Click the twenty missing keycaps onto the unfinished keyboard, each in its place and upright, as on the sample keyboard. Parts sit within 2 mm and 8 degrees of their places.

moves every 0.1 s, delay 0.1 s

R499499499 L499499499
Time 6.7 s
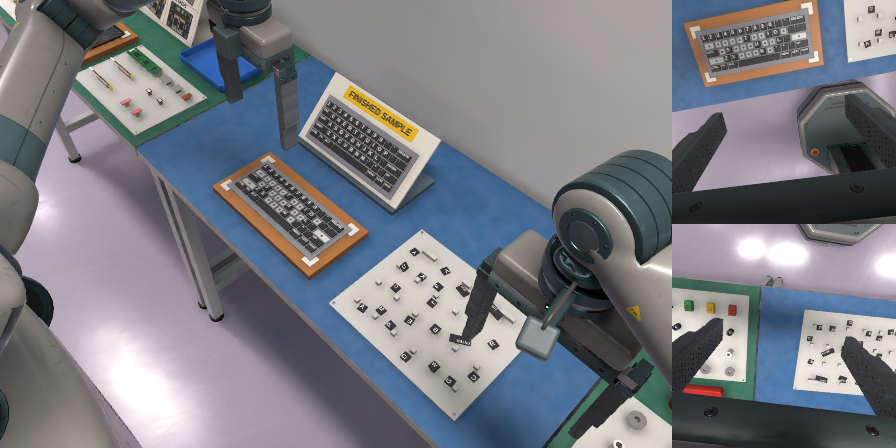C550 R546639314500600500435500576128e581609247 L469638416500600500565500424128e396608440

B501504501
B502513505
B504525511
B505538516
B507548519
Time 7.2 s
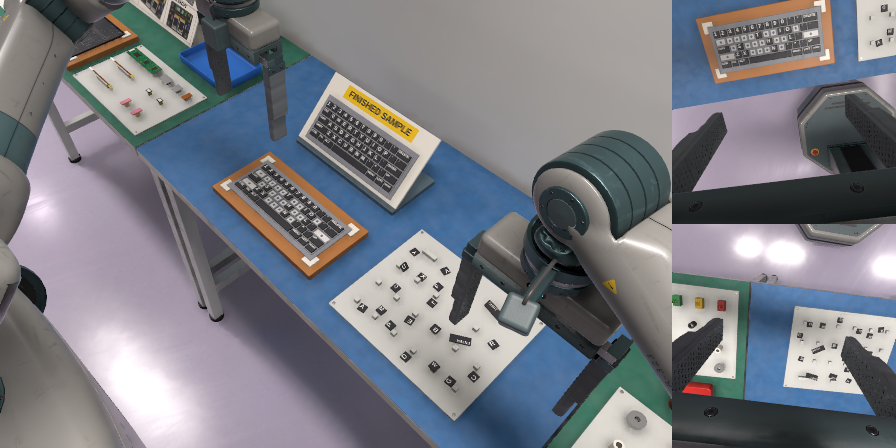C550 R542639323500600500433500574128e578609254 L462637422499600500567501426128e391608444

B508555522
B508560524
B508562525
R499499498 B508560525
B507556524
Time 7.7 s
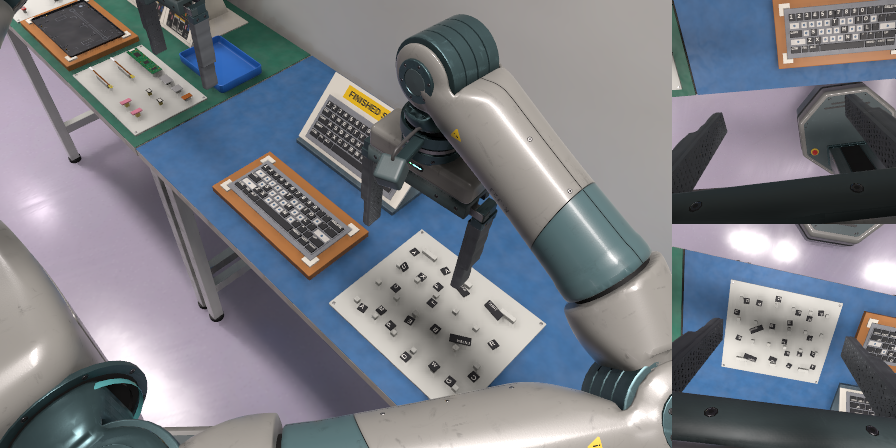C550 R518639361500600500427500568128e562609293 L430638453500600500573500432128e359608466

B507549521
B506540517
B504530512
L503498496 B502517507
hold
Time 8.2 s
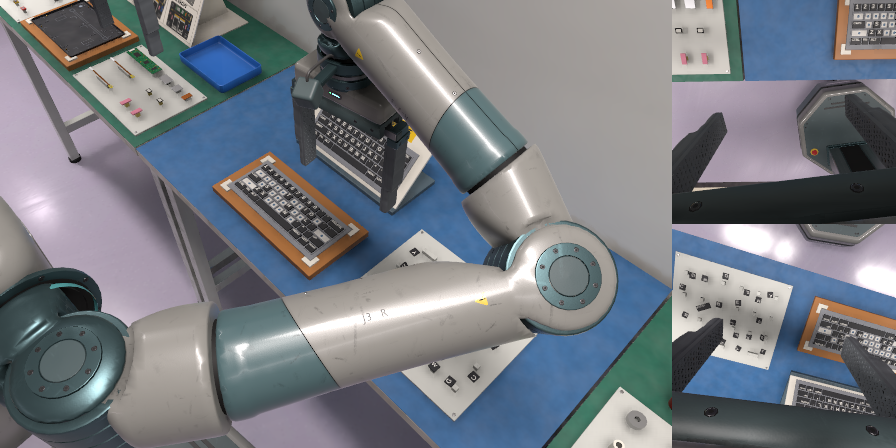C550 R500639386500600499422501563128e547609324 L405638473500600499578499437128e332608482

hold
hold
hold
hold
hold
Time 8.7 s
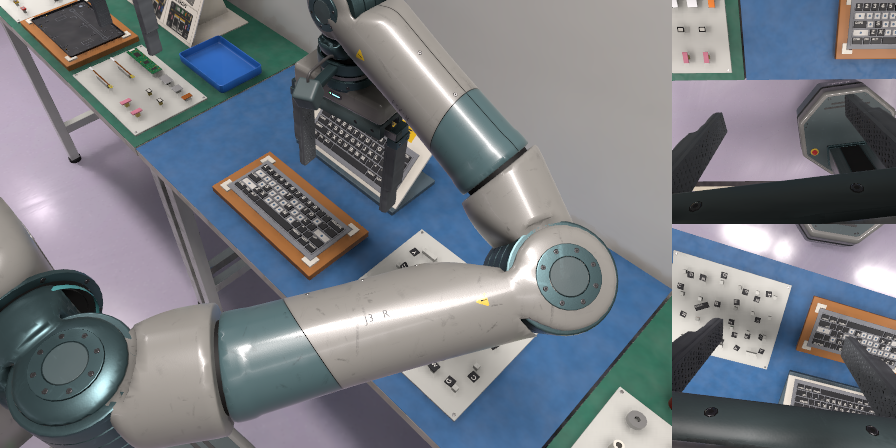C550 R500639386500600500422500563128e546609326 L406638472500600500578500437128e330608483

hold
hold
R504507501500501500460e501500496 L498499500
R508517505500502500460e502498490 L494499503e493495498
R515532511500503500460e503497484 L488499507e484491496
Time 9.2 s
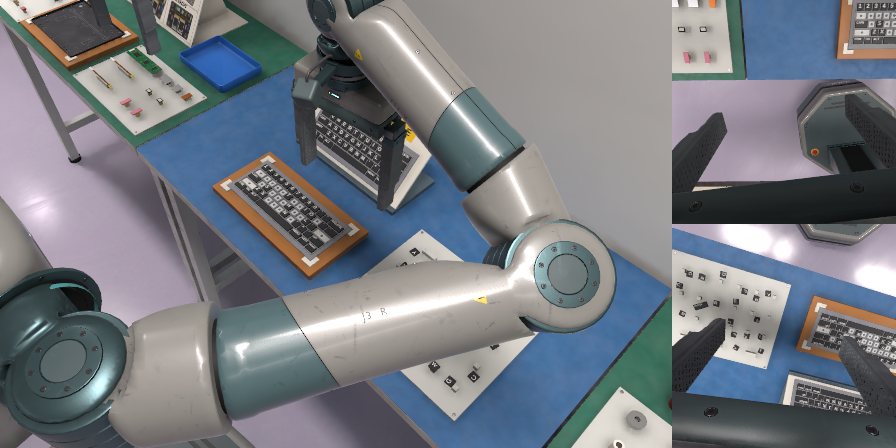C550 R500640387500600499423500563107e546609326 L405638472500600500578500437128e330608483

R521544515501505500460e503496482 L483499510e478489494
R526554518501506500460e503498484 L480499512e476490493
R530560520501507500466e503511491 L480499513e475489492
R531563521501507500500e502524498 L480499513e476490492
R531565521501507500500e501532503 L480499513e479491492
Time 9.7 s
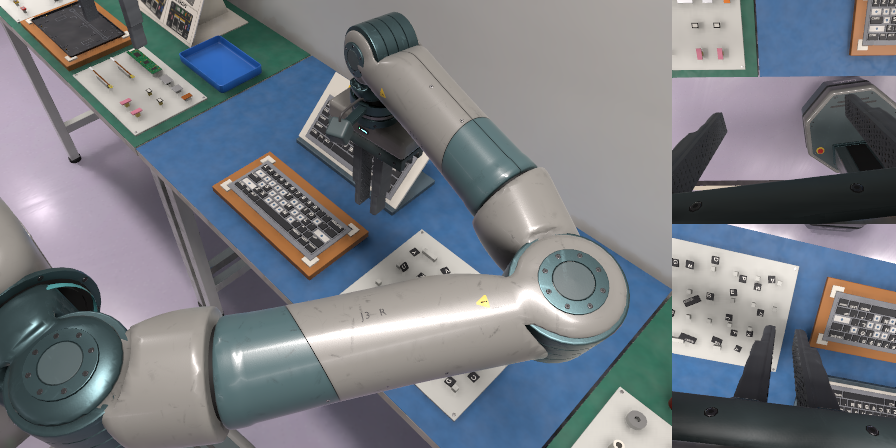C550 R511662395500600499428500570020e547608319 L397638478500600500578500437128e320603480

R531565521501507499500 L479499513e478491491
R531565521501507499500 L479498513e479491491
R531564522501507499500 L479498513e480492491
R531563522501506499500e495538512 L479499513e483495492
R528558520501506499500 L480499513e485501494
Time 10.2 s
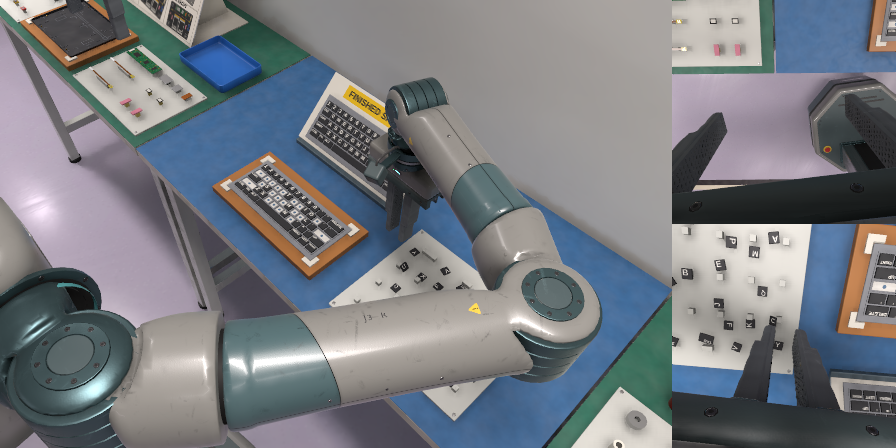C550 R525691405499600499436500577020e547622322 L388638484500600499578500437128e309599476

R524550516501505499500 L481499512
R516536512501504499500 L485498509
R510522507 L489499506
R505510504 L494499502
L497499500
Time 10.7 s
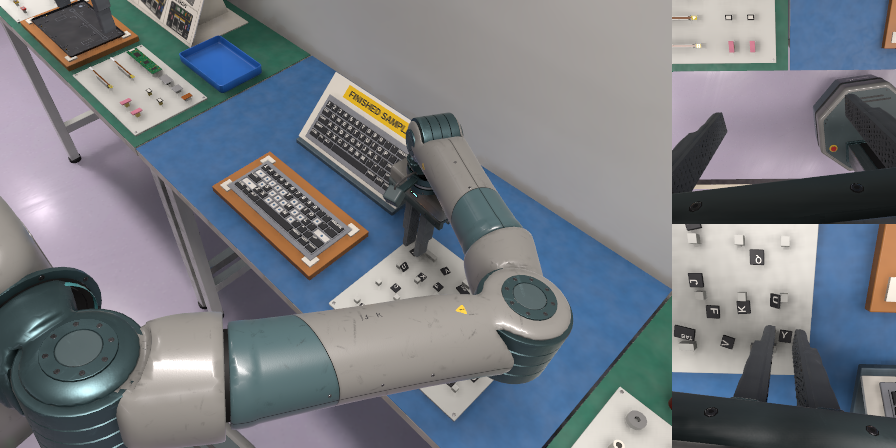C550 R533709411500600499441500581020e545634327 L381638489500600500578500437128e303600473

hold
hold
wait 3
R499498498 L500498498
L500498497
hold
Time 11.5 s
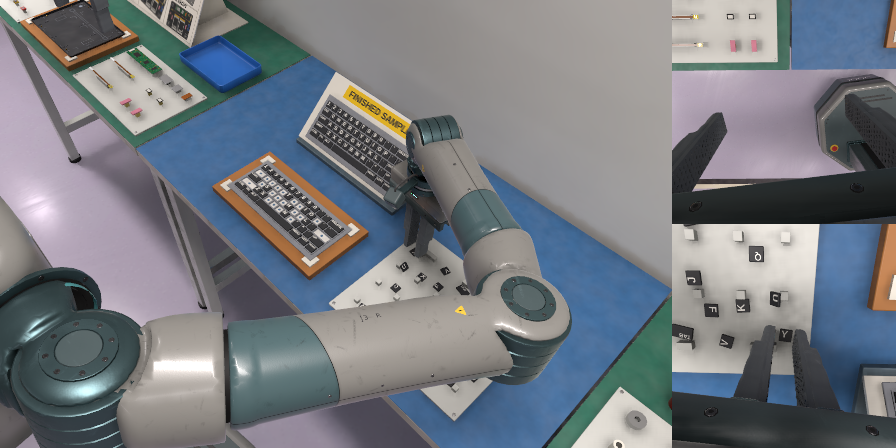C550 R534710411500600500441500581020e545634327 L381638489500600500578500437128e303600473

hold
hold
R499505501501501500500
R498510501
R498512501
R499510500
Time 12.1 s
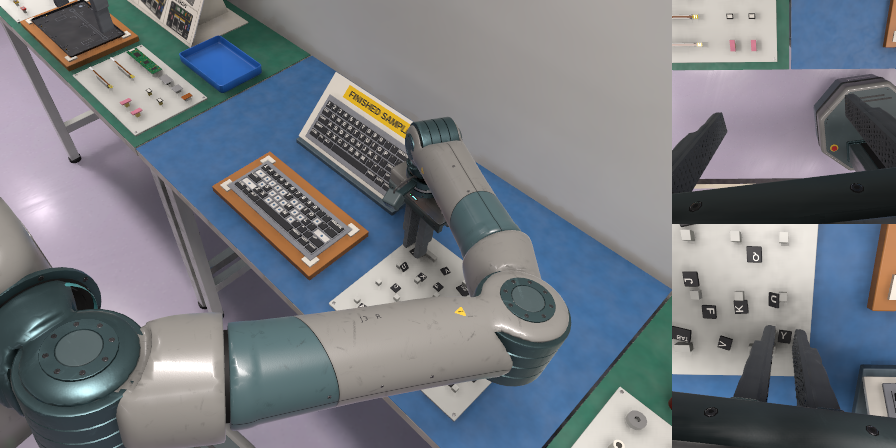C550 R533712411500600500442500581020e545635327 L381638489500600500578500437128e303600473

R500506499
hold
R500500499
hold
hold
R500499499500500500480
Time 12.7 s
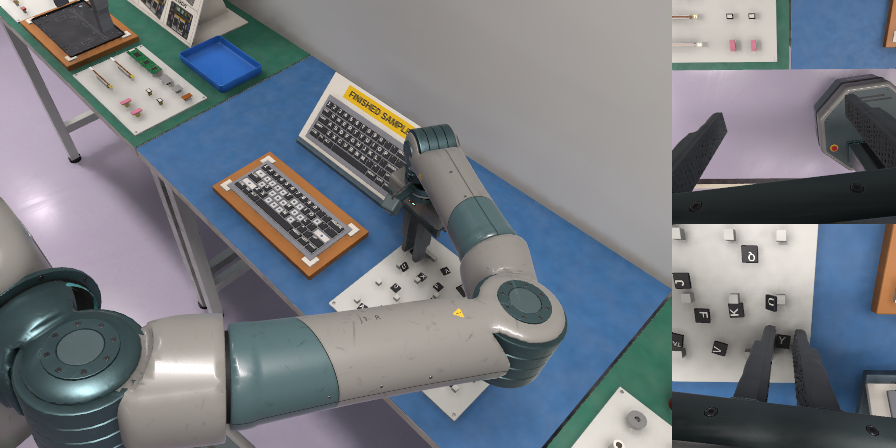C550 R533714412500600500442500581020e544637327 L381638489500600500578500437128e303600473

hold
hold
hold
R500495499
R500488499
R498481500500504500500
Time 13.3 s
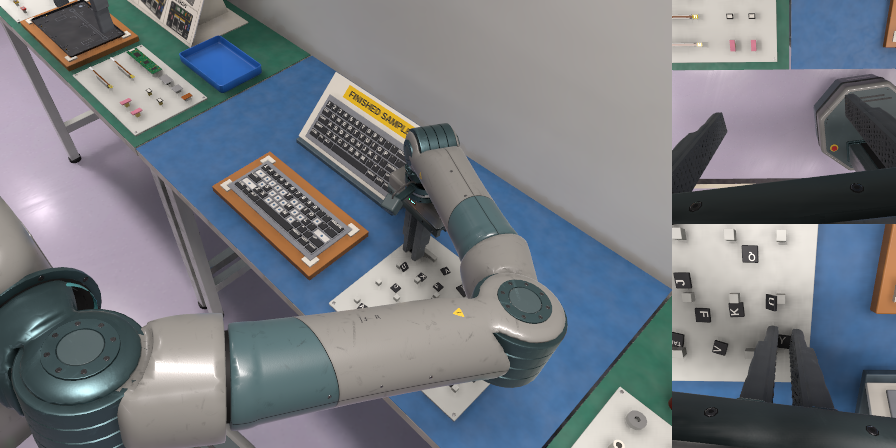C550 R533714412500600500442500581014e544637327 L381638489500600500578500437128e303600473

R493476502500510500500
R486475506500520500500
R478477511500531500500
R473483514500541501500
R469490516500547501500
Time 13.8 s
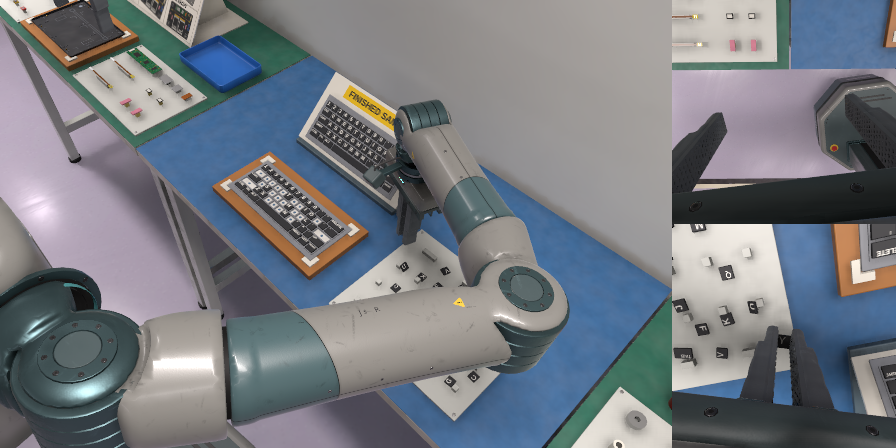C550 R528704415500600500467500594014e544633330 L381638489500600500578500437128e303600473

R466496517500551501500
R465499517500552500500
R466500517500553500500
R465499517500553500500
R465499517500553501500
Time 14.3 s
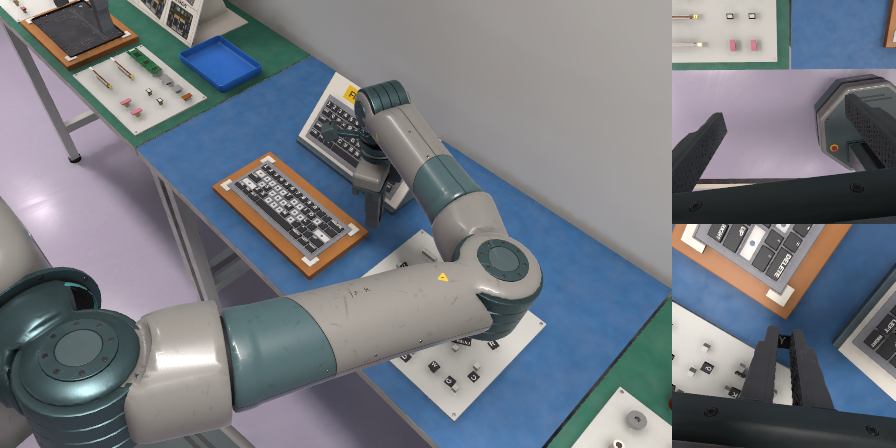C550 R513703423500600500545500590014e540635340 L381638489500600500578500437128e303600473

R466499517500553500500
R466499517501553500500
R466499517501553500500e484507528
R465499517501553500500e483506528
R466499517500553501500
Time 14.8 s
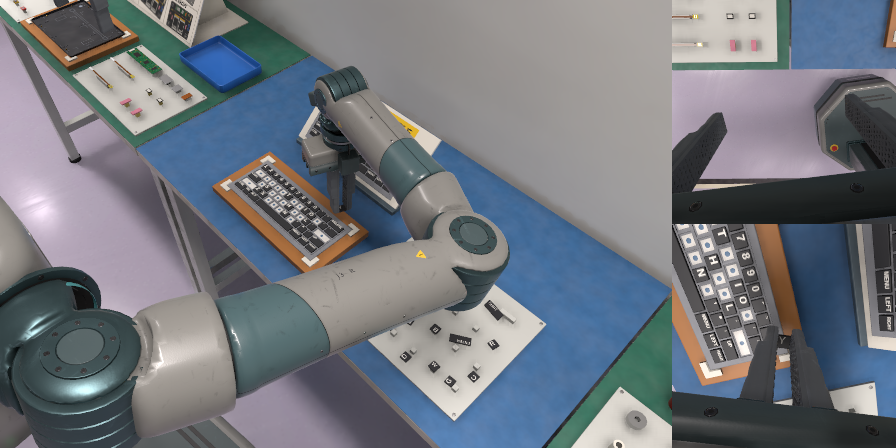C550 R497702431500600500596500528014e534639352 L381638489500600500578500437128e303600473

R466500517500553501500
R466500517500553500500
R468502516500550500500
R471507515501544500500
R477511511501535500500
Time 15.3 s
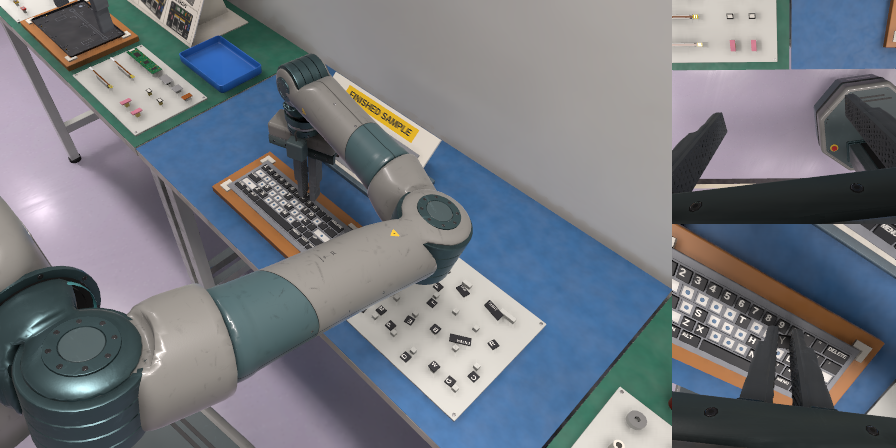C550 R482703439500600500586500450014e526643364 L381638489500600500578500437128e303600473

R485512507500524500500
R491508503500514500500
hold
R499501499
hold
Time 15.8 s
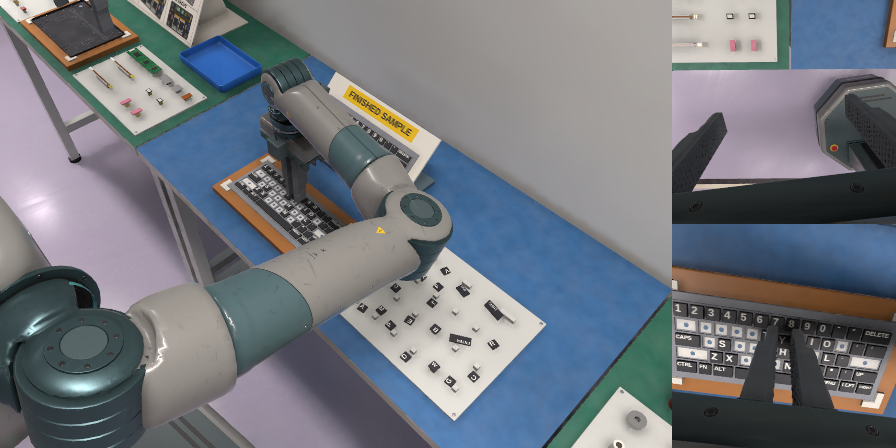C550 R476707442500600500568500427014e520647369 L381638489500600500578500437128e303600473

hold
hold
R499502499
R499504498
R499506498
R499505498
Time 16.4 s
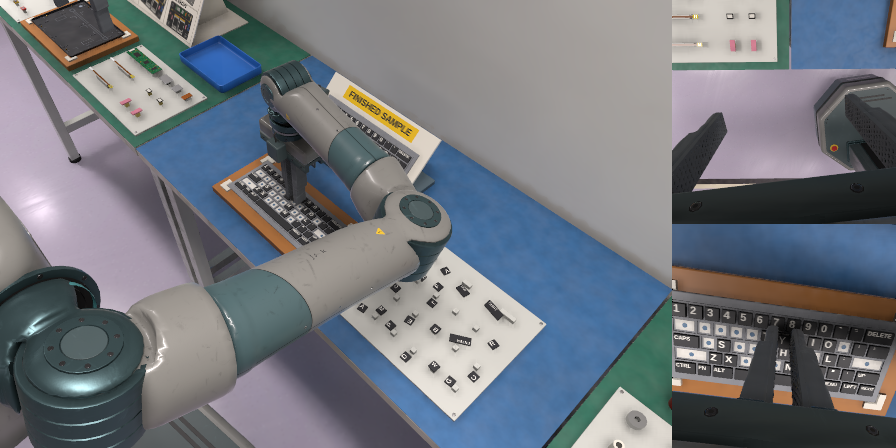C550 R476709442500600500568500427014e520648369 L381638489500600500578500437128e303600473

hold
R500501499
hold
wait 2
R500499499500501500514
R500499499500501500506
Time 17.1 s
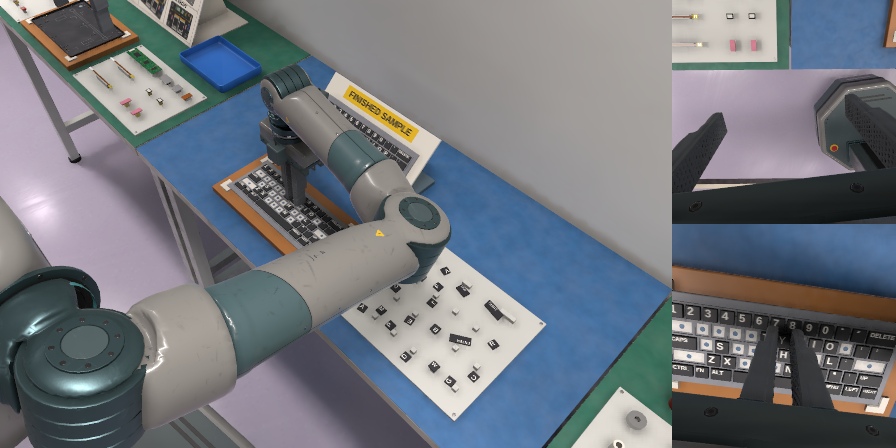C550 R476710442500600500568500427014e520649369 L381638489500600500578500437128e303600473

R500499499500500500500
hold
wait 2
R500496499
R501494498
R504494494
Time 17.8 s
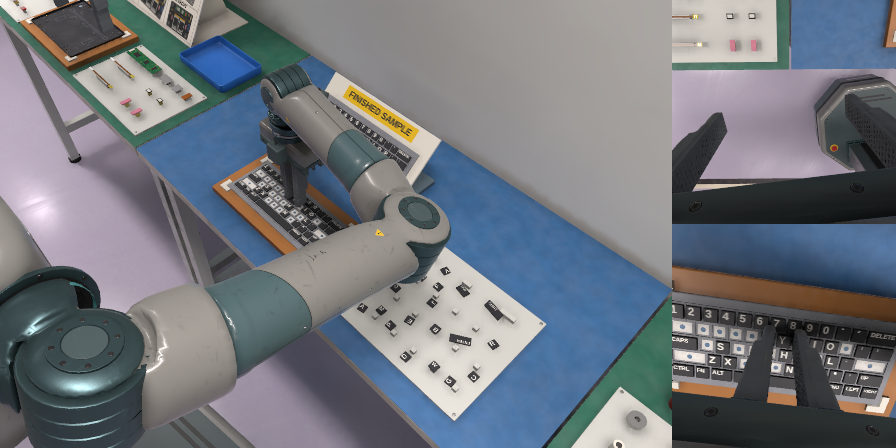C550 R476710442500600500568500427020e520649369 L381638489500600500578500437128e303600473

R508497490
R508501490
R505505493
R501508497 L500498499
R500509499
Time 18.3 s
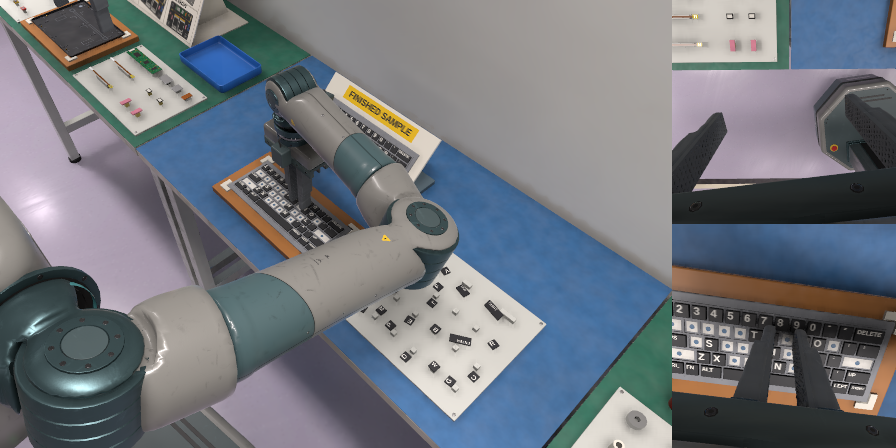C550 R478709439500600500568500427020e522648366 L381638489500600500578500437128e303600473

R500508499
hold
hold
R500500499
R501492497500499500500
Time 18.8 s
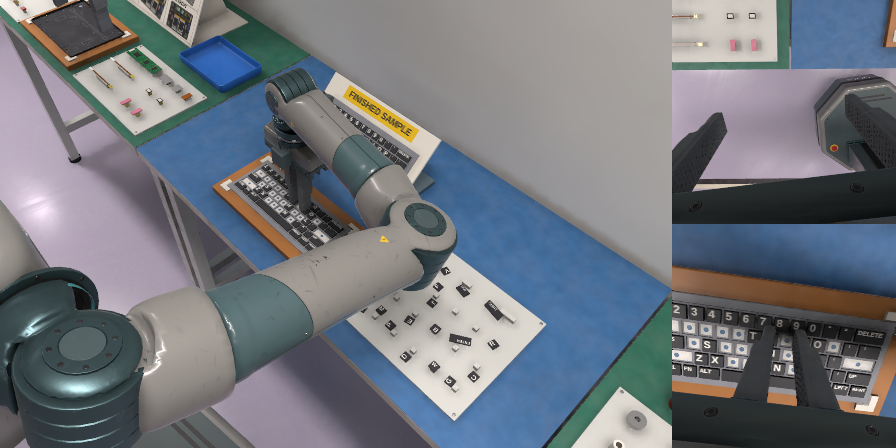C550 R478710439500600500568500427020e522649366 L380638489500600500578500437128e303600473

R504483491500494500500
R509476482501486500500
R516480467500473500500
R523488454500462500500
R529495444500453500500
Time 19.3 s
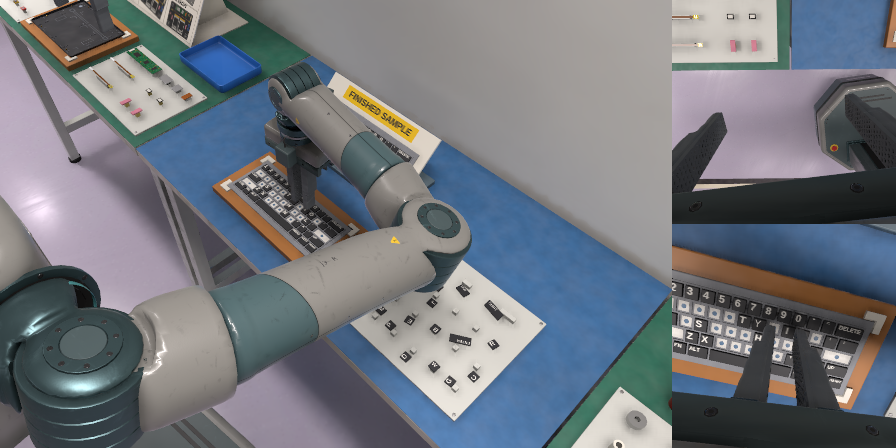C550 R481704434501600501579500439020e527645362 L381638489500600500578500437128e303600473

R532498439500448500500
R533499436499446500500
R532500435499445500500
R532503435499445500500
R532507436499446500500
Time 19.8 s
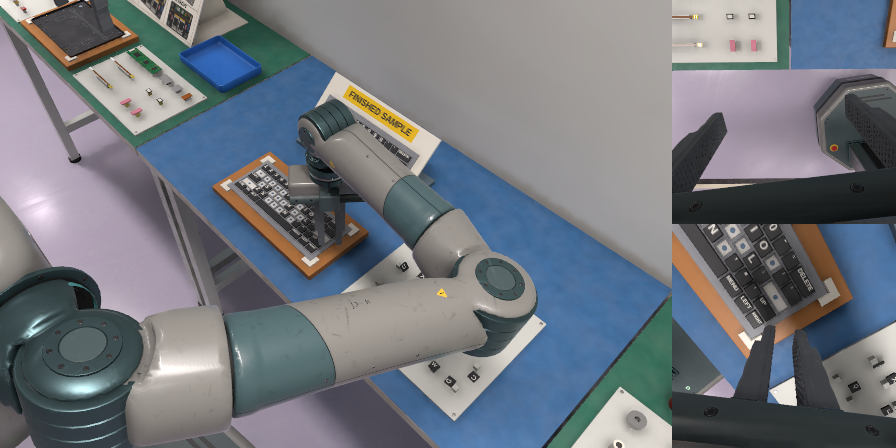C550 R495703407501600501599499513020e541641335 L381638489500600500578500437128e303600473

R529512442499451500500
R525516450499458500500
R518515464499469500500
R511512477499480500500
R505506489499490500500
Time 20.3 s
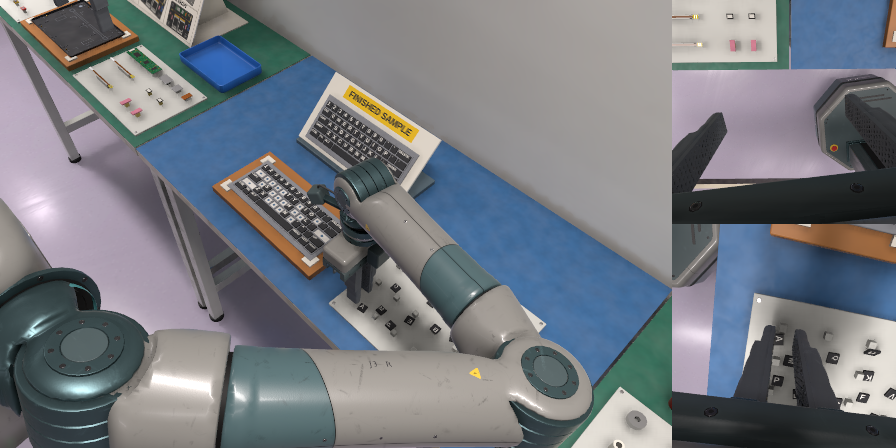C550 R508708383500600501566499575020e547639307 L381638489500600500578500437128e303600473

hold
hold
hold
R500505499
R500510499
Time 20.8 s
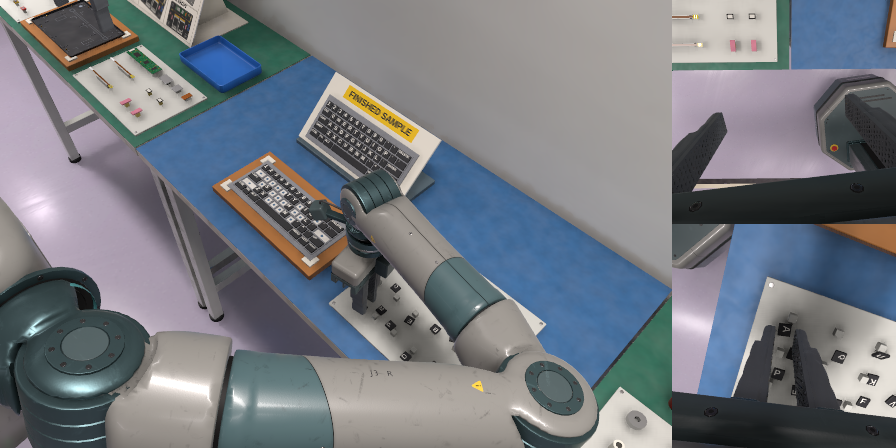C550 R509710381500600500559500580020e547639305 L381638489500600500578500437128e303600473

R500512499
R500510499
R500506499
hold
hold
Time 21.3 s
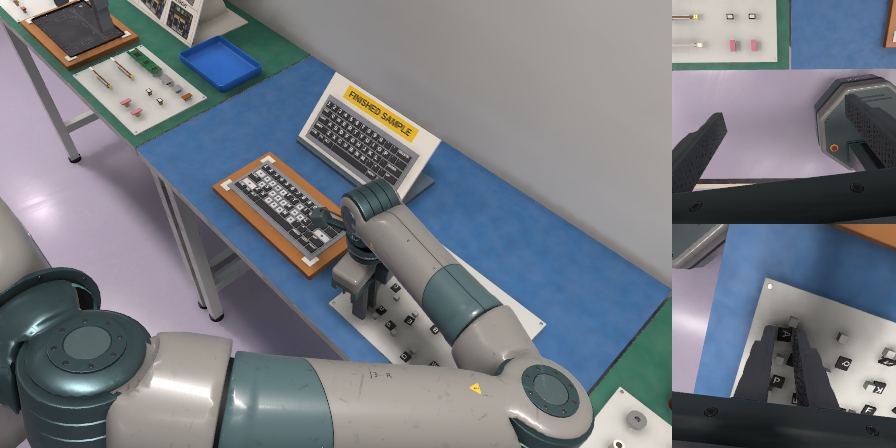C550 R509714381500600500559500580020e546641304 L381638489500600500578500437128e303600473

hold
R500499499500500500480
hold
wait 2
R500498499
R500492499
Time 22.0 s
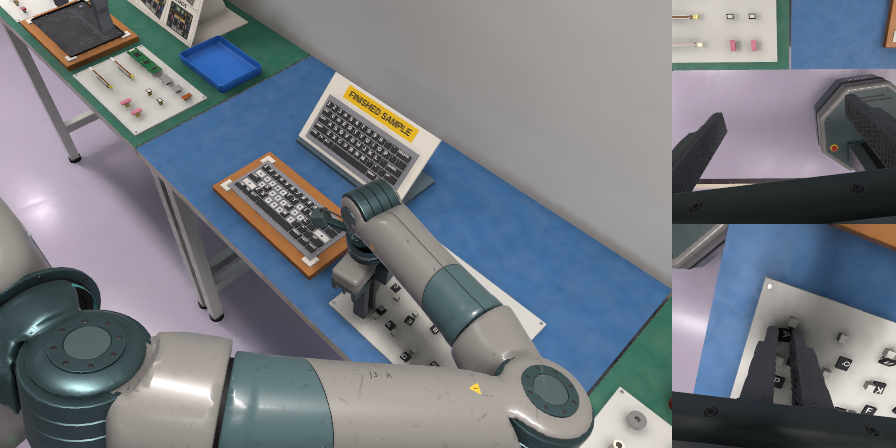C550 R509715381500600500559500580014e546641304 L381638489500600500578500437128e303600473

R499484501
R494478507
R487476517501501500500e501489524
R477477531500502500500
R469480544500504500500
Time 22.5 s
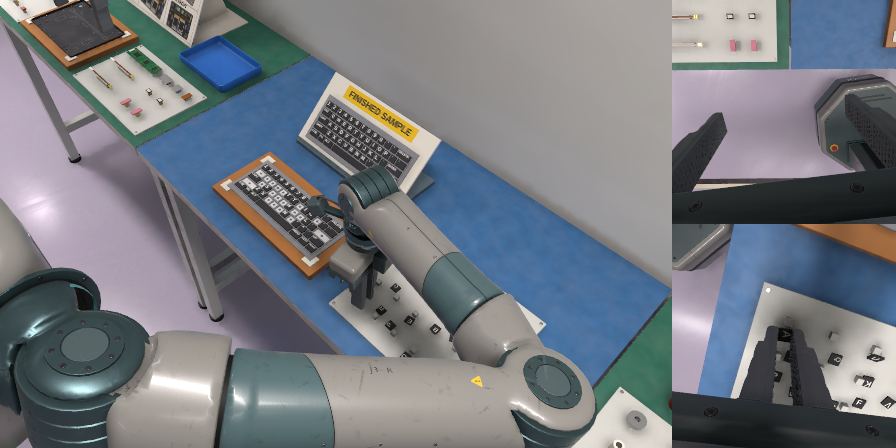C550 R507708383500600500560500580014e547638308 L381638489500600500578500437128e303600473

R461487555500504500500
R457493561500504500500
R454498563501505500500
R454499563501505500500
R455499563501505500500
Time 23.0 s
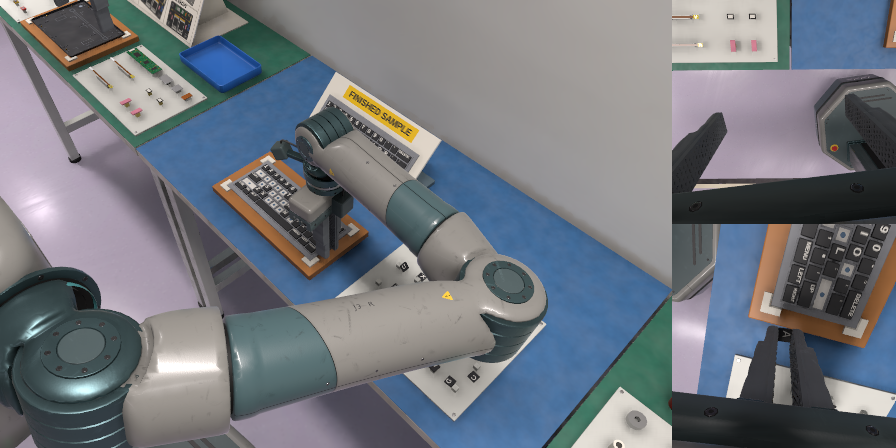C550 R491703407500600499565501576014e540639339 L381638489500600500578500437128e303600473

R455499563501505500500
R456499563502505500500 L500499498
R456499562502504500500
R460502557502504500500
R465505550501504500500
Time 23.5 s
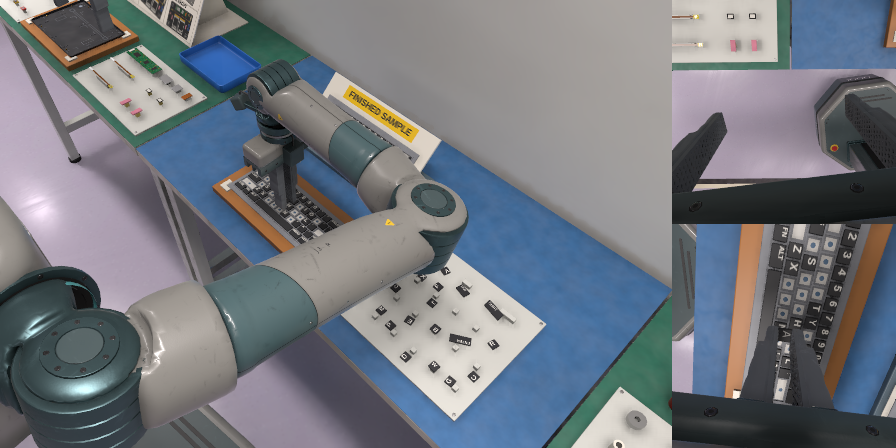C550 R470703436500600499570501571014e522640369 L381638489500600500578500437128e303600473

R474511537
R483515524
R492515512502501500500
R498512504
R501507500
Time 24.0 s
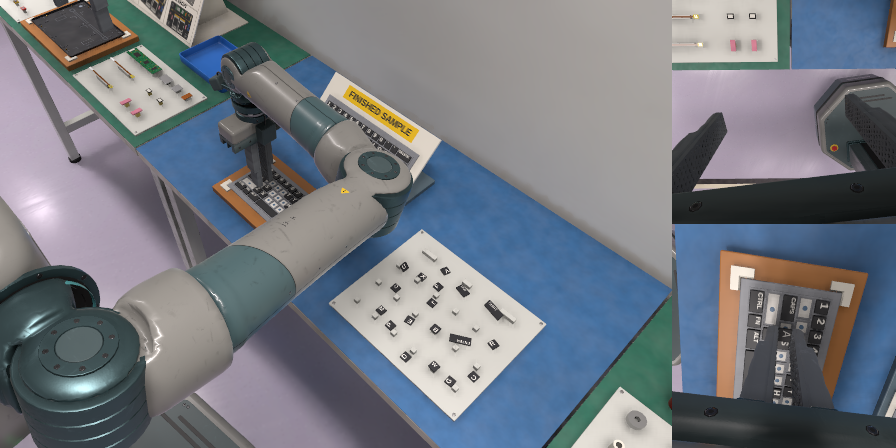C550 R458708452500600499573501568014e508642383 L381638489500600500578500437128e303600473

hold
hold
hold
hold
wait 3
R500499498
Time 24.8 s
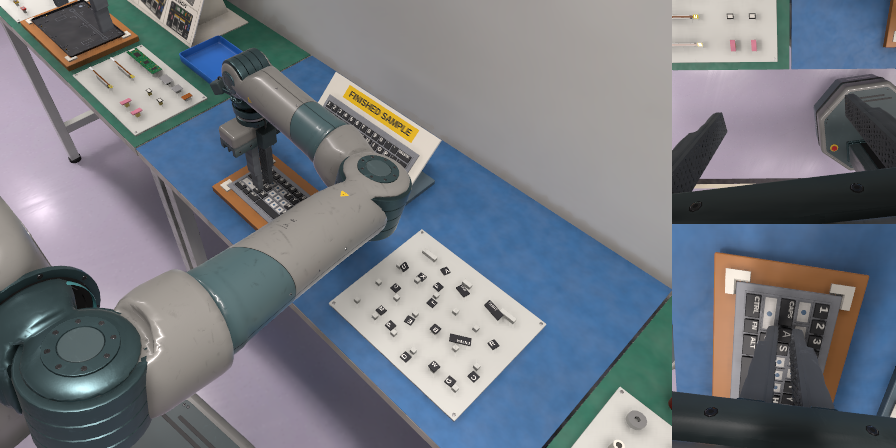C550 R459710452500600500573500568014e508643383 L381638489500600500578500437128e303600473

hold
hold
R500499499500500500515
R500499499500500500506
hold
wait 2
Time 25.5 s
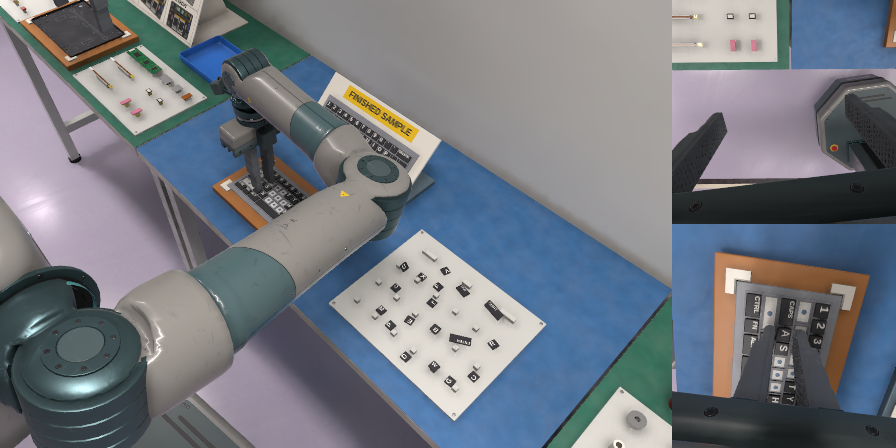C550 R459710452500600500573500568020e508643383 L381638489500600500578500437128e303600473

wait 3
R500497499
R501494499
R505494503
R509496506
R508501506
R505505503
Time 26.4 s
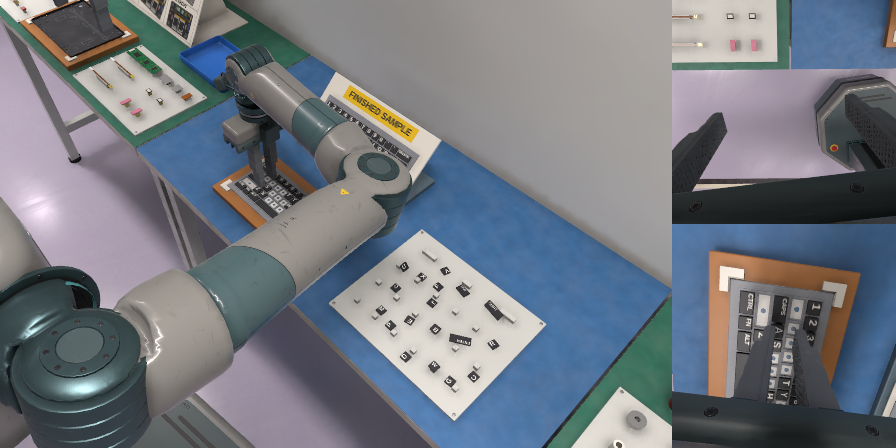C550 R461708454500600500573500568020e508642383 L381638489500600500578500437128e303600473

R502508501
R501509499
R500508499
hold
hold
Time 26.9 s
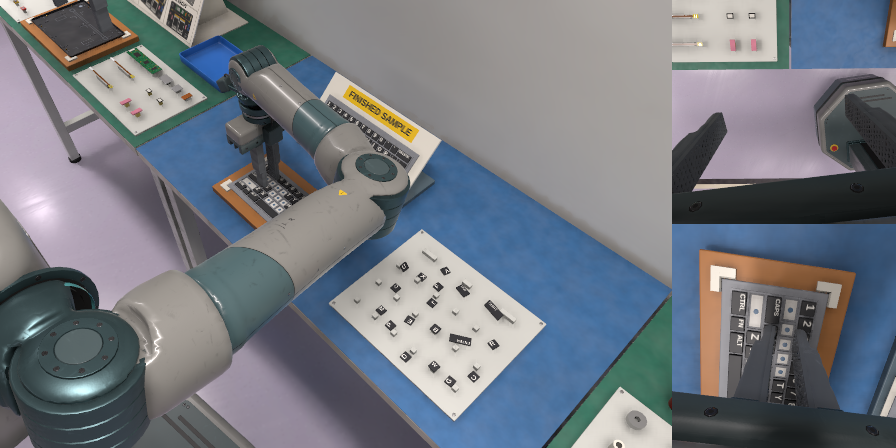C550 R461710455500600500573500568019e508643383 L380638489500600500578500437128e303600473

R500500498
R501492497
R508483492
R517476485
R531480474
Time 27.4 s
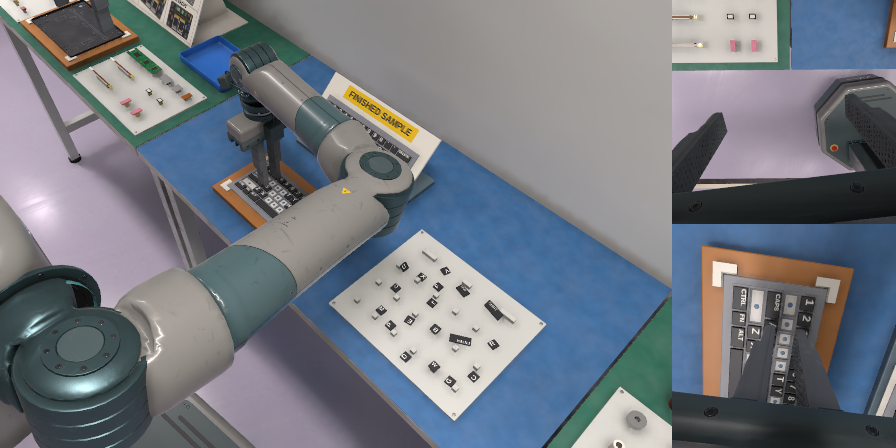C550 R463707454500600500573500568020e509642383 L381638489500600499578500437128e303600473

R543488464
R554495456
R559498452
R561499450499501500500
R562499449
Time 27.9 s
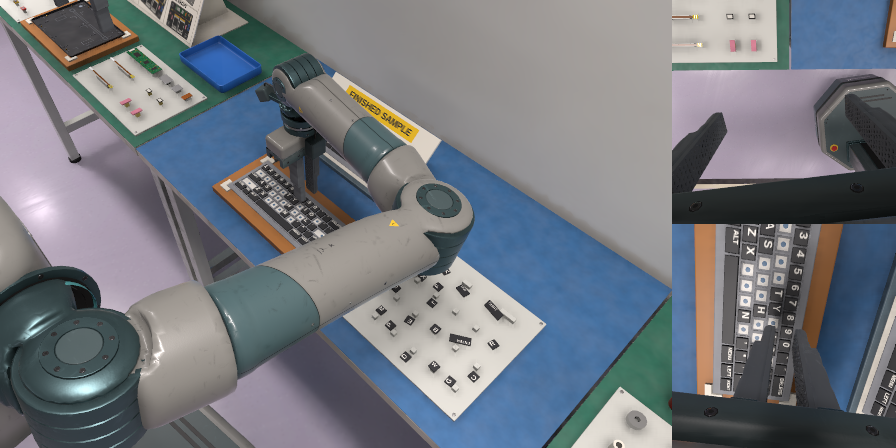C550 R484703437500600501573499568020e526639365 L381638489500600500578500437128e303600473

R562499449
R562500449
R562502449500501500500
R561505450
R555510455
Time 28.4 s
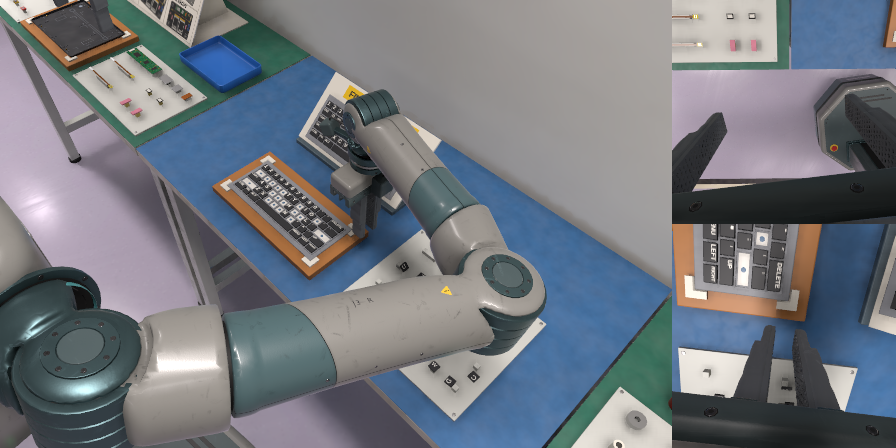C550 R513703415500600501574500567020e541638337 L381638489500600500578500437128e303600473

R547514461
R534514472
R522512482
R510506491
hold
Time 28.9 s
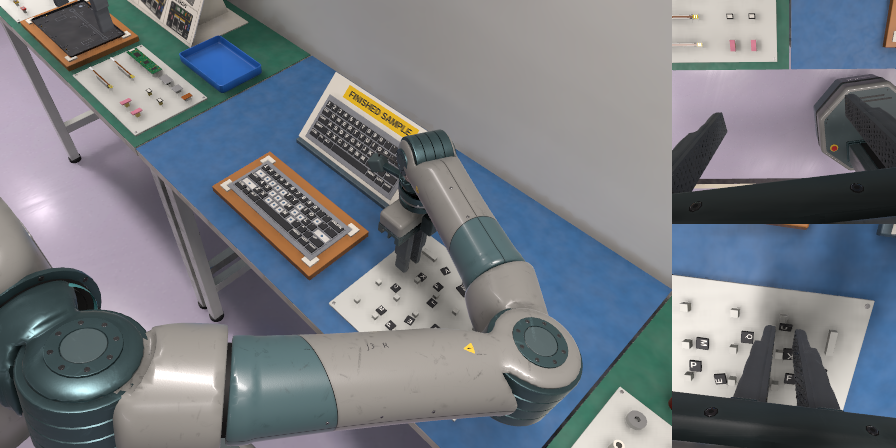C550 R530709401500600501574500567020e546638317 L381638489500600500578500437128e303600473

hold
R500499499
hold
hold
hold
R499500500
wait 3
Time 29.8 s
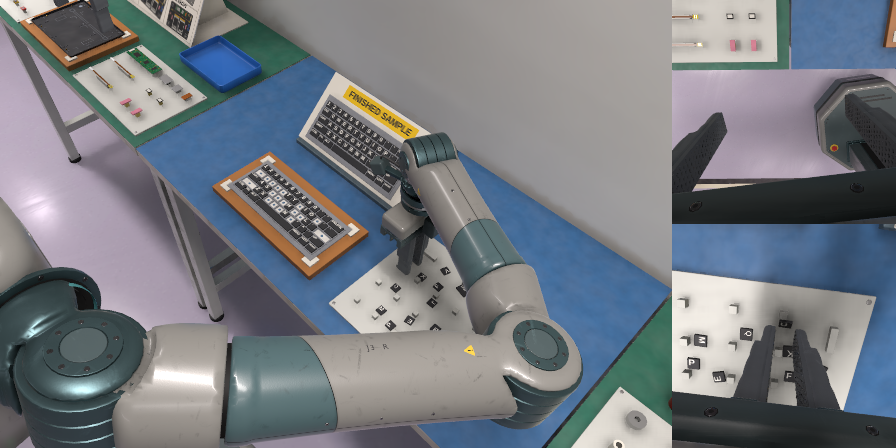C550 R530709401500600500574500567020e546639316 L381638489500600500578500437128e303600473

R500505500
R499510500
R499513499
R500512499
R500507499500501500500
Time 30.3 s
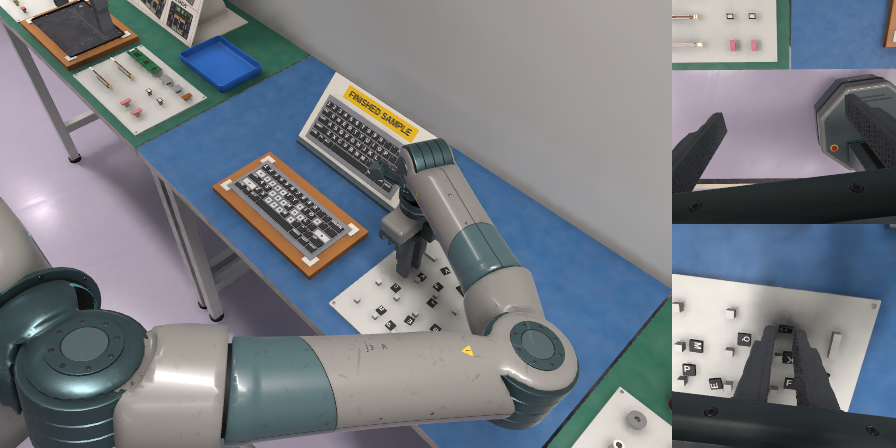C550 R530713401500600500574500567020e546640317 L381638489500600500578500437128e303600473

hold
hold
hold
R500499499500500500480
R500498499
R501494499
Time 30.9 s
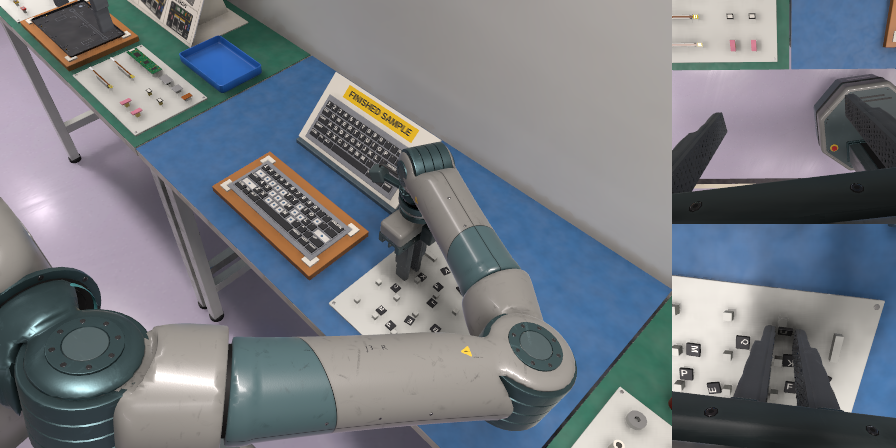C550 R530714401500600500575500566015e545641317 L381638489500600500578500437128e303600473

R502489501
R505489504
R509492507e500493509
R511497509
R512501509
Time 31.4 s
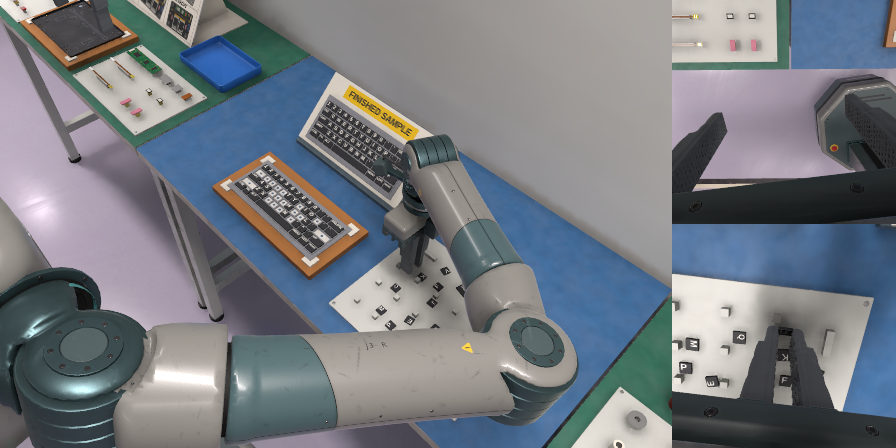C550 R532711402500600500575500566014e545639318 L381638489500600500578500437128e303600473

R508506507
R505508504
R501508501
R500505499
hold
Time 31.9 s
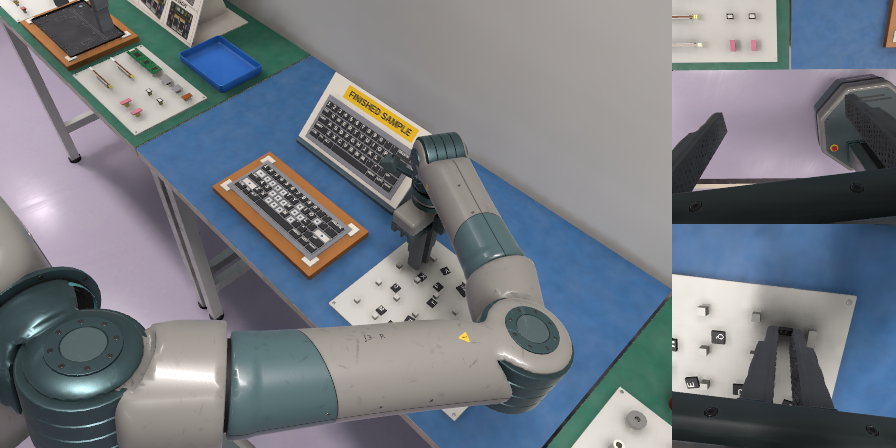C550 R535714406500600500575500566014e545640321 L381638489500600500578500437128e303600473

hold
hold
R500499499500499500515
R500499499500499500506
hold
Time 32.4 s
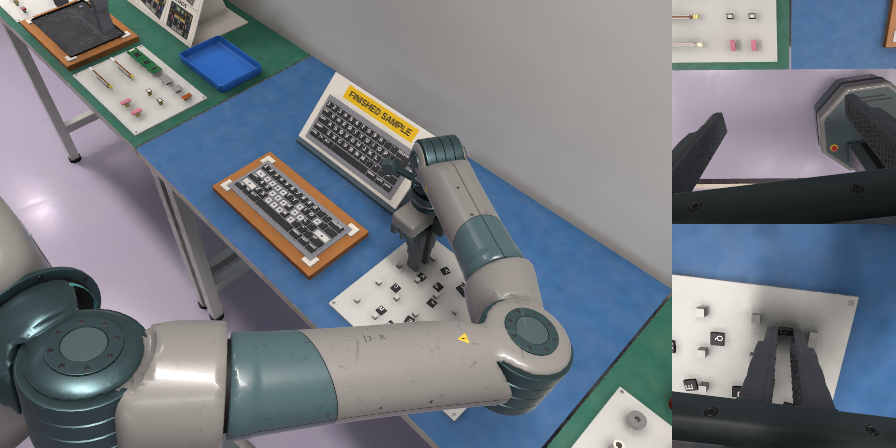C550 R535714405500600500575500566027e545640321 L381638489500600500578500437128e303600473

hold
R500498499
R500493499
R499487500
R495486504
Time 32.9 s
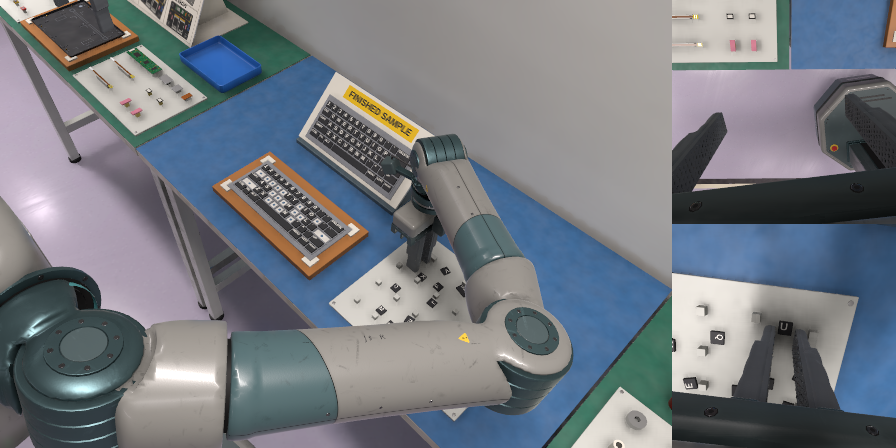C550 R535714405500600500574500567020e545640321 L381638489500600500578500437128e303600473

R492490508
R492494507
R496497504
hold
hold
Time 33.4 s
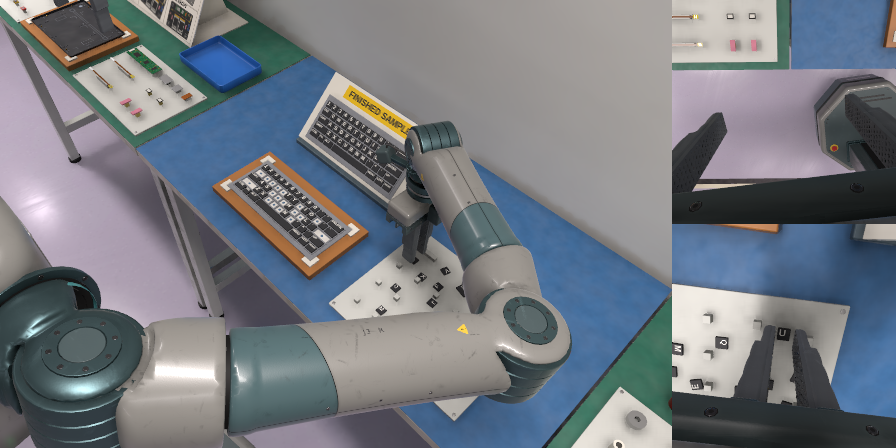C550 R533710408500600500574500567020e545638323 L381638489500600500578500437128e303600473

hold
R500505498
R501510497
R501512497
R501510498
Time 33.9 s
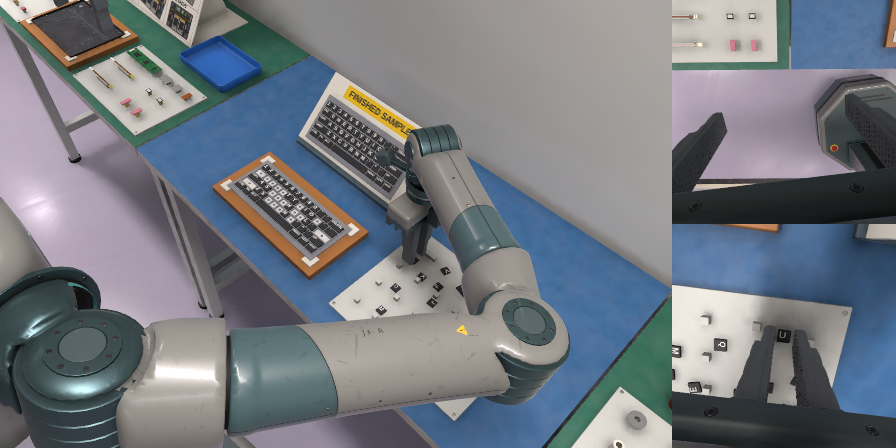C550 R533712408500600500574500567020e545639323 L381638489500600500578500437128e303600473

hold
hold
R500500499
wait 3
R500499499500501500480
hold
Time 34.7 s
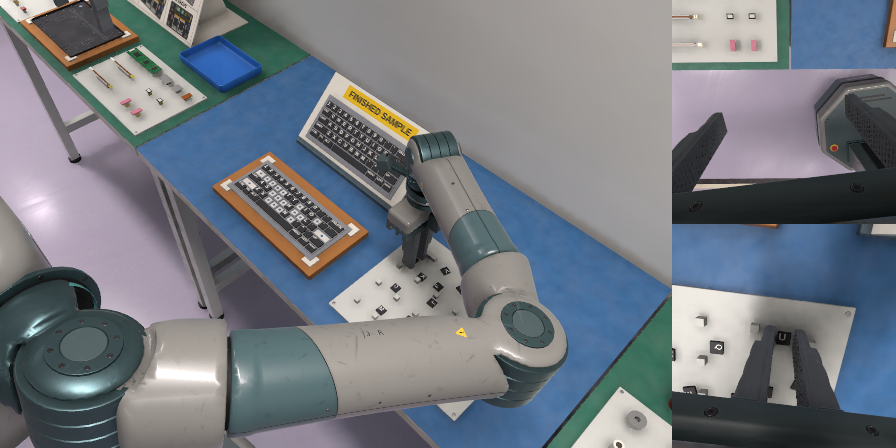C550 R533715408500600500574500567020e544640323 L381638489500600500578500437128e303600473

R499499499
hold
R499498499
R500492499
R499484500
R493477503500505500500
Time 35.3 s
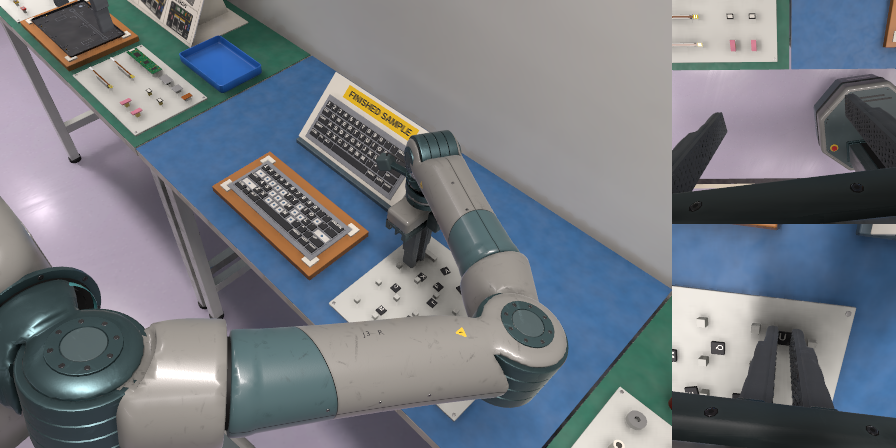C550 R533714408500600500575500566014e544640323 L381638489500600500578500437128e303600473

R484475507500513500500
R471477515500524500500
R459481522500533500500
R449488527500540500500
R445494530500544500500
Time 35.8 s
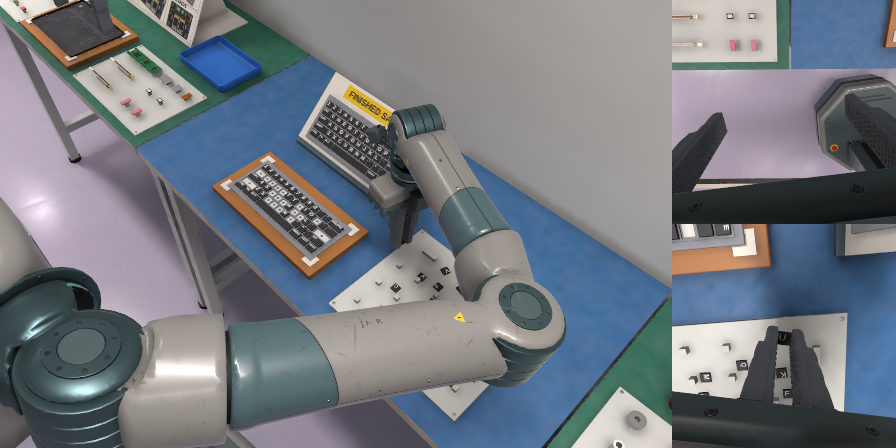C550 R524704412500600500589500545014e544637329 L381638489500600500578500437128e303600473

R442498531500546500500
R442499531500548500500
R441499531500548500500e475509549
R442499531501547500500
R447502528501543500500
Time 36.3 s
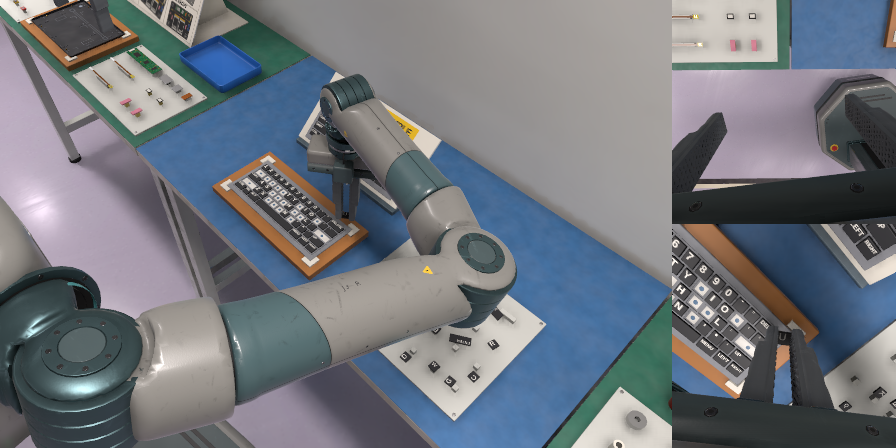C550 R499703427500600499597500475014e535642350 L381638489500600500578500437128e303600473

R453506524501538500500
R466511518500529501500
R477514511500520501500
R489514505
R496512501501504500500
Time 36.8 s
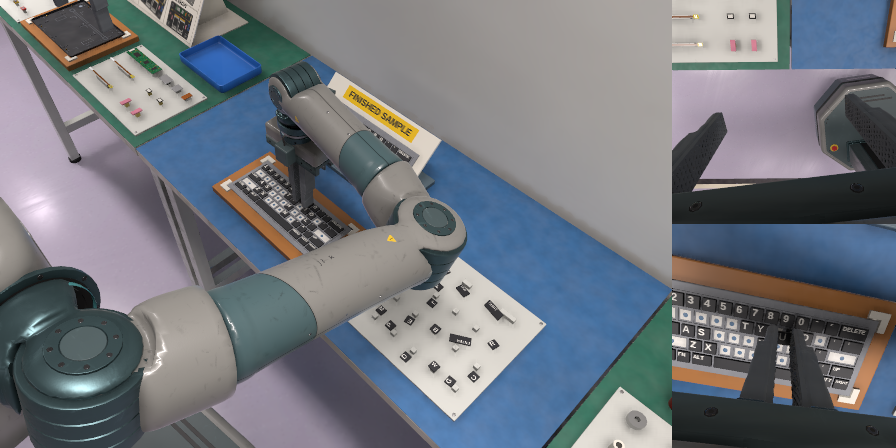C550 R479706437500600499571500429014e524647365 L381638489500600500578500437128e303600473

R500507499
hold
R500500499
hold
hold
R500499499500500500514
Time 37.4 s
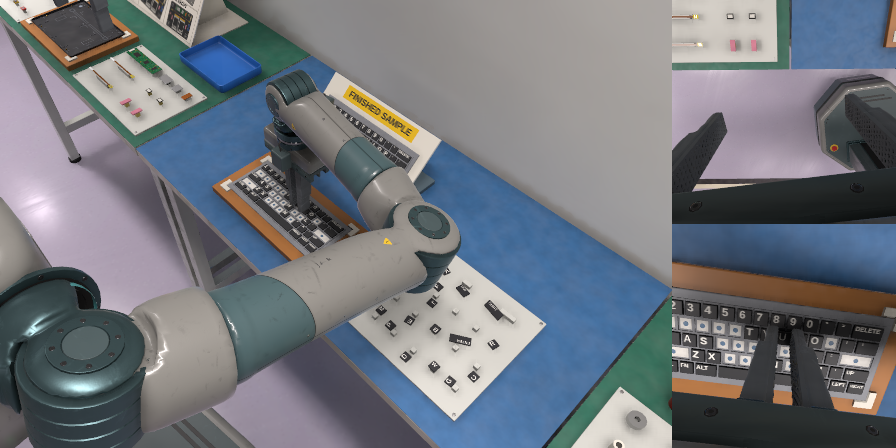C550 R478710438500600500568500427014e523649365 L381638489500600500578500437128e303600473

R500499499500500500506
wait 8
R500499498
hold
hold
hold
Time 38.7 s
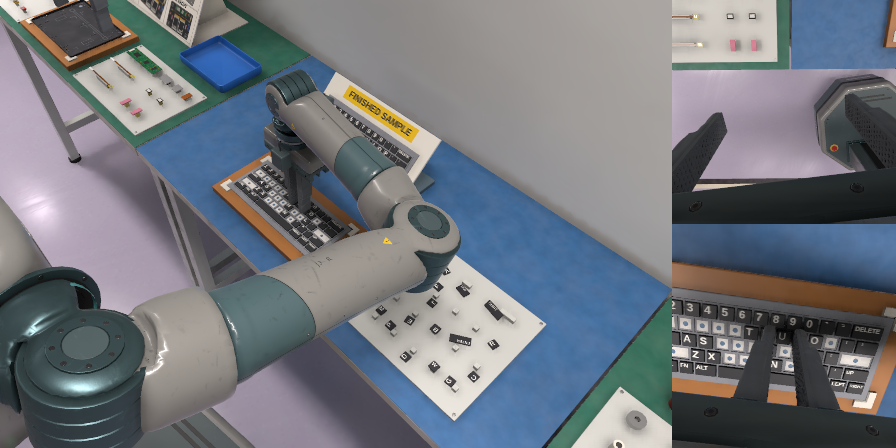C550 R478710438500600500568500427020e523649365 L381638489500600500578500437128e303600473

R500497498
R501494498
R504494494
R508497490
R508501490
R505505494
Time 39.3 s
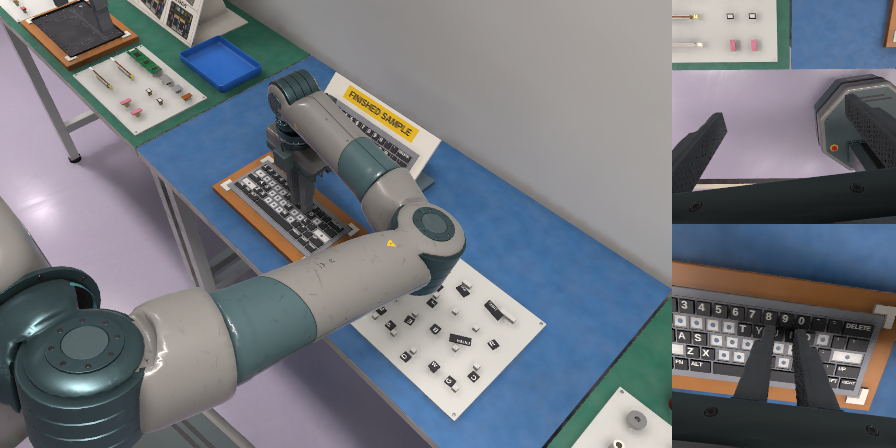C550 R480709436500600500568500427020e524648364 L381638489500600500578500437128e303600473

R502508497
R500510498
hold
R500508499
hold
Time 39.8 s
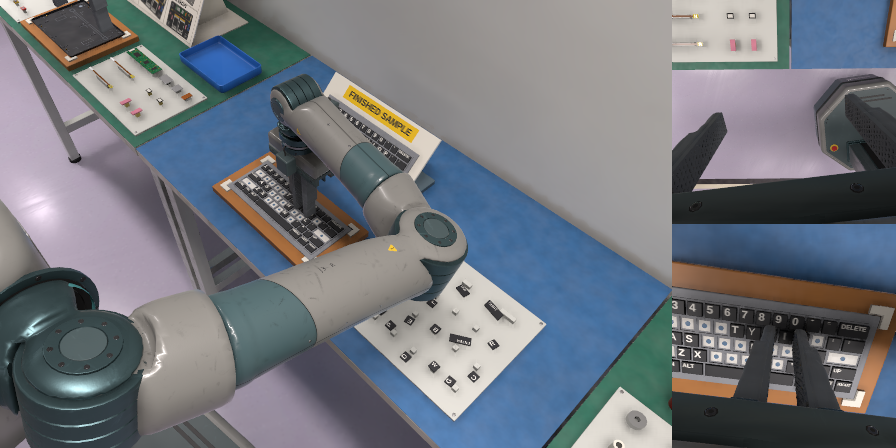C550 R481710435500600500568500427020e525649362 L380638489500600500578500437128e303600473

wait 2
R500500499
R501492497
R507484492
R516477483
R529480470
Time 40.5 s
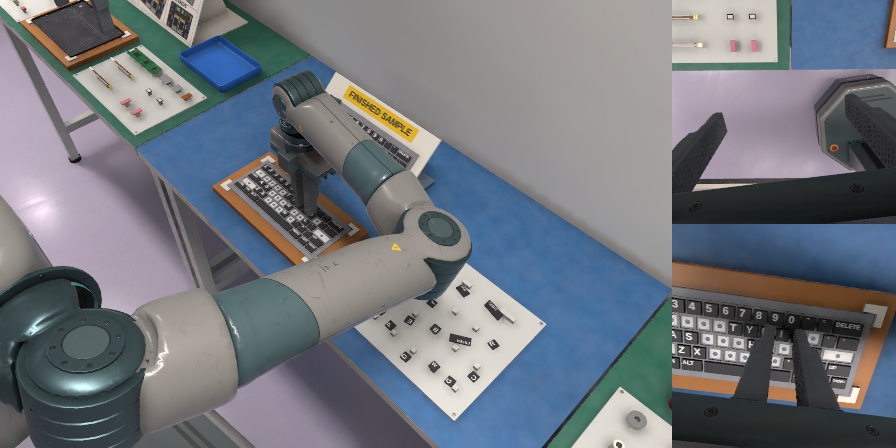C550 R482707434500600500568500427020e526648362 L381638489500600499578500437128e303600473

R541487458
R551495449
R556499444
R558502442
R557506443
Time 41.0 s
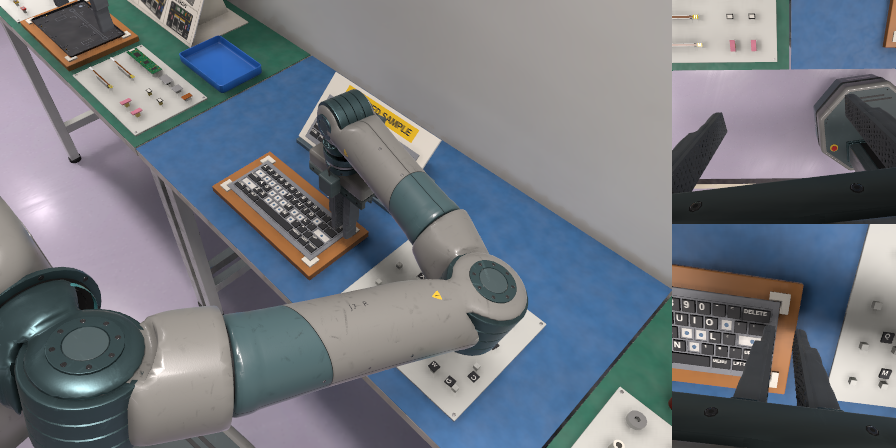C550 R503703414500600501568500427020e538645340 L381638489500600500578500437128e303600473

R551512447
R544515455
R532514467
R521511479
R510506490
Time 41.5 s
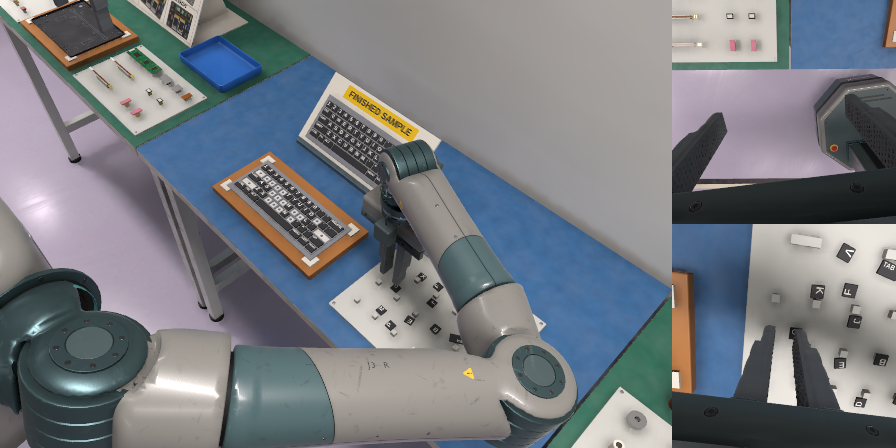C550 R523709394499600500568501427020e545644313 L381638489500600500578500437128e303600473

R503503496
hold
hold
hold
R500505499
R500510499
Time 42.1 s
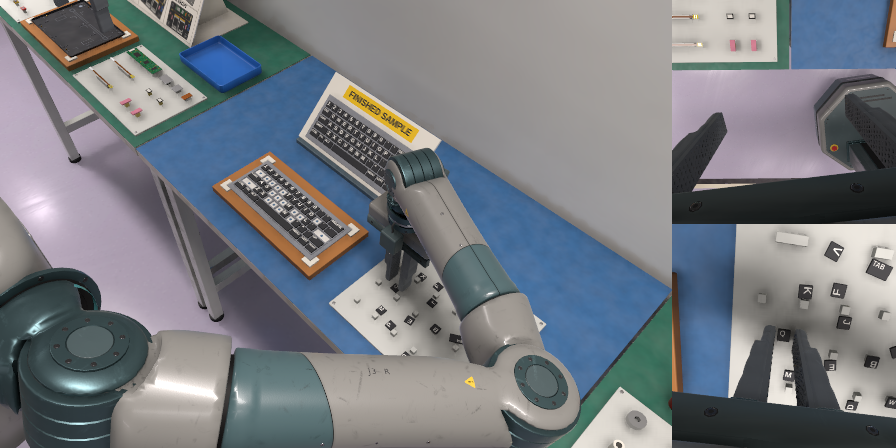C550 R524710392500600500568500427020e545644310 L381638489500600500578500437128e303600473

R500512499
R500510499e500500501
R500506499e500500501
hold
hold
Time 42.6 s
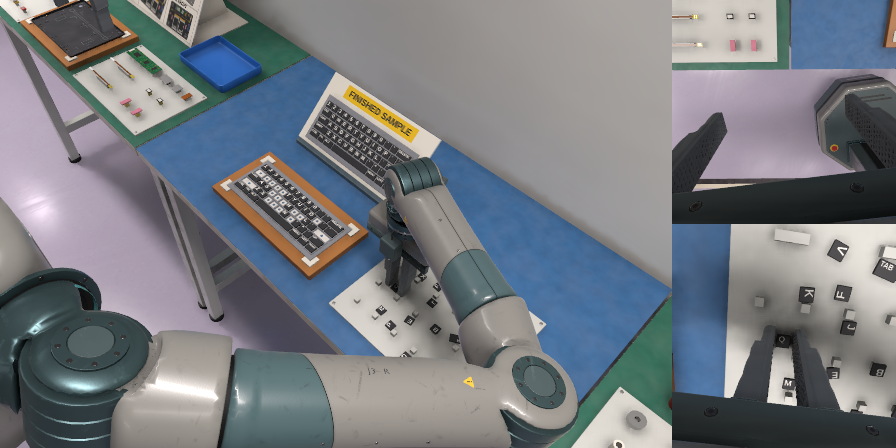C550 R525714392500600500568500427020e545645310 L381638489500600500578500437128e303600473

hold
R500499499500500500480
hold
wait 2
R500498499
R500492499
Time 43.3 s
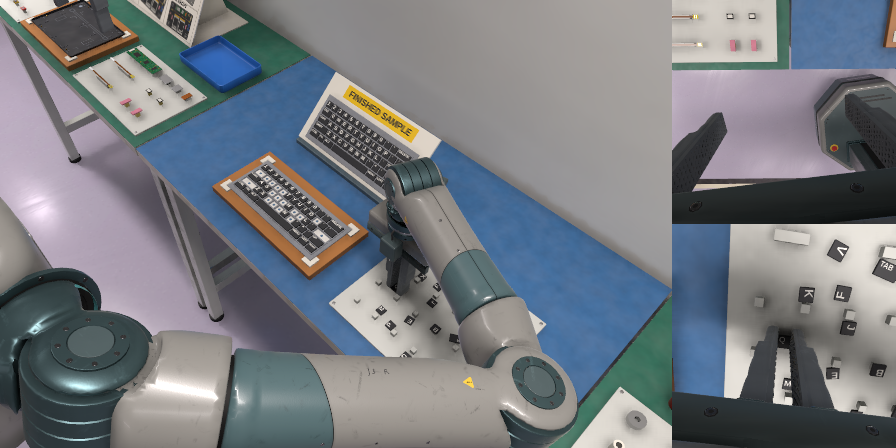C550 R525715392500600500568500427014e545646310 L381638489500600500578500437128e303600473

R499484500
R493478506
R484476515
R471477529
R460480540
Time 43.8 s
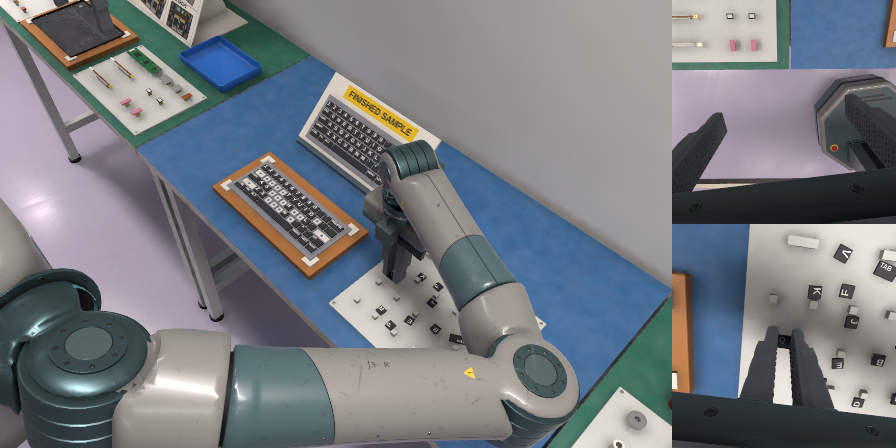C550 R521707396500600500568500427014e545643312 L381638489500600500578500437128e303600473

R450488549
R446494554
R444498557
R443499557
R443499557
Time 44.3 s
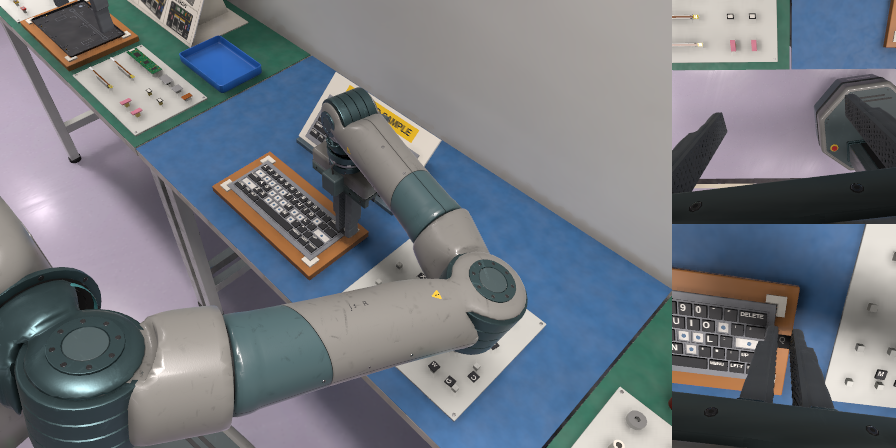C550 R499703419500600499568499427014e538645341 L381638489500600500578500437128e303600473

R443499557
R444499557
R445499556
R449502551
R455505545
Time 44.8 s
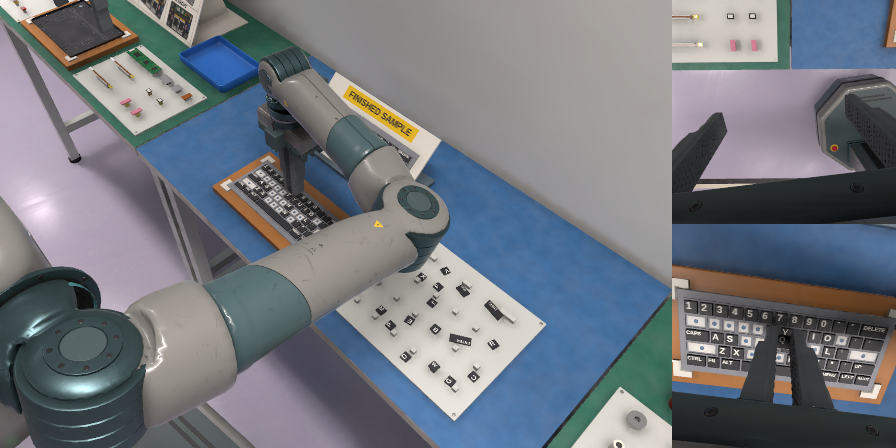C550 R473703445500600499568499427014e520645371 L381638489500600500578500437128e303600473

R467511533
R479514522
R490515510
R496512503
R499507500
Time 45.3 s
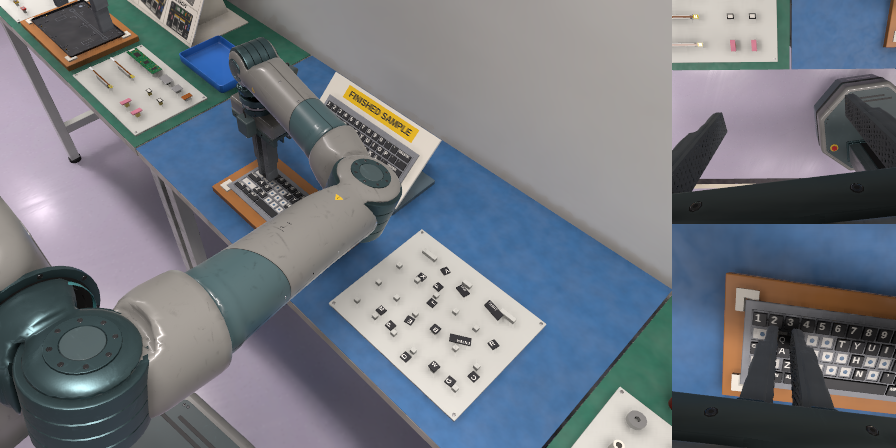C550 R461708457500600499568499427014e505646384 L381638489500600500578500437128e303600473

R500503499501500500500
hold
hold
hold
R500499499500500500514
R500499499500500500506
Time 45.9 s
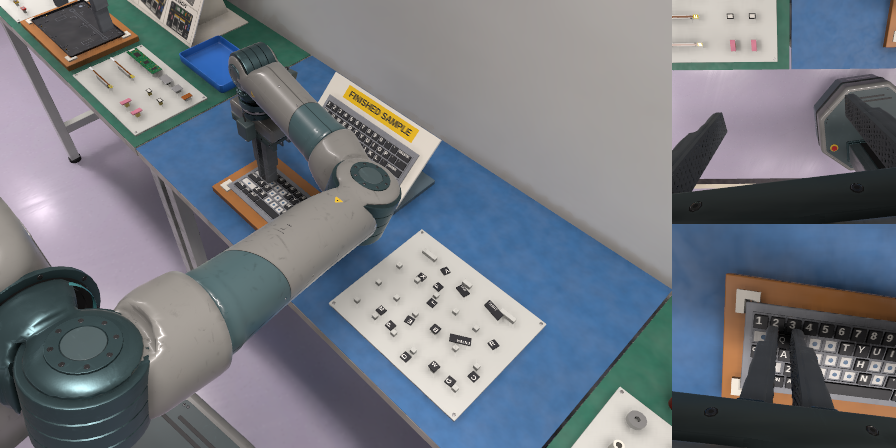C550 R461710457500600500568500427014e505648384 L381638489500600500578500437128e303600473

hold
hold
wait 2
R501497498
R501494498
R505494494
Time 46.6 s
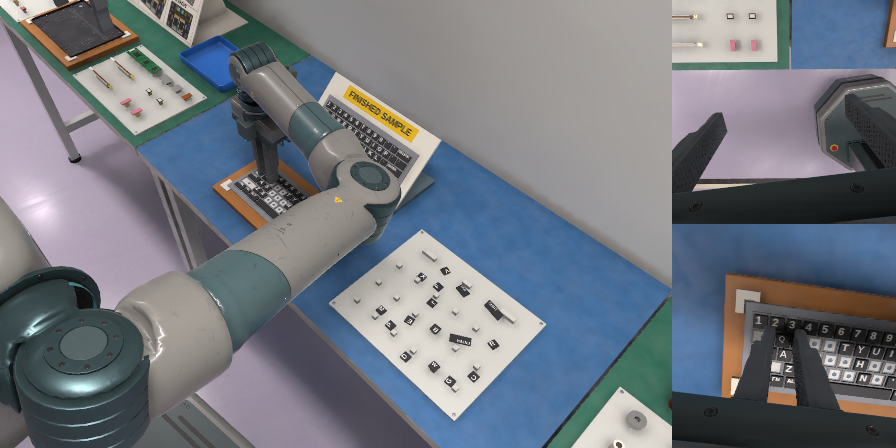C550 R461710457500600500568500427020e505648384 L381638489500600500578500437128e303600473

R507496491
R507501491
R504505494
R502508496
R501509498
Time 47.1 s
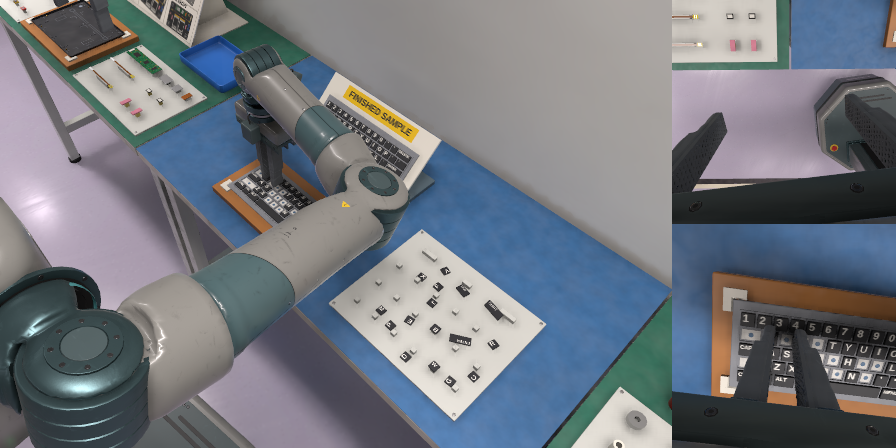C550 R463710455500600500568500427020e507648382 L381638489500600500578500437128e303600473

R501509498
hold
hold
hold
hold
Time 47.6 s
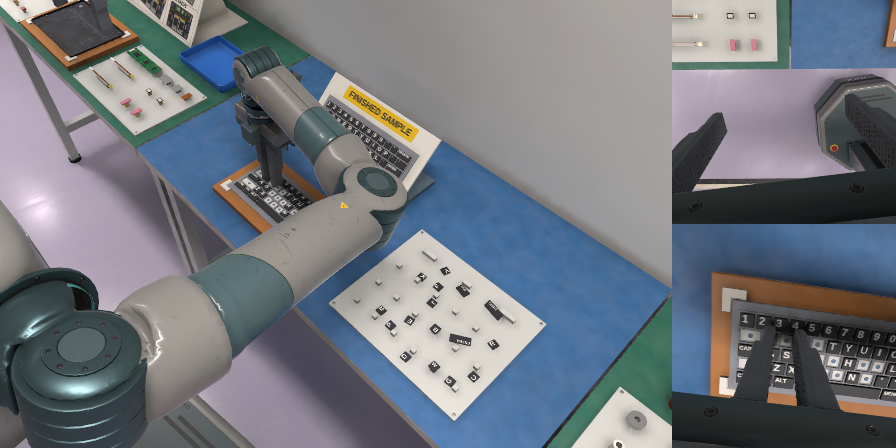C550 R463710455501600501568500427019e507648382 L380638489500600500578500437128e303600473

R500500498
R501492497
R506483490
R513476480
R524480464
R534489451500501500500
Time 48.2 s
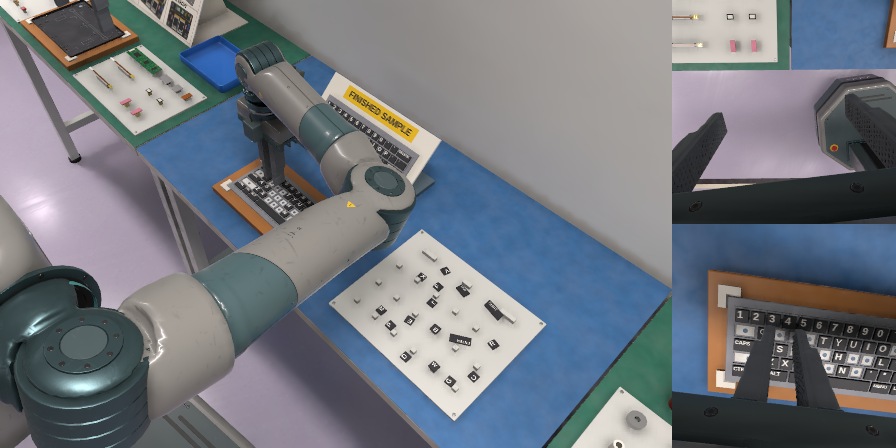C550 R465706452500600500568500427020e510646380 L381638489500600499578500437128e303600473

R542495441
R546498435
R548499431499501500500
R548500430
R548500430499502500500
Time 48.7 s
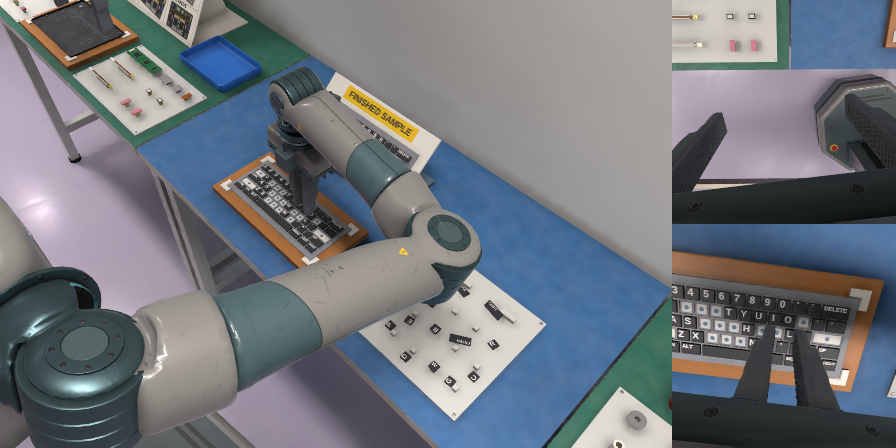C550 R484703427500600501567501426020e530646356 L381638489500600500578500437128e303600473

R548500430
R549503430e526492421
R548507432499501500500
R544513437
R537516446
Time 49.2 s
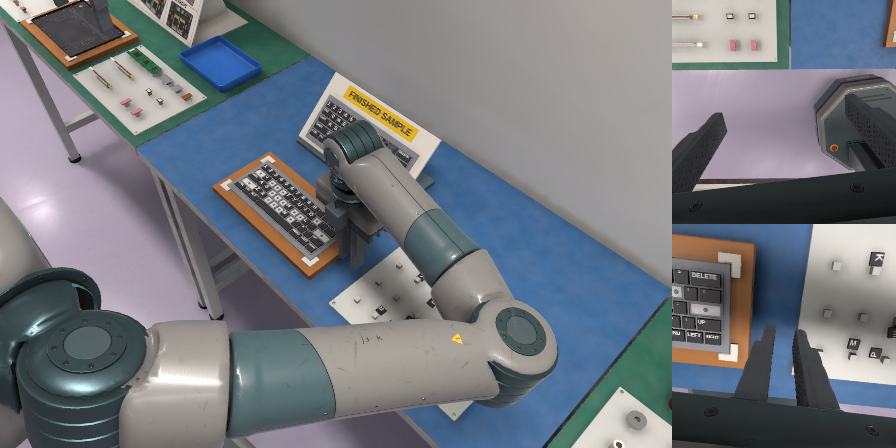C550 R505704397501600501566501425020e544644320 L381638489500600500578500437128e303600473

R527515461499501500500
R517511476
R508506488
hold
hold
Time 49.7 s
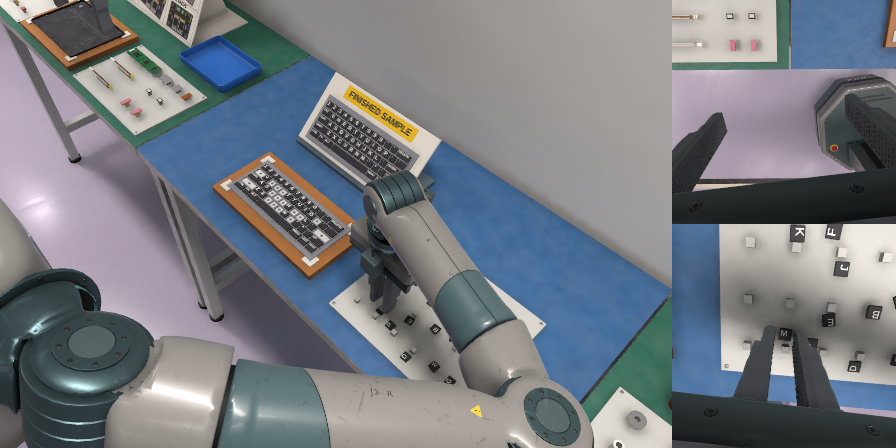C550 R517710381500600500565500424020e546644300 L381638489500600500578500437128e303600473

hold
R499505499
R499510499
R499512499
R500510499
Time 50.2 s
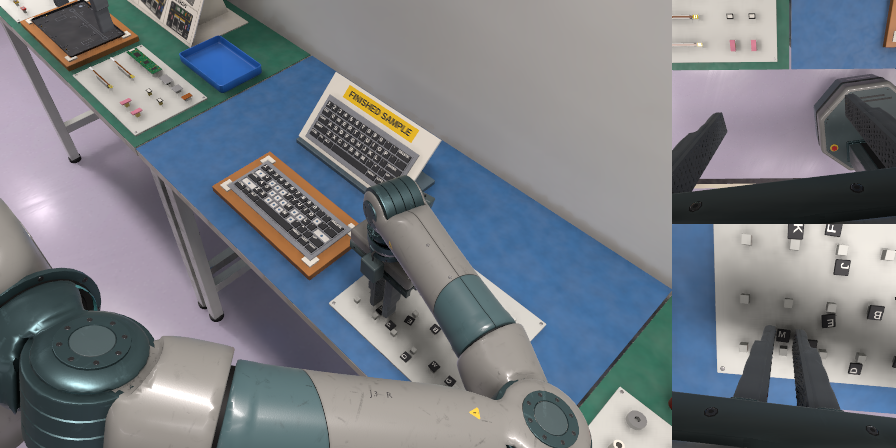C550 R517712380500600500565500424020e546645300 L381638489500600500578500437128e303600473

R500506499
hold
hold
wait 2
R499499500500500500480
hold
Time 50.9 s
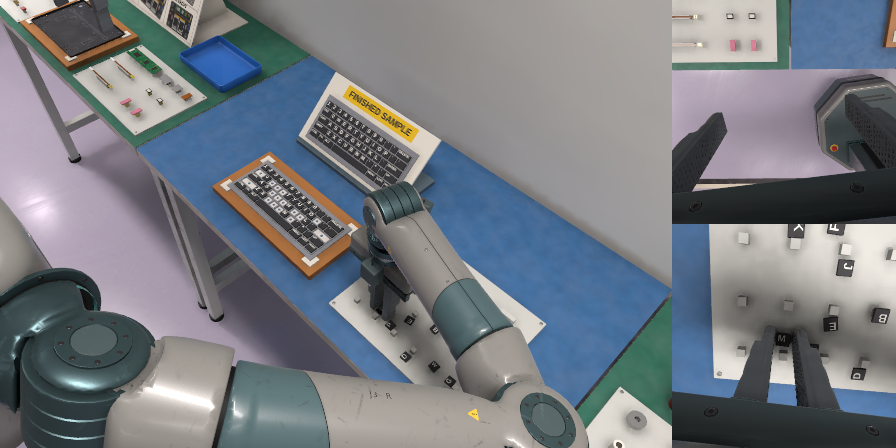C550 R517715380500600500565500424020e545646300 L381638489500600500578500437128e303600473

hold
hold
R500498499
R500492499
R499484500
R494478505
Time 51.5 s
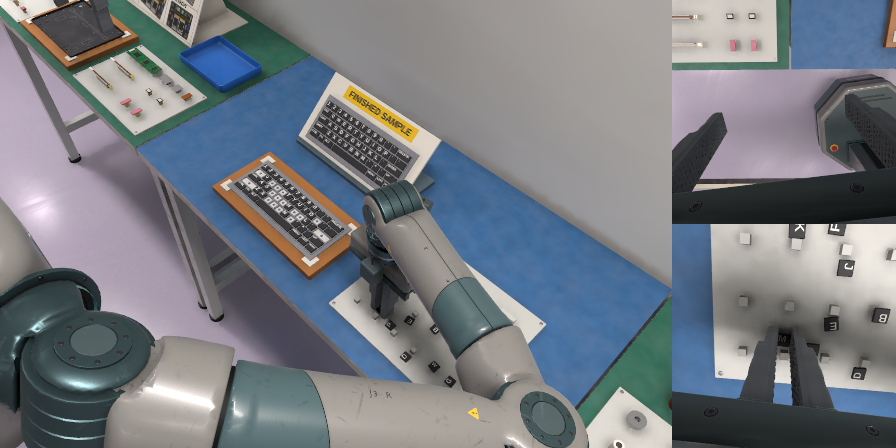C550 R517714380500600500565500424014e545646300 L381638489500600500578500437128e303600473

R488476513500499500500
R477477526
R468481536e497498552
R461487545500499500500e493500563
R457494549
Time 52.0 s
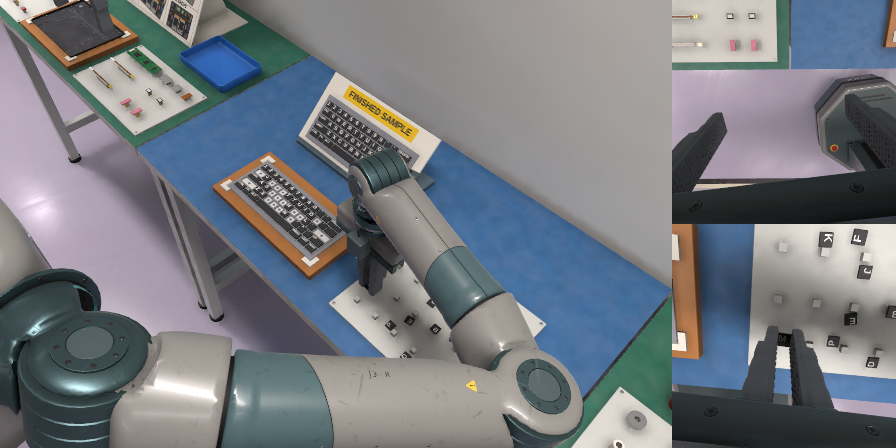C550 R510704388500600500565500424014e545644311 L381638489500600500578500437128e303600473

R455498551500498500500
R454499551
R454498551
R455499550501499500500
R459502546
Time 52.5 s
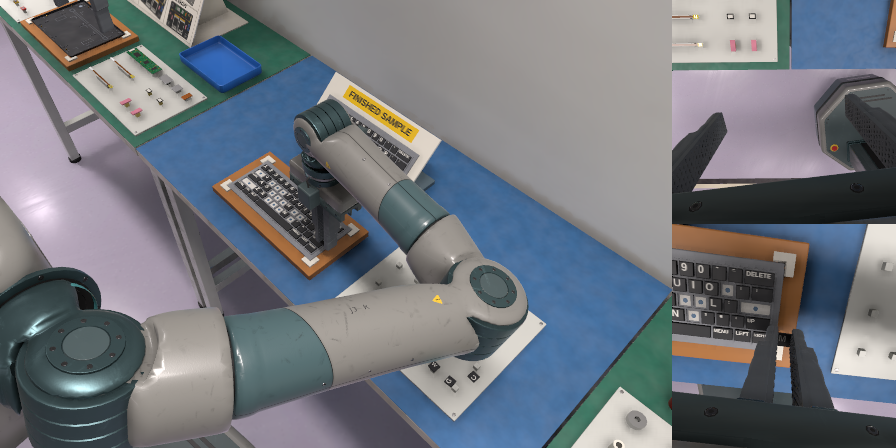C550 R490703411500600499567499426014e537646342 L381638489500600500578500437128e303600473

R464506541501499500500
R473511530
R482515519501499501500
R491515509
R497512503
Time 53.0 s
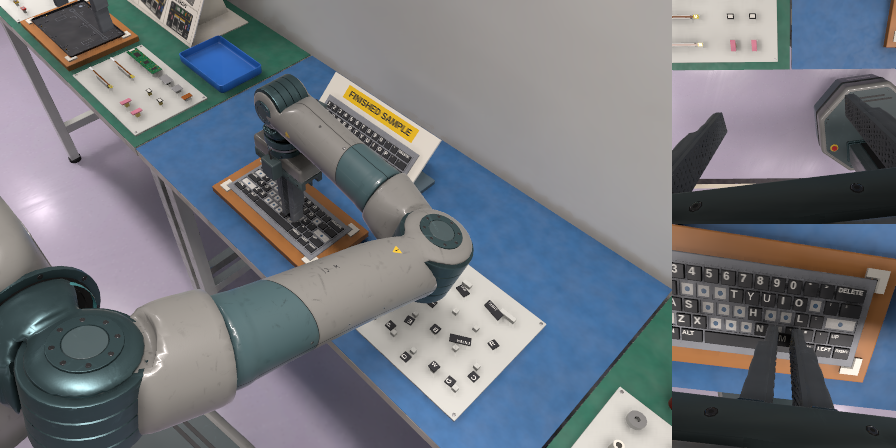C550 R475707428500600499568499426014e526649361 L381638489500600500578500437128e303600473

R500507500501500500500
hold
hold
hold
R500499498500500500515
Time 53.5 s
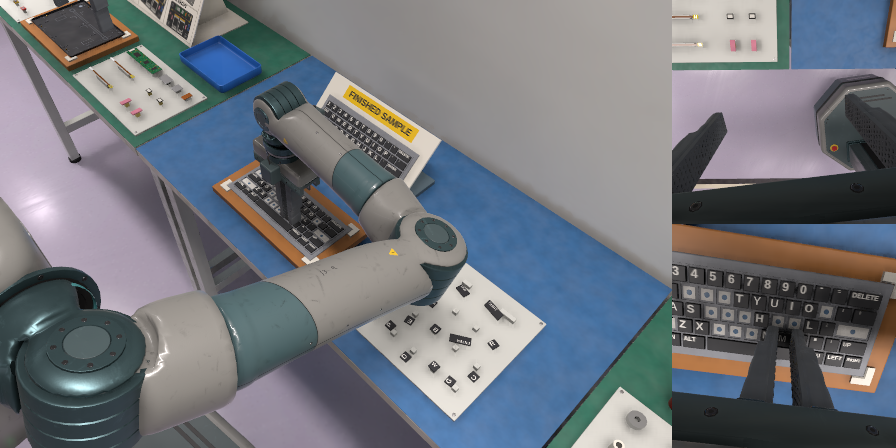C550 R474710430500600500568500427014e525651361 L381638489500600500578500437128e303600473

R500499498500500500506
hold
R500499499
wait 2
R500497499
R499494500
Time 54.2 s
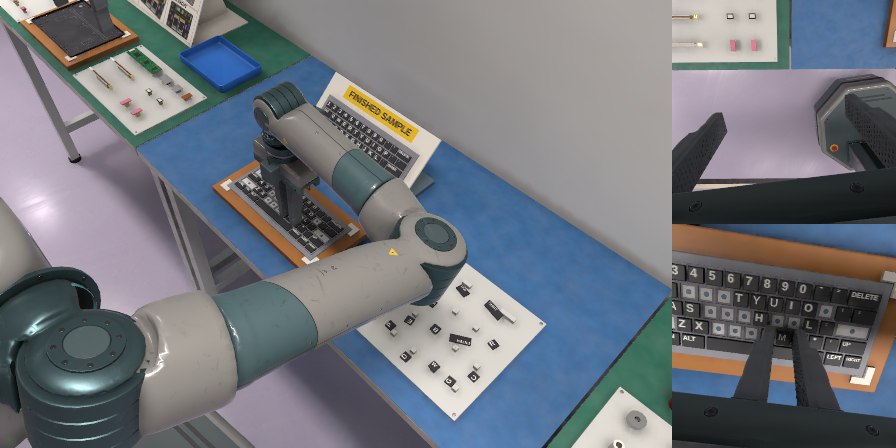C550 R474710429500600500568500427020e525651361 L381638489500600500578500437128e303600473

R496494504
R492497507
R492501507
R495505504
R498508501
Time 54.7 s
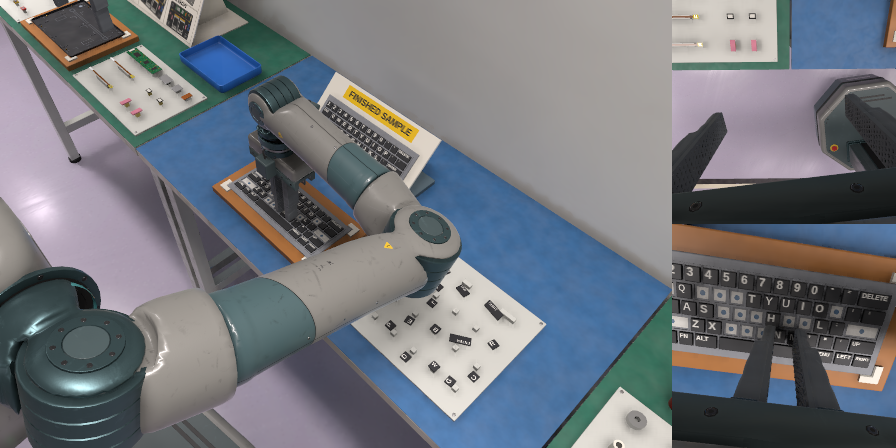C550 R472709432500600500568500427020e523650364 L381638489500600500578500437128e303600473

R500509499
R500508499
hold
hold
R500500498
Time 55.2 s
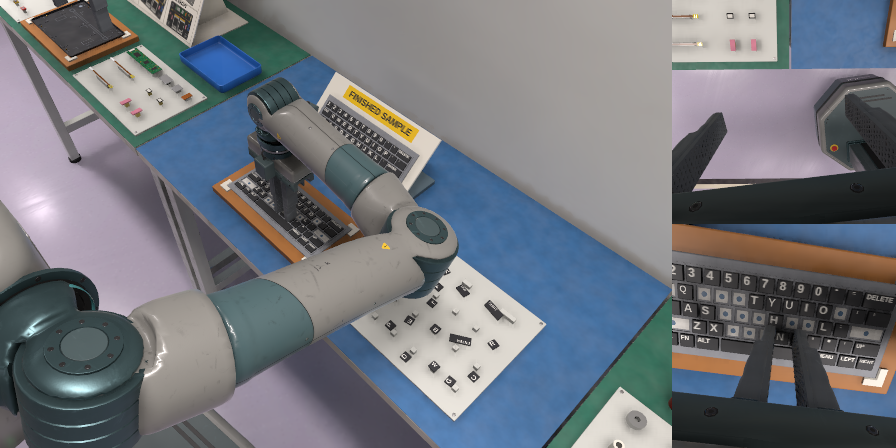C550 R472710432500600500568500427019e523651364 L381638489500600500578500437128e303600473

R502492498
R509484494
R519477489
R535480479500499500500
R549488472500498500500
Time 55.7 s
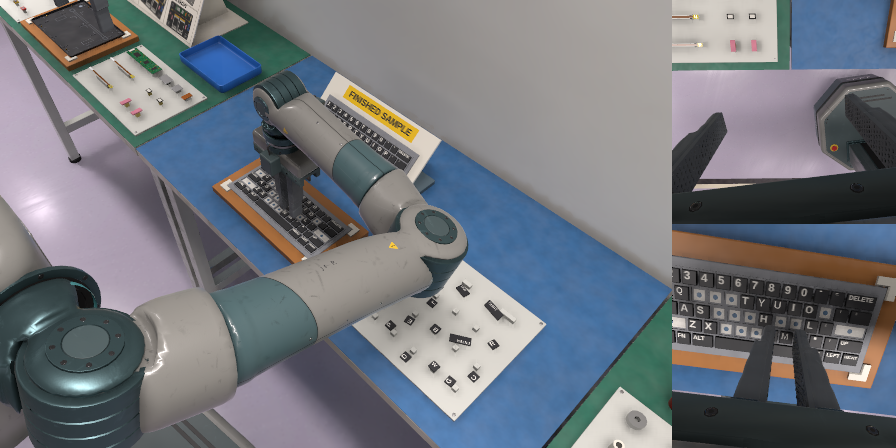C550 R476705430500600500568500427020e525648363 L381638489500600500578500437128e303600473

R561495467
R567498464500498500500
R570499462500498500500
R570499462500498500500
R570503462500498500500
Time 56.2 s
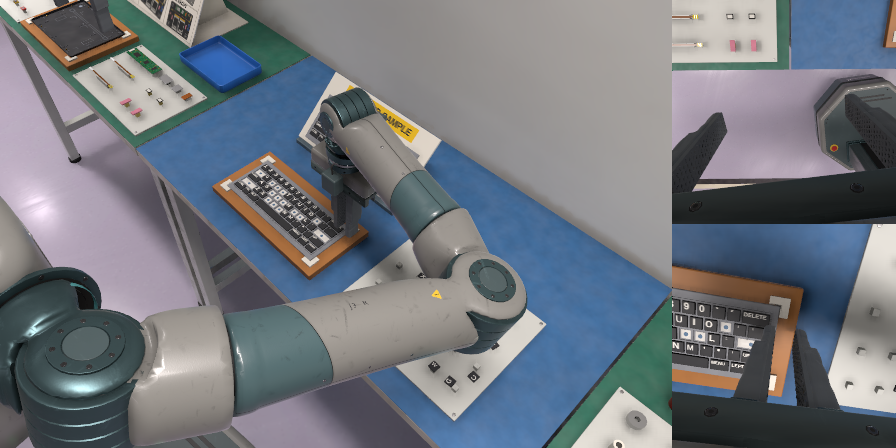C550 R504703416500600500570500429020e538645341 L381638489500600500578500437128e303600473

R569507462
R563512465500498500500e511494454
R554515470
R539514479500499499500
R524512486
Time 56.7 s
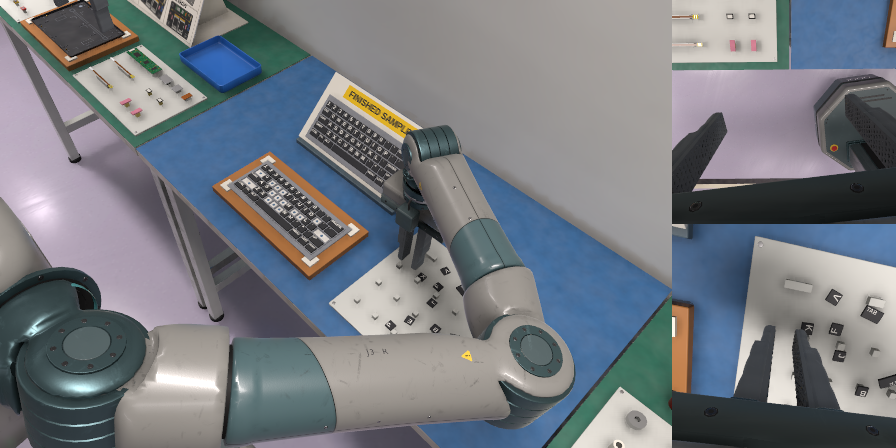C550 R532708401499600500572501431020e545642317 L381638489500600500578500437128e303600473

R511506493
hold
R501500499
hold
hold
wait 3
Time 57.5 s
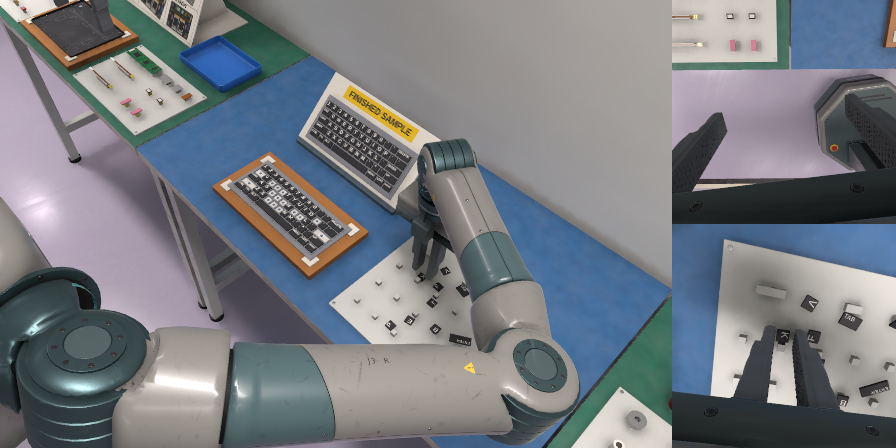C550 R537710398500600500572500431020e545642313 L381638489500600500578500437128e303600473

R499499500
hold
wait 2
R500505499
R500510499
R500512499
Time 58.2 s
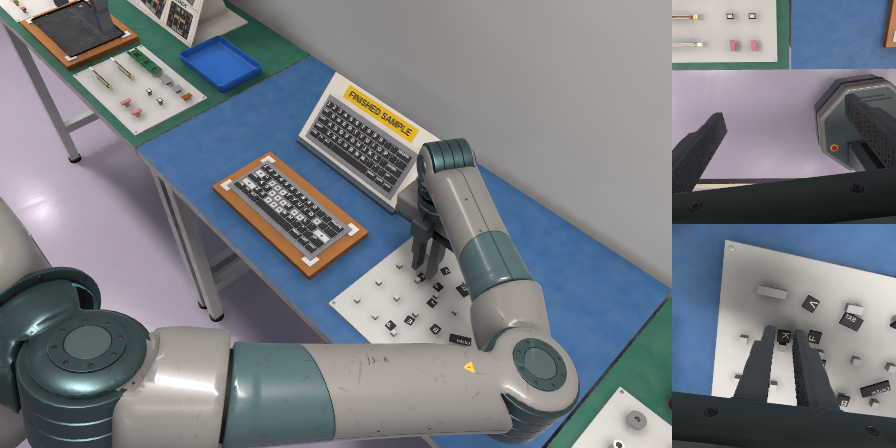C550 R537710399500600500572500431020e545643314 L381638489500600500578500437128e303600473

R500510499
hold
hold
hold
R500500499500499500480
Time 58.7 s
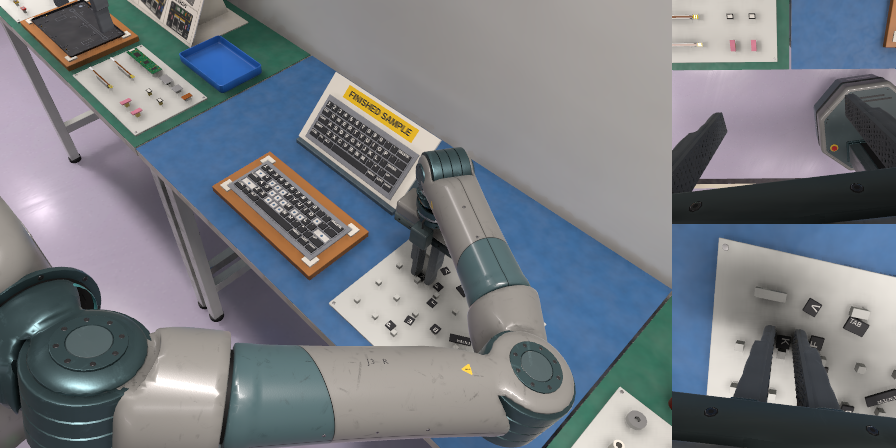C550 R537715399500600500572500431020e545644314 L381638489500600500578500437128e303600473

hold
R500499499500500500500
hold
R499498499
R499492499
R498484500500499500500
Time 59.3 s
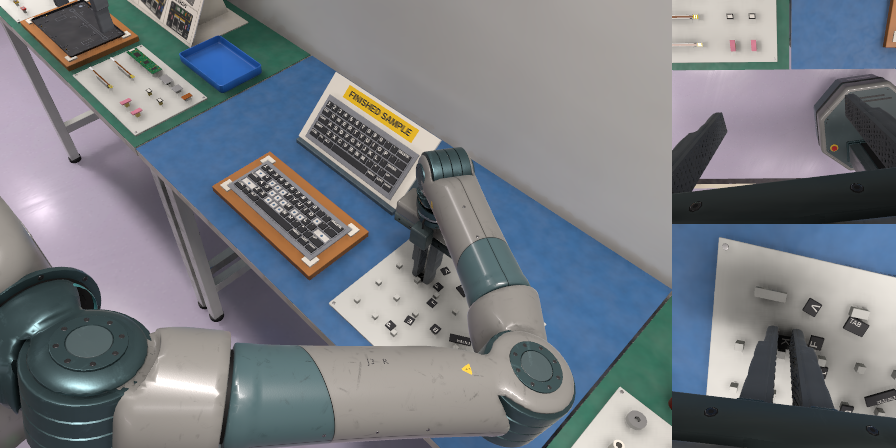C550 R537714399500600500573500431014e545644314 L381638489500600500578500437128e303600473

R492478504500494500500
R483475509500488500500
R469477517500477500500
R456481524500468500500
R446488530500460500500
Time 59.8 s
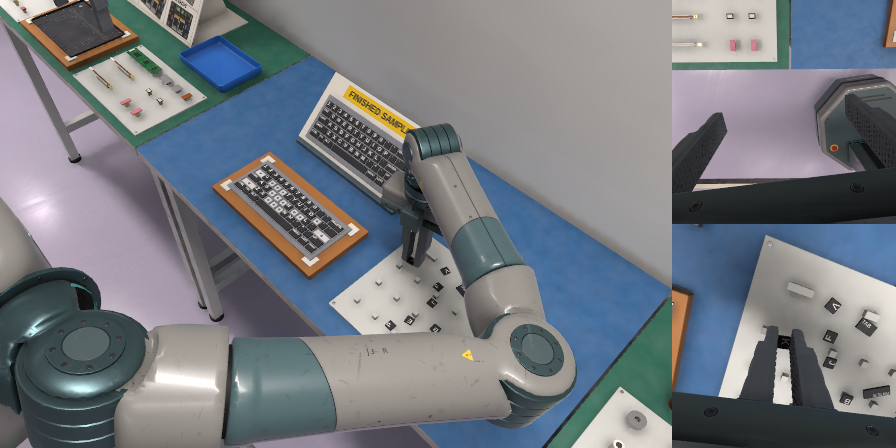C550 R529705403500600500584500446014e545641317 L381638489500600500578500437128e303600473

R440494533500457500500
R438497534500455501500
R437499534500454501500
R437499534500454501500
R438499533501455500500
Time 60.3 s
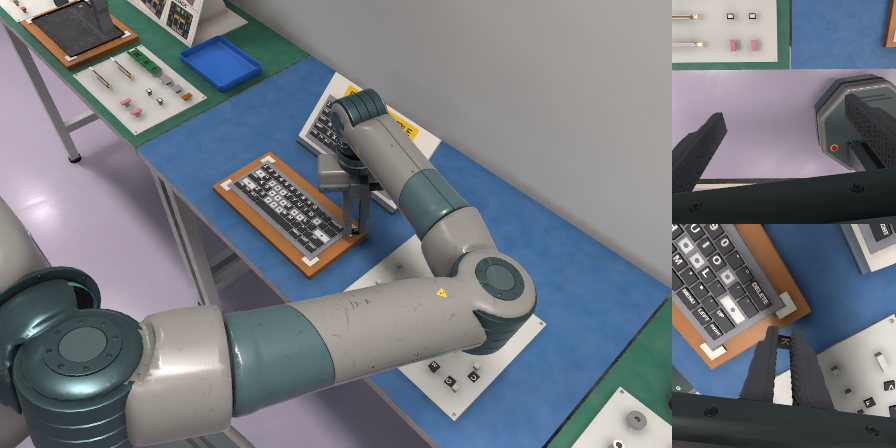C550 R502703418500600500599500512014e540641339 L381638489500600500578500437128e303600473

R443502531501458500500
R450505527501463500500
R463511519500473501500
R475514512500482501500
R487515505
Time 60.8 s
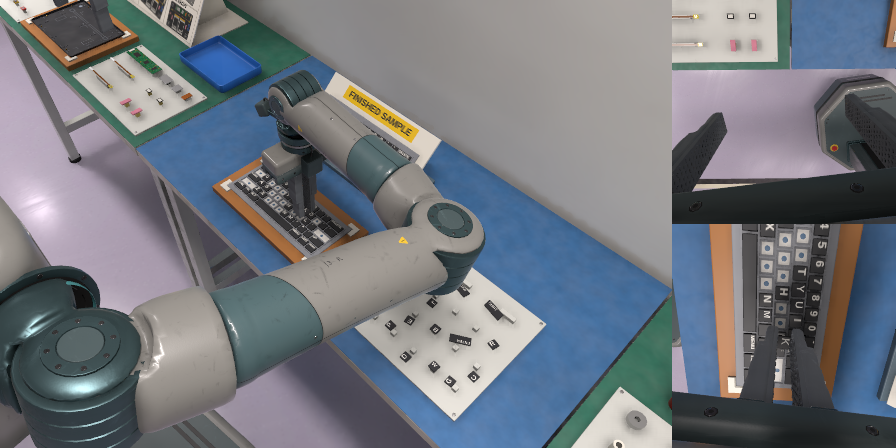C550 R480706430500600499577500564014e529642360 L381638489500600500578500437128e303600473

R495512502501496500500
R499507500
hold
hold
hold
R500499499500500500514
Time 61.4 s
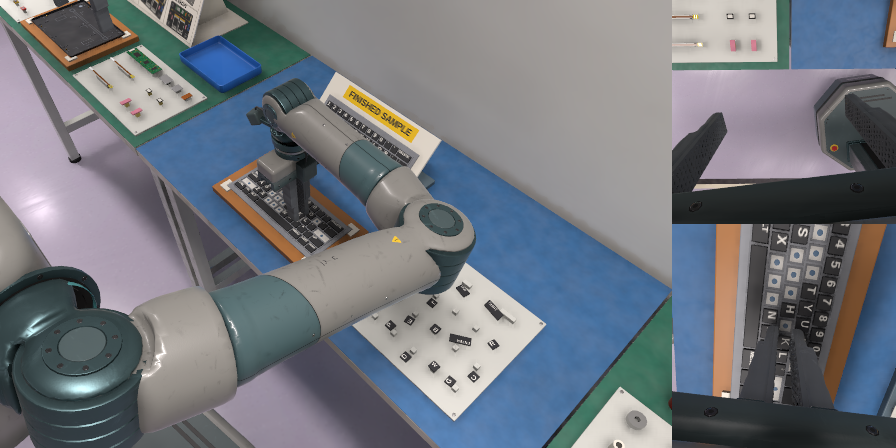C550 R478710432500600500573500568014e527645362 L381638489500600500578500437128e303600473

R500499499500500500506
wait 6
R500499498
hold
hold
hold
R501497498
R501494499
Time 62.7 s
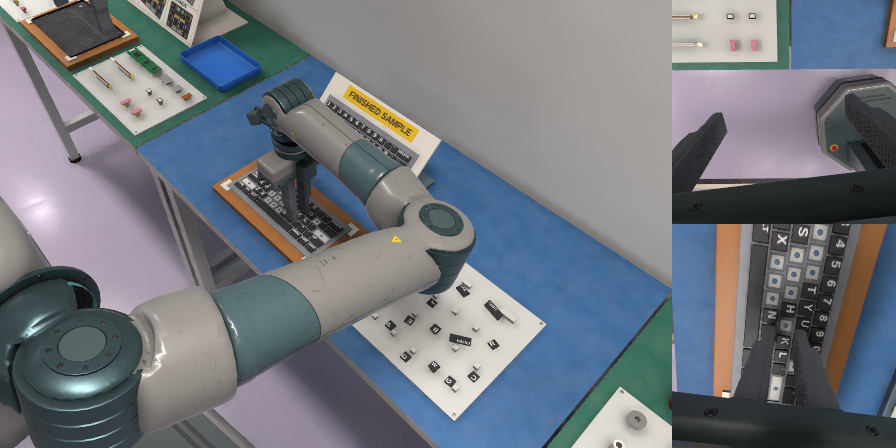C550 R478710432500600500573500568020e527645362 L381638489500600500578500437128e303600473

R505494503
R509496507
R509501507
R505505504
R502508501
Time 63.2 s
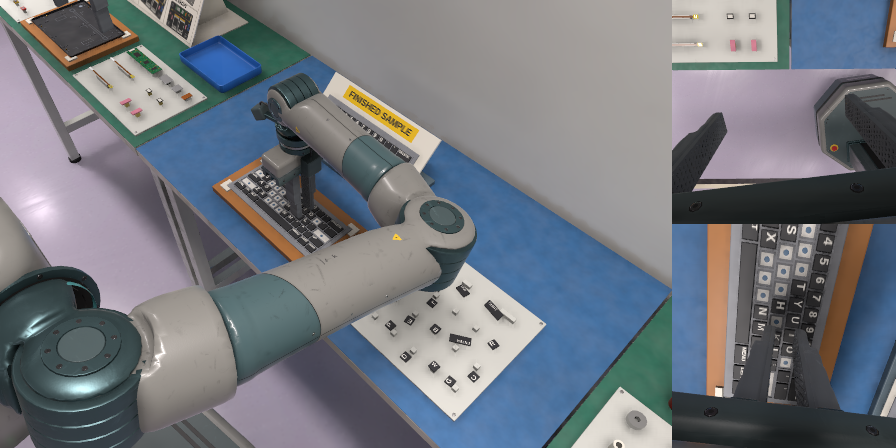C550 R480709434500600500573500568020e527643362 L381638489500600500578500437128e303600473

R500509499
R500508499
hold
hold
R500500498
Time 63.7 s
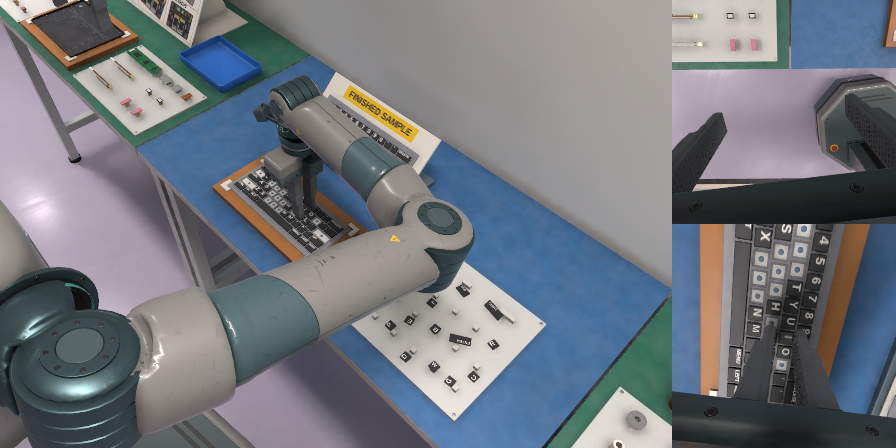C550 R481710434501600500573499568019e526644362 L380638489500600500578500437128e303600473

R501492497
R505483490
R511477481
R521481466
R529489452e528491455
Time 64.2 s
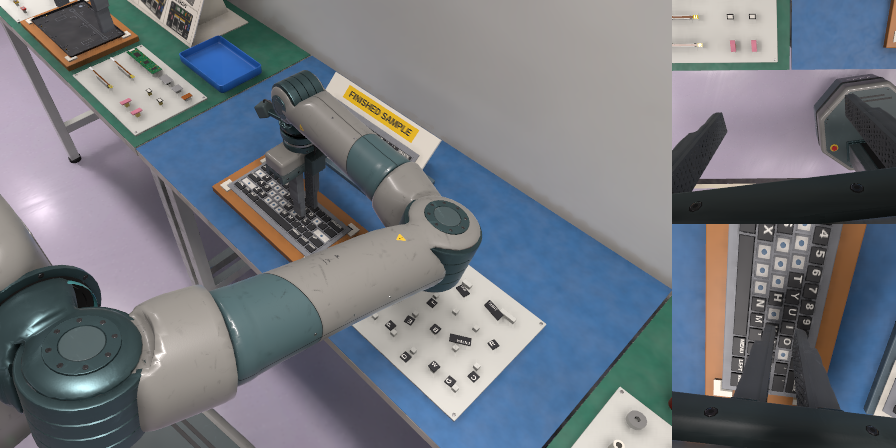C550 R482706432500600500573500568020e529642360 L381638489500600499578500437128e303600473

R536495442
R540497436
R542499433499501500500
R542500433
R541503433
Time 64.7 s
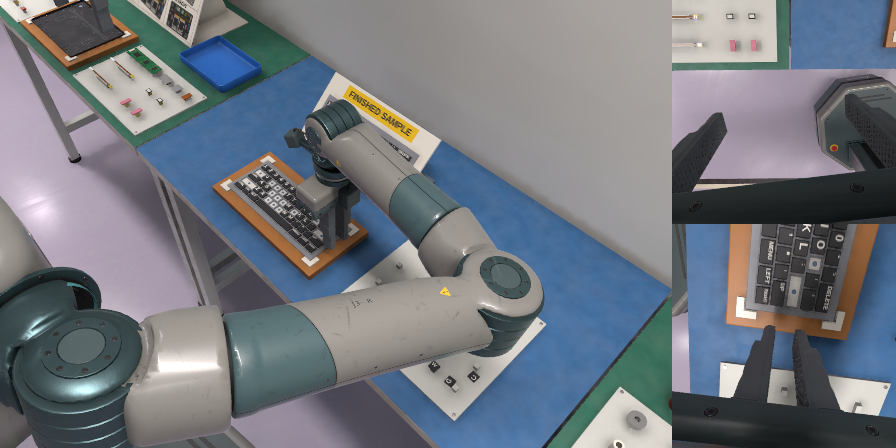C550 R498703407500600501573499568020e542639334 L381638489500600500578500437128e303600473

R541507434
R537512439
R532515448
R523515463
R514512477
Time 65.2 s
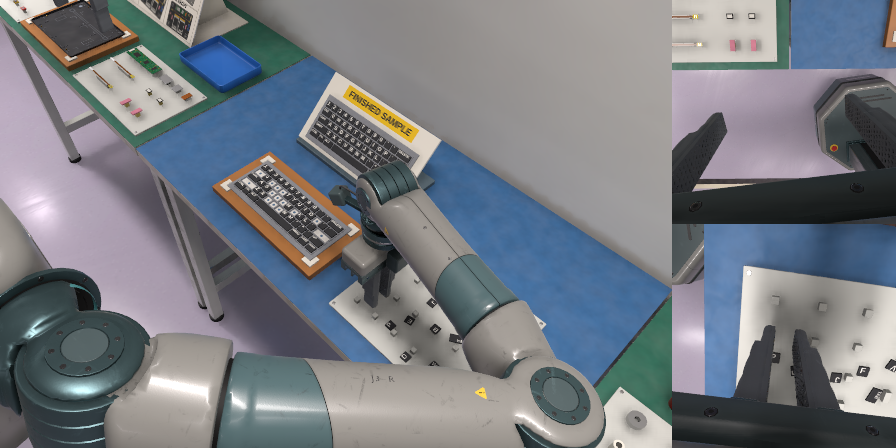C550 R516707379500600500573500568020e547637300 L381638489500600500578500437128e303600473

R506507488
hold
hold
R500499499
hold
R500500499
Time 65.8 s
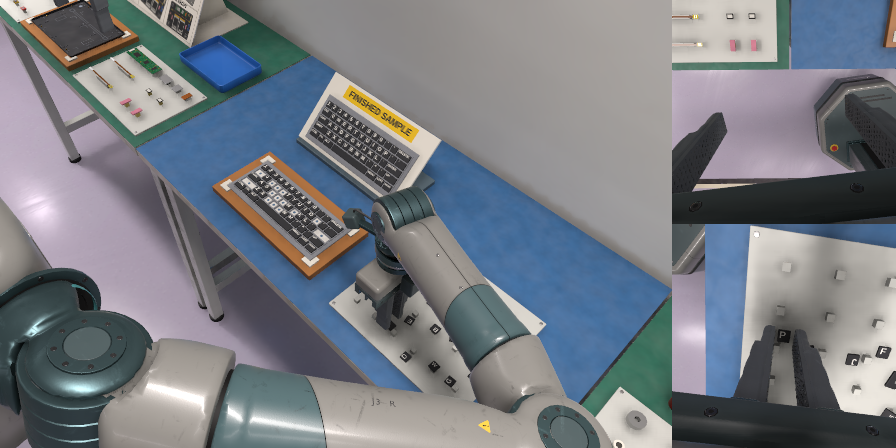C550 R519710373500600500574500568020e547638293 L381638489500600500578500437128e303600473

R500505499
R500510499500501500500
R500511499e500502501
R500510500
hold
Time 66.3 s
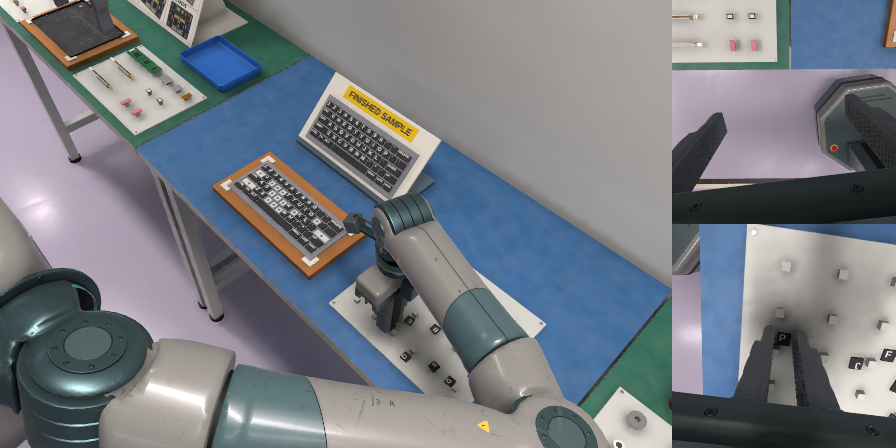C550 R520713373500600500574500567020e546639293 L381638489500600500578500437128e303600473

hold
hold
hold
R500500499501500500480
hold
hold
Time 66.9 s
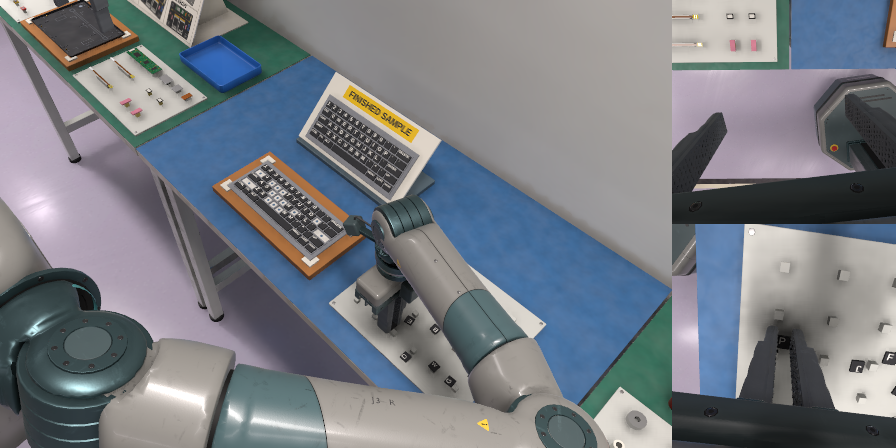C550 R520715374500600500574500567014e546639293 L381638489500600500578500437128e303600473

R499499499
R499495499
R499488499
R498480503500503500500
R493476510500509500500
R487476522500518500500
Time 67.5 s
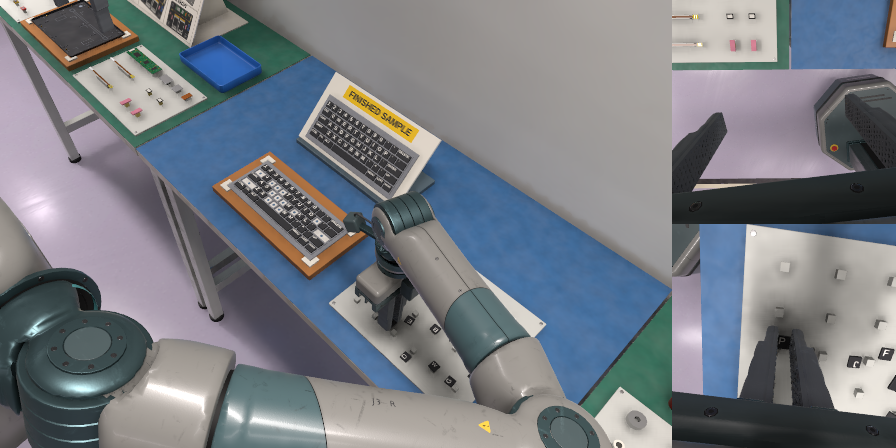C550 R520711374500600500575500566014e547637293 L381638489500600500578500437128e303600473

R480479535499528500500
R473484546500537500500
R469491554500543500500
R467496557500546500500e490509569
R466499558501548500500
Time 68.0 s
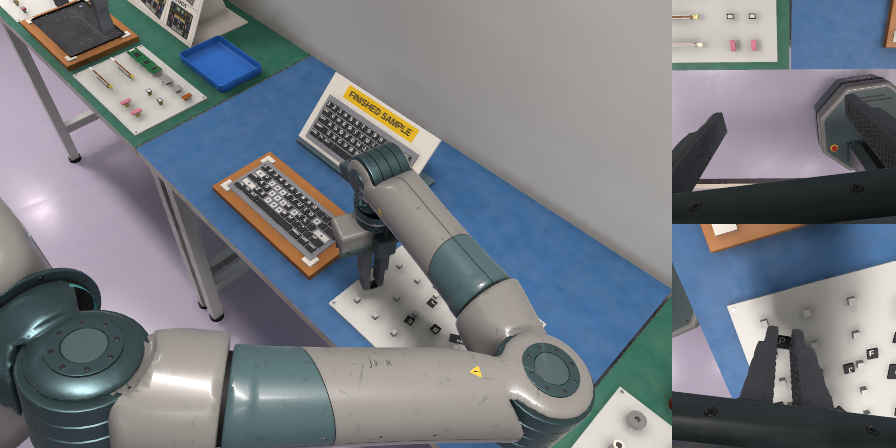C550 R510703390500600500596500527014e546639313 L381638489500600500578500437128e303600473

R466499558501548500500
R466499558501548500500
R468501554501545500500
R471504550501542500500
R477508540501534499500
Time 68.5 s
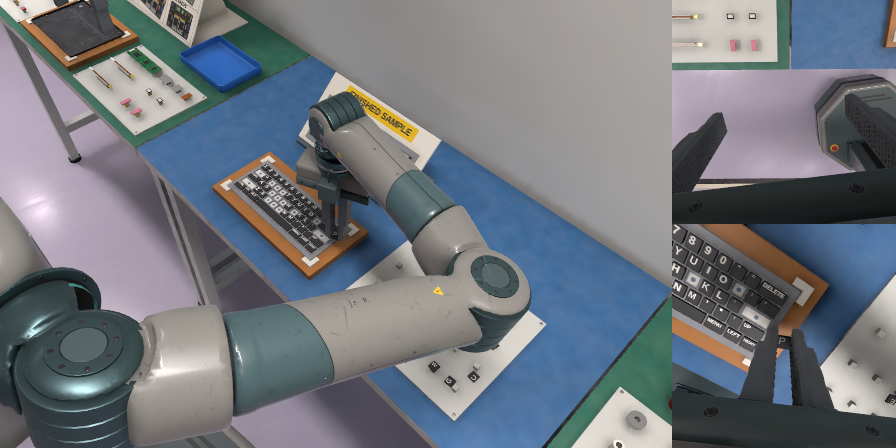C550 R495703416500600499589500455014e538643343 L381638489500600500578500437128e303600473

R483513528501524499500
R490515515501514500500
R496514506
R500509501501502500500
R500505499
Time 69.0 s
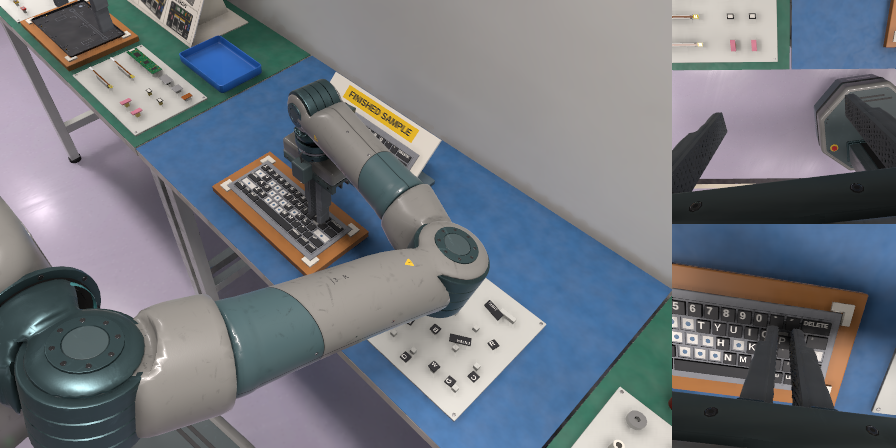C550 R488709429500600500568500427014e530648355 L381638489500600500578500437128e303600473

hold
hold
hold
hold
R500499499500500500514
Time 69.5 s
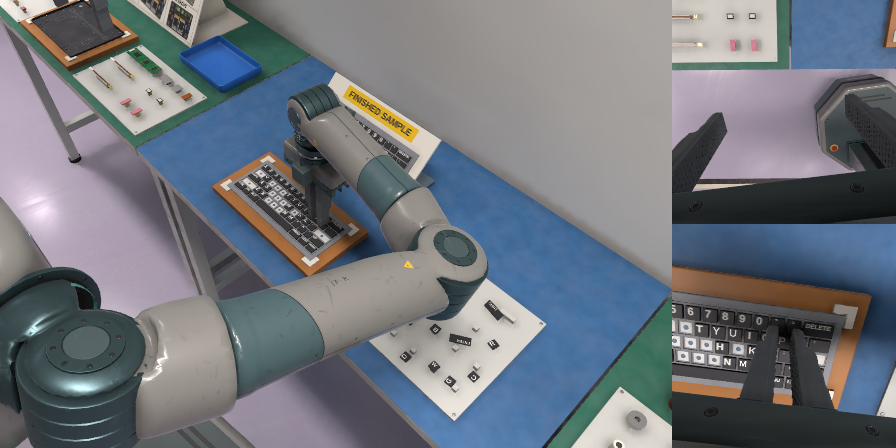C550 R488710429500600500568500427014e530649355 L381638489500600500578500437128e303600473

R500499499500500500506
hold
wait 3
R500496499
R499494499
R496494503
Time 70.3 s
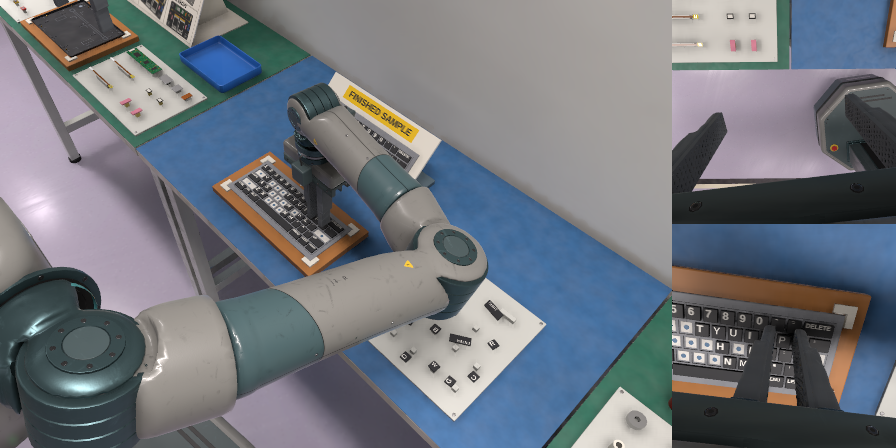C550 R488709429500600500568500427020e530649355 L381638489500600500578500437128e303600473

R492497507
R492501507
R495505504
R499508501
R500509499
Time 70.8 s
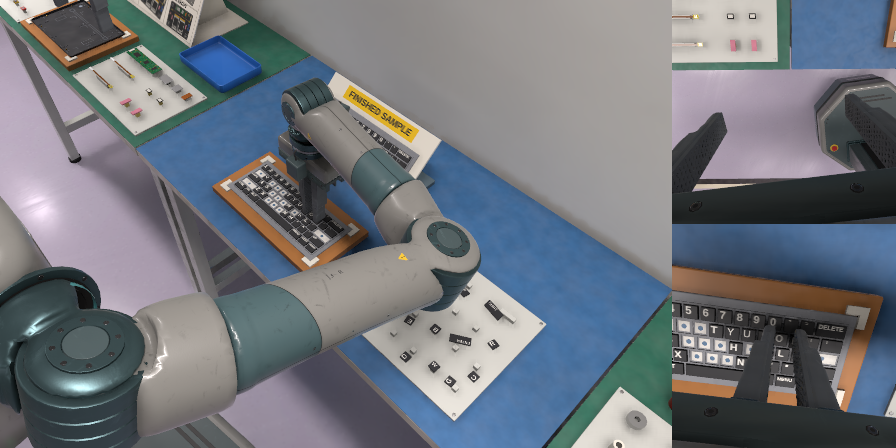C550 R485710431500600500568500427020e528648358 L381638489500600500578500437128e303600473

R500508499
hold
hold
R500500499
R501492498
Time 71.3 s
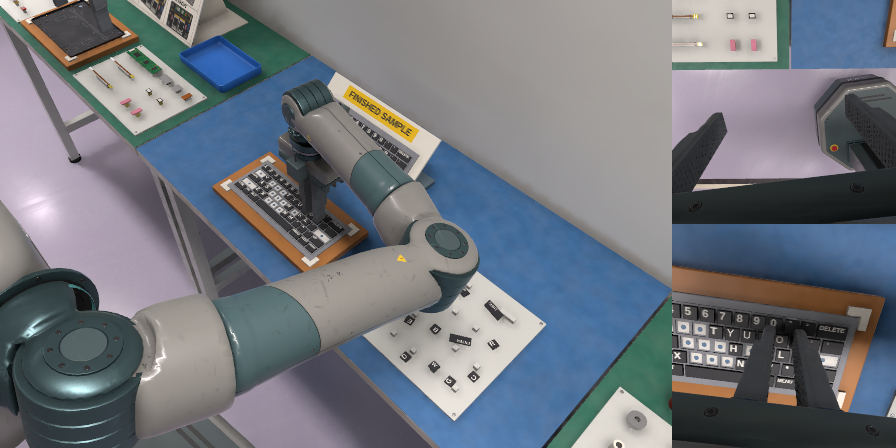C550 R485710431500600500568500427019e528649358 L381638489500600500578500437128e303600473

R508483495500501500500
R518476489500503500500
R534480481500505500500
R548488475500507500500
R558495470500508500500
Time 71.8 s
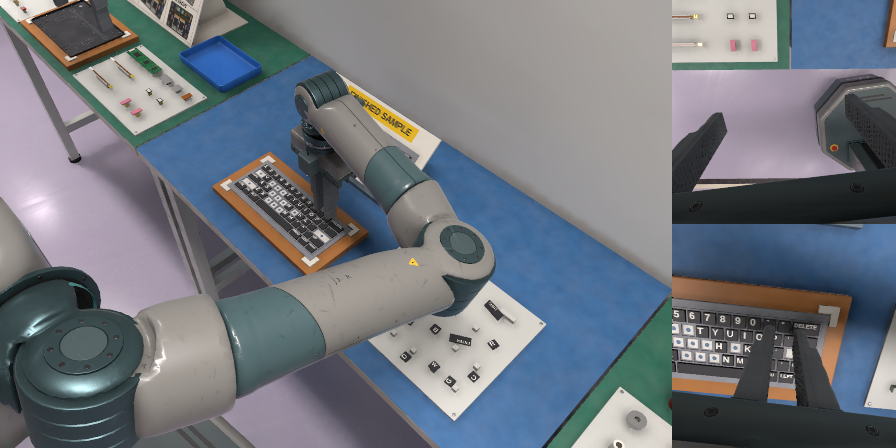C550 R493703427500600500565500424020e532645354 L380638489500600500578500437128e303600473

R564498468500509500500
R566499466500510500500
R567500465500510500500
R567503465500510500500
R566507466500510500500e511495460
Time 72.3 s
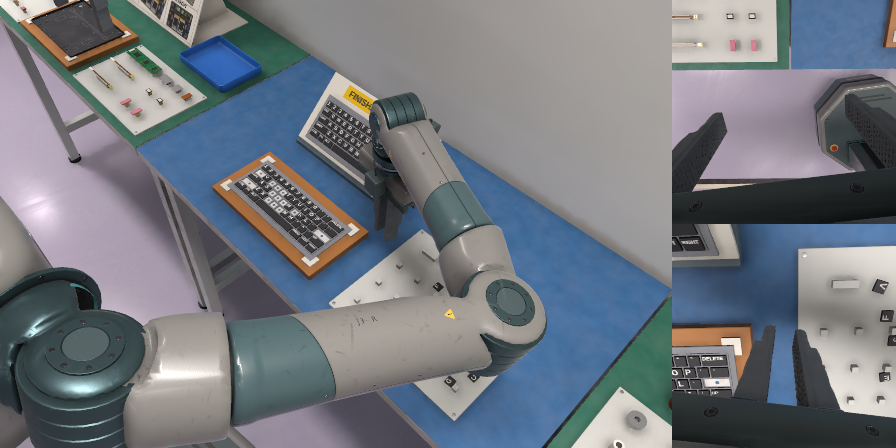C550 R522703413500600500553500415020e541643333 L381638489500600500578500437128e303600473

R560513469500509500500e508497465
R551516473500508499500
R536515481500505499500
R523511488500503499500
R511505494
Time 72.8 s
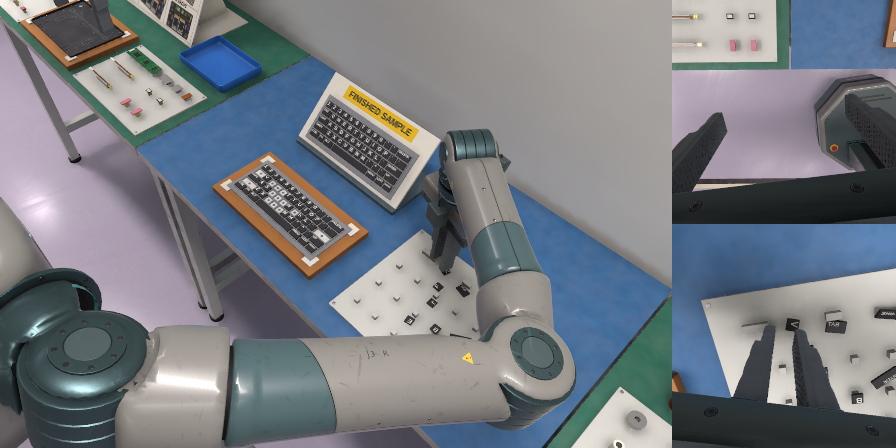C550 R546709402499600500543500410020e545642317 L381638489500600500578500437128e303600473

R504502497
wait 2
R500499499
R500500499
R499504499
R499509500
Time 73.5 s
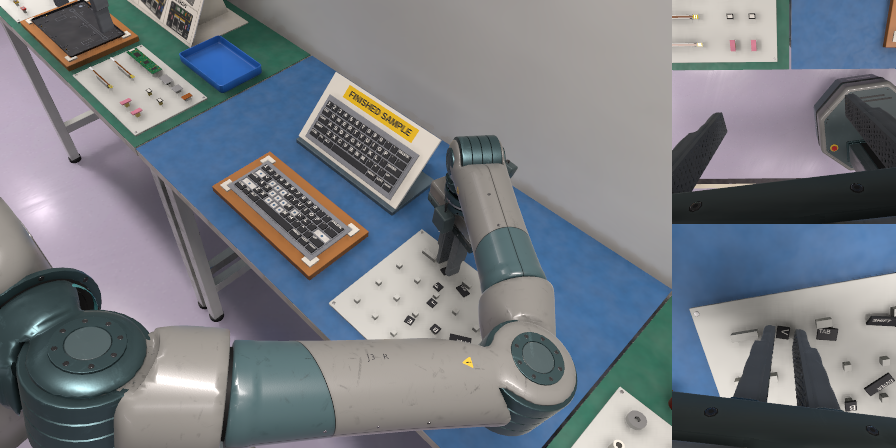C550 R548710401500600500542500409020e545642316 L381638489500600500578500437128e303600473

R499511500
R500510500
R500506499
hold
hold
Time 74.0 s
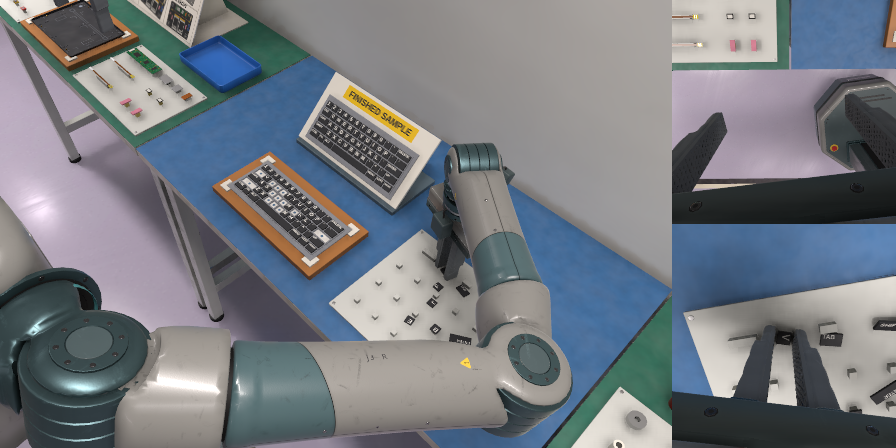C550 R547714401500600500542500409020e545644316 L381638489500600500578500437128e303600473

hold
R499499499500501500480
hold
hold
hold
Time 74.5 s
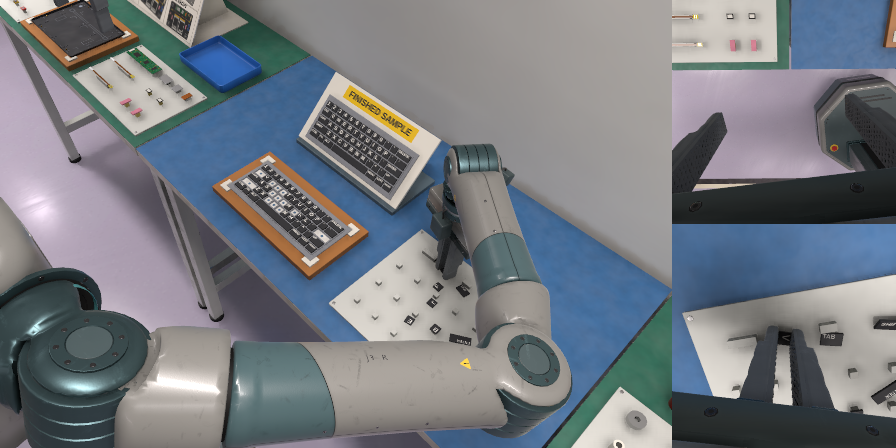C550 R547715401500600500542500409014e545644316 L381638489500600500578500437128e303600473

R500495499
R500488499
R495480502501497500500
R487476506500491500500
R472476512500481500500
R455478520500471500500
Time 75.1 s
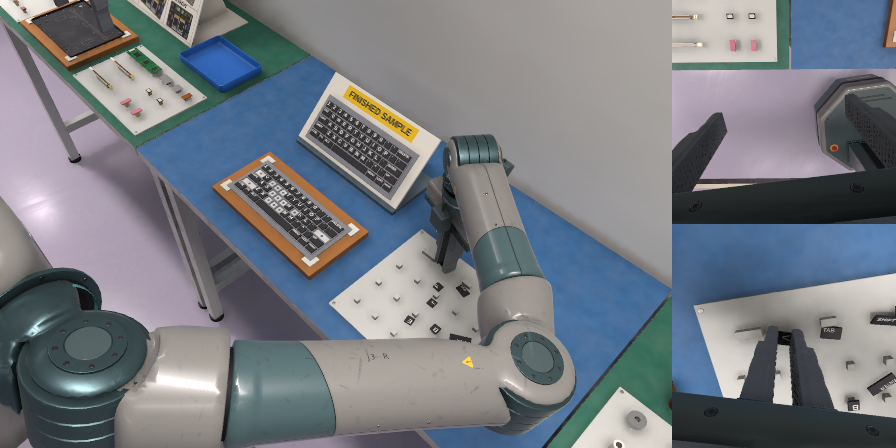C550 R546709402500600500545500411014e545642316 L381638489500600500578500437128e303600473

R442484526500462500500
R432491530500456500500
R428496532500453500500
R426499533500452501500
R427499533500452501500
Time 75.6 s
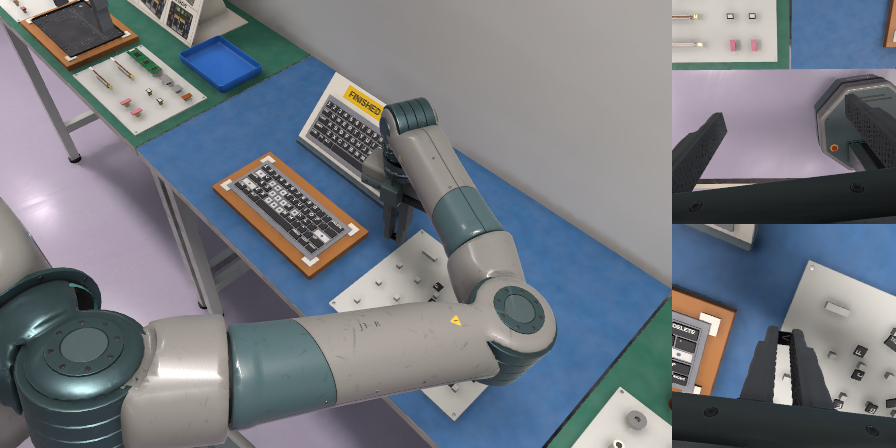C550 R520703414501600500587499450014e542641331 L381638489500600500578500437128e303600473

R427499532500452501500
R427499532500452500500
R426499533500452500500e469496558
R430501531500454501500
R436503528501458501500
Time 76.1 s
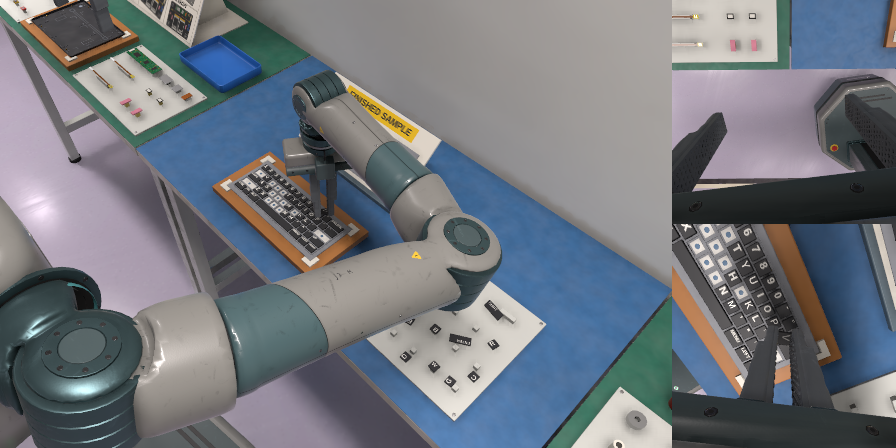C550 R487703429501600500597499524014e531641357 L381638489500600500578500437128e303600473

R449507522501466501500
R464512515501476500500
R479515508501486500500
R490514503
R497510500
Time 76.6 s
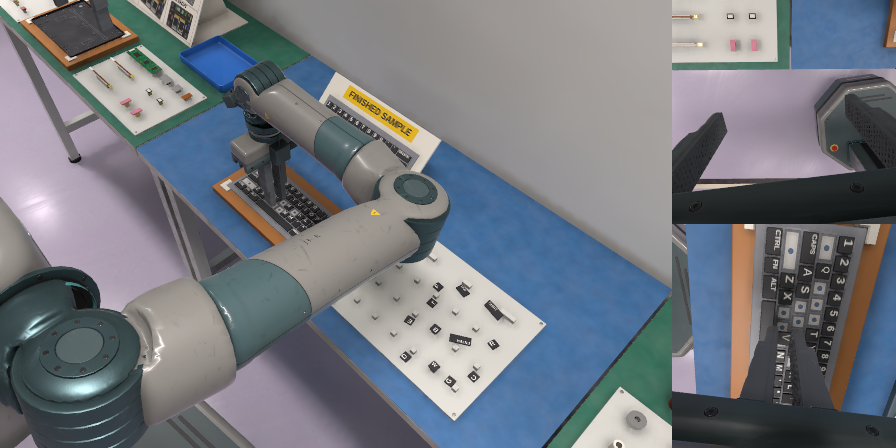C550 R466707439501600500574500567014e519642372 L381638489500600500578500437128e303600473

hold
R500501499
hold
hold
R500499499500499501515
R500499499500499501506
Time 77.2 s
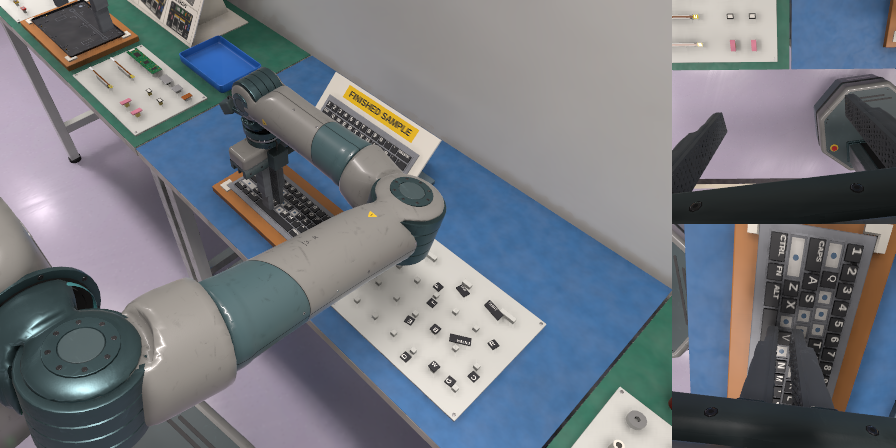C550 R465710439501600500573499568014e519644372 L381638489500600500578500437128e303600473

R500499499500500500500
hold
hold
hold
hold
hold
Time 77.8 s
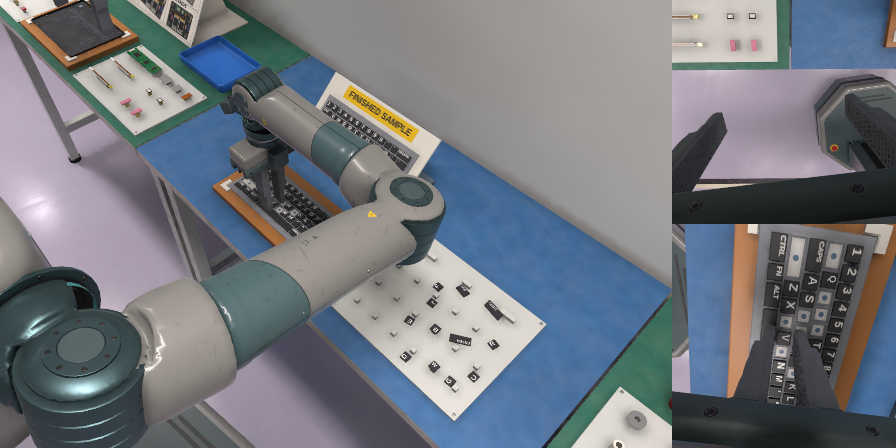C550 R465710439500600500573500568020e519644373 L381638489500600500578500437128e303600473

R500496499
R501494499
R505494503
R509497506
R508501506
R505505504
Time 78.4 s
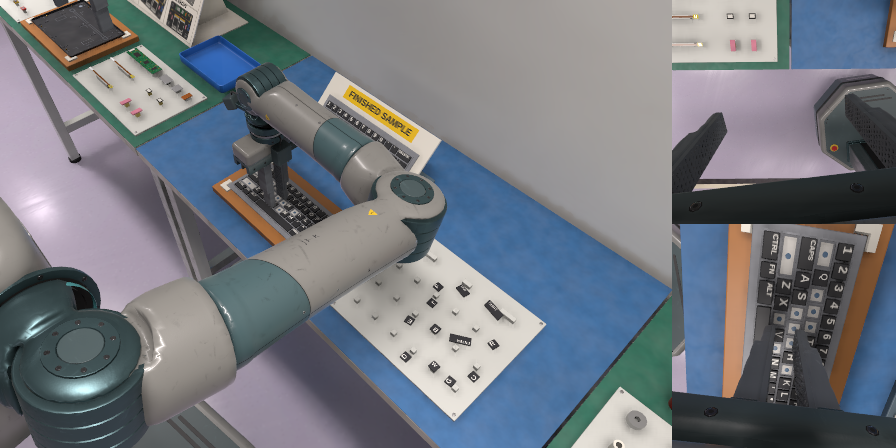C550 R467709440500600500573500568020e519643373 L381638489500600500578500437128e303600473

R502508501
R501509499
R500509499
hold
hold
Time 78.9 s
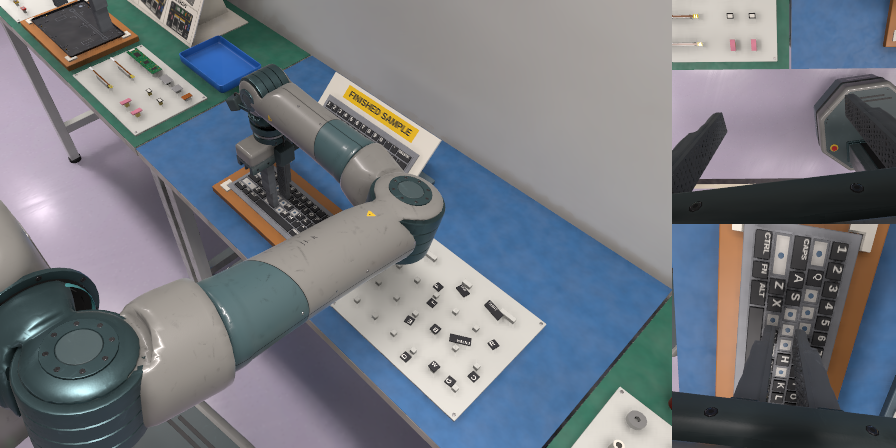C550 R468710441500600500573500568020e518643373 L380638489500600500578500437128e303600473

R501500499
R502492498500499501500
R509483493500495501500
R518477486500489500500
R534480476500480500500
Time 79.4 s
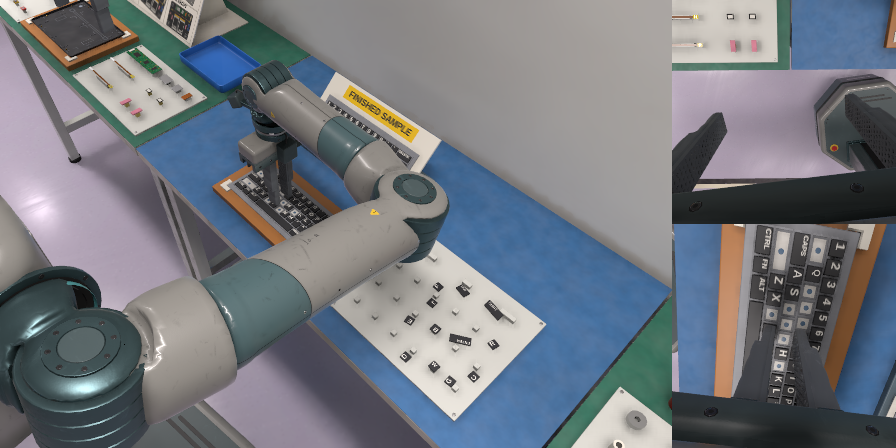C550 R469707441500600500571500571020e519642372 L381638489500600499578500437128e303600473

R548488467500472500500
R559495460500466500500
R565498456500462500500
R567499455500461500500
R568499454500460500500
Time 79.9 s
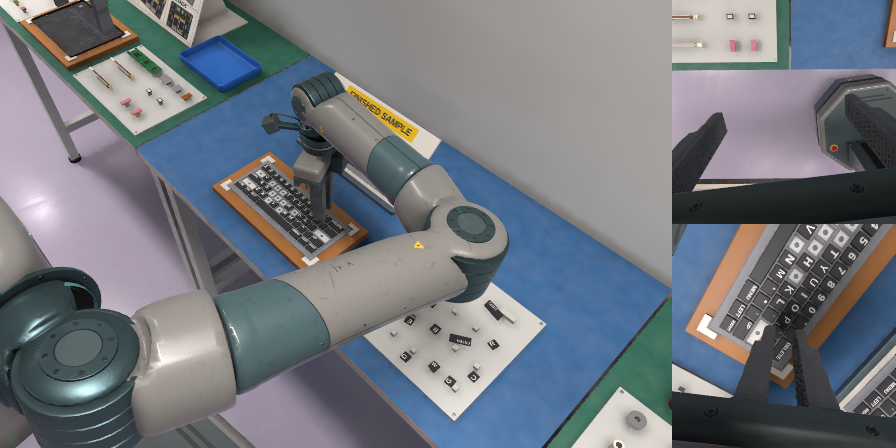C550 R493703425500600501530499595020e534636354 L381638489500600500578500437128e303600473

R567499454500460500500
R568500454499460500500
R568503454499459499500
R567507455500460499500
R561512459500464499500
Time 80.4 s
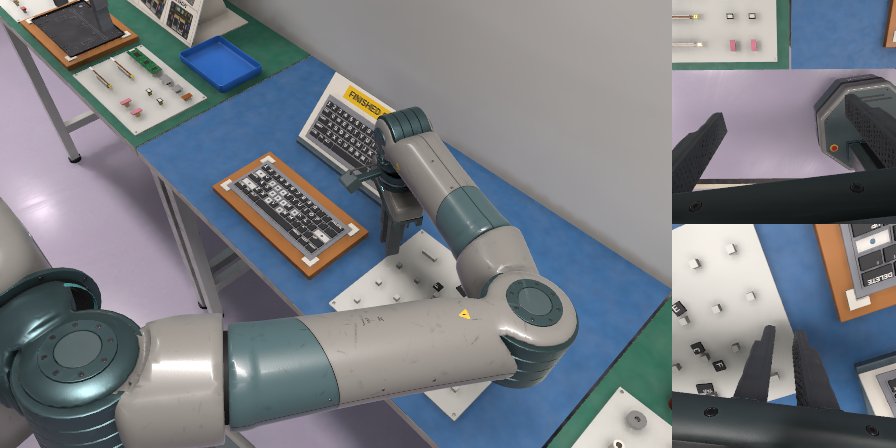C550 R524704405500600500468500595020e545633325 L381638489500600500578500437128e303600473

R552515465500469499500
R537515475500477499500
R524511483499485499500
R511506492
R504502496
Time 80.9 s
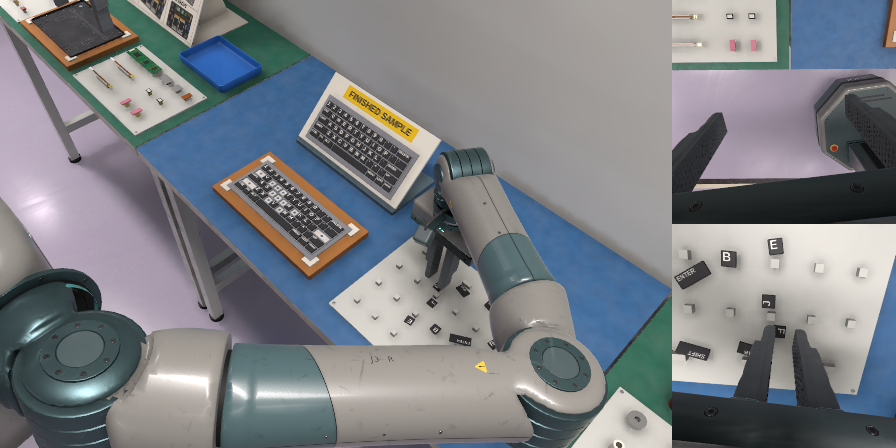C550 R543710393500600500435500576020e548633308 L381638489500600500578500437128e303600473

hold
R500499499500500500500
hold
hold
R499505500
R499510500
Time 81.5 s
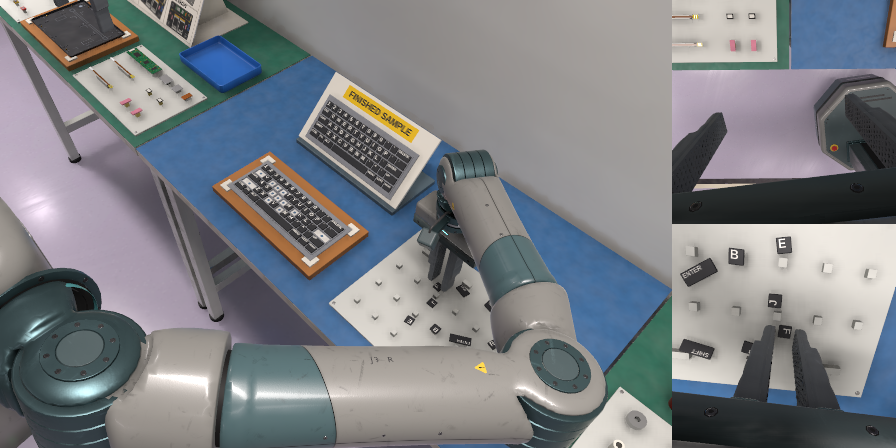C550 R543710393500600500434500575020e548633308 L381638489500600500578500437128e303600473

R499512499
R500510499
R500506499
hold
hold
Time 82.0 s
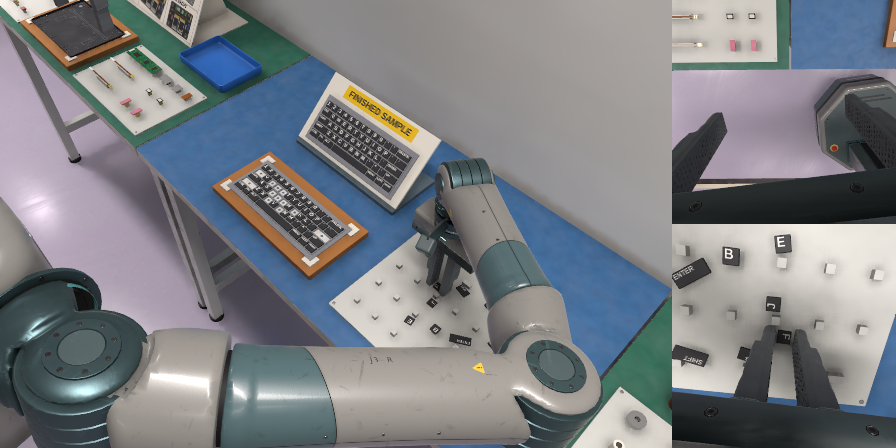C550 R543714393500600500434500575020e547635308 L381638489500600500578500437128e303600473

hold
R500499499501500500480
hold
hold
hold
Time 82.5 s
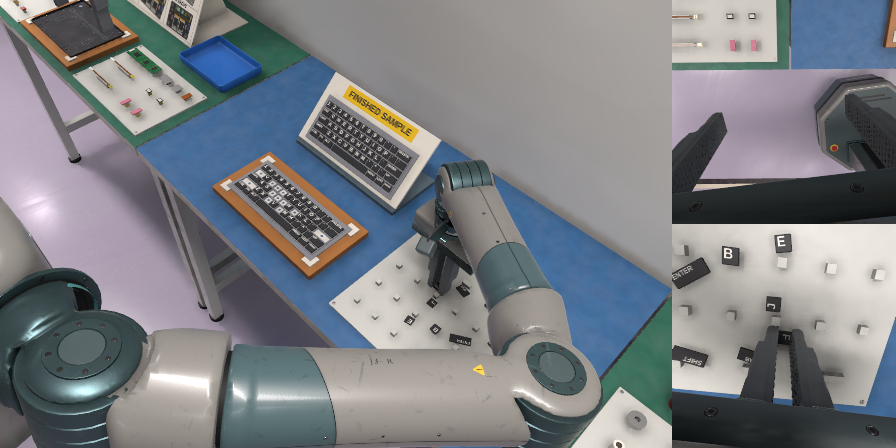C550 R543715393500600500434500575014e547635308 L381638489500600500578500437128e303600473

R500498499
R500491499
R498484500500501500500e501491505
R491478505500505500500
R481476512500510500500
R465477522500519500500
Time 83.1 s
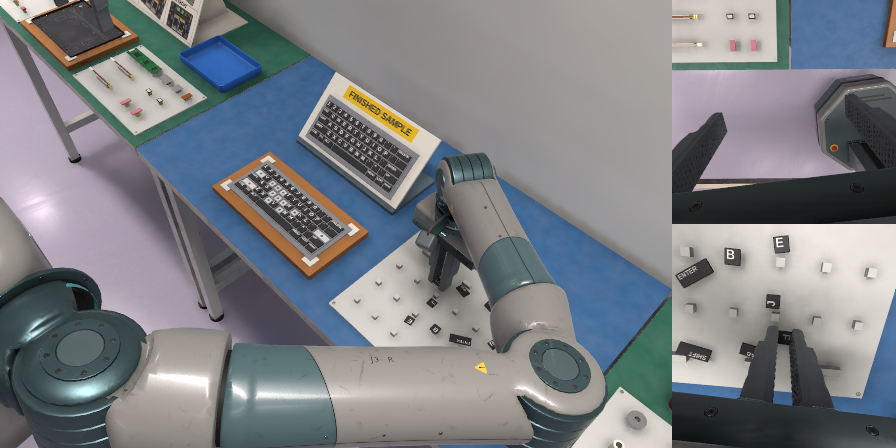C550 R543710393500600501435500576014e548633308 L381638489500600500578500437128e303600473

R452480531499527500500
R441487539499534501500
R435494543500537501500
R432498544501539500500
R432499544501540500500e480508562
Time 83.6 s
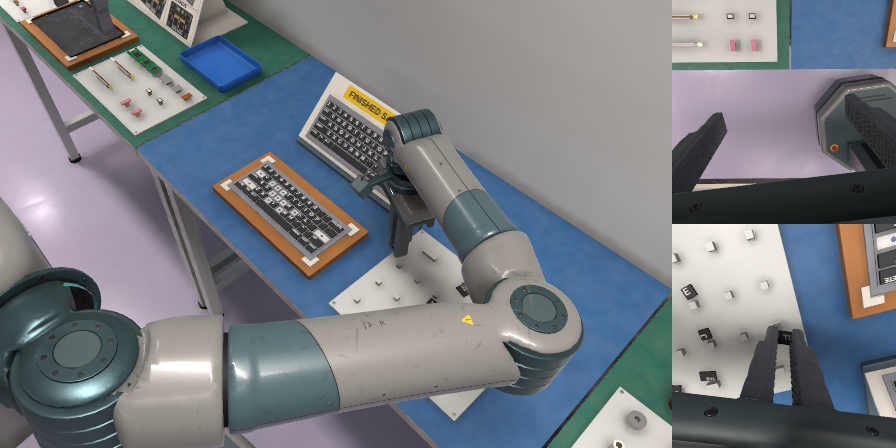C550 R521703407500600499472501596014e545633326 L381638489500600500578500437128e303600473

R432499544501540500500e475506565
R432499544500540501500
R432499544501540501500
R433499543501539501500
R438502540501536500500
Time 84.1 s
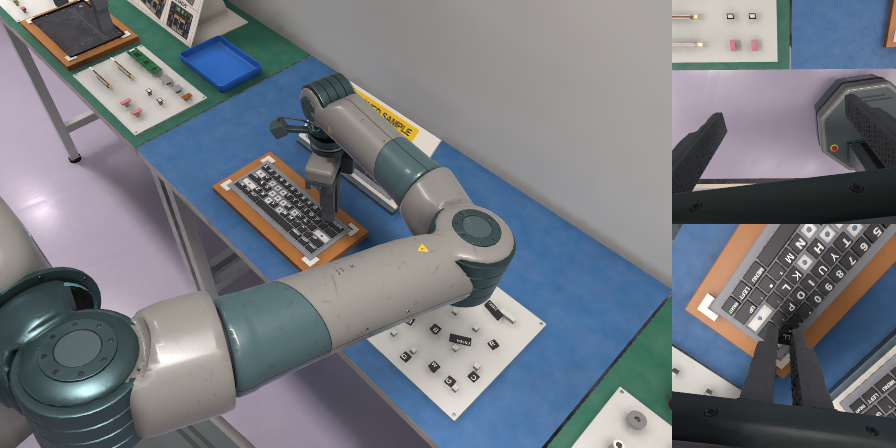C550 R491703428500600499534501594014e534636354 L381638489500600500578500437128e303600473

R445505535501532500500
R459511526501524500500
R473514516501516500500
R487515507501508500500
R495512502
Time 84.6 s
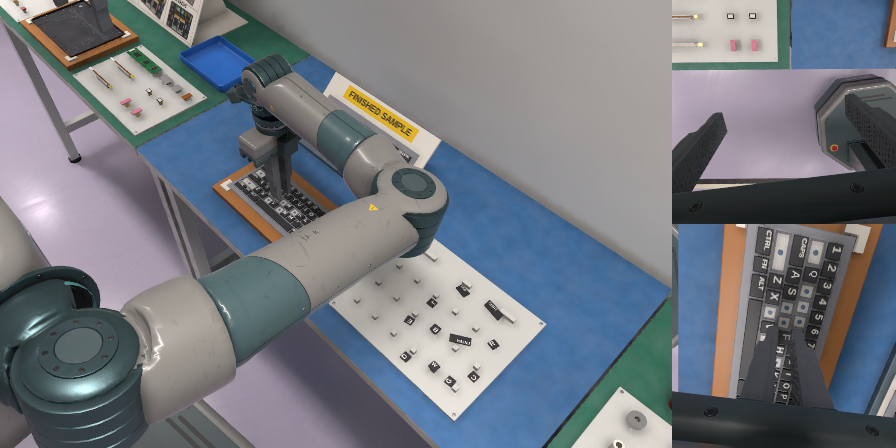C550 R468706442500600500571500570014e518641374 L380638489500600500578500437128e303600473

R499507500
hold
hold
hold
R501499499500500500514
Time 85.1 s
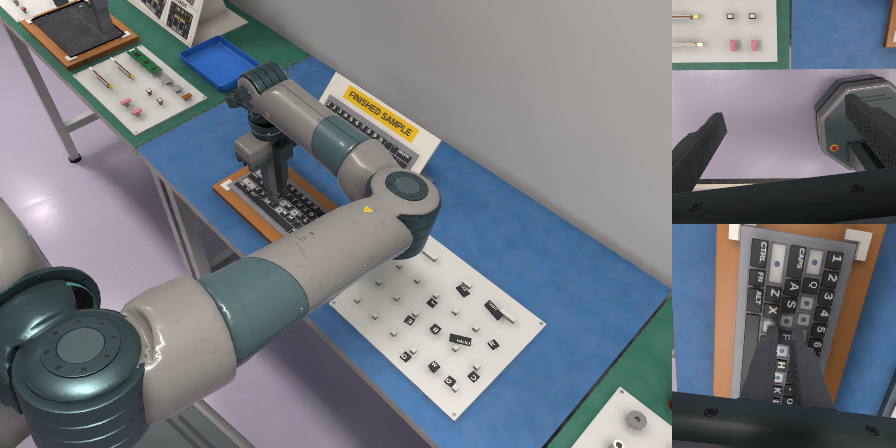C550 R467710443500600500573500568014e517643374 L381638489500600500578500437128e303600473

R501499499500500500506
hold
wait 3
R500496498
R501494499
R505494503
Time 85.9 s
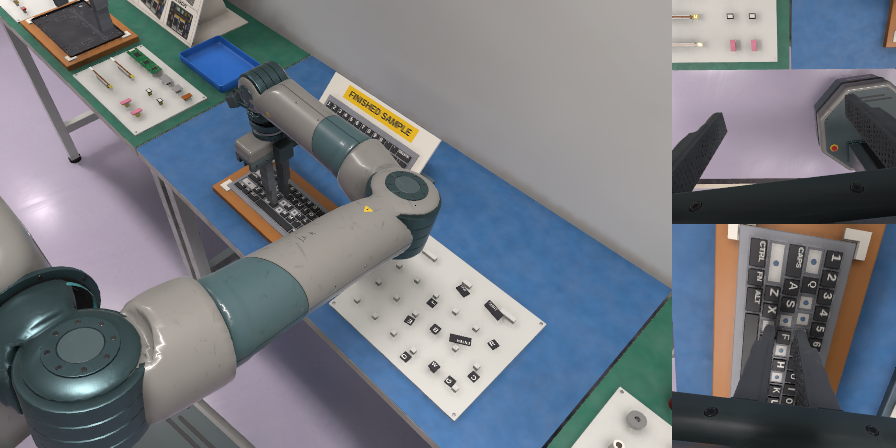C550 R467710443500600500573500568020e517643374 L381638489500600500578500437128e303600473

R508497507
R508501507
R505504504
R502508500
R500509499
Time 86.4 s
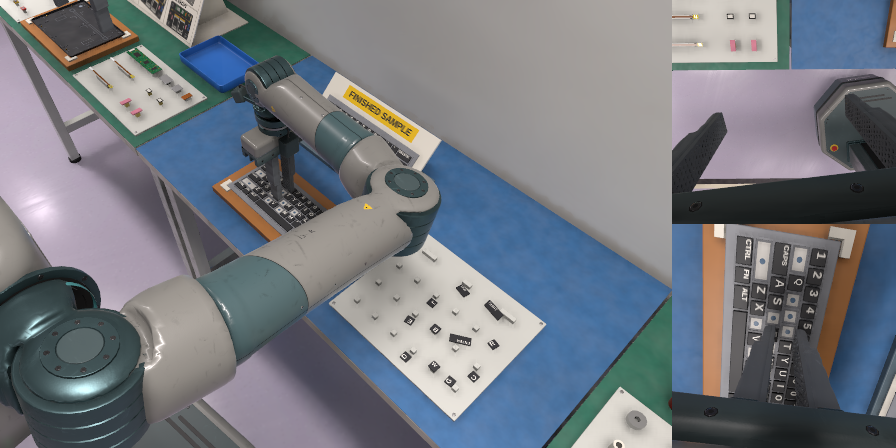C550 R470709446500600500573500568020e517642375 L381638489500600500578500437128e303600473

R500508498
hold
hold
R500500498
R501492497500501500500
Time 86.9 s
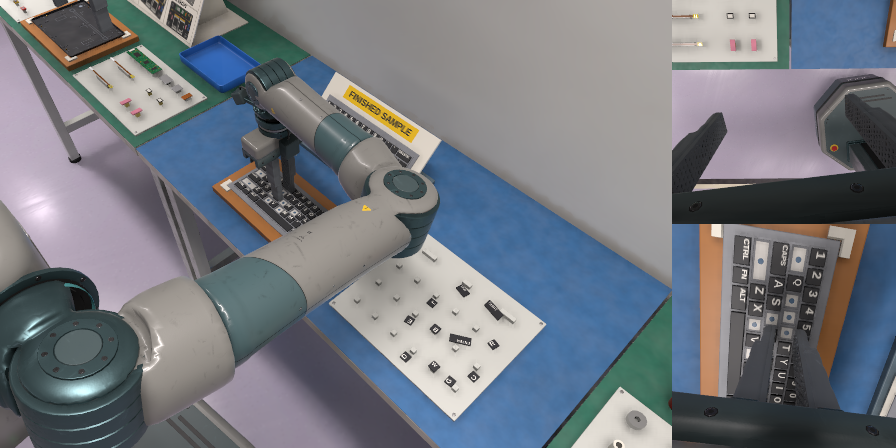C550 R470710446500600500573499568020e517642375 L380638489500600500578500437128e303600473

R507483490500505500500
R514476481500510500500
R526480466500518501500
R536489453500524501500
R546496442500530500500
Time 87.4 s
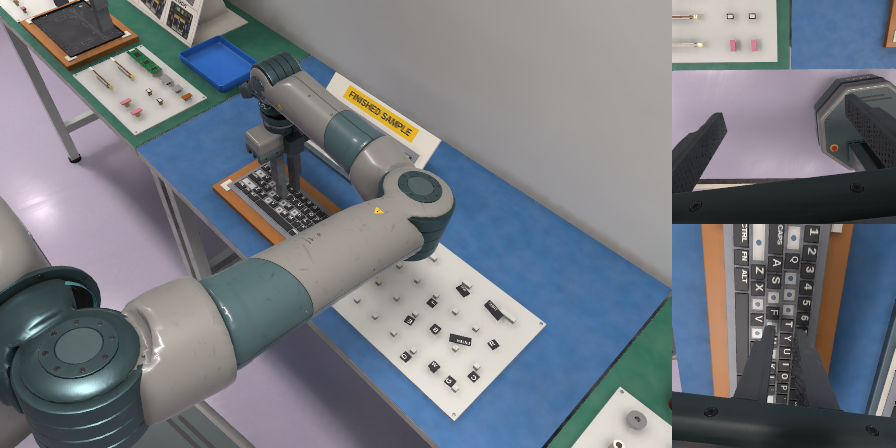C550 R474704440500600500580500560020e522639370 L381638489500600500578500437128e303600473

R550498437499533500500
R552499434499535500500
R552499434499536500500
R553500433499536500500
R553501433499535500500
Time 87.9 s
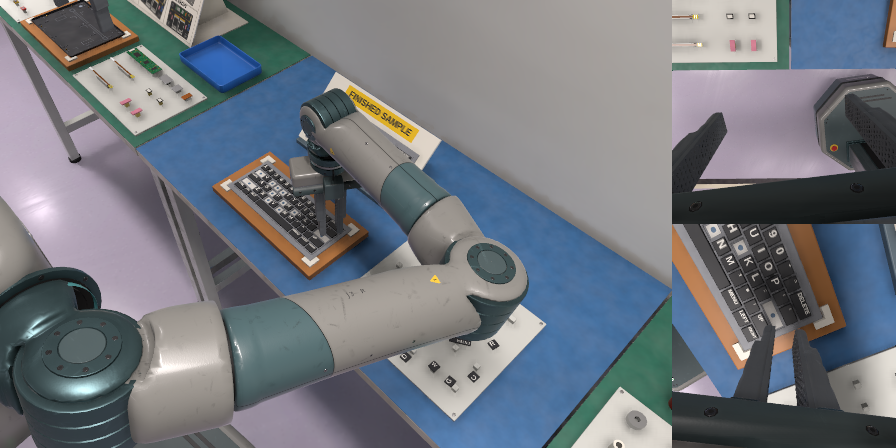C550 R496703413500600501599500513020e540641340 L381638489500600500578500437128e303600473

R553503433500535500500
R551507435500535500500
R547512441500532500500
R540515449499527500500
R529515463499519500500e499496459
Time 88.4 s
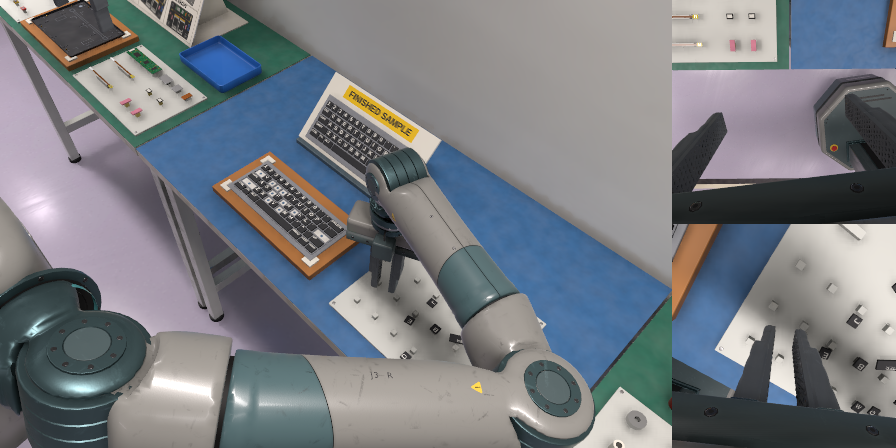C550 R520705384500600501591500459020e547640303 L381638489500600500578500437128e303600473

R518511476499512500500
R508507488500506500500
hold
hold
hold
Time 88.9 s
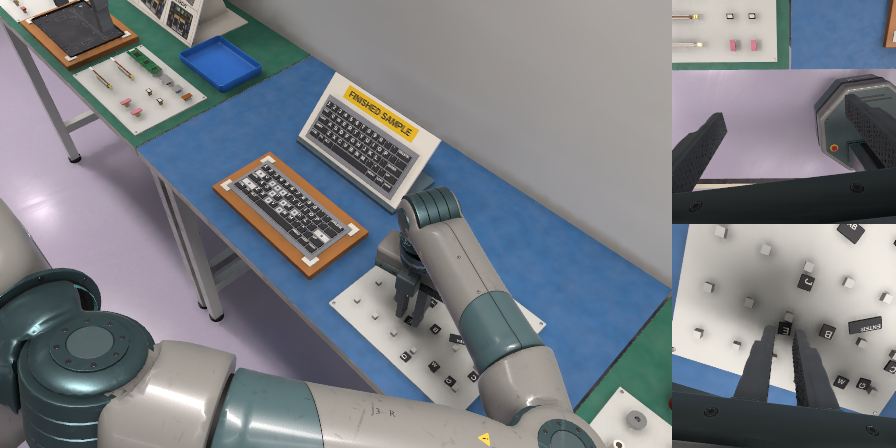C550 R528710374500600501582500443020e546639290 L381638489500600500578500437128e303600473

hold
hold
R500499500
R499499501
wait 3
R500505499
R500510498
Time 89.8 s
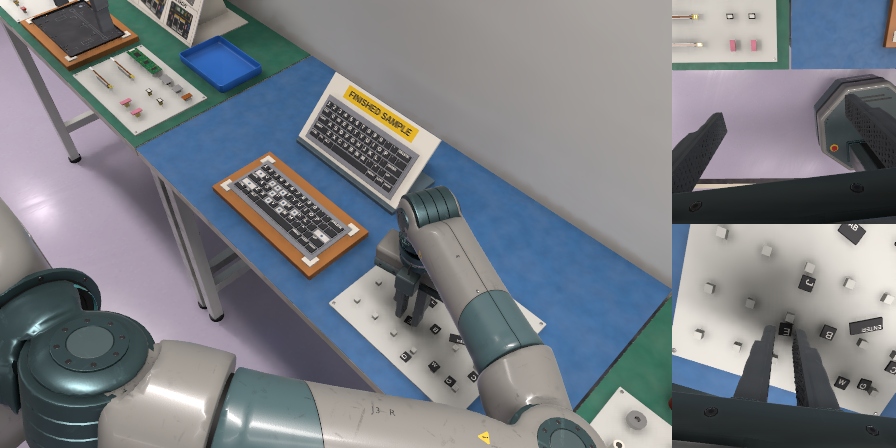C550 R528710374500600500582500443020e546639291 L381638489500600500578500437128e303600473

R500512498
R500509499
R500505499
hold
hold
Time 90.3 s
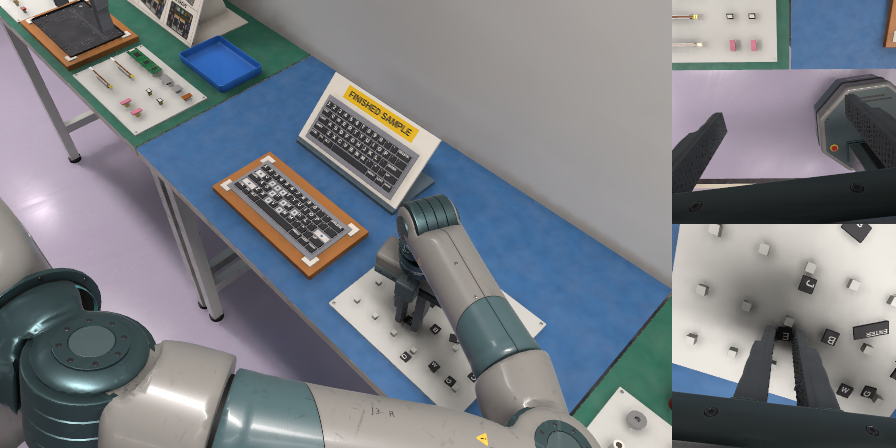C550 R528714374500600500582500443020e546641291 L381638489500600500578500437128e303600473

hold
R499500500500500500480
hold
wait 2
R500498499
R500492499
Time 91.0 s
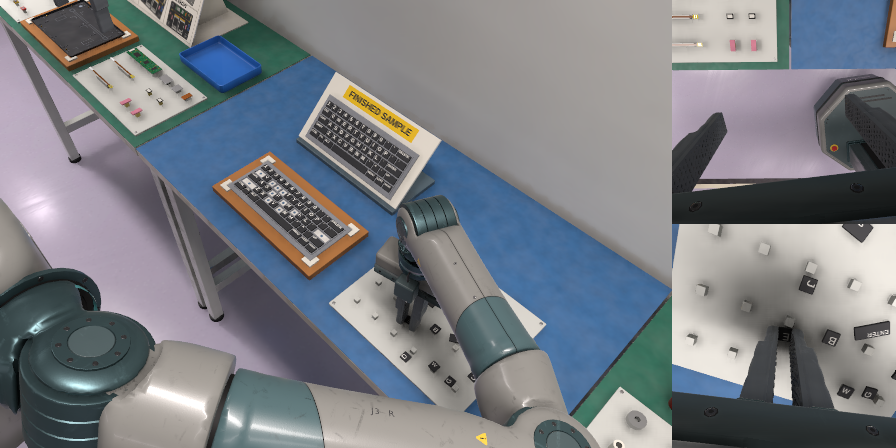C550 R528715374500600500582500443014e546641291 L381638489500600500578500437128e303600473

R499484500500499500500
R494477506500493500500
R489475513500485500500
R479477526500472500500
R471481536499461500500
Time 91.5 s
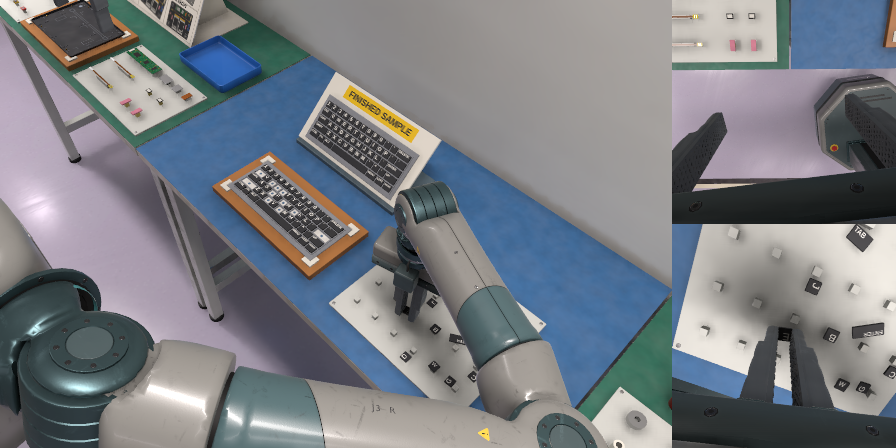C550 R526708376500600501586500450014e546639293 L381638489500600500578500437128e303600473

R464488545500451500500
R461494549500447500500
R459498550500444500500e493499565
R459498551501444500500e489499565
R459498551501443500500e485498565
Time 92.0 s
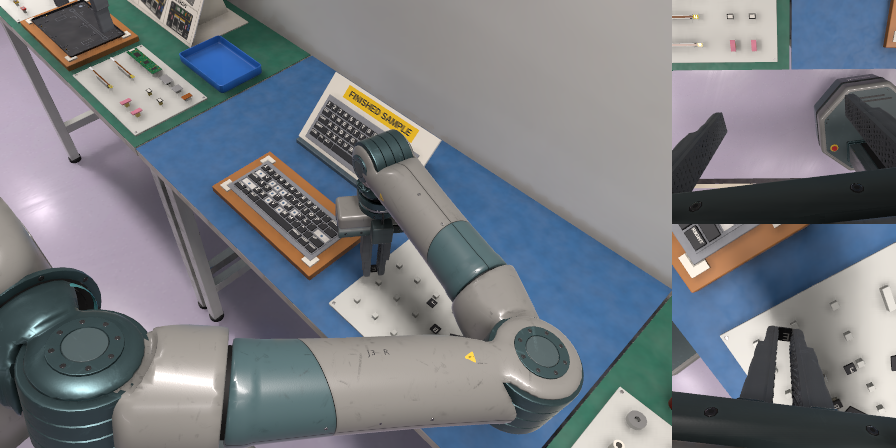C550 R511703396500600499598500520014e546639318 L381638489500600500578500437128e303600473

R459499551501443500500
R459500551501443500500
R459499551501443500500
R459499551501443500500
R459499551501443500500
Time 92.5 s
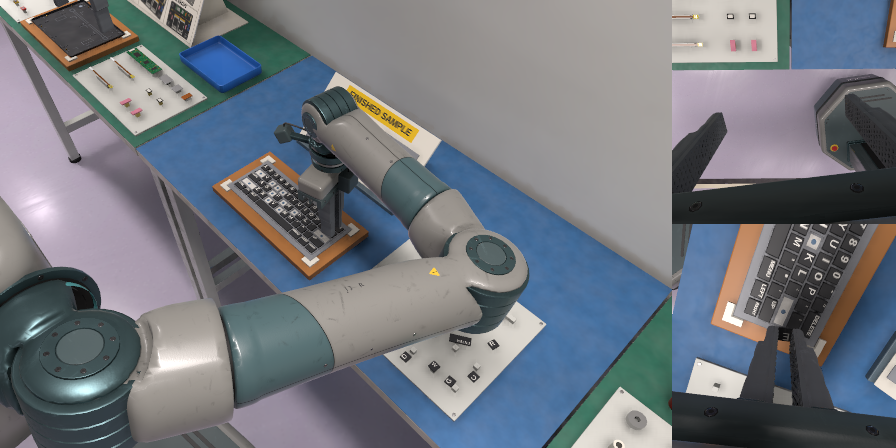C550 R493703419500600499546501589014e537638347 L381638489500600500578500437128e303600473

R459499551501443500500
R460499550501444500500
R462501546501448500500
R467505540501455500500
R476510529501466500500
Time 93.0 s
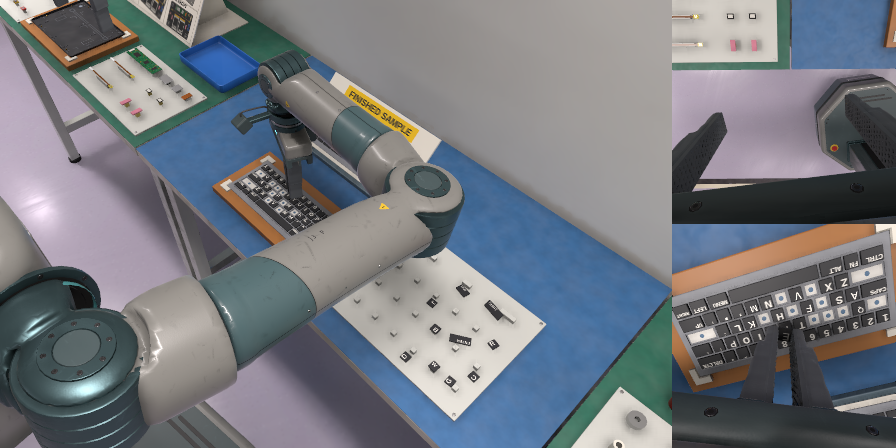C550 R474703443500600499461501592014e521635372 L381638489500600500578500437128e303600473

R485514519501477500500
R493515509501488500500
R497512503
R499507500
hold
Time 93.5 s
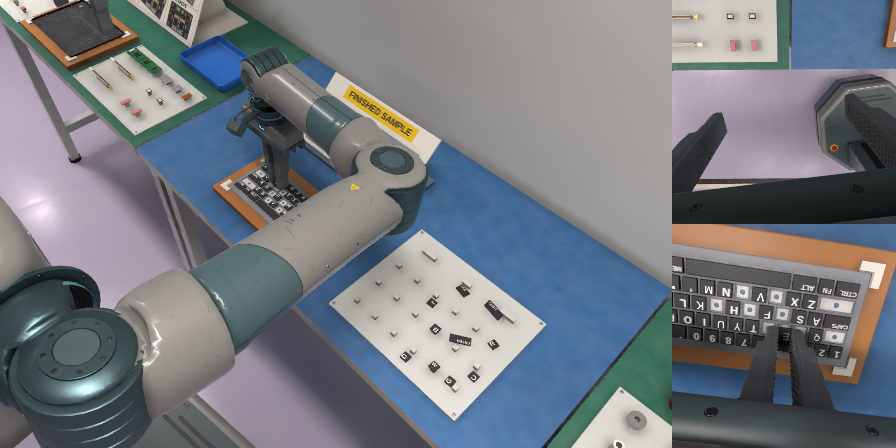C550 R467709451500600500432501573014e513637380 L381638489500600500578500437128e303600473

R500500498
hold
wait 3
R501499498
hold
hold
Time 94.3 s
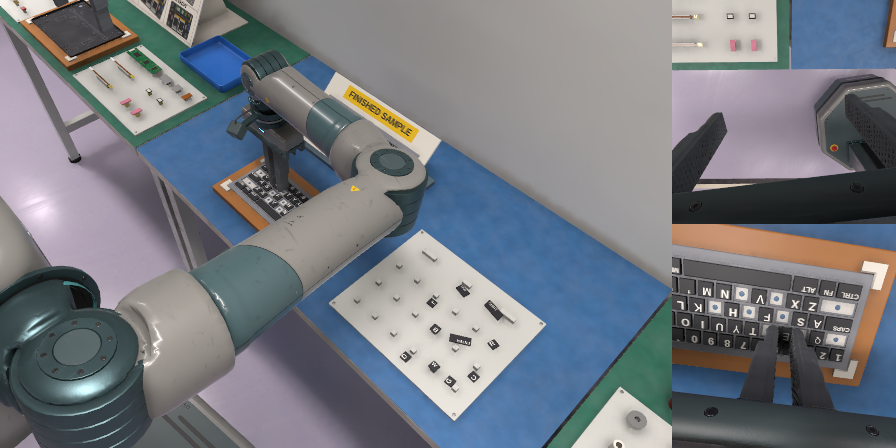C550 R467710451500600500432500573014e513638380 L381638489500600500578500437128e303600473

hold
R500499498500500500514
R500499498500500500506
R500499499
hold
hold
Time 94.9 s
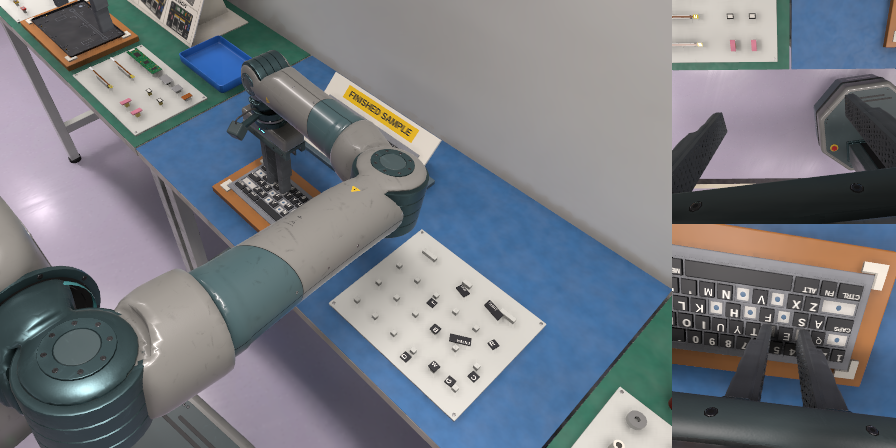C550 R467710451500600500432500573028e513638380 L381638489500600500578500437128e303600473

hold
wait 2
R500496499
R501494498
R504494494
R507497490
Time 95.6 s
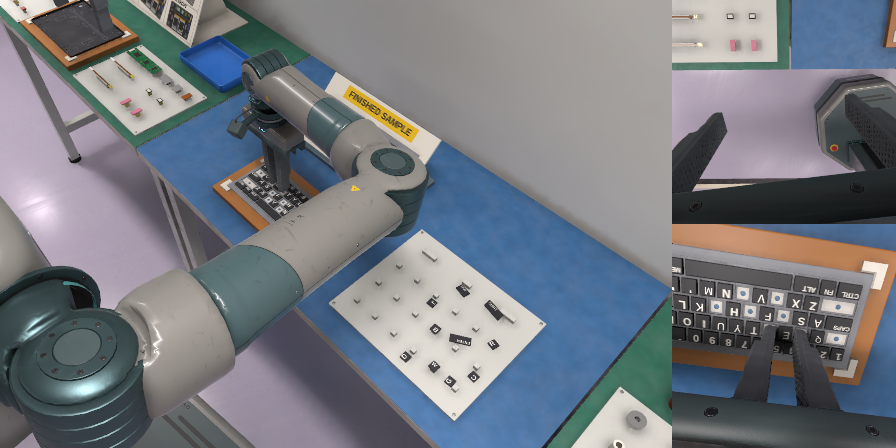C550 R467709451500600500432500573020e513637380 L381638489500600500578500437128e303600473

R507501491
R504504494
R502508497
R501509498
R501508498
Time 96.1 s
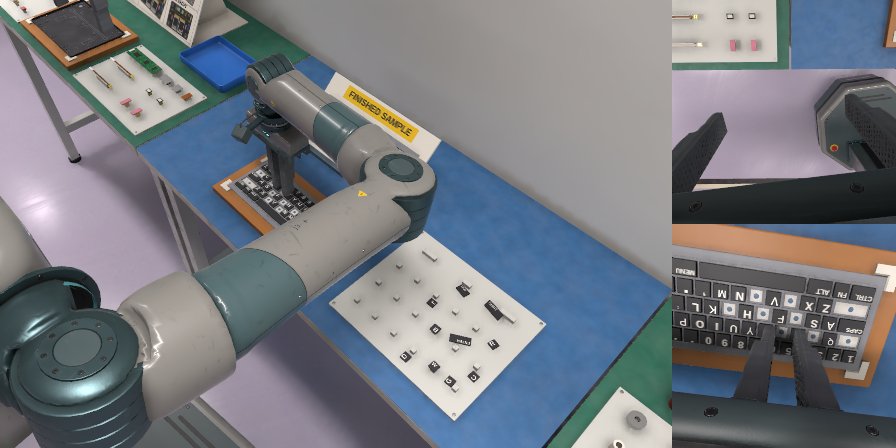C550 R469710449500600500432500573019e516638377 L381638489500600500578500437128e303600473

hold
hold
R501500498
R501492498500501500500
R506483493500507500500
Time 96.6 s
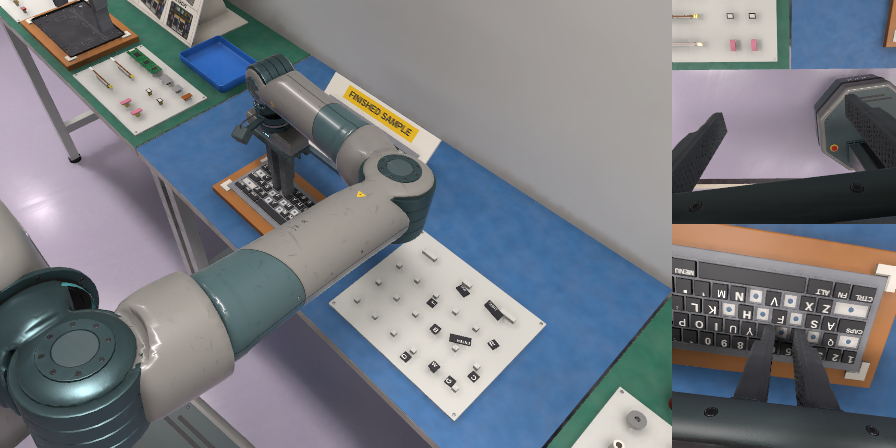C550 R469710449500600500432500573019e516638377 L381638489500600500578500437128e303600473

R511476488500514500500
R520480479500527500500
R529488471500538500500
R536495464500547501500
R540498461500551501500
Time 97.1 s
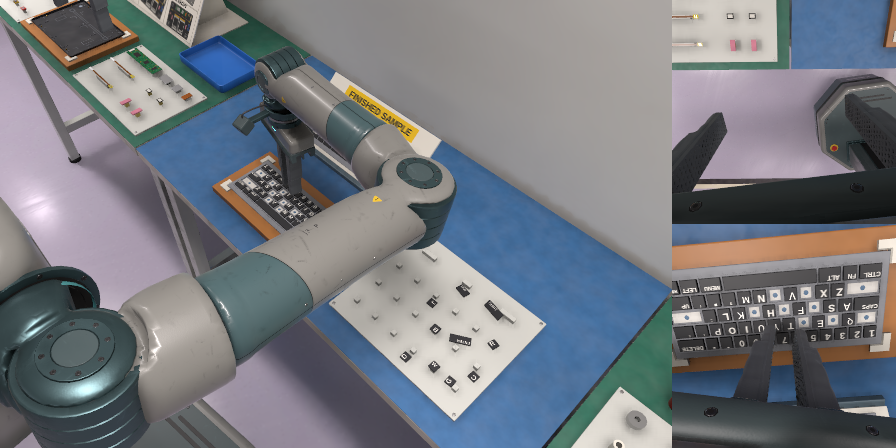C550 R476703442501600500456500590020e522635371 L381638489500600500578500437128e303600473

R542499459500553500500
R542499459500554500500
R541499459499555500500
R542500459499555500500
R542500459499555500500
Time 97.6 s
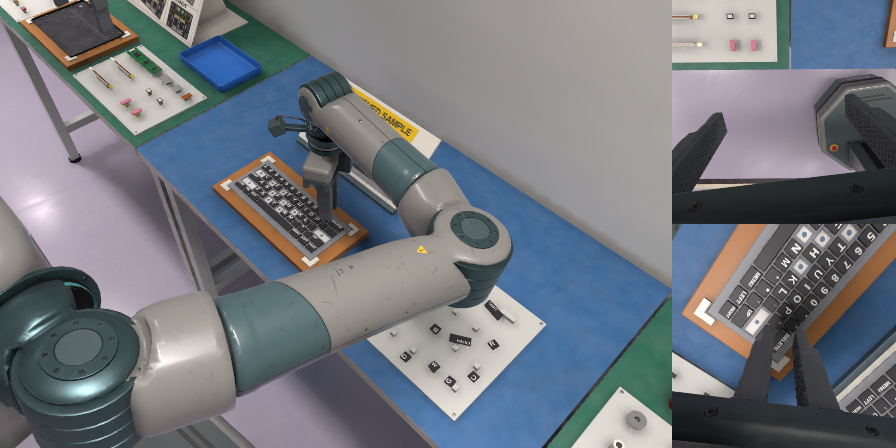C550 R495703425500600501536499593020e536637350 L381638489500600500578500437128e303600473

R542500459500554500500
R541500458500554500500
R542499459500555500500
R542499459500555500500
R542500459500555500500
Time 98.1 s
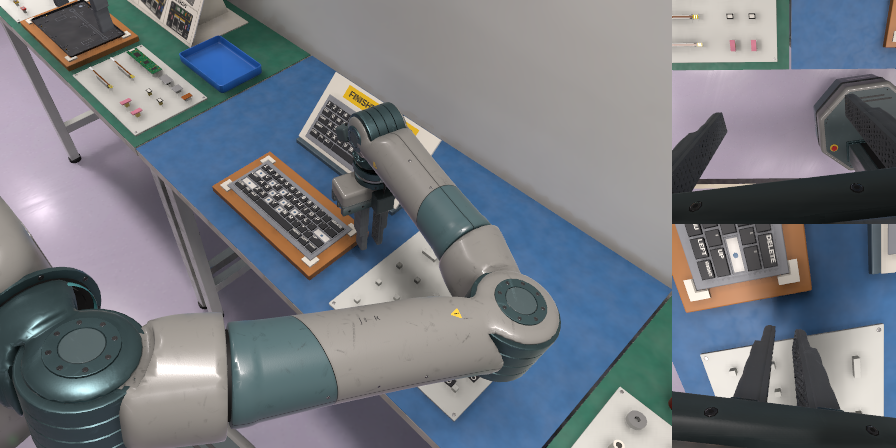C550 R514703407500600501594500533020e544638327 L381638489500600500578500437128e303600473

R542503459499554500500
R541507460499553500500
R537512463499549500500e502501461
R531515468500542500500e501500465
R522514477500530500500e500501475
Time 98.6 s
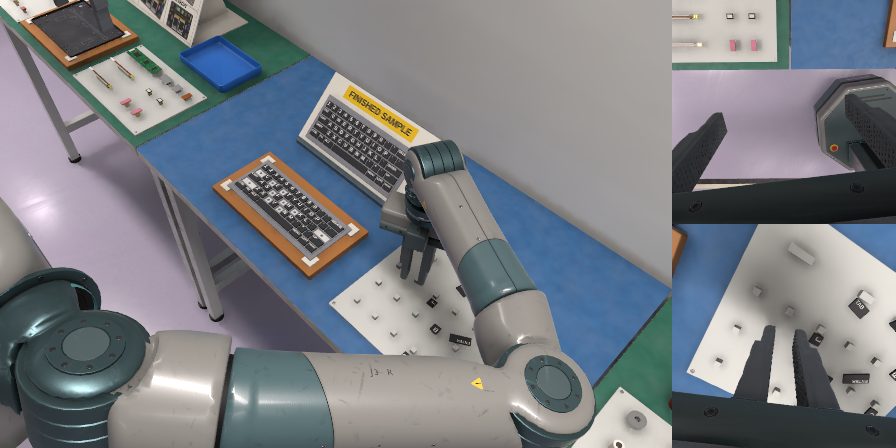C550 R532705390500600500588500452020e547639305 L381638489500600500578500437128e303600473

R514511485500519499500e499503486
R507506493500509499500
R503503497
hold
R500499499500500500500
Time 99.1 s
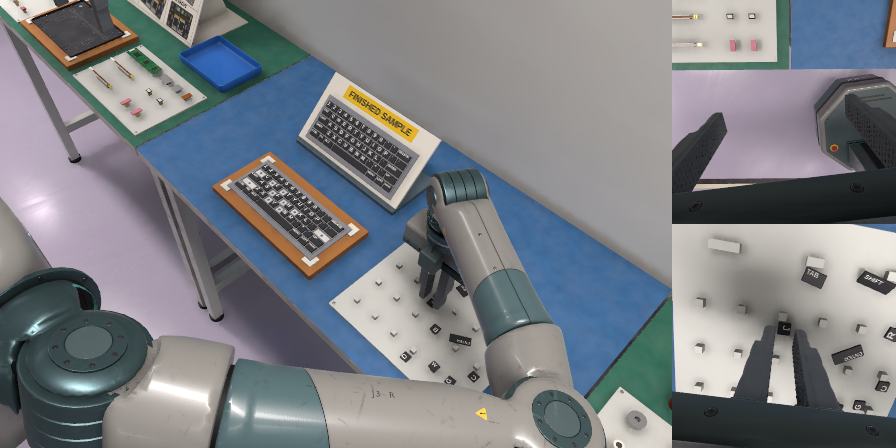C550 R539710383500600500570500428020e547640298 L381638489500600500578500437128e303600473

hold
R499500499
R499505500
R499510500
R499511500
R499510500
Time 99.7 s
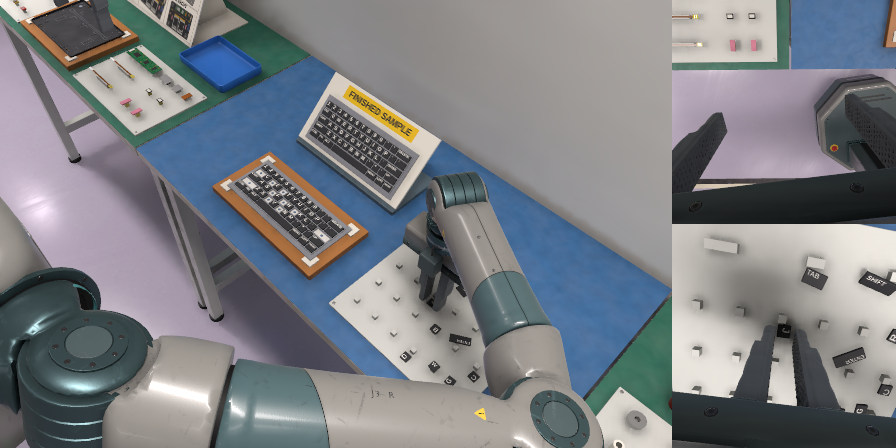C550 R539712383500600500570500428020e546640298 L381638489500600500578500437128e303600473

hold
hold
hold
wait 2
R500499499500500500480
hold
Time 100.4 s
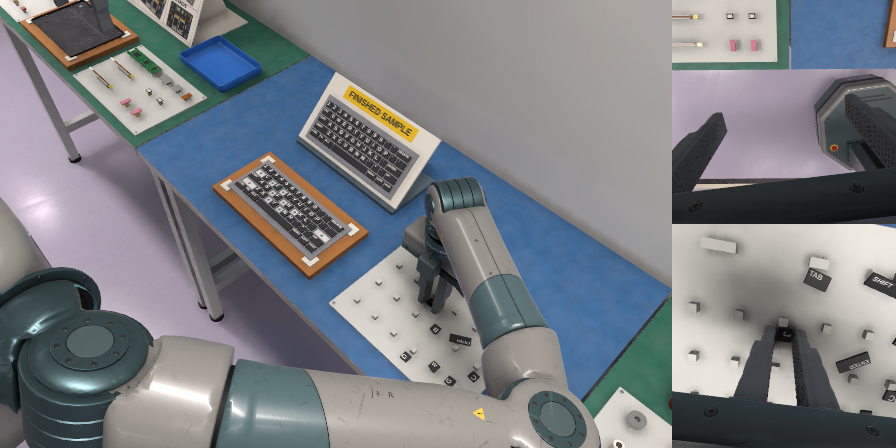C550 R539714384500600500570500428020e546642298 L381638489500600500578500437128e303600473

hold
hold
R500498499
R500492499
R498484500500499500500
R491478506500494500500
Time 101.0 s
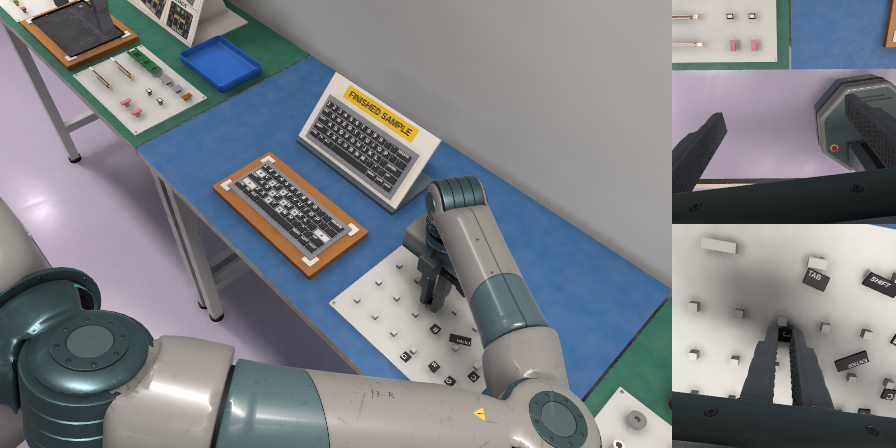C550 R539713383500600500570500428014e546641298 L381638489500600500578500437128e303600473

R481476514500487500500
R467477526500477500500
R454480537500467500500
R442487545500459500500
R436494550500455500500
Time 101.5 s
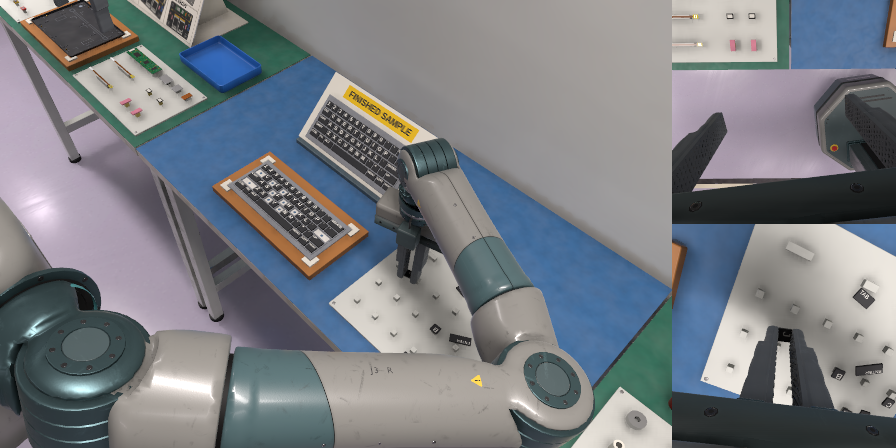C550 R526704394500600500589500454014e547639308 L381638489500600500578500437128e303600473

R434498551500454500500e486502571
R434499552500453500500
R434499552501453501500
R434499552501454501500
R439502547501457501500
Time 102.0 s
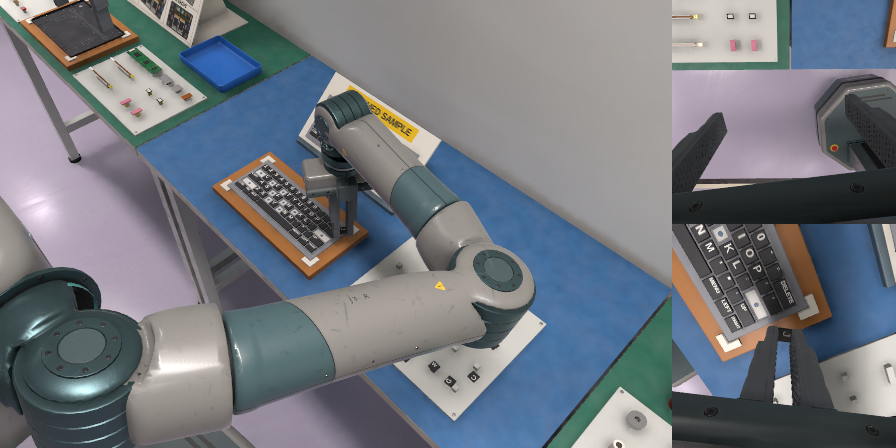C550 R496703417500600499597500525014e539640340 L381638489500600500578500437128e303600473

R447505541501462500500
R461510530501472500500
R474514520501482500500
R487515510501491500500
R495512503
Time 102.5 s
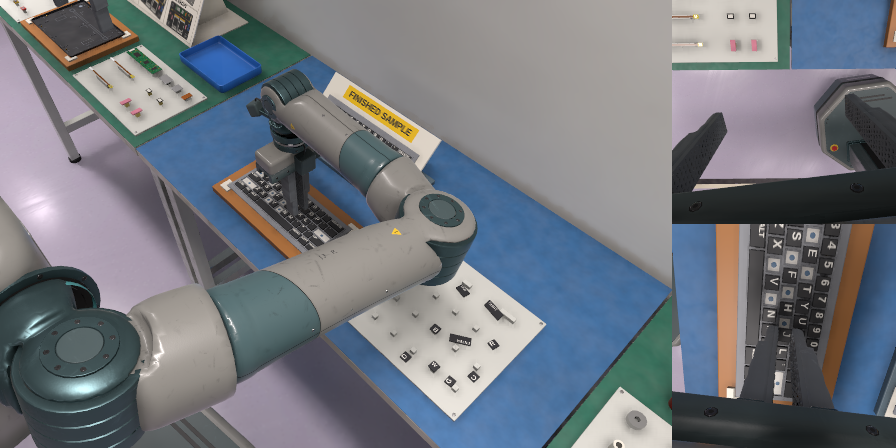C550 R477707433500600500575500567014e527641363 L381638489500600500578500437128e303600473

R499507499
hold
hold
hold
R500499499500500501515
R500499499500500501506
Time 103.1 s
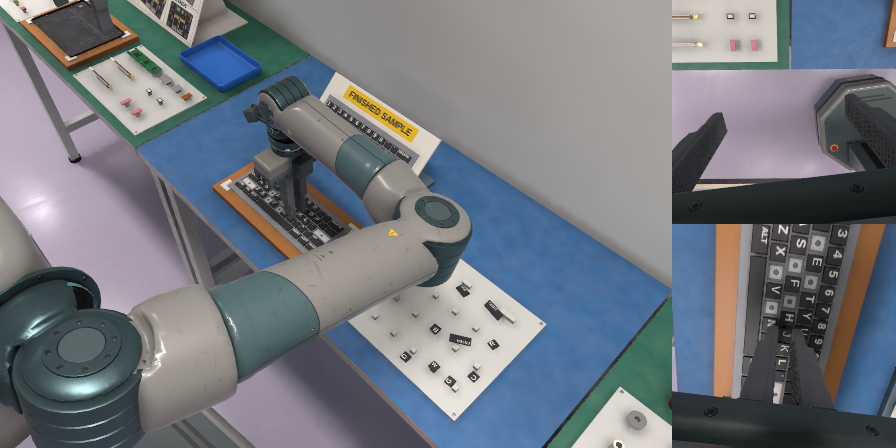C550 R476710433501600500573500568014e526643364 L381638489500600500578500437128e303600473

hold
hold
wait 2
R501497499
R501495499
R505494503
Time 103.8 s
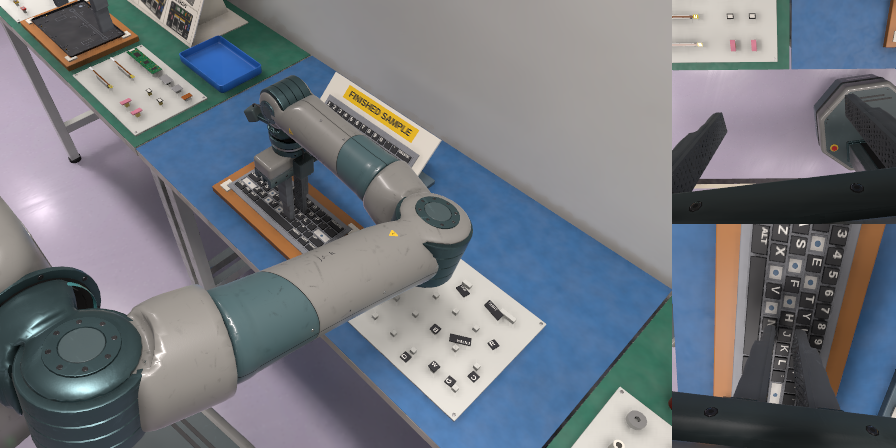C550 R476710433500600500573500568020e526643364 L381638489500600500578500437128e303600473

R509497506
R508501507
R505505504
R502508501
R501509499
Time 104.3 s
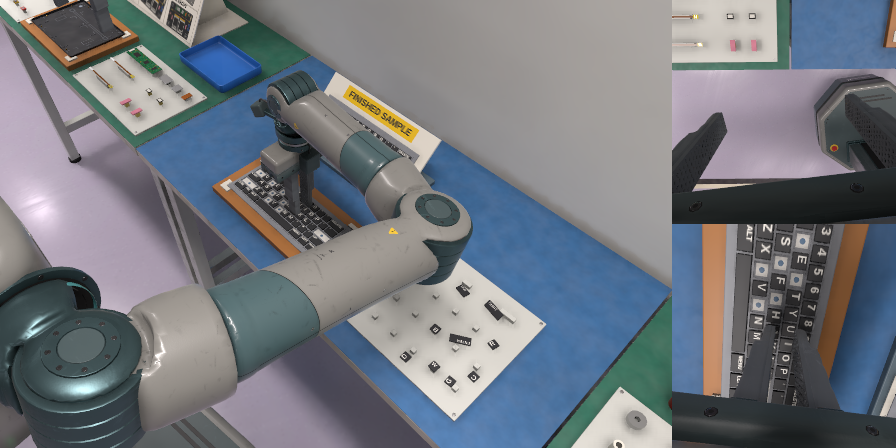C550 R479709436499600500573500568020e526643364 L381638489500600500578500437128e303600473

R500508498
R500506498
R500500498
R500493498
R500492498
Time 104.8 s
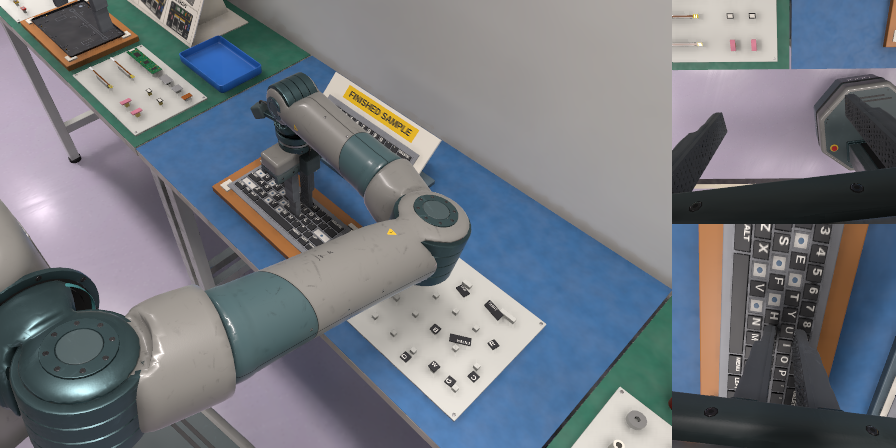C550 R479710436500600500573500568019e526643364 L381638489500600500578500437128e303600473

hold
hold
hold
hold
R508492494500495500509
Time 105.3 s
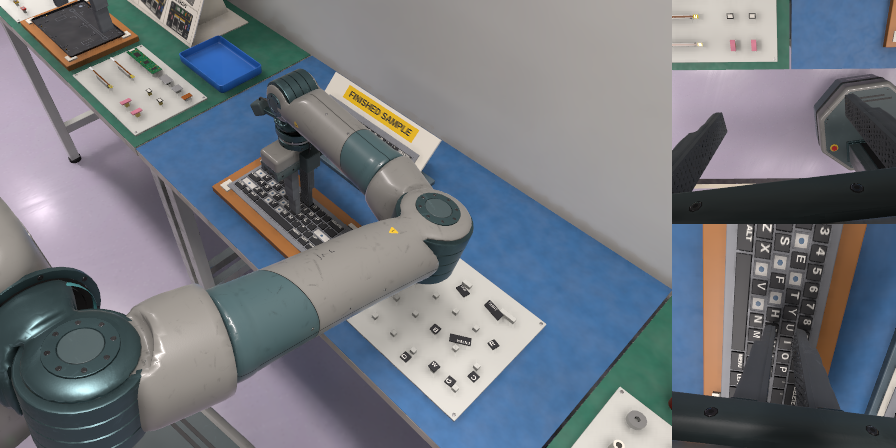C550 R479708436500600500573500568020e526642364 L381638489500600500578500437128e303600473

R518486487500490500500
R534483477500483500500
R547487469500476500500
R557492463500470500500
R563496459500467500500
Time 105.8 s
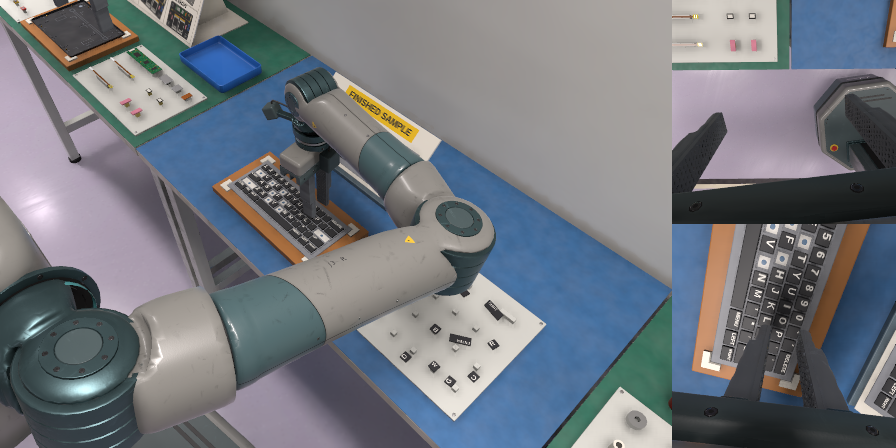C550 R489704429500600500559500581029e533638355 L381638489500600500578500437128e303600473

R566498457500466500500
R567499456500466500500
R566500456500465500500
R566500457500465499500
R566503457500465499500
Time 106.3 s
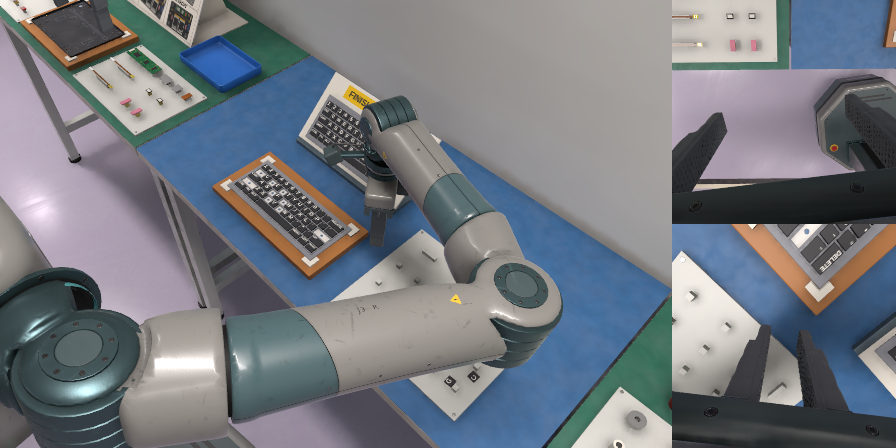C550 R519703411499600500511500599029e544634329 L381638489500600500578500437128e303600473

R565507457500466499500
R559513460499469500500e505495461
R551515466499473499500e502499470
R536514476500480499500e501501481
R522511484500487499500
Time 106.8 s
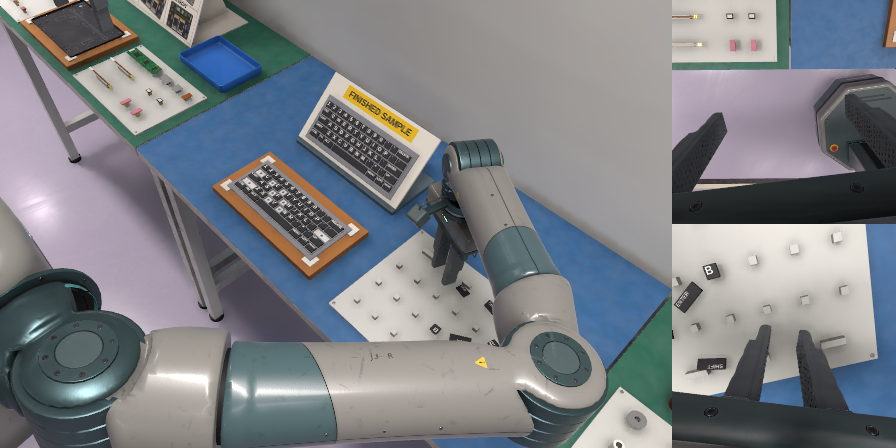C550 R547707393499600500461500592029e548632308 L381638489500600500578500437128e303600473

R511507492
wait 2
R499499499500500500500
hold
R499500500
R499504500
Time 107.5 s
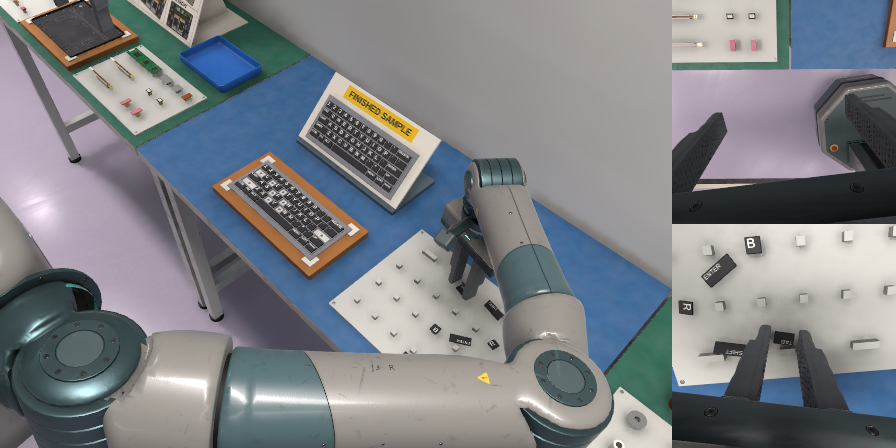C550 R553710389500600500451500587029e548632304 L381638489500600500578500437128e303600473

R499509500
R499511500
R500510500
R500506499
hold
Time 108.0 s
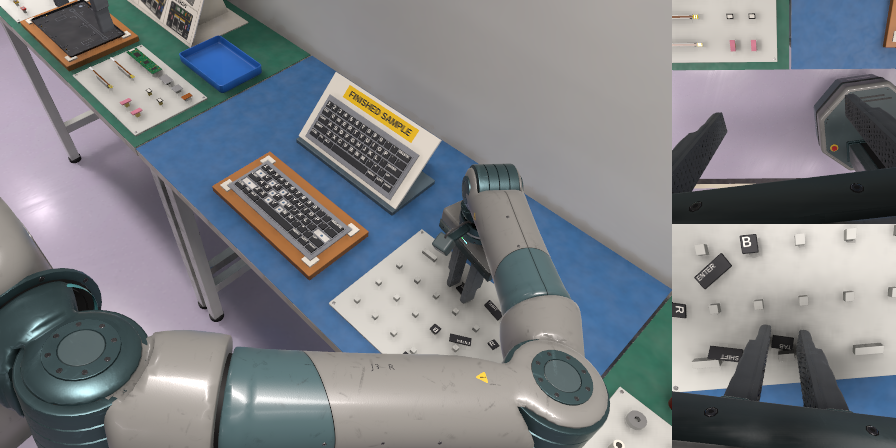C550 R552714390500600500451500587029e548634305 L381638489500600500578500437128e303600473

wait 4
R499499500
hold
hold
hold
R499499500500499500471
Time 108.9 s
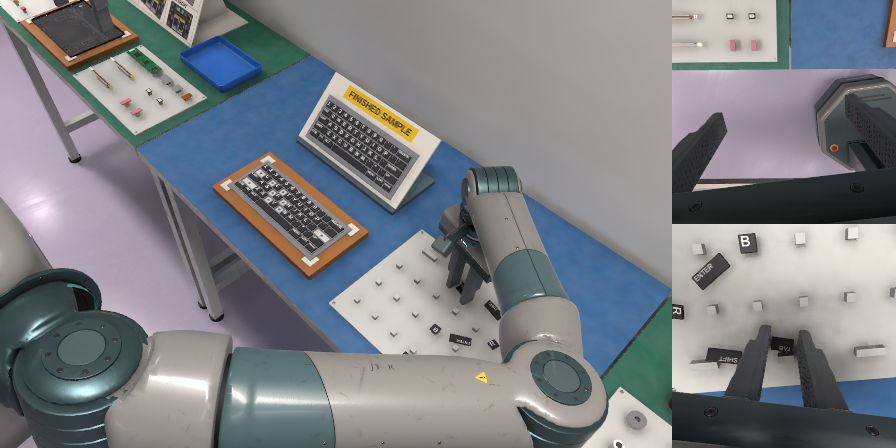C550 R552715390500600500451500587029e548635305 L381638489500600500578500437128e303600473

hold
hold
R500499499
R500498499
R500491499
R498484500
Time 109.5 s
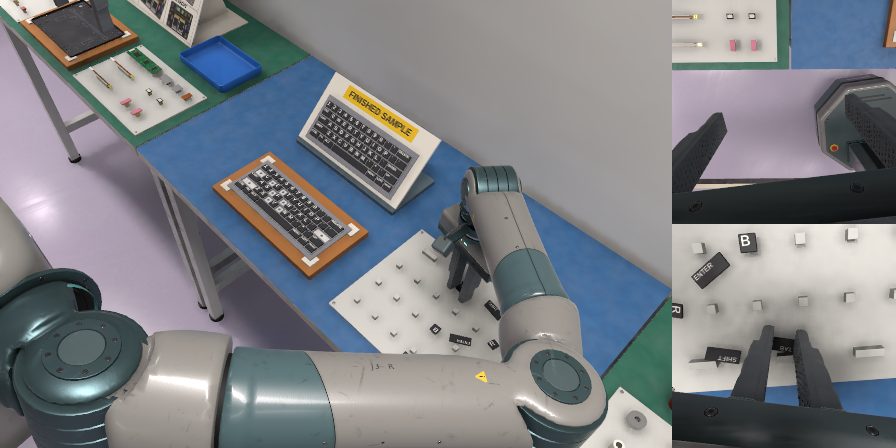C550 R552714390500600500450500587022e548635305 L381638489500600500578500437128e303600473

R492478505
R482476512500499500500
R467477523500498500500
R454480533500497500500
R443487540500496500500
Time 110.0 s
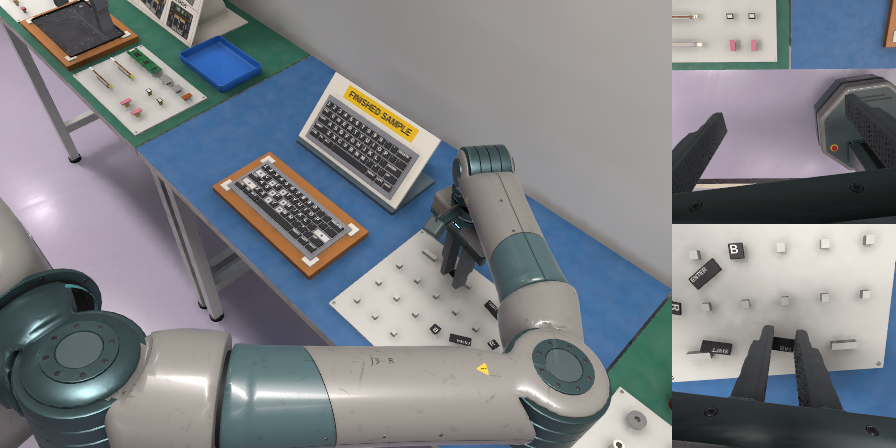C550 R547706394500600500449500586022e548632309 L381638489500600500578500437128e303600473

R437494545500496500500
R435498546500495500500e488502558
R434499547500495501500
R434499547501495501500
R434499546501496501500
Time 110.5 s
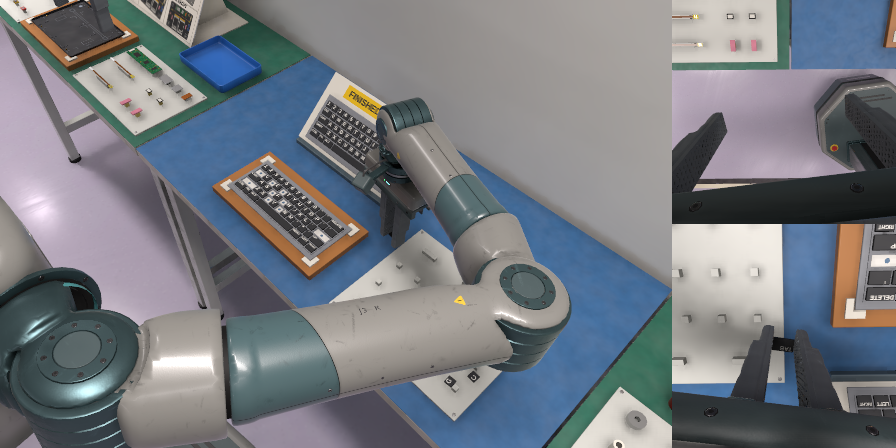C550 R519703414500600500444501583022e544632332 L381638489500600500578500437128e303600473

R435499546501496500500
R435499546501496500500
R435499546500495500500
R434499546500495500500
R434499546501495500500
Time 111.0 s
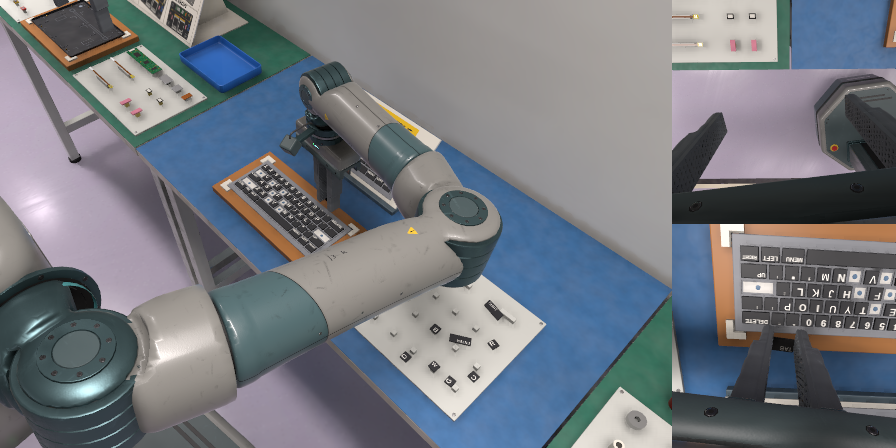C550 R490703435500600499438501579022e530634360 L381638489500600500578500437128e303600473

R436499545501496500500
R441502542501496501500
R448505537501496501500
R461511527
R475514517502498500500
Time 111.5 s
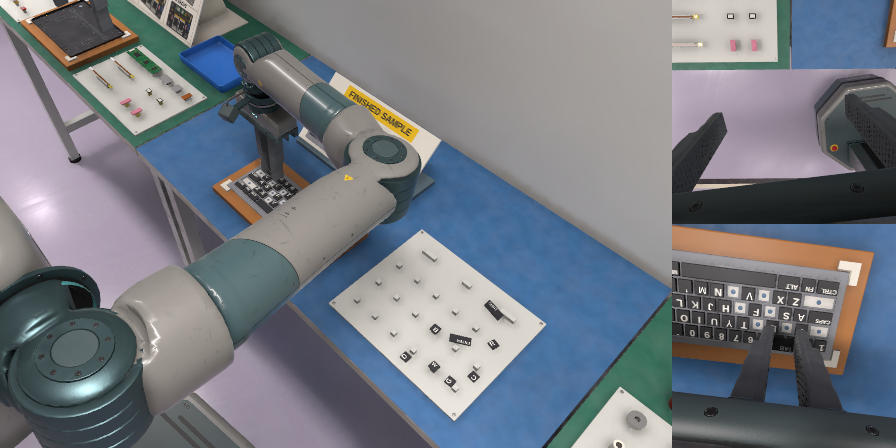C550 R462704455500600499433501574022e509635384 L381638489500600500578500437128e303600473

R488515508
R495512502
hold
R500502499
hold
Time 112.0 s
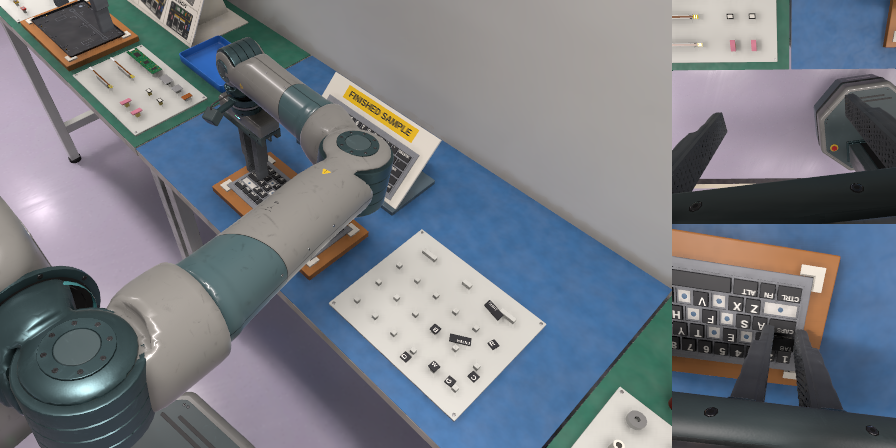C550 R455710460500600500432500573022e502638388 L381638489500600500578500437128e303600473

hold
R500498498
R501497497
R501498497
R500500498
hold
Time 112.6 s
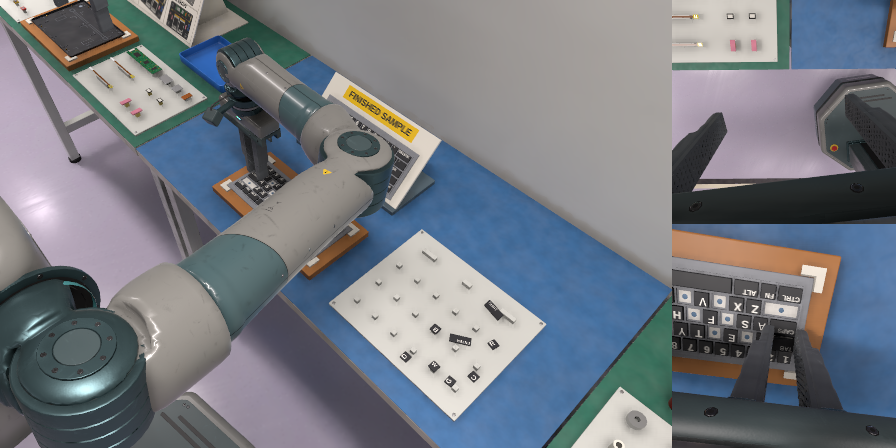C550 R455709460500600500432500573022e503638388 L381638489500600500578500437128e303600473

hold
hold
R500499499500500500515
R500499499500500500506
hold
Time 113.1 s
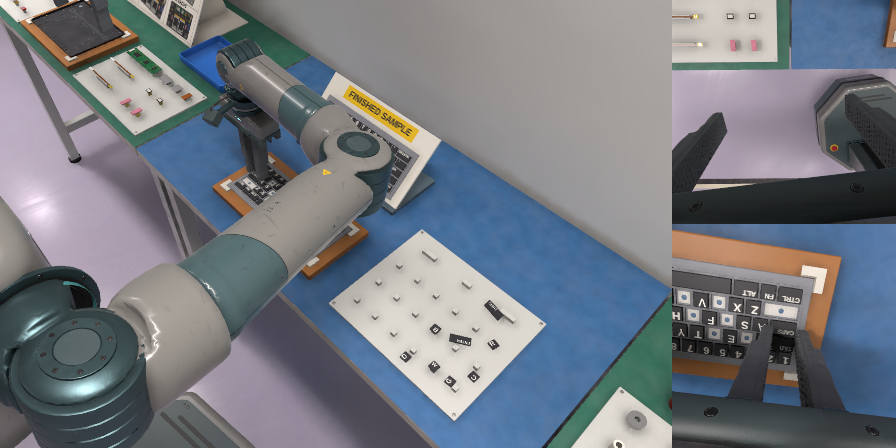C550 R455710460500600500432500573037e502638388 L381638489500600500578500437128e303600473

hold
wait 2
R501496498
R501494498
R503494496
R505495493
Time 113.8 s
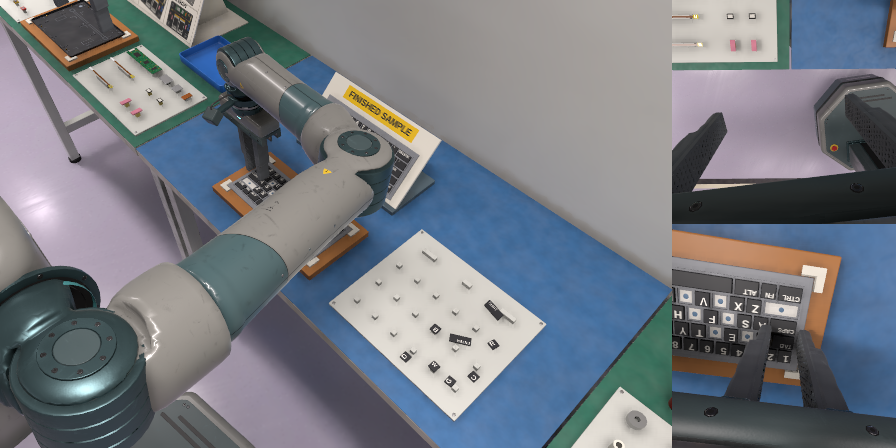C550 R455709460500600500432500573028e503637388 L381638489500600500578500437128e303600473

R507497491
R507499491
R505503493
R504506495
R502508497
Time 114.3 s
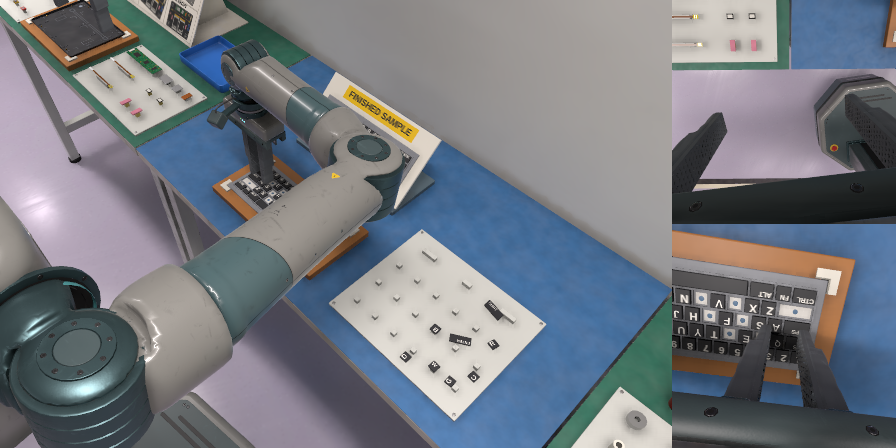C550 R458709457500600500432500573028e506637386 L381638489500600500578500437128e303600473

R501509498
R500508498
R500506498
R500500498
R500493498
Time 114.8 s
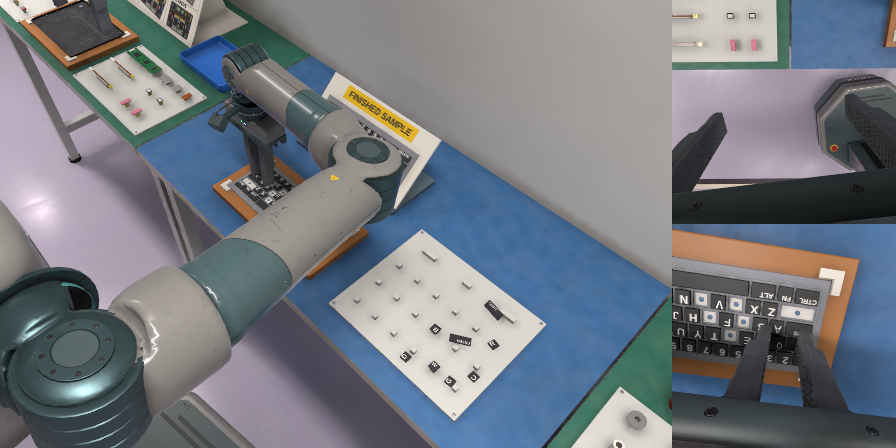C550 R458710457500600500432500573028e506638386 L380638489500600500578500437128e303600473

R500492498
hold
hold
R500498499
hold
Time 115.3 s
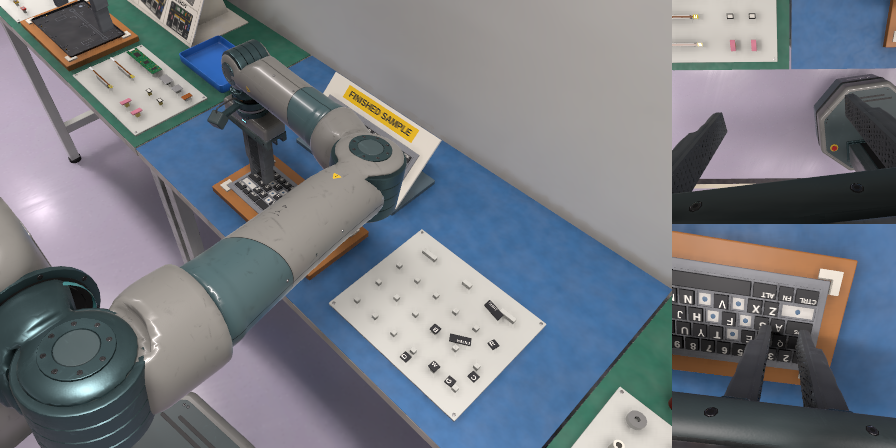C550 R458708456500600500432500573028e506637386 L381638489500600500578500437128e303600473

R501498498500500500491
R507492492
R515486483
R528484469
R539487457
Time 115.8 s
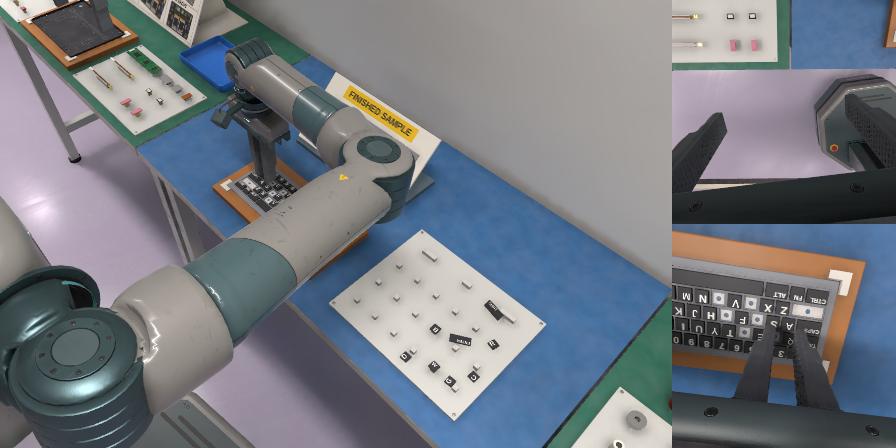C550 R462705453500600500432500573019e509636384 L381638489500600500578500437128e303600473

R548492447
R552496442
R554499439
R554500439
R554500439
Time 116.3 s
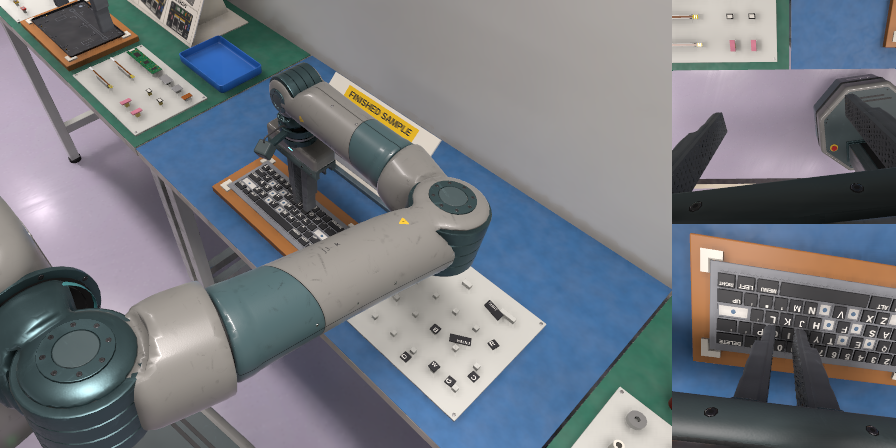C550 R484703430500600501432499573019e530634361 L381638489500600500578500437128e303600473

R555500439
R555500438
R555500438
R555499439
R555499440
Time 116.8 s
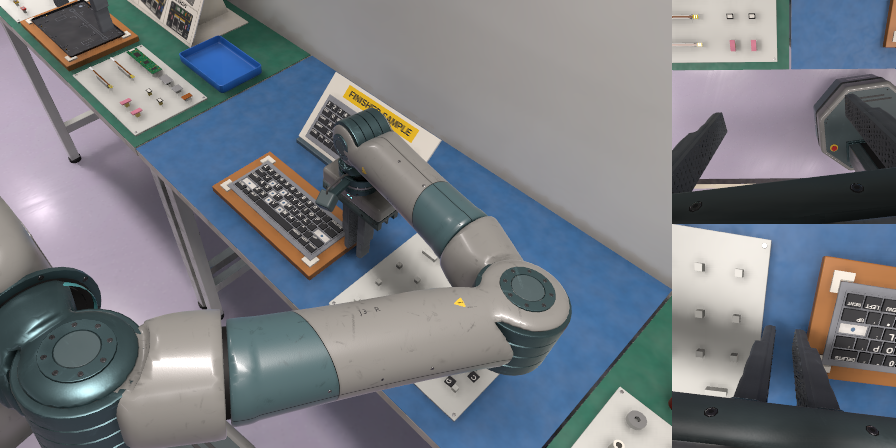C550 R508703403500600501432499573019e545632329 L381638489500600500578500437128e303600473

R555499440
R553501440
R548506445
R541511453
R530513467e497497467
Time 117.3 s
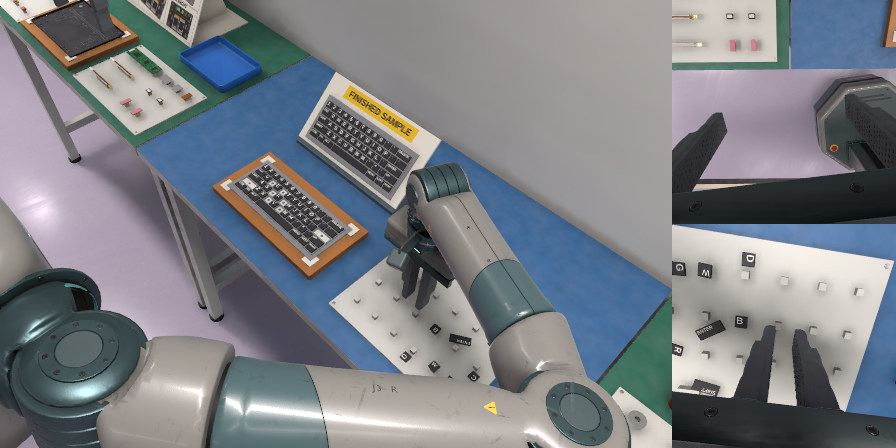C550 R532704377499600500432499573019e548630296 L381638489500600500578500437128e303600473

R519511479
R509506490
R503502496500500499500
hold
hold
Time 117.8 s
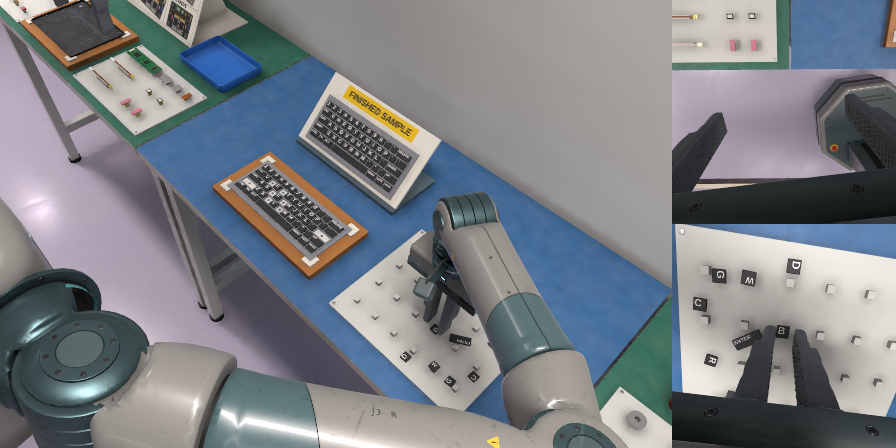C550 R539708370500600500432500573019e547629286 L381638489500600500578500437128e303600473

hold
R500504499
R500509498
R500512498
R499510499
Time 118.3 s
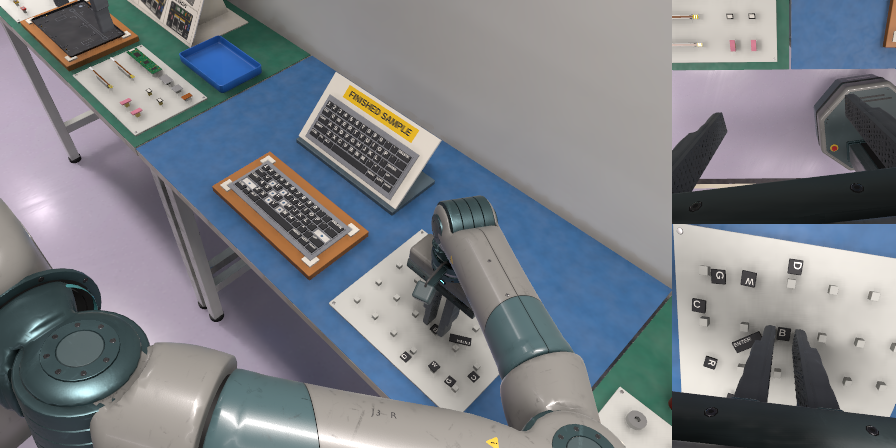C550 R539710370500600500432500573019e547630285 L381638489500600500578500437128e303600473

R500506499
hold
hold
hold
R499499500500500500481
hold
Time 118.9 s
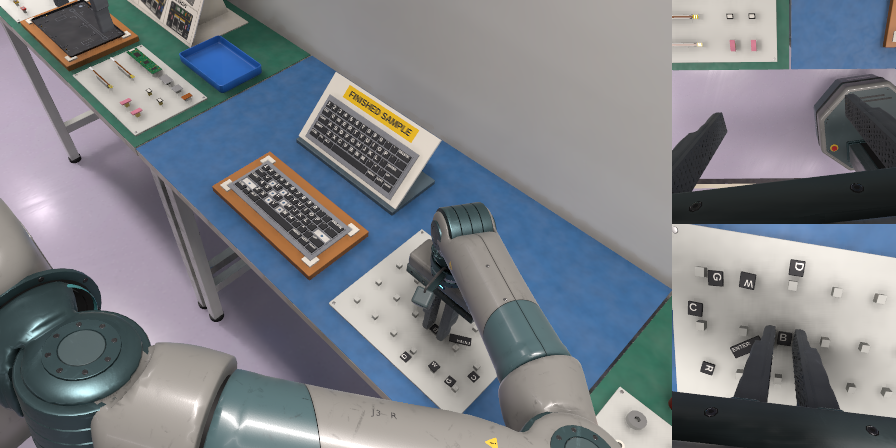C550 R539712370500600500432500573019e547631286 L381638489500600500578500437128e303600473

hold
hold
R500497499
R500491499
R499484500500501500500
R494478504500507500500
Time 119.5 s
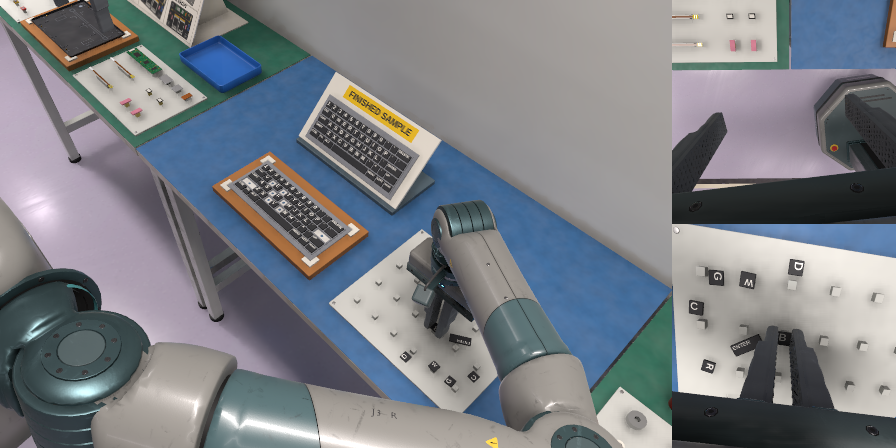C550 R539711370500600500432500573014e547631286 L381638489500600500578500437128e303600473

R488477510500515500500
R478482519500527500500
R470488527500537500500
R463494533500545500500
R460497536500549500500e501508548
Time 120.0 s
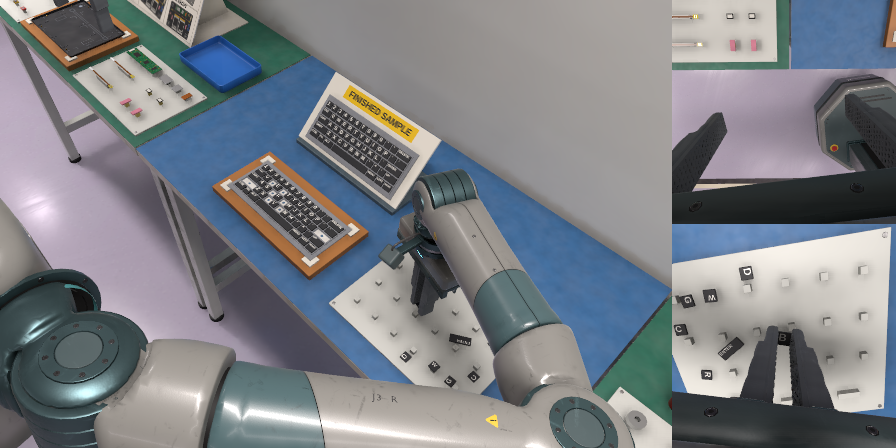C550 R531703377500600500463500593014e548630292 L381638489500600500578500437128e303600473

R458499538500552501500e499507552
R458499539501553501500
R457499539501554500500
R457499539501555500500
R457499539500555500500
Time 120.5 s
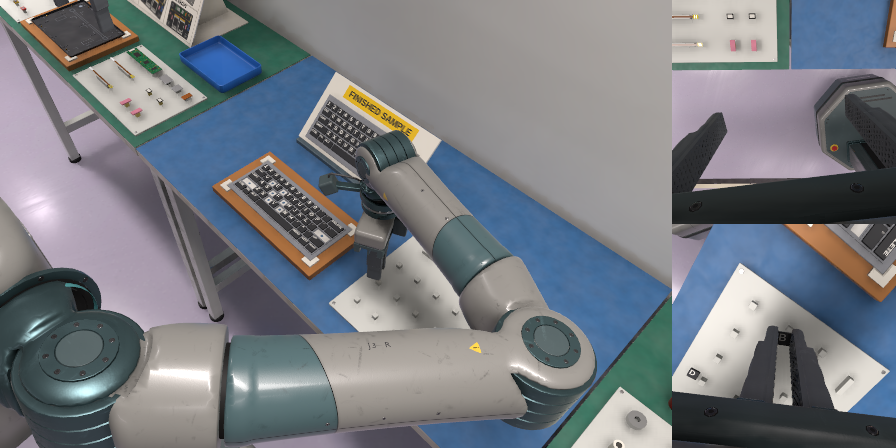C550 R512703395500600500542500591014e547633314 L381638489500600500578500437128e303600473

R457500539500555501500
R457500539500555500500
R457499539501555500500
R457499539501554500500e477509553
R458499538501554500500
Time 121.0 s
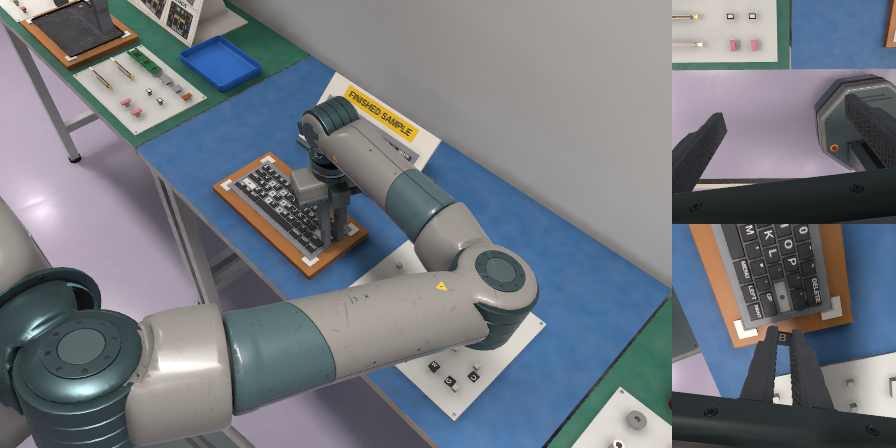C550 R493703413500600499596500528014e540639339 L381638489500600500578500437128e303600473

R458499538501555500500
R458500538501554500500
R461502535500550500500
R465505531500545500500
R474510523501534500500
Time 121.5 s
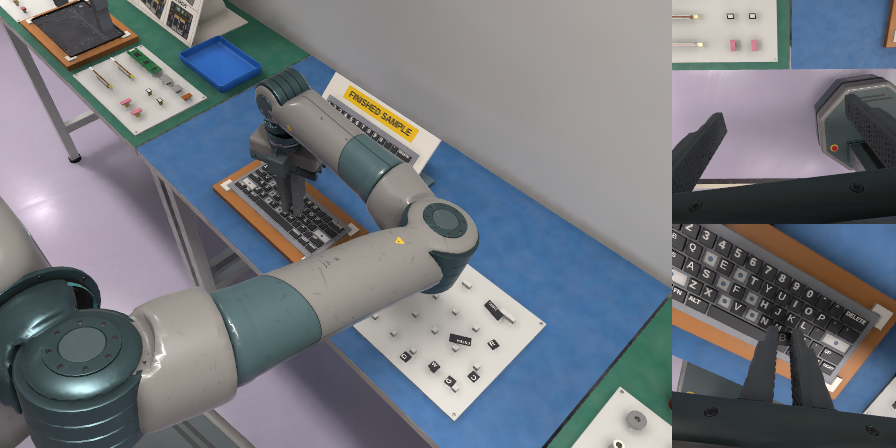C550 R474703430500600499586500449014e527644361 L381638489500600500578500437128e303600473

R482514515501523500500
R491515507501512500500
R497512502
R500507500
hold
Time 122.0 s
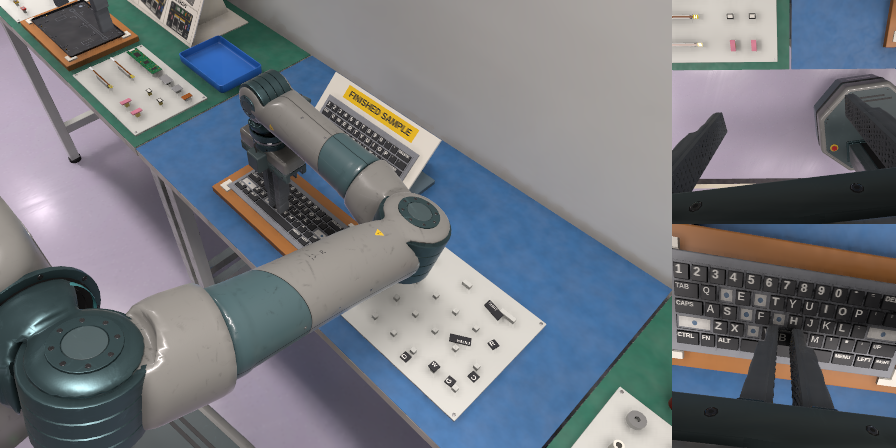C550 R468709436500600500568500427014e520649369 L381638489500600500578500437128e303600473

R500501499500500500500
hold
hold
R499499499500500500515
R499499499500500500506
hold
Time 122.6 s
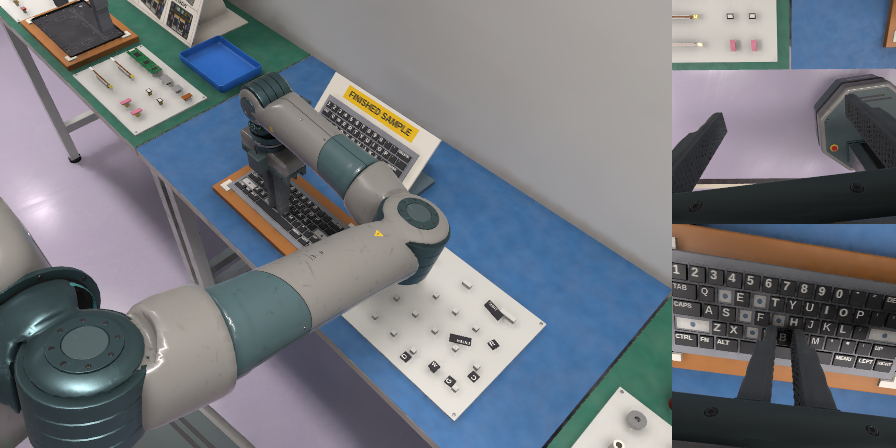C550 R468710436500600500568500427028e520649369 L381638489500600500578500437128e303600473

hold
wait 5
R501499498
hold
hold
hold
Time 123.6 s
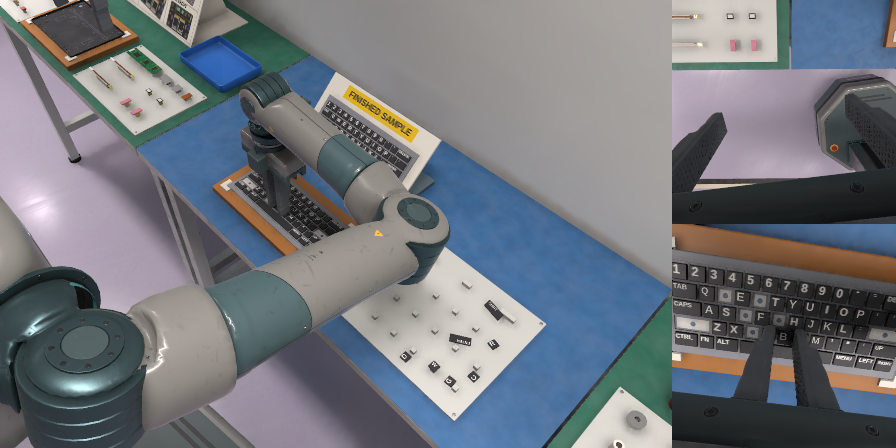C550 R468710436500600500568500427020e520649369 L381638489500600500578500437128e303600473

R500497498
R501494498
R505494494
R508496490
R508501490
R505505493
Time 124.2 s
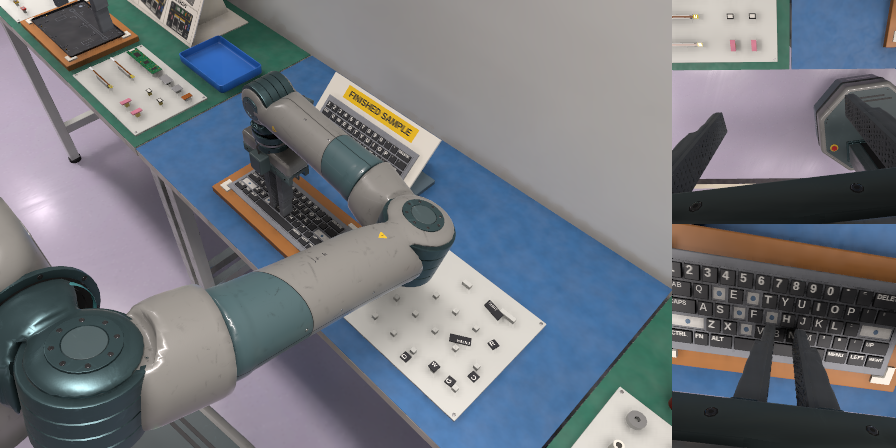C550 R470708434500600500568500427020e521649367 L381638489500600500578500437128e303600473

R502508497
R500509499
R500508499
R500508499
hold
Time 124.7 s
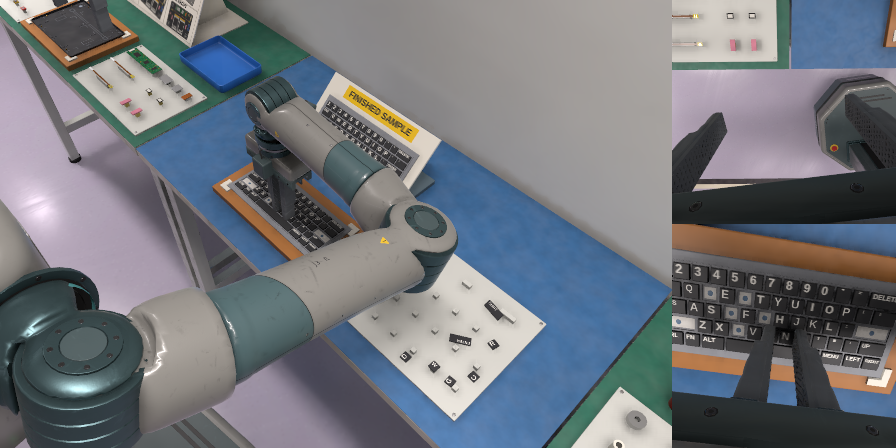C550 R471710433500600500568500427020e522649366 L380638489500600500578500437128e303600473

hold
R500500499
R501492498500499500500
R504483493500494500500
R509477486501486500500
R516480475501473500500
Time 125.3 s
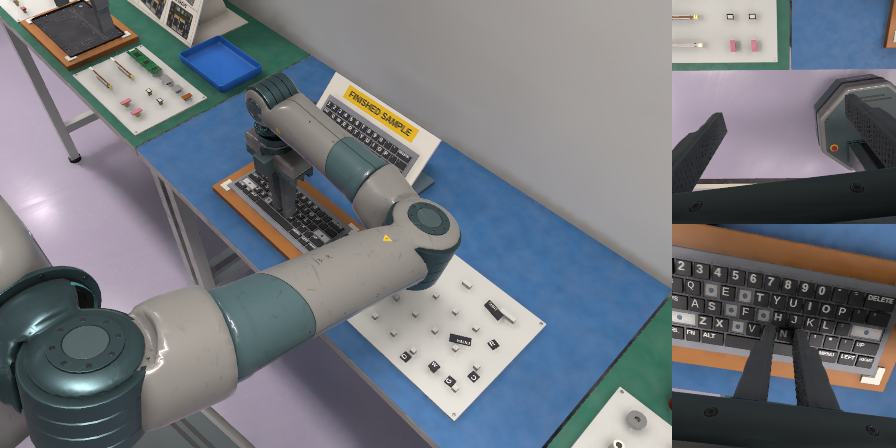C550 R471707432500600500572500430020e523648365 L381638489500600499578500437128e303600473

R523488466500462500500
R529495459500453500500
R532498456500448500500
R533499453499446500500
R532499453499445500500
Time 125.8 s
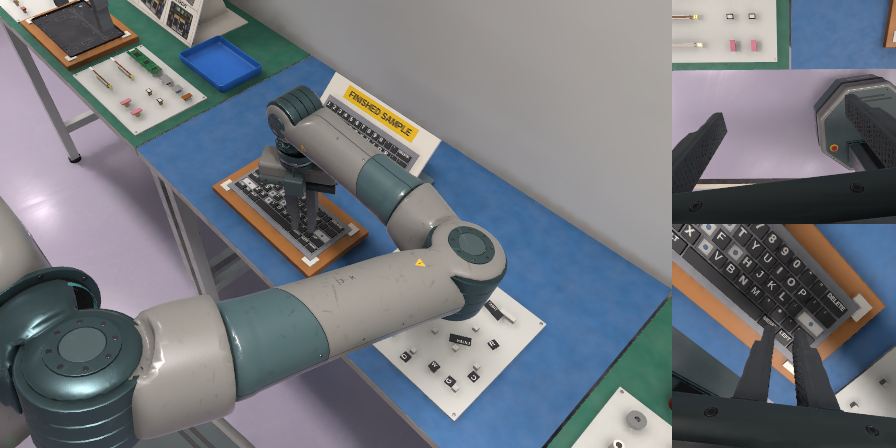C550 R483703416500600501599500488020e534643351 L381638489500600500578500437128e303600473

R532499453499445500500
R533499453500445500500
R533500452500445500500
R533500452499445500500e515487443
R532499452499445500500e511485445
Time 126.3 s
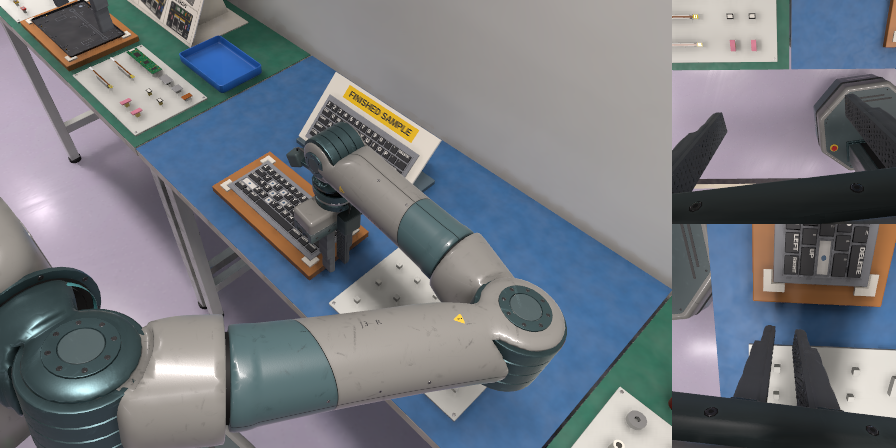C550 R498703395500600501574499567020e544638326 L381638489500600500578500437128e303600473

R533499453499444500500
R533499453500444500500
R533500453500445500500
R532503454500446500500
R531507455499447499500
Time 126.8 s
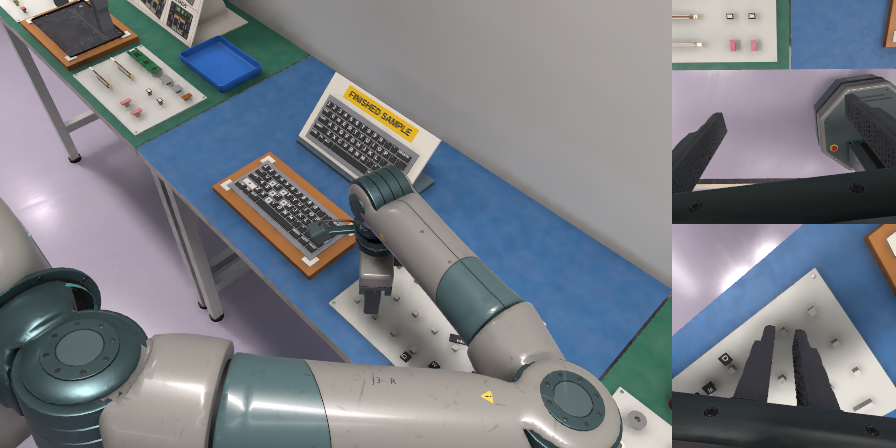C550 R513703375500600501497499600020e548632299 L381638489500600500578500437128e303600473

R529512459499451499500
R525515464499457499500
R518514473500468500500
R512511482500479500500
R506507490e498498494
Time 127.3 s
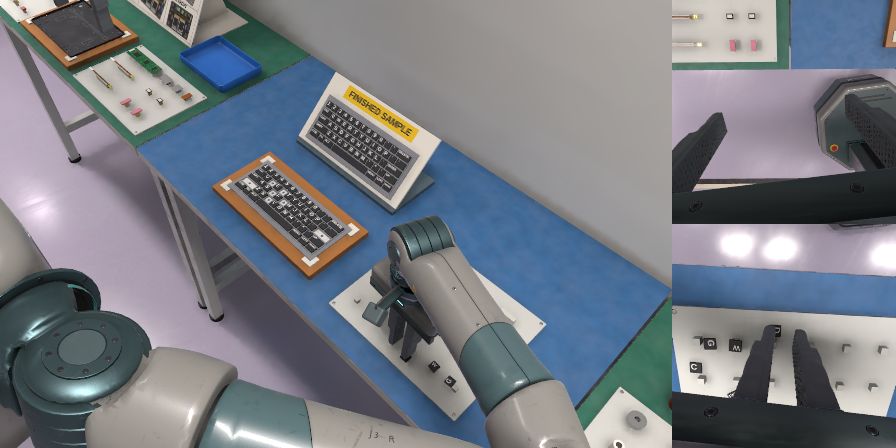C550 R524709359500600500436500577020e545630278 L381638489500600500578500437128e303600473

hold
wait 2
R499499499500500500500
hold
R500504500
R500509500
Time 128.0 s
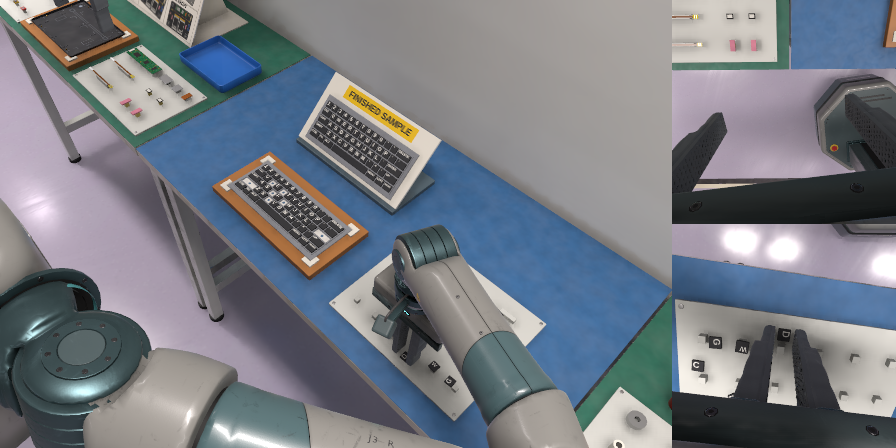C550 R525710357500600500432500573020e545629275 L381638489500600500578500437128e303600473

R500512500500499500500
R499510500
R499506500
hold
R500500499
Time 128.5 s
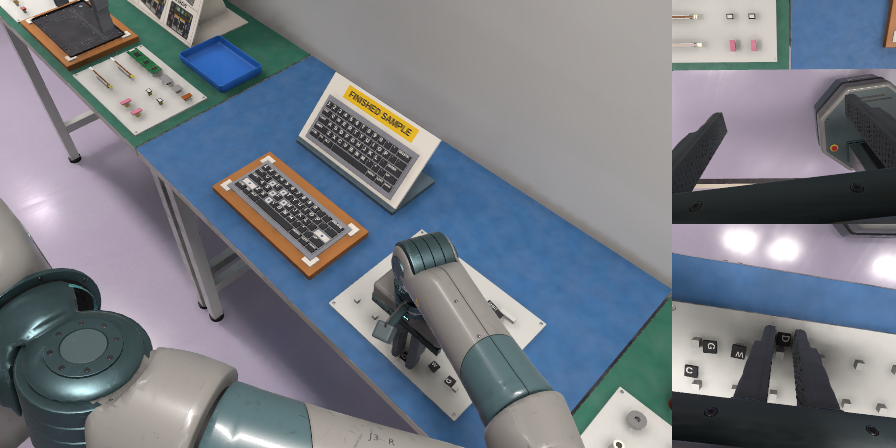C550 R525714357500600500431500572020e545631276 L381638489500600500578500437128e303600473

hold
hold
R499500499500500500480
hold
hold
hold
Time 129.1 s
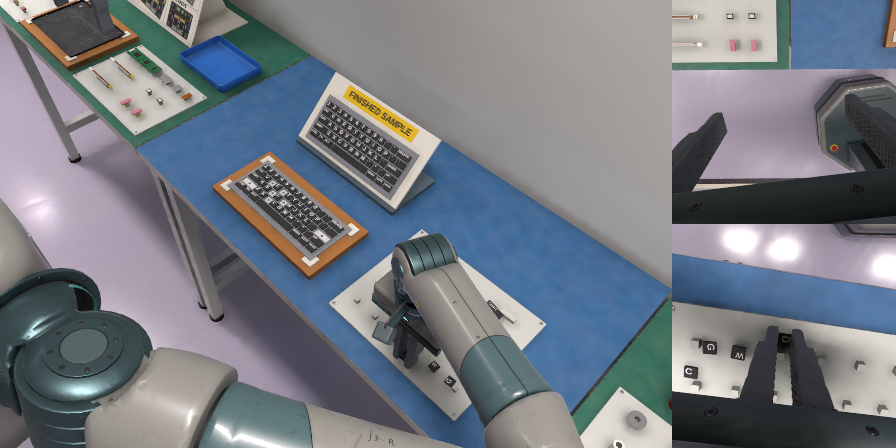C550 R525715357500600500431500572014e545631276 L381638489500600500578500437128e303600473

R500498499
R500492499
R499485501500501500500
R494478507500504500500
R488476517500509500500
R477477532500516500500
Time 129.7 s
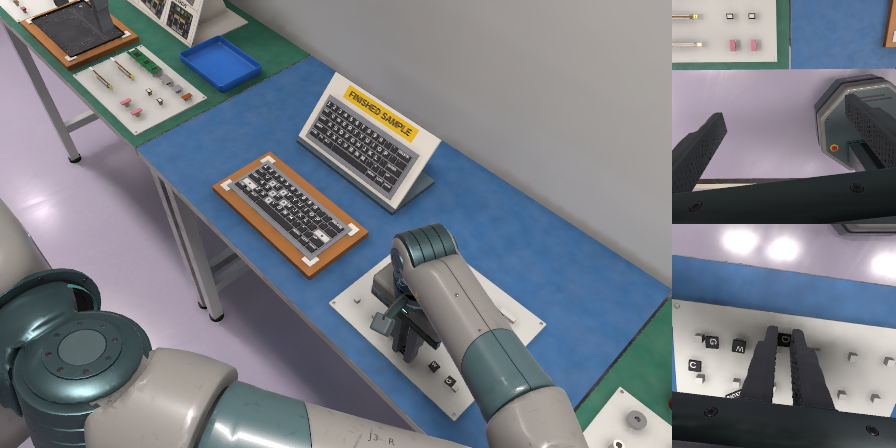C550 R524709359500600500433500575014e545630276 L381638489500600500578500437128e303600473

R468480547500523500500e510501559
R459487558500529500500e508504576
R455493565500533500500
R453498567500535500500
R452499568501535500500
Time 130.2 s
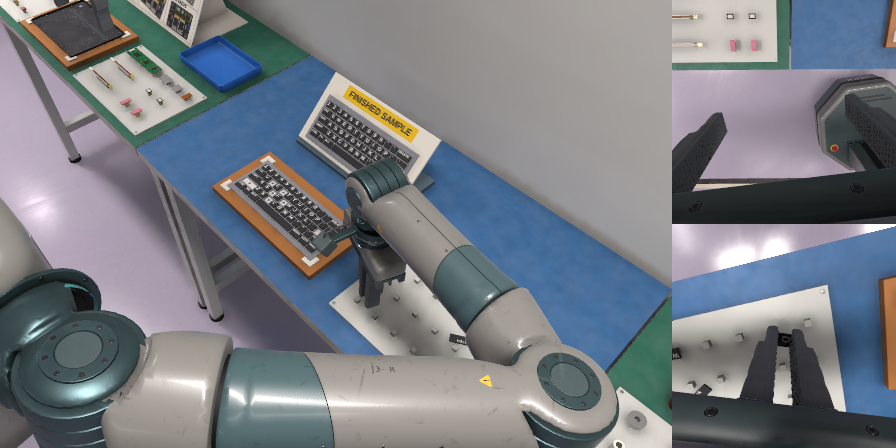C550 R509703382500600499468501595014e548631303 L381638489500600500578500437128e303600473

R452499568501535500500
R452499568501535500500
R452499568501535500500
R453499568501535500500e466507576
R453499568502535500500
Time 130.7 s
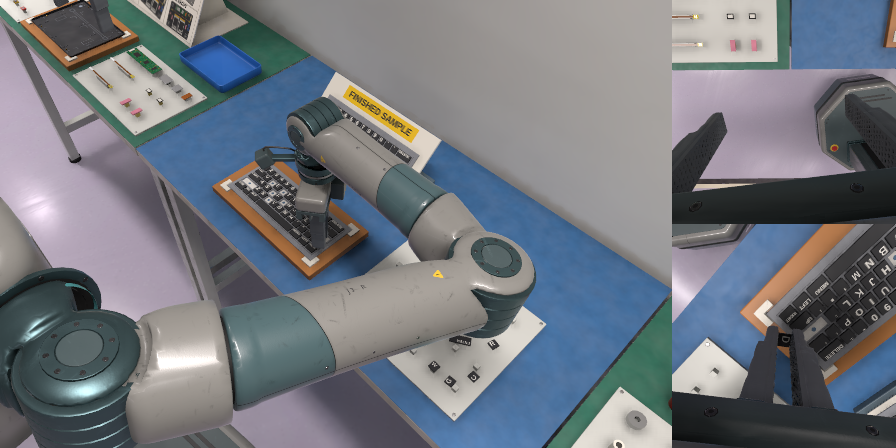C550 R487703413500600499522501597014e539637342 L381638489500600500578500437128e303600473

R454499567502534500500
R457501562502532500500
R462505555501529499500
R472510541501522499500
R481514527502515500500
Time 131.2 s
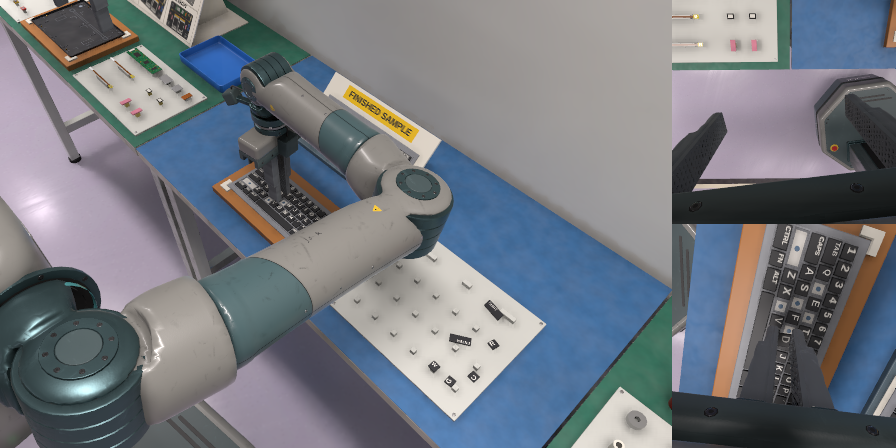C550 R467704441500600499566501575014e520639372 L381638489500600500578500437128e303600473

R491515514502508500500
R498513505
R500508500
hold
hold
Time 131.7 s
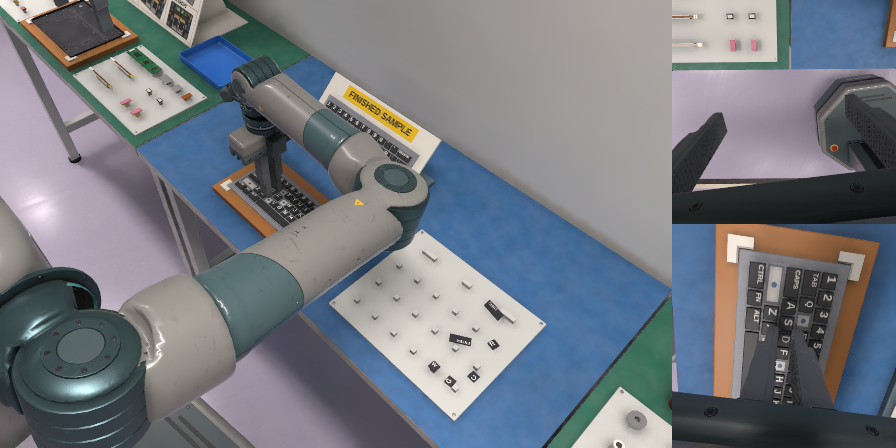C550 R464710447500600500573500568014e514643378 L381638489500600500578500437128e303600473

hold
hold
R501499499500500500514
R501499499500500500506
hold
hold
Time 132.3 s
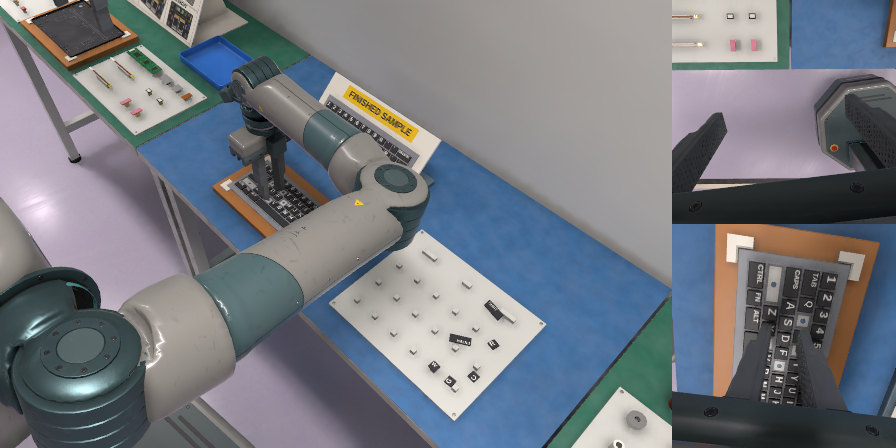C550 R464710447500600500573500568023e514643378 L381638489500600500578500437128e303600473

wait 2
R500496499
R500494499
R504494503
R508497507
R508501507
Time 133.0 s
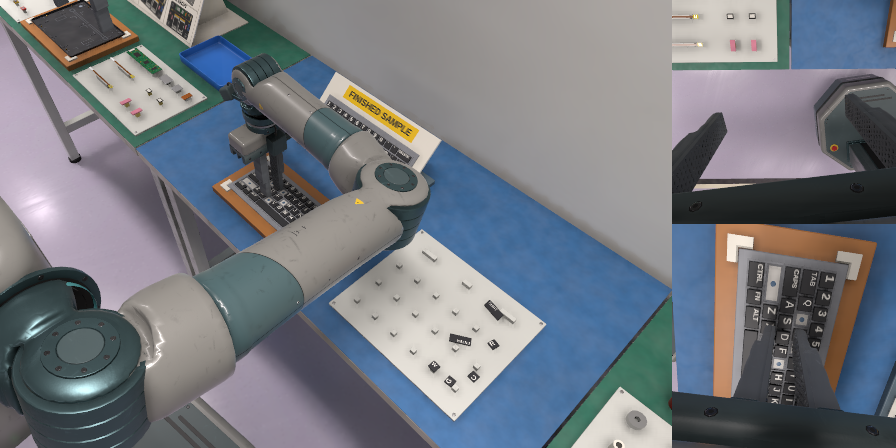C550 R464709447500600500573500568020e514642378 L381638489500600500578500437128e303600473

R505505503
R502508500
R501509499
R501509499
R501507499
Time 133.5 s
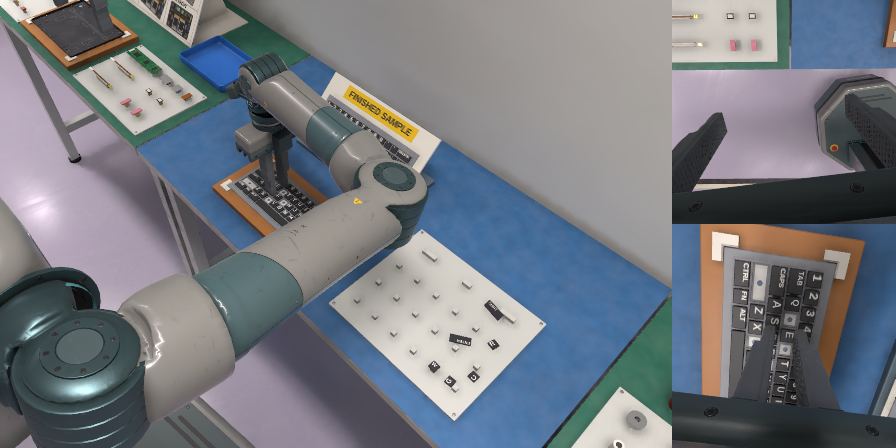C550 R466710449500600500573500568019e513642378 L381638489500600500578500437128e303600473

R501500499
R501494498
R501492498
hold
hold
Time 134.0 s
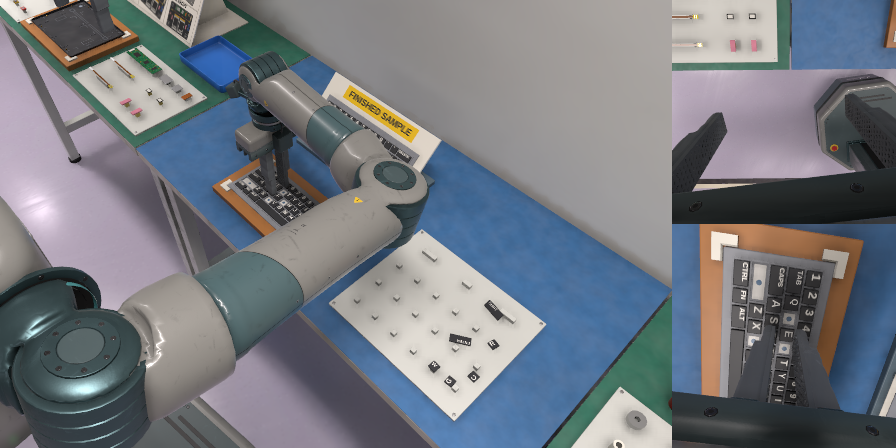C550 R466709450500600500573500568020e514642378 L381638489500600499578500437128e303600473

hold
R500499499
R501498498500500500522
R507492492500502500500
R515486484500505500500
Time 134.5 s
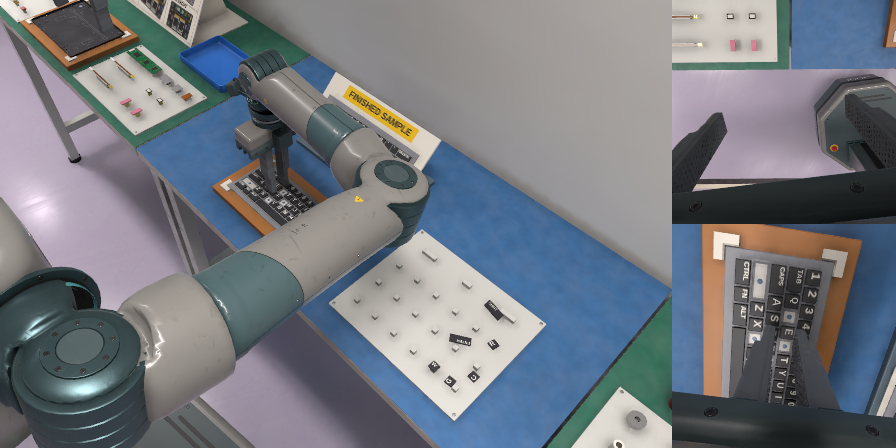C550 R466708449500600500573500568021e514641378 L381638489500600500578500437128e303600473

R528485470500510500500
R540488458500514500500
R550492449500517500500
R554496444500519500500
R556499442500520501500
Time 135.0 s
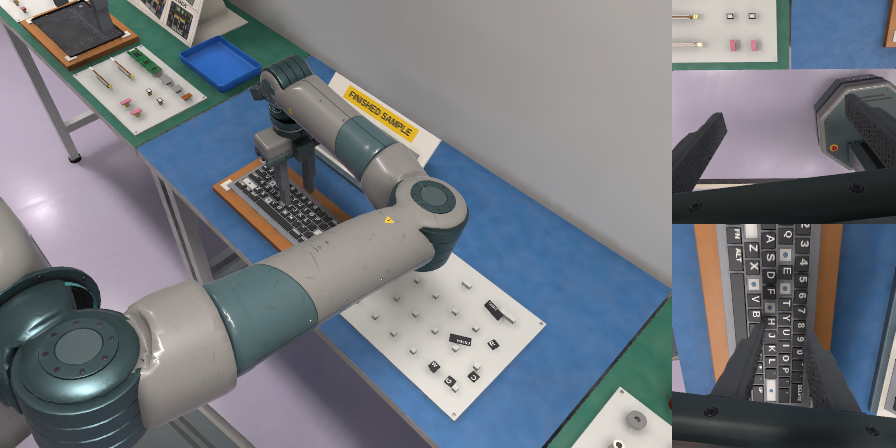C550 R480703436500600500583499555042e527639364 L381638489500600500578500437128e303600473

R556500441499520501500
R556499441499520500500
R556499442499520500500
R557499441499520500500
R557500441499520500500
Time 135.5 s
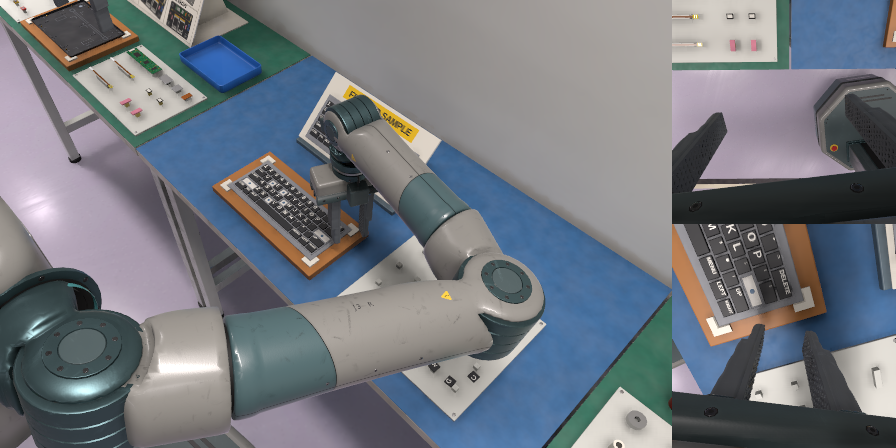C550 R505703410500600501596500527042e542639333 L381638489500600500578500437128e303600473

R557499441499519500500
R556500442499519500500
R556503442500519500500e503490433
R555507443500520499500e499491437
R550512447500518499500e496494445
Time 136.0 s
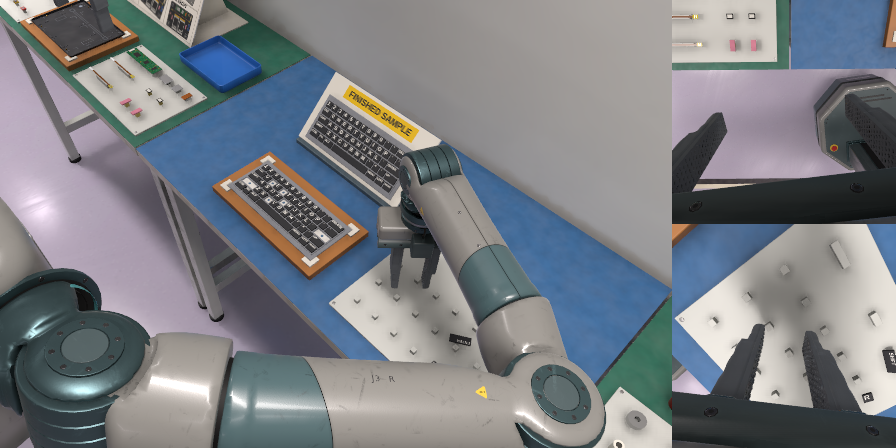C550 R531703385499600500600501497042e547636300 L381638489500600500578500437128e303600473

R543515455500515500500e495496458
R531515467499511500500
R520511479499507499500
R509506490
R503502496500501499500
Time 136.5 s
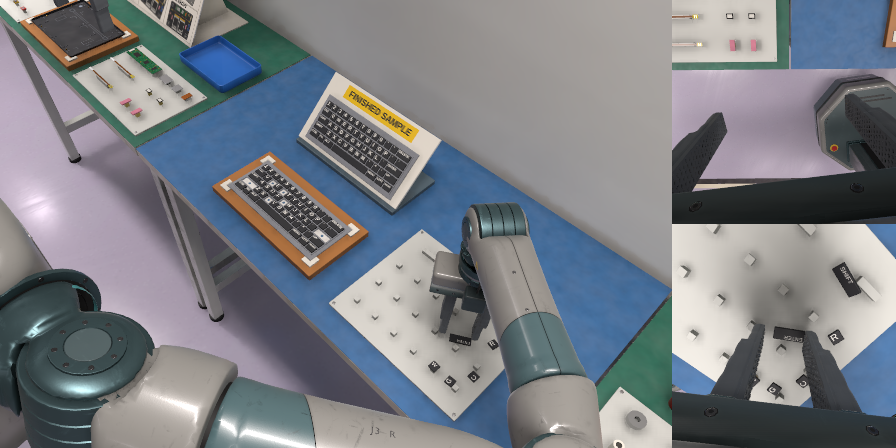C550 R549709367499600500597501475042e546634282 L381638489500600500578500437128e303600473

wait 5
R499499500
hold
R499499500
hold
hold
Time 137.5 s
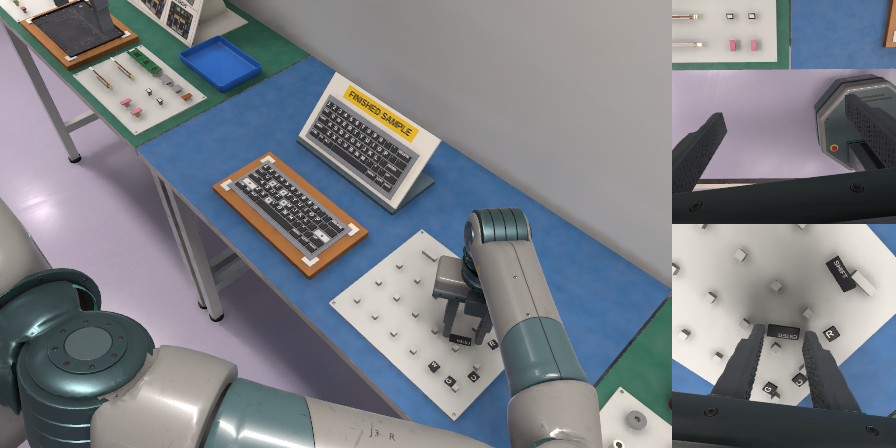C550 R550710366500600500597500474042e545634281 L381638489500600500578500437128e303600473

R499505500
R499510500
R499512500
R499510500
R499506499
hold
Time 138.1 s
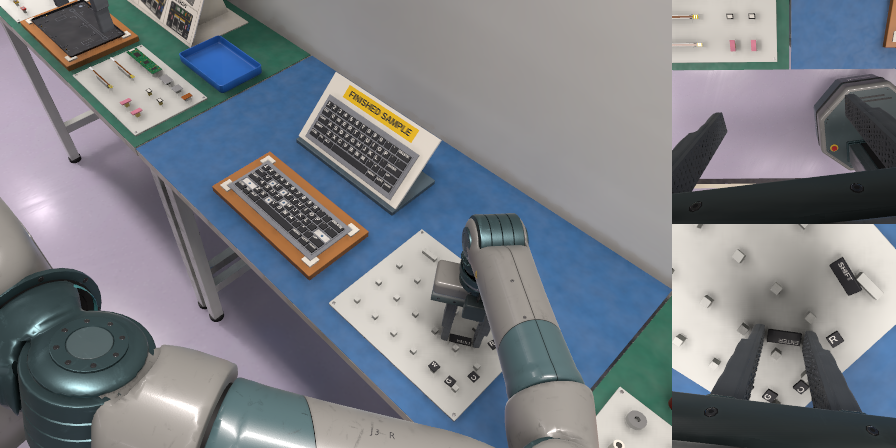C550 R549714366500600500597500474042e545636281 L381638489500600500578500437128e303600473

hold
hold
R500499499500500500460
R500499499500500500460
R500499499500500500490
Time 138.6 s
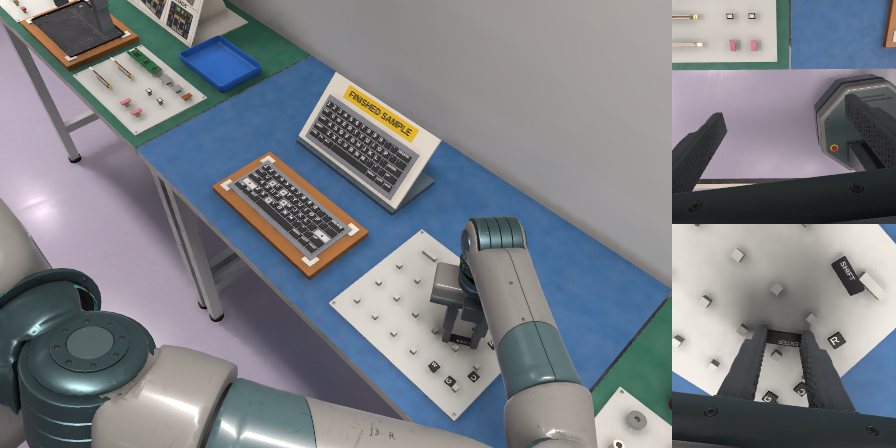C550 R549715366500600500597500474035e545636281 L381638489500600500578500437128e303600473

R499499500500500500490
R499498500500500500490
R499491500
R499484500500499500500
R494478504500493500500
R487476510500485500500
R477476520500472500500
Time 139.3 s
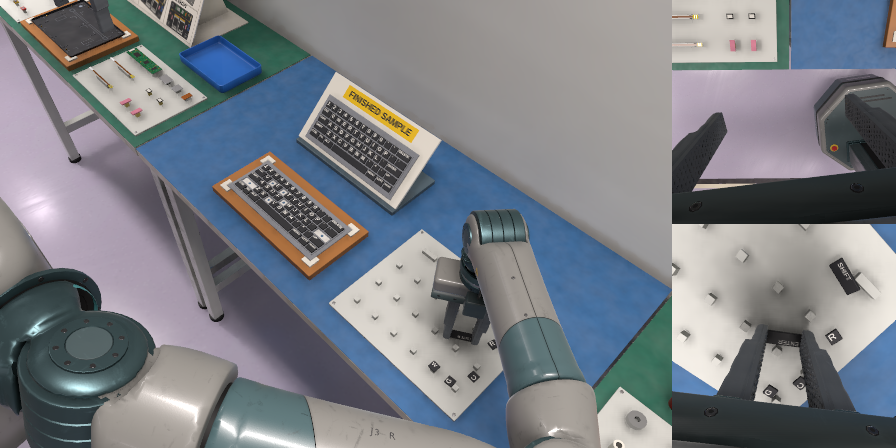C550 R549710366500600500597500477035e546635282 L381638489500600500578500437128e303600473

R468480529500461500500
R460487535500451500500
R455494539500446501500
R454498539500444501500e502503550
R454499540500444501500
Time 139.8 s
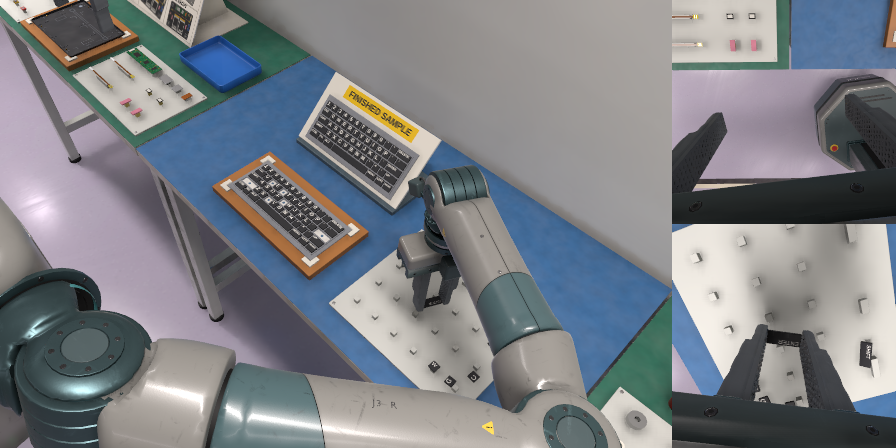C550 R535703379500600500593500537035e547635295 L381638489500600500578500437128e303600473

R454499540500443500500
R453499540501443500500
R453499540501443500500
R454499540501443500500
R454499540500443500500
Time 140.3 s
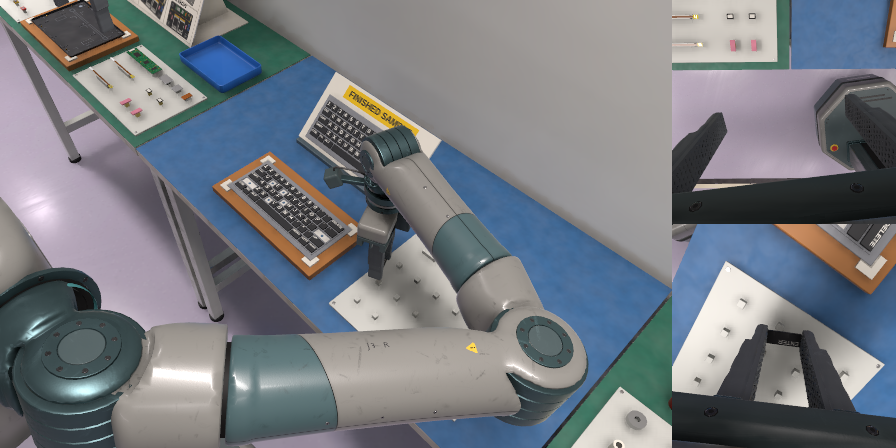C550 R514703398500600500529500596035e546636319 L381638489500600500578500437128e303600473

R455500539500444500500
R458502536500448501500e483498552
R463505532501454501500
R473510523501466500500
R482514515501478500500
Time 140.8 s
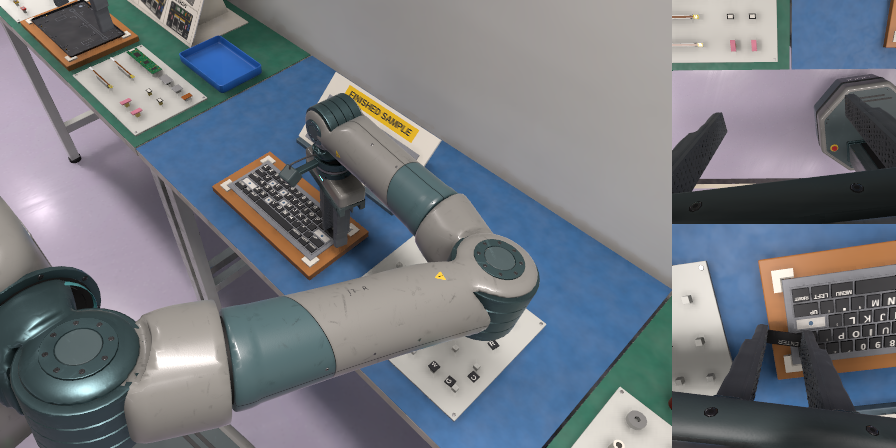C550 R494704415500600499448501586035e539636343 L381638489500600500578500437128e303600473

R491515507501488500500
R496512502
R500507499
hold
hold
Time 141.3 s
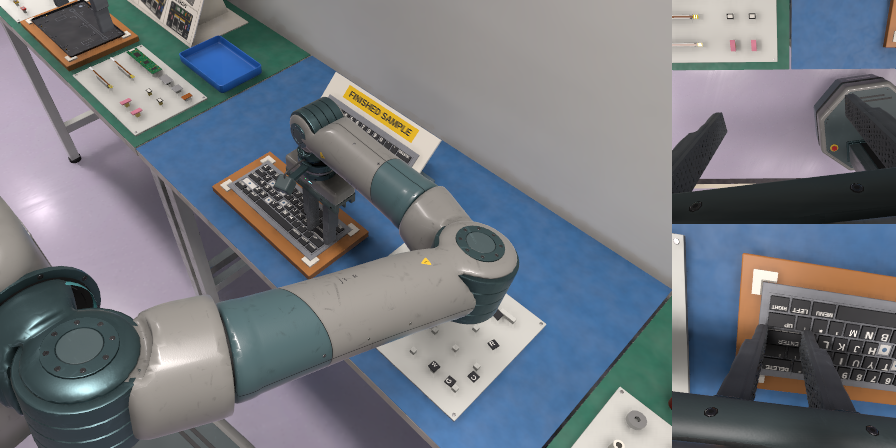C550 R490710419500600500432500573035e536639348 L381638489500600500578500437128e303600473

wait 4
R500499498
hold
hold
hold
R500500499500500500515
R500500499500500500506
hold
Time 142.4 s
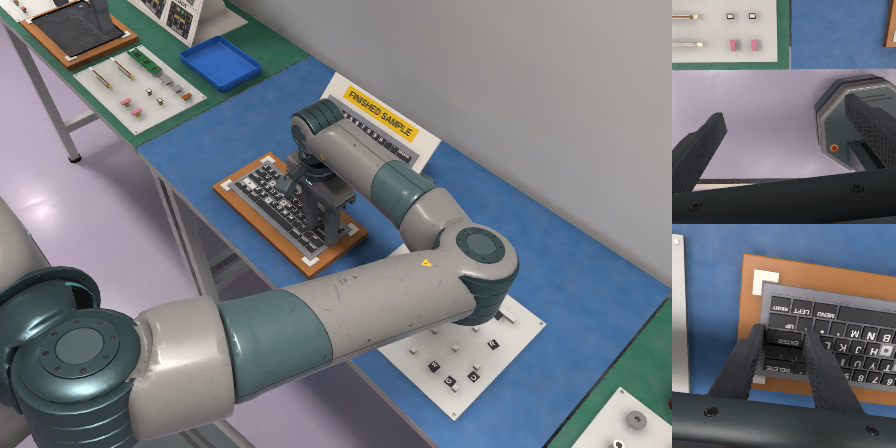C550 R490710419500600500432500573046e536639347 L381638489500600500578500437128e303600473

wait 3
R500496499
R500494499
R497493503
R493495507
R490498510
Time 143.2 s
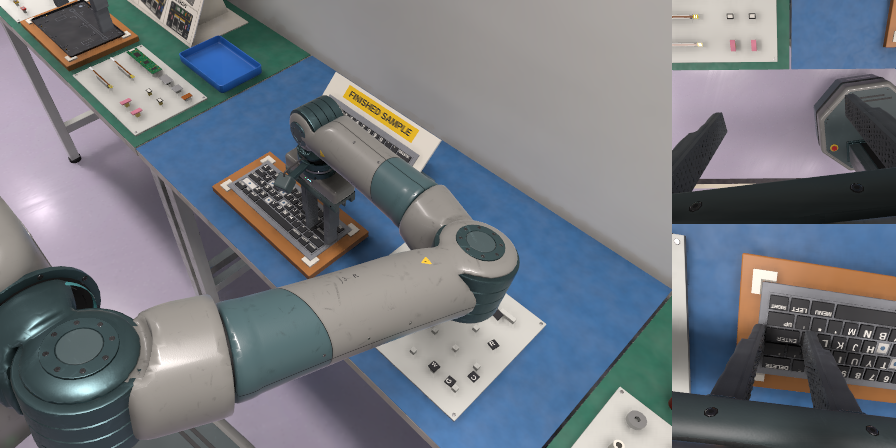C550 R489708420500600500432500573041e536639348 L381638489500600500578500437128e303600473

R489500510
R492503507
R495506504
R498508501
R499509500
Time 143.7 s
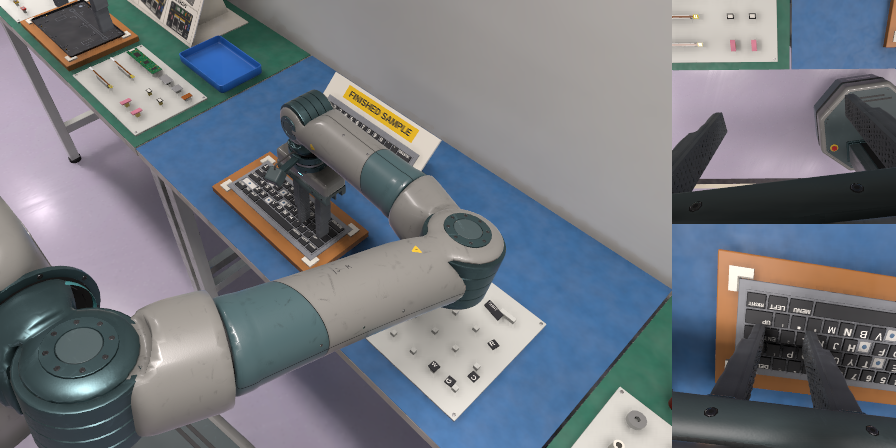C550 R485710424500600500432500573042e534639353 L381638489500600500578500437128e303600473

R500509499
R500507499
R500500499
R500493498
R500492499
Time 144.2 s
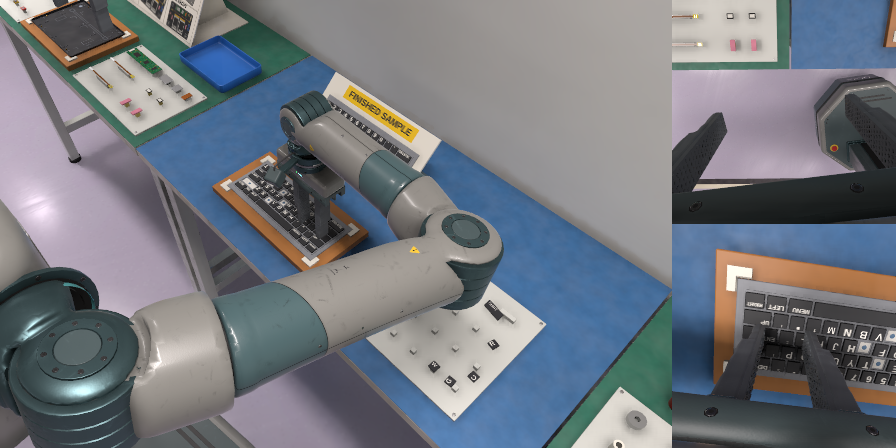C550 R485710424500600500432500573041e533640353 L381638489500600500578500437128e303600473

hold
R500496498
R500498498
hold
R501498498500500500478
R506493491
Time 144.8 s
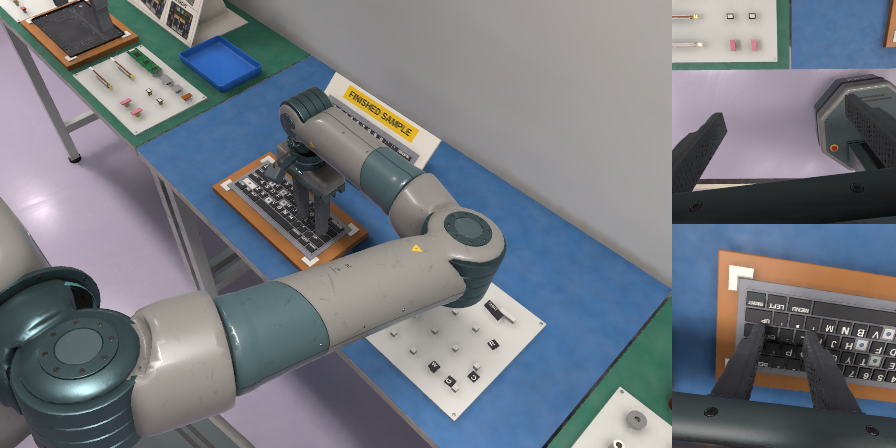C550 R485708424500600500432500573041e534639353 L381638489500600500578500437128e303600473

R512486481500501500500
R523485467
R532487454500501500500
R540492443500501500500
R544496437500502500500
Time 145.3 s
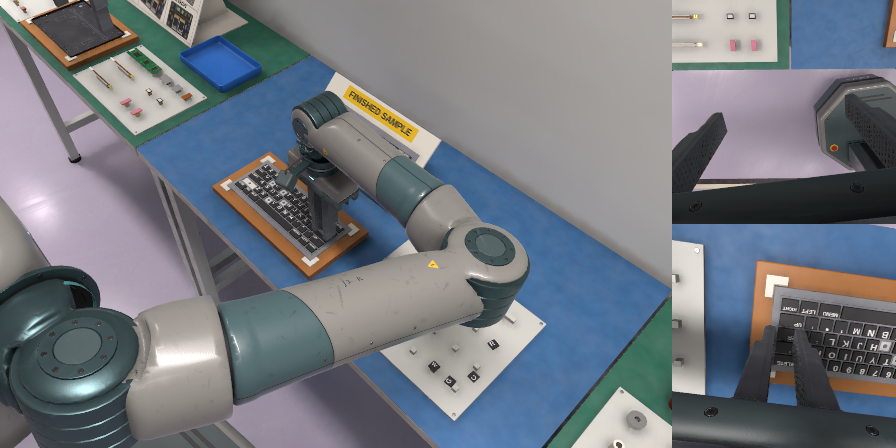C550 R493704414500600500433500574019e539636342 L381638489500600500578500437128e303600473

R546499435
R546500435499502500500
R546499434499502500500
R546499434499502500500
R546500434499502500500e498488422
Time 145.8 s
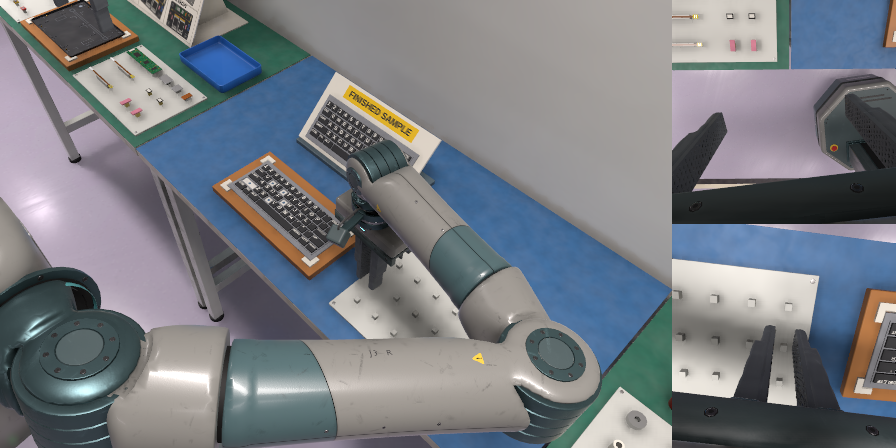C550 R513703386500600501435500576019e548633307 L381638489500600500578500437128e303600473

R545501436e493487426
R541505441500502500500e489490434
R534510449e488493446
R525513463
R516511477
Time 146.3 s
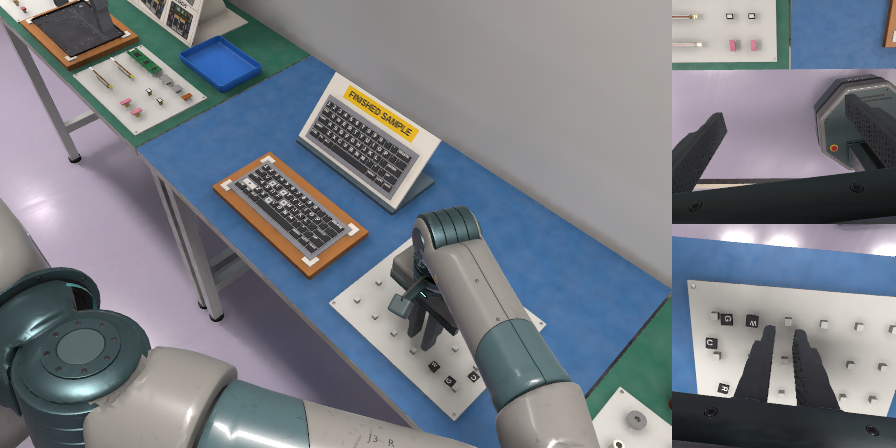C550 R533705358500600501437499577019e545628274 L381638489500600500578500437128e303600473

R508506489
hold
hold
hold
hold
hold
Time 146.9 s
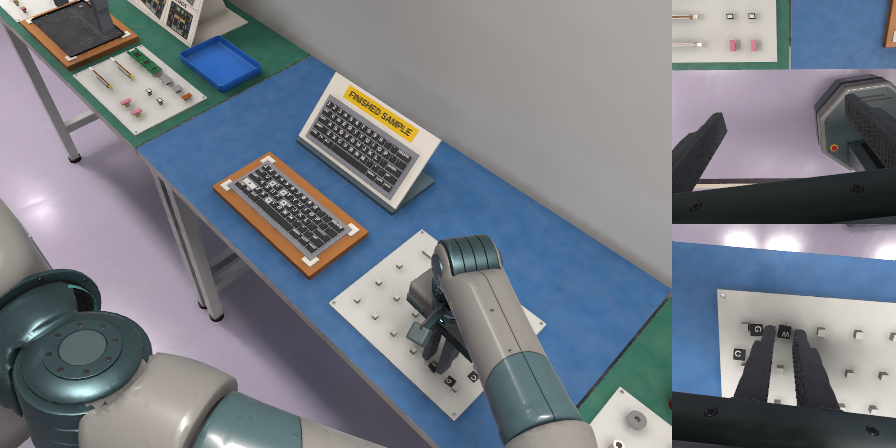C550 R537708353500600500437500578019e543628268 L381638489500600500578500437128e303600473

R499499500
hold
R499499500
R499499500
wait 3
R499505499
R499510498500501500500
R500513498
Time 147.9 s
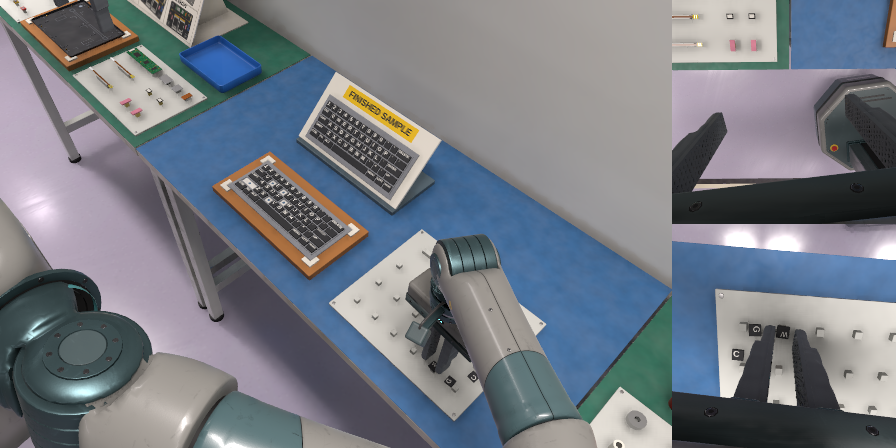C550 R537709353500600500437500578019e543628268 L381638489500600500578500437128e303600473

R500511499
hold
hold
hold
hold
R499499500500500500480
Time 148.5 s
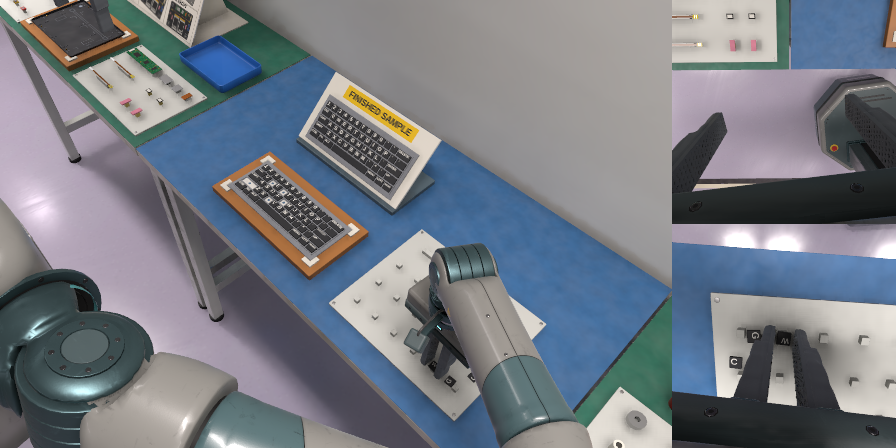C550 R537712353500600500438500578019e543629269 L381638489500600500578500437128e303600473

hold
hold
R500499499
R500495499
R500488499
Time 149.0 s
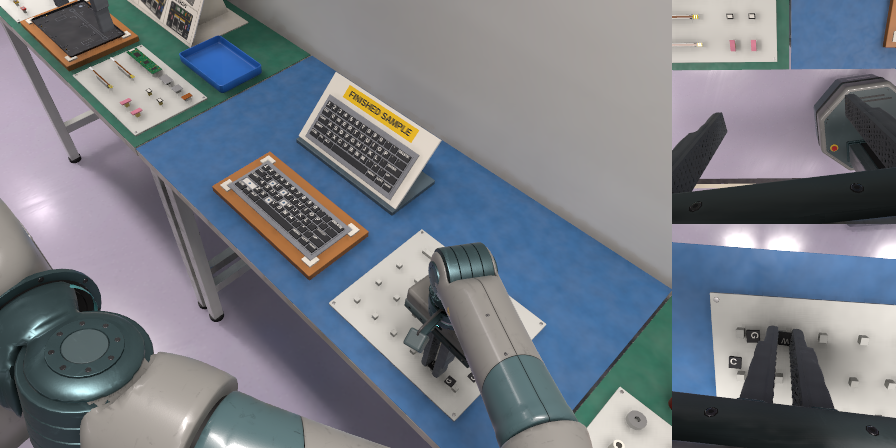C550 R537712353500600500438500578014e543630269 L381638489500600500578500437128e303600473

R496481504
R490477512
R480479526500499500500
R470484541
R461491554499499500500e513508567
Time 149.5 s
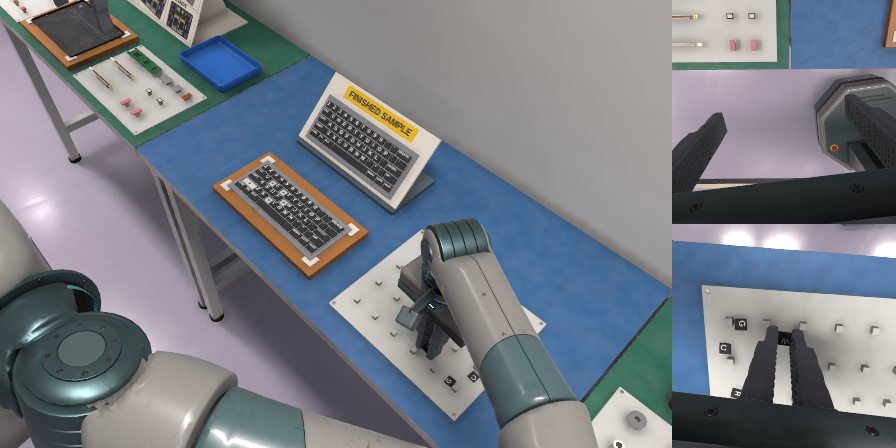C550 R532704359500600501437499578014e544628272 L381638489500600500578500437128e303600473

R455496562500499500500e511507577
R451498566500498500500e506510584
R450499567e500511586
R450499567e493511587
R450499567501499500500e487510585
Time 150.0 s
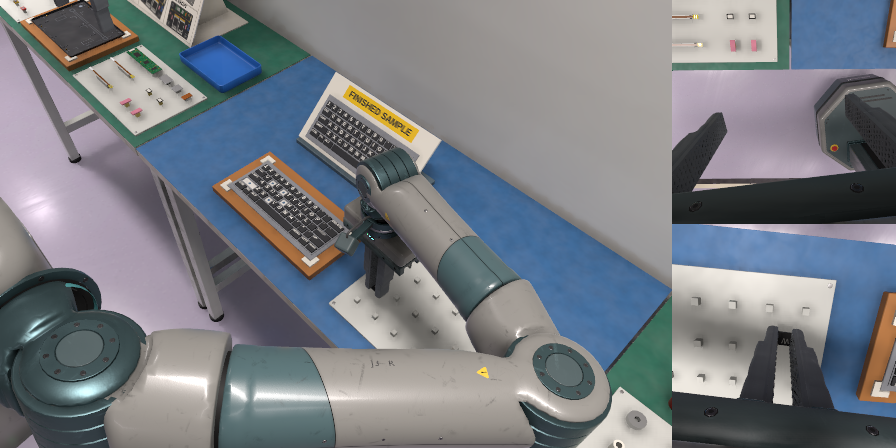C550 R512703387500600499436501577014e548632306 L381638489500600500578500437128e303600473

R450499567501498500500e481507584
R450499568
R451499568501498500500
R451499567
R451499567
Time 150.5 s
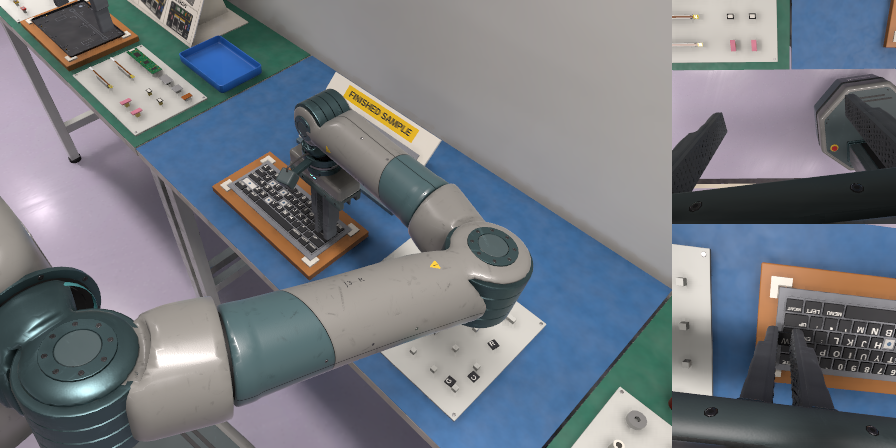C550 R490703418500600499434501575014e539635345 L381638489500600500578500437128e303600473

R451499567501499500500
R453501564502498500500
R458504558
R466508546
R477513532501499500500
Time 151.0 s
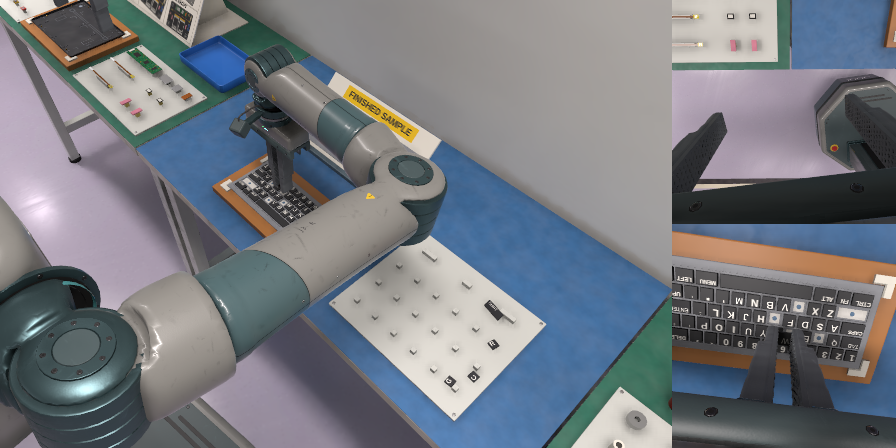C550 R468704447500600499432501574014e518636375 L381638489500600500578500437128e303600473

R488515518
R496514508
R499510502
hold
hold
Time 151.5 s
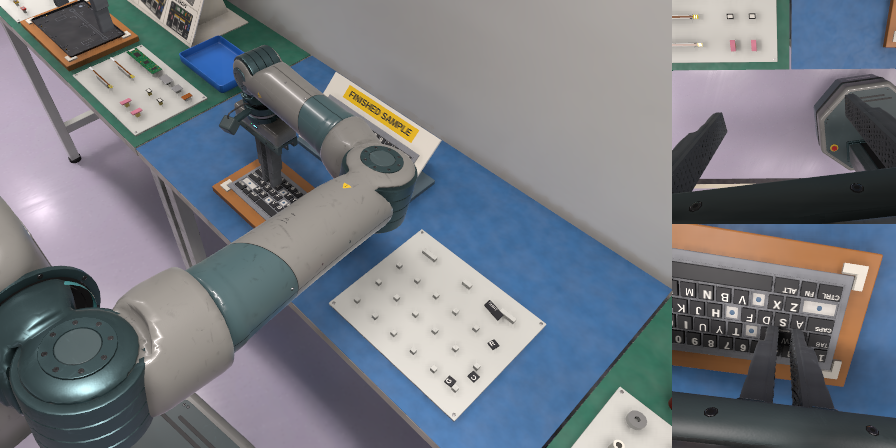C550 R463710454500600500432500573014e510639382 L381638489500600500578500437128e303600473

hold
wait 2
R501499498
R502499498
hold
hold
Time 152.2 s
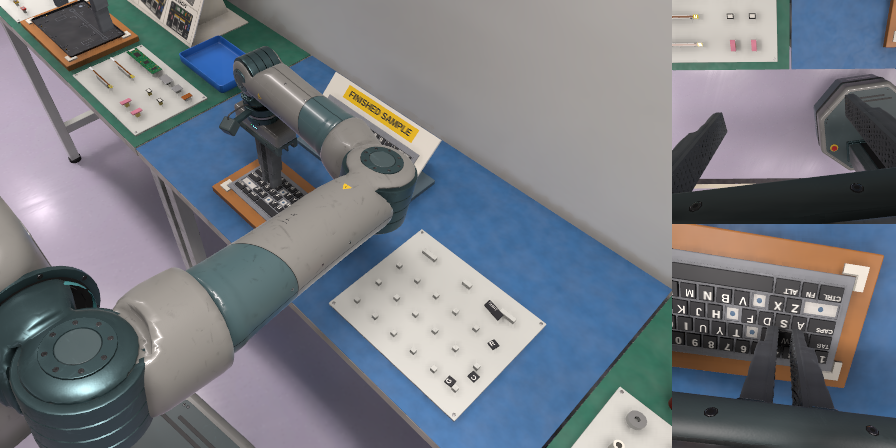C550 R463710454500600500432500573014e510639382 L381638489500600500578500437128e303600473

hold
hold
R501499499500500500514
R501499499500500500506
hold
hold
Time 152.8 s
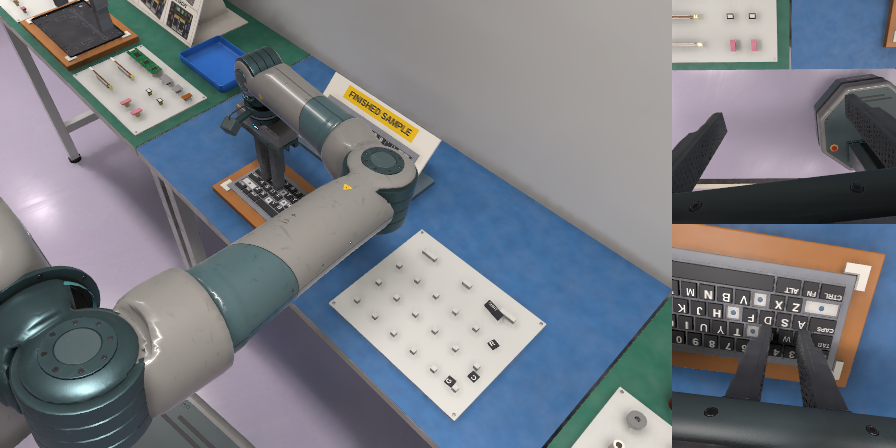C550 R464710454500600499432500573020e510639382 L381638489500600500578500437128e303600473

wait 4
R499499498
hold
hold
hold
R500497499
R501494498
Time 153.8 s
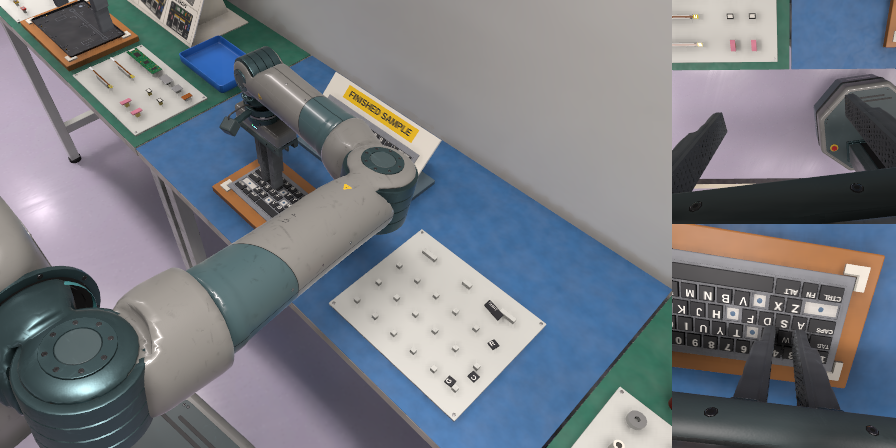C550 R464710453500600499432500573020e510639382 L381638489500600500578500437128e303600473

R504494494
R507496490
R507501491
R504505494
R502508497
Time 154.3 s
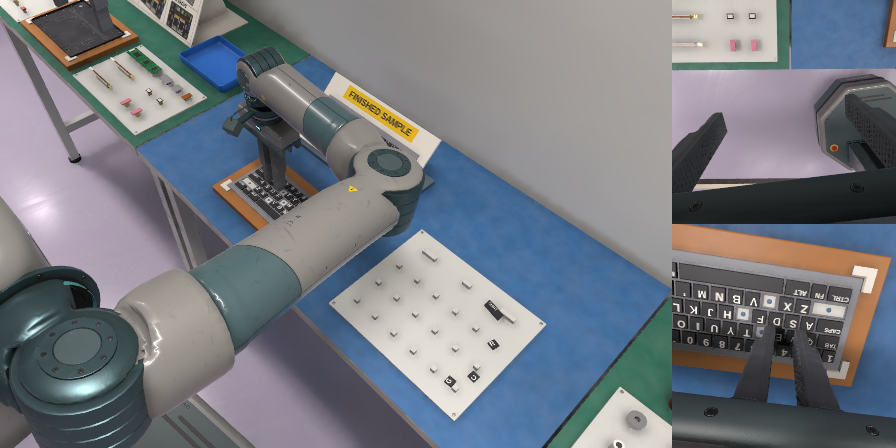C550 R465709451500600500432500573020e512639380 L381638489500600500578500437128e303600473

R501509498
R501509498
R501507498
R501500498500500500500
R501494498
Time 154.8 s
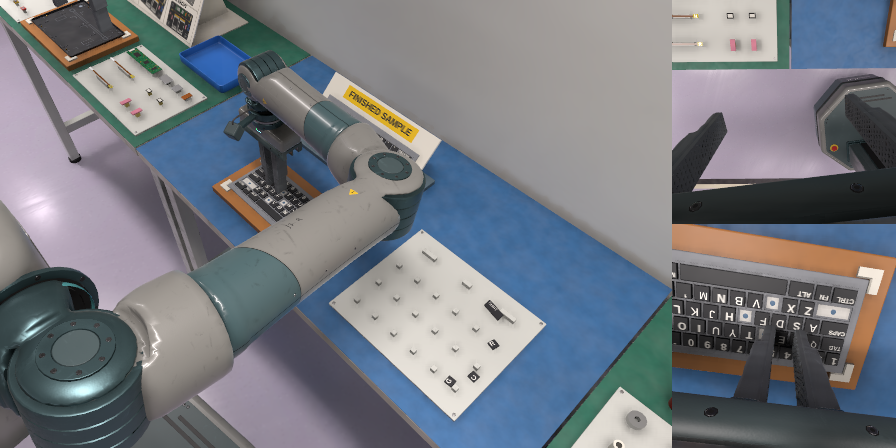C550 R466710451500600500432500573019e513639380 L380638489500600500578500437128e303600473

R500492498
hold
hold
R500498499
hold
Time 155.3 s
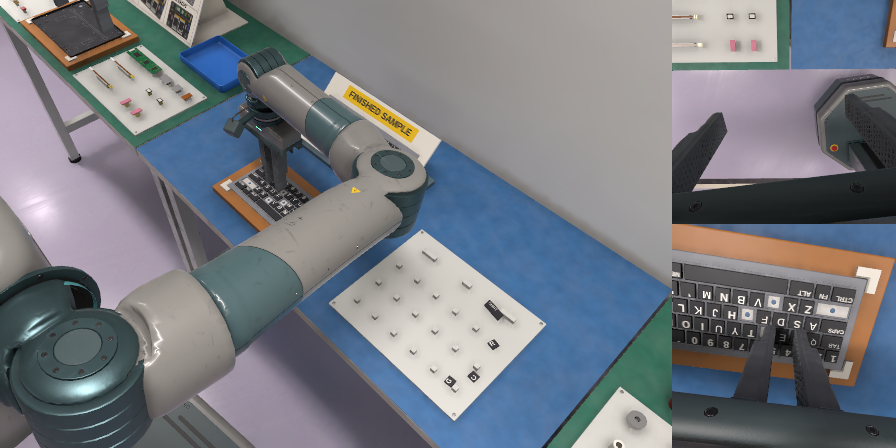C550 R466708451500600500432500573020e513638380 L381638489500600500578500437128e303600473

R502498498500500500522
R508492493500501500500
R518486485
R534485474500502500500
R547488464500503500500
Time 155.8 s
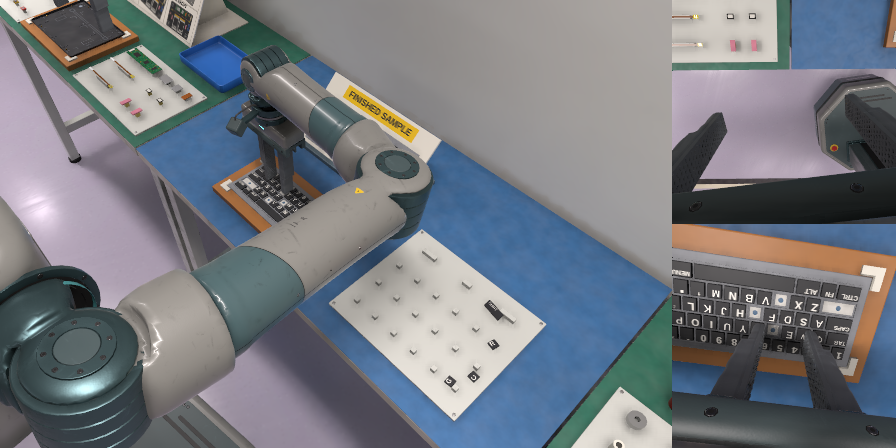C550 R468706449500600500432500574042e516637378 L381638489500600500578500437128e303600473

R558492456500504500500
R564496452500505500500
R566498450500505500500
R567499449500505500500
R567499449499504500500
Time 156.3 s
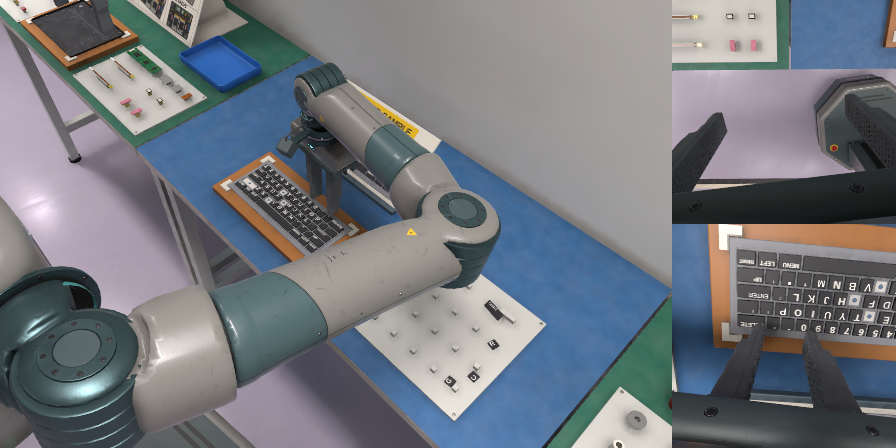C550 R494703431500600501437500578042e534635355 L381638489500600500578500437128e303600473

R567499449499504500500
R567499449499504500500
R567500449500505500500
R567500449500505500500
R567500449500505500500
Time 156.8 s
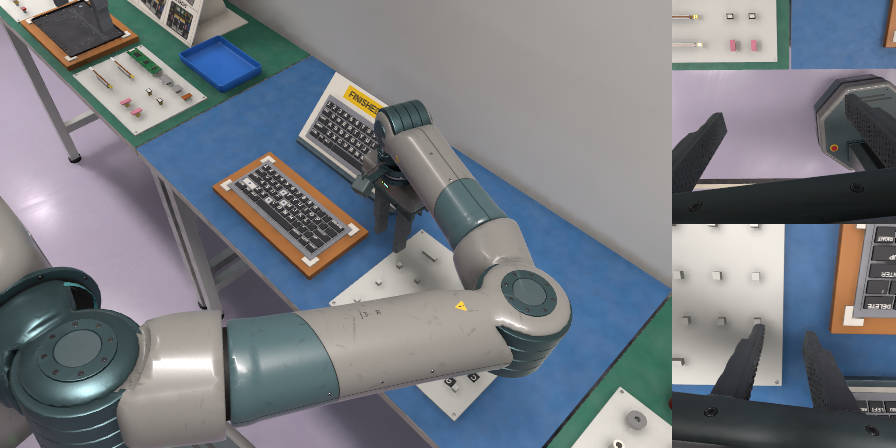C550 R524703408500600500442500582042e545633325 L381638489500600500578500437128e303600473

R567501450499504499500
R566504450499504499500
R560509455499504499500
R551514461500504500500
R536514472
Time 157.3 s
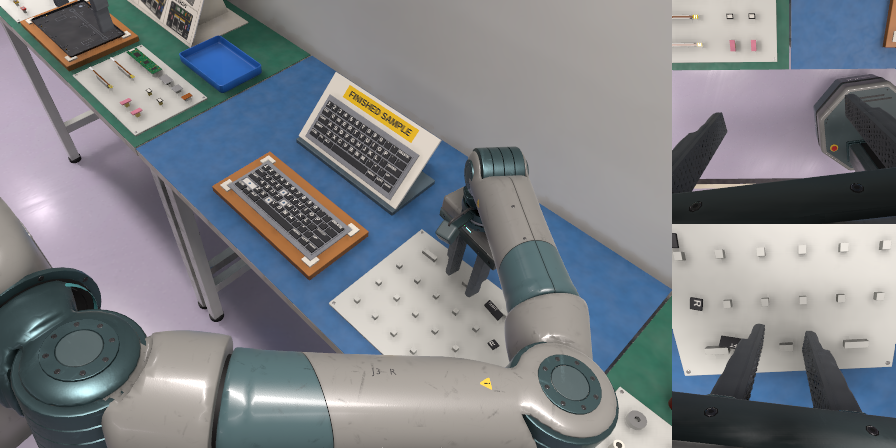C550 R554705387500600500448500585042e548631301 L381638489500600500578500437128e303600473

R523512482
R511506491500501499500
hold
hold
hold
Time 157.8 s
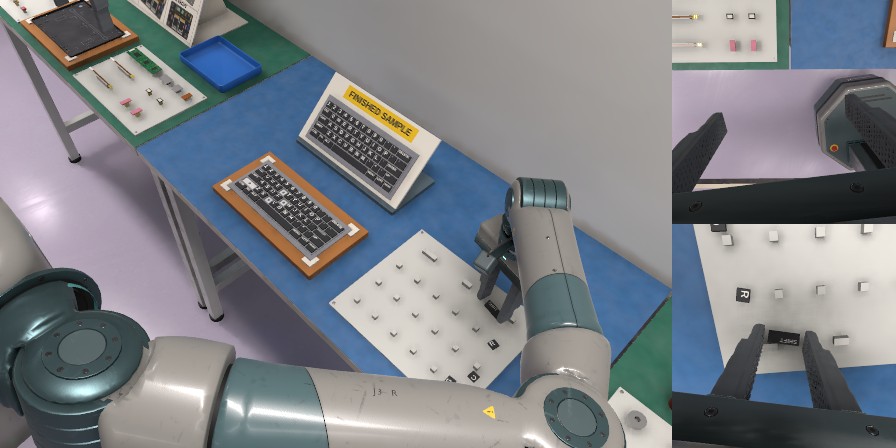C550 R565709379499600500450500587042e548632295 L381638489500600500578500437128e303600473

hold
hold
R499499500
R499499501
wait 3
R500505499
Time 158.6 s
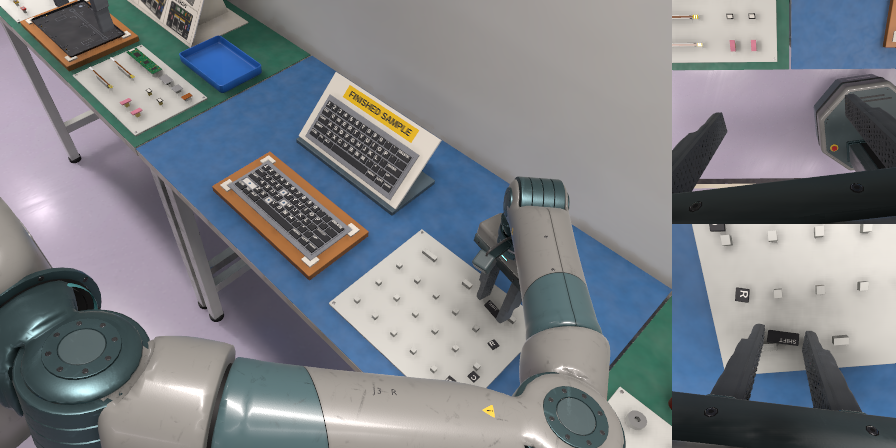C550 R565709379500600500450500587042e548633296 L381638489500600500578500437128e303600473

R500511499500499500500
R499514499
R499512500
hold
R500502500
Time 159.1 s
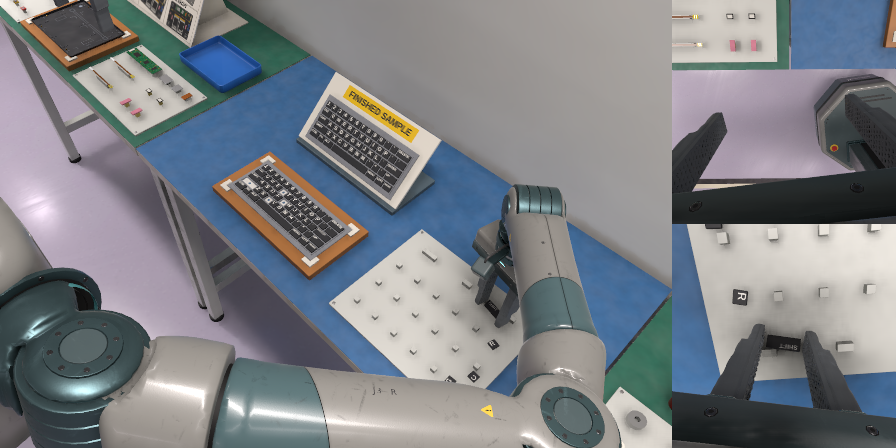C550 R565714379500600500450500586042e547634296 L381638489500600500578500437128e303600473

hold
hold
R499499499500500500460
R499498499500501500460
R499494499500501500460
R499489499
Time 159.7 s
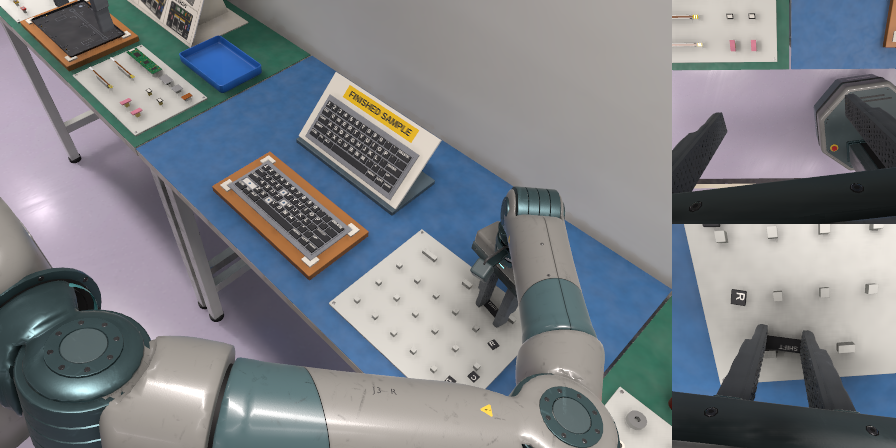C550 R565714379500600500450500587035e547635296 L381638489500600500578500437128e303600473

R497489498
R495492497
R493497496e500497496
R493500496e500498497
R495505496e500500499
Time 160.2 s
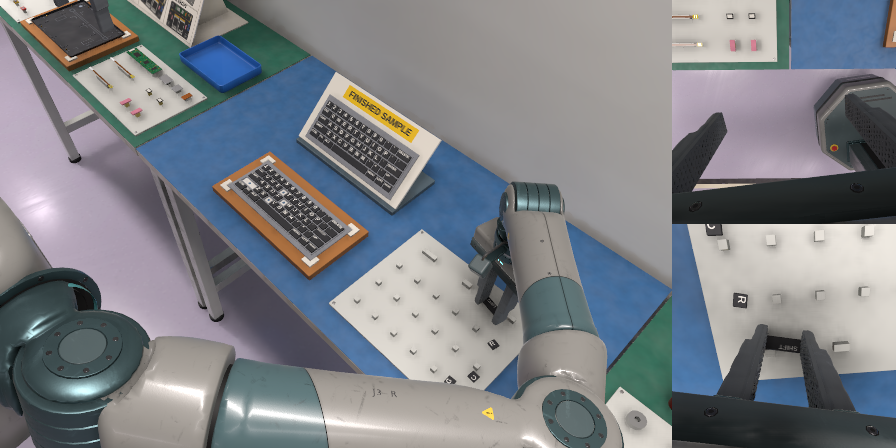C550 R563711378500600500450500587035e548633295 L381638489500600500578500437128e303600473

R497509497
R499508498
R499505499
hold
hold
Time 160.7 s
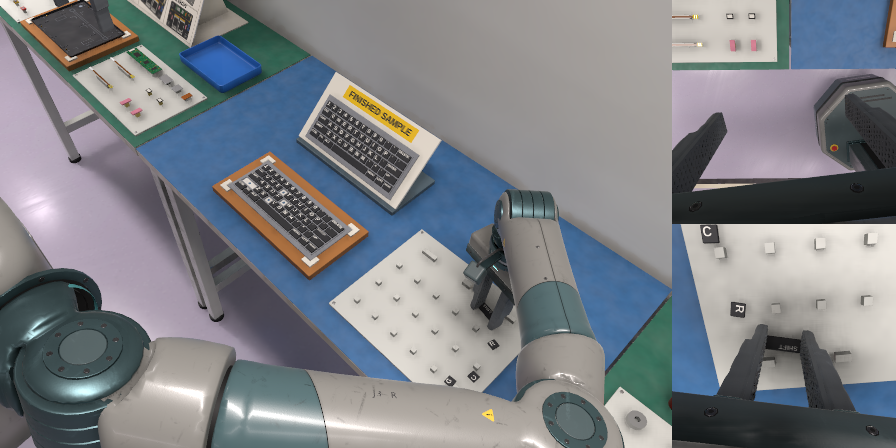C550 R562714378500600500450500587035e547634294 L381638489500600500578500437128e303600473

hold
R500499500500500499514
R500499500500500499506
hold
hold
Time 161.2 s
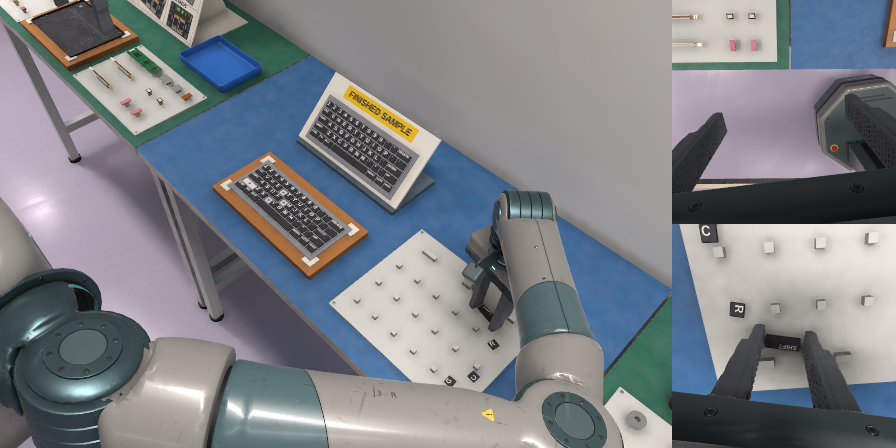C550 R562714378500600500450500587041e547634295 L381638489500600500578500437128e303600473

R499498499
R499492499
R500487499
R503486502
R506490503
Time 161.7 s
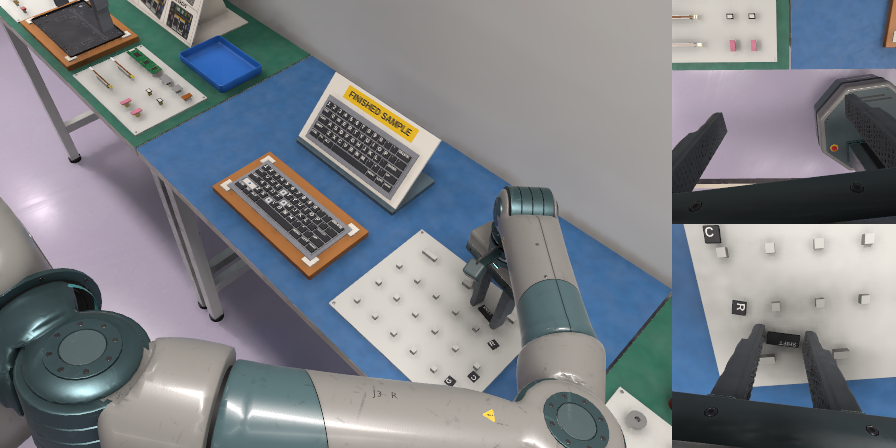C550 R562712378501600500450500587041e548633294 L381638489500600500578500437128e303600473

R506495503
hold
R500499500
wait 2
R498500499500499500500
R498501498
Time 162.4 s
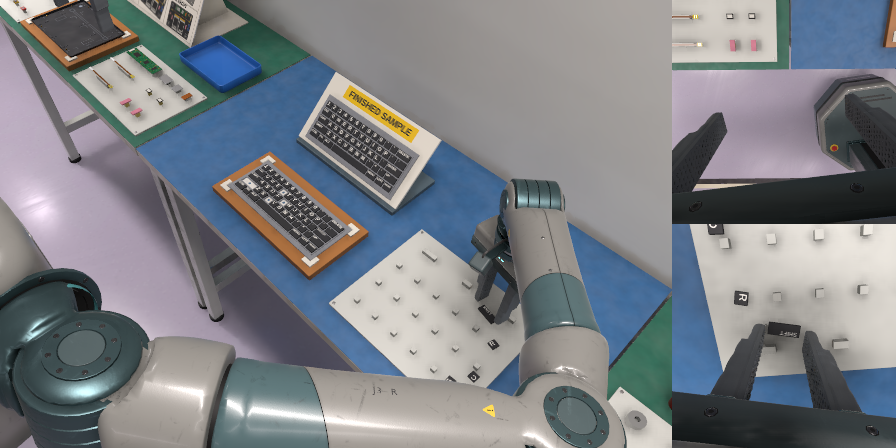C550 R564710379500600500450500587041e548632295 L381638489500600500578500437128e303600473

R497505498
R498508498
R499510498
R500509499
R499506499
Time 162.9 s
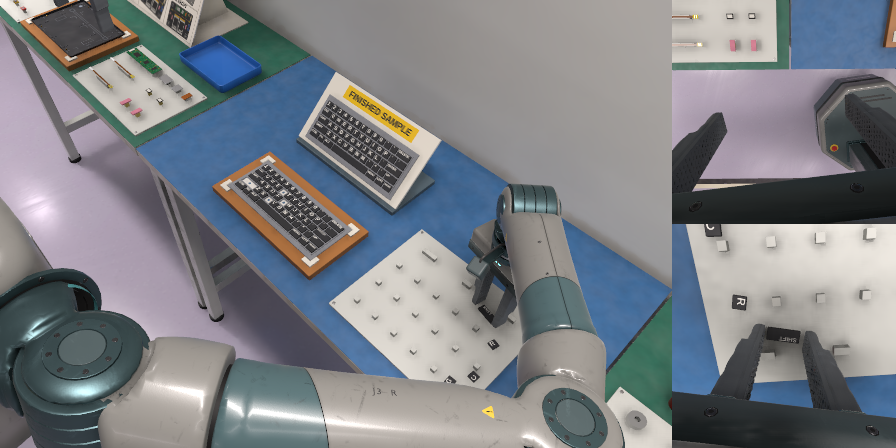C550 R563713378500600500450501586041e548633295 L381638489500600500578500437128e303600473

R499502499501499500500
hold
hold
R500499500500500500500
hold
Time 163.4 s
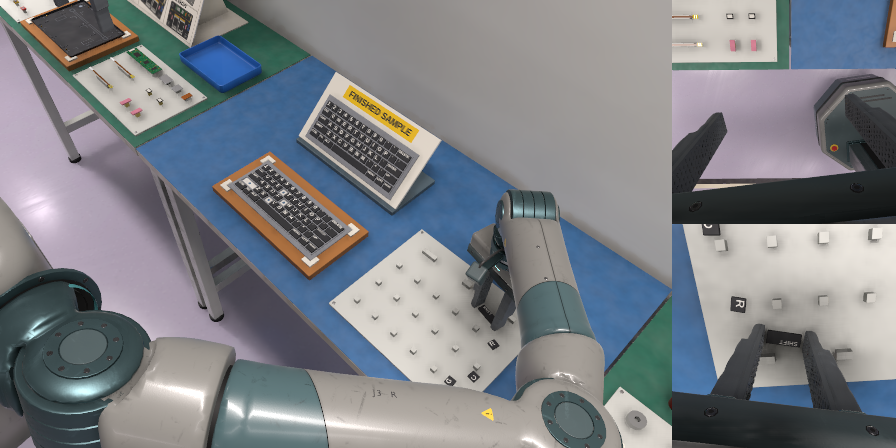C550 R563714378500600500449500586041e547634295 L381638489500600500578500437128e303600473

hold
R499499499500500500460
R499499499500500500460
R499499499500500500490
R499499499500500500490
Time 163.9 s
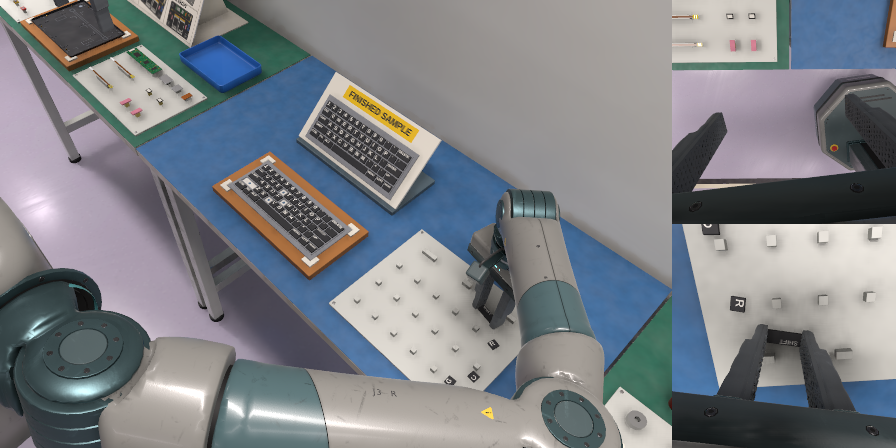C550 R563715378500600500449500586035e547634295 L381638489500600500578500437128e303600473

R500498499500500500490
R500491499
R498483500
R491477505
R481476512500499500500
R466478523500498500500
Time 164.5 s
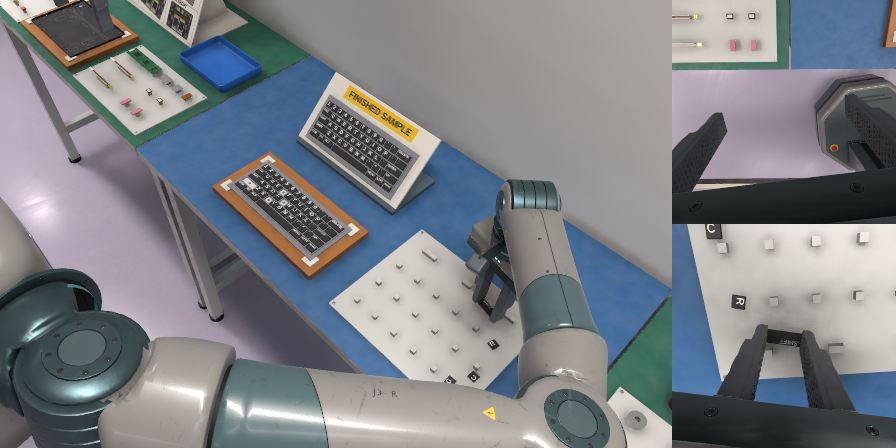C550 R562709379500600500449500586035e548632295 L381638489500600500578500437128e303600473

R453481532500497500500
R441488539500497501500
R436493543500497501500e498502548
R433497544500496501500e496502552
R433499545500496500500
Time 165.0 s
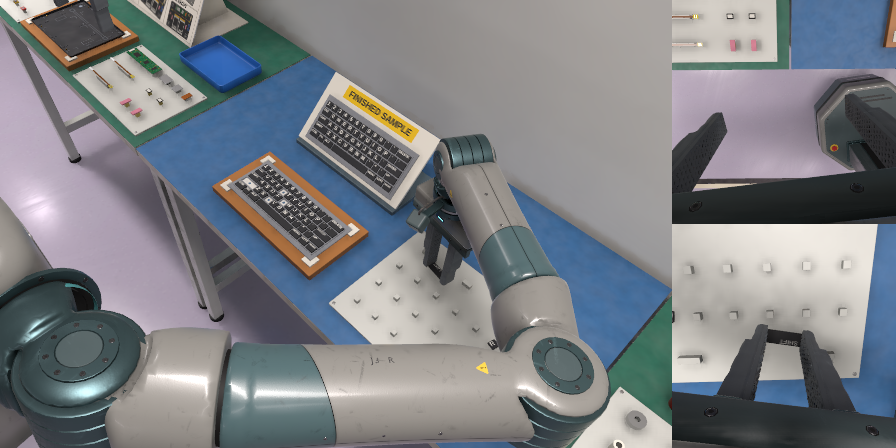C550 R538703395500600500445500584035e548632308 L381638489500600500578500437128e303600473

R432500544500496500500
R432499545500496500500
R433499544501496501500
R433499544501496501500
R433499544501497501500
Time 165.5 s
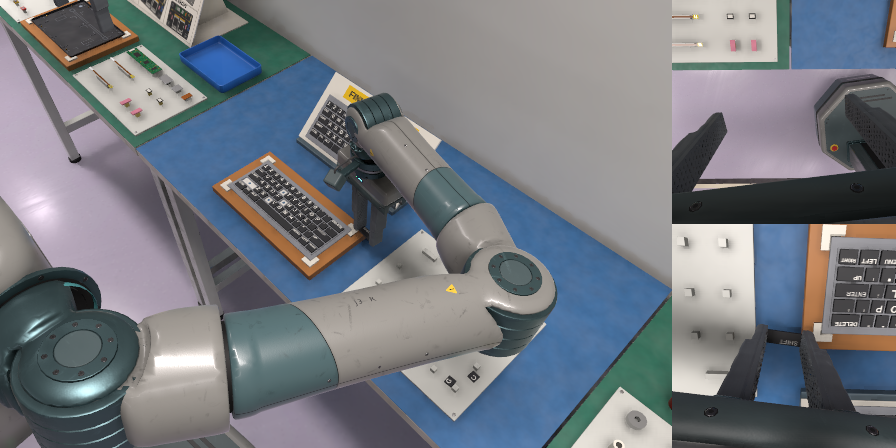C550 R508703416501600500440501580035e543634335 L381638489500600500578500437128e303600473

R432499545500497500500
R433499545500496500500
R433499544501496500500
R433499544501496500500
R434500543501496501500
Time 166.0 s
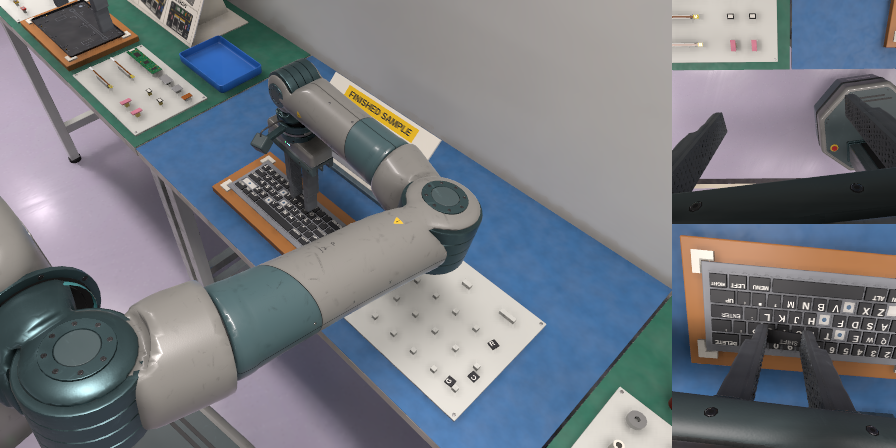C550 R478703436500600499436501577035e528636364 L381638489500600500578500437128e303600473

R439502540
R447505535501497500500
R460510526
R474514516
R487515508
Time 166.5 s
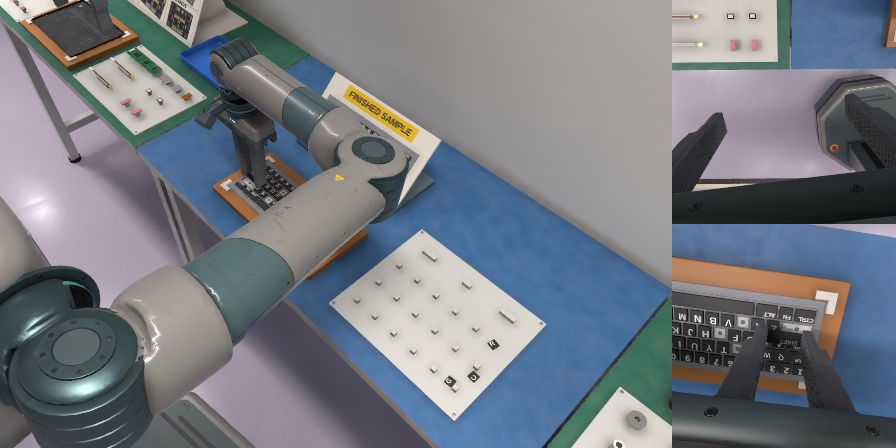C550 R453706452501600499432501574035e507637385 L380638489500600500578500437128e303600473

R495512502
R499507500
R500502499501499500500
hold
hold
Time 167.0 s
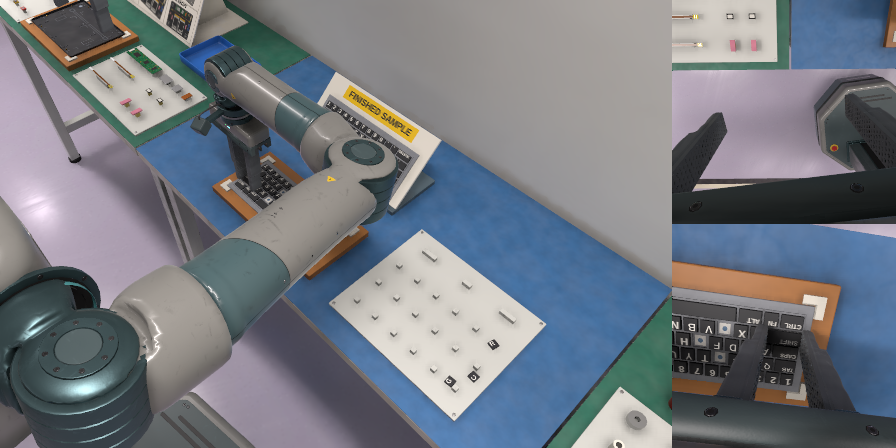C550 R451710454500600500432500573035e504640387 L381638489500600500578500437128e303600473

hold
hold
R501499498
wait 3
R500499498500500500515
R500499498500500500506
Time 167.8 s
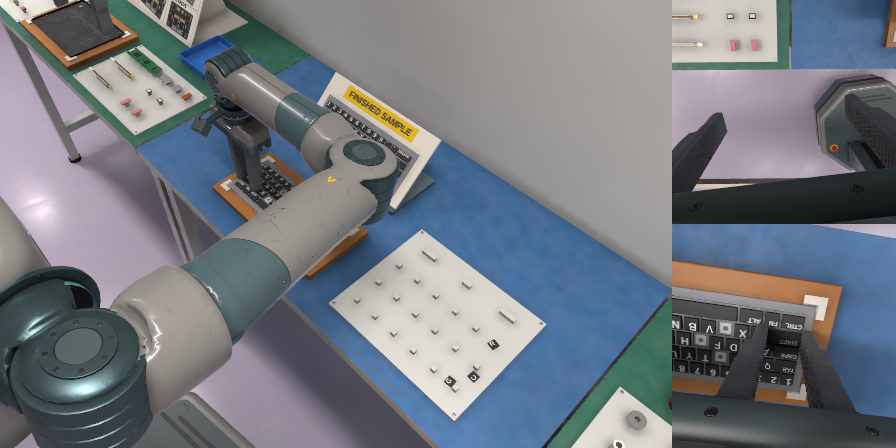C550 R451710454500600500432500573035e504640387 L381638489500600500578500437128e303600473

hold
hold
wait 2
R500496499
R501494498
R504494495
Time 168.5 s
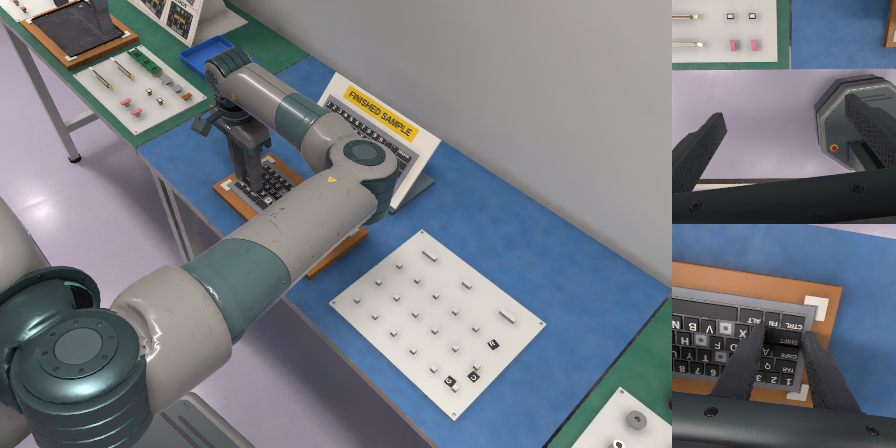C550 R451710454500600500432500573041e504640387 L381638489500600500578500437128e303600473

R508495491
R510497488
R511499488
R508503490
R505506493
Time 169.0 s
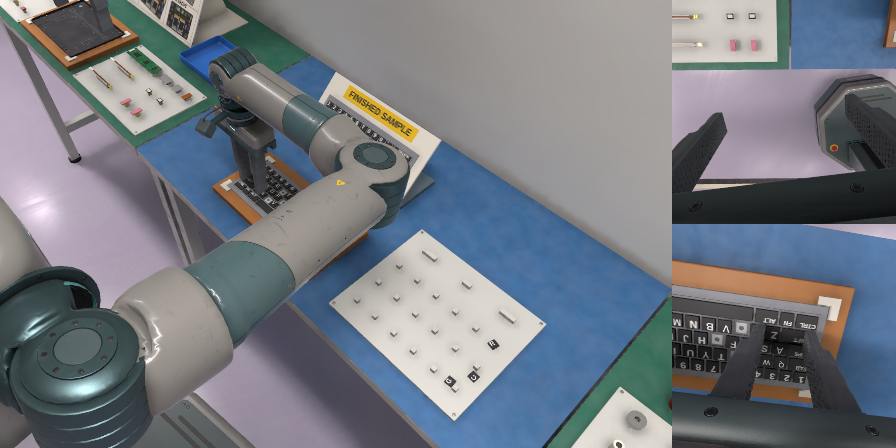C550 R455708450500600500432500573041e508639384 L381638489500600500578500437128e303600473

R502509496
R501509498
R500508499
hold
R500500498
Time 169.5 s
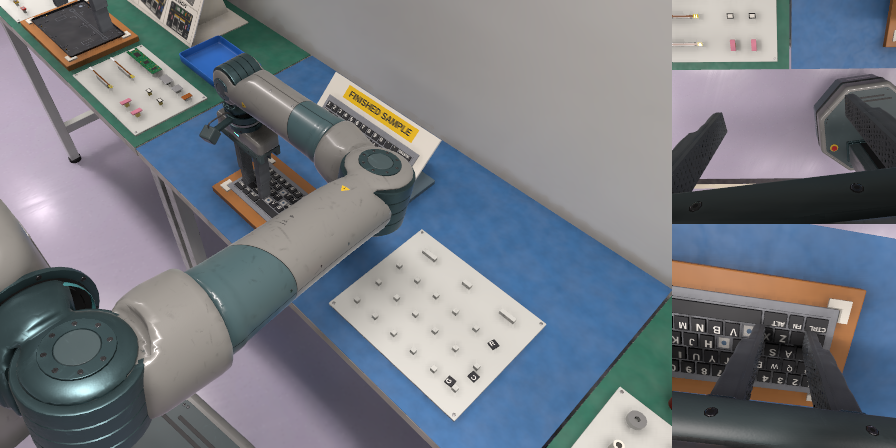C550 R456710449500600500432500573041e509640382 L380638489500600500578500437128e303600473

R500493498
R500492498
R500492499
hold
hold
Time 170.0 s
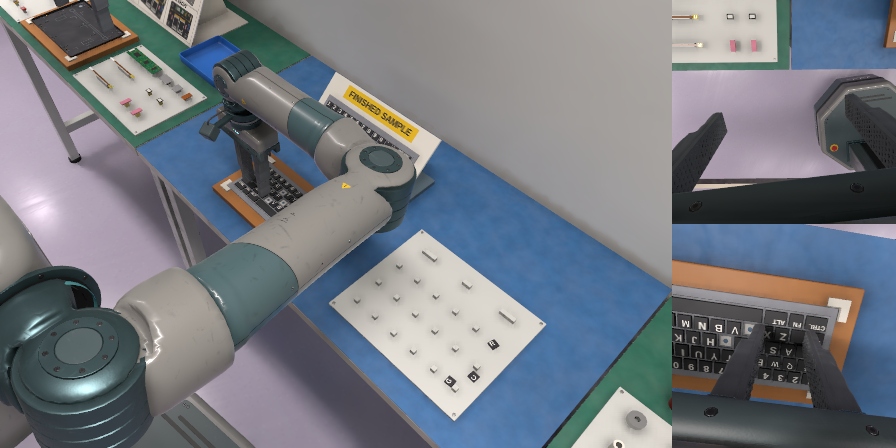C550 R456708449500600500432500573041e510639383 L381638489500600500578500437128e303600473

hold
R507493491500504500478
R514486482500508500500
R527484468500513500500
R536487456500518501500
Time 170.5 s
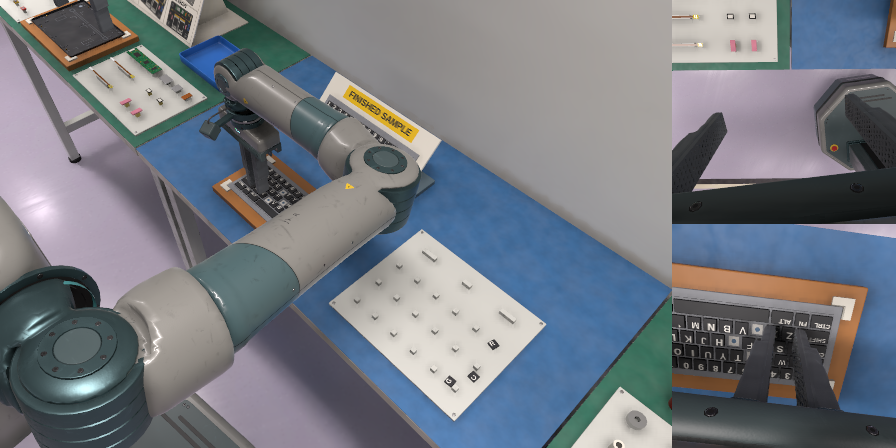C550 R458706447501600500435500576019e512638381 L381638489500600500578500437128e303600473

R545492445500523501500
R549496440500525500500
R552499437499526500500
R552500437499526500500
R552500437499527500500
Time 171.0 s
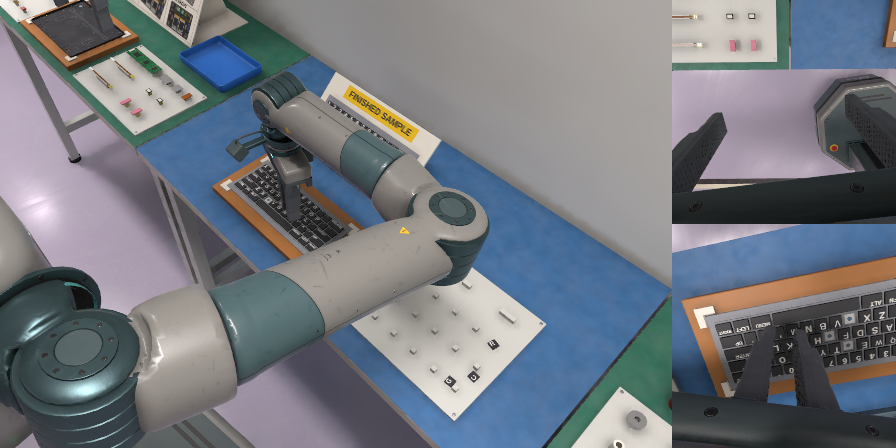C550 R477703424500600501464499593019e531638357 L381638489500600500578500437128e303600473

R552500437499527500500
R552500436499527501500
R552500436499526501500
R552499437499526500500
R552499437499526500500
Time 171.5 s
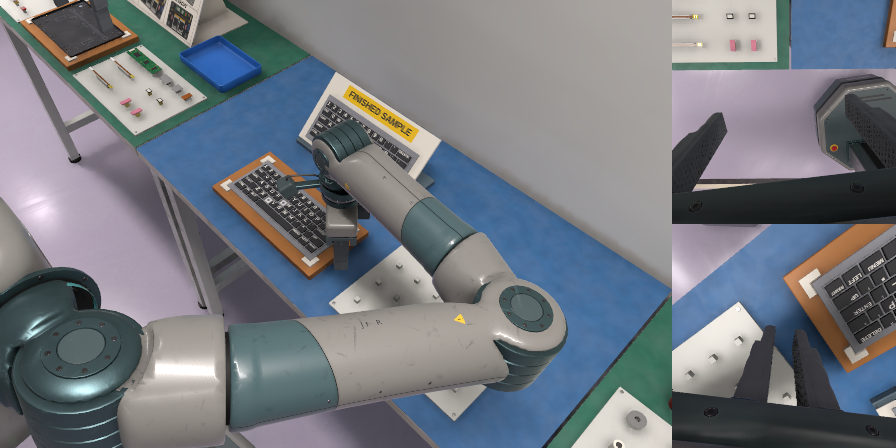C550 R501703396500600501505499600019e545637322 L381638489500600500578500437128e303600473

R552499437499527500500
R552500438499527500500
R551503438499527499500e494486424
R550507439500526499500
R546512444500523499500
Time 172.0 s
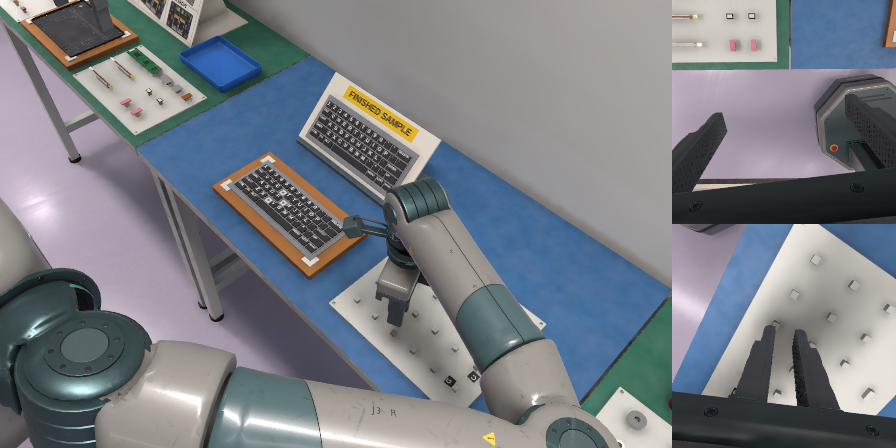C550 R525703368500600500545500589019e547633286 L381638489500600500578500437128e303600473

R540515452500520500500
R528514465499514500500
R518511478499509500500
R508506489
R503502496500502499500
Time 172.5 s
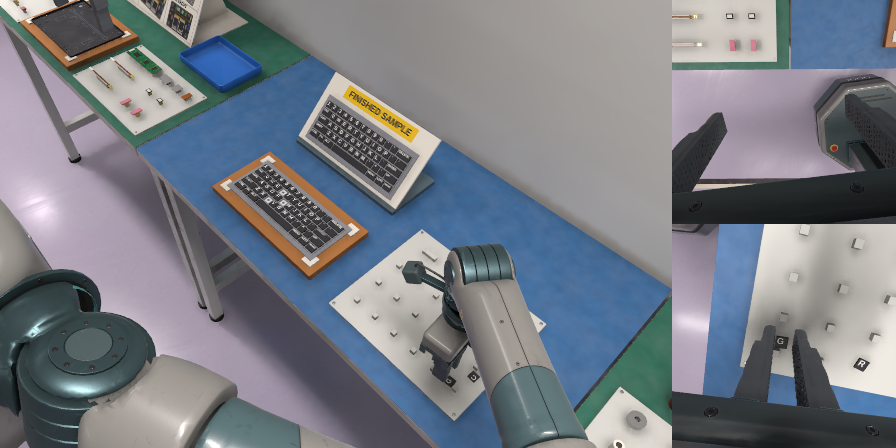C550 R541709349499600500568500573019e541630265 L381638489500600500578500437128e303600473

R500500499
hold
hold
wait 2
R498499500
hold
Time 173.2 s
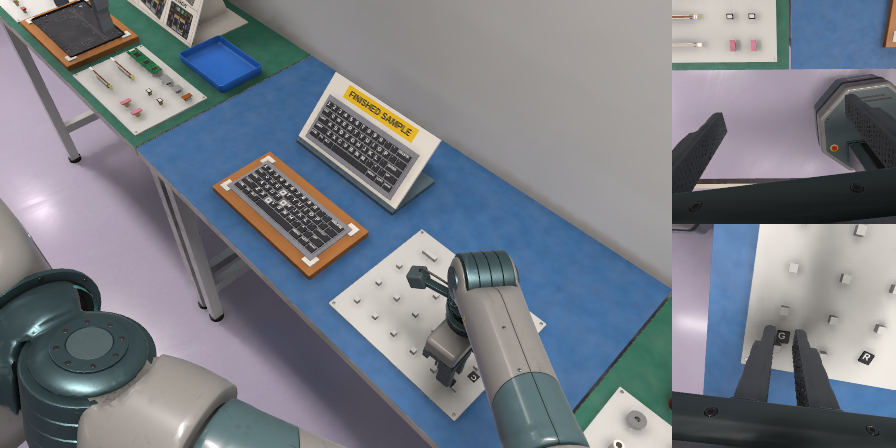C550 R542710348500600500569500572019e541630264 L381638489500600500578500437128e303600473

hold
hold
R500505499
R500510499
R500513499
R500510500
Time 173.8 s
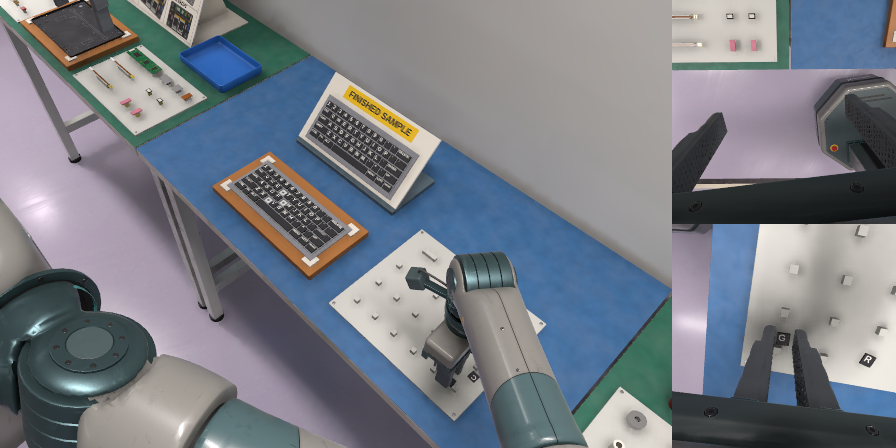C550 R542712348500600500569500572019e541630264 L381638489500600500578500437128e303600473

R500506500
hold
hold
hold
R500499499500500500480
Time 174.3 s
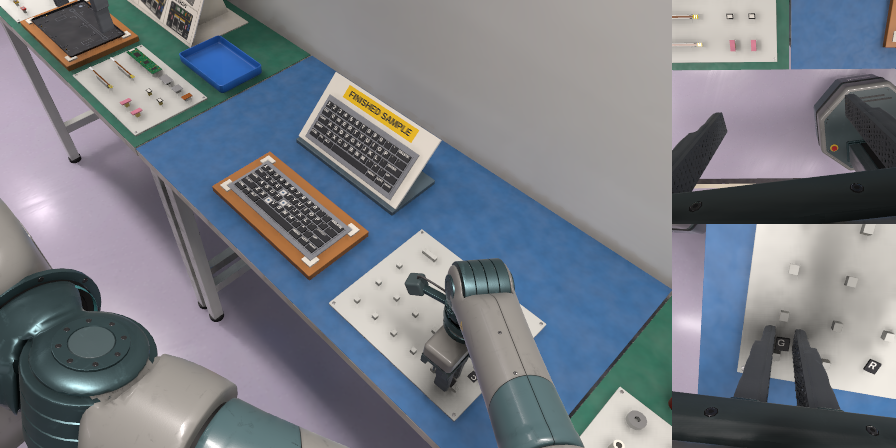C550 R542715348500600500569500572019e541631265 L381638489500600500578500437128e303600473

hold
hold
hold
R499498499
R499491499
R498484501
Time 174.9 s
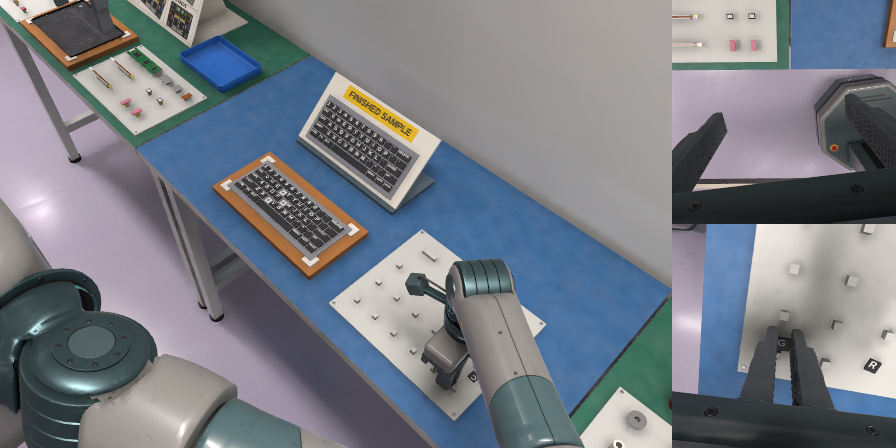C550 R542715348500600500569500572014e541631265 L381638489500600500578500437128e303600473

R494478507500504500500
R487476517500508500500
R476477531500515500500e511500532
R466480544500522500500
R458487554500527500500
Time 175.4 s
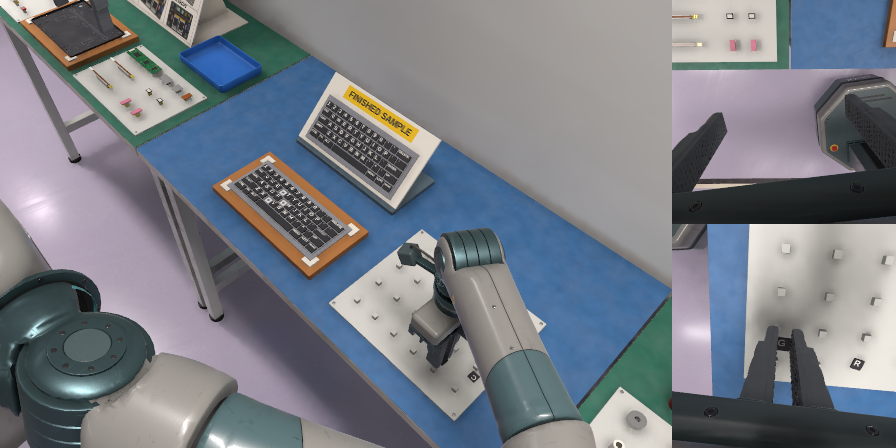C550 R536705356500600500578500563014e543630269 L381638489500600500578500437128e303600473

R454493559500530500500
R452498561500531500500
R452499562501531500500
R452499562501532500500
R452499562501532500500e491513581
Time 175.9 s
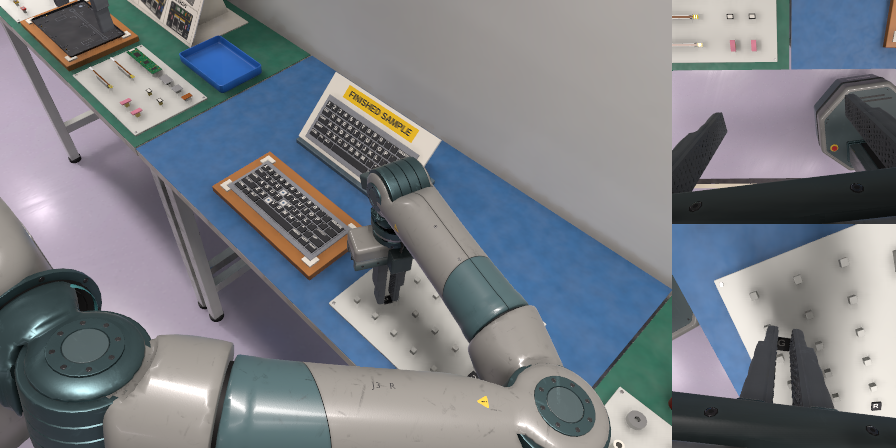C550 R516703383500600499598500521014e547637300 L381638489500600500578500437128e303600473

R451499562501532500500e486511580
R451499562501531500500
R452500562501531500500
R452499562501532500500
R452499562501532500500
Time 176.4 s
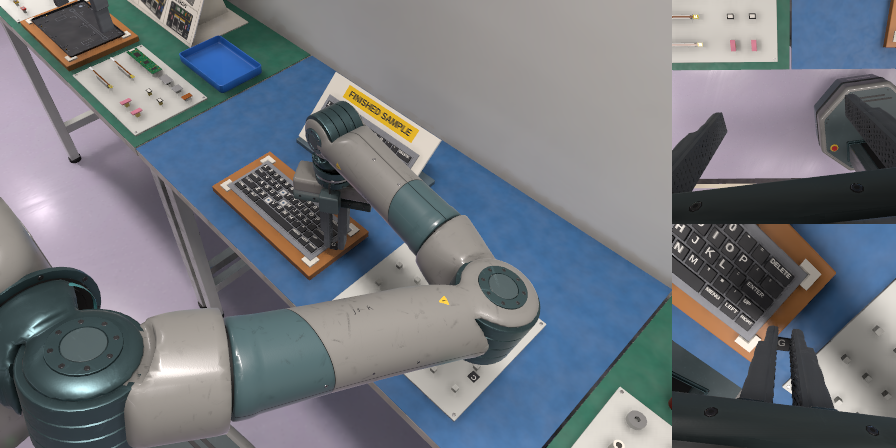C550 R494703411500600499596500472014e540642336 L381638489500600500578500437128e303600473

R453500560501531500500
R457502556501529500500
R462506549501525500500
R472511536501519500500
R482515523501512500500
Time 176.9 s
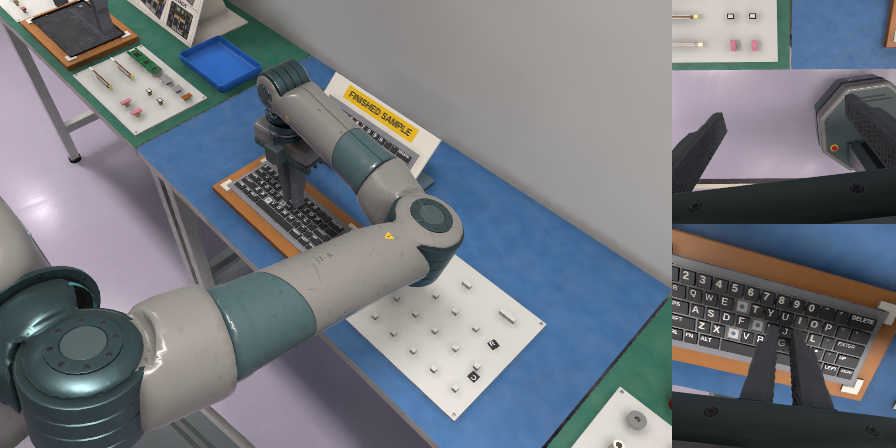C550 R474704437500600499574499433014e524646366 L381638489500600500578500437128e303600473

R492515511502507500500
R497512504
R500507499501501500500
hold
hold
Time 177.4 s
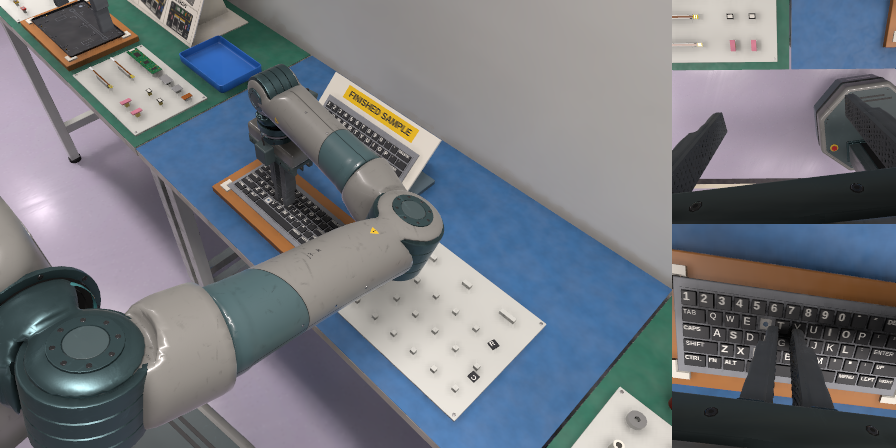C550 R471710441500600500568500427014e518650370 L381638489500600500578500437128e303600473

hold
hold
R500500499500500500514
R500500499500500500506
hold
hold
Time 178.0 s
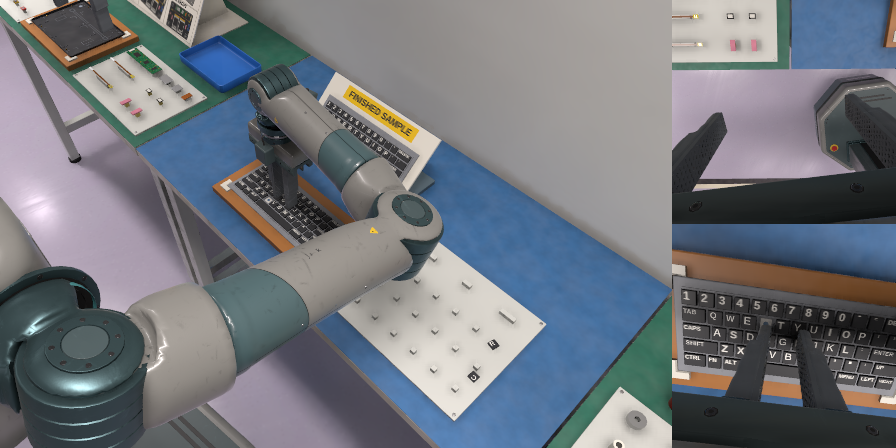C550 R471710441500600500568500427026e518650371 L381638489500600500578500437128e303600473

hold
hold
R500497499
R501494498
R504494494
R507496491
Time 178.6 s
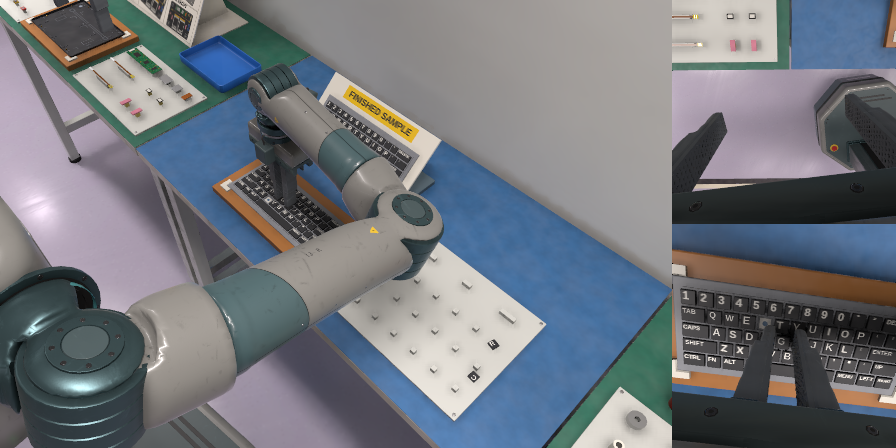C550 R471709441500600500568500427020e518649371 L381638489500600500578500437128e303600473

R507501491
R505505494
R502508497
R500509498
R500509498
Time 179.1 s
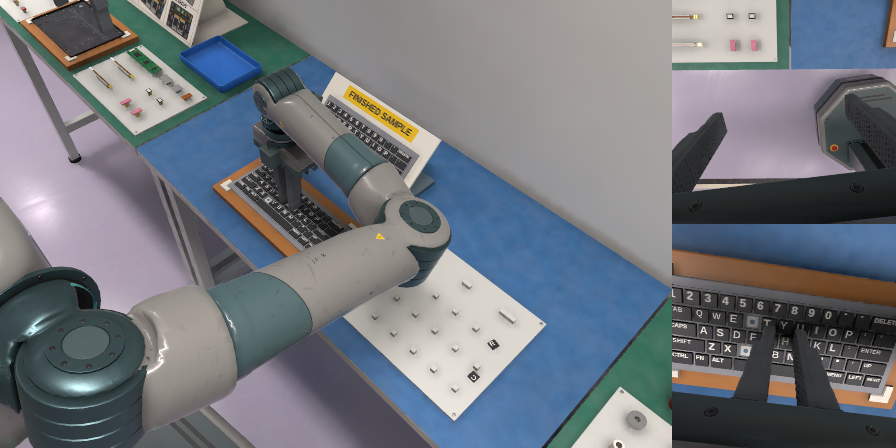C550 R473710439500600500568500427019e520650368 L381638489500600500578500437128e303600473

hold
hold
R500500498
R502492497500499500500
R508484492500497500500
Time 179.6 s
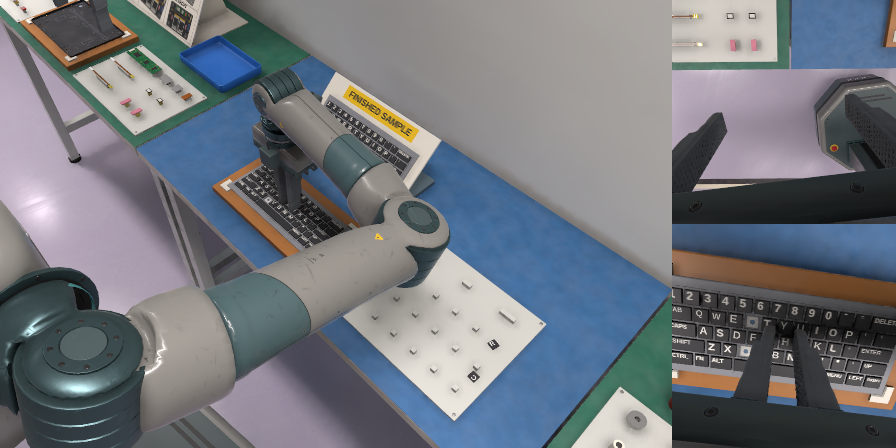C550 R473710439500600500568500427020e520650368 L381638489500600500578500437128e303600473

R516477485500493500500
R530481473500487500500
R542488463500482500500
R553494455500478500500
R558497450500475501500
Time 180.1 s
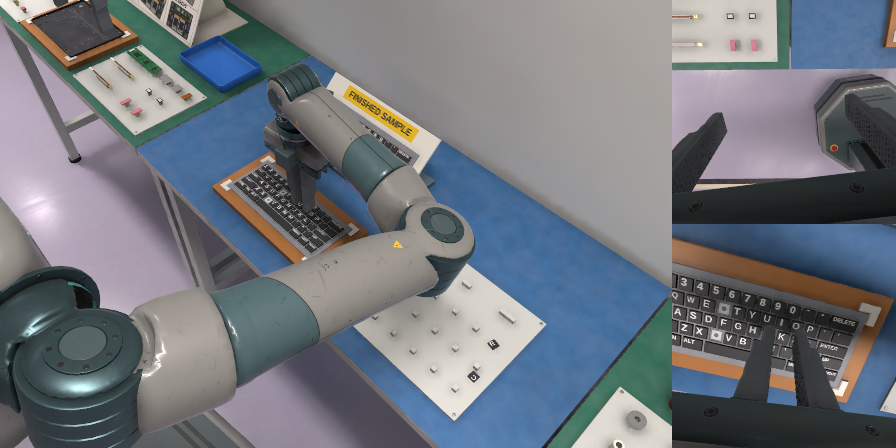C550 R483703431501600500578500437020e528645359 L381638489500600500578500437128e303600473

R560499448500474500500
R561499447499474500500
R560499447499474500500
R561499447499474500500
R561500447500474500500
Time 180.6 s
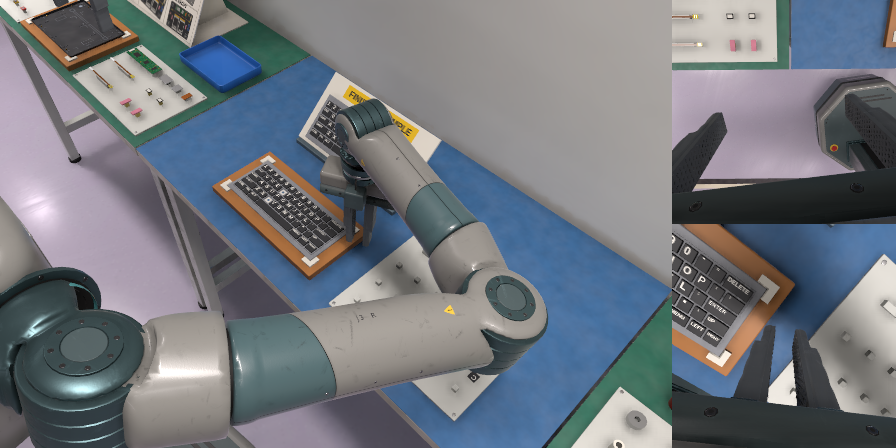C550 R510703409500600500596500472020e543641330 L381638489500600500578500437128e303600473

R561500447500474500500e511485436
R561499447500474500500
R561499447500473500500
R561503447500473499500
R560507448500474499500
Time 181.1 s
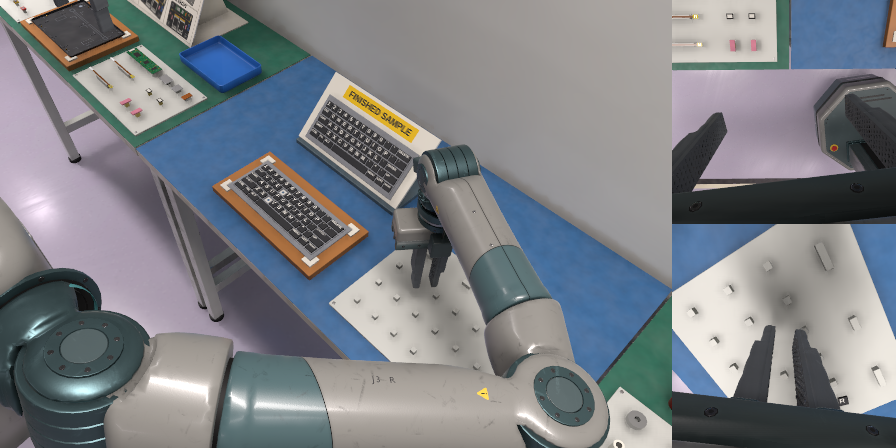C550 R538703385500600500599500513020e547635300 L381638489500600500578500437128e303600473

R555512453499477499500
R547515460499480500500
R533514471499485500500
R521511481500490499500
R510506491
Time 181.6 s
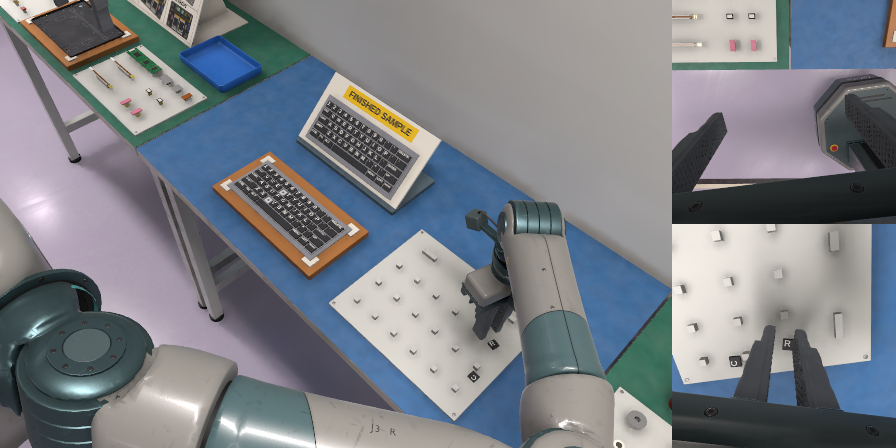C550 R561708366499600500589501546020e546634282 L381638489500600500578500437128e303600473

hold
hold
hold
R499504500
R498510500
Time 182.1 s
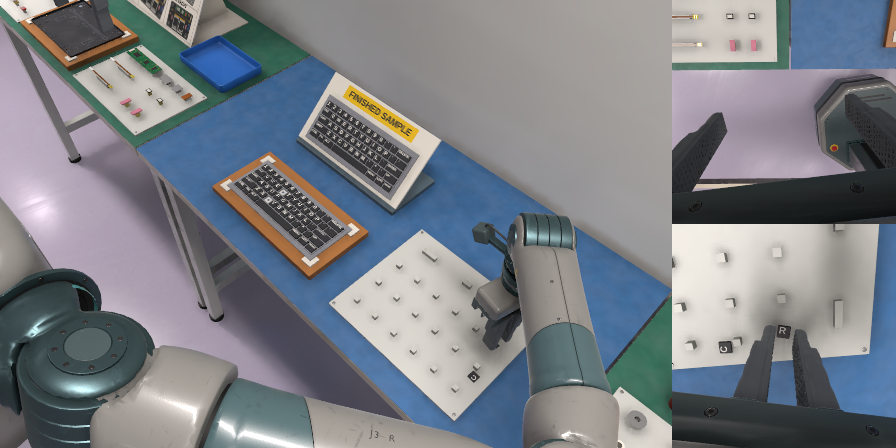C550 R563710364500600500587500549020e545634280 L381638489500600500578500437128e303600473

R498512500
R499510499
R500505499
hold
hold
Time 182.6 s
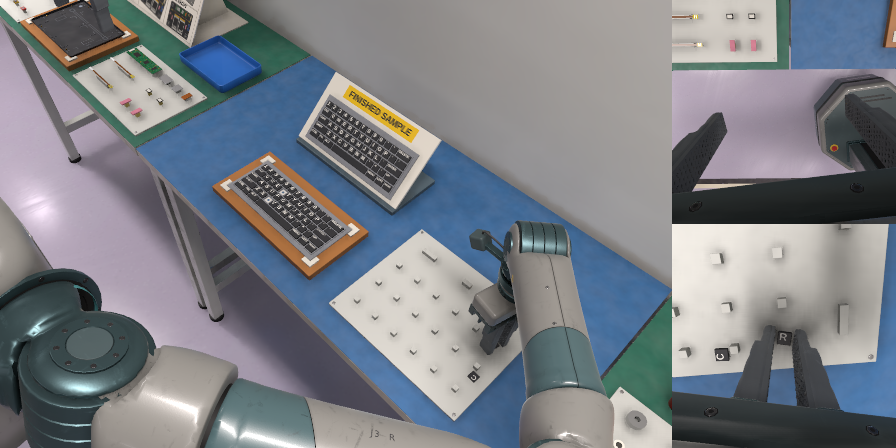C550 R563715364500600500587500549020e545635281 L381638489500600500578500437128e303600473

hold
R499499500500500500480
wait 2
R500499499
R500495499
R500488499
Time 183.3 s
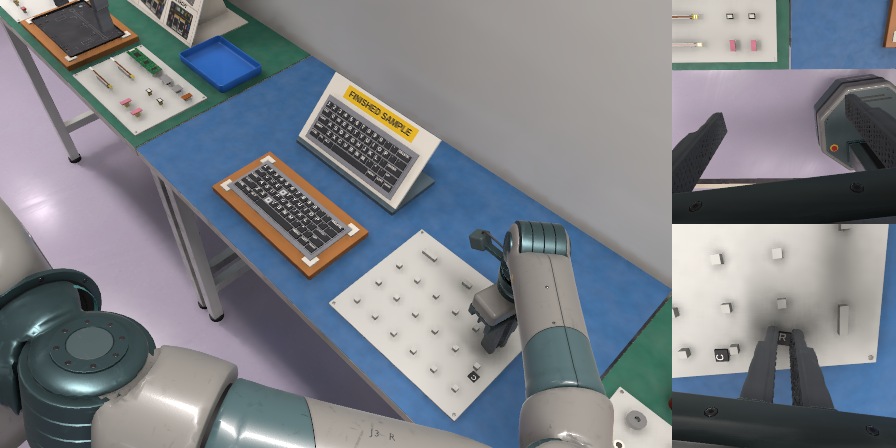C550 R563715364500600500587500549014e545635281 L381638489500600500578500437128e303600473

R495480503500502500500
R488476510500505500500e503490508
R475476521500510500500e504494517
R461478534500515500500e505499529
R449484545500520500500e505505542
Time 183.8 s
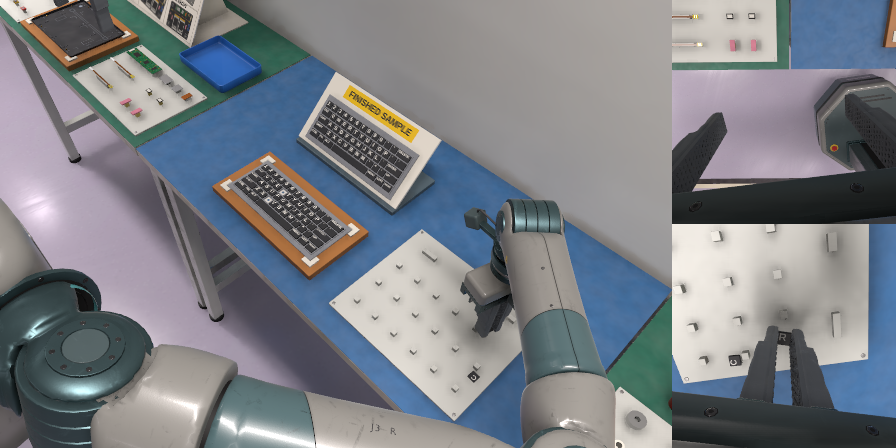C550 R558706369500600500591500542014e546632283 L381638489500600500578500437128e303600473

R442491552500523500500e504509553
R438496555500525501500e502510559
R436499555500526501500
R436499556500526501500
R436499555500526500500
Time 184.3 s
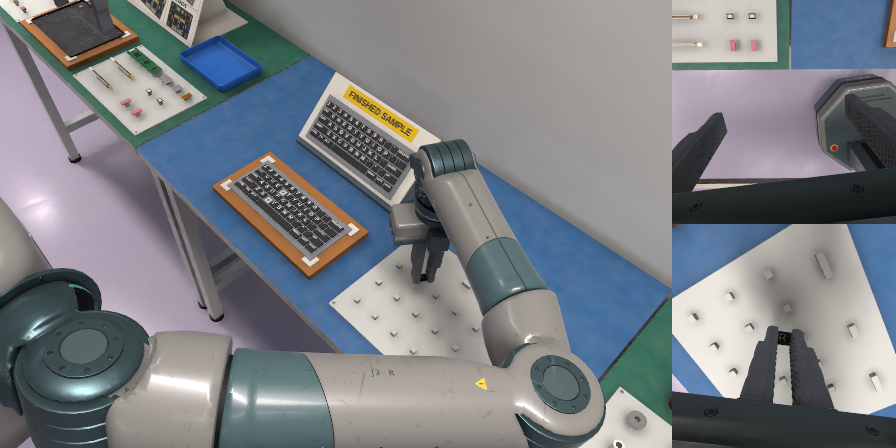C550 R531703392500600500600500506014e547636306 L381638489500600500578500437128e303600473

R436499556501526500500
R436499555501526500500
R437499556501526500500
R437499556501526500500
R437499556501526500500
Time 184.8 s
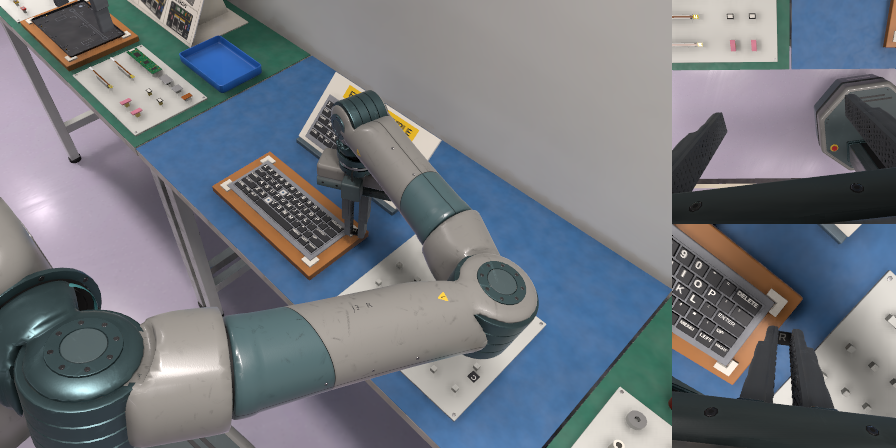C550 R503703418500600499594500466014e540642338 L381638489500600500578500437128e303600473

R436499555501526500500
R440501552501525500500
R445504547501523500500
R456508538501518500500
R469513526501513500500
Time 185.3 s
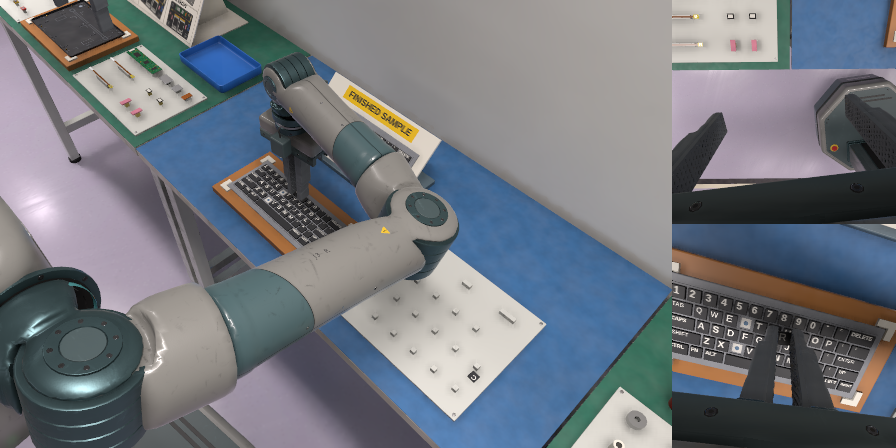C550 R476704442500600499575499433014e522645368 L381638489500600500578500437128e303600473

R483515515501508500500
R492514506
R498509501
R500505499
hold
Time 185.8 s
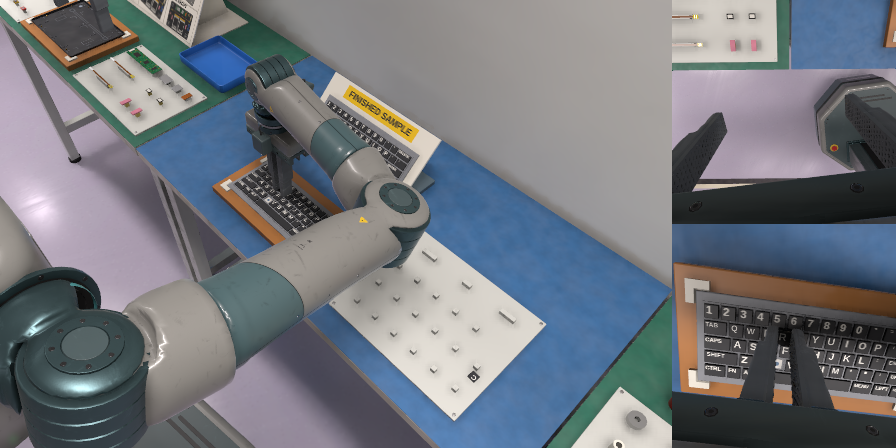C550 R469710447500600500568500427014e514649375 L381638489500600500578500437128e303600473

hold
R500500499500500500514
R500500499500500500506
hold
hold
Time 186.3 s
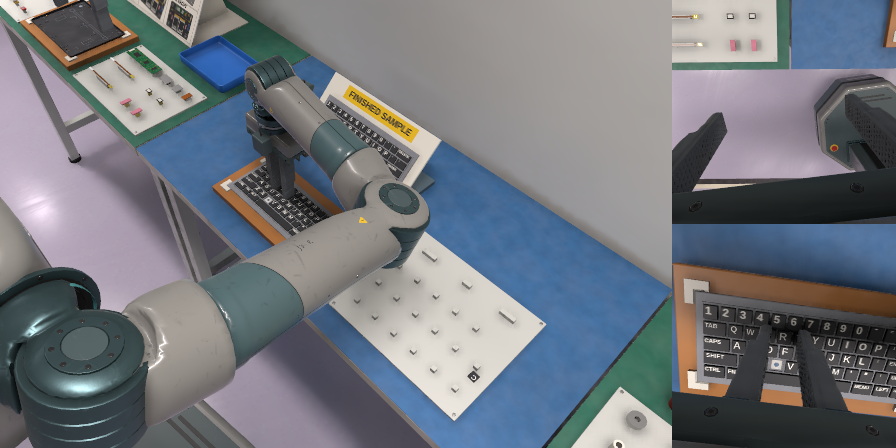C550 R469710448500600500568500427020e514649375 L381638489500600500578500437128e303600473

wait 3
R501497498
R501495498
R505494494
R508496490
R508500491
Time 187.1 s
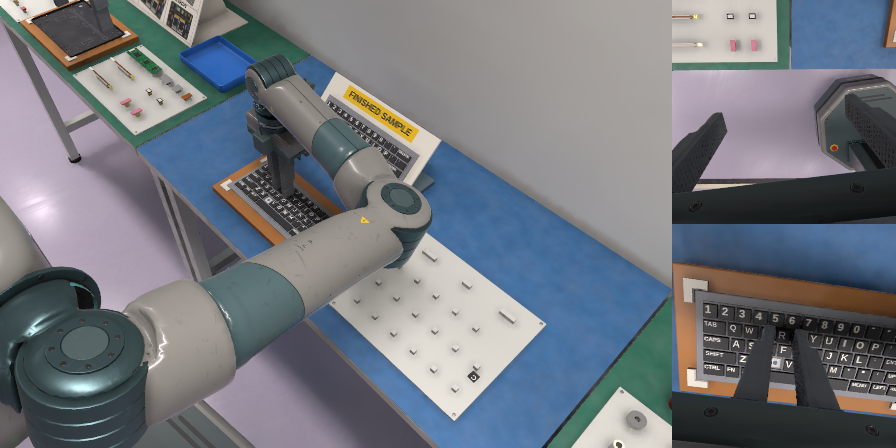C550 R470709447500600500568500427020e515649375 L381638489500600500578500437128e303600473

R504504494
R502508497
R500510498
R500509498
hold
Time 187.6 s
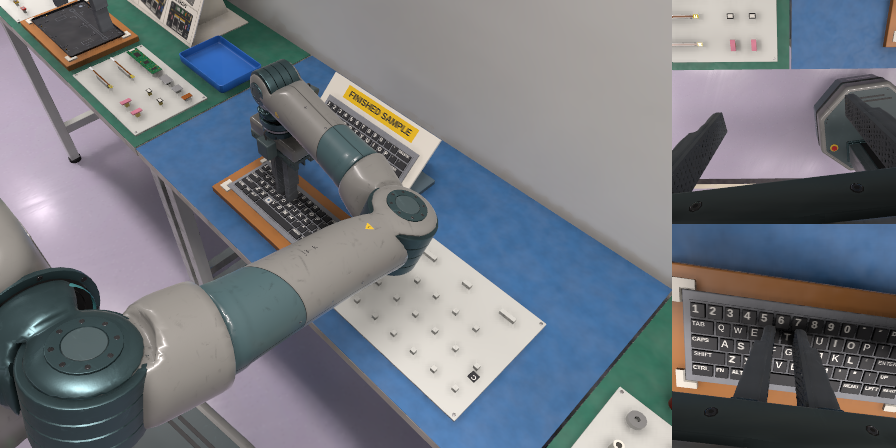C550 R472710445500600500568500427020e516649373 L380638489500600500578500437128e303600473

hold
R500501498
R502493497
R507484490
R515477481
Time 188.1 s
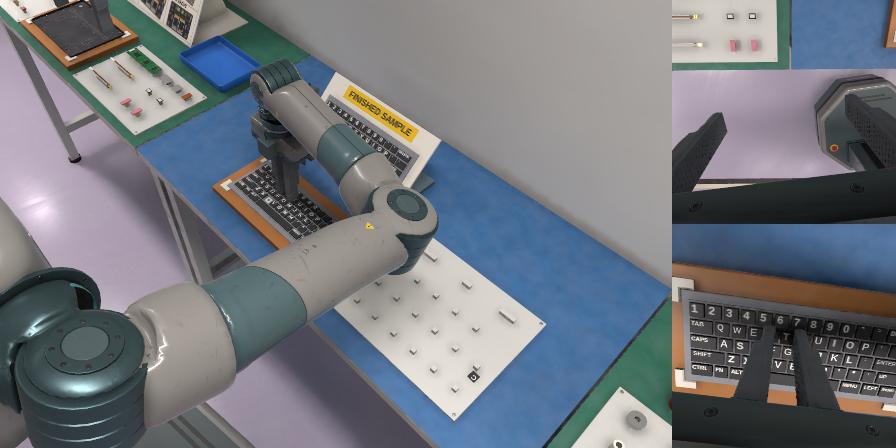C550 R472709445500600500568500427020e516649373 L381638489500600499578500437128e303600473

R527480466
R538487453
R547494442500501501500
R552498436e540496433
R554499433499501500500
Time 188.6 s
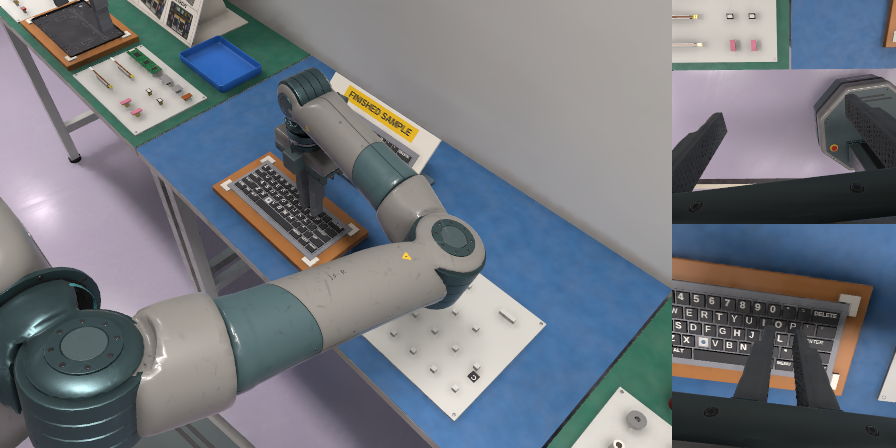C550 R487703427500600501567501426020e529646357 L381638489500600500578500437128e303600473

R554499433499501500500
R554500433499502500500
R554500433
R554500432
R554499432499501500500
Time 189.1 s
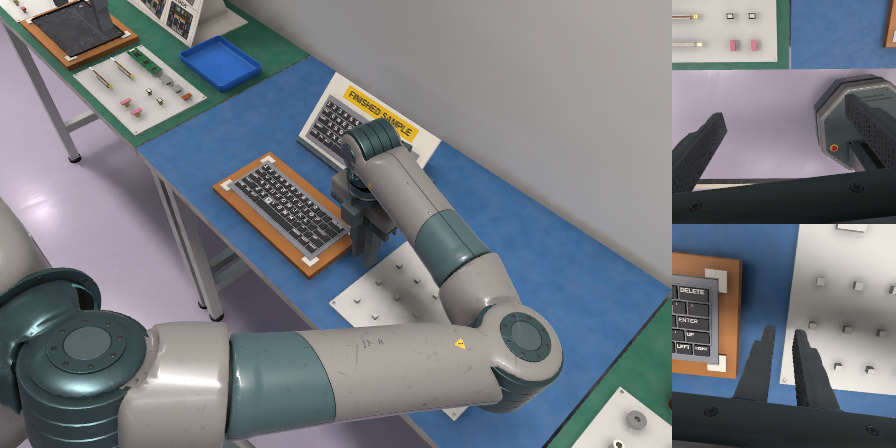C550 R512703397500600500566500425020e544644322 L381638489500600500578500437128e303600473

R554499433
R554500433e500482423
R554503434500501500500e495481425
R553507434e490483430
R549512440e488487440
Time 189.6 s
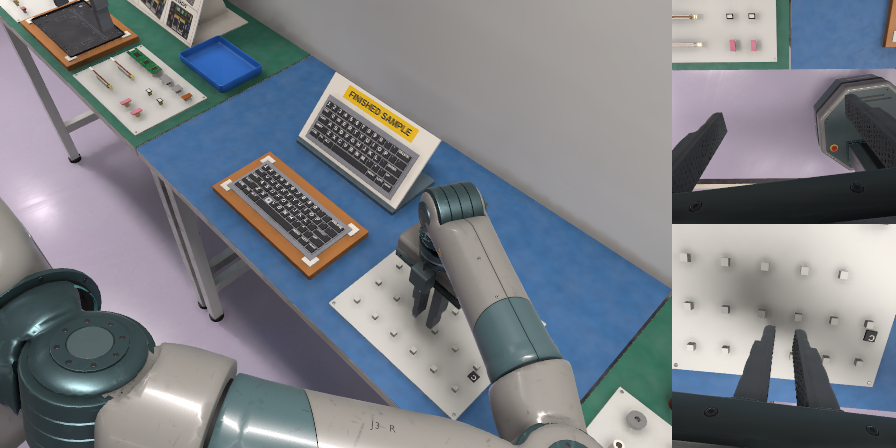C550 R536704367500600500565501424020e546637286 L381638489500600500578500437128e303600473

R542514449500501499500e489488455
R529514463e491494469
R518511477e494497482
R509506488
hold
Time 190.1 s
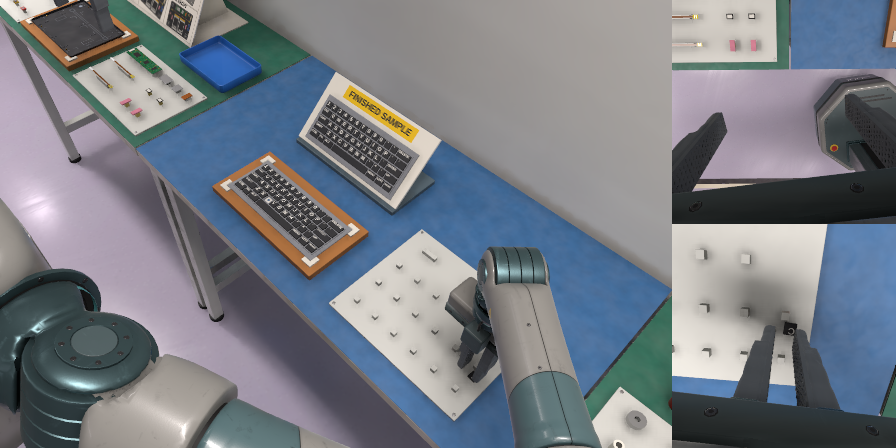C550 R551710349500600501564501423020e541632265 L381638489500600500578500437128e303600473

hold
hold
R499505500500501500500
R499510500
R499512499
R499510499
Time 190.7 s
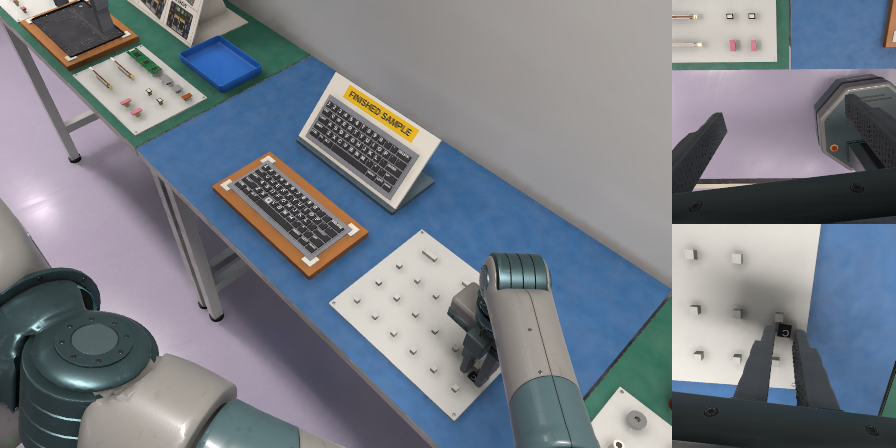C550 R552712349500600500564500423020e541633265 L381638489500600500578500437128e303600473

hold
R499502500
hold
hold
hold
R499499499500500500480
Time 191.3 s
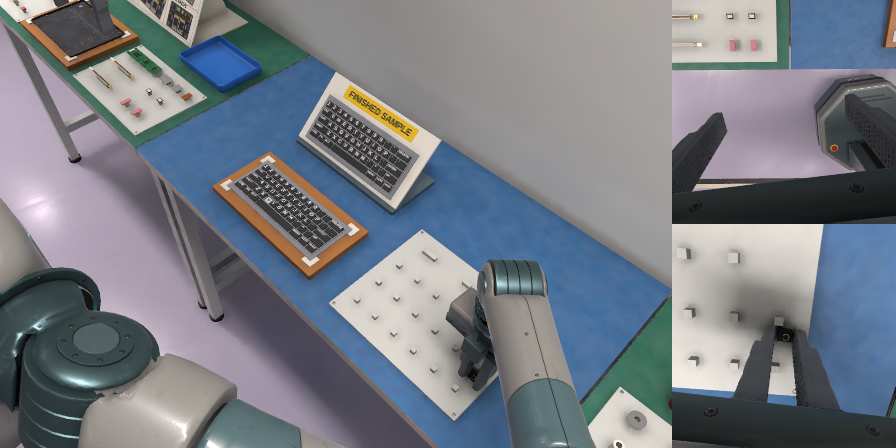C550 R552715349500600500564500423020e541633265 L381638489500600500578500437128e303600473

hold
hold
hold
R500495500
R500488500
R496480504500497500500
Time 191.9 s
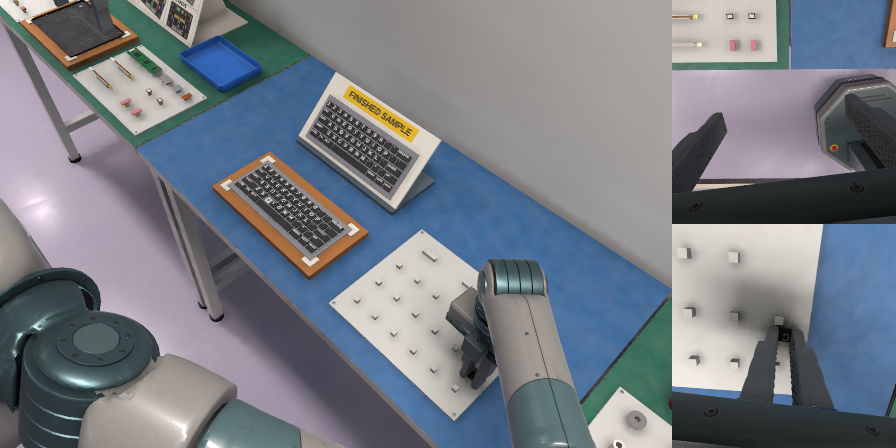C550 R552714349500600500564500423014e541633265 L381638489500600500578500437128e303600473

R489476510500490500500
R479476521500479500500
R468478533499467500500
R458483545499457500500
R451491552500450500500e512512557
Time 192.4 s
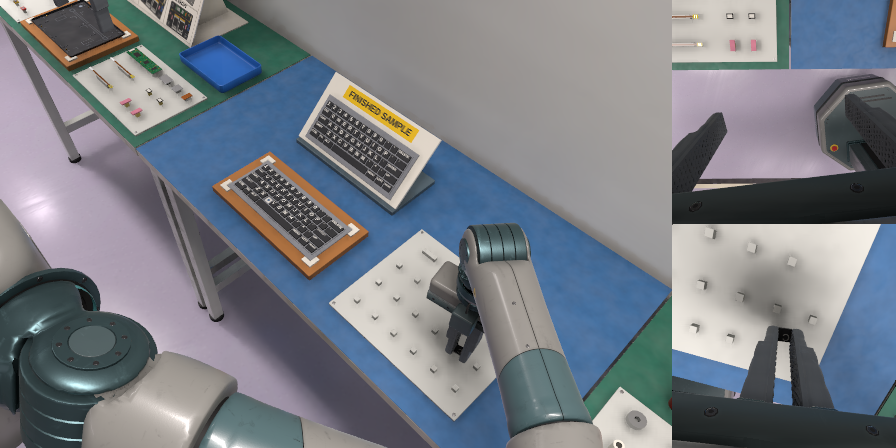C550 R544704357500600500583500445014e543633270 L381638489500600500578500437128e303600473

R447496555500446500500e511510563
R446499556500445500500
R446499555500445500500
R446499556500445501500
R446499556500445501500
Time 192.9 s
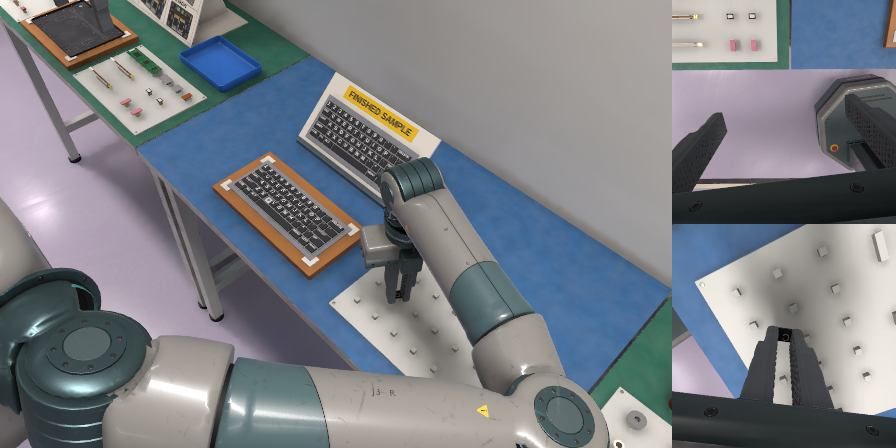C550 R520703382501600499597499526014e547638299 L381638489500600500578500437128e303600473

R446499556501445501500
R446500556501445501500
R446499556501445500500
R446499555501445500500
R446499555501445500500
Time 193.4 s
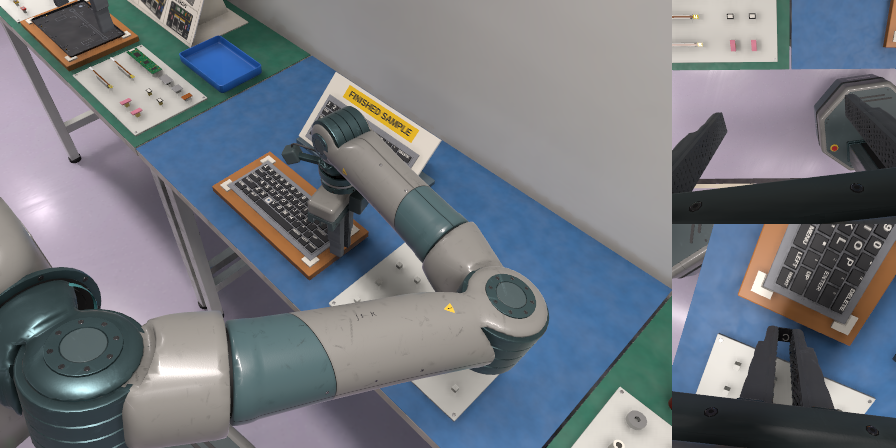C550 R496703408500600499543501590014e542641333 L381638489500600500578500437128e303600473

R447499555501444500500
R447499556501444500500
R449500553501447500500
R453503548501452500500
R463508538501461501500
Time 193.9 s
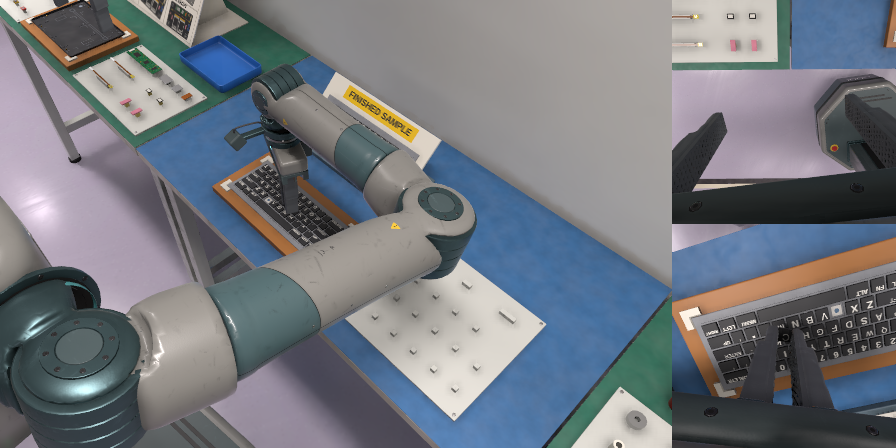C550 R472703433500600499460501592014e526639364 L381638489500600500578500437128e303600473

R474513526501473501500
R486515515501484500500
R493514506
R498510501501497500500
hold
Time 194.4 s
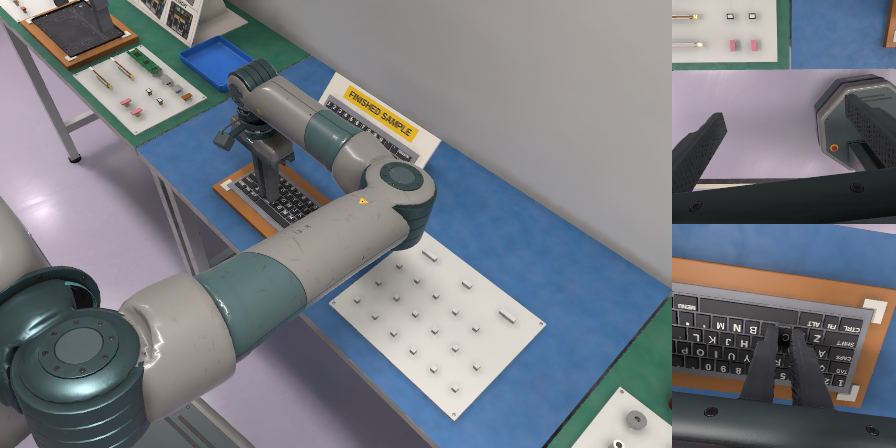C550 R463709443500600500432501573014e516641376 L381638489500600500578500437128e303600473

hold
hold
hold
hold
R500500499500500500515
R500500499500500500506
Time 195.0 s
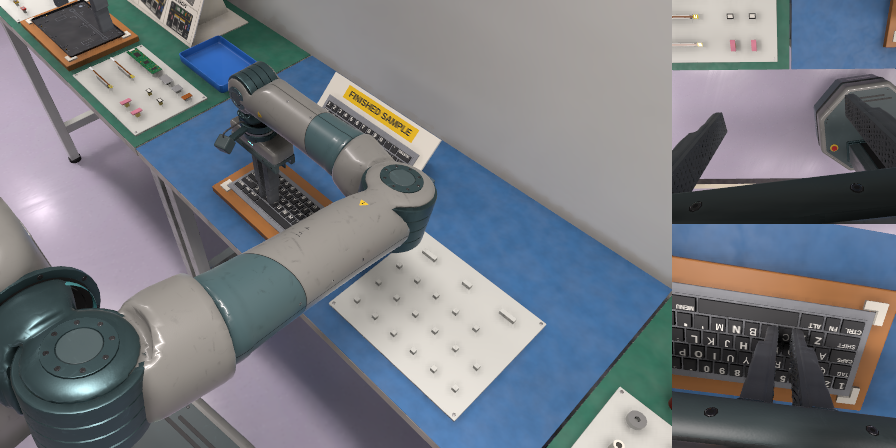C550 R463710443500600500432500573014e516641376 L381638489500600500578500437128e303600473

hold
hold
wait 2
R500497499
R501495498
R504494495
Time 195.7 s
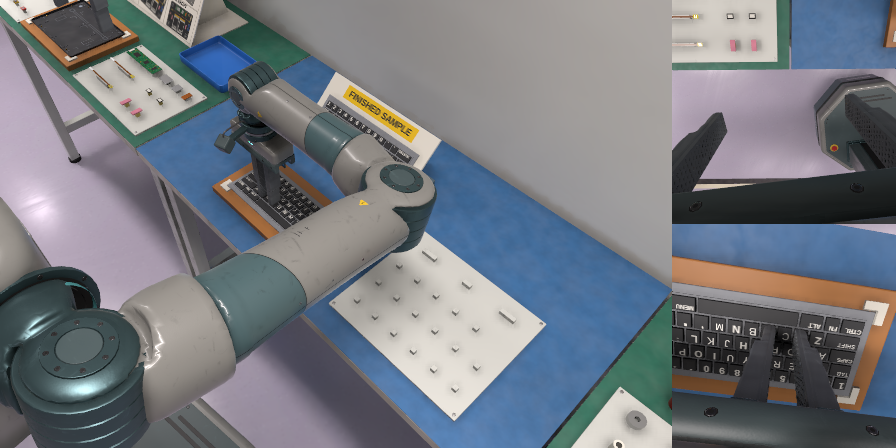C550 R463710443500600500432500573020e516641376 L381638489500600500578500437128e303600473

R508496491
R508500491
R505505493
R502509496
R500510498
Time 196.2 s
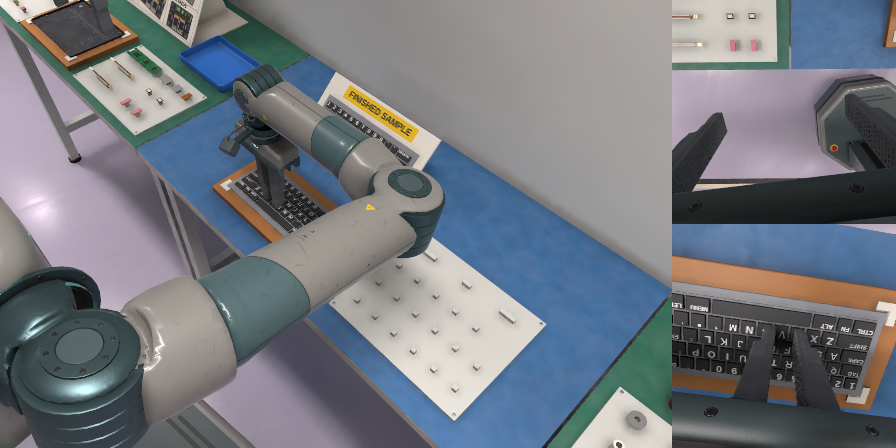C550 R465710440500600500432500573020e518641374 L381638489500600500578500437128e303600473

hold
R500507499
R500501499
R500494499
R500493498
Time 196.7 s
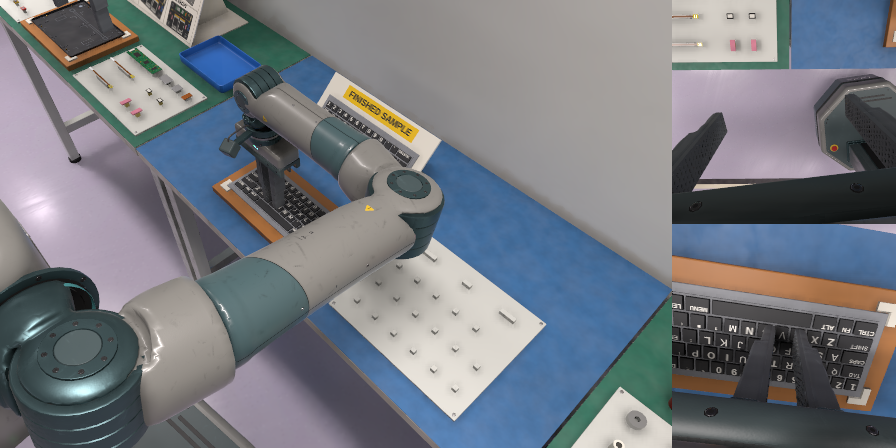C550 R465710440500600500432500573020e518641374 L381638489500600500578500437128e303600473

R500493498
hold
hold
hold
hold
hold
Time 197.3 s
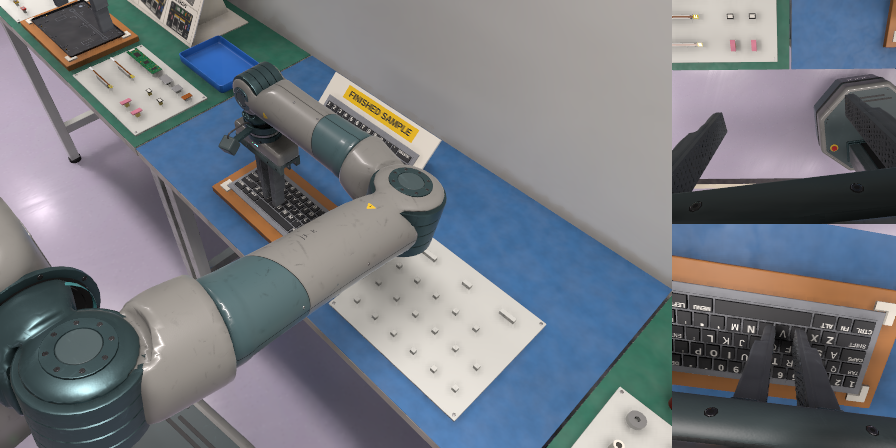C550 R465708440500600500432500573020e518640374 L381638489500600500578500437128e303600473

hold
R500499498
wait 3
R501491499500500500540
R501483499
R502473499
R504468499
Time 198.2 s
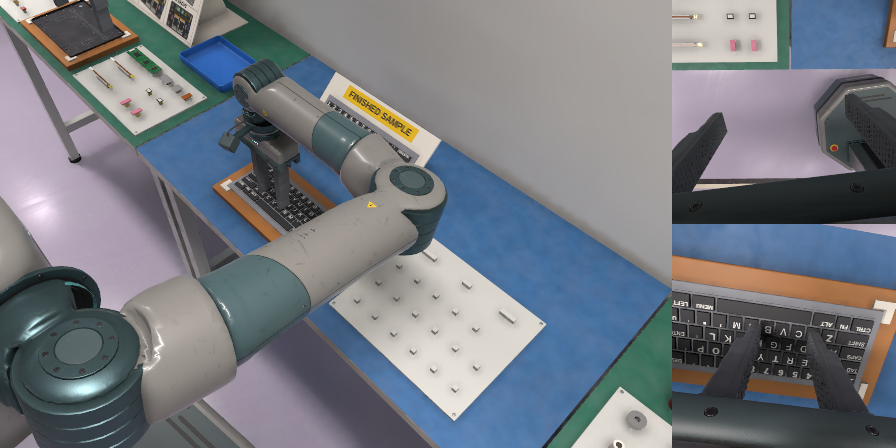C550 R466706440500600500432500573060e519639374 L381638489500600500578500437128e303600473

R508463500
R512461500
R515459500
R516460500
R516463500
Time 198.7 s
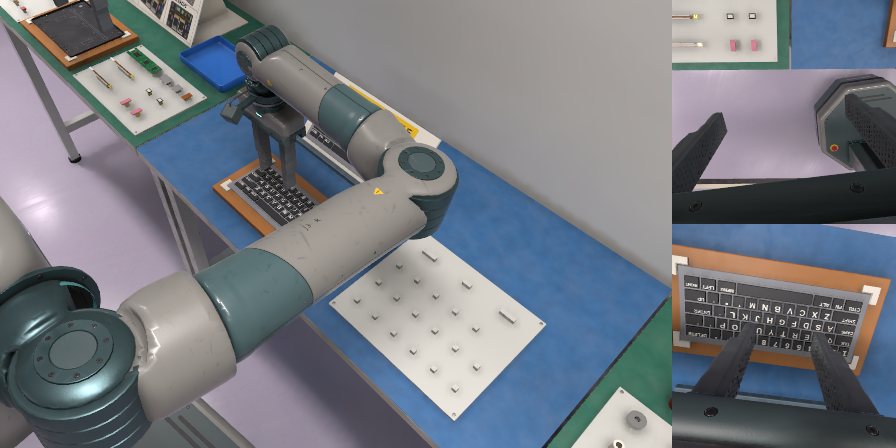C550 R469690441500600500432500573060e521629373 L381638489500600500578500437128e303600473

R514469500
R511476500
R508483500
R505491499
hold
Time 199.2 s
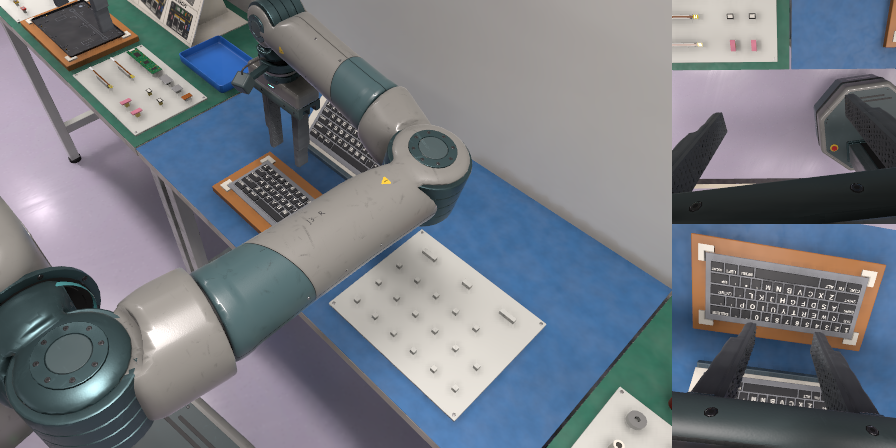C550 R475677441500600500432500573060e523622372 L381638489500600500578500437128e303600473

R501498499
hold
hold
hold
hold
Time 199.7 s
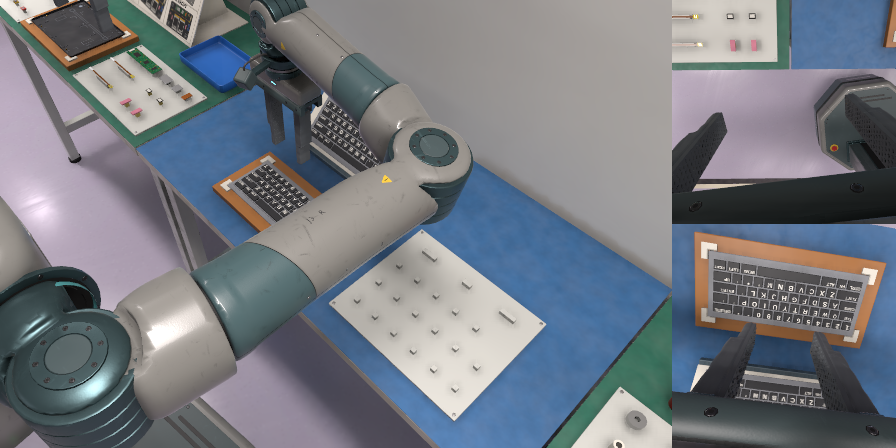C550 R476676441500600500432500573060e523621372 L381638489500600500578500437128e303600473

hold
hold
hold
hold
hold
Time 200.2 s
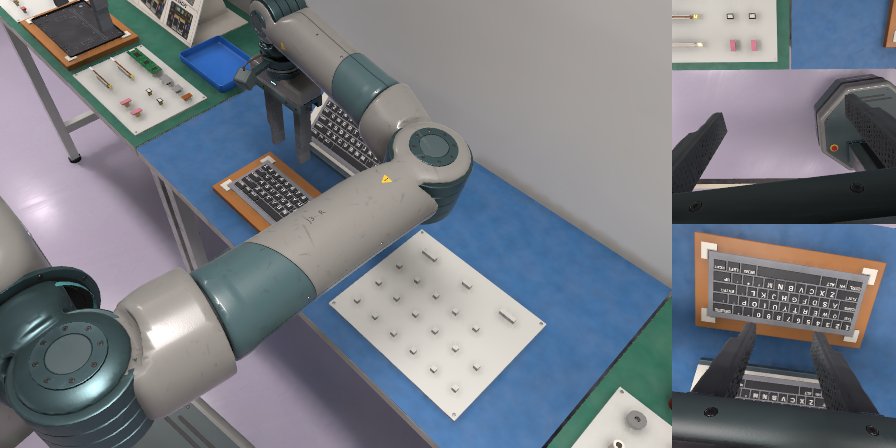C550 R476676441500600500432500573060e523621372 L381638489500600500578500437128e303600473

done
